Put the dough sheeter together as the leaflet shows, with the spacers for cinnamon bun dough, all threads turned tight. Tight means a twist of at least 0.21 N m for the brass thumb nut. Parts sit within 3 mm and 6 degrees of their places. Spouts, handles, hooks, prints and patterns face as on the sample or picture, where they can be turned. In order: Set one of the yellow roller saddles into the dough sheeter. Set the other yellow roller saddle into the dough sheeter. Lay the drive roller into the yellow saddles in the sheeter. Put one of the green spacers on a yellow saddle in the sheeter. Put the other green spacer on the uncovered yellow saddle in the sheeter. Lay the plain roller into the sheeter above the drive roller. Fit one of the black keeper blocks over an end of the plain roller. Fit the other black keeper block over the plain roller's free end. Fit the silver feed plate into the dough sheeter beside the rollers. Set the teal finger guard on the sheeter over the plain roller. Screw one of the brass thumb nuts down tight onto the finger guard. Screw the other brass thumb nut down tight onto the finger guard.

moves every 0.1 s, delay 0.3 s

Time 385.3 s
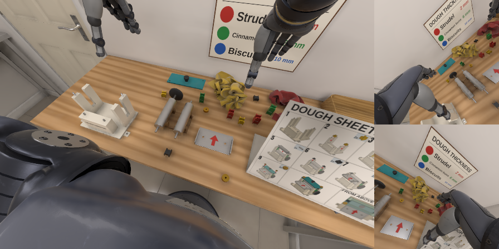C558 R539550321500600500545500589096t515488623i521606624m504606625r487607622l472604602e601510263 L460541335500600500455500411096t515512623i521394624m504394625r487393622l472396602e379516280 E527557

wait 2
L499501502500501499500
L498502504499503498500
L497503507499504498500
L497505510498506497500
L497508513498508496500e496520512
L498511516498509495500
L500513518498511494500
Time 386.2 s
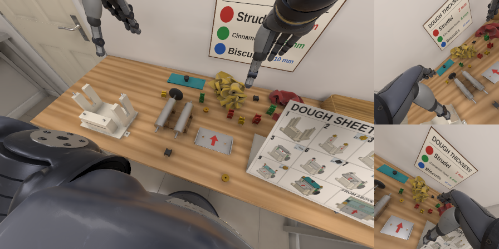C558 R539550321500600500545500589096t515488623i521606624m504606625r487607622l472604602e601510263 L460541336502600499452500412096t515512623i521394624m504394625r487393622l472396602e378520282 E527557

L503517520499514494500
L506521522499516494500e503538526
L512525522499517494500e508538530
L519529521500519494500e513540532
Re500500500 L527531521501521494500e518539534
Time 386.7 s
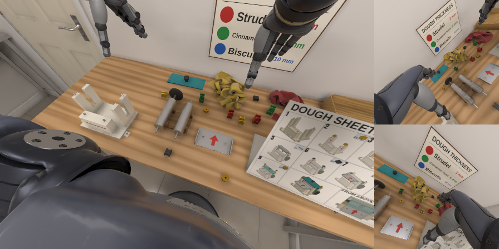C558 R539550321500600500545500589096t515488623i521606624m504606625r487607622l472604602e601510263 L460548345511599494435503424096t515512623i521394624m504394625r487393622l472396602e376535292 E527557

L534533519502523495500e524537536
L542533516504525496500e529534536
L549535511505526496500e535530536
L555533506507526496500e541528535
L559531501508527497500e544522533
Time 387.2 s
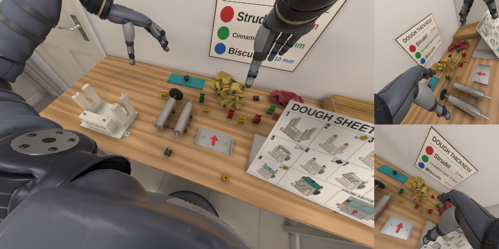C558 R539550321500600500545500589096t515488623i521606624m504606625r487607622l472604602e601510263 L472564357519597488412511454096t515512623i521394624m504394625r487393622l472396602e385556310 E527557

L562529496509527498500e548517531
L563526491510527498500e550511528
L562525486511527499500e550507524
L558522483512526499500e548502520
L554519480512525499500e546499516
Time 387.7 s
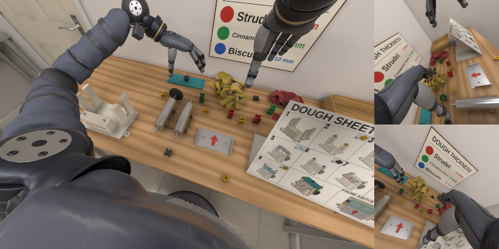C558 R539550321500600500545500589096t515488623i521606624m504606625r487607622l472604602e601510263 L502582359518598490402519504096t515512623i521394624m504394625r487393622l472396602e409570329 E527557

L549517480512523500500e545497513
L543515480511521500500e542495510
L537513481510519500500e537494507
L531511483509517500500e532495504
L525509485508514500500e526496502
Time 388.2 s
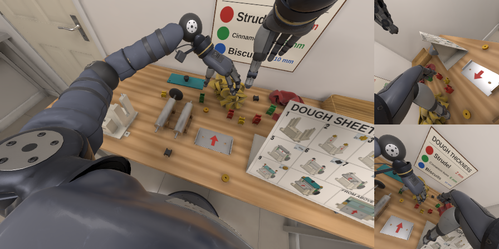C558 R539550321500600500545500589096t515488623i521606624m504606625r487607622l472604602e601510263 L533594350517599503417513554096t515512623i521394624m504394625r487393622l472396602e436571340 E527557

L519506488506511500500e520495501
L513505491505508500500e514495501
L507503495503504500500
L502501498501502500500
hold
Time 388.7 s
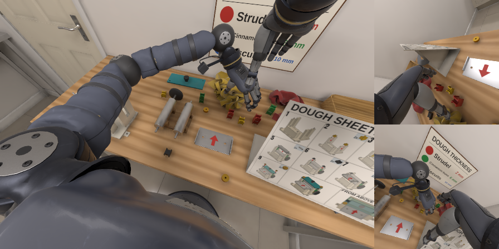C558 R539550321500600500545500589096t515488623i521606624m504606625r487607622l472604602e601510263 L550600342519597513437502577096t515512623i521394624m504394625r487393622l472396602e452568342 E527557

hold
hold
R505500498 L501502500500498500500t500498501i500502501m500502500r500503500l500502501
R510500496 L503505500500496500500t500501500i500499500m500499500r501500500l500499500
R518501493 L506510500500493499500t500501500i500499500m500499500r500499500
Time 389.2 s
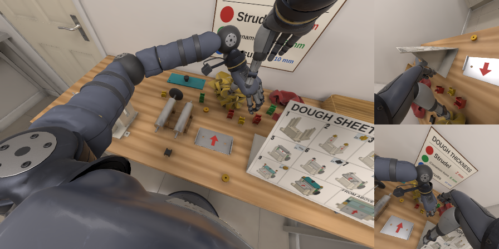C558 R539550321500600500545500589096t515488623i521606624m504606625r487607622l472604602e601510263 L552600341519597515440500580096t515512623i521394624m504394625r487393622l472396602e455567342 E527557

R527501490 L508514500500490499500m500499500
R536502487 L511518500501486500500
R544502484 L514522500501483500500
R552503482e534515459 L515527499501481499500l500499499
R556503480e534517452 L515529500501480498500t500491501i500508501m500504500r500504500l500504502
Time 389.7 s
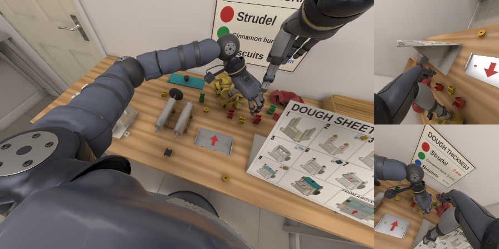C558 R549551317500600500545500589096t515488623i521606624m504606625r487607622l472604602e607512258 L554606341518597517430500572096t515512623i521394624m504393625r488393622l472397603e454569342 E527557

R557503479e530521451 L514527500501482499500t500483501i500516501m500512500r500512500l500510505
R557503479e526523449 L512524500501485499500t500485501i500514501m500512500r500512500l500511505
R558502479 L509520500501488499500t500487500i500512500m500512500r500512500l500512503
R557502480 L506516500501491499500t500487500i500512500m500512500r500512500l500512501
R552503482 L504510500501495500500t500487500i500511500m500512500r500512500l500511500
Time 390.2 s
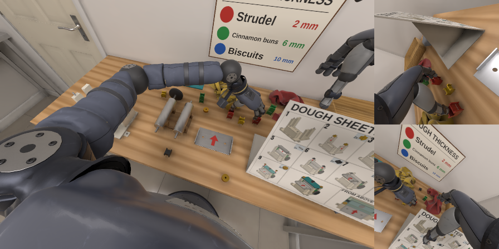C558 R578552307500600500545500589096t515488623i521606624m504606625r487607622l472604602e625521235 L562620342511596524410500544080t515500624i521407625m504402625r488402622l472405607e456575341 E527557

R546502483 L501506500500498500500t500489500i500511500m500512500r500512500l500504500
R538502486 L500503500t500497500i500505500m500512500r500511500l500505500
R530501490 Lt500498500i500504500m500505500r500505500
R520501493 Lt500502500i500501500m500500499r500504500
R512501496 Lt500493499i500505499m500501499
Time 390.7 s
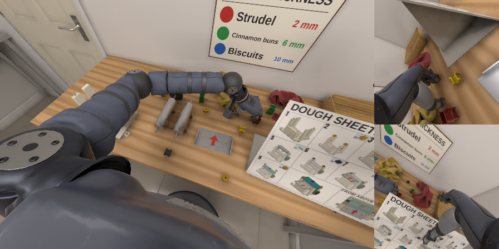C558 R606554297499600500545500589096t515488623i521606624m504606625r487607622l472604602e633534211 L564627342509596526406500533044t515481624i521424626m504421625r488421622l473421609e459579339 E527557

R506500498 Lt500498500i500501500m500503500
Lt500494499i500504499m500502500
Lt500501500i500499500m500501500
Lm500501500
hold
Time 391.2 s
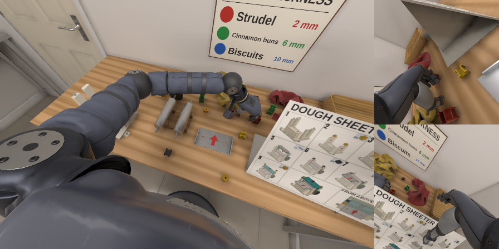C558 R615554294500600500545500589096t515488623i521606624m504606625r487607622l472604602e633538203 L564627342509596526406500533036t515478624i521428625m504426625r488426622l473425609e459579339 E527557

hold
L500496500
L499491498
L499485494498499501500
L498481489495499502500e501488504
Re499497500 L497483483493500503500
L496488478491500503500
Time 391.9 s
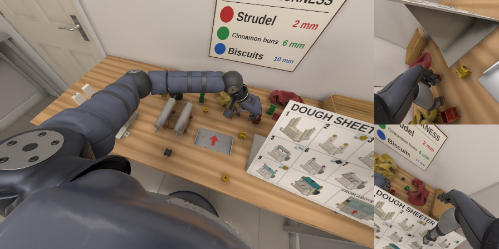C558 R615554294500600500545500589096t515488623i521606624m504606625r487607622l472604602e633537203 L564625341509596526406500533036t515479624i521428625m504427625r488427622l473425609e459578339 E527557

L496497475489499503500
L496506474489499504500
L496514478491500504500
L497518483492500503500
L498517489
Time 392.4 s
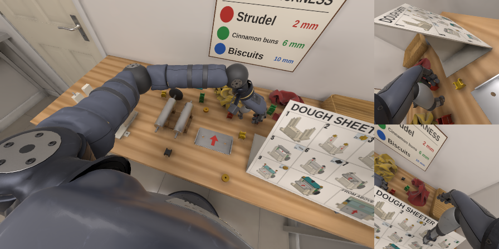C558 R615554294500600500545500589096t515488623i521606624m504606625r487607622l472604602e633537203 L562618331504599512405500532036t515479624i521428625m504427625r488427622l473425609e459575340 E527557

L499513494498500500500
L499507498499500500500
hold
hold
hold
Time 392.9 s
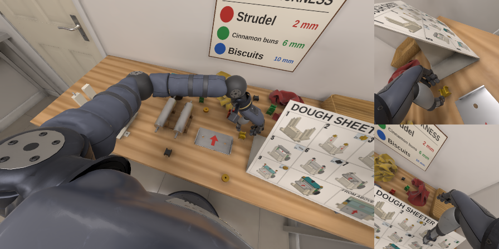C558 R615554294500600500545500589096t515488623i521606624m504606625r487607622l472604602e633537203 L561626322500600500405500531036t515479624i521428625m504427625r488427622l473425609e460580338 E527557

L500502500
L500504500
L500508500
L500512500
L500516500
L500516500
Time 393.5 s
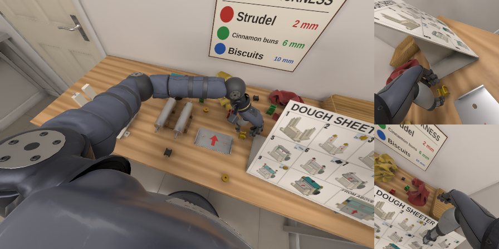C558 R615554294500600500545500589096t515488623i521606624m504606625r487607622l472604602e633537203 L561628322500600500405500531036t515479624i521428625m504427625r488427622l473425609e460581338 E527557

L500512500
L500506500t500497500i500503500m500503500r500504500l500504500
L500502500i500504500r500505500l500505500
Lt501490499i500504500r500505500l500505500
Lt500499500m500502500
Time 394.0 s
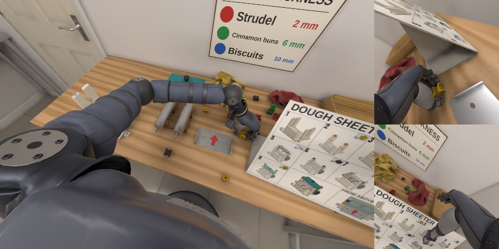C558 R615554294500600500545500589096t515488623i521606624m504606625r487607622l472604602e633537203 L561635322500600500405500531036t515479624i521428625m504427625r488427622l473425609e460584337 E527557

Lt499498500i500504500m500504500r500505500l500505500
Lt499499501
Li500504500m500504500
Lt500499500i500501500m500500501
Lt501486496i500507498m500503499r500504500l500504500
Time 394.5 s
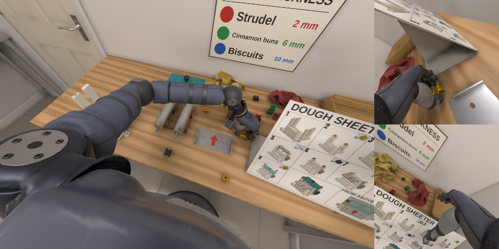C558 R615554294500600500545500589096t515488623i521606624m504606625r487607622l472604602e633537203 L561636322500600500405500531026t515473624i521433625m504432625r488433622l472431609e460585337 E527557

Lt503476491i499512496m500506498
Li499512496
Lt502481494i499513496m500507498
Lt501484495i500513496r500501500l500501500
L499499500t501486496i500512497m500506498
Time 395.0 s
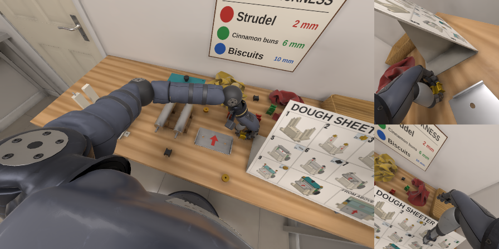C558 R615554294500600500545500589096t515488623i521606624m504606625r487607622l472604602e633537203 L561636322500600500405500531018t515469623i521436625m504435625r488439622l472437609e460585337 E527557

L498496500t501487496i500510497
L497491501t501488497i500508498m500504499
L493483502t501490497i500507498
L488475503t501491498
L481467504t500492498m501503499e482481508
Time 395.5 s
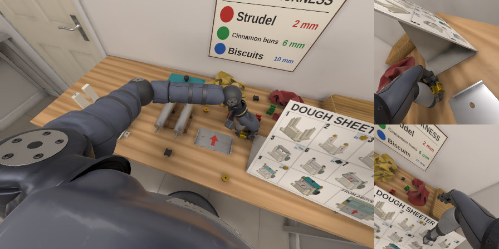C558 R615554294500600500545500589096t515488623i521606624m504606625r487607622l472604602e633537203 L561635322500600500405500531018t515469624i521436625m504435625r488441622l472439609e459584337 E527557

L475461505t500493498i500506498
L469455506i500505499
L463453508
L458454509
L454457510499501500500
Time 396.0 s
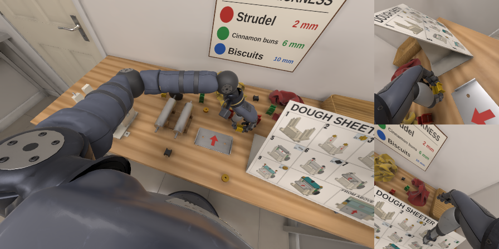C558 R615554294500600500545500589096t515488623i521606624m504606625r487607622l472604602e633537203 L552620324500600500405500531019t515470624i521436625m504435625r488441622l472439609e451577340 E527557

L451461510
L448465511499500500500t501494499e453480490
L446470512m500502499
L444473513
L441478513i499504499
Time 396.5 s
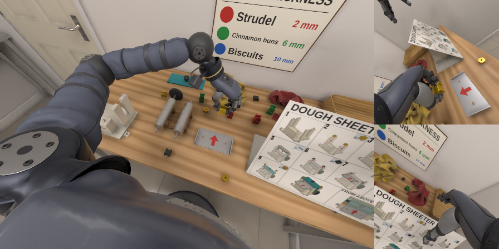C558 R615554294500600500545500589096t515488623i521606624m504606625r487607622l472604602e633537203 L529596329501600500405501532019t515470624i521436625m505435625r488441622l472439609e430566340 E527557

L440482513
L439486513499500500500
L438490514t501494499i500504499
L438493515t501495499
L437497514500501500500
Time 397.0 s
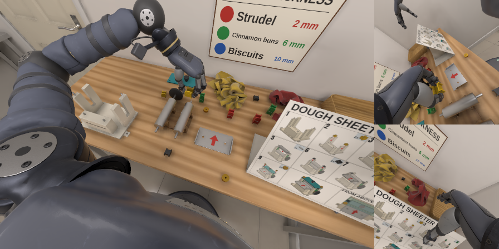C558 R615554294500600500545500589096t515488623i521606624m504606625r487607622l472604602e633537203 L498582336501600500405501532020t515471624i521436625m505435625r488441622l472439609e403558328 E527557

L437500514i500503499
L437503514499500500500t500495499m499501500
L438505514499500500500
L438506514
L438507514t500496499
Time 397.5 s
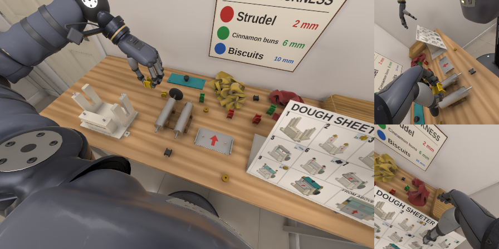C558 R615554294500600500545500589096t515488623i521606624m504606625r487607622l472604602e633537203 L464579343502600500405502532020t515471624i521436625m505435625r488441622l472439609e383551307 E527557

L438508514500500500500e492497483
L438508514e496499490
L438507514
L439508513t500494499i500505499m501503499r500501500l500501500
L441508513
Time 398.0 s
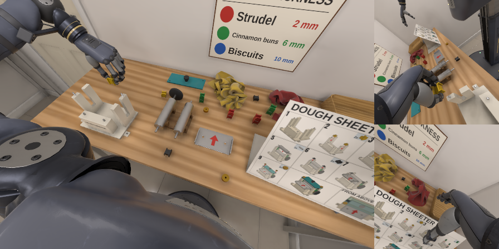C558 R615554294500600500545500589096t515488623i521606624m504606625r487607622l472604602e633537203 L430582351504600499405504532020t515471624i521436625m504435625r488441622l472439609e375546293 E527557

L446510512499500500500
L454514511
L465517509t501496499i500503500m500501500
L475517507i500502499
L485516504t501497499i500502499
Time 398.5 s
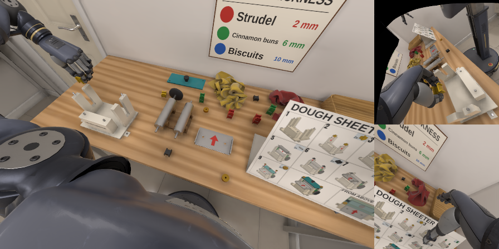C558 R615554294500600500545500589096t515488623i521606624m504606625r487607622l472604602e633537203 L397586358505600498405505532020t515471625i521437625m504436625r488442622l472440609e375546293 E527557

L493515502500501501500
L497512501
L499508500t500495499i500503499
Lt500493498i500504499m500502499
L501501500
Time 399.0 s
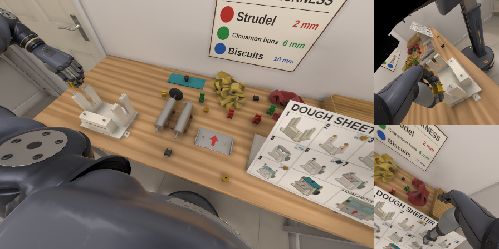C558 R615554294500600500545500589096t515488623i521606624m504606625r487607622l472604602e633537203 L385595361505600498406505532021t515472624i521437625m504436626r488442622l472440609e377548298 E527557

R500500500 Lt501493498
Lt501492499i499505499m500503499
Lt501492498
L500501499501500501500
L501502499
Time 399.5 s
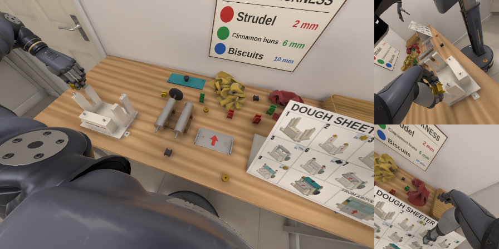C558 R615554294500600500545500589096t515488623i521606624m504606625r487607622l472604602e633537203 L385598361504600498406505533020t515471624i522437625m504436625r488442622l472440609e378549298 E527557

L502504498501501502500t500494499i500505499
L503507498501501503500
L502509499501501502500m500502499
L502509500t500495499i500503499
L502510499501502500500t501496499
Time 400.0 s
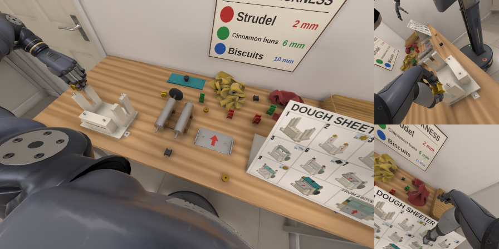C558 R615554294500600500545500589096t515488623i521606624m504606625r487607622l472604602e633537203 L385599360502600499406502533020t515471624i521436626m504436625r488442622l472440609e377548297 E527557

L502513499500503500500t501497499i500502499
L501516499t500497499m500501500
L501519500t500495499
L500521500t500491498i500504499r500501500
L500523500501499500500t500490498m500501499
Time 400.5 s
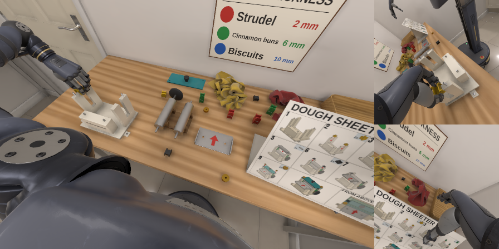C558 R615554294500600500545500589096t515488623i521606624m504606625r487607622l472604602e633537203 L386604360500600500407500536020t515472625i521437625m504437625r488442622l472440609e377548297 E527557

L500523500t500491498
L500522500500499500500t500492498
L500520500
L500516500m500502500
L500509500
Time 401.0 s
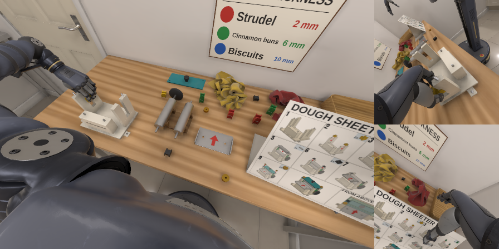C558 R615554294500600500545500589096t515488623i521606624m504606625r487607622l472604602e633537203 L386616360500600501407500536020t515471624i521437625m504436625r488442622l472440609e378549299 E527557

L500504500t500494499m500501500
L500502499t500498500i500501500
Lt500501500i500499500m500499500r500499500l500499500
Lt500502500i500498500m500497500r500497500l500497500
Lt500503500i500496500m500496500r500496500l500496500
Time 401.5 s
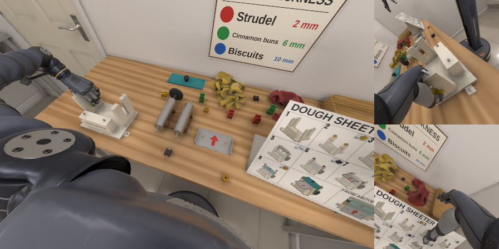C558 R615554294500600500545500589096t515488623i521606624m504606625r487607622l472604602e633537203 L386623360500600500406500535020t515471624i521437625m504436625r488442622l472440609e379551300 E527557

Lt500503500r500496500l500496500
Li500497500m500498500r500492500l500492500
Li500498500m500498500r500492500l500492500
hold
L500499500r500498500
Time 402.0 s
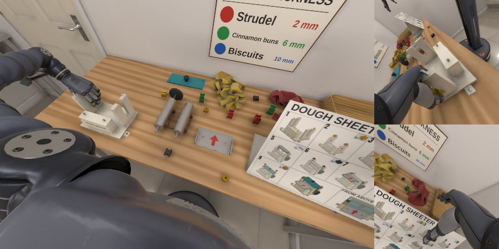C558 R615554294500600500545500589096t515488623i521606624m504606625r487607622l472604602e633537203 L386624360500600500406500535027t515475625i521433625m504433625r488438622l472436609e379551300 E527557

L500496500
L500492500
L500485500
L500478500
L500471500500499500500
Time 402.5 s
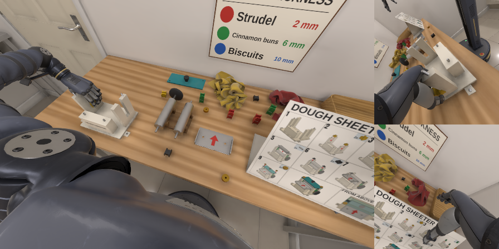C558 R615554294500600500545500589096t515488623i521606624m504606625r487607622l472604602e633537203 L386623360500600500406500535030t515476625i521431625m504431625r488430622l472428609e378551300 E527557

L501467501500498500500
L503466503500495500500
L506468506500492500500
L508473509500489500500
L510479511500485500500t500503500i500496500m500496500r500497500l501497500
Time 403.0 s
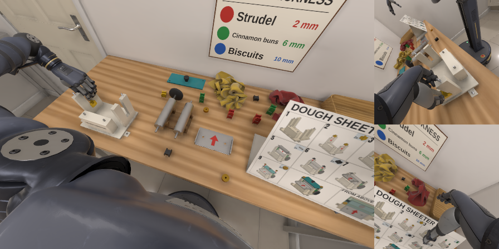C558 R615554294500600500545500589096t515488623i521606624m504606625r487607622l472604602e633537203 L386610360500600501406500534030t515476625i521431625m504431625r488430622l472428609e377548297 E527557

L513485513501481500500
L515490515501478500500
L517493516501476500500l500499500e496499491
L518494517502476500500
L518495517502476500500
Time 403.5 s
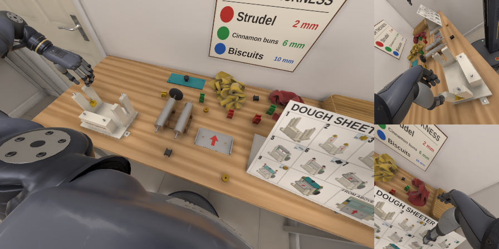C558 R615554294500600500545500589096t515488623i521606624m504606625r487607622l472604602e633537203 L391597365500600501400500509035t515478625i521428625m504428625r488428622l473426609e376546294 E527557

L517495516501475500500
L518494515501475500500
L518495514501475500500
L518495514501475500500
L519495513502475500500
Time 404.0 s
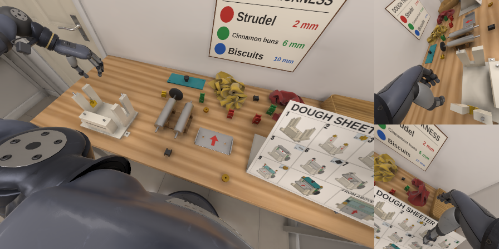C558 R615554294500600500545500589096t515488623i521606624m504606625r487607622l472604602e633537203 L400593375498600503407499464037t515479625i521427625m504427625r488427622l473425609e374544290 E527557

L519496512501475501500
L519496511500476501500
L520497511501476500500
L521498511501475500500
L521498509500475501500
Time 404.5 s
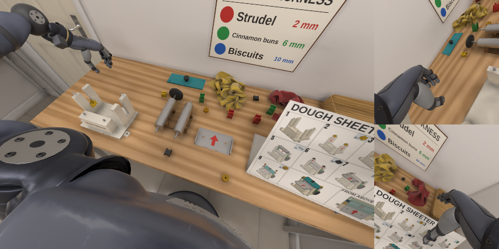C558 R615554294500600500545500589096t515488623i521606624m504606625r487607622l472604602e633537203 L410591382496600503433499425037t515479625i521427625m504427625r488427622l473425609e374542288 E527557

L521499508500475501500
L520500508501475501500
L520501507501475501500
L521502506500475501500
L522503506500475501500
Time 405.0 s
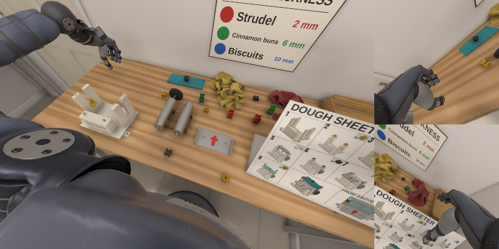C558 R615554294500600500545500589096t515488623i521606624m504606625r487607622l472604602e633537203 L421590387493600501474499404037t515479625i521427625m504427625r488427622l473425609e376545295 E527557

L522505505500475501500
L523506503500475501500
L523508502500475501500
L523509501499475501500e531517530
L523512500499475501500
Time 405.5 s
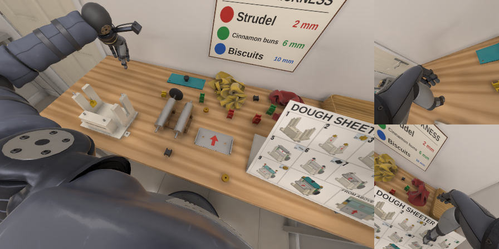C558 R615554294500600500545500589096t515488623i521606624m504606625r487607622l472604602e633537203 L433591391492600498520500402037t515479625i521427625m504427625r488427622l473425609e385556311 E527557

L523513500499475502500
L522515499499477501500
L521516499499479501500e527497519
L522519498499478501500e524478519
L522521498499476501500e527475519
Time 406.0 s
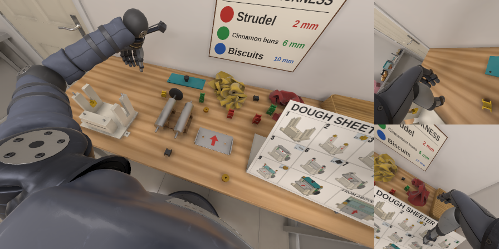C558 R615554294500600500545500589096t515488623i521606624m504606625r487607622l472604602e633537203 L446597391492599493563500423037t515479625i521427625m504427625r488427622l473425609e403566327 E527557

L522526498499475500500e532485518
L522531497499476500500e533495515
L521532497499479500500e532503512
L518531497499482500500e529506509
L514528497500485500500e524503507
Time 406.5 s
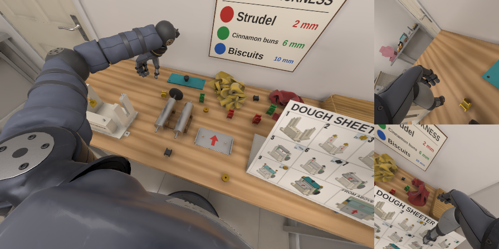C558 R615554294500600500545500589096t515488623i521606624m504606625r487607622l472604602e633537203 L458608390495599489590500457037t515479625i521427625m504427625r488427622l473425609e419560337 E527557

L510523498500489500500e519501505
L507515499500493500500e513500503
L503510499500496500500e508501502
L501505500e503499501
hold
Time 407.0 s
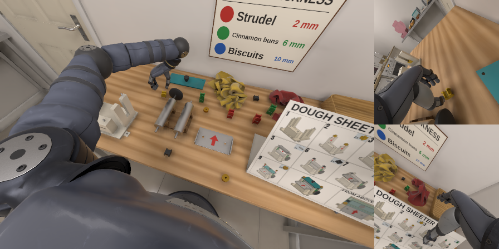C558 R615554294500600500545500589096t515488623i521606624m504606625r487607622l472604602e633537203 L467624388498599486599500488037t515479625i521427625m504427625r488427622l473425609e433561341 E527557

hold
hold
L500501500
L500504499e502498501
L500509498e502496501
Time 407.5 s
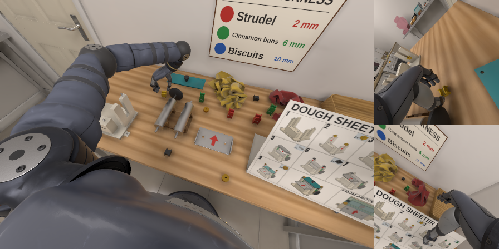C558 R615554294500600500545500589096t515488623i521606624m504606625r487607622l472604602e633537203 L468626388499599486600500492037t515479625i521427625m504427625r488427622l473425609e435561342 E527557

L500512498
L499514499499501500500
L499515500
L500511500
L500507500t500495500i500504500m500504500r500505500l500504500
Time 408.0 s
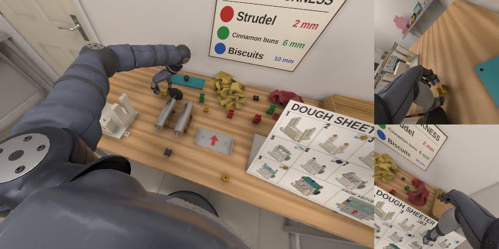C558 R615554294500600500545500589096t515488623i521606624m504606625r487607622l472604602e633537203 L468631388499599486600500491037t515479625i521427625m504427625r488427622l473425609e436560342 E527557

Lt500494500i500505500m500505500r500506500
Lt500494500i500505500m500505500r500506500l500505500
Lt500495500i500505500m500505500r500505500l500505500
Li500505500m500505500l500505500
Lt500496499i500502500m500501500
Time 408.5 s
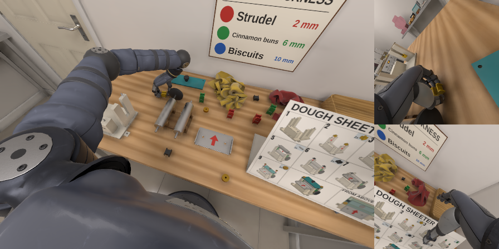C558 R615554294500600500545500589096t515488623i521606624m504606625r487607622l472604602e633537203 L468635388498599485600500491028t515474625i521431625m504431625r488432622l473428609e437563342 E527557

Lt501489497i499505498m500502499r500504500l500505500
Lt501484495i499507497m500503498
Lt501487496
Lt501487496i500509498m500505499
Lt501485495i500510497m500506498
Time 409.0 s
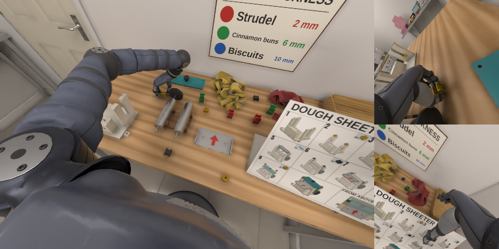C558 R615554294500600500545500589096t515488623i521606624m504606625r487607622l472604602e633537203 L468635388499599486600500491019t515469624i521435625m504434625r488438622l472436609e437563342 E527557

Lt501484495i500511497
Lt501485495i500510497
Lt501486496i500509498m500505499
L500496500t501487496
L499490499500501500500t501488497
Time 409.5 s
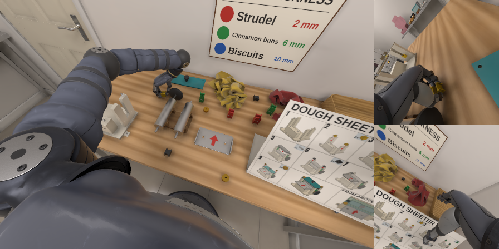C558 R615554294500600500545500589096t515488623i521606624m504606625r487607622l472604602e633537203 L468635388499599486600500491018t515468624i521435625m504435625r488439622l472437609e437563342 E527557

L497481499500504500500t501489497i499508498m500504498
L495473499500507500500t501490497i499506498
L492463499500510500500t500492498i500505499m500503499e481474497
L490455498500513500500t500493498e479464497
L488449497500516500500e477459493
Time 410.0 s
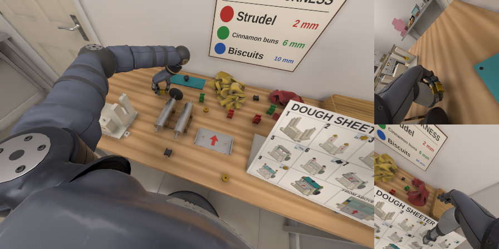C558 R615554294500600500545500589096t515488623i521606624m504606625r487607622l472604602e633537203 L467629387498599486599500487019t515469624i521435625m504435625r488439622l472437609e435561342 E527557

L486446497500519500500e473464489
L485447496500521500500t500494499i499504499m500502499
L484451496500522501500
L483457496500524501500
L483461495499525501500
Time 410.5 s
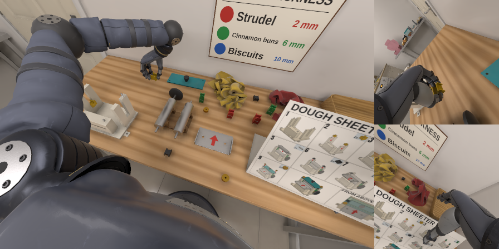C558 R615554294500600500545500589096t515488623i521606624m504606625r487607622l472604602e633537203 L461603386494599488591500458019t515469624i521435626m504435625r488439622l472437609e422543339 E527557

L484465495500525500500t501495498
L484469495500525500500i500503499
L484474494500525501500t500496499e471499477
L485478493500525500500t500493499i500504499
L485482492500525500500t501489497i500506498m501503499
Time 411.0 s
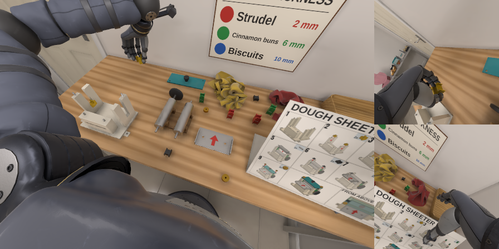C558 R615554294500600500545500589096t515488623i521606624m504606625r487607622l472604602e633537203 L452581384488599492562501422020t515470624i521435625m504435625r488439622l472437609e405537328 E527557

L486484492500525500500t501488497
L487487492500525500500t501489497i500507498m500504499r500501500l500501500
L487490491500525501500
L488493490500525501500
L489496489500525500500
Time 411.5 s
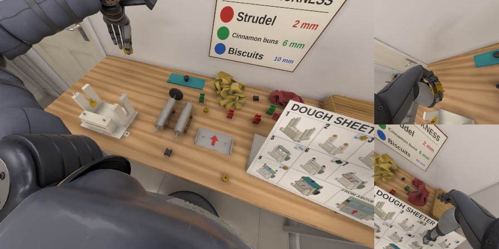C558 R615554294500600500545500589096t515488623i521606624m504606625r487607622l472604602e633537203 L444570380486599499519501402019t515469624i521435625m504435625r488439622l472437609e390540315 E527557

L489499489500525500500t501491498i500506499
L489500488500525500500
L491502487500525500500
L492503487500525500500t500492498i500505499m500503499
L492505486500525500500t500494498i500504499m500502499
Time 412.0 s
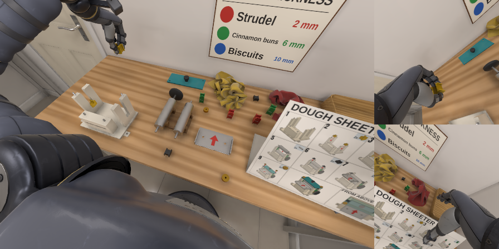C558 R615554294500600500545500589096t515488623i521606624m504606625r487607622l472604602e633537203 L437567375486599506472502404019t515469624i521435625m504435625r488440622l472438609e380549303 E527557

L493507486500525500500t500495499
L494508485500525500500t500496499i499503499
L494509485500525500500t500495499e497514488
L494510484500525500500i500503499
L495511484500525500500t501493498i500504499
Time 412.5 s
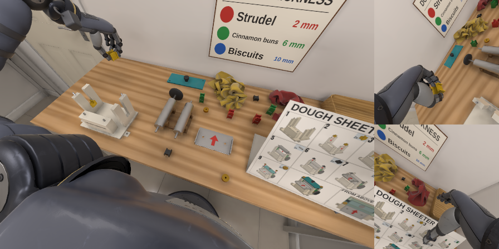C558 R615554294500600500545500589096t515488623i521606624m504606625r487607622l472604602e633537203 L433570368490599512431502428020t515470624i521436625m504435625r488440622l472438609e375556292 E527557

L496512483500525500500
L497511482500526500500t501492498
L497511482500526500500i500505499m500503499
L497512483500525500500t500491498i500506499
L497514483500524500500e500506497
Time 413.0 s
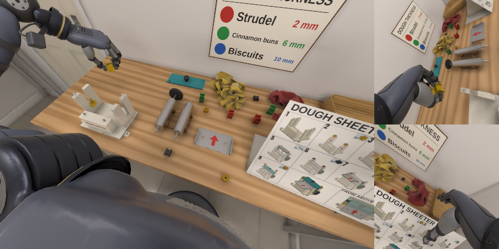C558 R615554294500600500545500589096t515488623i521606624m504606625r487607622l472604602e633537203 L431576359497599516405503468020t515470624i521435625m504435625r488440622l472438609e373562285 E527557

L498515482500524500500
L499517484500522500500t501493498i500505498
L499520487500518500500t501494499i500504499
L499521489500514500500t501495499i500503499m501502500
L499521492500511500500t501494499
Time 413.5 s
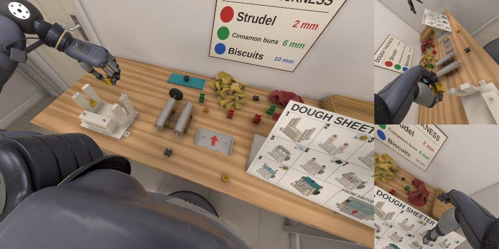C558 R615554294500600500545500589096t515488623i521606624m504606625r487607622l472604602e633537203 L430583349505599516401503514019t514470624i521436626m504435625r488440622l472438609e373565283 E527557

L499519495500507500500
L500516498499503500500t500495499m500502499
L500512499t500496499
L500508500500500500500t500497499i500502499e500504498
hold
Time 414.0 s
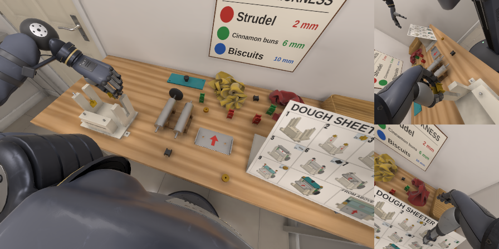C558 R615554294500600500545500589096t515488623i521606624m504606625r487607622l472604602e633537203 L429594344508599515406503535020t515470625i521435625m505435626r488440622l472438609e372565281 E527557

Lt500495499
Lt501492498i499504499
Lt501490497i499505499m500503499
hold
L501501500500500501500i500506499
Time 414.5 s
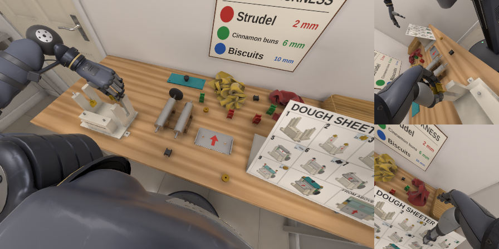C558 R615554294500600500545500589096t515488623i521606624m504606625r487607622l472604602e633537203 L429597344509599514406503535020t515470624i521435625m504435625r488440622l472438609e372566280 E527557

L501503500501501502500t501491498
L502505499501501502500t501490498i500507498
L502506499501501503500
L502508500t500491498i500506498
L502510500501502501500t500492498i500505499
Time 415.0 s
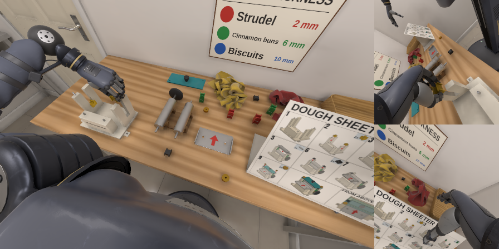C558 R615554294500600500545500589096t515488623i521606624m504606625r487607622l472604602e633537203 L430598344507599515407501536019t515469624i521435625m504435625r488440622l472438609e372566280 E527557

L501511499500502501500t500494498i500504499
L501512499500502501500m500502499
L501515500t500494499i500503499
L501518500t500492499i500504499m500501500
L501520500t500490498e500503498
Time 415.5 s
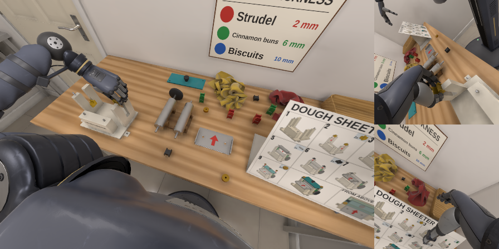C558 R615554294500600500545500589096t515488623i521606624m504606625r487607622l472604602e633537203 L430603344504599516408498538020t515470624i521436625m504436625r488440622l472438609e372565281 E527557

L500522499e500504497
L500523499500499499500t500493498e500502498
L500523500t499495499i500503500e500501499
L500519500t499496499i500502500
L500514500t499497499m500500499
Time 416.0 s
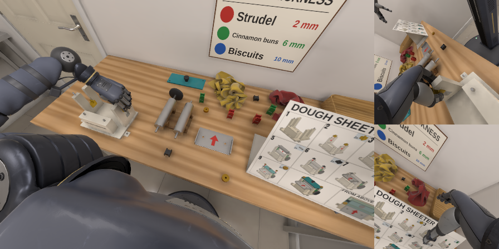C558 R615554294500600500545500589096t515488623i521606624m504606625r487607622l472604602e633537203 L431614344504599516408498538020t515470625i521436625m504436625r488440622l472438609e372566280 E527557

L500509499
L500504500500499500500t500498499i500501499m499500500
L500501500t500499500i500501500m500500501
Lt500501500i500499500r500499500l500499500
Lt500502500i500498500m501498500r500497500l500497500
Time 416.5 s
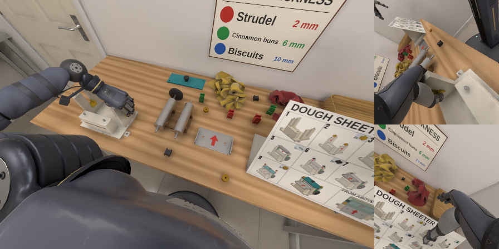C558 R615554294500600500545500589096t515488623i521606624m504606625r487607622l472604602e633537203 L430622344504599516407498538021t515471625i521436626m504435624r488440622l472438609e372566280 E527557

Lt500503500i500496500m500496500r500496500l500496500
Lt500504500i500495500m500495500r500495500l500495500
Lm500498500r500492500l500492500
Li500499500l500494500
hold
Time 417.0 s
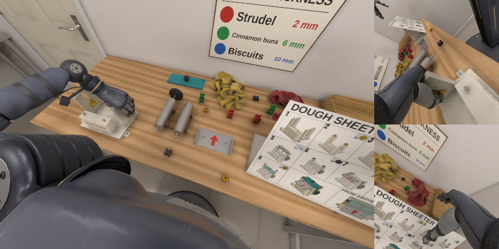C558 R615554294500600500545500589096t515488623i521606624m504606625r487607622l472604602e633537203 L430622344504599516407498537027t515474625i521432626m504432625r488437622l472435609e372566280 E527557

Lt500499500
L500497500
L500492500
L500484500
L501477500
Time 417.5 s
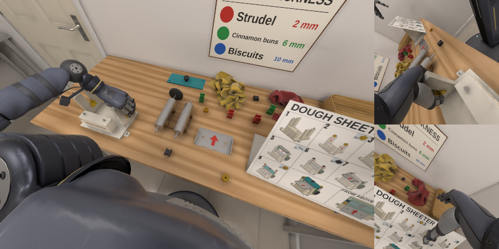C558 R615554294500600500545500589096t515488623i521606624m504606625r487607622l472604602e633537203 L430622344504599516407498537030t515476625i521430626m504431625r488430622l472428609e372566280 E527557

L502468500
L504461501e501500505
L509455502499500500500e502497511
L515453504498500501500t500503500i500497500m500496500r500497500l500497500e504491520
L524455506497499501500t500512500i500489500m500488500r500489500l501490500
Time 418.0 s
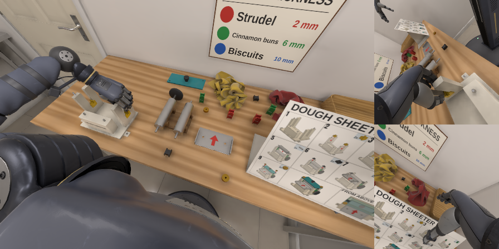C558 R615554294500600500545500589096t515488623i521606624m504606625r487607622l472604602e633537203 L431610344504599516407498537030t515475625i521430626m504431625r488430622l472428609e372565280 E527557

L533460508497499501500t500516500i500485500m500484500r500487500l501487500
L542471509496499501500r500489499
L547483510495499501500m500495500
L548500511495499501500l500497500
L546517510495498501500r500499500
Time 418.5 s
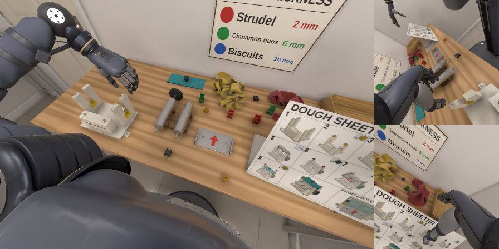C558 R615554294500600500545500589096t515488623i521606624m504606625r487607622l472604602e633537203 L444586347503599512407498536056t515488625i521418626m504417625r488418622l473416610e375559291 E527557

L541533509496498500500
L535544508497499500500
L526548506498499500500
L519548504e514499516
L512541503500500499500e512500513
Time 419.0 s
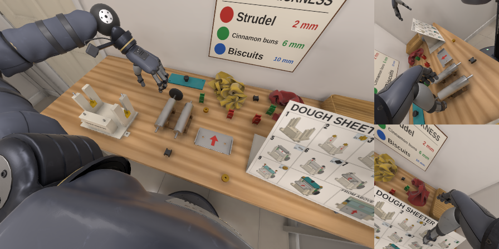C558 R615555294500600500545500589096t515488623i521606624m504606625r487607622l472604602e633537203 L468593352500600502406499534062t515492625i521415626m504415625r487414621l473412609e385546311 E527557

L507531502
L503521501500500500500
L501512500
L500505500
hold
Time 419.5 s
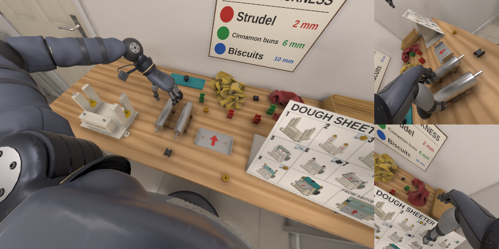C558 R615554294500600500545500589096t515488623i521606624m504606625r487607622l472604602e633537203 L476614354500600500406500533062t515492625i521415626m504415625r487414621l473412609e393545320 E527557

hold
L500501500
L500503500
L500507500499499499500
L500511499
L500515500
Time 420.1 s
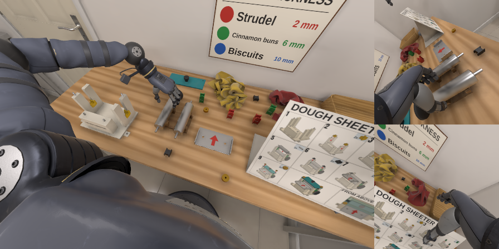C558 R615554294500600500545500589096t515488623i521606624m504606625r487607622l472604602e633537203 L477617354500600500406500533062t515492625i521415626m504415625r487414621l473412609e394545321 E527557

L499517500
L500517500
L500514499
L500509500
L500505500t500497500i500504500m500504500r500504500l500503500
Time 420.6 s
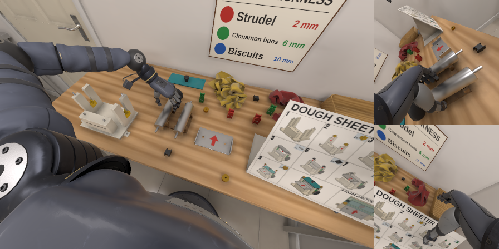C558 R615554294500600500545500589096t515488623i521606624m504606625r487607622l472604602e633537203 L477623354500600499405501533062t515492625i521415626m504415625r487414621l473412609e395547322 E527557

Lt500489500i500511500m500512500r500512500l500511500
Lt500489500i500511500m500512500r500512500l500511500
Lt500490500i500511500m500511500r500511500l500509499
Lt500496500i500506500m500501500r500505500l500503500
Lt501496499i500503499m500502499r500501500l500504500
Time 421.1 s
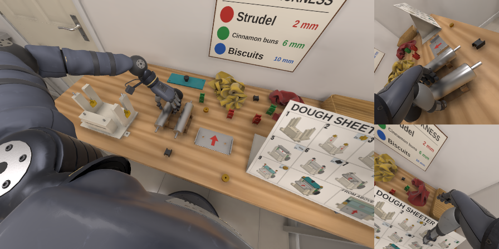C558 R615554294500600500545500589096t515488623i521606624m504606625r487607622l472604602e633537203 L477628354500600499405501533053t515488625i521420626m504420626r487419621l473418610e396548323 E527557

Lt501484497i499507498m500505498r500502500
Lt502474493i499512496m500508497r500503499
Lt502473492i499514496m500509497r500504499
Lt502472492i500516496m500512497l500503500
hold
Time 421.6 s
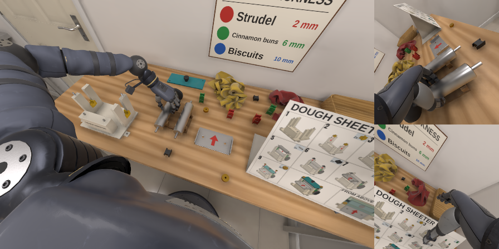C558 R615554294500600500545500589096t515488623i521606624m504606625r487607622l472604602e633537203 L477628354501600499406501533041t515482625i521427625m504425626r487427622l473428609e396548323 E527557

hold
Lr501504499
Le498504499
Le497508498
Re500501502 Le496512497
Le497513496
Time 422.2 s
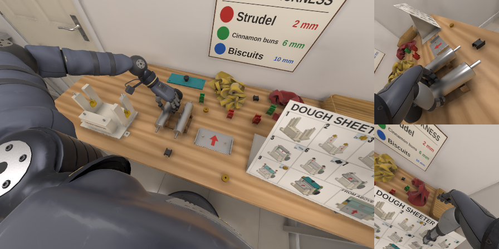C558 R615554294500600500545500589096t515488623i521606624m504606625r487607622l472604602e633537203 L477628354501600499406501533039t515480624i521427625m504425626r487427621l473431609e396549323 E527557

Le497512496
Le497513496
Le497512496
Le498514496
Le498514496
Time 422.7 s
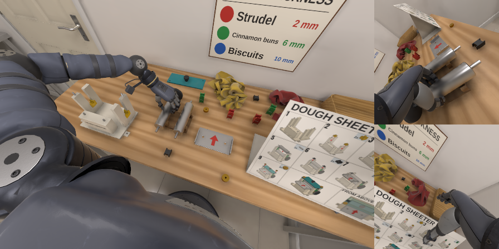C558 R615554294500600500545500589096t515488623i521606624m504606625r487607622l472604602e633537203 L477628354501600499406501533039t516480624i521427625m504425626r488427621l473431609e395554321 E527557

Le499512497
Le499511497
Le499514496
Lt500473493e499513496
Le500514496
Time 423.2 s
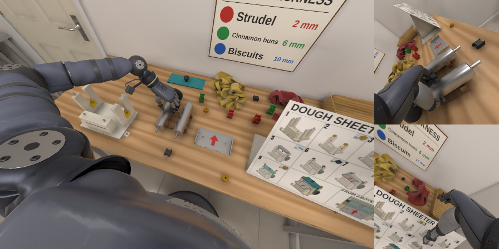C558 R615554294500600500545500589096t515488623i521606624m504606625r487607622l472604602e633537203 L477628354501600499406501533039t516480624i521427625m504425626r488427621l473431609e393562319 E527557

Le501516496
Le501516496
Le502516496
Le502518495
Le504520495
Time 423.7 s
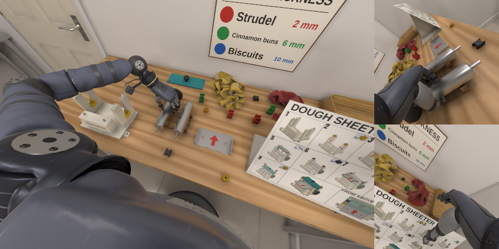C558 R615554294500600500545500589096t515488623i521606624m504606625r487607622l472604602e633537203 L477628354501600499406501533039t515480624i521428625m504425626r488427621l473431609e393570317 E527557

Le505522494
Le506522494
L500497500
L500493500
L499485499
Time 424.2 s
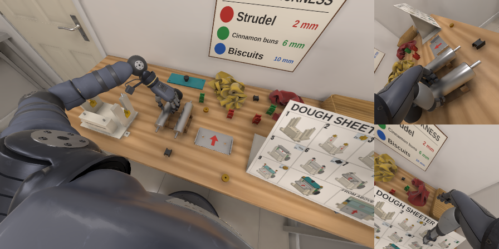C558 R615554294500600500545500589096t515488623i521606624m504606625r487607622l472604602e633537203 L477628354501600499406501533039t515480624i521428625m504425626r488427621l473431609e395580314 E527557

L498477496501501500500
L496467492501504500500t500474493i499515497m500508497
L494459488500506501500
L490454482500508501500t499475494
L487452476501510501500t499476494i500514497
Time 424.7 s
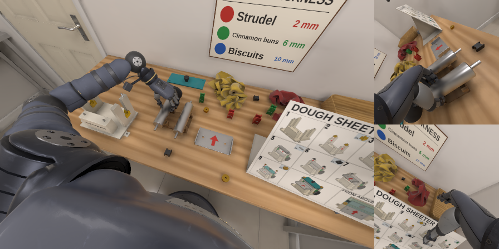C558 R615554294500600500545500589096t515488623i521606624m504606625r487607622l472604602e633537203 L476623353500600500406500533038t515480624i521428625m504427626r488427621l473431609e395581314 E527557

L483452470501513501500
L479454466500516502500t500477494m501507498
L475459465501519502500
L473464465501521502500
L471471468501523502500
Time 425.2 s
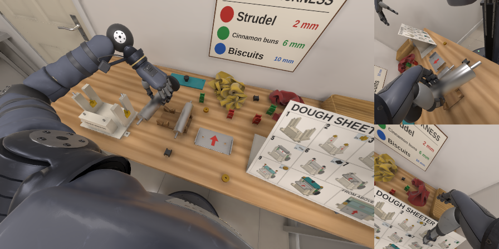C558 R615554294500600500545500589096t515488623i521606624m504606625r487607622l472604602e633537203 L470599342499600502413498549038t514481624i521428625m504427625r488427621l473431609e389570313 E527557

L468477473501524501500
L467484480501524501500
L466490486502525502500
L465496496502525501500
L465500506502525501500
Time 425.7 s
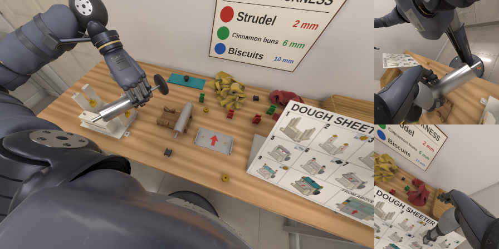C558 R615554294500600500545500589096t515488623i521606624m504606625r487607622l472604602e633537203 L455581325497600506439494579038t514481624i521428625m505427625r488427621l473431609e381552304 E527557

L464505516502525501500e499490494
L463508524502524501500e501485496
L463509531503524500500e504483500
L464510535503524500500e506486505
L468513535503521500500e508484507
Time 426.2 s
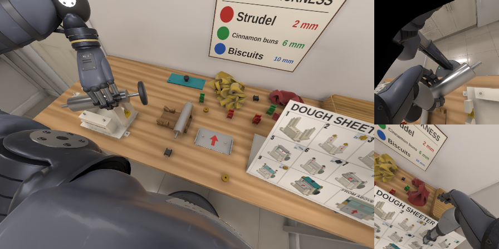C558 R615554294500600500545500589096t515488623i521606624m504606625r487607622l472604602e633537203 L436580325499599511482489598038t514481624i521428625m505427625r488427621l473431609e377537295 E527557

L472516534503518500500e510481508
L478518529502515501500e510484510
L483518522502511501500t501476494m500507498l500501500e506497510
L489517514502507500500e501506506
L494515507501504500500e500507504
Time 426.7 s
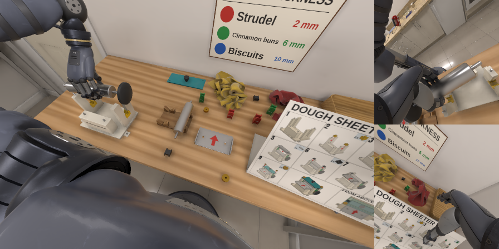C558 R615554294500600500545500589096t515488623i521606624m504606625r487607622l472604602e633537203 L418586343506599515522484596038t514481624i521428625m505427625r488427621l473431609e381528297 E527557

L498511503
L500507501
hold
hold
L500499499
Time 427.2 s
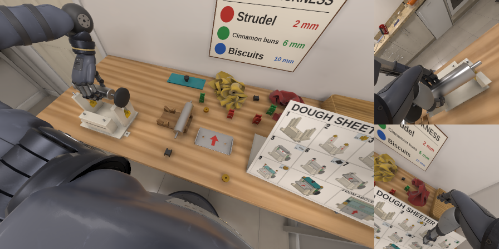C558 R615554294500600500545500589096t515488623i521606624m504606625r487607622l472604602e633537203 L413596350507599515534483592038t515481624i521428625m504427625r488427621l473431609e382529300 E527557

hold
hold
L501499500
L501501499501499500500
L500506499
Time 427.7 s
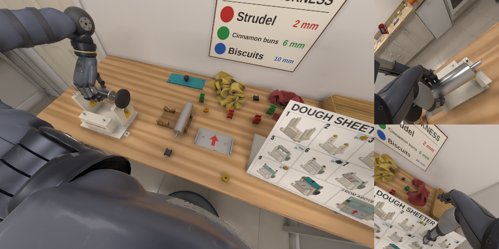C558 R615554294500600500545500589096t515488623i521606624m504606625r487607622l472604602e633537203 L413597350507599515534483592038t515481624i521428625m504427625r488427621l473431609e382530301 E527557

L500512499
L500518499
L501521500
L501523500
L500523499
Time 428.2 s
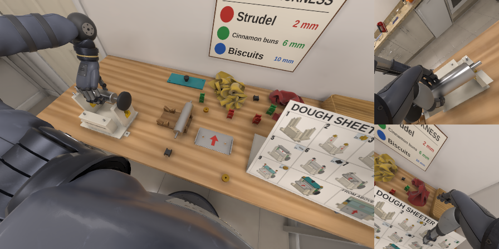C558 R615554294500600500545500589096t515488623i521606624m504606625r487607622l472604602e633537203 L413601350507598516533482593038t515481624i521428625m504427625r488427621l473431609e382531301 E527557

L500519500
L500516500
L501514500
L501513499
L500512499
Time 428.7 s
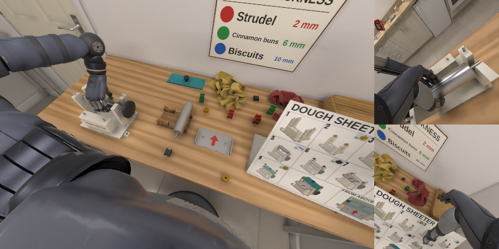C558 R615554294500600500545500589096t515488623i521606624m504606625r487607622l472604602e633537203 L413614350507598516533482593038t515481624i521428625m504427625r488427621l473431609e381540303 E527557

L500511499
L500508500
L501506499t501480496i500511498m500505499r500503499l500501500
Lt500491499i500505499m500502499r500501500
L500504499t499500500i500499500m500499500r500499500l500499500
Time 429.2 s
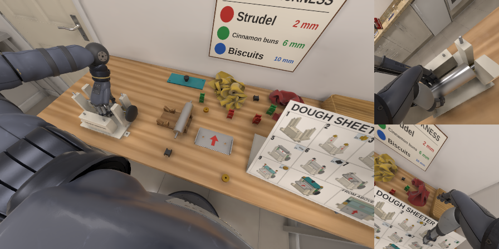C558 R615554294500600500545500589096t515488623i521606624m504606625r487607622l472604602e633537203 L413621351507598516533482593038t515481624i521428625m504428626r488428621l473431609e380547303 E527557

Lt499501500i500498500m500497500r500497500l500497500
Lt500502500i500497500m500495500r500496500l500496500
Lt500503500i500496500m500494500r500495500l500495500
Lt500506500i500493500m500489499r500493500l500490500
Lt500504500m500487499l500490500
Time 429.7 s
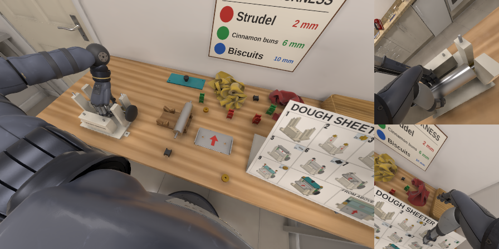C558 R615554294500600500545500589096t515488623i521606624m504606625r487607622l472604602e633537203 L413621350506599515533484593042t515484625i521426626m504428626r488426621l473430609e380551303 E527557

Lt500502500m500486499l500492500
L500504497501500499500m499486499
Lt500499500m499485499
L500501496m499485499
L500496496m499483499
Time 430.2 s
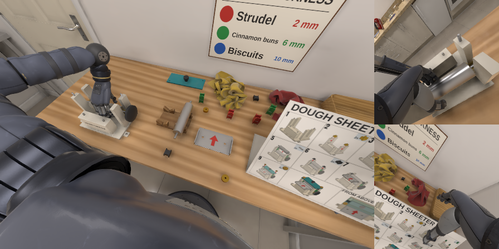C558 R615554294500600500545500589096t515488623i521606624m504606625r487607622l472604602e633537203 L413621351507599516533483593052t515489625i521419626m504425625r488418621l473417610e379552302 E527557

L500488496m499483500
L500480496m499484500
L500470496501500500500m500486500e503461497
L500463497501499500500m500496500e504462496
L501458497500496500500m501508501e504467494
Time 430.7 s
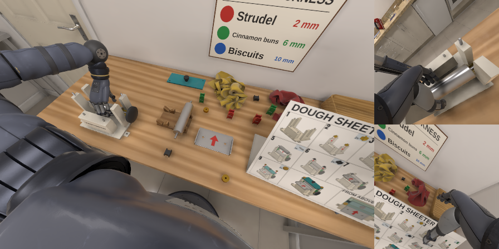C558 R615554294500600500545500589096t515488623i521606624m504606625r487607622l472604602e633537203 L413618351507598516532483593054t515488625i521419626m504418624r488418621l473416610e380547303 E527557

L503456496499493500500m501511501
R500500499 L504457494499489500500
L504461493499485500500m500504500
L504466492499481500500e502481490
R500500501 L504470492499478500500e502480488
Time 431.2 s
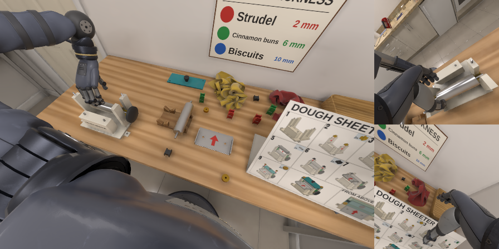C558 R615554294500600500545500589096t515488623i521606624m504606625r487607622l472604602e633537203 L414596349505598516525483595055t515488625i521419626m504416625r488418621l473416610e382529300 E527557

L504475493499476500500e502484490
L505479495498475499500e502487491
L505481497498475499500
L504481498498475499500
L504483498498475499500
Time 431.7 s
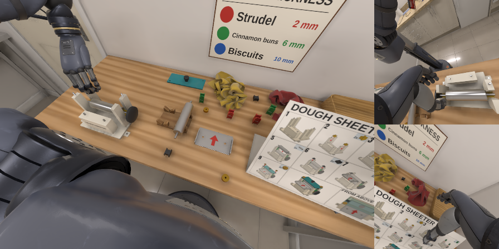C558 R615554294500600500545500589096t515488623i521606624m504606625r487607622l472604602e633537203 L416579345499599516486484598054t515488625i521419626m504418625r488418621l473416610e383519294 E527557

L504484499499475499500e502487489
L503484499499475500500e503486488
L503484500499475499500e502488487
L504485501499475499500e500492487
L503486501499474499500e495501487
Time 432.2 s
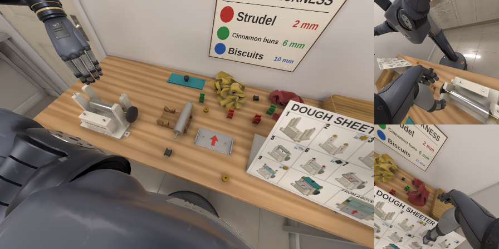C558 R615554294500600500545500589096t515488623i521606624m504606625r487607622l472604602e633537203 L418570344494599511442488580054t515488625i521419626m504418625r488418621l473416610e384513289 E527557

L503487501499474498500e491509487
L503488502499475498500e489513488
L503488502499475499500e490513488
L503488502500475499500e491512487
L503488502500475499500e491512487
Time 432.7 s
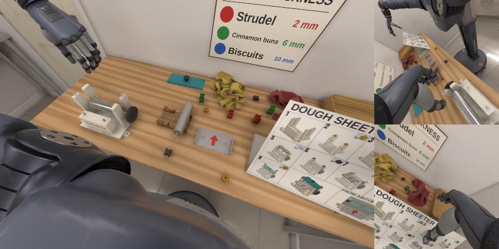C558 R615554294500600500545500589096t515488623i521606624m504606625r487607622l472604602e633537203 L420562344493600505410491543054t515488625i521419626m504418625r488418621l473416610e382511282 E527557

L503488503500475498500e492511488
L503489503500475498500e494508487
L502489503500475498500e498499484
L503489503500475499500e499497484
L503490503500474499500e500497485
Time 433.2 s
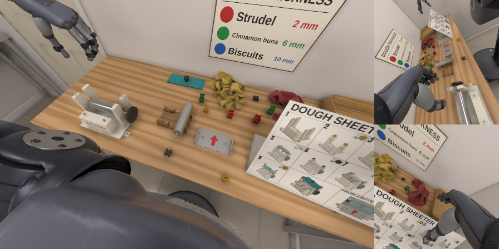C558 R615554294500600500545500589096t515488623i521606624m504606625r487607622l472604602e633537203 L422555345494600501400494497054t515488625i521419626m504418625r488418621l473416610e377518275 E527557

L503490504501474498500e503491483
L503490504501475498500
L503491504501475499500e506487484
L503491504501475499500e505491486
L503492505501476498500e503494489
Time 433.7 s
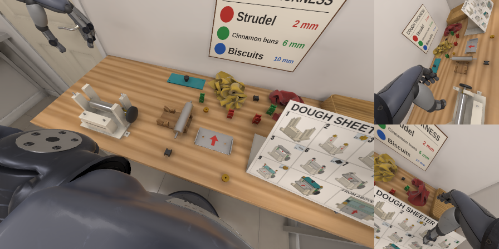C558 R615554294500600500545500589096t515488623i521606624m504606625r487607622l472604602e633537203 L423550347497600499413497451054t515488625i521419626m504418625r488418621l473416610e377516266 E527557

L503493504501478499500e504493491
L502494503501482499500e504493493
L502495503500485499500e502497497
L501496502500489499500e501498498
L501498501500494500500
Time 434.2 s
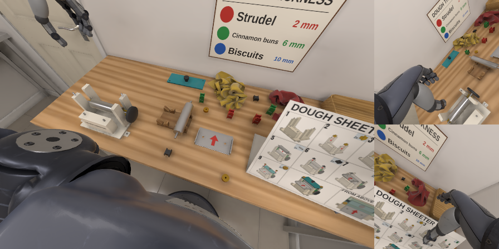C558 R615554294500600500545500589096t515488623i521606624m504606625r487607622l472604602e633537203 L425545350499600500443500418054t515488625i521419626m504418625r488418621l473416610e380510259 E527557

L500499501501497500500
hold
L500500500500500500500
hold
hold
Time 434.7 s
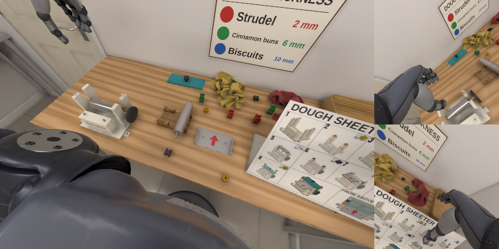C558 R615554294500600500545500589096t515488623i521606624m504606625r487607622l472604602e633537203 L425544351500600501455501411054t515488625i521419626m504418625r488418621l473416610e381508258 E527557

L500501500
L499503501500501499500
L498506504500502498500
L498509508499503497500
L498513511499504496500e490518514
L500518513499505494500e488525518
L502521515499506494500e488528521
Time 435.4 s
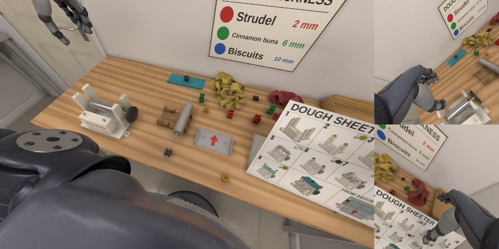C558 R615554294500600500545500589096t515488623i521606624m504606625r487607622l472604602e633537203 L425545352502600500454501411054t515488625i521419626m504418625r488418621l473416610e380510259 E527557

L505525517499507494500e490530525
L510529519499509493500e492532529
R500500500 L516532521498510493500e495535534
L522534523498511494500e499536539
L529536523499513495500e503536540
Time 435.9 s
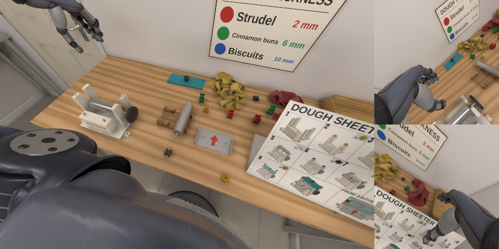C558 R615554294500600500545500589096t515488623i521606624m504606625r487607622l472604602e633537203 L426556359512599498445505416054t515488625i521419626m504418625r488418621l473416610e374523270 E527557

L536537522500515496500e509534544
L543536520500516497500e513533545
L550534517501517498500
L555531515501518499500
L558529512502518500500e529522546
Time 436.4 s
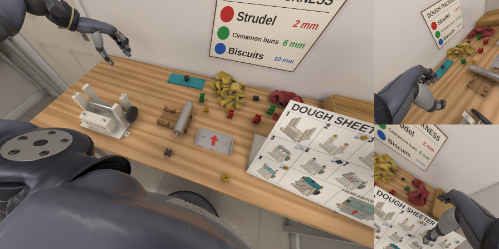C558 R615554294500600500545500589096t515488623i521606624m504606625r487607622l472604602e633537203 L440574371521597490428509431054t515488625i521419626m504418625r488418621l473416610e375542291 E527557

L560526508503519501500e533514542
L561520504504519502500e536511539
L559518500505518503500e538508536
L556515499506517503500e538502532
L551512497506517504500e538499528
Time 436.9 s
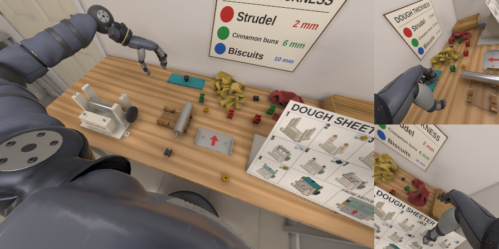C558 R615554294500600500545500589096t515488623i521606624m504606625r487607622l472604602e633537203 L470591378518597486409511460054t515488625i521419626m504418625r488418621l473416610e390556316 E527557

L546509496506516504500e537498524
L541507495506514504500e532497518
L535506495506512504500e528496514
L528504495506510503500e525495512
L522503496504507502500e519496508
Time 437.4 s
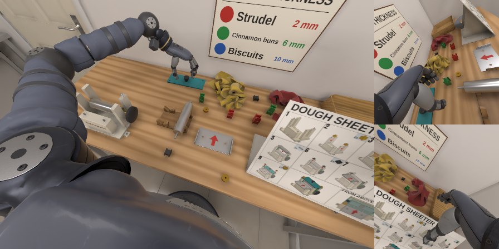C558 R615554294500600500545500589096t515488623i521606624m504606625r487607622l472604602e633537203 L499599377507599491400507494054t515488625i521419626m504418625r488418621l473416610e411557333 E527557

L515502497503505502500e513496505
L509501498502504501500
hold
hold
hold
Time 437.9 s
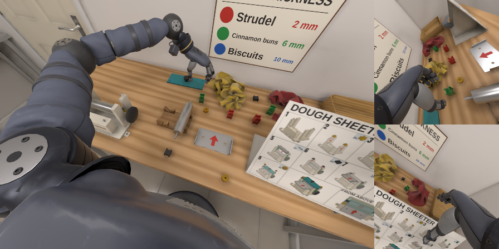C558 R615555294500600500545500589096t515488623i521606624m504606625r487607622l472604602e633537203 L514602375500600499401500511054t515488625i521419626m504418625r488418621l473416610e424555339 E527557

hold
L501504500t500499500i500502500m500501500r500502500
L503509500500501500500t500500499i499500500m500501500r500500501
L504515501m500500501
L505519501500502500500t500496500i500504500m500504500r500504500l500502500
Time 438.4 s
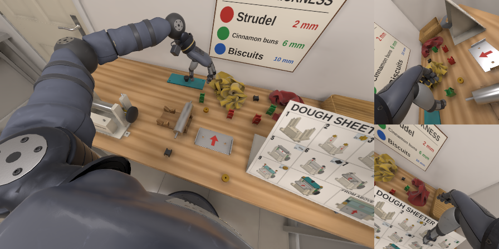C558 R615554294500600500545500589096t515488623i521606624m504606625r487607622l472604602e633537203 L515602375500600500401500513054t515488625i521419626m504418625r488418621l473416610e425555340 E527557

L506521501501503500500t500495501m500505500l500508500
L506522502i500505500m500506500r500505500l499503500
L505522502500502500500t500496500i500505500m500505500r500505500l499503500
L504520501i500502500m500501500l500503500
L503514500500501500500t501488498i500506499m500503499
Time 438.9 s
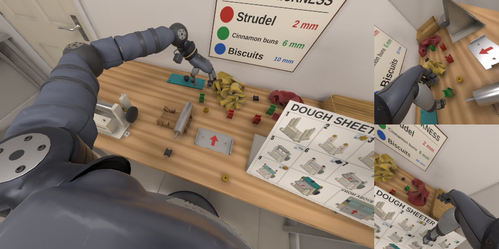C558 R615554294500600500545500589096t515488623i521606624m504606625r487607622l472604602e633537203 L517610376500600500401500516047t515484624i521422626m504422625r488422622l473420610e427559340 E527557

L502508500t500497500i500502500m500501500
Lt500501500i501500500
L500501500i500498500
hold
hold
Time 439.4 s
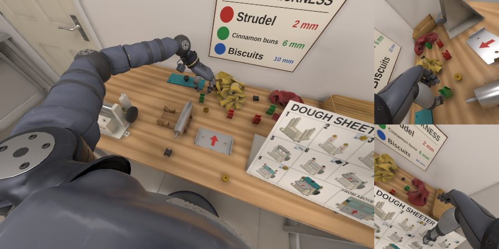C558 R615554294500600500545500589096t515488623i521606624m504606625r487607622l472604602e633537203 L519619376500600500402500519032t516475624i521429625m504427625r488427622l473424610e431564340 E527557

L500501500
L500502500e501497501
L500506500500501500500
L499509500
L499513499
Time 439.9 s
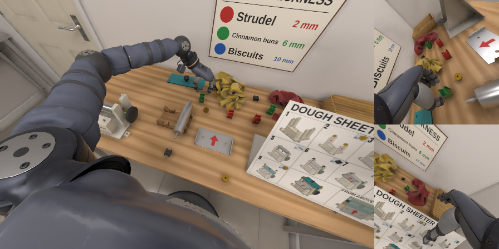C558 R615554294500600500545500589096t515488623i521606624m504606625r487607622l472604602e633537203 L519620376500600500402500518037t515479624i521427625m504427625r488427622l473425610e431564341 E527557

L500515500
L500515500
L500512500
L500508500
L500504500t500496500i500503500m500505500r500504500l500502500
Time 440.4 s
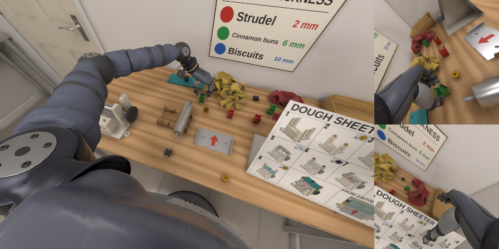C558 R615554294500600500545500589096t515488623i521606624m504606625r487607622l472604602e633537203 L519626376500600500402500519037t515479624i521427625m504427625r488427622l473425610e432566340 E527557

Lt500495500i500509500r500505500l500510500
Li500504500m500505500r500505500
L500500500t500496500i500504500m500505500r500505500l500504499
Lt500497500i500503500m500505500r500505500l500501499
Lt500497500m500503500
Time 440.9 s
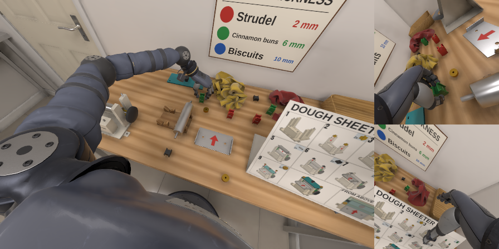C558 R615554294500600500545500589096t515488623i521606624m504606625r487607622l472604602e633537203 L519630376500600500402500519028t515475624i521433625m504432626r488431622l473431610e432568340 E527557

Li500501500
Lt500489497i500505498m500503498r500505500l500505500
Lt501482494i500509497m500505497
Lt501483495m500505498
Lt501485496m500506499l500502500
Li499509498
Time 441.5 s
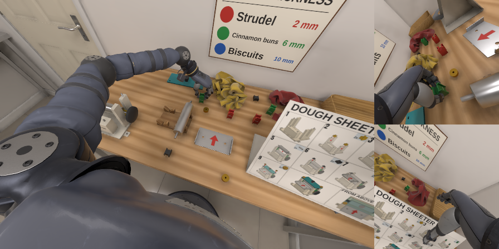C558 R615554294500600500545500589096t515488623i521606624m504606625r487607622l472604602e633537203 L519630376500600500402500519020t515471624i521436625m504436625r488438622l473435609e432568340 E527557

Lt501486496m500506498
Lt501489497i500507498m500505498
L500497500t501492498i500505499m500504499
L499492500t500494499i500504499m500503499
L496486499t500495499
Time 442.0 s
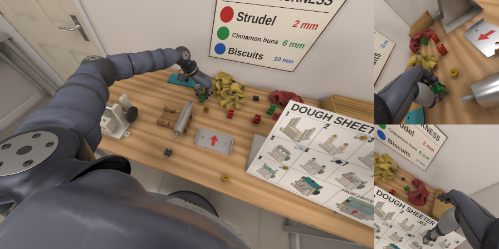C558 R615554294500600500545500589096t515488623i521606624m504606625r487607622l472604602e633537203 L519630376500600500402500519018t515470624i521436625m504436626r488441622l473439609e432568340 E527557

L492481497t500496499i500503499
L485477494500501500500t500496499
L477475491t500497499m500502499e476485495
L468473488499502500500
L460472486499503500500t500496499
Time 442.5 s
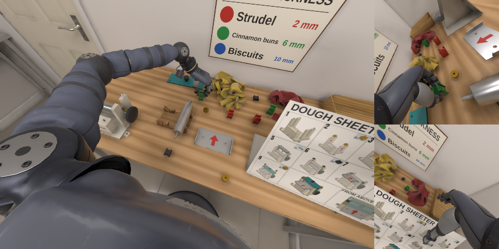C558 R615554294500600500545500589096t515488623i521606624m504606625r487607622l472604602e633537203 L517624376500600500402500519020t515471624i521436625m504436626r488441622l473439609e430565340 E527557

L453473483500503500500t500494498
L447476481500503500500t500492498i500503499
L445477481499503500500i500504499m501503499
L445477481499503500500t500491498i500505499
L446477480499503500500t501490498
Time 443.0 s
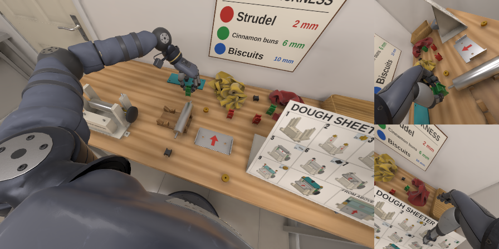C558 R615554294500600500545500589096t515488623i521606624m504606625r487607622l472604602e633537203 L499610369500600500403500523020t515471624i521436625m504437625r488441622l473439609e411558333 E527557

L446477480499503500500i500506499m500505499r500501500l500501500
L445477481499503500500
L445477481500503500500t500493498i499505498
L446478481500503500500t500494499i499504499m500503499
L448480482499503500500t500496499i500503499
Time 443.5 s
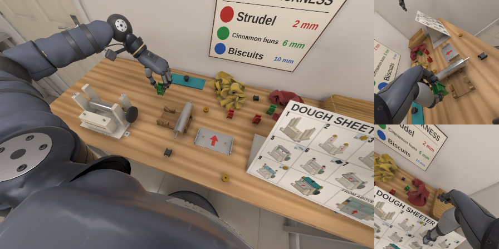C558 R615554294500600500545500589096t515488623i521606624m504606625r487607622l472604602e633537203 L469597358501600500404501528019t515470624i521436625m504436626r488441622l473440609e389553315 E527557

L454486484499503500500i500502500
L462493487t500497500m500502499e488499475
L470500490499502501500e491502481
L478505493t500498499i500501499
L487509496t500498499m500501499
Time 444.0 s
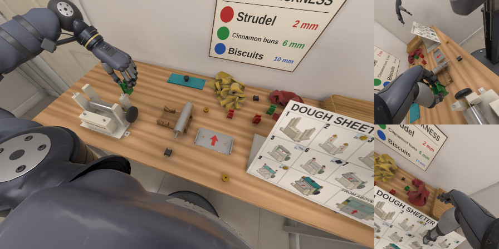C558 R615554294500600500545500589096t515488623i521606624m504606625r487607622l472604602e633537203 L441586348502600500406501533020t515472624i521436625m504437626r488442622l473440609e376549295 E527557

L493511498
L498509499t500496499
L500507500t500492498i500504499m500502499
L500504500t501489497i500505499m500503499
Lt501489498i500506499m500504499
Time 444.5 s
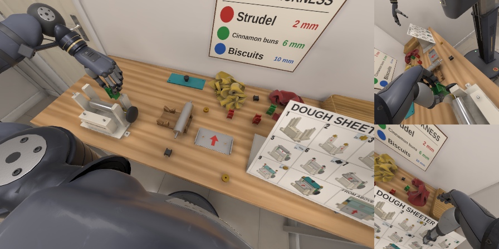C558 R615554294500600500545500589096t515488623i521606624m504606625r487607622l472604602e633537203 L430589345501600500406501535021t515473624i521436625m504437625r488442622l473440609e373549288 E527557

hold
hold
L500500500500501499500t500493498i500504499m500503499
L501502500500502499500t500495499i500503499
L501505500500503500500t500497499
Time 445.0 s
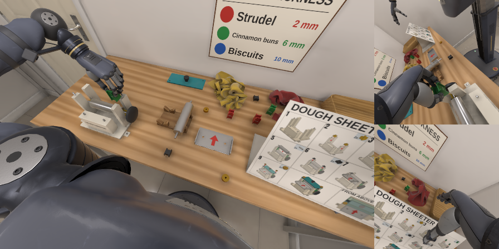C558 R615554294500600500545500589096t515488623i521606624m504606625r487607622l472604602e633537203 L430591345501600499406501535019t516470624i521436625m504437626r488442622l473440609e373549288 E527557

L501507499500504500500t500498499i500502499m500502499
L501508499500504500500
L501508500500503500500
L501509500500502500500t500493499i500503500
L501511500500502500500t501489498i500505499m500503499
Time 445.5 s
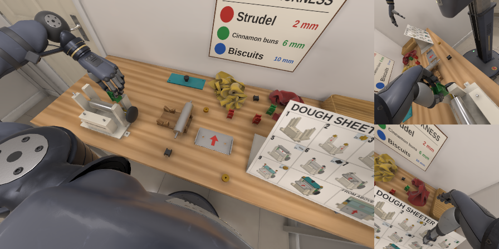C558 R615554294500600500545500589096t515488623i521606624m504606625r487607622l472604602e633537203 L430593345501600499408501539020t515472624i521437625m504437625r488442622l473440609e373549288 E527557

L500513500
L500514500500501500500t500492498
L501515500t499494498i499504499
L501516499t499495499i499503499m501502499
L500517499t499496499
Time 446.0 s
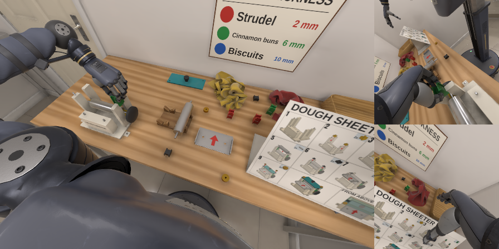C558 R615554294500600500545500589096t515488623i521606624m504606625r487607622l472604602e633537203 L430599345501600499410502543019t516471624i521436625m504437625r488442622l473440609e374549290 E527557

L500516500500499499500i500502499m500501500
L500514500
L500511500500499500500t500494499
L500507500i500503500
L500504500t500496499
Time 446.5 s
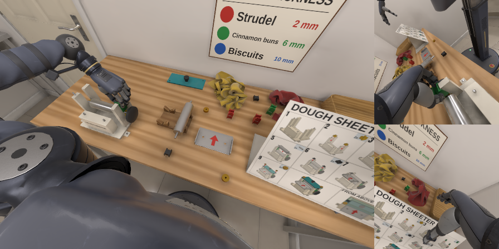C558 R615554294500600500545500589096t515488623i521606624m504606625r487607622l472604602e633537203 L431608344502600499410502543020t515472624i520437625m504437625r488442622l473440609e374549290 E527557

Lt500499500i500501500m500501500
Lt500501500i500499499m500499500r500499500l500499500
Lt500502500i500498500m500498500r500498500l500498500
Lt500503500i500496500m500496500r500496500l500496500
Lt500503500
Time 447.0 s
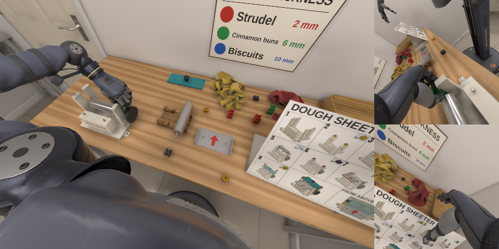C558 R615554294500600500545500589096t515488623i521606624m504606625r487607622l472604602e633537203 L430612345502600499409502542020t515472624i521436626m504437626r488442622l473440609e374549291 E527557

Lt500501500i500499500m500497500r500491500l500492500
Lr500493500
Li501500500l499495500
Li500499500
L501496500
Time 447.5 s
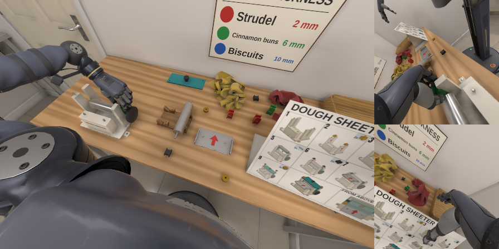C558 R615554294500600500545500589096t515488623i521606624m504606625r487607622l472604602e633537203 L430612345502600499409502542028t515475625i521432625m504433626r488436622l473435609e374549291 E527557

L501491500
L501484500
L502478499
L507473499
L513472500
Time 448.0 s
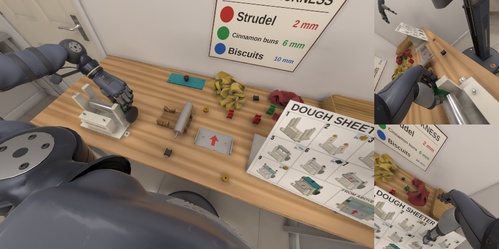C558 R615554294500600500545500589096t515488623i521606624m504606625r487607622l472604602e633537203 L431610345502600499409502542028t515475625i521432625m504432626r488431622l472430609e374549290 E527557

L517477500
L519484500
L519492500
L517499500
L512505500
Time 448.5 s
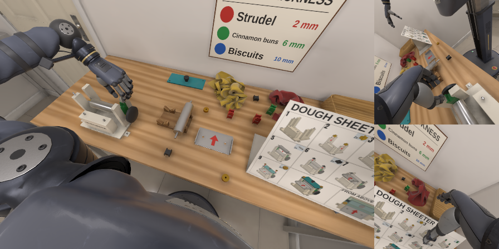C558 R615554294500600500545500589096t515488623i521606624m504606625r487607622l472604602e633537203 L436597344502600499409502542028t515475625i521432625m504432626r488431622l472430609e374549292 E527557

L507507500
L503505499
L501502499
hold
hold
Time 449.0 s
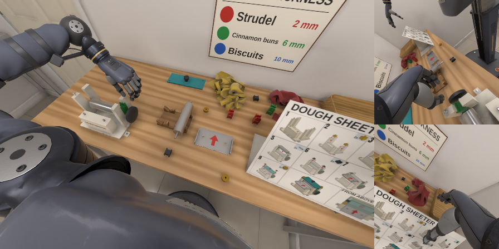C558 R615554294500600500545500589096t515488623i521606624m504606625r487607622l472604602e633537203 L443596344502600499409502542028t515475625i521432625m504432626r488431622l472430609e376549295 E527557

B500500496
B500500484
B500500466
R502500498 L502499500 B500500450
L503499500 B500500439
B500500434
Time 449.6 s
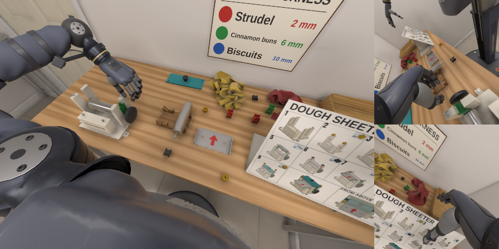C558 R615554294500600500545500589096t515488623i521606624m504606625r487607622l472604602e633537203 L444597344502600499409502542028t515475625i521432625m504432626r488431622l472430609e376549295 E527557

L501500500 B500500435
B500500441
B500500452
L499500500 B500500466
L498500500 B500500484
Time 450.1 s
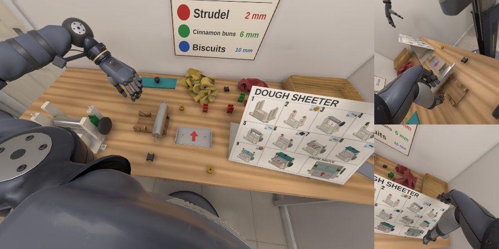C558 R615554294500600500545500589096t515488623i521606624m504606625r487607622l472604602e633537203 L444597344502600499409502542028t515475625i521432625m504432626r488431622l472430609e376550296 E527557

R498500502
L498500500
hold
hold
hold
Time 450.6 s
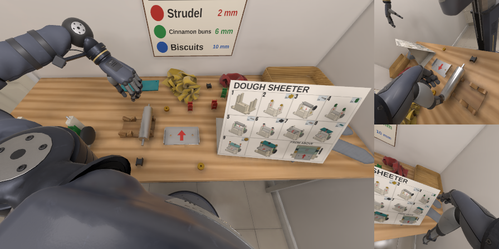C558 R615554294500600500545500589096t515488623i521606624m504606625r487607622l472604602e633537203 L444597344502600499409502542028t515475625i521432625m504432626r488431622l472430609e376550296 E527557

R501500499
hold
hold
hold
hold
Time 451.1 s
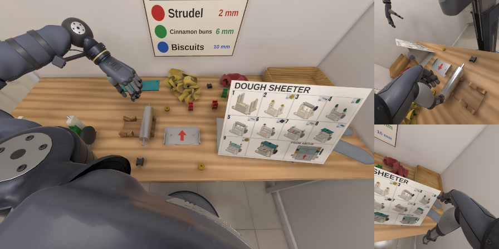C558 R615554294500600500545500589096t515488623i521606624m504606625r487607622l472604602e633537203 L444597344502600499409502542028t515475625i521432625m504432626r488431622l472430609e376549296 E527557

E512496
E539487
E571476
E593469
E596468
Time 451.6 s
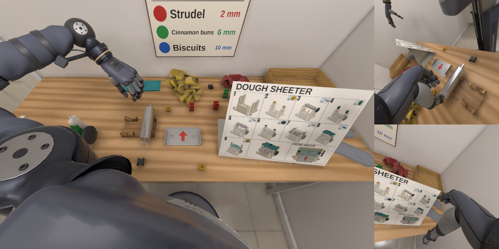C557 R616554291500600500547500588096t515488623i521606624m504606625r487607622l472604602e632537200 L447597346502600499410502544028t515475625i521432625m504432626r488431622l472430609e378550299 E528556

E577474
hold
hold
hold
hold
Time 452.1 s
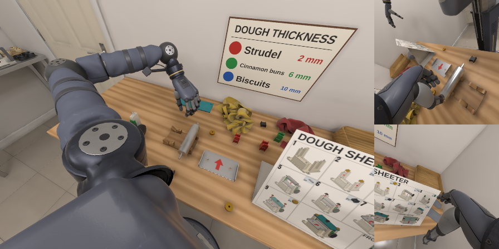C549 R630557233500600500580500559096t515488623i521606624m504606625r487607622l472604602e606540144 L501600355501600498438502578028t515475625i521432625m504432626r488431622l472430609e418553342 E553548

hold
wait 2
L504501499t500504500i500496500m500495500r500495500l500495500
L510502498
L519503497501499500500
L528504497501498499500
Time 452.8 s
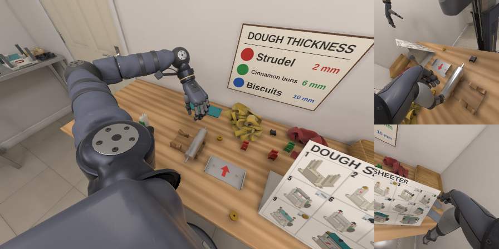C548 R631558228500600500583500556096t515488623i521606624m504606625r487607622l472604602e602540139 L506600355501600498441502581028t515475625i521432625m504432626r488431622l472430609e423553346 E556547

L537506495501498499500
L545508493501498499500
L553510492501497498500
L558511491502497498500
L560511491502497498500
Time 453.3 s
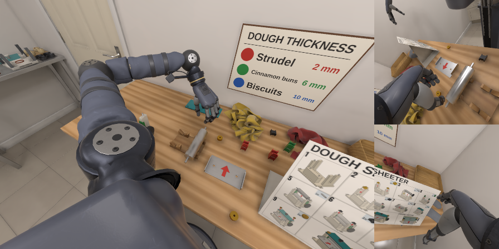C548 R631558228500600500583500556096t515488623i521606624m504606625r487607622l472604602e602540139 L518602353502600499440501580037t515479625i521428625m504427626r488426622l472425609e432554351 E556547

L560510491502497498500e551506513
L560510491502497498500
L560510491502497498500
L560511491502497498500
L560510491502496497500
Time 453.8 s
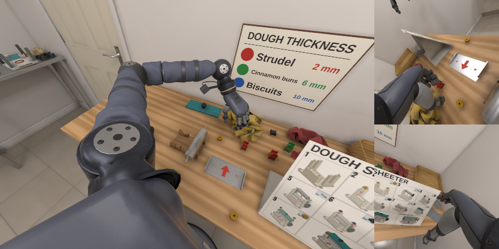C548 R630558228500600500583500556096t515488623i521606624m504606625r487607622l472604602e602540139 L549608349504600502436501576037t515479625i521428625m504427626r488426622l472425609e457559360 E556547

L560510492502496497500e553503494
L560511492503497498500e555504489
L559510492503497498500e555505485
L556512492502497498500e553507481
L550511493502497498500e547504480
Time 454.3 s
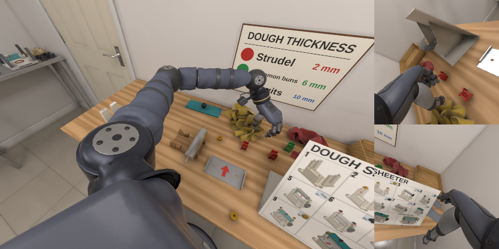C548 R630557228500600500583500556096t515488623i521606624m504606625r487607622l472604602e602540139 L583614344507600505431501572037t515479625i521428625m504427626r488426622l472425609e486563360 E556547

L542511494e539504479
L532509497502498499500
L523508498
L514506499501499499500
L507505499
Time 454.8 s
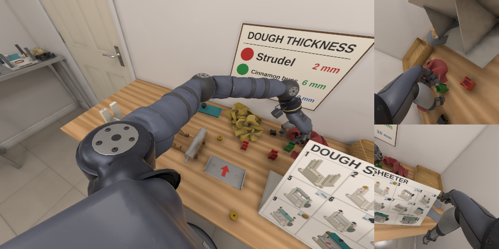C548 R630557228500600500583500556096t515488623i521606624m504606625r487607622l472604602e602540140 L611620339508599509428500569037t515479625i521428625m504427626r488426622l472425609e514566350 E556547

hold
hold
hold
hold
L500501501
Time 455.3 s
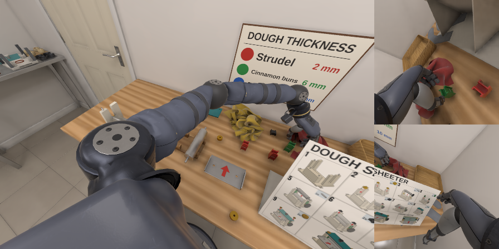C548 R630557228500600500583500556096t515488623i521606624m504606625r487607622l472604602e602540140 L619623339509599510427500568037t515479625i521428625m504427626r488426622l472425609e521567344 E556547

L500503501
L499506500
L499509500
L500512501500500499500
L500515500
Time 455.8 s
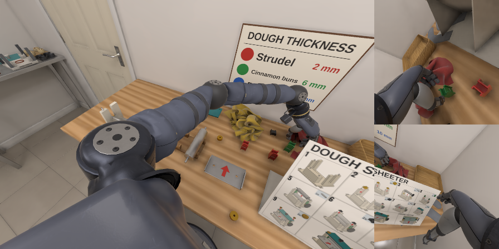C548 R630557228500600500583500556096t515488623i521606624m504606625r487607622l472604602e602540140 L619624339509599510427500568037t515479625i521428625m504427626r488426622l472425609e521568344 E556547

L500515500
L500513500
L500508500
L500504500t500494500i500504500m500505500r500504500l500505500
Li500505500m500506500r500505500l500506500
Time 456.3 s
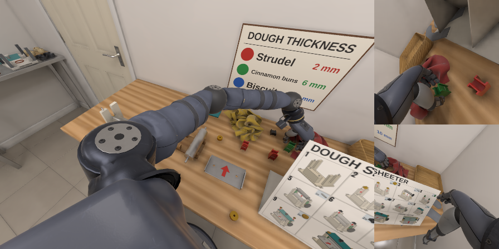C548 R631557228500600500583500556096t515488623i521606624m504606625r487607622l472604602e602540139 L619631339510599510427500568037t515479625i521428625m504427626r488426622l472425609e521572343 E556547

Lt500494500i500505500m500506500r500505500l500506500
Lt500495500i500505500m500506500r500505500l500505500
Lt500496499i500502499m500502499r500505500
Lt501487496i500507498m500504498
Lt501484495i500508498m500505498r500505500l500505500
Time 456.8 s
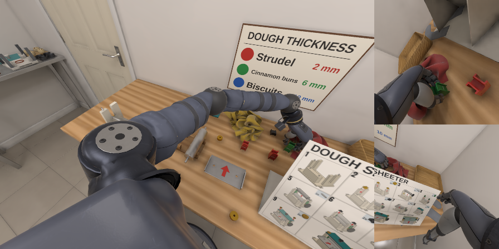C548 R631557228500600500583500556096t515488623i521606624m504606625r487607622l472604602e602540140 L619633339510599510427500568024t515472625i521433625m504433626r488432622l472431609e521573343 E556547

Lt501482494i500510497m501506498
Lt501482494i500511497m501507498
Lt501483495r500502500
Lt501484495
Lt501486496i499510498m500506498
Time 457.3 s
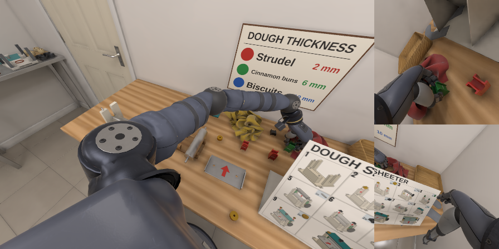C548 R630557228500600500583500556096t515488623i521606624m504606625r487607622l472604602e602540140 L619633339510599510427500568018t516468623i521435625m504435625r488439622l472438609e521573343 E556547

Lt501487496i499509498
Lt501490497i499507498m500505498
L499496500t500491497i500506498m500504498
L498491499t500493498i500505498
L496482499m500503499
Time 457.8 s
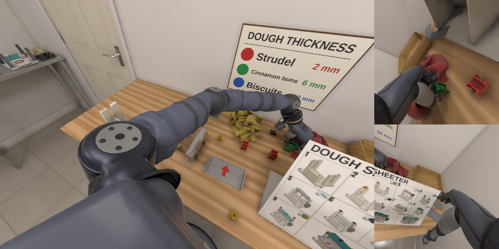C548 R630557228500600500583500556096t515488623i521606624m504606625r487607622l472604602e602540140 L619633339510599510427500568018t516468624i521435625m504435625r488440622l472438609e521573343 E556547

L492474499t500490497i500506498
L485470500t501488497i500507499m500504499e484483515
L479472499i500507498e479483517
L475477499t501487496i500508498m500505498e475487517
L473485499t501489497e472490516
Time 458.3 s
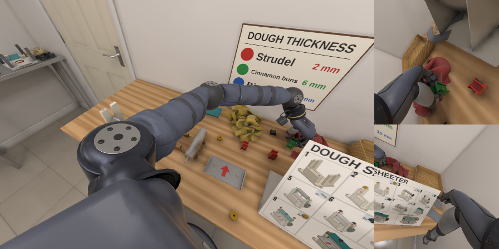C548 R630558228500600500583500556096t515488623i521606624m504606625r487607622l472604602e602540140 L616624339510599510427500568019t515469624i521435625m504435625r488440622l472438609e518570346 E556547

L474494499t501490497i499507498
L477502499m500505499
L484506499t500491498
L491507499m501504499
L496505499i500506499
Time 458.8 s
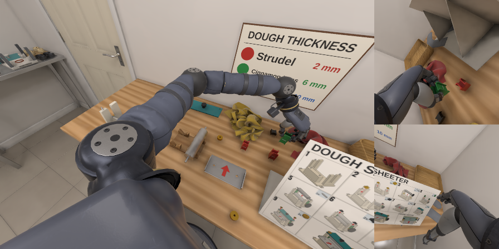C548 R631557228500600500583500556096t515488623i521606624m504606625r487607622l472604602e602540140 L603615338510599510427500568019t516469624i521435625m504435625r488440622l472438609e505562355 E556547

Lt500491498m500503499
Lt500492498i500505499
Lt500494498i500504499m500502499
Lt500496499i500503499 B500500501
Lt500497499i500502499m500501499 B500500506
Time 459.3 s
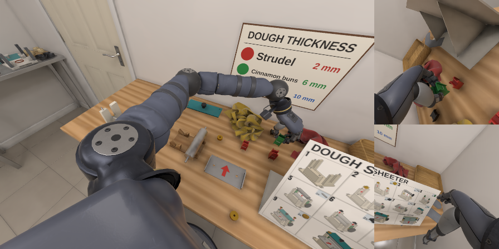C548 R630557228500600500583500556096t515488623i521606624m504606625r487607622l472604602e602540140 L599618338510599510427500568019t515470624i521436625m504436626r488440622l472438609e500564356 E556547

Lt500496499m500502499 B500500517
Lt500494498i500503499 B500500529
R499500502 L498500502t501490498i500505499m500503500 B499500541
R499499503 L498500503t501489497i500506498m500504499 B499500550
Lt501489497i500507498 B499500559
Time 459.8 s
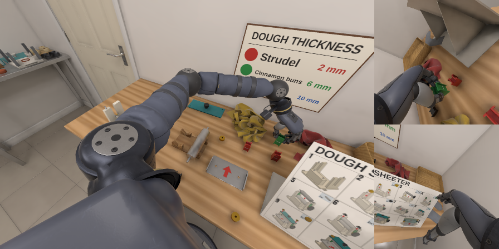C548 R630557228500600500583500556096t515488623i521606624m504606625r487607622l472604602e601540139 L599618338510599510427500568020t515470624i521435625m504435625r488440622l472438609e501564357 E556547

Lt500490497 B499500565
L499500500t500491498i500506499 B499500571
R499500501 Lt500492498 B499500575
R499500501 B499500577
Lt500493498i500505499m500503499 B499500576
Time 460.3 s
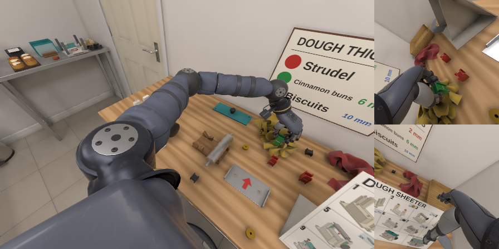C548 R631557228500600500583500556096t515488623i521606624m504606625r487607622l472604602e600540137 L599618338510599510427500568019t516469624i521435625m504435626r488440622l472438609e503564356 E556547

Li500504499 B499500574
Lt500495499 B499500570
Li500503499m501502499 B499500565
B499500557
B499500549
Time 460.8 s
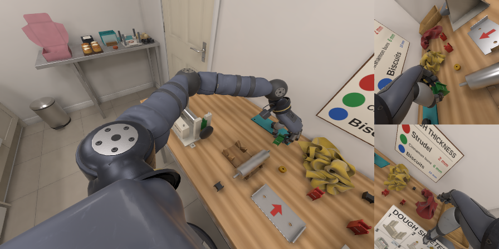C548 R630557228500600500583500556096t515488623i521606624m504606625r487607622l472604602e600540137 L598618338510599510427501568019t515470624i521436625m504435626r488440622l472438609e503564356 E556547

B499500538
R500500498 L501499498 B500500527
Lt501493498 B500500515
R501500497 L502500498
Li499504499
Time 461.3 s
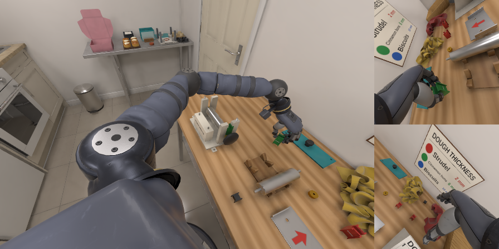C548 R631557228500600500583500556096t515488623i521606624m504606625r487607622l472604602e602540139 L599618338510599510427501568020t515470624i521436625m504435625r488440622l472438609e501564356 E556547

Lt501493498i499505499m500503499
Lt501491498
Li500506498
Lm500504499r500501500l500501500
Lt500492498
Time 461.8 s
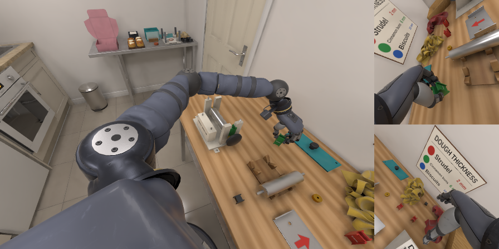C548 R631557228500600500583500556096t515488623i521606624m504606625r487607622l472604602e602540140 L599618338510599510427500568019t516470624i521435625m504435625r488440622l472438609e500564356 E556547

L500499500
Li500505499m500503499
Lt500492498
L499498501
L498494502t500493498
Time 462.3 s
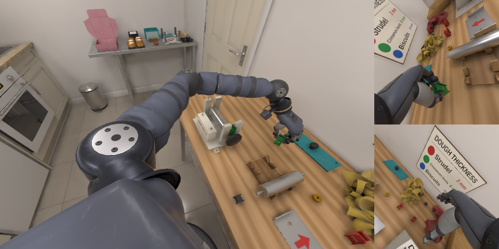C548 R631557228500600500583500556096t515488623i521606624m504606625r487607622l472604602e602540140 L599618338510599510427500568019t516470624i521436625m504436626r488441622l473439609e500564356 E556547

L495488503500501500500i500504499
L492481506500502500500t500494498m500502499
L487473511500503500500
L482465516500504500500t500493498
L477461520500505500500t501491498i499505499m500503499
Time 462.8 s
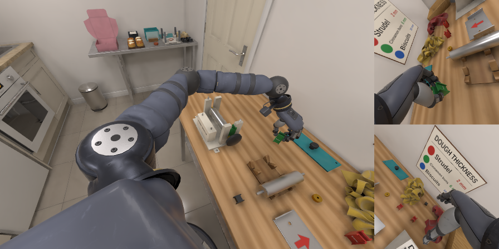C548 R631557228500600500583500556096t515488623i521606624m504606625r487607622l472604602e602540140 L597614339510599510427500569019t516470624i521436625m504436626r488441622l473439609e499563357 E556547

L471459525499506500500t501490498e478484506
L466462529499508500500i500506498e477485506
L462468533500509500500t501492498e476489504
L459475535500509500500t500493498i500505498e477493504
L457483538499509500500e476496502
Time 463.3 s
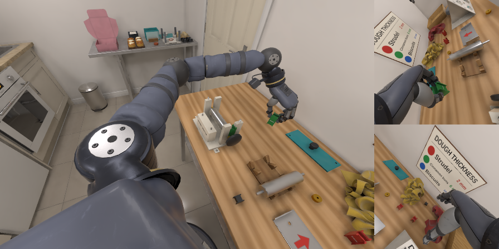C548 R631557228500600500583500556096t515488623i521606624m504606625r487607622l472604602e602541140 L585594350511599509434501575019t516469624i521435625m504435625r488441622l473439609e490557360 E556547

L455492540499510500500e480498502
L454499541500511501500t501491498i500505499e483500501
L454504540500511501500t501490498i500506499e485501500
L454510539499510500500e488504501
L457514537499509500500t500491498e492503499
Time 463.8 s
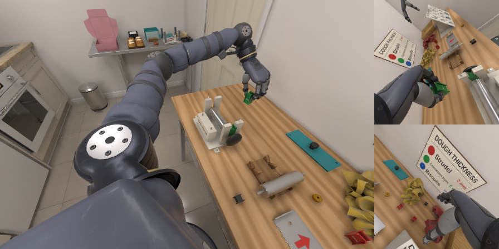C548 R631557228500600500583500556096t515488623i521606624m504606625r487607622l472604602e602540140 L562584370514599506449502586019t516470624i521436625m504435625r488441622l473439609e476553362 E556547

L463515533500508501500t500493498i499505499
L469514527500507501500t500495499i500504499m500502500
L477512520500505501500t500496499i500503499
L484510514501504501500t500497499
L491508508t500498499i500502499
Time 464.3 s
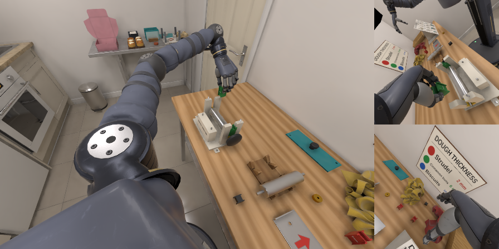C548 R631557228500600500583500556096t515488623i521606624m504606625r487607622l472604602e602540140 L539590390515599502465504593019t516470624i521435625m504435625r488441622l473439609e471554362 E556547

L496505504m500501499
Lt500496499m500501499
Lt501492498i500503499m500502499
Lt501489497i499505499m500503499
Lt501488497i499506499m500504499
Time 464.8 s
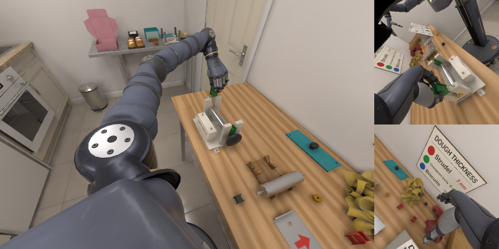C548 R631557228500600500583500556096t515488623i521606624m504606625r487607622l472604602e602540140 L533594395514599502469503595021t516471624i521436625m504436626r488441622l473439609e471555362 E556547

Lt501488497i500507499
L501501499500501500500t501489497i500507498
L501503498501502500500t500491498i500506498
L501505498503503500500t500493499
L501507498503503500500t500494499i500505499m500503499
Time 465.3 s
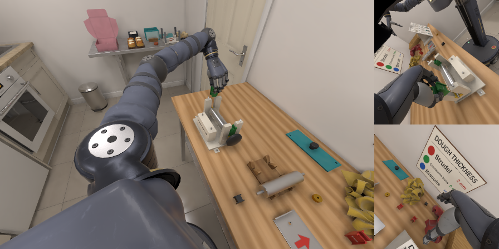C548 R631557228500600500583500556096t515488623i521606624m504606625r487607622l472604602e602540140 L533594395514599502469503595019t516469624i521435626m504435626r488441622l473439609e471555362 E556547

L501508498502502500500i500504499m500502499
L500509499501502501500t500495498i500503499
L500510500501502500500t500496499i500502500
L500511499501502500500t500497499m500501500
L500512499t500494498i500503499m500502499
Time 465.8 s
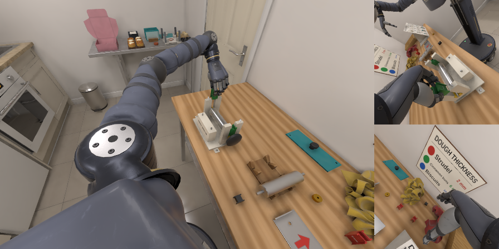C548 R631557228500600500583500556096t515488623i521606624m504606625r487607622l472604602e602540140 L534598394514599505474499597020t516470625i521436625m504436626r488441622l473439609e471556362 E556547

L500514499500501500500t500494499
L500516499
L501517499t500492498i500505499
L501517500500499500500t500490497
L500516499e499502500
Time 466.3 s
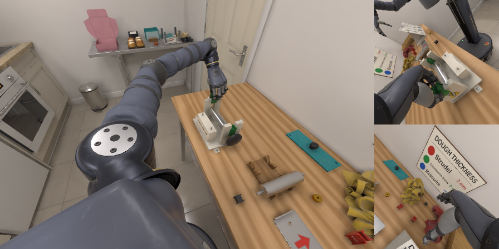C548 R631557228500600500583500556096t515488623i521606624m504606625r487607622l472604602e602540140 L534605394514599506477498597020t516471624i521436625m504436625r488441622l473439609e471558362 E556547

L500514499500499500500t499492498
L500510500500499500500
L500506500t499491498
L500502499t499495499i500502499m500501500
L500501499t500499500i500501500m500501500
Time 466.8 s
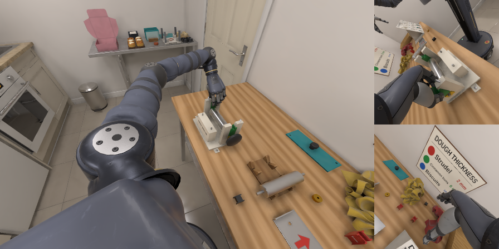C548 R631557228500600500583500556096t515488623i521606624m504606625r487607622l472604602e602540140 L534614394514599506475498597019t516471624i521436625m504436625r488441622l473439609e470561361 E556547

Lt500501500i500499500m500499500r500499500l500499500
Lt500502500i500497500m500497500r500497500l500497500
Lt500503500i500497500m500496500r500496500l500496500
hold
Lr500498500l500498500
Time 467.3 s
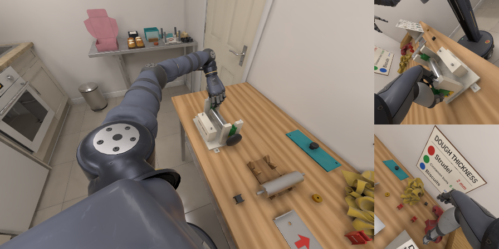C548 R631557228500600500583500556096t515488623i521606624m504606625r487607622l472604602e602540140 L534615394514599506475498597022t516472625i521435625m504436625r488441622l473439609e470562361 E556547

Lr500493500l500494500
Lt499500500i500499500r500494500
L500498500
L500495500m500499500
L500491500
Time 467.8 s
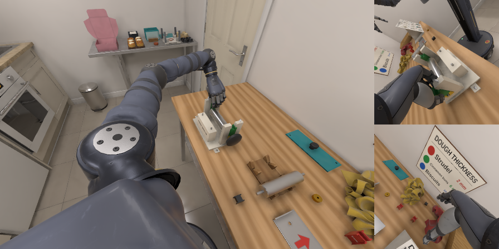C548 R631557228500600500583500556096t515488623i521606624m504606625r487607622l472604602e602540140 L534615394514599506475498597027t516475625i521433625m504432625r488434622l473432609e470562361 E556547

L500484500
L500478499
L502472497
L504469492t500506500i500494500m500494500r500493500l500493500
L508468485499499500500t500515500i500485500m500485500r500485500l500485500
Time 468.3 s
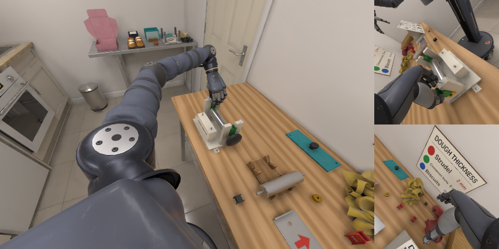C548 R631557228500600500583500556096t515488623i521606624m504606625r487607622l472604602e602540140 L534609394514599506475498597028t515475625i521432625m504431625r488431622l473430609e470560361 E556547

L513471477499499501500t500516500i500485500m500485500r500485500l500487501
L518475469e497491501
L522479461499499502500l500497500e498492500
L525484454l500498499e502496500
L527488450499499502500e505498500
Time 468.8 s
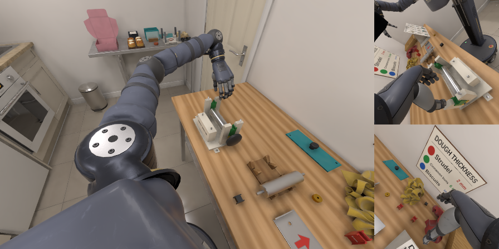C548 R631557228500600500583500556096t515488623i521606624m504606625r487607622l472604602e602540140 L538593386513599505474498597057t515489625i521417625m504417625r488416622l473415610e469556362 E556547

L528491448499499502500l500499500e509498500
L530493447498499502500e515498500
L529496447498498502500e519499500
L529498448499498502500e521498499
L529502448499499502500
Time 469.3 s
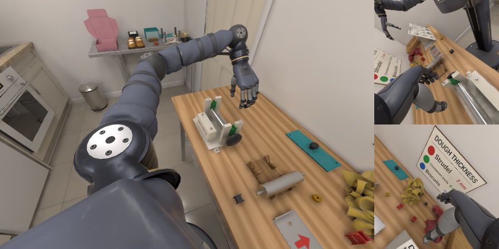C548 R631557228500600500583500556096t515488623i521606624m504606625r487607622l472604602e602540140 L552586360509600504472498596062t515492625i521415625m504415625r488415622l473412609e471553362 E556547

L529507448498499501500
L528513449498499501500
L527518451499499502500e530505495
L526523454499499502500e529506493
L524529456499499501500e528509492
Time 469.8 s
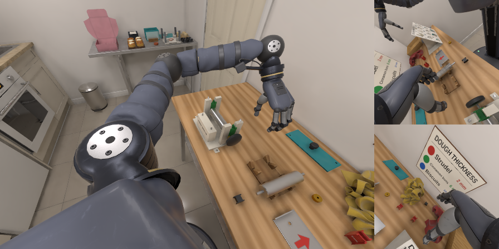C548 R631557228500600500583500556096t515488623i521606624m504606625r487607622l472604602e602540140 L568587331505600502470499595062t515492625i521415625m504415625r488415622l473412609e484553361 E556547

L522534460499499501500e529513490
L520536465499499501500e525515490
L516536471
L512532477499499500500
L509526484
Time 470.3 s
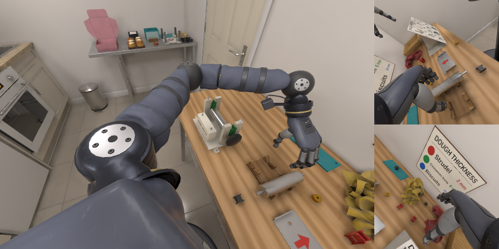C548 R631557228500600500583500556096t515488623i521606624m504606625r487607622l472604602e602540140 L581603306501600501468499595062t515492625i521415625m504415625r488415622l473412609e501558357 E556547

L505520490
L502513494
L501507498
L501503500
hold
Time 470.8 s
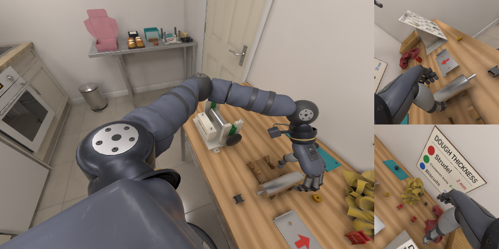C548 R631557228500600500583500556096t515488623i521606624m504606625r487607622l472604602e602540140 L587617296500600500467500594062t515492625i521415625m504415625r488415622l473412609e510565352 E556547

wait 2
L499501500
L499503500
L499506500500500501500
L499510500
L499515499
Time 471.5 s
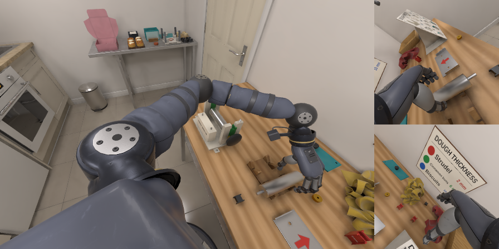C548 R631557228500600500583500556096t515488623i521606624m504606625r487607622l472604602e602540140 L587619296500600500467500594062t515492625i521415625m504415625r488415622l473412609e510567352 E556547

L500518499e502505498
L500517500
L500515500
L500511500
L500505500t500496500i500505500m500504500r500504500l500504500
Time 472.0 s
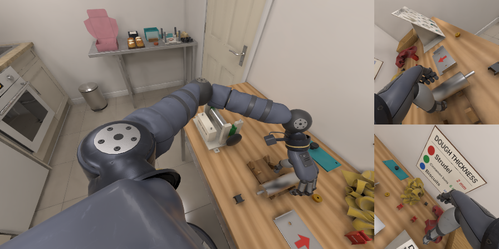C548 R631557228500600500583500556096t515488623i521606624m504606625r487607622l472604602e602540140 L587625296499600500467500594062t515492625i521415625m504415625r488415622l473412609e510569351 E556547

L500502500t500488500i500512500m500512500r500512500l500511500
L500500500500501500500i500512500m500512500r500512500l500511500
L500500500t500490500i500507500m500511500r500510500l500510500
Lt500497500i499500500m501500500l500503500
Lt500491498i499505499m500502499r500502499l500504500
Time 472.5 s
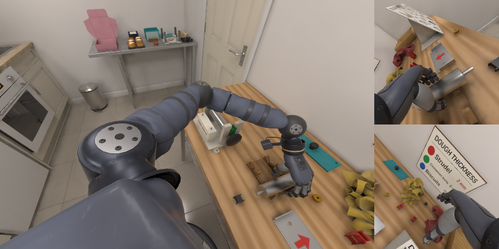C548 R631557228500600500583500556096t515488623i521606624m504606625r487607622l472604602e602540140 L587630296500600500467500594052t515487625i521421625m504420625r488420622l473418610e510572350 E556547

Lt501480495i500510498m500504498r500503499
Lt502472492i500515497m500508498r500504499
hold
Lt502472492i499517496m501510497l500503500
hold
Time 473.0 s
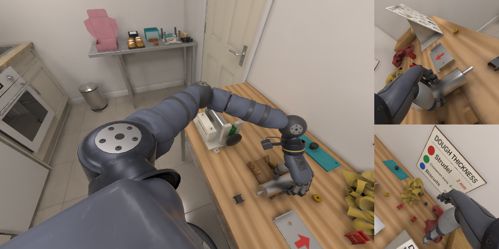C548 R631557228500600500583500556096t515488623i521606624m504606625r487607622l472604602e602540140 L587630296499600500468500595039t515481624i521427625m504426625r488427622l473428610e510572350 E556547

hold
L499495500t501472492m500509498
L499490500500499500500
L498482501
L496475502500498500500t500473493i500516497
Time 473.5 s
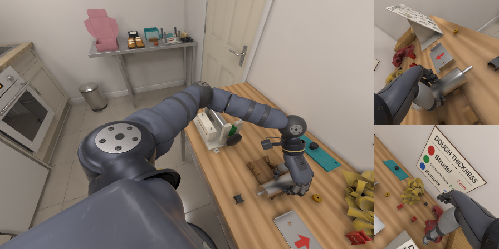C548 R631557228500600500583500556096t515488623i521606624m504606625r487607622l472604602e602540140 L587630296499600500468500595038t516480624i521427625m504427625r487427622l473431610e510572350 E556547

L491465505500495500500t500474493m500508498
L485459509500492500500t500475494i500515497e480476513
L479455514500489500500t500476494i500514497e472472515
L473454518500485500500t500478495i500513497m501507498
L467456523500482500500t499479495
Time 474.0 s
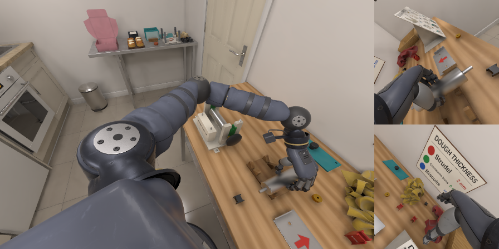C548 R631557228500600500583500556096t515488623i521606624m504606625r487607622l472604602e602540140 L584620297499600500464500593038t516480624i521427626m504427625r487428622l473431610e507567353 E556547

L463462527500480500500i500512497m500506498r500503499
L462469531500477500500t499479495
L463475533500476501500
L465482536500476501500t500477494i500512497m500507498
L469488539500475500500e447494494
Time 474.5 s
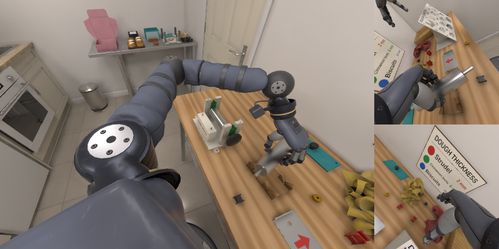C548 R631557228500600500583500556096t515488623i521606624m504606625r487607622l472604602e602540140 L569597308500600500438500578039t515481624i521428626m504427625r487428622l473431610e484554361 E556547

L473494542500475500500t500476494i499513497e451497492
L476498544500475500500t500474494i499514497
L480503547501475501500t500474493
L484506549501475501500m501508498
L488508550500475500500
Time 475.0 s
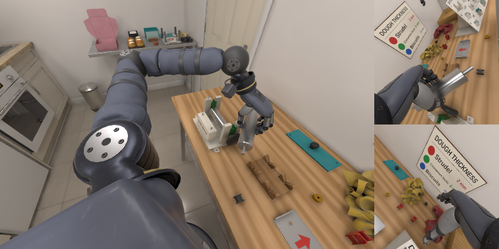C548 R631557228500600500583500556096t515488623i521606624m504606625r487607622l472604602e602540140 L551588329501600500409501541038t515481624i521428625m503427625r487428621l473431610e454551360 E556547

L491510550500476500500
L493512546501479500500
L495512540501482500500t500475494r501503500
L497510531501486500500
L499508522500489500500
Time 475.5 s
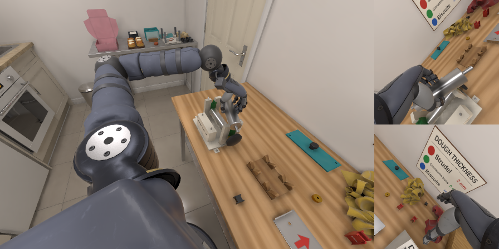C548 R631557228500600500583500556096t515488623i521606624m504606625r487607622l472604602e602540139 L543593356500600499400500495038t515481624i521427625m504427625r487428621l473431610e439553355 E556547

L500506513500493500500
L500504506t500477494i500513497m500507498r500504499
hold
L500499500
hold
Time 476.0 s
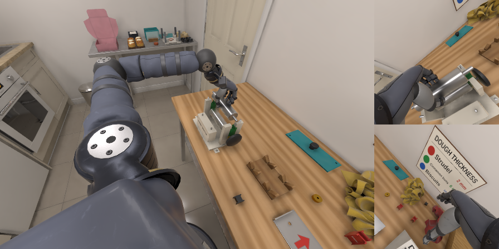C548 R631557227500600500583500556096t515488623i521606624m504606625r487607622l472604602e602540139 L541598371500600500405500470038t515481624i521428625m504427625r488427622l473431610e439554354 E556547

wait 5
L500498499
hold
hold
hold
L500500499500499500500
L500502499
L500507500
L501510500
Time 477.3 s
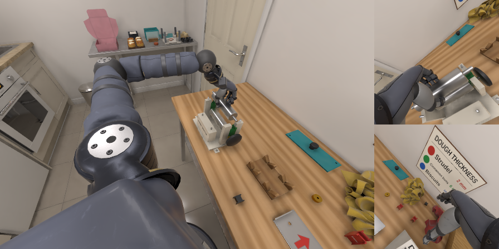C548 R631557228500600500583500556096t515488623i521606624m504606625r487607622l472604602e602540139 L541599372500600500405500470039t515481624i521428625m504427625r488428622l473431610e439554355 E556547

L501512500
L500513500500499500500
L500513500
L500512499
L500512499
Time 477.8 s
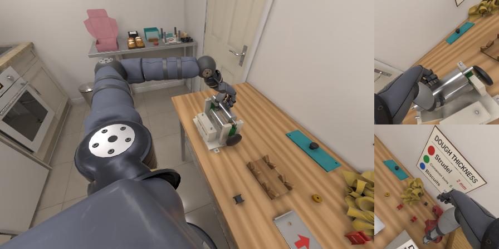C548 R631557228500600500583500556096t515488623i521606624m504606625r487607622l472604602e602540139 L542604372500600500405500469039t515481624i521428625m504427625r488428622l473431610e439555355 E556547

L499511500
L499507500
L499505500t500482496i500510498m500506498r500502499
Lt500494499i500503499m500502499r500501500
L500499499t500501500i500499500m500499500r500499500l500499500
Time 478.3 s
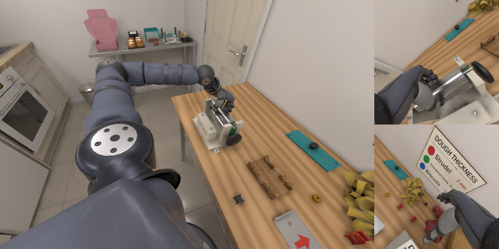C548 R631557228500600500583500556096t515488623i521606624m504606625r487607622l472604602e602540139 L542612372500600500405500469039t515481624i521428625m504427625r488428622l473431610e439556355 E556547

Lt500502500i500498500m500498500r500498500l500497500
Lt500503500i500497500m500497500r500497500l500496500
Lt500503500i500496500m500496500r500496500l500495500
L500500500t500505500i500493500m500493500r500492500l500489500
Lt500503500i500495500r500494500
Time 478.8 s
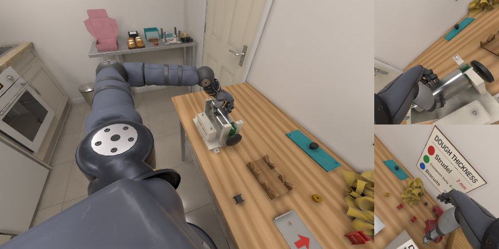C548 R631557228500600500583500556096t515488623i521606624m504606625r487607622l472604602e602540139 L542612372500600500405500469043t515484624i521426625m504426625r487426622l473429610e439556355 E556547

Ll500493499
hold
hold
hold
hold
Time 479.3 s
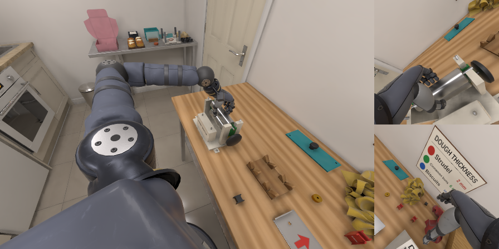C548 R631557228500600500583500556096t515488623i521606624m504606625r487607622l472604602e602540140 L542612372500600500405500469054t515488624i521419625m503418625r487418622l473417609e439556355 E556547

hold
L500496500
L500492500
L500484500
L499478499500501501500t500495500i500504500m501504500r500504500l500505500
L500473494500503500500t500494500i500505500m501505500r500505500l500506500
L501470488500506500500t500494500i500505500m500505500r500505500l500506500
L501470481500510500500t500496500i500505500m500505500r500505500l500504500
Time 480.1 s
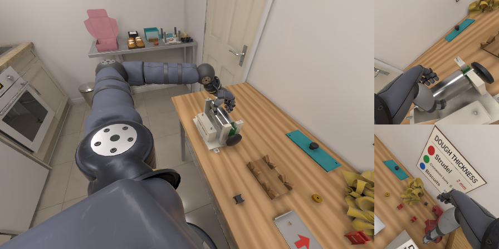C548 R631557228500600500583500556096t515488623i521606624m504606625r487607622l472604602e602540140 L542609372500600500405500469055t515488624i521419625m503418625r487418622l473417609e439556355 E556547

L502473473500514500500t500498500i500501500m500501500
L502478465500518500500t501489498i500506499m500503499
Re500500501 L502483458500522500500t500497500i500502500m500501500e504494502
L502487453500524501500t500490498i500506499m500504499
L503489451500525500500t499504500i500498500m500501500
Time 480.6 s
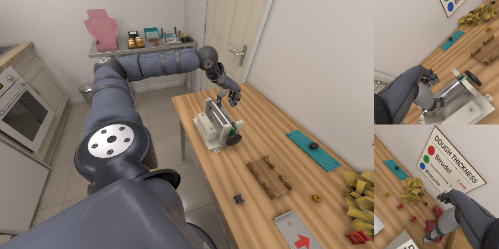C548 R631557228500600500583500556096t515488623i521606624m504606625r487607622l472604602e602540140 L542593364500600500401500483041t515481624i521426625m504425625r487426622l473424609e439554355 E556547

L503493451499525500500t500505500
L503496451499526501500i500497501
L503500451499526501500t500502501
L503505451499525500500
L502512451499525500500e525498506
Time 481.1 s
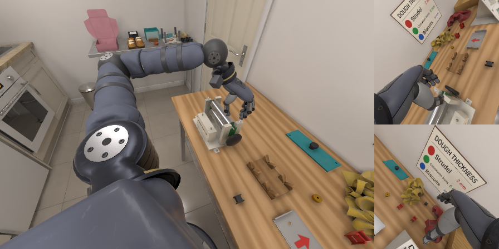C548 R631557228500600500583500556096t515488623i521606624m504606625r487607622l472604602e602540140 L543586339500600501404500528034t515477623i521428625m504428625r487426622l473425609e443552357 E556547

L502520452500525500500
L503528454500524500500
L502536456499523500500
L502543460499520500500
L501547464499518500500e534517501
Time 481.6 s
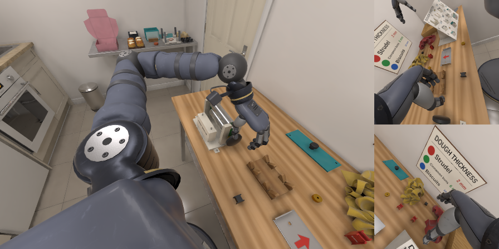C548 R631557228500600500583500556096t515488623i521606624m504606625r487607622l472604602e602540140 L545591312500600501428499570037t515479624i521427626m504427625r487426622l473425609e457551360 E556547

L501547470500515500500
L501544477500512499500
L500537483499509499500
L500529489500506500500
L500519494500503500500
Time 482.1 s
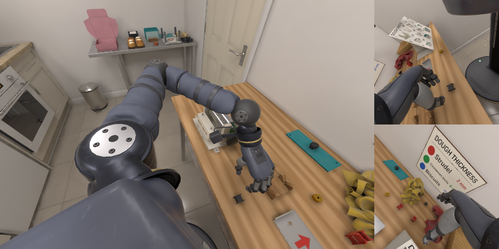C548 R631557228500600500583500556096t515488623i521606624m504606625r487607622l472604602e602540140 L546614291499600501459499591037t515479624i521427626m504427625r487426622l473425609e476559361 E556547

L500511497
hold
hold
hold
hold
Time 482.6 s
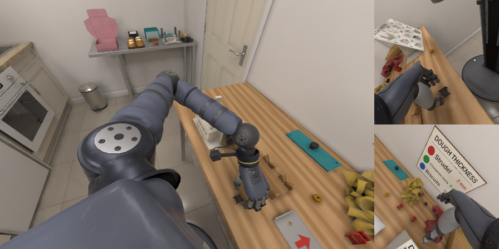C548 R631557228500600500583500556096t515488623i521606624m504606625r487607622l472604602e602540140 L546628285499600500468500595037t515479624i521427626m504427625r487426622l473425609e483567360 E556547

L500500500500501500500
L501500501
hold
L500499500
hold
hold
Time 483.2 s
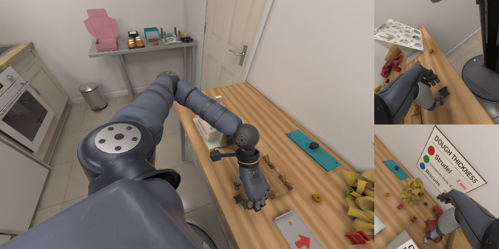C548 R631557228500600500583500556096t515488623i521606624m504606625r487607622l472604602e602540140 L546628285499600500469500595037t515479624i521427626m504427625r487426622l473425609e483567360 E556547

L500502499
L500504499
L500508499500499499500
L500512499
L499515499
L500515500
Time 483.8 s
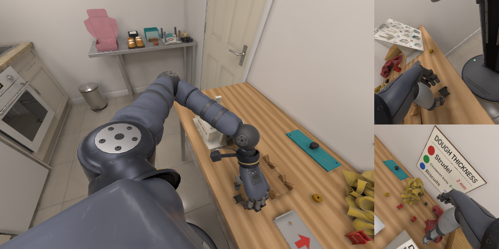C548 R631557228500600500583500556096t515488623i521606624m504606625r487607622l472604602e602540140 L546629285499600500469500595037t515479624i521427626m504427625r487426622l473425609e483568360 E556547

L500511500
L500506500t500496500i500505500m500503501r500505500l499505500
L500503500t500495500i500506500m500509501
Lt500495500i500506500m500505500r500505500l500505500
Lt500496500i500506500m500506500r500506500l500505500
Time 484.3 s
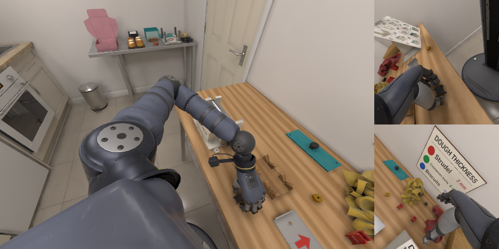C548 R631557228500600500583500556096t515488623i521606624m504606625r487607622l472604602e602540140 L546636285500600500468500595037t515479624i521427626m504427625r487426622l473425609e483571359 E556547

Lt500496500
Lt500497499i500503499m500502499l500503500
Lt500491497i500505498m500503498r500506500l500507500
Lt501488497i499506498
Lt501487497i499507498m500504499
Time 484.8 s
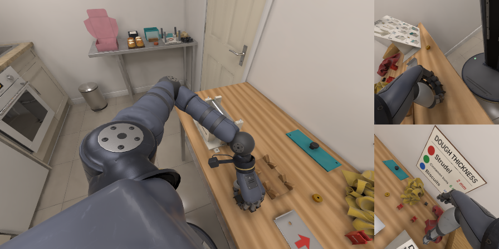C548 R631557228500600500583500556096t515488623i521606624m504606625r487607622l472604602e602540140 L546637285500600500468500595022t515473625i521436626m504436626r487435622l472433609e483572359 E556547

Lt501484496i499509498m500505499
Lt501486496
Lt501488496r500501500l500501500
Lt500491498i500507498m500504499
R500499500 L500499500t500495499i500505499m500503499
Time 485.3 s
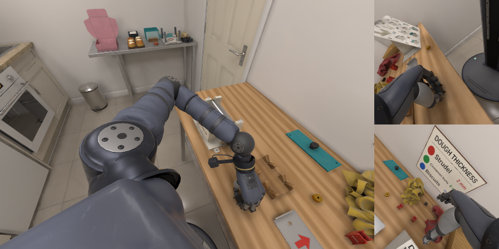C548 R631557228500600500583500556096t515488623i521606624m504606625r487607622l472604602e602540140 L546637285500600500468500595019t515470624i521436625m504436625r487441622l472440609e483572359 E556547

R500494500 L500497502t500496499i500504499e500494501
R500488500 L500493504t500497499i500503499m500502499
R499481500 L500488510t500497499
R499475500 L500484516t500497500i500502500
R499473501 L501479524m500501500
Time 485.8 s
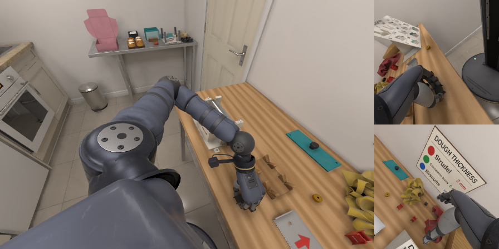C548 R631556228500600500583500556096t515488623i521606624m504606625r487607622l472604602e602540140 L546636285500600500468500595020t515471624i521437626m504436626r487442622l472441609e483571359 E556547

R499474501 L501474531t500495499i500503499
R500479500 L501469538t500496499i500502499
R500485499 L501467544499500501500t500497499
R500492500 L501466547t500498499
L502466549i500501500
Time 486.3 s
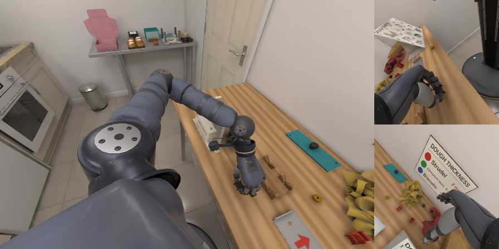C548 R630543228500600500583500556096t515488623i521606624m504606625r487607622l472604602e604535144 L547627295501600500468500595020t515472625i521437626m504436626r487442622l472441609e476565361 E556547

L502466549500501500500
L502467549t500495499i500502499e495488500
L502468547t501494499i500503499e498486501
L501472545500500501500i500504499m500502499r500501500
L501479540t501493499m500503499
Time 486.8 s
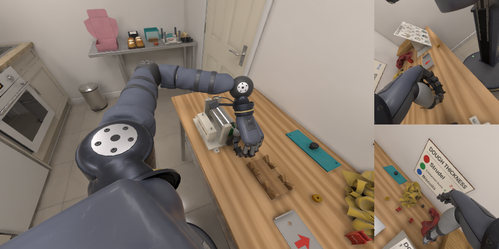C548 R630539228500600500583500556096t515488623i521606624m504606625r487607622l472604602e604533146 L547608321500600499469501595021t515472624i521436626m504436626r487442622l472441609e466559361 E556547

L502487533t500494499
L501496525
L500501518t500496499i500503499
L500507510m500502499
L500510505t500497499
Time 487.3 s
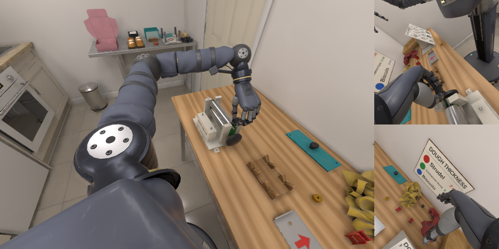C548 R630539228500600500583500556096t515488623i521606624m504606625r487607622l472604602e604533146 L548594344500600498469502595020t515471624i521437626m504437626r487443622l472441609e467554362 E556547

L500509502i500502500m500501500
L500507500
Lt500495499i500503499
Li500503499m501502499
Lt500496500
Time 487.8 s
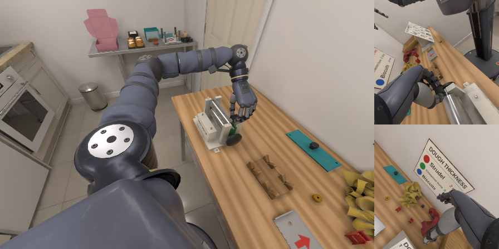C548 R630539228500600500583500556096t515488623i521606624m504606625r487607622l472604602e604533146 L548598350499600498469501595020t515472624i521437625m504437626r487443622l472441609e468555362 E556547

hold
L500500500
L501501500t500496499i500502500
L501503499t500497499i500501500
L501506499501499500500
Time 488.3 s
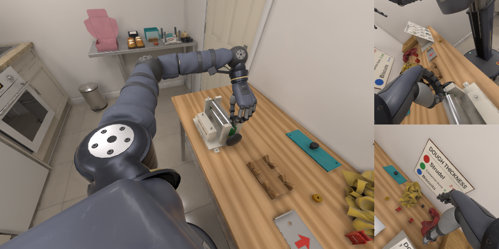C548 R630539228500600500583500556096t515488623i521606624m504606625r487607622l472604602e604533146 L548598350499600499469501595020t515472625i521437625m504437626r487443622l472441609e468555362 E556547

L501508499501498499500t500498499m500501499
L500509499m500501500
L499509499
L500507499t501496500
L501505500
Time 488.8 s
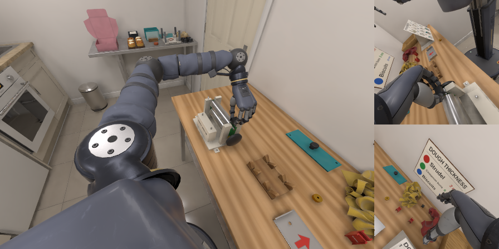C548 R630539228500600500583500556096t515488623i521606624m504606625r487607622l472604602e604533146 L549601349500600499468501595021t515473624i521437626m504437625r487443622l472441609e467556362 E556547

Lt500499500i500501500m500501500
Lt500501500i500499500m500499500r500499500l500499500
Lt499503500i500498500m500498500r500497500l500497500
Lt500504500i500496500m500496500r500496500l500496500
Lt500505500i500496500m500496500r500496500l500496500
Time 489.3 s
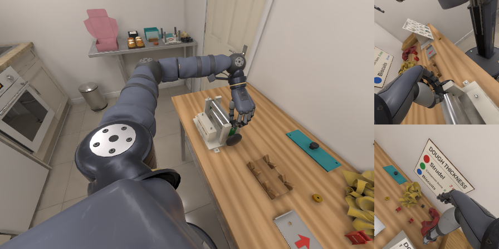C548 R630539228500600500583500556096t515488623i521606624m504606625r487607622l472604602e604533146 L549604349500600499467501595021t515472625i521437626m504436626r487443622l472441609e467557362 E556547

Lr500497500
hold
hold
hold
hold
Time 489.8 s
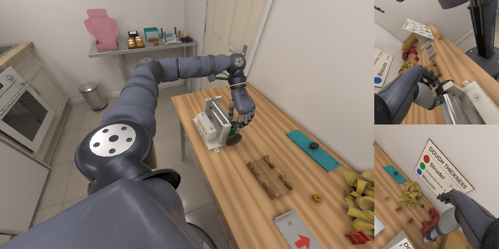C548 R630539228500600500583500556096t515488623i521606624m504606625r487607622l472604602e604533146 L549604349500600499467501595031t515478625i521432626m504432626r487438622l472436609e467557362 E556547

L499495499
L499490499
L500484500t500498500i500498500m500499500r500493500l500493500e501491501
L501479500i500499500
L500477500m500499499
L500478500
L500482500t500499500
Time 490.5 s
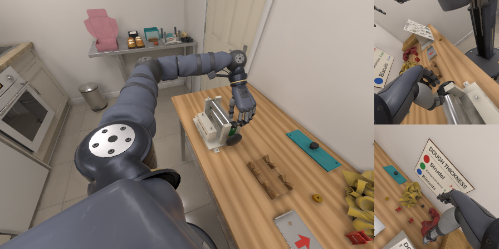C548 R630539228500600500583500556096t515488623i521606624m504606625r487607622l472604602e604533146 L549600349500600499467501595032t515478625i521431626m504431626r487436622l472434609e467555362 E556547

L500487500
L500493500
hold
hold
hold
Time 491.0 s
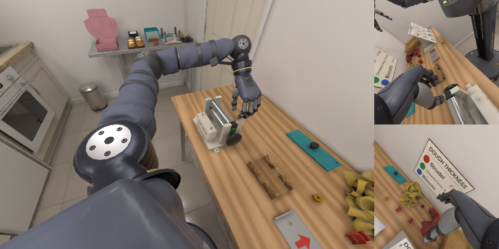C548 R630539228500600500583500556096t515488623i521606624m504606625r487607622l472604602e604533146 L549590349500600499467501595031t515476625i521431626m504430625r487430622l473429609e468552362 E556547

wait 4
B500500497
B500500489
B500500478
R500500498 B501500466
L501500498 B501500455
R501500498 B501500445
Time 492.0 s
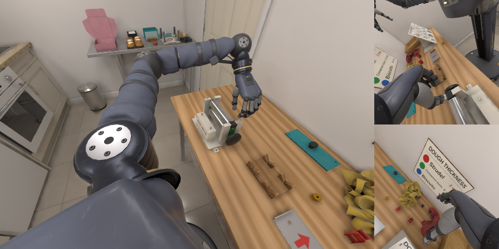C548 R630539228500600500583500556096t515488623i521606624m504606625r487607622l472604602e604533145 L549589349500600499467501594030t515476625i521431626m504430625r487430622l473429609e468552361 E556547

R501500498 L501500499 B501500437
B501500432
B501500427
L500499499 B501500424
B501500423
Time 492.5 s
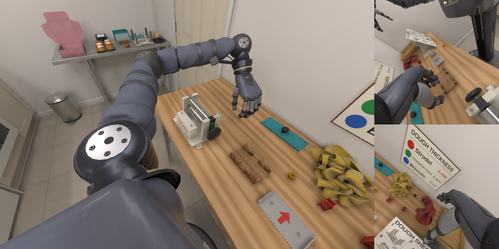C548 R630539227500600500583500556096t515488623i521606624m504606625r487607622l472604602e604533145 L549589349500600499467501595030t515476625i521431626m504430625r487430622l473429609e468552361 E556547

B501500424
L500500500 B501500427
B501500431
B501500437
B501500445
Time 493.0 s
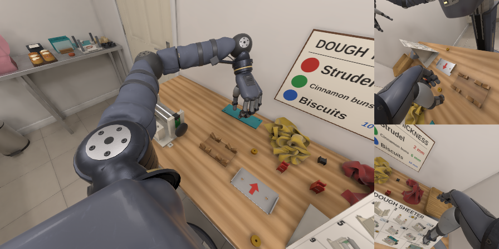C548 R631539227500600500583500556096t515488623i521606624m504606625r487607622l472604602e604533145 L549589349500600499467501595030t515476625i521431626m504430625r487430622l473429609e468552362 E556547

B501500454
L498500501 B500500464
R499500501 B500500475
B500500487
R499499502 L498500501
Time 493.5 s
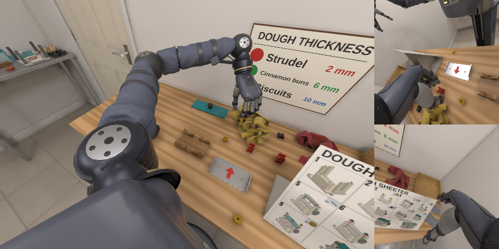C548 R631539227500600500583500556096t515488623i521606624m504606625r487607622l472604602e604533146 L549589349500600499467501595030t515476625i521431626m504430625r487430622l473429609e468552362 E556547

hold
hold
R500500500
hold
hold
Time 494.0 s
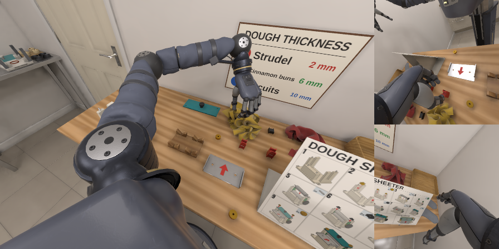C548 R630539228500600500583500556096t515488623i521606624m504606625r487607622l472604602e604533146 L549589349500600499467501595030t515476625i521431626m504430625r487430622l473429609e468552362 E556547

hold
hold
L504502498500499500500t500504500i500497500m500497500r500496500l500496500
L510505496500497499500t500500499i500500499m500501500r500499500l500499500
L518509494501493499500t500499500m500501500r500501500l500501500
L526512492501490499500
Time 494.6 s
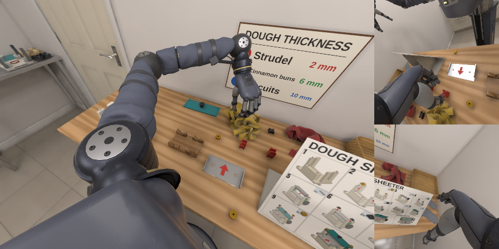C548 R630539228500600500583500556096t515488623i521606624m504606625r487607622l472604602e604533146 L549589349500600499467501595030t515476625i521431626m504430625r487430622l473429609e468552362 E556547

L535517490501487498500
L543523491501484498500t500503500i500497500m500497500r500497500l500497500
L550526494502481497500
L553529498502479497500r500497500l500497500e530505497
L553530506503478497500
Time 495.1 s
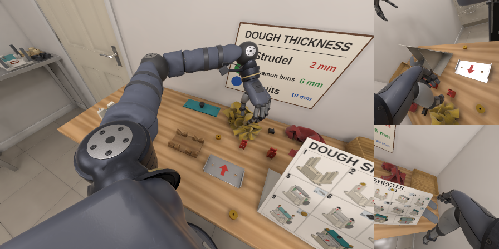C548 R631539228500600500583500556096t515488623i521606624m504606625r487607622l472604602e604533146 L560595346502600501454500589030t515476625i521431625m504430625r487430622l473428609e474554362 E556547

L552529515503478497500
L548530523503478497500
L544530529503479497500e533509490
L538528530503482498500
L531524529503484498500
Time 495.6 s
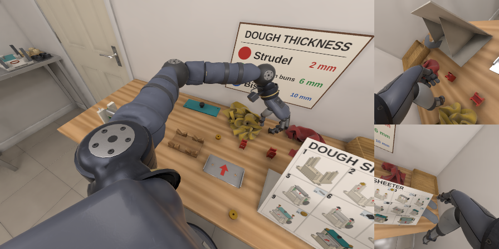C548 R630539228500600500583500556096t515488623i521606624m504606625r487607622l472604602e604533146 L588611347504600506424500565036t515479625i521428625m504427625r487427622l473425609e491558359 E556547

L523520524503488498500
L516516519502491499500
L510511512502495499500
L505507506501497499500
L501503503
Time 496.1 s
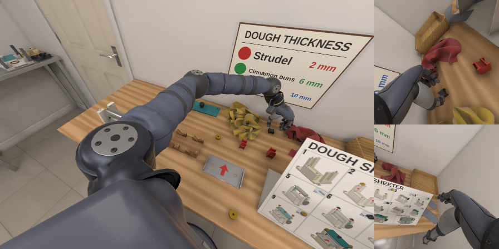C548 R630539228500600500583500556096t515488623i521606624m504606625r487607622l472604602e604533146 L607625362505599511407500537036t515479625i521428625m504427625r487427622l473425609e507564353 E556547

hold
hold
hold
hold
hold
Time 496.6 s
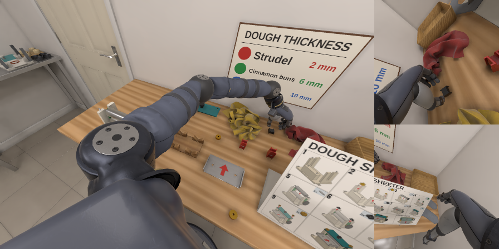C548 R630539228500600500583500556096t515488623i521606624m504606625r487607622l472604602e604533146 L610629365505599513405500532036t515479625i521428625m504427625r487427622l473425609e511567351 E556547

L501499500
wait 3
L499501500
L499504500
L500509500500500501500
L500512499
L500515499
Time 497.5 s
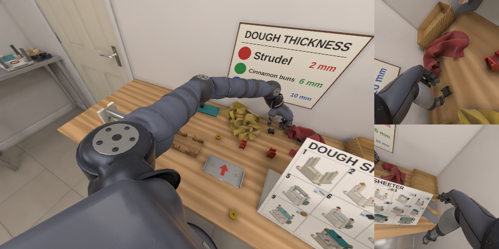C548 R630539228500600500583500556096t515488623i521606624m504606625r487607622l472604602e604533146 L610629366505599513405500532036t515479625i521428625m504427625r487427622l473425609e511567351 E556547

L499516501
L499512500
L499507500t500495500i500503500m500504500r500505500l500505500
L500502500t500494500i500509500m500505500r500506500
Lt500494500i500504500m500505500r500506500l500505500
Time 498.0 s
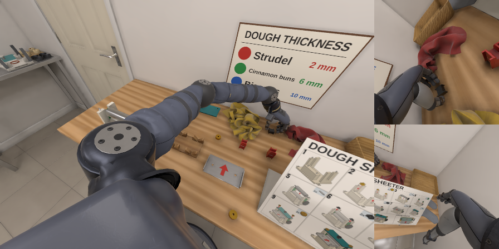C548 R630539228500600500583500556096t515488623i521606624m504606625r487607622l472604602e604533146 L610636366504599513405499532036t515479625i521428625m504427625r487427622l473425609e512570350 E556547

Lt500495500i500504500m500505500r500505500l500505500
L500500500t500499500i500499500m499500500
Lt500492498i499505499m500502499l500503500
Lt501482494i499510497m500504498
Lt502476491i499514496m500507498r500504500l500504500
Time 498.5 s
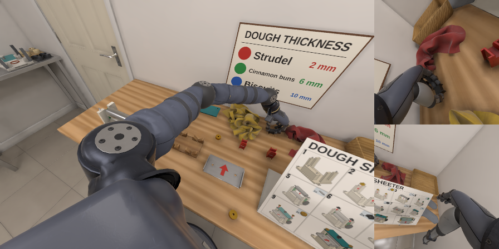C548 R630539228500600500583500556096t515488623i521606624m504606625r487607622l472604602e604533146 L610637365504599513405499532023t515472625i521434625m504434625r487435622l473432609e512571349 E556547

hold
Lt502480493
Lt502482494
Lt502483495i500513497
Lt502485495i500511497m501506498
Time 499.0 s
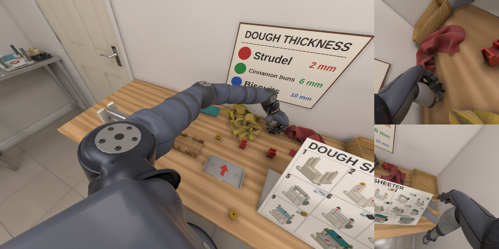C548 R630539228500600500583500556096t515488623i521606624m504606625r487607622l472604602e604533146 L610637365504599513405499532018t515467623i520435625m504434625r487439622l473437609e512571349 E556547

L500499500t502487496i500510497m501505498
L500496500t501489497i500508498m500504499
L499492500t501490497i500507498e498492503
L497485499t501491497m500503499
L494478497t501492498
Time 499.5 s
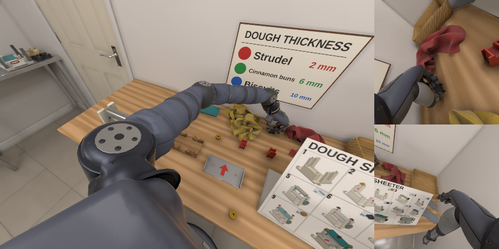C548 R630539228500600500583500556096t515488623i521606624m504606625r487607622l472604602e604533146 L610637365504599513405499532018t515468624i521435625m504435625r487439622l473437609e512571349 E556547

L488470495i500506498
L482465492t501491497
L477463491t501490497e471475514
L475464490t501488497i499508498m500504499r500501500l500501500
L476469489t501487497i499509498
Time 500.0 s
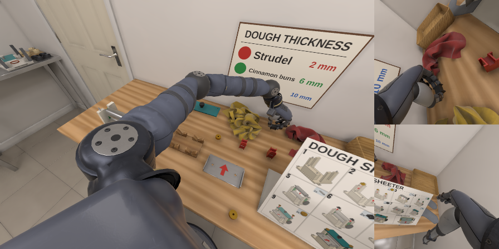C548 R630539228500600500583500556096t515488623i521606624m504606625r487607622l472604602e604533146 L606625364504599513405499532019t515469624i521436625m504435625r487439622l473437609e507564353 E556547

L479477490
L485484494m500505498
L491490497t501489497i500508498m500504499
L496495498t501492498i500507499
Lt500493498i500506498m500503499
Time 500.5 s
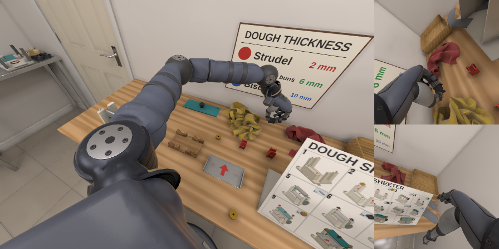C548 R631539228500600500583500556096t515488623i521606624m504606625r487607622l472604602e604533146 L594609359504599513405500532019t515469624i521435625m504435625r487440622l473438609e493554359 E556547

L500500500t500495499i500505499
Lt500496499i500504499m500502499
Lt500496499i500503499 B500500501
Lt500496499m500501500 B500500507
Lt500496499 B500500520
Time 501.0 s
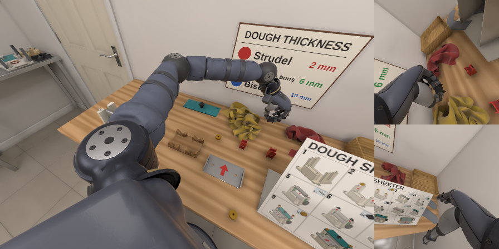C548 R630539228500600500583500556096t515488623i521606624m504606625r487607622l472604602e604533146 L593607358504599513405499532020t515470624i521436626m504435625r487440622l473438609e490553360 E556547

L499500501t501495499 B500500535
R499499503 Lt501494498m500502499 B500500548
Lt501493498i500504499m500503499r500501500l500501500 B500500558
R499500502 L498500502 B500500566
Lt501491498i500506499 B500500571
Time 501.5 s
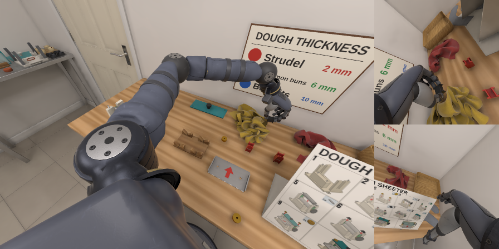C548 R630539228500600500583500556096t515488623i521606624m504606625r487607622l472604602e602534144 L592607358504599513405499532020t515470624i521436625m504435625r487440622l473438609e492553360 E556547

R499500500 Lt501490498m500503499 B500500573
Li499507498 B500500571
Lt500492498i499506498 B500500567
Lt500493498 B500500560
Lt500495499i500504499m501502499 B500500551
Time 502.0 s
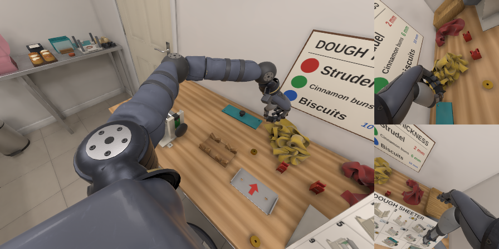C548 R630539228500600500583500556096t515488623i521606624m504606625r487607622l472604602e602533143 L592607358504599513405499532019t515470624i521436626m504435625r487441622l473439609e493553360 E556547

L501499499501500500500t501495499 B500500540
R500500498 L501499498t501495499 B500500526
R501500497 Li500503499 B500500512
L502500498
hold
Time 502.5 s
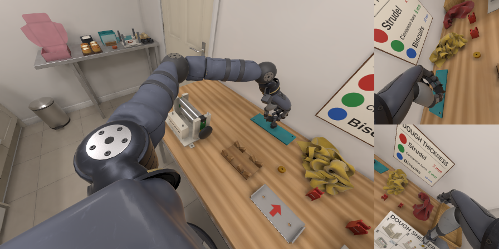C548 R630539228500600500583500556096t515488623i521606624m504606625r487607622l472604602e604533145 L592607358504599513405499532020t515471624i521436625m504435625r487441622l473439609e491553360 E556547

R500500499 Lt500494498i500504499
Lt500493498
hold
Lt501491498i499506499m500503499
Lt501490497
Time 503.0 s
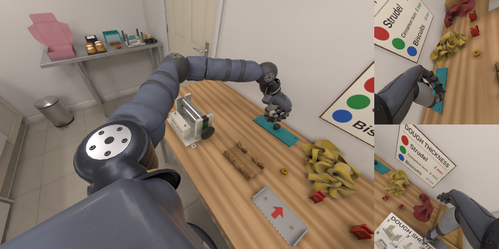C548 R631539228500600500583500556096t515488623i521606624m504606625r487607622l472604602e604533146 L593607358504599514405499532020t515470624i521436625m504435625r487441622l473439609e490553360 E556547

hold
Lt501491498i500506498
Lt501492498
E487505
E460515
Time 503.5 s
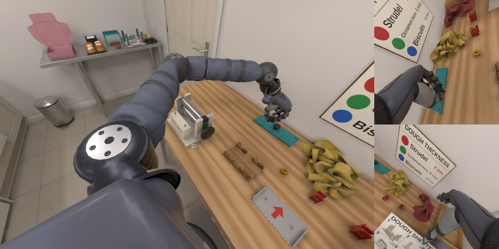C548 R630539228500600500583500556096t515488623i521606624m504606625r487607622l472604602e604533146 L593607358504599514405499532019t515470624i521436626m504435625r487441622l473439609e490553360 E556547

E426528
E398538
E385543
E390541
E413533
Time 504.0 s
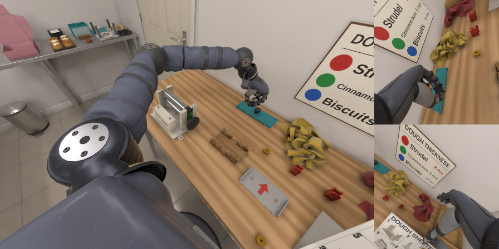C552 R628538254500600500570500571096t515488623i521606624m504606625r487607622l472604602e618532168 L566606374501599514401499513019t515470624i521436625m504435625r487441622l473439609e465552356 E545551

E447520
hold
hold
hold
hold
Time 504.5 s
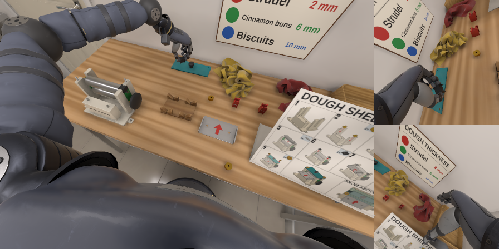C562 R603534314500600500529500596096t515488623i521606624m504606625r487607622l472604602e634529233 L492602391494599513406499466019t515470624i521436625m504435625r487441622l473439609e410548328 E517562

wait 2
L497497499500501500500
L492493498
L485488495500502500500
L479483493500504500500
L471479491500506499500
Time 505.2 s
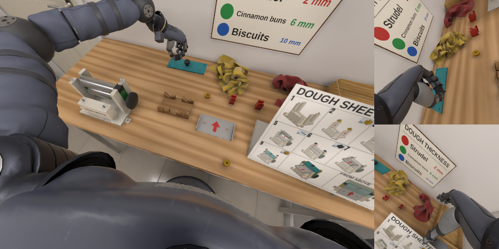C563 R601534316500600500528500596096t515488623i521606624m504606625r487607622l472604602e634529236 L488601391494599513406499465019t515470624i521436625m504435625r487441622l473439609e408548327 E516562

L462477488499508499500
L454477486499509499500
L449477485500510499500
L445481483499511500500e472498474
L443486482499511500500e474497473
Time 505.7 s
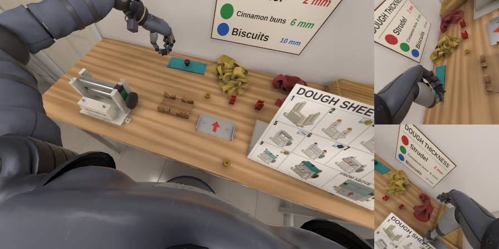C563 R601534316500600500528500596096t515488623i521606624m504606625r487607622l472604602e634529236 L472591386497599513403500475019t515470624i521436625m504435625r487441622l473439609e398547320 E516562

L443491482499511499500
L442495482499511500500
L441498483499511500500
L441502483499512500500
L441506482498512500500
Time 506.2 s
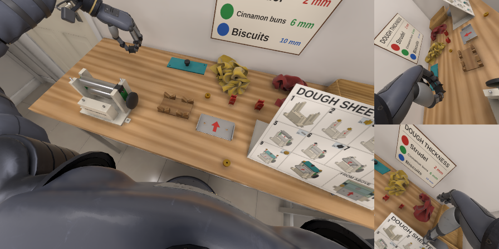C563 R601534316500600500528500596096t515488623i521606624m504606625r487607622l472604602e634529236 L442583377501599513400502495019t515470624i521436625m504435625r487441622l473439609e383546305 E516562

L441507482498511500500
L442510483499511500500
L445512484499511500500
L452513486499509500500
L460514488499508500500
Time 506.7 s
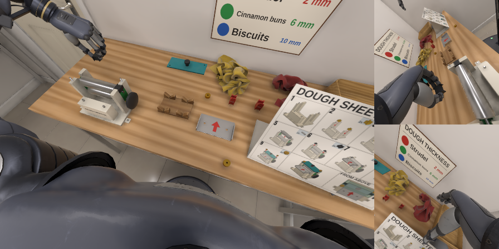C563 R601534316500600500528500596096t515488623i521606624m504606625r487607622l472604602e634529236 L410585367505599512401503516019t515470624i521436625m504435625r487441622l473439609e375548294 E516562

L469513490499506500500
L478510493499504501500
L487508496499503501500
L494506499
hold
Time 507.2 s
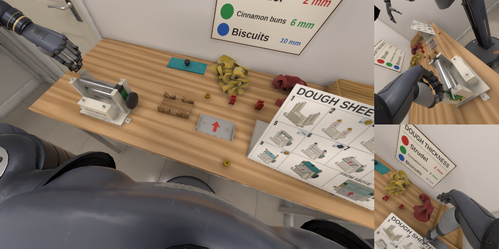C563 R601534316500600500528500596096t515488623i521606624m504606625r487607622l472604602e634529236 L388592360508599510405504531019t515470624i521436625m504435625r487441622l473439609e373549291 E516562

L500500500
hold
hold
L500501499
L501503499501500501500
L502506499501499502500
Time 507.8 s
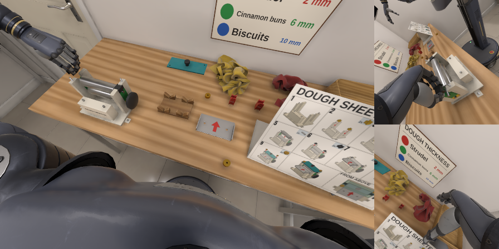C563 R601534316500600500528500596096t515488623i521606624m504606625r487607622l472604602e634529236 L386594360507599509406504533019t515470624i521436625m504435625r487441622l473439609e373550291 E516562

L502508499
L501509499
L500509500501500500500
L500507500
L500504500t501494499i500504499m499502500
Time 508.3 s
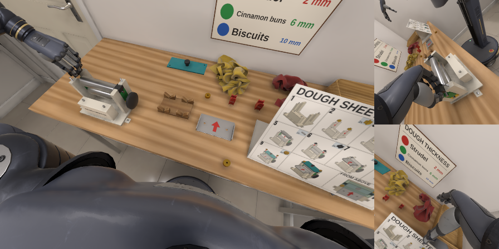C563 R601534316500600500528500596096t515488623i521606624m504606625r487607622l472604602e634529236 L386597359505599510405502532019t515470624i521436625m504435625r487441622l473439609e373550290 E516562

Lt500498500i500502500m500501500
Lt500501500i500499500m500499500r500499500l500499500
L499501500t500502500i500498500m501498500r500497500l500497500
Lt500503500i500497500m500497500r500496500l500496500
Lt500503500i500497500m500497500r500496500l500496500
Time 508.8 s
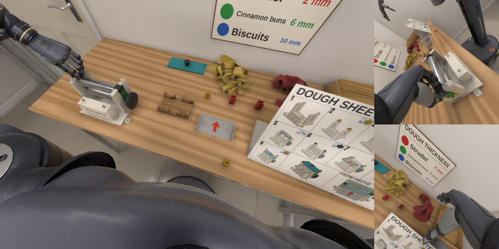C563 R601534316500600500528500596096t515488623i521606624m504606625r487607622l472604602e634529236 L386599360505599511405501532021t515471624i521435626m504435625r487441622l473439609e372550289 E516562

Lt500503500r500495500l500494500
Lr500493500l500493500
Li500499500
hold
L500496500
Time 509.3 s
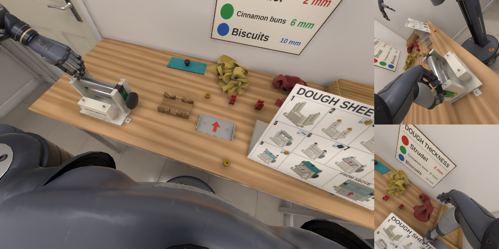C563 R601534316500600500528500596096t515488623i521606624m504606625r487607622l472604602e634529236 L386599359505599511405501532028t515475624i521432626m504431625r487435622l473432609e372550289 E516562

L501492499t500495500i500505500m500504500r500505500l500504500
L504487498i500506500m500505500l500505500
L508483497500500501500t500495500i500506500m500505500r500506500l500505500
L516481495t500497499i500503499m500501499l500504500
L524480492500500502500t501488497i500507498m500503499
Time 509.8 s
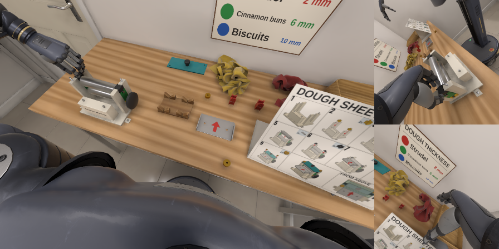C563 R601534316500600500528500596096t515488623i521606624m504606625r487607622l472604602e634529236 L386597359505599511405501532025t515473624i521434626m504433625r487433622l473431609e372550289 E516562

L534481489500500503500t500498500i500502500m500501500
L543483486500500503500t501493498i500505499m500503500
L552487484500500503500t499505502i500497501m500501501
L557491482499500503500
L559492481499500503500
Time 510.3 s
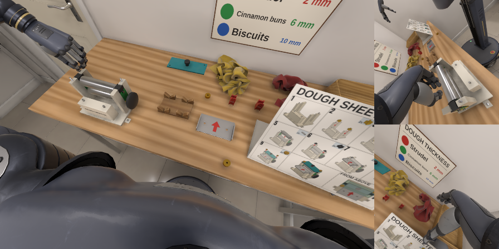C563 R601534316500600500528500596096t515488623i521606624m504606625r487607622l472604602e634529236 L399587355501599511405497532010t516464623i521441625m504437625r487438622l473436609e371549285 E516562

L560493481500500504500
Re500501500 L560493481500500504500e506495514
L560494481500500503500
L560494481500499503500
L561496481500499503500
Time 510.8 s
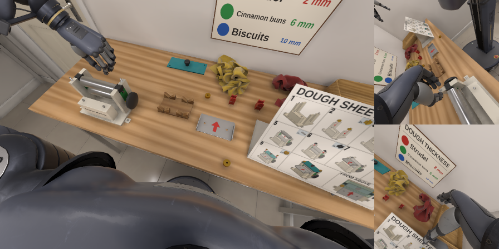C563 R601534316500600500528500596096t515488623i521606624m504606625r487607622l472604602e634529236 L431582345493599511406490532015t515468625i521438625m504438626r487438622l473436609e371549286 E516562

L560497482500500504500
L560498481500500504500e529491539
L560501481500500503500e534488539
L560504481500500503500e539488539
L559507481500500504500e546489539
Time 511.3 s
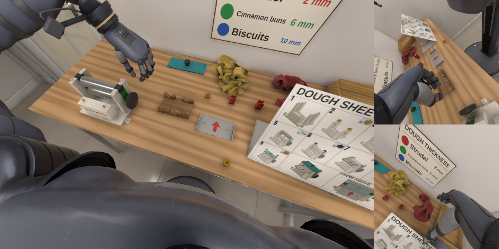C563 R601534316500600500528500596096t515488623i521606624m504606625r487607622l472604602e634529236 L463580335485598511407482531015t515468625i521438625m504438626r487438622l473436609e380545302 E516562

L559511481500500504500e552491537
L558514482500499503500e554493532
L557518482500499503500e558497528
L555522482501500503500e561499523
L554526482501500503500e562502518
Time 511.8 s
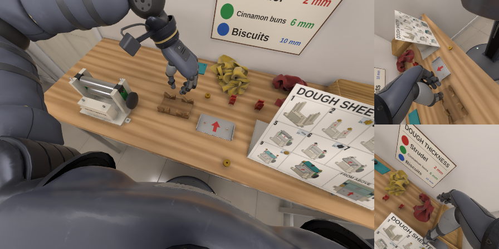C563 R601534316500600500528500596096t515488623i521606624m504606625r487607622l472604602e634529236 L496583324477597511408475531015t515468625i521438625m504438626r487438622l473436609e404539323 E516562

L551530484500500503500e560508513
L549534485500500503500e557512508
L545538486500500502500e554517503
L542541488500500502500e551520499
L535540490500499502500
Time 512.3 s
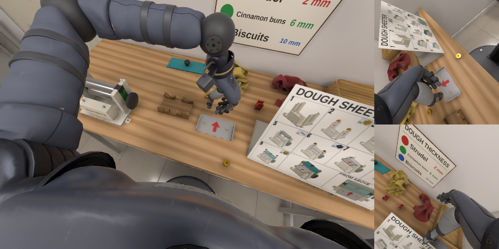C563 R601535316500600500528500596096t515488623i521606624m504606625r487607622l472604602e634529236 L525598314470595511410468531015t515468625i521438625m504438626r487438622l473436609e438540335 E516562

L528537492501499501500
L521531494501500501500
L515524496
L508516498
L503509500
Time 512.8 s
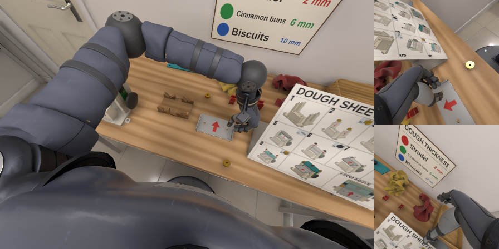C563 R601534316500600500528500596096t515488623i521606624m504606625r487607622l472604602e634529236 L544618308466593512412464530015t515468625i521438625m504438626r487438622l473436609e464549334 E516562

L501504500
hold
hold
hold
L499501500
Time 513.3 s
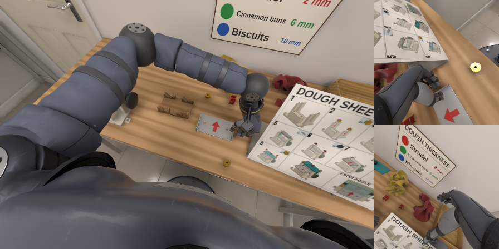C563 R601534316500600500528500596096t515488623i521606624m504606625r487607622l472604602e634529236 L548624307466593512412464531015t515468625i521438625m504438626r487438622l473436609e470554333 E516562

L499504500
L499508500
L500512501
L500515501
L499515500e502505499
L499511500
L500506500t500494500i500504500m500505500r500505500l499504500
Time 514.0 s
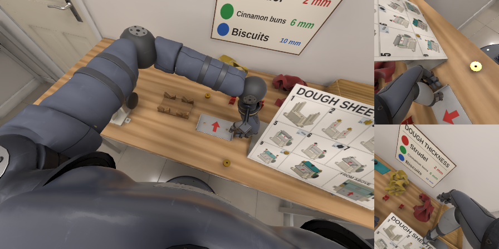C563 R601534316500600500528500596096t515488623i521606624m504606625r487607622l472604602e634529236 L548628307466593512412464531015t515468625i521438625m504438626r487438622l473436609e469556333 E516562

Lt500493500i500505500m500506500r500506500
Lt500493500i500506500m500506500r500506500l500505500
Lt500494500i500506500m500506500r500506500l500505500
Lt500499499i500506499m500501499r500506500l500505500
Lt501493498i500502499m500502499r500506500l500507500
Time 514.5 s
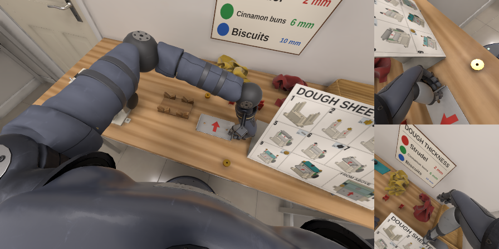C563 R601534316500600500528500596096t515488623i521606624m504606625r487607622l472604602e634529236 L548633307466593512412464531007t515464625i521441626m504442626r487442622l472439609e470558332 E516562

Lt501486495i499504498m500503498r500502499
Lt502479493i499506497m500505498r501503499
Lt502479492i499508496r501504498
L500498500i499509497r501504498
L500497500i499510496m500506497
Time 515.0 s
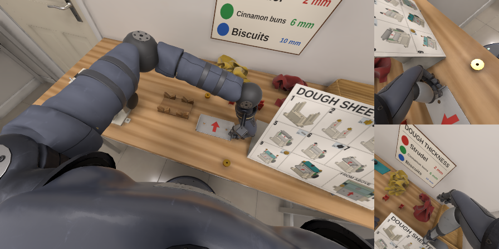C563 R601534316500600500528500596096t515488623i521606624m504606625r487607622l472604602e634529236 L548632307466593512412464531002t515462625i521445625m504445626r487448623l472447609e470558332 E516562

L500493500t502482493r500502499
L500490500i500511496
L500487500
L500486499
L500487499
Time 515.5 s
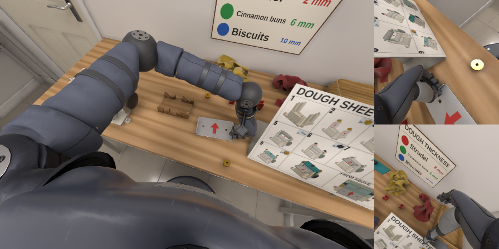C563 R601534316500600500528500596096t515488623i521606624m504606625r487607622l472604602e634529236 L548631307466593512412464531000t515460625i520444625m503446625r488449621l472448609e470558332 E516562

L500490500
L500494500
Lt500482493
hold
hold
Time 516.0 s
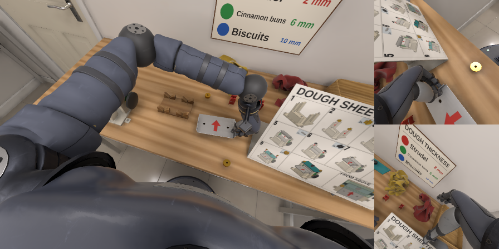C563 R601534316500600500528500596096t515488623i521606624m504606625r487607622l472604602e634529236 L548625307466593512412464531000t515460625i521444626m503446625r487449622l472448609e469554333 E516562

L498495500
L495490500
L491481501
L487473502
L482464502e481478504
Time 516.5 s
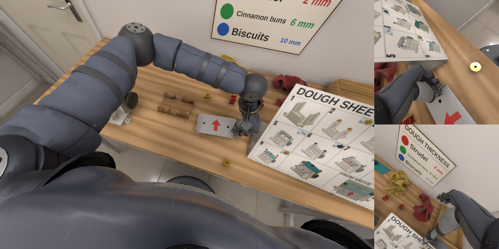C563 R601534316500600500528500596096t515488623i521606624m504606625r487607622l472604602e634529236 L548624307466593512412464531000t515460625i521444626m503446625r487449622l472448609e469554333 E516562

L477457502500501501500e478471503
L472452503
L467450503
L462451504500501501500
L458454505
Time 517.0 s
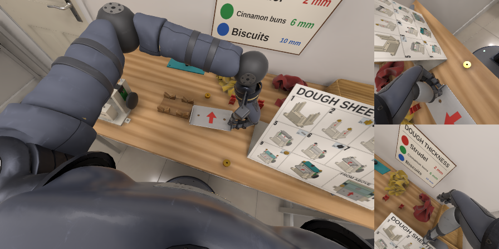C563 R601534316500600500528500596096t515488623i521606624m504606625r487607622l472604602e634529236 L539608308466593512412464531000t515460625i521444625m503446625r487449622l472448609e460544335 E516562

L454458505500501502500e455481494
L450463505500502502500e451485491
L447469506e448489487
L444475507500501502500t499482493r500501500e445496484
L441482507500502502500e444502480
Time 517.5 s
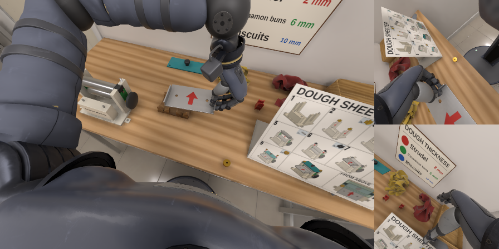C563 R601534316500600500528500596096t515488623i521606624m504606625r487607622l472604602e634529236 L518582310466593513413464532000t515460625i521444625m503446625r487449622l472448609e438532334 E516562

L440488506e444508476
L439495506500501502500e444512471
L438501507499502502500e445517466
L438507507e448519460
L438511507500502502500e451519455
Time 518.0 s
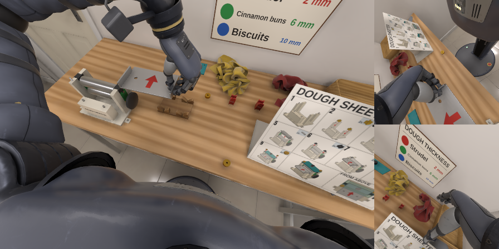C563 R601534316500600500528500596096t515488623i521606624m504606625r487607622l472604602e634529236 L488570314466593514414463535000t515461625i521445625m503446625r487449622l472448609e407531324 E516562

L439515507
L440518507500501502500
L442521506500502502500r501503499
L445522506
L451525505500501501500
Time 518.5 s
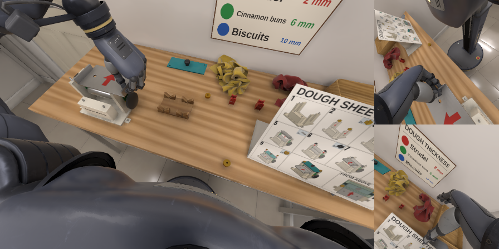C563 R601534316500600500528500596096t515488623i521606624m504606625r487607622l472604602e634529236 L454574318466593515415462538000t514461625i521445625m503446625r487449622l472448609e380542301 E516562

L459527504500501501500
L470530504
L479531503501501501500
L488530501
L494527500
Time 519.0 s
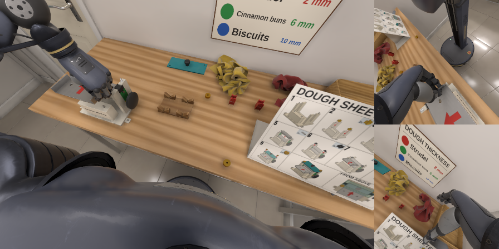C563 R601534316500600500528500596096t515488623i521606624m504606625r487607622l472604602e634529236 L426588321465592516417462540000t514461625i521445625m503446625r487449622l472448609e367549275 E516562

L498522500
L500517500
L501511500
L501507500
hold
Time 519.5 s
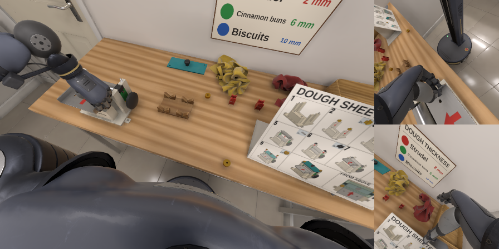C563 R601534316500600500528500596096t515488623i521606624m504606625r487607622l472604602e634529236 L419603322465592516417461540000t514461625i521445625m503446625r487449622l472448609e366549269 E516562

L500500499
hold
hold
L501500501
L501500502501500500500
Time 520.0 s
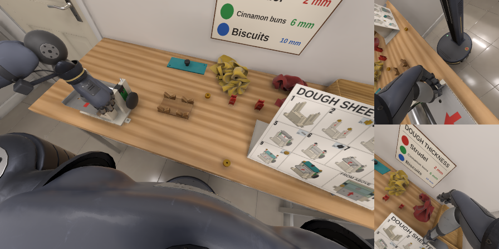C563 R601534316500600500528500596096t515488623i521606624m504606625r487607622l472604602e634529236 L419607322465592516417461540000t514461625i521445625m503446625r487449622l472448609e366549269 E516562

L501502503501500499500
L501503503502500499500
L501505502502500499500
L501506501
L501506501
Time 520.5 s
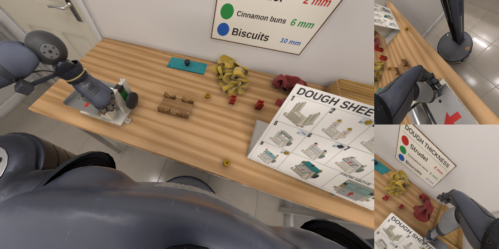C563 R601534316500600500528500596096t515488623i521606624m504606625r487607622l472604602e634529236 L420608322466592517417462540000t514461625i521445625m503446625r487449622l472448609e366549269 E516562

L501506500
L500504499
L500502500t499486495i499508497m501504498r500502499
L500501500t500495498i500503499m500501499r500501500
L500500500500500500500t500501500i500499500m500499500r500499500l500499500
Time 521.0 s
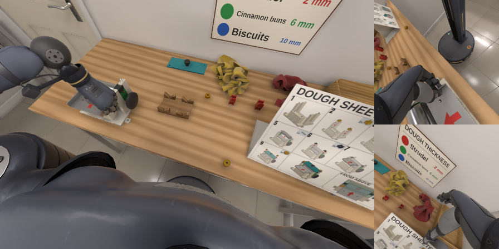C563 R601534316500600500528500596096t515488623i521606624m504606625r487607622l472604602e634529236 L420611323467592518416462540000t514461625i521445625m503446625r487449622l472448609e366549269 E516562

Lt500502500i500498500m500498500r500497500l500497500
Lt500502500i500496500m500496500r500496500l500496500
Lt500503500i500496500m500495500r500495500l500495500
Lt500504499i500496500m500495500r500491500l500491500
Li500498500
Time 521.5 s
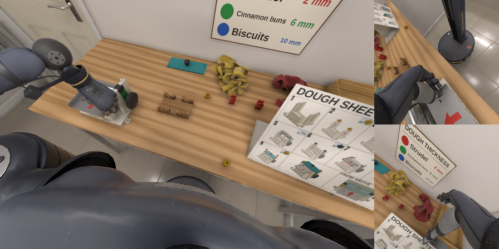C563 R601534316500600500528500596096t515488623i521606624m504606625r487607622l472604602e634529236 L420612323467593518416462540004t515463625i521443626m503445625r487448622l473447609e366549269 E516562

Lr500496500
hold
L500497499
L500492499e499503498
L500486500e499503498
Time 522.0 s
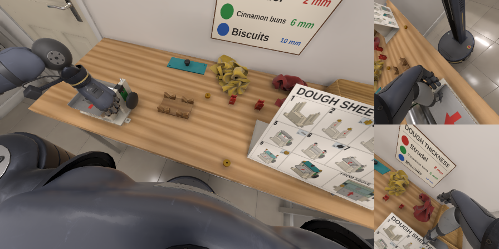C563 R601534316500600500528500596096t515488623i521606624m504606625r487607622l472604602e634529236 L420612323467592518416462540014t514467624i521439625m503439625r487438622l473437609e366549269 E516562

L500479500t500505500i500495500m501495500r500495499l500495500e500501499
L500472500t500513500i500487500m501487500r500490499l499486500e500500500
L500466500t500515500i500485500m500485500r500485500l499485500e500500502
L500461501500499500500l500490500e501500505
L501459502e502499508
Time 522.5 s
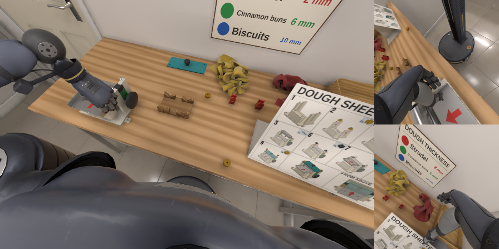C563 R601534316500600500528500596096t515488623i521606624m504606625r487607622l472604602e634528236 L420605323467592519416462540016t515469624i521438625m504438625r487437622l473436609e366549269 E516562

L505463505499497500500e503498515
L509470511499494499500
L515480518499491498500
L520489525499488497500
L526500532499484497500
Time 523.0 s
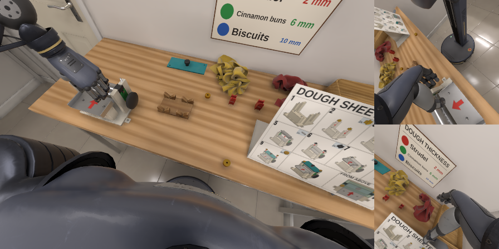C563 R601534316500600500528500596096t515488623i521606624m504606625r487607622l472604602e634529236 L421585324467593518415462538046t514483624i521423625m504423625r487423622l472421609e366549273 E516562

L530509538499481496500
L534516542499479495500
L536519544500477495500e518497532
L537520545501477495500
L537520546502477495500
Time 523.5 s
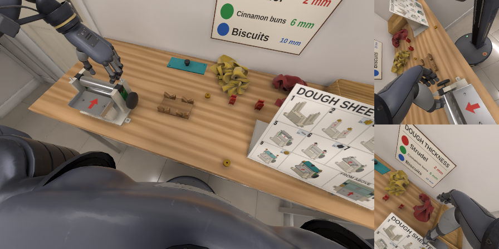C563 R601534316500600500528500596096t515488623i521606624m504606625r487607622l472604602e634529236 L433581339469595507406468515046t514484624i521423625m504423625r487423622l472421609e372547289 E516562

L536521545502477494500
L536521545502477494500
L536521545502477495500e527504528
L536521545503477495500e529503527
L536520545504477495500e531504526
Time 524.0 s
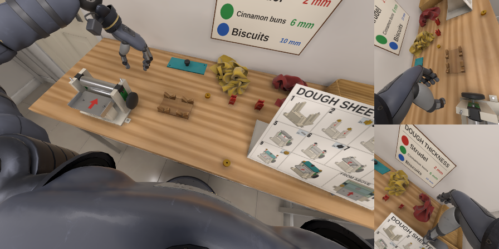C563 R601534316500600500528500596096t515488623i521606624m504606625r487607622l472604602e634529236 L453592363478597495406477474046t514484624i521423625m504423625r487423622l472421609e384547307 E516562

L536521544504477496500
L537521544505477496500
L536521544505477496500
L535521543505477497500
L534521541505478497500e548507519
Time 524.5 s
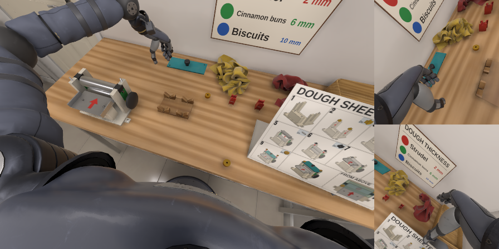C563 R601534316500600500528500596096t515488623i521606624m504606625r487607622l472604602e634529236 L474603387490599491425487436046t514484624i521423625m504423625r487423622l472421609e401550323 E516562

L531520536505481498500
L525518530505483498500
L519516523504487499500
L513513518503491500500
L507509511502494500500
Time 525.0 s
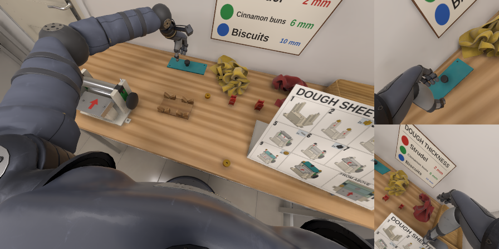C563 R601535316500600500528500596096t515488623i521606624m504606625r487607622l472604602e634529236 L493614409498600496456496410046t514484624i521423625m504423625r487423622l472421609e426555333 E516562

L503506505
L501503502
L500501501501500500500
L500500500
hold
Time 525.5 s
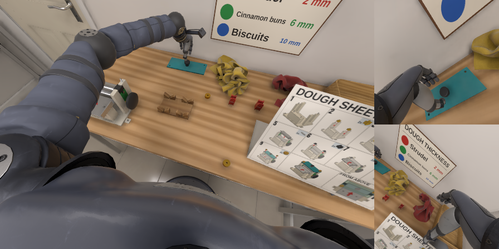C563 R601535316500600500528500596096t515488623i521606624m504606625r487607622l472604602e634529236 L500620418500600499471499404046t514484624i521423625m504423625r487423622l472421609e440559335 E516562

hold
L499501500
L499502500
L500505500
L501508499
L501511499
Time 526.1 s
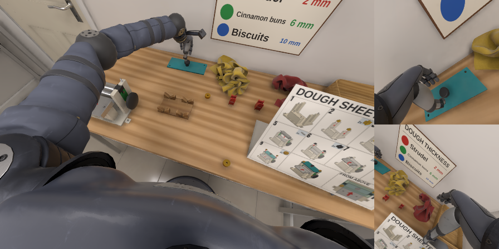C563 R601535316500600500528500596096t515488623i521606624m504606625r487607622l472604602e634529236 L500621418500600500471500404046t514484624i521423625m504423625r487423622l472421609e440559335 E516562

L500513500
L500513500
L500512499
L500508500
L500504500t501496500i500504500m500504500r500504500l500504500
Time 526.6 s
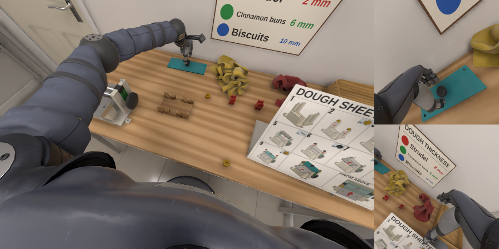C563 R601535316500600500528500596096t515488623i521606624m504606625r487607622l472604602e634529236 L500626418500600500471500404046t514484624i521423625m504423625r487423622l472421609e441562335 E516562

Lt501488500i500512500m500511500r500512500l500512500
Lt500488500i500512500m500511500r500512500l500512500
Lt500490500i500513500m500512500r500513500l500512500
Lt500503500i500506500m500505500r500506500l500505500
Lt500498499i500502499m500500499l500503500
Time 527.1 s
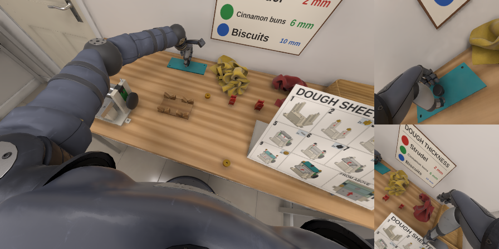C563 R601535316500600500528500596096t515488623i521606624m504606625r487607622l472604602e634529236 L500630418500600500471500404037t515479624i521428626m504428625r487428622l472426609e442564335 E516562

Lt501489497i500503498m500499499
Lt501481495i499506497m500501499
L500500500i499508498m501504499
Li499510497m501506498r500501500l500501500
hold
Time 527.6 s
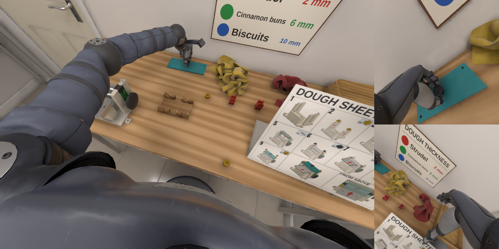C563 R601535316500600500528500596096t515488623i521606624m504606625r487607622l472604602e634529236 L500630418500600500471500404026t515475624i521435626m504434625r487439622l472437609e442564335 E516562

hold
L499496499
L498491499
L497482498
L495473495e487483502
L492463493e481478501
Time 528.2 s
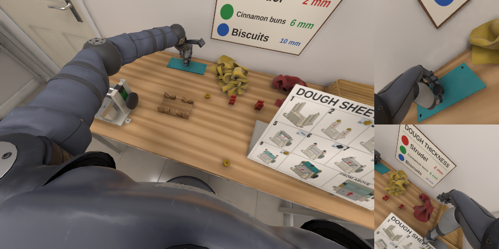C563 R601535316500600500528500596096t515488623i521606624m504606625r487607622l472604602e634529236 L500629417500600500471500404024t515473624i521435625m504434625r487440622l472438609e441564335 E516562

L488456491e478477500
L484450489e473474497
L481446487
L478446483
L475446481
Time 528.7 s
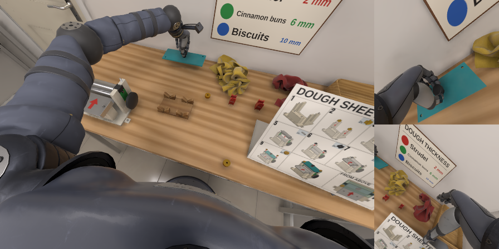C563 R601534316500600500528500596096t515488623i521606624m504606625r487607622l472604602e634529236 L496611414500600501471500404024t515473624i521435625m504434625r487440622l472438609e432555335 E516562

L472450479
L469453477499501500500e467480484
L465458474e465482481
L462463472e462489477
L458471470e462493474
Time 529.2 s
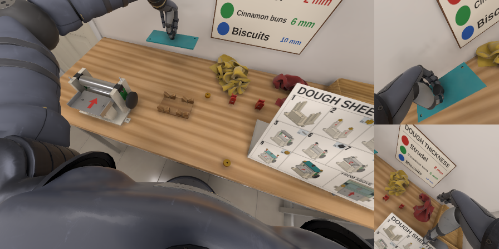C563 R601534316500600500528500596096t515488623i521606624m504606625r487607622l472604602e634528236 L482582405500600501471501404024t515473624i521435625m504434625r487440622l472438609e415542329 E516562

L456477468
L454486467
L453493466500501500500
L452501465
L452507465
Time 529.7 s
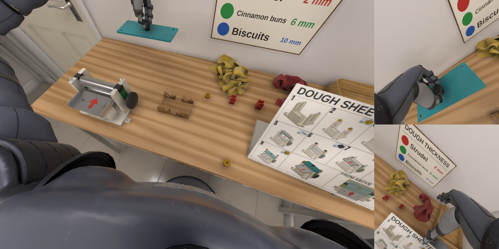C563 R601534316500600500528500596096t515488623i521606624m504606625r487607622l472604602e634529236 L460567388500600501470501405024t515473624i521435625m504434625r487440622l472438609e394536316 E516562

L453513465499501500500
L454517466
L456520467
L458522469
L463522473
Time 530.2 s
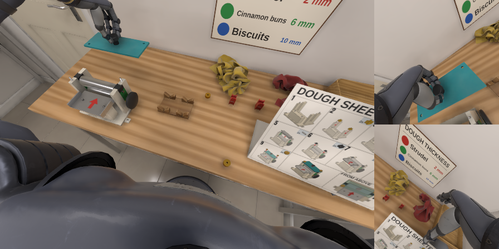C563 R601534316500600500528500596096t515488623i521606624m504606625r487607622l472604602e634529236 L434570370500600501469501405024t515473624i521435625m504434625r487440622l472438609e375544293 E516562

L470521478t502485497m500506498
L477518483
L484514488e498508479
L490510493
L495505497
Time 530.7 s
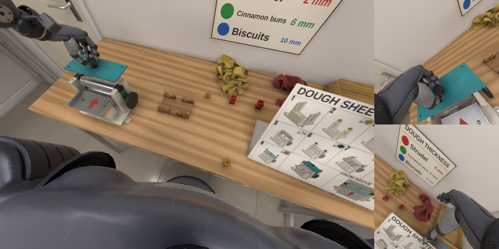C563 R601534316500600500528500596096t515488623i521606624m504606625r487607622l472604602e634529236 L414583355500600501469501405024t515473624i521435625m504434625r487440622l472438609e365551267 E516562

L499502498
hold
hold
hold
L500500500500501501500
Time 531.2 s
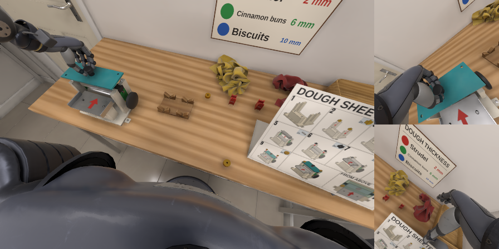C563 R601534316500600500528500596096t515488623i521606624m504606625r487607622l472604602e634529236 L410587352500600500469500405024t516473624i521435625m504434625r487440622l472438609e365554260 E516562

L500501501499502501500
L501504501499501501500
L501506501499501502500
L501507500499501501500
L500508500
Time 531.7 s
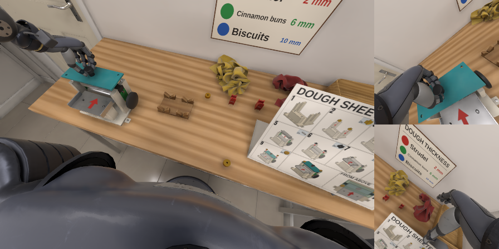C563 R601534316500600500528500596096t515488623i521606624m504606625r487607622l472604602e634529236 L410588352499600499467499406024t516473624i521435625m504434625r487440622l472438609e365553261 E516562

L500508500
L500507500
L500504499t500485496i500509498
L500503499t500488497i500507499m500504499
Lt500496499i500502499m500501499
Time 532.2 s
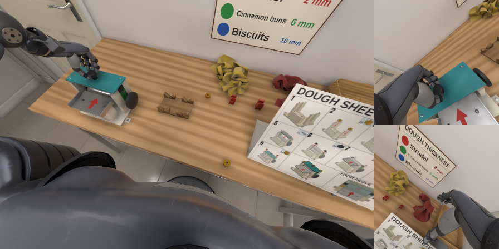C563 R601534316500600500528500596096t515488623i521606624m504606625r487607622l472604602e634529236 L410593353498600498467498406024t516473624i521435625m504434625r487440622l472438609e365553261 E516562

Lt500501500i500499500m500499500r500499500l500499500
Lt500502500i500498500m500498500r500497500l500497500
Lt500503500i499497500m500497500r500496500l500496500
Lt500504500i499496500m500496500r500495500l500495500
Lt500507500i500493500m500493500r500489500l500488500
Lr500489500l500488500
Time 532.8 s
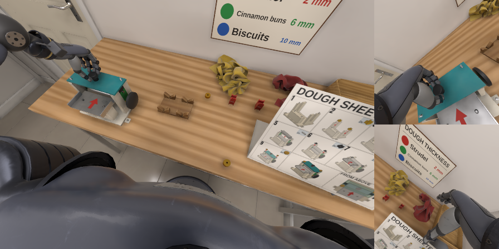C563 R601534316500600500528500596096t515488623i521606624m504606625r487607622l472604602e634529236 L410594353498600498467498406027t515475625i521433626m503432625r487439622l472437609e365553261 E516562

Lt500503500r500492500l500492500
hold
hold
Lt500503501i500495501m501498501r500501499
Lt500512501i501485501m501490501r501513494l501507499
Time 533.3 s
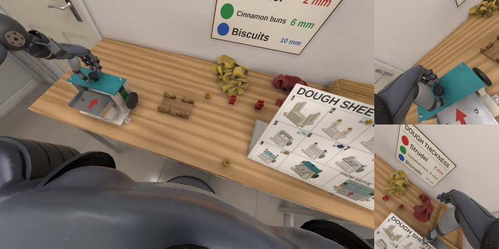C563 R601534316500600500528500596096t515488623i521606624m504606625r487607622l472604602e634529236 L410594353498600498467498406042t515482625i521425626m503425625r487425622l472422609e365553261 E516562

Lt500522500i502478500m502480501r502530477l504524491
Lt500525498i502479499m502475500r502532458l507538471
Lt500518497i502487498m502480498r499518456l504529457
Li501492498m501489498r501505471l501510465
Lm500496499r501500491l500499483
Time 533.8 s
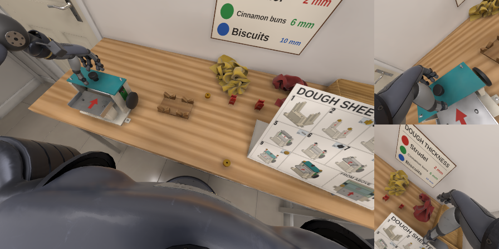C563 R601534316500600500528500596096t515488623i521606624m504606625r487607622l472604602e634529236 L410594353498600498467498406077t515499626i522406627m505409627r490449605l476441604e365553261 E516562

Lr501500498l501500496
Lr501500498l501500498
hold
Lr500500498l500500498
L501499500l500500498
L502496500
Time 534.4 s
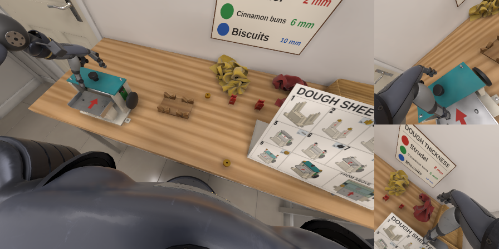C563 R601534316500600500528500596096t515488623i521606624m504606625r487607622l472604602e634529236 L410594353498600498467498406096t515512623i524394624m506394625r490460567l479461562e365553261 E516562

L505493500500499500500
L512491501500497500500
L521490502500495500500t500488502i500509501m500507500
L531488502500494500500t500482502i500515501m500513500
L539487502500492500500i500513500m500512500
L548487503500489500500t500489500i500511500m500512500
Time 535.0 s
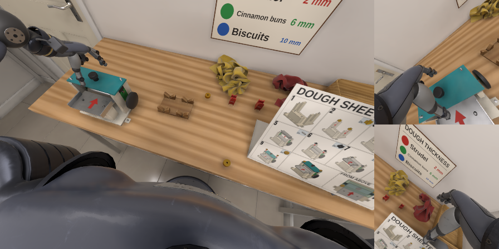C563 R601534316500600500528500596096t515488623i521606624m504606625r487607622l472604602e634529236 L413591353498600498469498405096t515512623i524394624m506394625r490460566l479461560e365552263 E516562

L555487504500487500500t500489500i500512500m500512500
L559489505500487500500t500487500i500512500m500512500
L560491505501486500500t500489500i500511500m500512500e533481563
L561493504501486500500t500498500i500505500m500506500
L561495504500486500500t500498500i500504500m500505500
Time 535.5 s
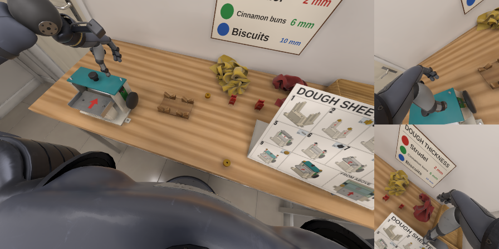C563 R601534316500600500528500596096t515488623i521606624m504606625r487607622l472604602e634529236 L436584354499600498486498401061t515490625i524416626m506413625r490460566l479461560e369548282 E516562

L561500503500486499500i500501500m500501500
L560505504501486499500t500493498i500504499m500503499r500499499l500500499e560487549
L559510504500487500500t500498499i500501500m500501500r500499500l501500500e563489542
L558515503500487500500t500494499i500503500m500504500r500500499l500500499
L556522503501488500500t500502501i500499501m500501501r500500501l500500501
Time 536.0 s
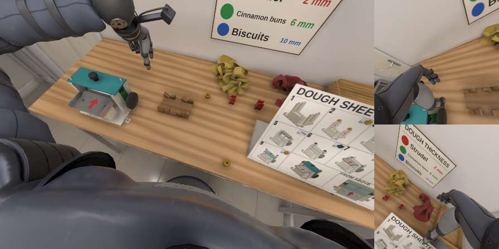C563 R601534316500600500528500596096t515488623i521606624m504606625r487607622l472604602e634529236 L469582357499600499512499401041t515481625i524426625m506425625r490460566l479461560e393539315 E516562

L552528503501489500500
L548534503501489499500i500498500
L544539503501490499500e554520510
L540543502500491500500e550521505
L534544501500492500500e544523502
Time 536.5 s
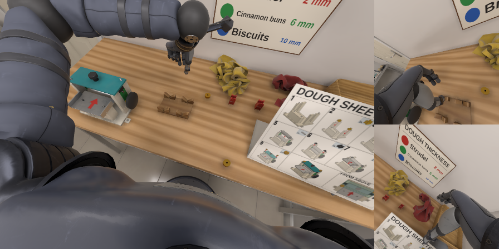C563 R601534316500600500528500596096t515488623i521606624m504606625r487607622l472604602e634529236 L500592359499600499535500406036t515478624i524428626m506427625r490460566l479461560e428539333 E516562

L528542501501494499500
L521535502501496499500
L514529501500497500500
L509522500500498500500
L505514500
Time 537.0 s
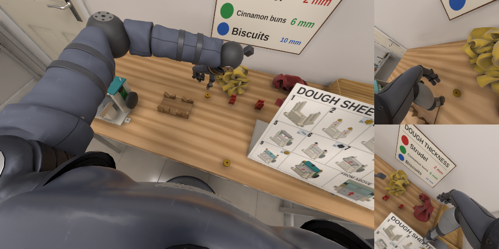C563 R601534316500600500528500596096t515488623i521606624m504606625r487607622l472604602e633528236 L520614360499600500550500414037t515479625i524427625m506427626r490460566l478461560e454551336 E516562

L502508500
hold
L500500500
hold
hold
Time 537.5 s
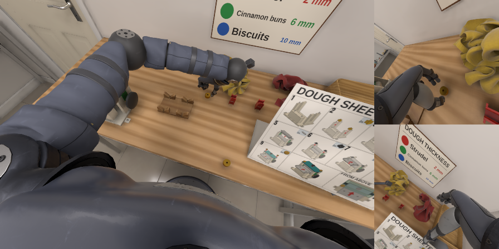C563 R601534316500600500528500596096t515488623i521606624m504606625r487607622l472604602e634529236 L525625360499600500553500415037t515479625i524427625m506427626r490460566l478461560e461559334 E516562

L500501500500499499500
L499503501
L499507501
L499511501501499500500
L500514500
L500514500
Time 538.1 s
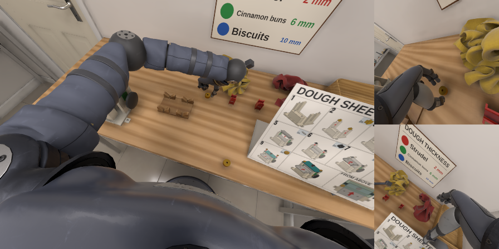C563 R601534316500600500528500596096t515488623i521606624m504606625r487607622l472604602e634529236 L525626360500600500554500416037t515479625i524427625m506427626r490460566l478461560e461559334 E516562

L500509500e501502499
L500505500t500495500i500505500m500505500e501498500
Lt500494500e500499500
Lt500494500i500505500m500506500
Lt500495500i500505500m500506500
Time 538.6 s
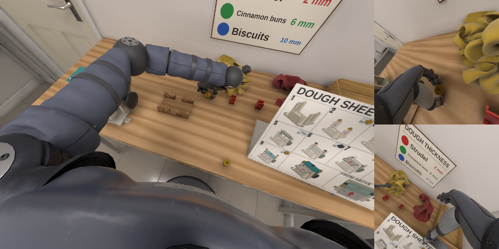C563 R601534316500600500528500596096t515488623i521606624m504606625r487607622l472604602e634529236 L525632361500600500554500416037t515479625i524427625m506427626r490460566l478461560e461563334 E516562

Lt500495500i500505500m500506500
Lt499500500i500506500m500501500
Lt500500499i500503500
Lt500493498i500502499m500504498r500500499l500500499
Lt501486496i499503498m500507497r500500497l500500497
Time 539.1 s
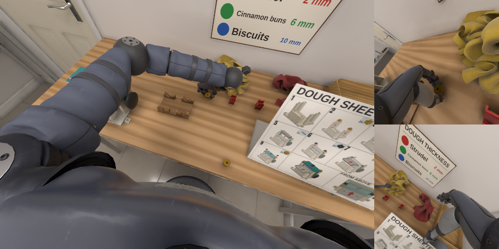C563 R601534316500600500528500596096t515488623i521606624m504606625r487607622l472604602e634529236 L525633361500600500554500416023t515472625i524435626m506435626r490460566l478461560e462562334 E516562

Lt501487497m500506498l501500497
Li499505499r500500497
Lt501490498m500506498r500500497l501499498
Lr500500497l501500498
Lr500500497l500500498
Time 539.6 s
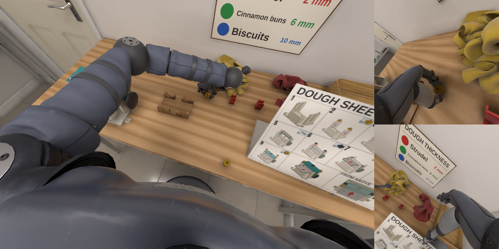C563 R601534316500600500528500596096t515488623i521606624m504606625r487607622l472604602e634529236 L525633361500600500554500416021t515471624i524436625m506435625r490460564l479461558e462562334 E516562

L498497499500501500500r500500497l500500498
L494493499
L487488499500503500500t500489497r500499497l500499498
L480483498500506500500
L470478497500509500500
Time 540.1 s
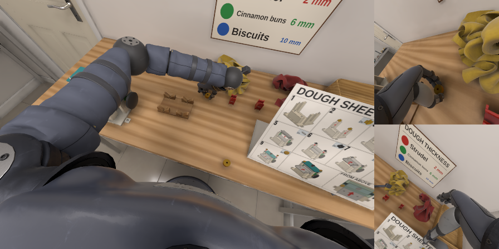C563 R601534316500600500528500596096t515488623i521606624m504606625r487607622l472604602e634529236 L525632360500600500554500416021t516472624i524436626m506436626r490460560l479460554e461562334 E516562

L462475496500511500500r499499499l500499498
L453472495500513500500t501488497m500507498e443475499
Re500499499 L447471495500515501500t501486496i499506498m500507497r499499499e435473492
L444470494499516501500t501485496i499507498m500508497r500499499e431476484
Re501498498 L443470494500516501500
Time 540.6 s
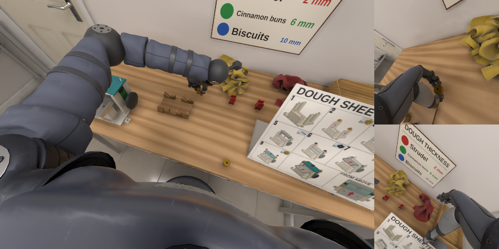C563 R601534316500600500528500596096t515488623i521606624m504606625r487607622l472604602e634529236 L512622359500600501543501410021t515471624i524436626m506436626r490459557l478459552e444555336 E516562

L443472493500516501500r500499500
L444472494500516501500
L444470495500515500500e433491448
L443471494500515500500
L443471494500516501500
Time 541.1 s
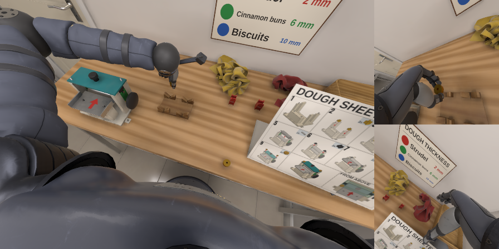C563 R601534316500600500528500596096t515488623i521606624m504606625r487607622l472604602e634529236 L482607356499600501514502401020t516471624i524436625m506436625r490457556l478458551e406544325 E516562

L445473494500516501500
L451479495500514501500
L457487496500512501500
L467496498500509501500
L476502498500507501500
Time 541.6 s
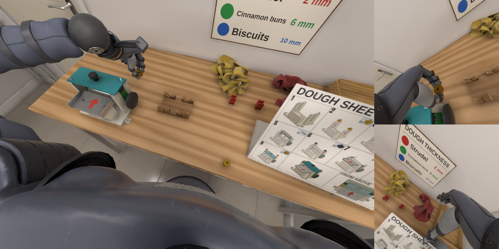C563 R601534316500600500528500596096t515488623i521606624m504606625r487607622l472604602e634528236 L451591353499600502484502401020t516471624i524436625m506436625r490457556l478458551e374545293 E516562

L485508499
L493511499500502500500
L497510500
L499507500
hold
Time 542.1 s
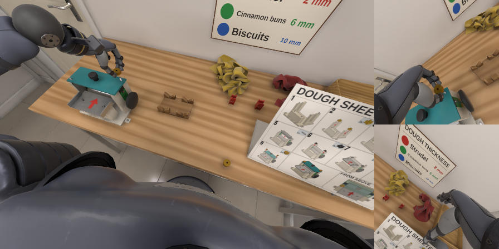C563 R601534316500600500528500596096t515488623i521606624m504606625r487607622l472604602e634528236 L435589352499600503469502405020t516471624i524436625m506436625r490457556l478458551e367551275 E516562

L501501500
hold
hold
L500500500
L500501501499500499500
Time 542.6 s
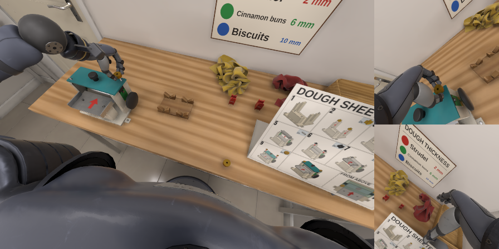C563 R601534316500600500528500596096t515488623i521606624m504606625r487607622l472604602e634528236 L434592352499600503468502405020t516471624i524436625m506436625r490457556l478458551e367551273 E516562

L501503501
L501504501499501499500
L501505501499502500500
L500505500500504500500
L500504500500512500500
L499503500500522500500
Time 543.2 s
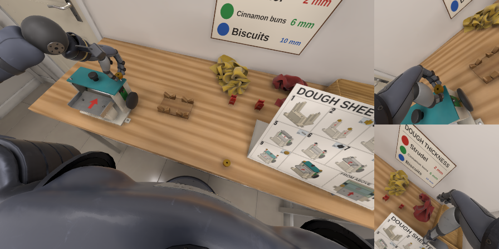C563 R601534316500600500528500596096t515488623i521606624m504606625r487607622l472604602e634528236 L434594352500600501467501406020t516471624i524436625m506436625r490457556l478458551e367551274 E516562

L499501500500532500500
L500501500500539500500
L500501500500543500500t500487496i499506498m500507497
L500501500500544500500t500486496i499507498
L500501500500543500500
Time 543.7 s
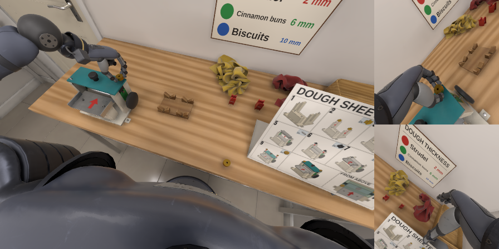C563 R601534316500600500528500596096t515488623i521606624m504606625r487607622l472604602e634528236 L434595352500600501434501425020t516471624i524436625m506436625r490457556l478458551e367551273 E516562

L500500500500541500500
L500500500500532500500
Re500500500 L500500500500521500500e507493517
L500500500500510500500
hold
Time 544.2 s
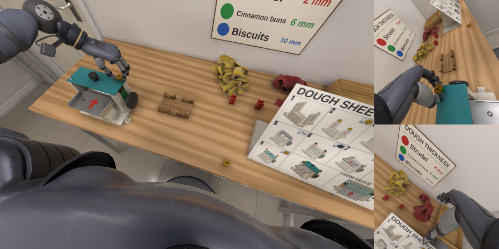C563 R601534316500600500528500596096t515488623i521606624m504606625r487607622l472604602e634528236 L434595352501600500400501493020t516471624i524437625m506436625r490457556l478458551e370549284 E516562

Lt498490498i499505499m500505499
hold
hold
Lt499489497
L500501501t500494499i499502499m500503499
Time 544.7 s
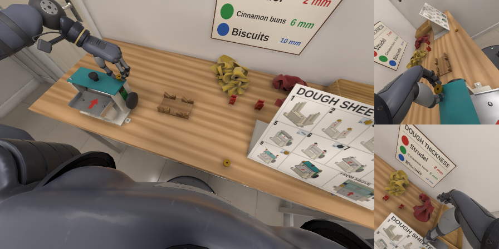C563 R601534316500600500528500596096t515488623i521606624m504606625r487607622l472604602e634529236 L434596352501600500400501507021t516472625i524436626m507436626r490457556l478458551e372547289 E516562

L500500504500500501500t500499500i500501500m500501500
L501500509t500501500i500499500m500499500
L502500517t499503500i500498500m500497500
L498500518t500504500i499498500m500495500
L490500509i500497500m500495500
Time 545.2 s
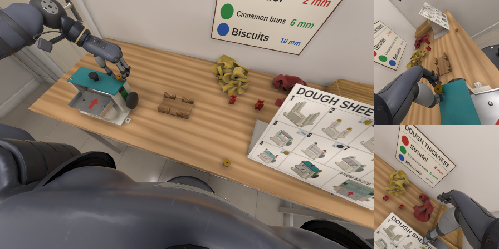C563 R601534316500600500528500596096t515488623i521606624m504606625r487607622l472604602e634529236 L434595353500600500400500507022t517473625i524435626m507436626r490457556l478458551e372547290 E516562

L487500491t500502500r500500503l500501501
L490499469t499500499r500501504l501502506
L498500460i500503499
L505500469t499500500i500509498m500502499
L512500486i500503499m500507498r500500502l500500501
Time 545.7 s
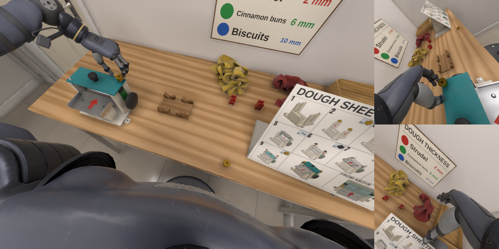C563 R601534316500600500528500596096t515488623i521606624m504606625r487607622l472604602e634529235 L431595355501600500400501506035t516477625i524424627m507430626r490457558l478459552e373546291 E516562

L517501504i500501500m500502499l500500501
L517501519t500499500i500499500r500500502l500500502
L511500529r500500502
L501499531r500500502
L493500528l501500501
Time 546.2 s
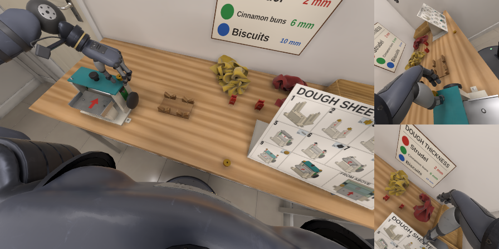C563 R601534316500600500528500596096t515488623i521606624m504606625r487607622l472604602e634529236 L437596347500600500400500506030t515477625i524431625m506431625r490458562l478460557e371548285 E516562

R501501501 L488501517500501500500t493490498r500501501e505495507
L484500502t498497499r500501501
R500499499 L484499484t501500500r500501501
L489499465t501502500r500501501
L497500460i500503500r500501501
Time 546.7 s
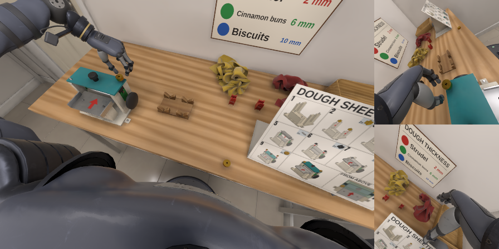C563 R601534315500600500528500596096t515488623i521606624m504606625r487607622l472604602e634529235 L434596359500600499400500507029t514475624i524431625m506431625r490459564l479460559e375545294 E516562

L505501470i500508499
R498499499 L511501486m500507499r500500501
R499500500 L517500504i500501500m500502500
L517500519i500499500
R502501501 L511500529m500499500l500501501
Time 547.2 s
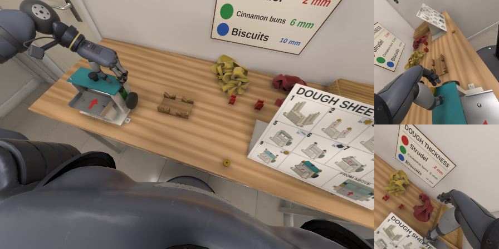C563 R601534316500600500528500596096t515488623i521606624m504606625r487607622l472604602e634529236 L433596346500600500400500507030t515476624i524431625m506430625r490460565l479460559e370549284 E516562

L501500531
L493500528t492492499
R501501502 L488501518t494490499
L484500503t499497500
L484499484t501500500
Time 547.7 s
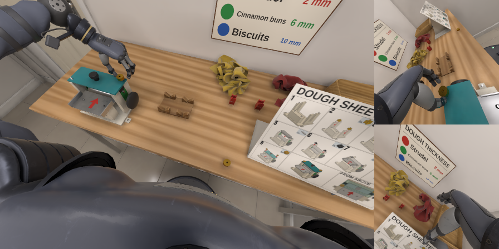C563 R601534316500600500528500596096t515488623i521606624m504606625r487607622l472604602e634529236 L437595357500600500400500507034t516480624i524431625m506430625r490460566l479461560e375546293 E516562

L489499465
L497501460t501501500i500503500
L505501470i500509499
R498499500 L512500486i500503500m501507499
R499500501 L517500504i500501500
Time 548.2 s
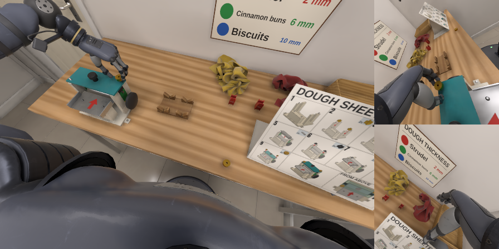C563 R601534316500600500528500596096t515488623i521606624m504606625r487607622l472604602e633529235 L431595351500600500400500507034t515475624i524427626m506425626r490460566l479461560e371548288 E516562

L517501519i500499500m500501500
L511501529e513491526
L501500531t498499500m500499500e513491524
L492500529
R501501502 L488501518t492491499
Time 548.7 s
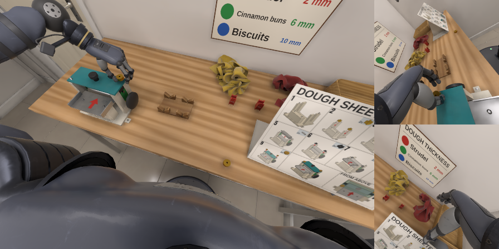C563 R601534316500600500528500596096t515488623i521606624m504606625r487607622l472604602e634529236 L438596350500600499400500507032t521479625i524431625m507431625r490460566l479461560e372548288 E516562

L485500503t498497500
L484499484t500499500
L489499465t501501500
L497500460t501501500
R499499499 L505500470i500508499
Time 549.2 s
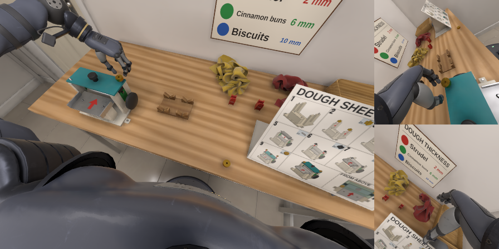C563 R601535315500600500528500596096t515488623i521606624m504606625r487607622l472604602e633529235 L432596358500600500400500507029t514475624i524431625m507430625r490460566l479461560e375546293 E516562

R498499500 L511501486m500507498
R499500501 L517501504i500501500m500502499
L517501519
L511500529i500499500
L501499529
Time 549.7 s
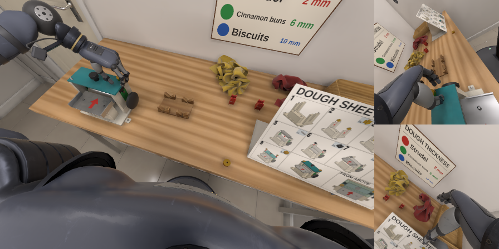C563 R601534316500600500528500596096t515488623i521606624m504606625r487607622l472604602e634529236 L435596346500600500400500507030t515476624i524431625m506431625r490460566l479461560e370549284 E516562

L492500521t491493499
L490501506t493490498
L493501490t499497499
L496500483t501500500
L498499489
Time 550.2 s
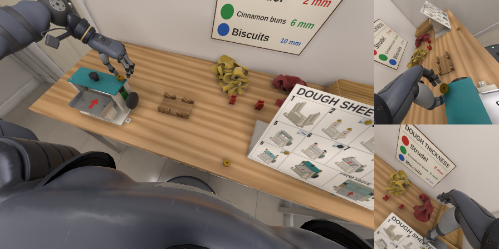C563 R601534316500600500528500596096t515488623i521606624m504606625r487607622l472604602e634529236 L436596357500600499400500507031t515476624i524431625m507431625r490460566l479461560e375546293 E516562

hold
L500500501
hold
L500500505
L502499515
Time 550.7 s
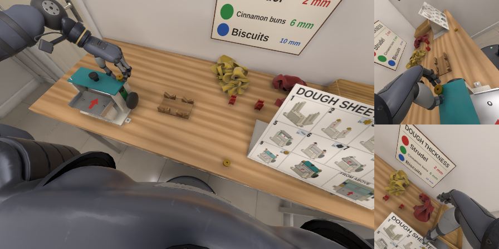C563 R601534316500600500528500596096t515488623i521606624m504606625r487607622l472604602e634529236 L434596352500600500400500507030t515475624i524431625m507431625r490460566l479461560e372548289 E516562

L499499518e508494514
L491500510
L488500493
L490500470
L497500460
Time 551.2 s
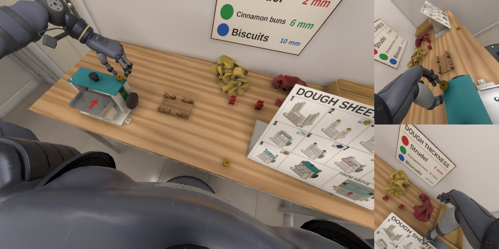C563 R601535316500600500528500596096t515488623i521606624m504606625r487607622l472604602e634529236 L434596358500600500400500507030t515475624i524431625m507431625r490460566l479461560e374547293 E516562

L505500468i500508499m500501500
L512501486i500503500m500507499
L517501504i500501500m500502500
L516501519
L510500529m500499500
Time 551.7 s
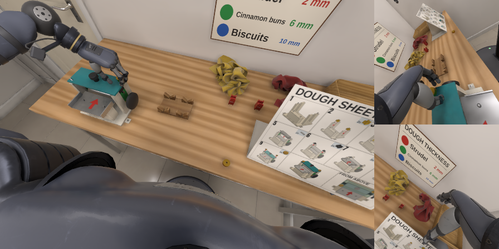C563 R601535316500600500528500596096t515488623i521606624m504606625r487607622l472604602e634529236 L433596346500600500400500507030t515475624i524431625m506430625r490460566l479461560e370549284 E516562

L501499531t498499500
L493500528
R501501502 L489501518t493491499
L485500503t499498500
L484499484
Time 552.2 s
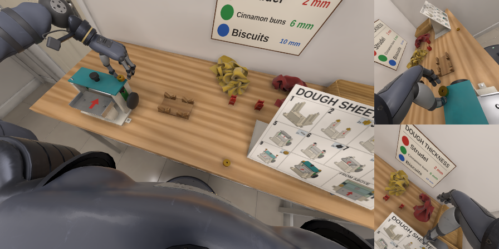C563 R601535316500600500528500596096t515488623i521606624m504606625r487607622l472604602e634529236 L437596357500600500400500507033t517479625i524431625m506431625r490460566l479461560e375547294 E516562

L488499465
L497500460
L505501469i500508499
R498499500 L511501486m500507499
L517501504i501500500m500502500
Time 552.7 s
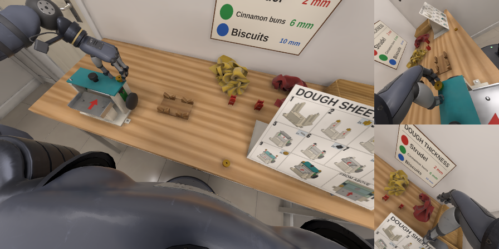C563 R601535316500600500528500596096t515488623i521606624m504606625r487607622l472604602e633529235 L431596351500600501400500507035t515475624i524427626m506425626r490460566l479461560e371548288 E516562

R501501502 L517501519i500499500
Re500501499 L511500529e513492526
L501499531
L492499529
R501501502 L488501518t493491498
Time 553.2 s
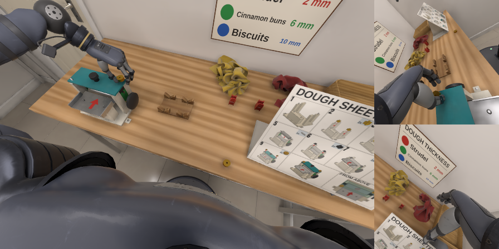C563 R601535316500600500528500596096t515488623i521606624m504606625r487607622l472604602e634529236 L438597350500600499400500507033t521479625i524431625m506431625r490460566l479461560e372548288 E516562

L485500503t498497499
L484499484t501500500
L489499465
L497500460i501503500
L505501470i501509499
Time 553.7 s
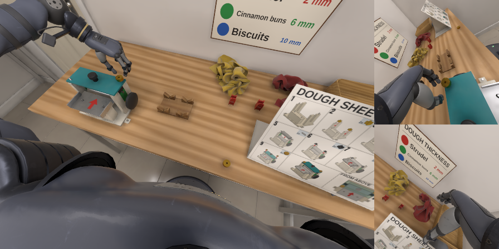C563 R601535316500600500528500596096t515488623i521606624m504606625r487607622l472604602e633529235 L432596358500600500400500507029t514475624i524430625m506431625r490460566l479461560e375546293 E516562

R498499499 L511501486i500503500m501507498
L517500504i499500500m500502499
L517500519i500499500
L511500529m500499500
L502500531t498499500
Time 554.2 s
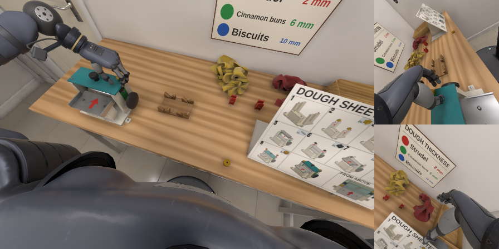C563 R601534316500600500528500596096t515488623i521606624m504606625r487607622l472604602e634529236 L435596346500600500400500507029t515476624i524432625m507431625r490460566l479461560e370549284 E516562

L493500528
R501500501 L488501518t493490498
L484500503t498497499
R500499499 L484499484t500499500
L489499465t501501500
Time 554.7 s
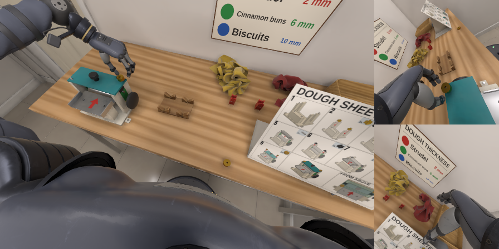C563 R601534316500600500528500596096t515488623i521606624m504606625r487607622l472604602e634529236 L436596359500600500400500507031t515477625i524431625m506431625r490460566l479461560e375546295 E516562

L497500462
L505501477t501501500i500508499m500502500
R498499499 L508501496m500507499
L507501514i500501500
R501501502 L504501518i500499500m500501500
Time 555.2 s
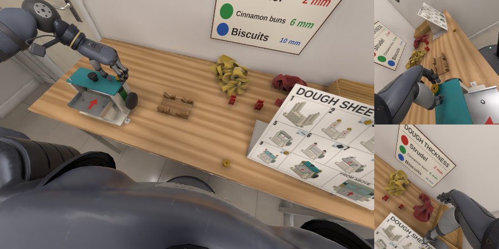C563 R601534316500600500528500596096t515488623i521606624m504606625r487607622l472604602e633528236 L431596348500600500400500507032t515475624i524430625m506427626r490460566l479461560e370548285 E516562

L502501510i500499500
hold
Lm500499500
hold
L500500501500496500500
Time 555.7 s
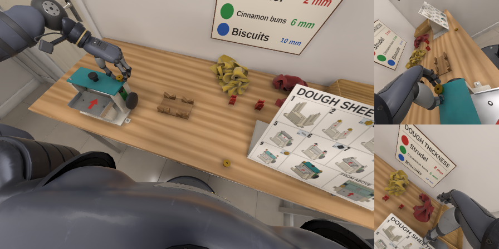C563 R601534316500600500528500596096t515488623i521606624m504606625r487607622l472604602e633528235 L434597352500600499400500507030t515476624i524431625m506431625r490460566l479461560e372548289 E516562

L501500501500490500500
L500500499500481500500
L499499499501470500500
L499499499501461500500
L500500499500457500500
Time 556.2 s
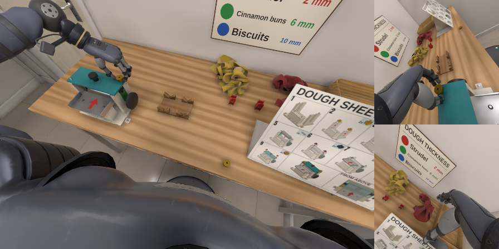C563 R601534316500600500528500596096t515488623i521606624m504606625r487607622l472604602e634528235 L434597352500600500400500496030t515476624i524431625m506430625r490460566l479461560e371548287 E516562

Re500500501 L501500499500456500500e494508479
L501500500500456500500
L501499500500457500500t500498500i500503500m500504500
L500500500500462500500t500496500i500505500m500505500
L500499501501469499500i500505500m500505500
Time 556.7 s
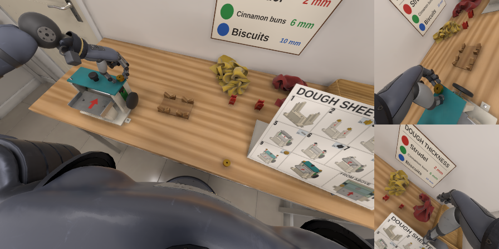C563 R601534316500600500528500596096t515488623i521606624m504606625r487607622l472604602e634529236 L434597352499600500430500429030t515476624i524431625m506430625r490460566l479461560e367551275 E516562

L501500501500483499500t500496500i500504500
L500500500500497500500i499502499m500502499
L499500500500507500500t502486496i499506498m500507497r500500498l500499498
L499500500500514500500t503477492i498510496m500511495r500500497l501500497
L500500500500524500500i498511497r500500497l501500497
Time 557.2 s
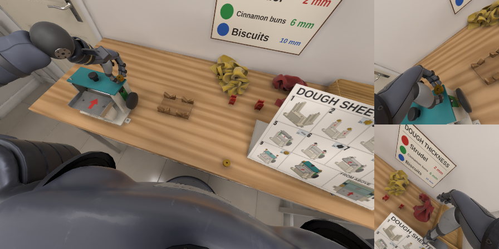C563 R601534316500600500528500596096t515488623i521606624m504606625r487607622l472604602e634529236 L434597352500600500474500403023t514473624i524436626m506435626r490460566l479461560e367551275 E516562

L500500500500533500500m499511496r500500497l501500497
L500500500500538500500r500500497
L500500500500541500500t500482494m500510497r500500497l500500498
L500500500500544500500t498483495i499511497m500509497r500500497l500500498
L500500500500546500500t498484495i499510497m500508497l500499498
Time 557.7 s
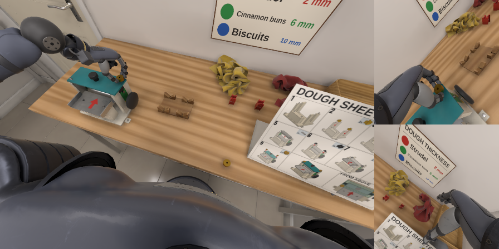C563 R601534316500600500528500596096t515488623i521606624m504606625r487607622l472604602e634529236 L434597352500600500437500422019t517470624i523435625m506436625r490460562l479461556e367551273 E516562

L500500500500547500500t497486496i499509497m500507497r500499497l500499498
Re500500499 L500500500500547500500t497487497i499508498m500506498l500499498e515489536
L500500500500547500500t497488497i499507498
L500500501500547501500m500505498r499499499l500499499
L500500501500547501500t497490497i499506498
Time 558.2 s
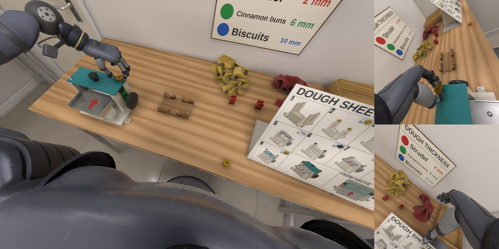C563 R601534316500600500528500596096t515488623i521606624m504606625r487607622l472604602e634529236 L434597352500600500400500495020t517471624i524436625m506437625r490459558l479460553e370549284 E516562

L500500500500547500500m501504498r500499499l500499499
L500500499500541500500t495490497i499508498r500498499
L498500498500532500500t497490497i499510498e517495520
L498499499500519500500t497488496m500503499
L499500499500508501500t497487496m500504499
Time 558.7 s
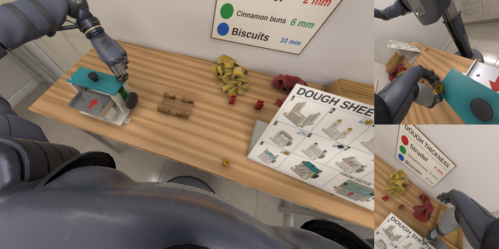C563 R601534316500600500528500596096t515488623i521606624m504606625r487607622l472604602e633528235 L434596352500600500432500573020t516471624i524434626m506438624r490458556l478458551e381544304 E516562

Lt499489497
L498500499m500503499
Lt499490497i499508497m500502499
L498500499500505500500
L498500499500512500500i499508498
L498500499500516500500t499489497i499509498
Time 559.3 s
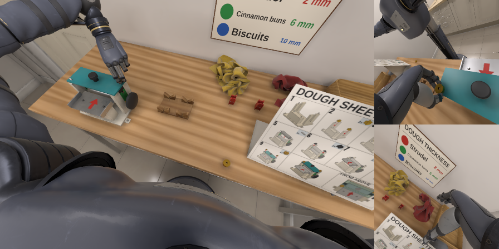C563 R601534316500600500528500596096t515488623i521606624m504606625r487607622l472604602e633528235 L435597353500600500452500588020t514471624i524435626m506438625r490457556l478458551e387543310 E516562

L498500499500517501500t499486496i499511497m501503499
L497500499500512501500t499487496
Li499511497
Lt497488497i499510498m500501500
L496500499
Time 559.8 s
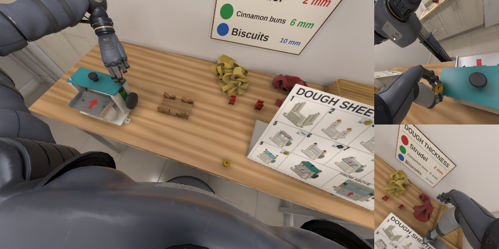C563 R601535316500600500528500596096t515488623i521606624m504606625r487607622l472604602e633528235 L435597353500600500471500596019t515470624i524434626m506439624r490457556l478458551e390542313 E516562

L499500499500500500500t496489497i499510497m501500500
Li499511497
hold
hold
L499500500
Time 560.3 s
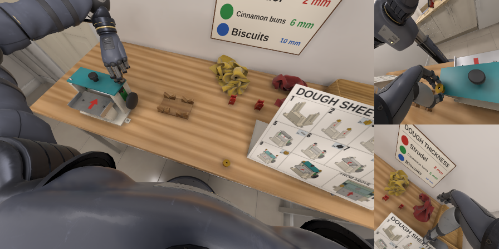C563 R601534316500600500528500596096t515488623i521606624m504606625r487607622l472604602e633528236 L435597353500600499475501597019t516471624i524434626m506439625r490457556l478458551e390542314 E516562

hold
R500500499 L500500500t499490497i498508497m500503499
R500500499 L500500500500501500500t499495499i499503499m500501500
L498500500501502500500t500501500i500499500m500499500
L497500500501498501500t500502500i500499500m500498500
L498500500500490501500t500503500i500498500m500497500
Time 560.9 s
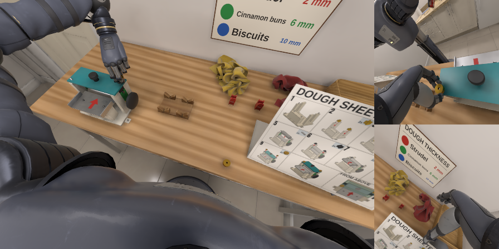C563 R601534316500600500528500596096t515488623i521606624m504606625r487607622l472604602e634529236 L435597353500600499475501597020t515471624i524435626m507437625r490457556l478458551e391542314 E516562

L499501500500481500500t500504500i500496500m500497500
L499501500500472499500t500503500m500497500
L499500499500465499500t500501500
L500499499501460500500t501498500i499504499m500503499r500502507l501502506e478503474
R500500500 L500499499501464500500t501495500i499507499m500506499r500503510l501503509
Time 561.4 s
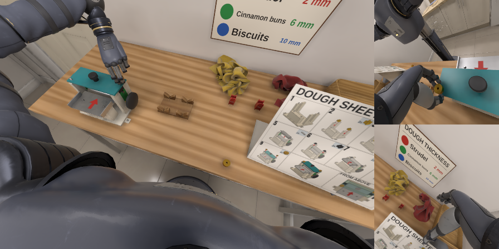C563 R601534315500600500528500596096t515488623i521606624m504606625r487607622l472604602e634529235 L434597353499600500457500590029t514475624i524431626m506432626r490457556l478458551e388543312 E516562

L500499499500472500500m500505500
L500500500500483500500t500496500i500499500m500499500
L500500501500495499500t501492498i499503499m499504498
L500500501500502499500t502480493i499510497m499511495r500500498l500499498
L500500500500504500500t504469488i498516495m499517493r500500497l501500497
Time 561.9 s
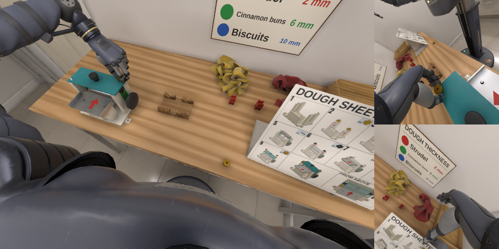C563 R601535316500600500528500596096t515488623i521606624m504606625r487607622l472604602e634529236 L434597352499600500412499548024t515473624i524435625m507434626r490460565l479461559e379545300 E516562

L501500500500506500500t503469487i498517495m499517493r500500497l501500497
L501500499500509500500t503469487i497518494r500500497l501500497
L500499500500515500500r500500497
L500500500500521500500t502468486m501514494r500500497l500500498e511494514
L500500500500526500500r500499497l500500498
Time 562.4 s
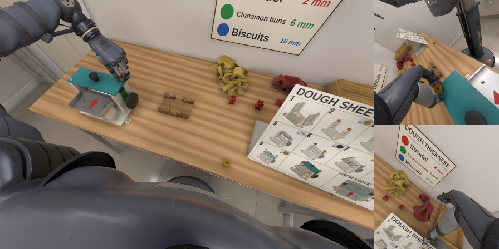C563 R601535316500600500528500596096t515488623i521606624m504606625r487607622l472604602e634529236 L434597352500600500415500553019t516470624i524435625m505437624r490460563l479461556e378546300 E516562

L500500500500529501500
L500500499500530501500t498469487r500499498l500499498
L499500499500530500500
L498499499500526500500t492470487r500499498
L498499499500521501500e510495509
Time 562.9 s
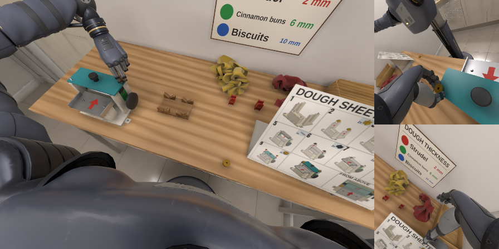C563 R601535316500600500528500596096t515488623i521606624m504606625r487607622l472604602e634529235 L434597353500600500446500584017t522469623i523435625m505439624r490459558l479461553e385544308 E516562

L497499499500514501500t488471487i498520493m500511495r499499499l500499499
L497499499t487471487r499499499
Lt486471487i499520493l500499499
hold
L499500499500500500500t485471486r500499500
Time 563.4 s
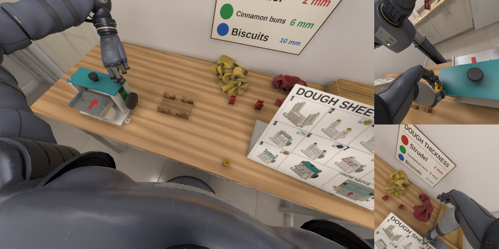C563 R601535316500600500528500596096t515488623i521606624m504606625r487607622l472604602e633529235 L434597353500600500481500598016t525468623i522434625m504440624r490458556l478459551e390542314 E516562

hold
Lt484471486i497519493
hold
hold
L500500499500500500500
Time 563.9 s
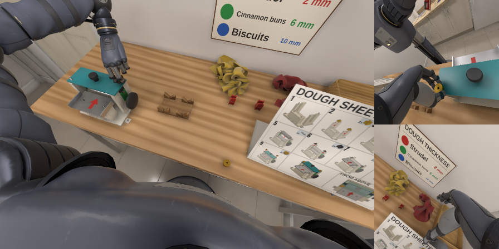C563 R601535316500600500528500596096t515488623i521606624m504606625r487607622l472604602e634529236 L435597353500600500480500598016t523468623i525435625m504440624r490457556l478459551e391542314 E516562

hold
Li496517494m502512494
hold
L500500499500502500500t495482494i498511497m501508497
L499499499500504500500t498497499i500502499m500502499
L499499499500502500500t500501500i501499500m499499500
L499500500500496501500t499502500i500498500m500497500
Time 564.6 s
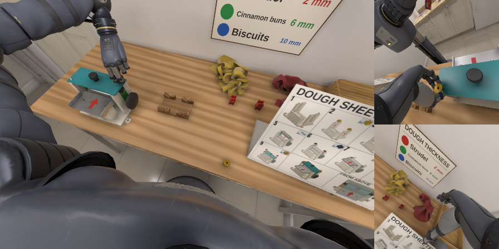C563 R601535316500600500528500596096t515488623i521606624m504606625r487607622l472604602e634529236 L435597353500600500479500598017t521469624i524435625m505439625r490457556l478459551e391542314 E516562

L499500500500488500500t498503500i500497500m500496500
L499500500500480500500t497504500i500496500m500494500r500501501l500501501
L499500499501474500500t495504500i499497500m501494500r500500503
L499499499501470500500i499500500m502496500r500501504l500501504
L499499500500470500500t496497501i499505500m502503501r500502509l501502508
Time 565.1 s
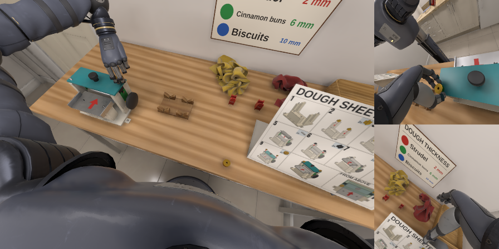C563 R601535316500600500528500596096t515488623i521606624m504606625r487607622l472604602e634529236 L434597353500600500469500595024t521473624i525431625m504435625r490457556l478459551e390543313 E516562

L500500500500475500500i499505500m502503501l501501507e487500484
L500500500500483500500t498496500i499505500m501504500
Lt499495500i500501500m500506500
L500500500500501499500t500496499i500502499m500503499
L501500500500503499500t502483495i499508498m499508497r500500498l500500499
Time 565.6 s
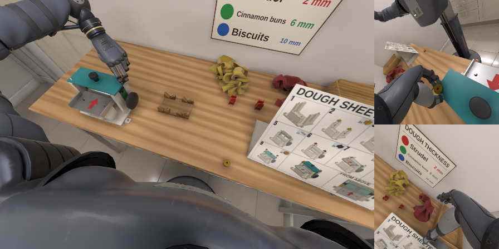C563 R601534316500600500528500596096t515488623i521606624m504606625r487607622l472604602e634529236 L434597353499600500427499568024t515473625i524433625m506433626r490459566l478461559e383544305 E516562

L500500500500505500500t504471488i498514495m499513493r500500497l501500497
L500499500500508500500t503475491i498512497m499511495r500500497
L501499500500513500500t504474490i498513496m500513495r500500497l501499497
L501499500500520500500t504472489i497514495m500514494r500500497
L501499500500526500500t502472488i497515495r500500497l500500498
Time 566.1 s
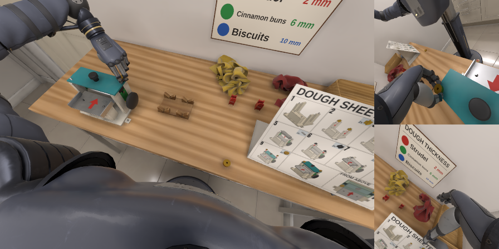C563 R601534316500600500528500596096t515488623i521606624m504606625r487607622l472604602e634529236 L434597352500600500429500570019t515470624i524435625m506435625r490459564l479461557e382544304 E516562

L500499499500530500500t500470487i498516494r500500497l500500498e516495517
L500499499500530500500t498468486i498518494m500513494l500500498
L500499499500525501500t496469486r500499497l500499498
L499499499500518501500t493470486i498519493l500499498
hold
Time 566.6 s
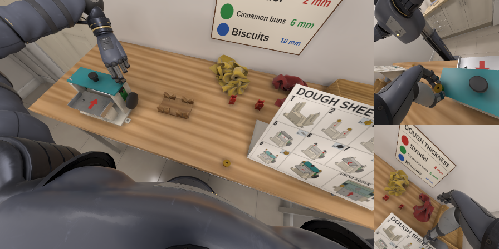C563 R601534316500600500528500596096t515488623i521606624m504606625r487607622l472604602e634529235 L434597352500600500466500594017t522469624i523434625m505438624r490460559l479460554e388543311 E516562

Lt489470487i498520493m501510495r500499499l500499499
L498499499500501500500t487471487
hold
Lt486470486m501509495r499499499
Lt495482494i499512496m501506497r500499499
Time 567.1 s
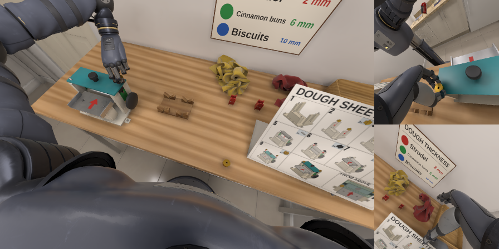C563 R601535316500600500528500596096t515488623i521606624m504606625r487607622l472604602e633529235 L435597353500600500486500599016t525468623i524434625m505440624r490458557l478459551e392543315 E516562

L497498499t498497499i500502499m500501499r501500500
Lt500501500i500499500m500499500r500501501
L497497499t499502500i500498500m500497500
Lt499503500i500497500m500497500
L498497500t497507500i500494500m500494500r500500501l500501501
L500496500t494509501m501491500r500501504
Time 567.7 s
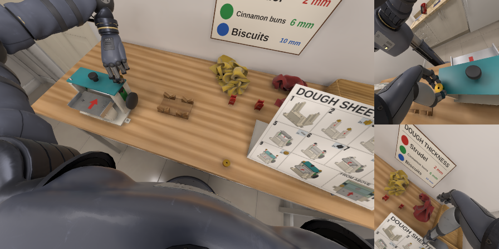C563 R601535316500600500528500596096t515488623i521606624m504606625r487607622l472604602e633529235 L435597353500600499487501599019t526469623i524432625m505439624r491458557l478458551e391543315 E516562

L501493500t493507501i500498500m501491500l501502505
L501489500t494503500m501496500l501501503
L500486500t496501500r500502503l501502504
L500487500t497501500r500502503
Lr500500502l500501502
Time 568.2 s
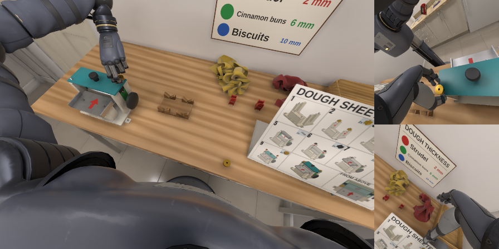C563 R601534316500600500528500596096t515488623i521606624m504606625r487607622l472604602e634529236 L434594352500600500487500599037t520478624i524426625m505427625r490459560l478460553e392542315 E516562

L500498500t499500500m500500501r500500502l500500502
hold
Lr500500502
L500499499r500499501l500499501
L500496499r500499501
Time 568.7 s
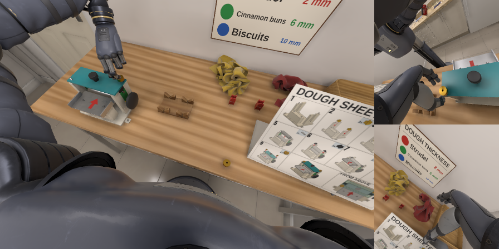C563 R601534316500600500528500596096t515488623i521606624m504606625r487607622l472604602e634529236 L434590353500600500487500599038t516480624i524427625m506426625r490461565l479462558e392541314 E516562

L502494498
L507494495e500494499
L514495490
L521497485
L528500480500501500500
L535506475
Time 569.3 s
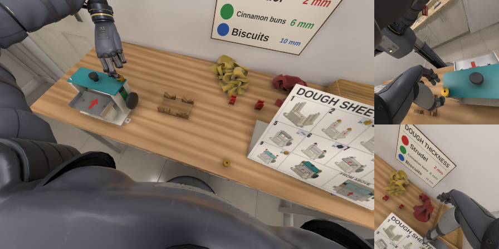C563 R601534316500600500528500596096t515488623i521606624m504606625r487607622l472604602e634529236 L436588351500600500487500599038t516480624i524427625m506427626r490460566l478461559e392540314 E516562

L541511470500501500500e507500506
L546515468e512500510
L548517466500501499500e516502513
L548518465e520502515
L548519465500501499500e524502517
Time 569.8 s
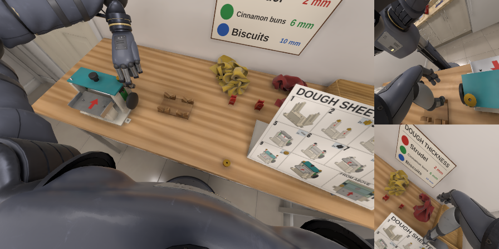C563 R601535316500600500528500596096t515488623i521606624m504606625r487607622l472604602e634529236 L452590340499600500488500599038t515480624i524427625m506427626r490460566l478461559e394539316 E516562

L548519466e530504519
L548519466500501499500e536505520
L548519466500502499500e541507520
L549518465e545508519
L549518465499501499500e548508517
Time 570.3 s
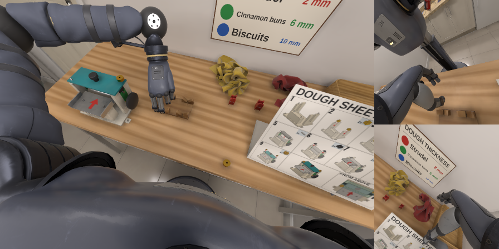C563 R601535316500600500528500596096t515488623i521606624m504606625r487607622l472604602e634529236 L479599321499600500490499599038t515480624i524427625m506427626r490460566l478461559e406540325 E516562

L549519465e551509513
L548520466500501499500e553511510
L548518467e556512506
L548518467500501499500e557512502
L545520468e555513498
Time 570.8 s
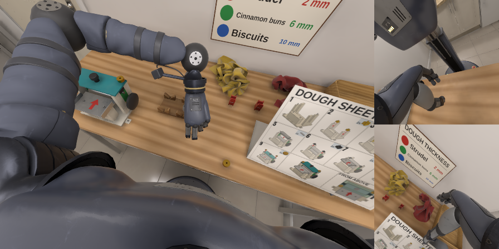C563 R601535316500600500528500596096t515488623i521606624m504606625r487607622l472604602e634529236 L505609302499600500493500600038t515480624i524427625m506427626r490460566l478461559e432544335 E516562

L539518473
L532516478501501499500
L524514483
L517511488
L510508493
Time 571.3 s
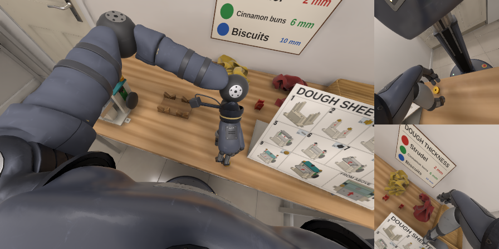C563 R601534316500600500528500596096t515488623i521606624m504606625r487607622l472604602e633528236 L529619284499600500494500600038t515480624i524427625m506427626r490460566l478461559e461550335 E516562

L504505497
L501502500
hold
hold
L500501500
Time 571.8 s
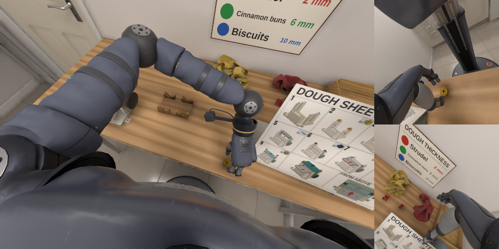C563 R601534316500600500528500596096t515488623i521606624m504606625r487607622l472604602e634528236 L537625278500600500495500600038t515480624i524427625m506427626r490460566l478461559e471555332 E516562

L500504500
L499508500499500500500
L499512500e501506499
L500514500e501506499
L500514500e501506499
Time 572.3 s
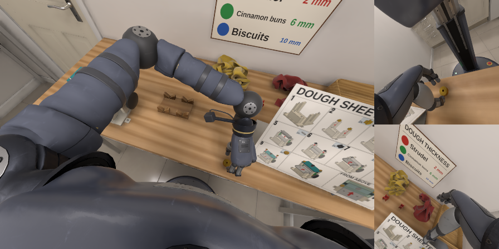C563 R601534316500600500528500596096t515488623i521606624m504606625r487607622l472604602e634528236 L538626278500600500495500600038t515480624i524427625m506427626r490460566l478461559e471555332 E516562

L500511500
L500506500t500496500i500504500m500505500
L500503500t500495500i500505500
Li500505500m500506500
Lt499496500i500505500m500506500
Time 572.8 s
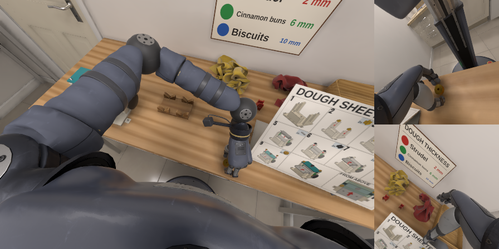C563 R601535316500600500528500596096t515488623i521606624m504606625r487607622l472604602e634529236 L537633278500600499495501600038t515480624i524427625m506427626r490460566l478461559e471559332 E516562

Lt499496500i500505500m500506500
Lt500496500i500505500m500506500
Lt500501500i500506500m500501499
Lt501495498i500502499m500502498
Lt501488497i499503498m500504498r500500497l501500498
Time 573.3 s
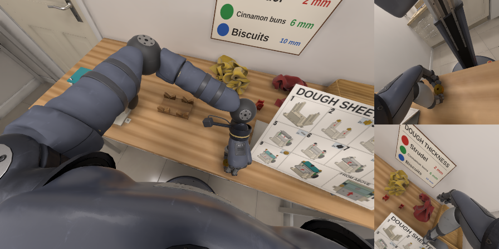C563 R601535316500600500528500596096t515488623i521606624m504606625r487607622l472604602e634529236 L537634278500600500495500600023t515474625i524435626m506436626r490460566l478461559e471560332 E516562

hold
Lt501490498i499504499m500505499r500500497l501500497
Lr500500497
Lt500491498i499505499m500506498r500500497l501500498
L500499500r500500497l500500498
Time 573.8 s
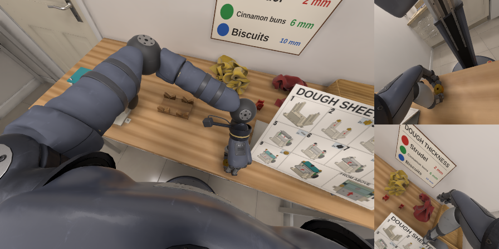C563 R601535316500600500528500596096t515488623i521606624m504606625r487607622l472604602e634529236 L537634278500600500495500600021t515472624i524435625m506437625r490460563l479461557e471560332 E516562

L499496501500499500500t500490498r500500497l500500498
L498491502500498500500l500500498
L496483505500496500500r500499498l500499498
L494474508500494500500t500489497i500505498l500499498
L491465513500491500500t500488496i499506498m500507497r500499498e478475507
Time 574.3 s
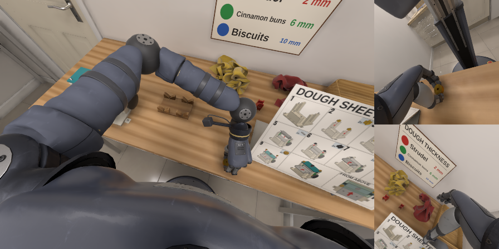C563 R601535316500600500528500596096t515488623i521606624m504606625r487607622l472604602e634529236 L537632279500600500494500600021t516472624i523436625m506437626r490460559l479461554e471560332 E516562

Re500500500 L489458517500487500500t500487496r499499499l500499499e470469507
L486452521500484500500r499499499e461469506
L483449524500482500500r499499499l500499499e456469503
L481450526500480500500r500498499e453468499
L480451528500478500500e451470495
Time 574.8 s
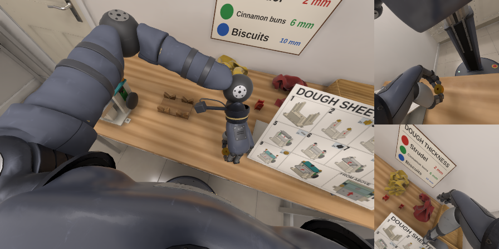C563 R601535316500600500528500596096t515488623i521606624m504606625r487607622l472604602e634529236 L533614285500600500477500597020t515472624i523436625m506437625r490459557l478459551e461549335 E516562

L479454529500477500500e450473491
L479458530500476500500e453475487
L478463530499476500500e455478484
L477465530500476500500
L476468530500475500500
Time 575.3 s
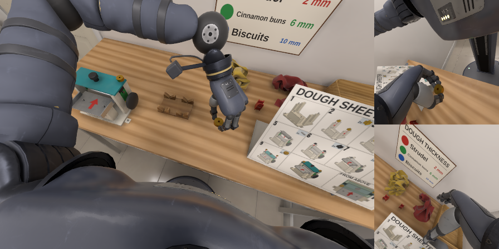C563 R601535316500600500528500596096t515488623i521606624m504606625r487607622l472604602e634529236 L522588301501600500440500580020t515472624i523436625m506437625r490457556l478458551e435532333 E516562

L476471529500475500500
L476475528500475501500
L476477527500475501500e470488478
L475479526500475500500
L474482525501475500500
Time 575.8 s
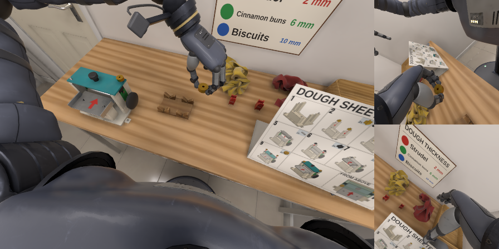C563 R601534316500600500528500596096t515488623i521606624m504606625r487607622l472604602e634529236 L509570317502600500410501543020t515472624i523436625m506437625r490457556l478458551e411523323 E516562

L474485524501476501500
L474486523501476500500t499487497m500507497
L473488522500475500500
L472490520500475501500e481499480
L472493519501475501500e483499481
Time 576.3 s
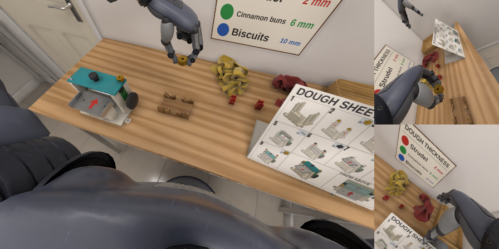C563 R601535316500600500528500596096t515488623i521606624m504606625r487607622l472604602e634529236 L495560331501600501400501497020t515472624i523436625m506437625r490457556l478458551e396520312 E516562

L472494518501475500500e484503483
L471496517500475500500e486505485
L470498516500475501500
L469500514500475501500
L469502513501475501500
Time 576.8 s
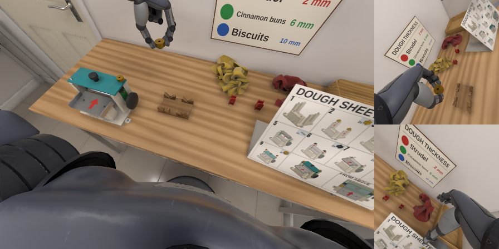C563 R601535316500600500528500596096t515488623i521606624m504606625r487607622l472604602e634529236 L480556342501600502413502451020t515472624i523436625m506437625r490457556l478458551e386521302 E516562

L468503512501475501500
L468504511500475501500
L467506509500475500500
L467508508500475500500e491509489
L466509507500475501500
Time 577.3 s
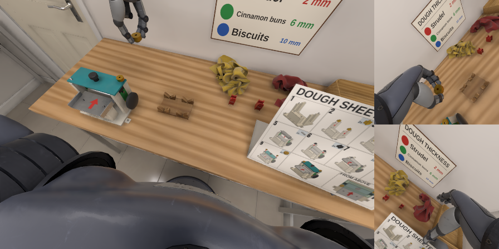C563 R601535316500600500528500596096t515488623i521606624m504606625r487607622l472604602e634529236 L462556350499600502445501416020t514472624i523436625m506437625r490457556l478458551e379526295 E516562

L466509506500475501500
L465510505500475501500
L465511504500476501500
L464513503500476501500
L464514502500475501500
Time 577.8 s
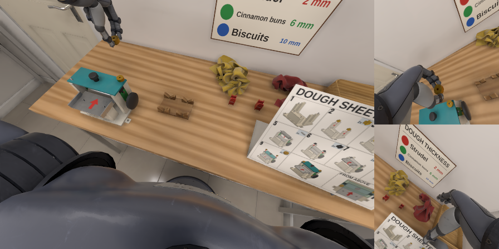C563 R601535316500600500528500596096t515488623i521606624m504606625r487607622l472604602e634529236 L444561354499600501490501401020t514472624i523436625m506437625r490457556l478458551e374533289 E516562

L463514501500475501500
L463515501500475501500
L462516500499475501500
L462517499499475501500
L462518498500475501500
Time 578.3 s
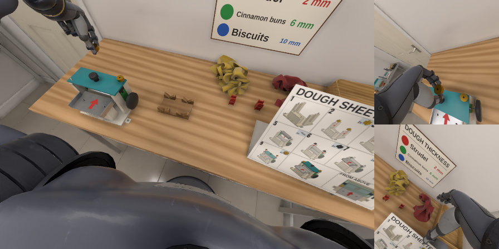C563 R601535316500600500528500596096t515488623i521606624m504606625r487607622l472604602e634529236 L423569355498600501536501407020t514472624i523436625m506437625r490457556l478458551e371541285 E516562

L461520498500475501500
L462522498500476501500
L463523498500476501500
L467522498500479501500
L472522498499482501500
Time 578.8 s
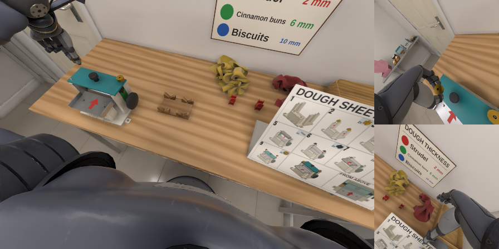C563 R601535316500600500528500596096t515488623i521606624m504606625r487607622l472604602e634529236 L402579354497600498575501434020t514472624i523436625m506437625r490457556l478458551e369548281 E516562

L478519498499486501500
L484515498500490500500
L491510499500494500500
L496506499500497501500
L499503500
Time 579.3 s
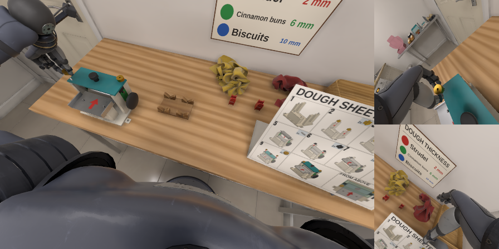C563 R601535316500600500528500596096t515488623i521606624m504606625r487607622l472604602e634529235 L386591353497600496593502464020t514472624i523436625m506437625r490457556l478458551e368551278 E516562

L500501500t501487496i500505499m500508496
hold
hold
L500500500500500499500
L500501500
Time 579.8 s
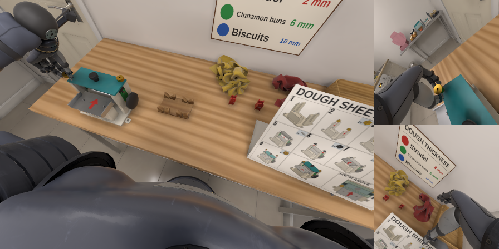C563 R601535316500600500528500596096t515488623i521606624m504606625r487607622l472604602e634529235 L384593353496600497595502468020t515472624i524436625m506437625r490457556l478458551e368552278 E516562

L500503501499500499500
L500504501499500499500
L500505500500502499500
L500505500500505500500
L500503500500514500500
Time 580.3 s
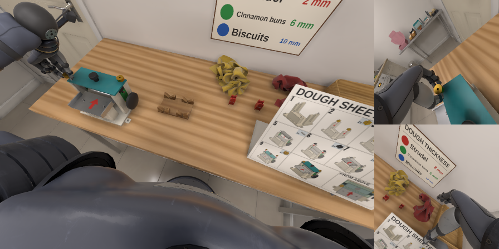C563 R601535316500600500528500596096t515488623i521606624m504606625r487607622l472604602e634529236 L384594353498600496595501468020t515472624i524436625m506438625r490457556l478458551e368552278 E516562

L500502500500524500500
L500502499500534500500
L501500499500540500500
L501500500501543500500
L500500500501544500500
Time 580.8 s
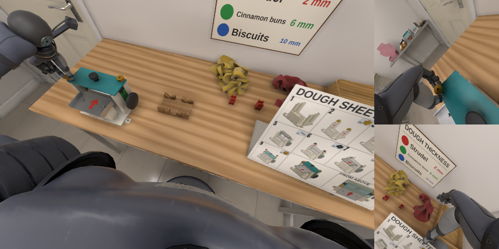C563 R601535316500600500528500596096t515488623i521606624m504606625r487607622l472604602e634529236 L384596353497600496582500443020t515472624i524437625m506438625r490457556l478458551e367556273 E516562

L500499499500542500500
L500500500500538500500e502512485
L501500500501529500500
L501499500501518500500
L500499500500509500500
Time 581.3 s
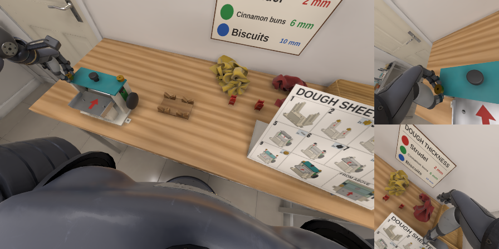C563 R601535316500600500528500596096t515488623i521606624m504606625r487607622l472604602e634529236 L384597353495600499517500402020t516472624i524436625m506438625r490457556l478458551e366566256 E516562

hold
hold
hold
L498499499500500498500t500490498i499503499m499505498
L494498499500500495500t500497500i500501500m500502500
L487498500499500496500t500501500i500499500m500499500
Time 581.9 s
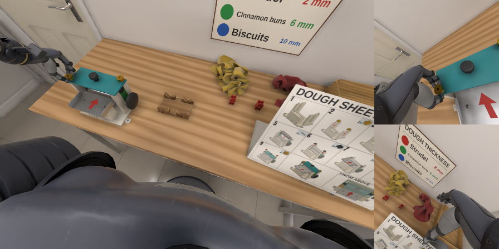C563 R601535316500600500528500596096t515488623i521606624m504606625r487607622l472604602e634529236 L384596353496600501493501400020t516472624i524436625m506438624r490457556l478458551e366568253 E516562

L481498500t499502500i500499500m500498500
L487500494t499503500i500499500m500496500
L500501487t500502500i500498500m500496500
L521500488t500501500i499498500m500496500r500501502l500501501e502507493
L538500494i499502499e500503501
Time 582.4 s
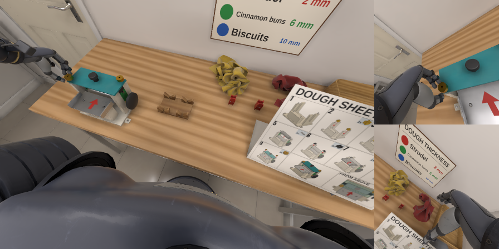C563 R601535316500600500528500596096t515488623i521606624m504606625r487607622l472604602e634529236 L380596353500600500493500400023t516473624i525434625m506437625r490457556l478458551e366568253 E516562

L537500502i500509498l500500501
L524500509i500506499r500500502l501500501
L504499515i500501500m501505499l501500501
L488500517m500501500r500500502l501501504
L474501512i500499500r500500502l500501503
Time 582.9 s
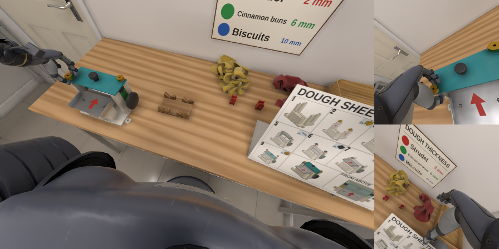C563 R601534316500600500528500596096t515488623i521606624m504606625r487607622l472604602e634528235 L390596351500600500494500400031t516475624i524430625m506427626r490458558l478459552e367569252 E516562

L468501505t499500500m500499500e501504498
L469500495r500500502l500500502
L475501489t491491499
L491502485t496495499r500500502
L507501484t499499500r500500502l500500502
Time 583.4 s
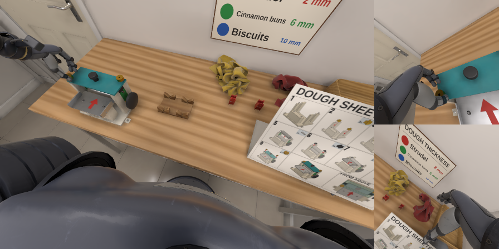C563 R601535316500600500528500596096t515488623i521606624m504606625r487607622l472604602e633529236 L383596357501600499493500400037t525484625i524431625m506432625r490458561l478460555e365566257 E516562

L527498488
L540498494r500501502e500501501
L537500503l501500501
L523500509i500506499
L504499515i500501500m500504499r500501501l501501501
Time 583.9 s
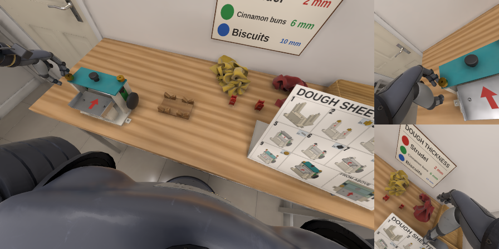C563 R601535316500600500528500596096t515488623i521606624m504606625r487607622l472604602e634529235 L382596350500600501494501400033t514475624i523423626m506431625r490458564l478460558e367570250 E516562

L488500517m500501500
L474501512
L468501505e501505499
L469501495e502510493
L475501489t491490499e502510487
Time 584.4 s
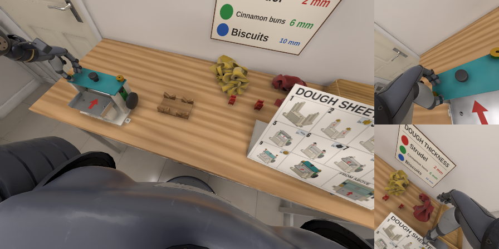C563 R601535316500600500528500596096t515488623i521606624m504606625r487607622l472604602e634529236 L389596356500600500493500400029t514476624i524431625m506431625r490460566l479461560e366566257 E516562

L490502485t497495499
L507500484t500499500
L528498488
L540499494
L537500503e498496508
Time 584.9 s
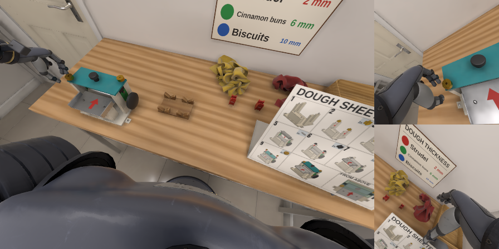C563 R601535316500600500528500596096t515488623i521606624m504606625r487607622l472604602e634529235 L378596353501600500493500400029t514475624i524431625m506431625r490460566l479461560e367569252 E516562

L523500509i500505499
L503499515i500501500m500504499
L488501517m500501500
L475501512
L468500505
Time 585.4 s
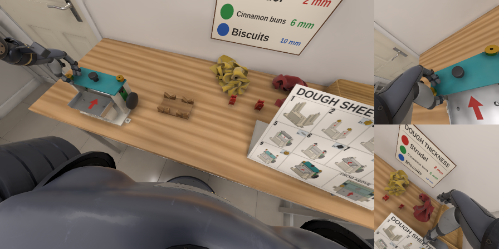C563 R601535316500600500528500596096t515488623i521606624m504606625r487607622l472604602e634529236 L391596352500600500493500400030t515475625i524431625m506430625r490460566l479461560e366568254 E516562

L468500495t493497499e502510493
L475501489t491490499e502511487
L491502485t496495499e502509484
L507501483t499499500e502507485
L527498488e501504492
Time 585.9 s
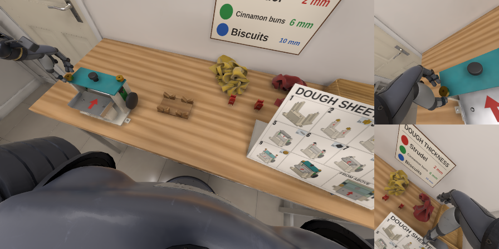C563 R601535316500600500528500596096t515488623i521606624m504606625r487607622l472604602e633529236 L379595356500600500494500400034t517480625i524431625m506431625r490460566l479461560e365567256 E516562

L540499495t501501500e500500501
L538500503
L523500509i500506499
L503499515i500501500
L488500517
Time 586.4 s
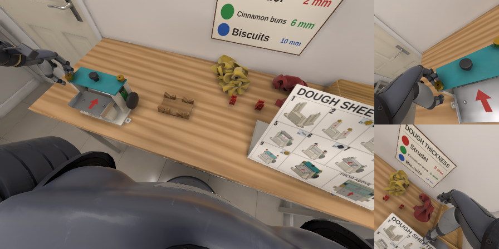C563 R601534316500600500528500596096t515488623i521606624m504606625r487607622l472604602e634529235 L386596350500600501494501400035t515475624i524427626m506424627r490460566l479461560e367570251 E516562

L475501512
L469501504e501505499
L474501494t493497500e501508491
L485501489t491491499e502510489
L503502491t496494499e501505490
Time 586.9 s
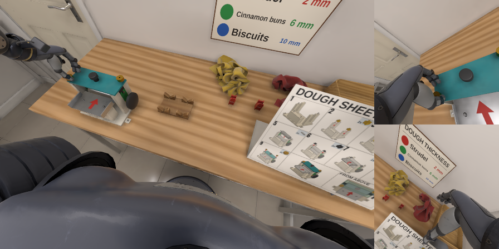C563 R601535316500600500528500596096t515488623i521606624m504606625r487607622l472604602e634529235 L387596357501600500493500400033t522479625i524431625m506431625r490460566l479461560e366566257 E516562

L516501496t499498500e500500497
L515499498
Lt501501500
hold
hold
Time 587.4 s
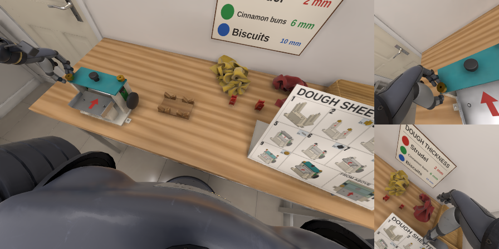C563 R601534316500600500528500596096t515488623i521606624m504606625r487607622l472604602e634529236 L383596353501600500493500400029t514475624i524431625m506431625r490460566l479461560e367568253 E516562

hold
hold
L489499501
L479499501
L484500494
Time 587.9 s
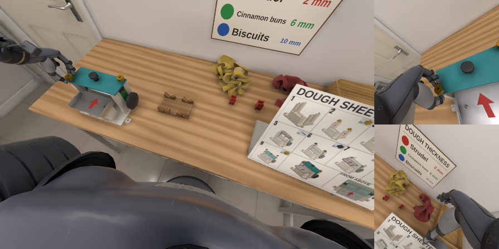C563 R601534316500600500528500596096t515488623i521606624m504606625r487607622l472604602e634529236 L385596353500600500493500400030t515476624i524431625m506431625r490460566l479461560e367568253 E516562

L499500488
L521500489e502507493
L538499494e501503502
L537500502i500509499
L524500509
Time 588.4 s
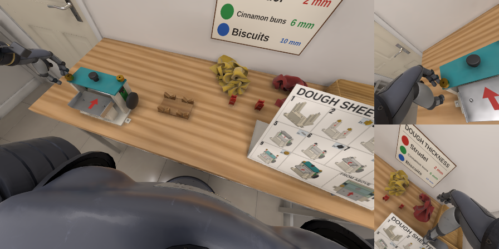C563 R601534316500600500528500596096t515488623i521606624m504606625r487607622l472604602e634529235 L379596351500600500493500400031t515476624i524429626m506431625r490460566l479461560e367569251 E516562

L504499515i500501500
L487500517
L474502512i500499500
L469501505
L469500495t492496500e501507491
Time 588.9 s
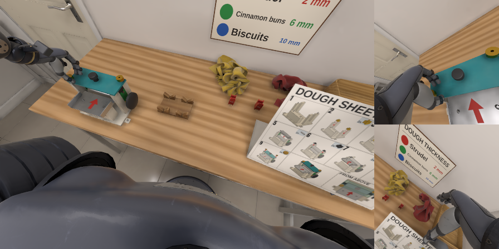C563 R601535316500600500528500596096t515488623i521606624m504606625r487607622l472604602e633529236 L391596354500600500493500400030t515476624i524432626m506431625r490460566l479461560e365567256 E516562

L476501489t491490499e502511486
L491502485t497495499e503512486
L507500484t500499500
L527498488
L540499495
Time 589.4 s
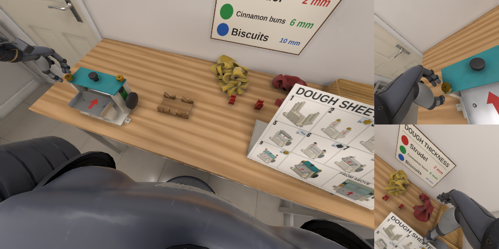C563 R601534316500600500528500596096t515488623i521606624m504606625r487607622l472604602e634529236 L378596354501600500493500400031t515476625i524431626m506431625r490460566l479461560e366568254 E516562

L537500503i501509499
L523500509i500506499e498494514
L503499515i500501500
L488500517
L475502512
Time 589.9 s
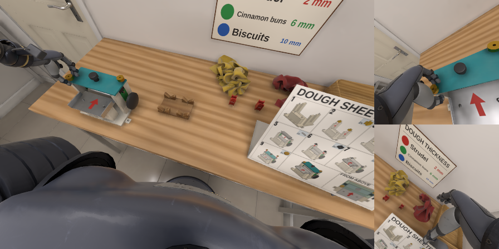C563 R601535316500600500528500596096t515488623i521606624m504606625r487607622l472604602e634529235 L390597351500600500494500400032t515475625i524430626m506428626r490460566l479461560e367568252 E516562

L468501504
L468501495e502509492
L475501489t491491499
L491502485t496495499
L507501484t499499499
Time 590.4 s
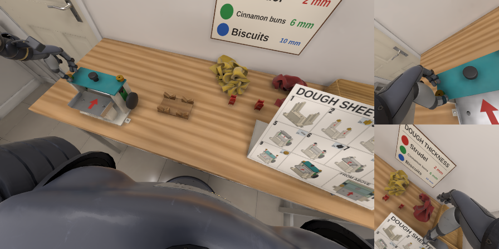C563 R601535316500600500528500596096t515488623i521606624m504606625r487607622l472604602e633529236 L383596357501600500493500400038t524484626i524431626m506431625r490460566l479461560e365566257 E516562

L527499488
L540498494t501501500e500500502
L537499503
L523500509i500506498
L503499515i500501499m500504499
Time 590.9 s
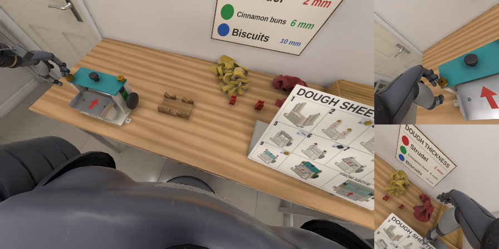C563 R601535316500600500528500596096t515488623i521606624m504606625r487607622l472604602e634529235 L382597350500600501494501400033t514475624i523423627m506431625r490460566l479461560e367570250 E516562

L487500517m500501500
L475501512i500499501
L469501505m500499500
L474501495t493496499e502510492
L486501489t491490499e502511487
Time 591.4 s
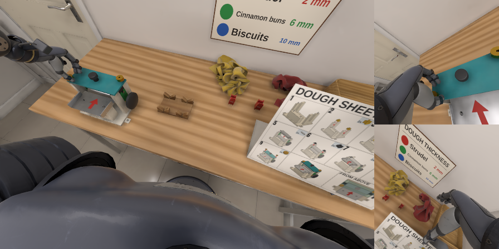C563 R601535316500600500528500596096t515488623i521606624m504606625r487607622l472604602e634529236 L389596356500600500493500400030t515476624i524431625m506431625r490460566l479461560e366566257 E516562

L504502491t496494499e501506491
L515501495t499499500
L514499498
Lt501501500
hold
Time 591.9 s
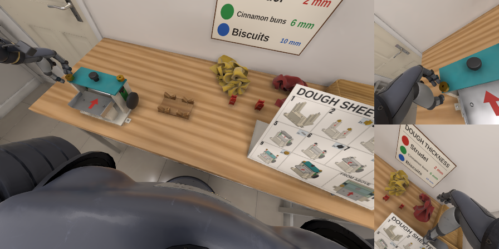C563 R601534316500600500528500596096t515488623i521606624m504606625r487607622l472604602e634529236 L381597354501600500493500400030t515475624i524431626m506430625r490460566l479461560e367569253 E516562

L499501500
L500500500500499500500i500499500
L501500500500494500500
L501499500500486500500
L500500500500477500500
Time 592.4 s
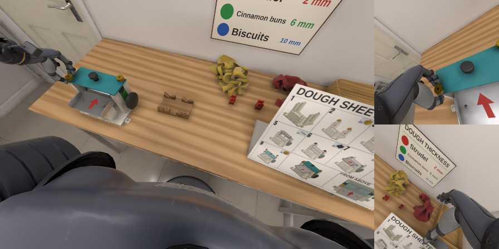C563 R601534316500600500528500596096t515488623i521606624m504606625r487607622l472604602e634529236 L384597353500600500493500400030t515476624i524431626m506430625r490460566l479461560e367568253 E516562

L500500500500469500500e499496507
L500500500500462500500
L501499500500458500500
L501500501500457500500
L501500501500457500500
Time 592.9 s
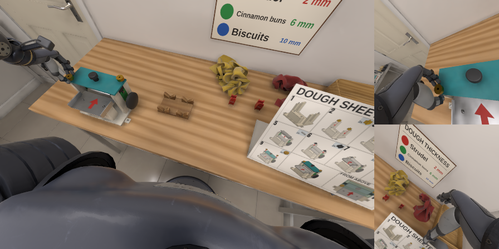C563 R601534316500600500528500596096t515488623i521606624m504606625r487607622l472604602e634529236 L384597353500600500526500404031t515476624i524430626m506430625r490460566l479461560e366567255 E516562

L500500501500456500500
L500500500499457500500t500497500i500505500m500504500
L500500500499464499500t500496500i500506500m500505500
L500500500500474500500i500506500m500505500
L500500500500487500500t500496500m500503500
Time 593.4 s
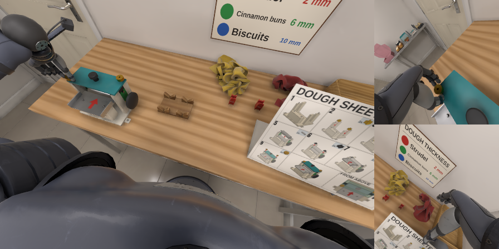C563 R601534316500600500528500596096t515488623i521606624m504606625r487607622l472604602e634528236 L385596353500600501588500452031t515476624i524430626m506430625r490460566l479461560e366556271 E516562

L500500500499499500500t501495499i500504499m500503499
L500500500500509500500t502484496i499508497m500507497r500500498l500500498
L500500500500516500500t503476492i498512496m499511495r500500497
L500499499500526500500t502480493i498510497m499509496r500500497l501500497
L500499499500536500500t502481494i498511497m500509497r500500497e493521467
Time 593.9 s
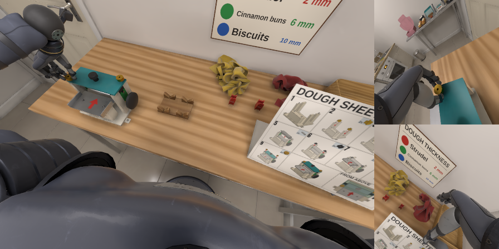C563 R601534316500600500528500596096t515488623i521606624m504606625r487607622l472604602e634528236 L385596353500600500599500489022t515473624i524436626m506435626r490460566l479461560e369549281 E516562

L500499499500543500500t501483495i498511497r500500497l501499497
L500500500501547500500t500484495i499510497m500508497r500500497e497528459
L500500499501548500500t500486496i499509497m500507497r500500497l500500498
L500500499500549500500t500488497i499508498m500506498r500500497l500500498e502521470
L500500500500549500500t499489497i498507498m500505498l500500498
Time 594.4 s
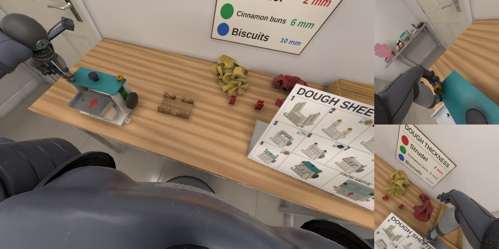C563 R601534316500600500528500596096t515488623i521606624m504606625r487607622l472604602e634528236 L385597353500600500579500439020t516471624i524436626m506436625r490460561l480461556e366558267 E516562

L500500500500549499500t499490497r499499498l500499498e502510490
L499500499500549499500t500490497i499506498
L499500499501549500500t500491498r500499499l500499499
L499500500501549500500t500490497r500498499l500499499e499494518
L499500500500549500500t499488497i499508498m500506498
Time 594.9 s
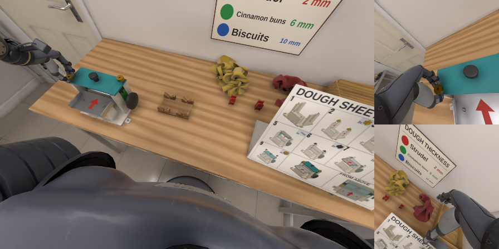C563 R601535316500600500528500596096t515488623i521606624m504606625r487607622l472604602e634529236 L385597353500600500499500400020t515472624i524436626m506436625r490460557l479460552e366567254 E516562

L499499500500549500500
L499500500500549500500t499487497l500499500
L499500500499550500500t499488497
L499499500499548500500t499489497
L500499501500540500500t499491498i498508498
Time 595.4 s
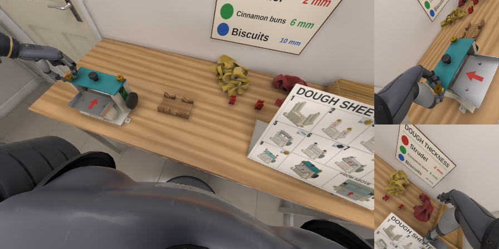C563 R601534316500600500528500596096t515488623i521606624m504606625r487607622l472604602e634529236 L384597353500600501420500440020t516471624i524436626m506436625r490458556l478459551e366562264 E516562

L500499500500530500500t499492498i498507498m500506498
L500499500499517501500t498492498m500505498
Lt498493498i499506498m500504498
hold
Lt497493498
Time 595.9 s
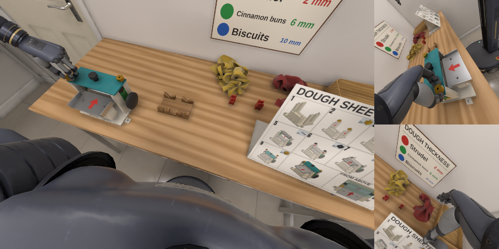C563 R601534316500600500528500596096t515488623i521606624m504606625r487607622l472604602e634528236 L384597353501600502401501513020t516471624i524436626m506436625r490457556l478458551e370548283 E516562

L499499500499501500500t497491497i499507498m500505498
L500499500499508500500t498490497i499508498m500506498
L500499500500514501500t498489497
L500499500500517501500t499488497i498509498m500507498
L500499500499516500500
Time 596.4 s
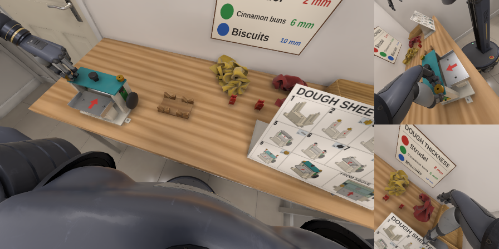C563 R601534316500600500528500596096t515488623i521606624m504606625r487607622l472604602e634529236 L384597354501600501402501519021t516471624i524435626m506435625r490457556l478458551e370547285 E516562

L500499500499510500500t498489497
Lt498490498i499508498m500506498
Lt497491498i499507498m500505498
Lt497492498i499506498m500504498
Lt498495499i499504499m500503499
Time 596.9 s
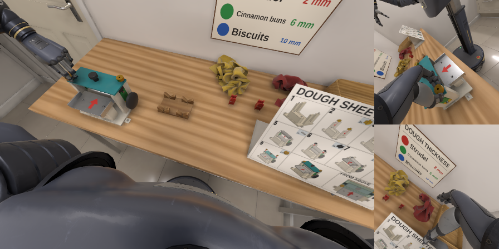C563 R601534316500600500528500596096t515488623i521606624m504606625r487607622l472604602e634528236 L384597353501600501410501543020t516471624i524436626m507436626r490457556l478458551e373544291 E516562

L499500500500502501500t499498500i500502500m500501500
Lt500501500i500499500m500499500
L500500500500494500500t500502500i500498500m500498500
L500500500500485500500t500503500i500497500m500497500
L499500499500474500500t500504500i500496500m500496500
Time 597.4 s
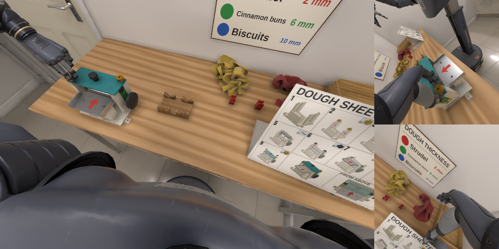C563 R601534316500600500528500596096t515488623i521606624m504606625r487607622l472604602e634529236 L384596354500600501410500544022t516472625i524435626m507435626r490457556l478458551e373544291 E516562

L499500499500464500500t500503500i500496500r500500503l501502502
L500500499500457499500i500498499r500501504l500501503
L500499499500453499500t499500499r500502507l501502505
L500499499500451500500t499500500l500501503e492530456
L501500499500450500500r500499503
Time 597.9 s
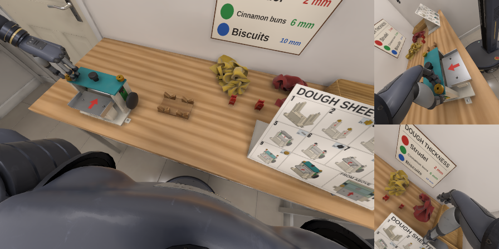C563 R601534316500600500528500596096t515488623i521606624m504606625r487607622l472604602e634528236 L384597353500600500400500500031t516476625i524430626m507430626r490458558l478459552e369549282 E516562

L501500500500450499500i500501500r500500502l500500502
L500500499500450499500r500500502
L501499499500451499500e501510475
L501499500500453500500t500496500i500503500m500505500r500501501l501501502
L501500501500460500500t500494500i500505500m500506500
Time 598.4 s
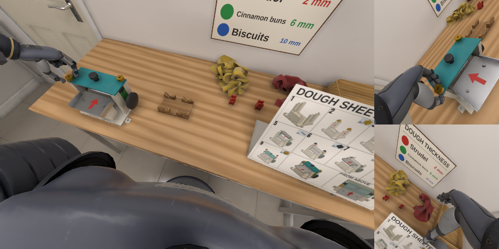C563 R601534316500600500528500596096t515488623i521606624m504606625r487607622l472604602e634529236 L384597353500600500440500420031t515477625i524430625m507430626r490459564l478460557e365562260 E516562

L501501500500470499500t500494500i500505500m500505499
L500500500500484500500t500495499i499502500
L499500500500497500500t502486495i499505498m499507496r500499498l500499498
L499500500500508500500t503479493i498509497m499511496r500500497l501500497e501505501
L499500500500516500500t502482494i499508497m499509496r500500497l501500497
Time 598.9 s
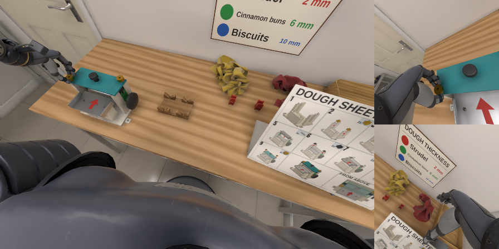C563 R601535316500600500528500596096t515488623i521606624m504606625r487607622l472604602e634529235 L384597353501600501507501400023t515472625i524435626m507434626r490460566l479461559e365563252 E516562

L500499500500527500500t501484495i499507498m500508497r500500497l501500497
L500500500500537500500t499487496i499505498m500505498r500500497
L500500500500544500500i499506498r500500497l500500498e500499516
L500499500500547500500t497487496i499507498r500500497l500500498
L501500500500550500500t496484495i499510498m501508498
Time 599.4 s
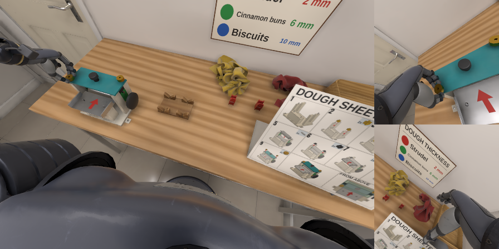C563 R601535316500600500528500596096t515488623i521606624m504606625r487607622l472604602e634529235 L384597353500600500477500403020t518470624i524435625m506436625r490460562l480461555e366564252 E516562

L500500500501553500500t496481494i499511497m501509497r500499498l500499498
L500499500501554500500t495483494i499510497m501507497
L501499500500554501500t495482494m500508497r499499498l500499499
L501499499500547501500t494482494i498511497m500507497l500499499
L501499498500537500500t492483494m500506498r499499499
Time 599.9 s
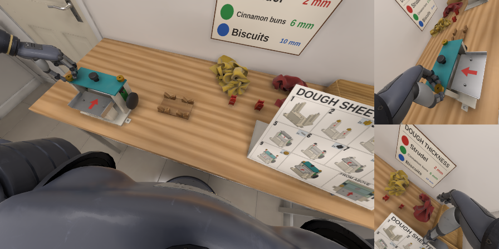C563 R601535316500600500528500596096t515488623i521606624m504606625r487607622l472604602e634529235 L384597353501600500409501459019t519469624i524434625m506437625r491460558l479460552e366558266 E516562

L501499496500523500500t495484495m501503499r500498499l500499500
Li499513496m501503499l500499500
L499499494t500487496i500512497m501501499
Lt501488497i500510498m500501500
Lt501489498
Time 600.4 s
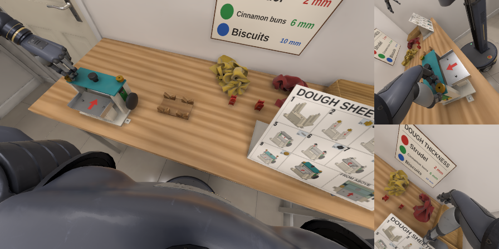C563 R601535316500600500528500596096t515488623i521606624m504606625r487607622l472604602e634529235 L384597354501600501403501523017t513469623i523433625m506441624r490458556l478459551e371547285 E516562

L499500496500506501500t502490498i499507498m500501500
L499500497500513501500t502492498i499506499m501500500
L499500497499516500500t502494499i499505499m501499500
L499500497499517500500t501496499i500504499m501498500
L499501497500512501500t501497499i500503499r500500501l501501502
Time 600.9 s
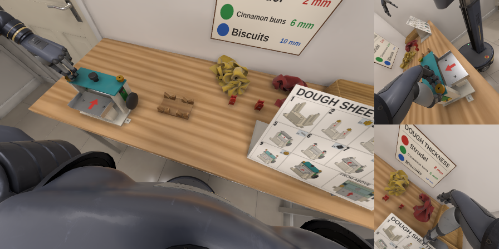C563 R601535316500600500528500596096t515488623i521606624m504606625r487607622l472604602e634529235 L384597354501600501405500530018t512470624i524434626m506439625r490457556l478458551e371546287 E516562

Lt500497499r500501503
L499500499500501501500t501496499i499504499m500502500r500501503l501501503
Lt502493498i499505499m500503499
L499501499500500500500t502491498m500504499r500500499l500499500
L499500499500501500500t501496499i500502499m500502499r500500499l500500499
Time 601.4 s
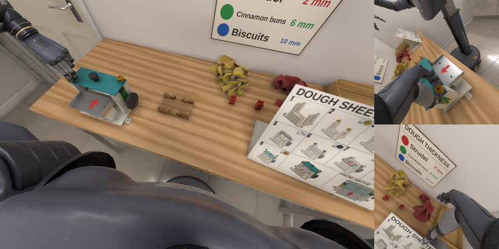C563 R601535316500600500528500596096t515488623i521606624m504606625r487607622l472604602e634529236 L384597354501600500412500548022t513472624i524434625m507435626r490458558l479459553e374545292 E516562

L499500499500502500500t500501500i500499500m500499500e502495501
L499500499500497500500t500502500i500498500m500498500
L499500500500490500500t500503500i500497500m500496500
L499501499500480500500t500504500i500496500m500496500
L500500499500471500500
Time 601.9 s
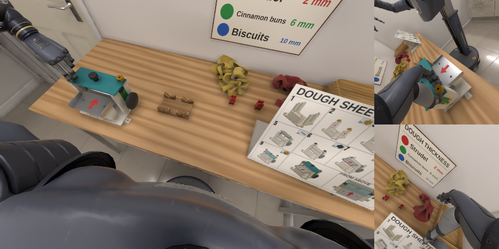C563 R601534316500600500528500596096t515488623i521606624m504606625r487607622l472604602e634528236 L384596354501600500413500549023t513472624i524434625m506435626r490458558l478459553e374543293 E516562

L500499499500465500500t501502500i500499500m500498500r500500502l500501502
L500499499500461500500t502498500i500502500m500503499r500502507l500502506
L500499500501464500500t502495500i500506500m500506499r500501507l500501506
L500500500501471500500
L500500500500483500500t500496500i500506500m499500500r500500502
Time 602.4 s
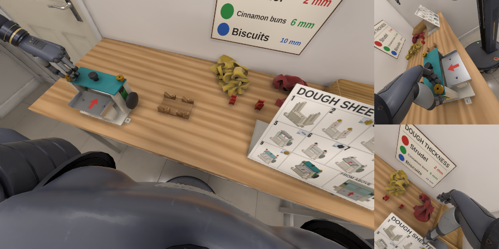C563 R601534316500600500528500596096t515488623i521606624m504606625r487607622l472604602e634528236 L384596353500600500400500502031t514476624i524430625m507430626r490459560l478460554e370548283 E516562

L500500500500496500500t500499500i499502500m500501500
L500501500500502500500t502486496i498508498m500508497r500500498l501500499
L500501500500504500500t503475491i498513495m500513495r500500497l501500497
L500500500500506500500m499511496r500500497
L500500500500509500500t503476492i498513496m499511496r500500497l501500497
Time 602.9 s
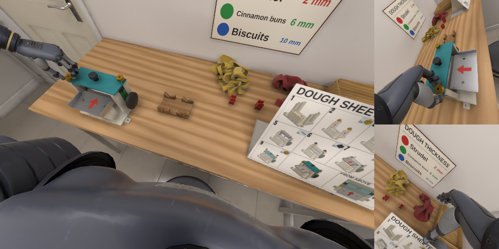C563 R601534316500600500528500596096t515488623i521606624m504606625r487607622l472604602e634528236 L384596353500600501405500468023t515473624i524435626m506434625r490460566l478461559e366555271 E516562

L500500500500514500500t503476492i498514496m499512496r500500497
L500500499500520500500t503473490i497516495m500512495r500500497l500499498
L500500499499526500500t502471488i497518494m500513494r500500497l500500498
L500500500499529500500t501468486i497519493m500514494l500500498
L500500500500530500500m500514494r500499497l500499498
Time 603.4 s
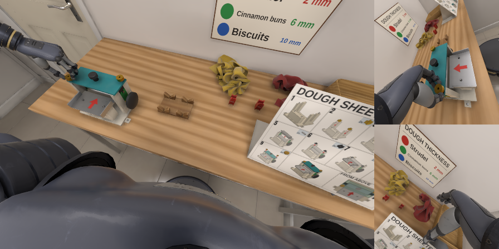C563 R601534316500600500528500596096t515488623i521606624m504606625r487607622l472604602e634528236 L384596354500600501401500486019t517470624i524435626m505437625r490460561l479461555e367553275 E516562

L500500499500531500500t497468486l500499498e513485526
L500499498500527501500t494469487
L500499498500521501500t491469487i497520493m501510495r499499499l500499499
L499499498500513500500
L499499497500506500500t488470486i497521492r499499499
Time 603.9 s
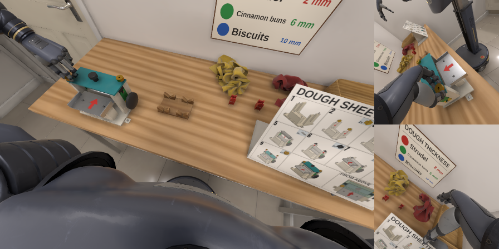C563 R601534316500600500528500596096t515488623i521606624m504606625r487607622l472604602e634529235 L384597354501600501408501539016t524468623i524434626m505440624r491459557l479459552e372545289 E516562

L499499497
Lt486470486r500498499
L500499499500500500500
Lt484470486
hold
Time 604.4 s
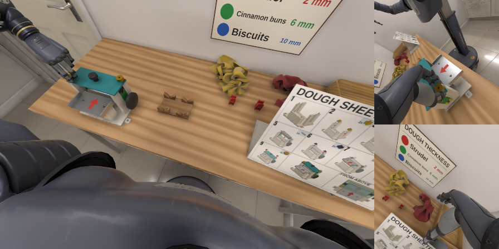C563 R601535316500600500528500596096t515488623i521606624m504606625r487607622l472604602e634529235 L384597354501600501415500553016t525468623i524434626m505440624r490458556l478459551e375543293 E516562

hold
hold
L500500499500500500500
hold
hold
hold
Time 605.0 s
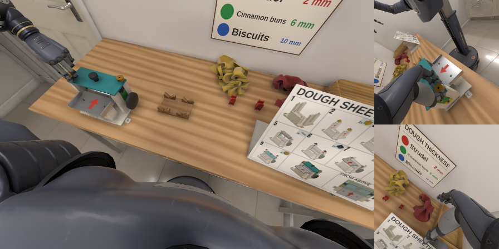C563 R601535316500600500528500596096t515488623i521606624m504606625r487607622l472604602e634529235 L384597354501600501415501552017t523468624i524434626m505439624r490457556l478458551e375543294 E516562

L500499498500503501500t494481493i498513496m501507497
L499499497500504501500t498497499i500502499m500501499
L499499497500499500500t500501500i500499500m500499500
L499499497500492500500t499502500i500498500m500497500
L499499498500483500500t498503500i500497500m500496500
L499500499500476500500t498505500i500495500m500494500r500501501l500501501
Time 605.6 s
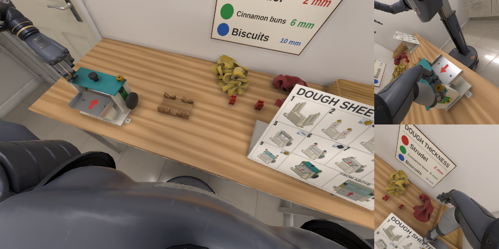C563 R601535316500600500528500596096t515488623i521606624m504606625r487607622l472604602e634529235 L384597354501600501415500553018t523469624i524433626m505439624r490457556l478458551e375543293 E516562

L500500499500470500500t495505500i500499500m501494500r500501502l501502503
L500500499500468500500t493497501i500506500m502502501r500503510l501502508
L500499499500473499500t494496501m502503501
L500499500500480499500t497495500i500507499m501504500
Lm500500499
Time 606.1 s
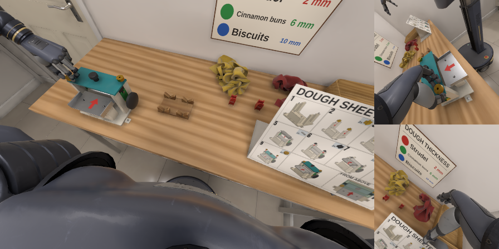C563 R601534316500600500528500596096t515488623i521606624m504606625r487607622l472604602e634529236 L384597353500600500402500520030t521475624i524429626m505432625r490458557l478460552e371547285 E516562

L500500501501499500500t502486496i499507498m500507497r500500499
L500500501501503500500t503476491i498511496m499512495r500500497l500500497
L500499501500504500500t503473490i497514496m499514495l501500497
L500499501500507500500t503471488i497515495m499515494r500500497
L501499501500511500500t504468486i497517494m500516493r500500497l501499498
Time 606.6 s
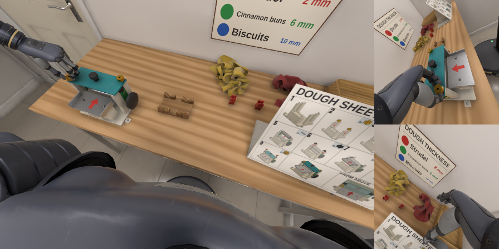C563 R601534316500600500528500596096t515488623i521606624m504606625r487607622l472604602e634529236 L384597353501600500400501491022t515471625i525435626m506434625r490460566l479461559e368551278 E516562

L501499501500518500500t504467486i497518494m500517493l500500498
L501499500500524500500r500500497l500500498
L501499500500529501500i496518493m499515493l500500498
L500499499500531501500t499467485m499514494r500499497l500499498e513487526
L500499499500527500500
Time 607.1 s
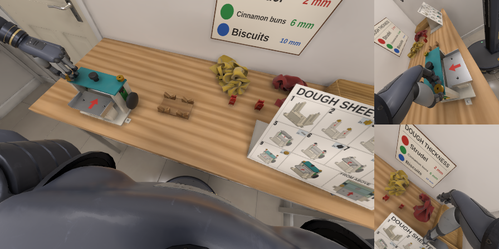C563 R601534316500600500528500596096t515488623i521606624m504606625r487607622l472604602e634529236 L384597354501600500400501509019t517469624i525436625m506436625r490460561l479460555e370549283 E516562

L500499499500520500500t494468486i498520493m501511495l500499498
L499499498500512500500t491469486r500499499
L499499498
Lt487470486i498522492r500499499l500499499
hold
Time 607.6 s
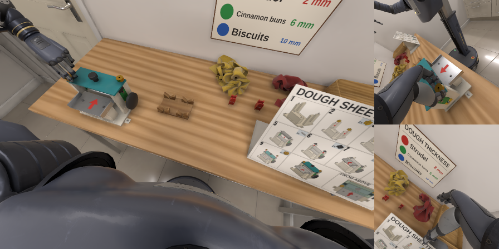C563 R601535316500600500528500596096t515488623i521606624m504606625r487607622l472604602e634529235 L384597354501600501416500555016t526468624i523434626m505440624r490459557l478459552e375543294 E516562

Lt493476491i499516495m500507497
L499498497t496492498i499506499m500503499
Lt500501500i499499500m500499500r500500501l500501501
L499498498t500502500i499498500m501498500
L499497498t499503500i500497500m501496500
L499497498t499504500i500496500m500496500
L499496498t494513500i500490499m500487499r500502503l500500502
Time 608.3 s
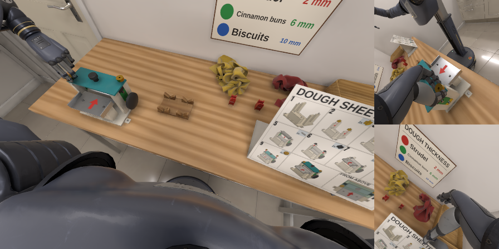C563 R601535316500600500528500596096t515488623i521606624m504606625r487607622l472604602e634529235 L385597354501600501418500558018t527468624i523433626m504439625r490458556l478458551e375543294 E516562

L499494499t492520500i500483499m501477499r500503504l501501503
L500491500t492520500i501484499m501479500r500501506
L500487501t494512500i501491500m501489501l501502503
L500484500r500500502l501502503
L500479500r500500502
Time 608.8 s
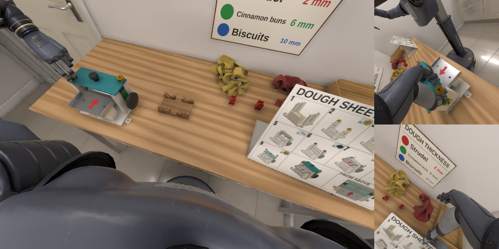C563 R601535316500600500528500596096t515488623i521606624m504606625r487607622l472604602e634529236 L384595353501600500419500558046t522482624i523421625m505423625r490460560l478459553e375543295 E516562

L500475500t499501500l500500502e502489501
L501473500e504478501
L501471500r500499501e506472501
L500473500l500500501e506475500
L500483499e504484500
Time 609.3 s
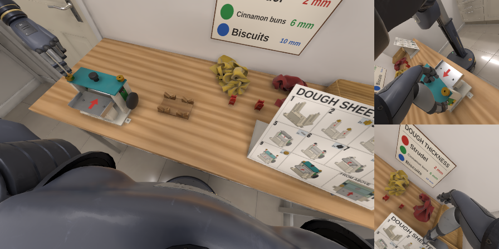C563 R601535316500600500528500596096t515488623i521606624m504606625r487607622l472604602e634529236 L384585354501600501419500558068t516495624i524411625m506412625r491460565l479462557e376540295 E516562

Ll500499501
hold
L500500501
hold
hold
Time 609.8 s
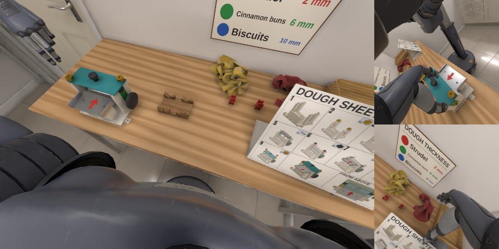C563 R601534316500600500528500596096t515488623i521606624m504606625r487607622l472604602e634529236 L384574353501600501419500558069t515495624i524412625m506412625r491459566l479461559e378530295 E516562

hold
hold
hold
hold
hold
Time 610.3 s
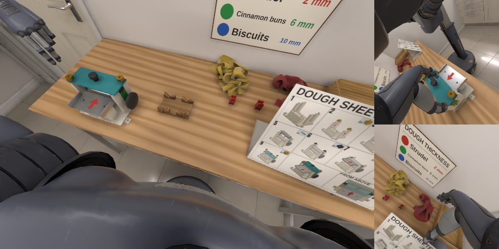C563 R601534316500600500528500596096t515488623i521606624m504606625r487607622l472604602e634529236 L384574354501600501419500558069t515495624i524412625m506412625r491459566l479461559e378530295 E516562

hold
hold
hold
hold
hold
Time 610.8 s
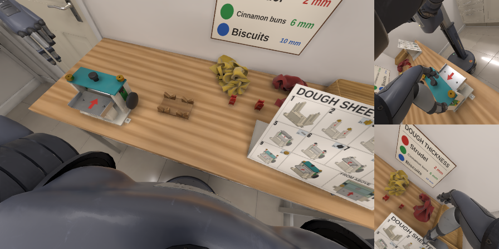C563 R601534316500600500528500596096t515488623i521606624m504606625r487607622l472604602e634529236 L384574354501600501419500558069t515495624i524412625m506412625r491459566l479461559e378530295 E516562

hold
hold
hold
hold
hold
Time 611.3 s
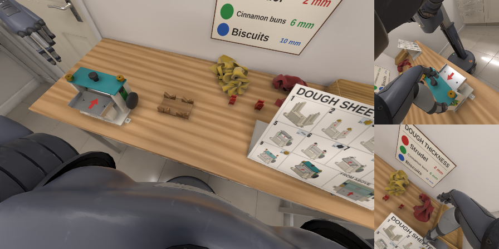C563 R601534316500600500528500596096t515488623i521606624m504606625r487607622l472604602e634529236 L384574354501600501419500558069t515495624i524412625m506412625r491459566l479461559e378530295 E516562

done
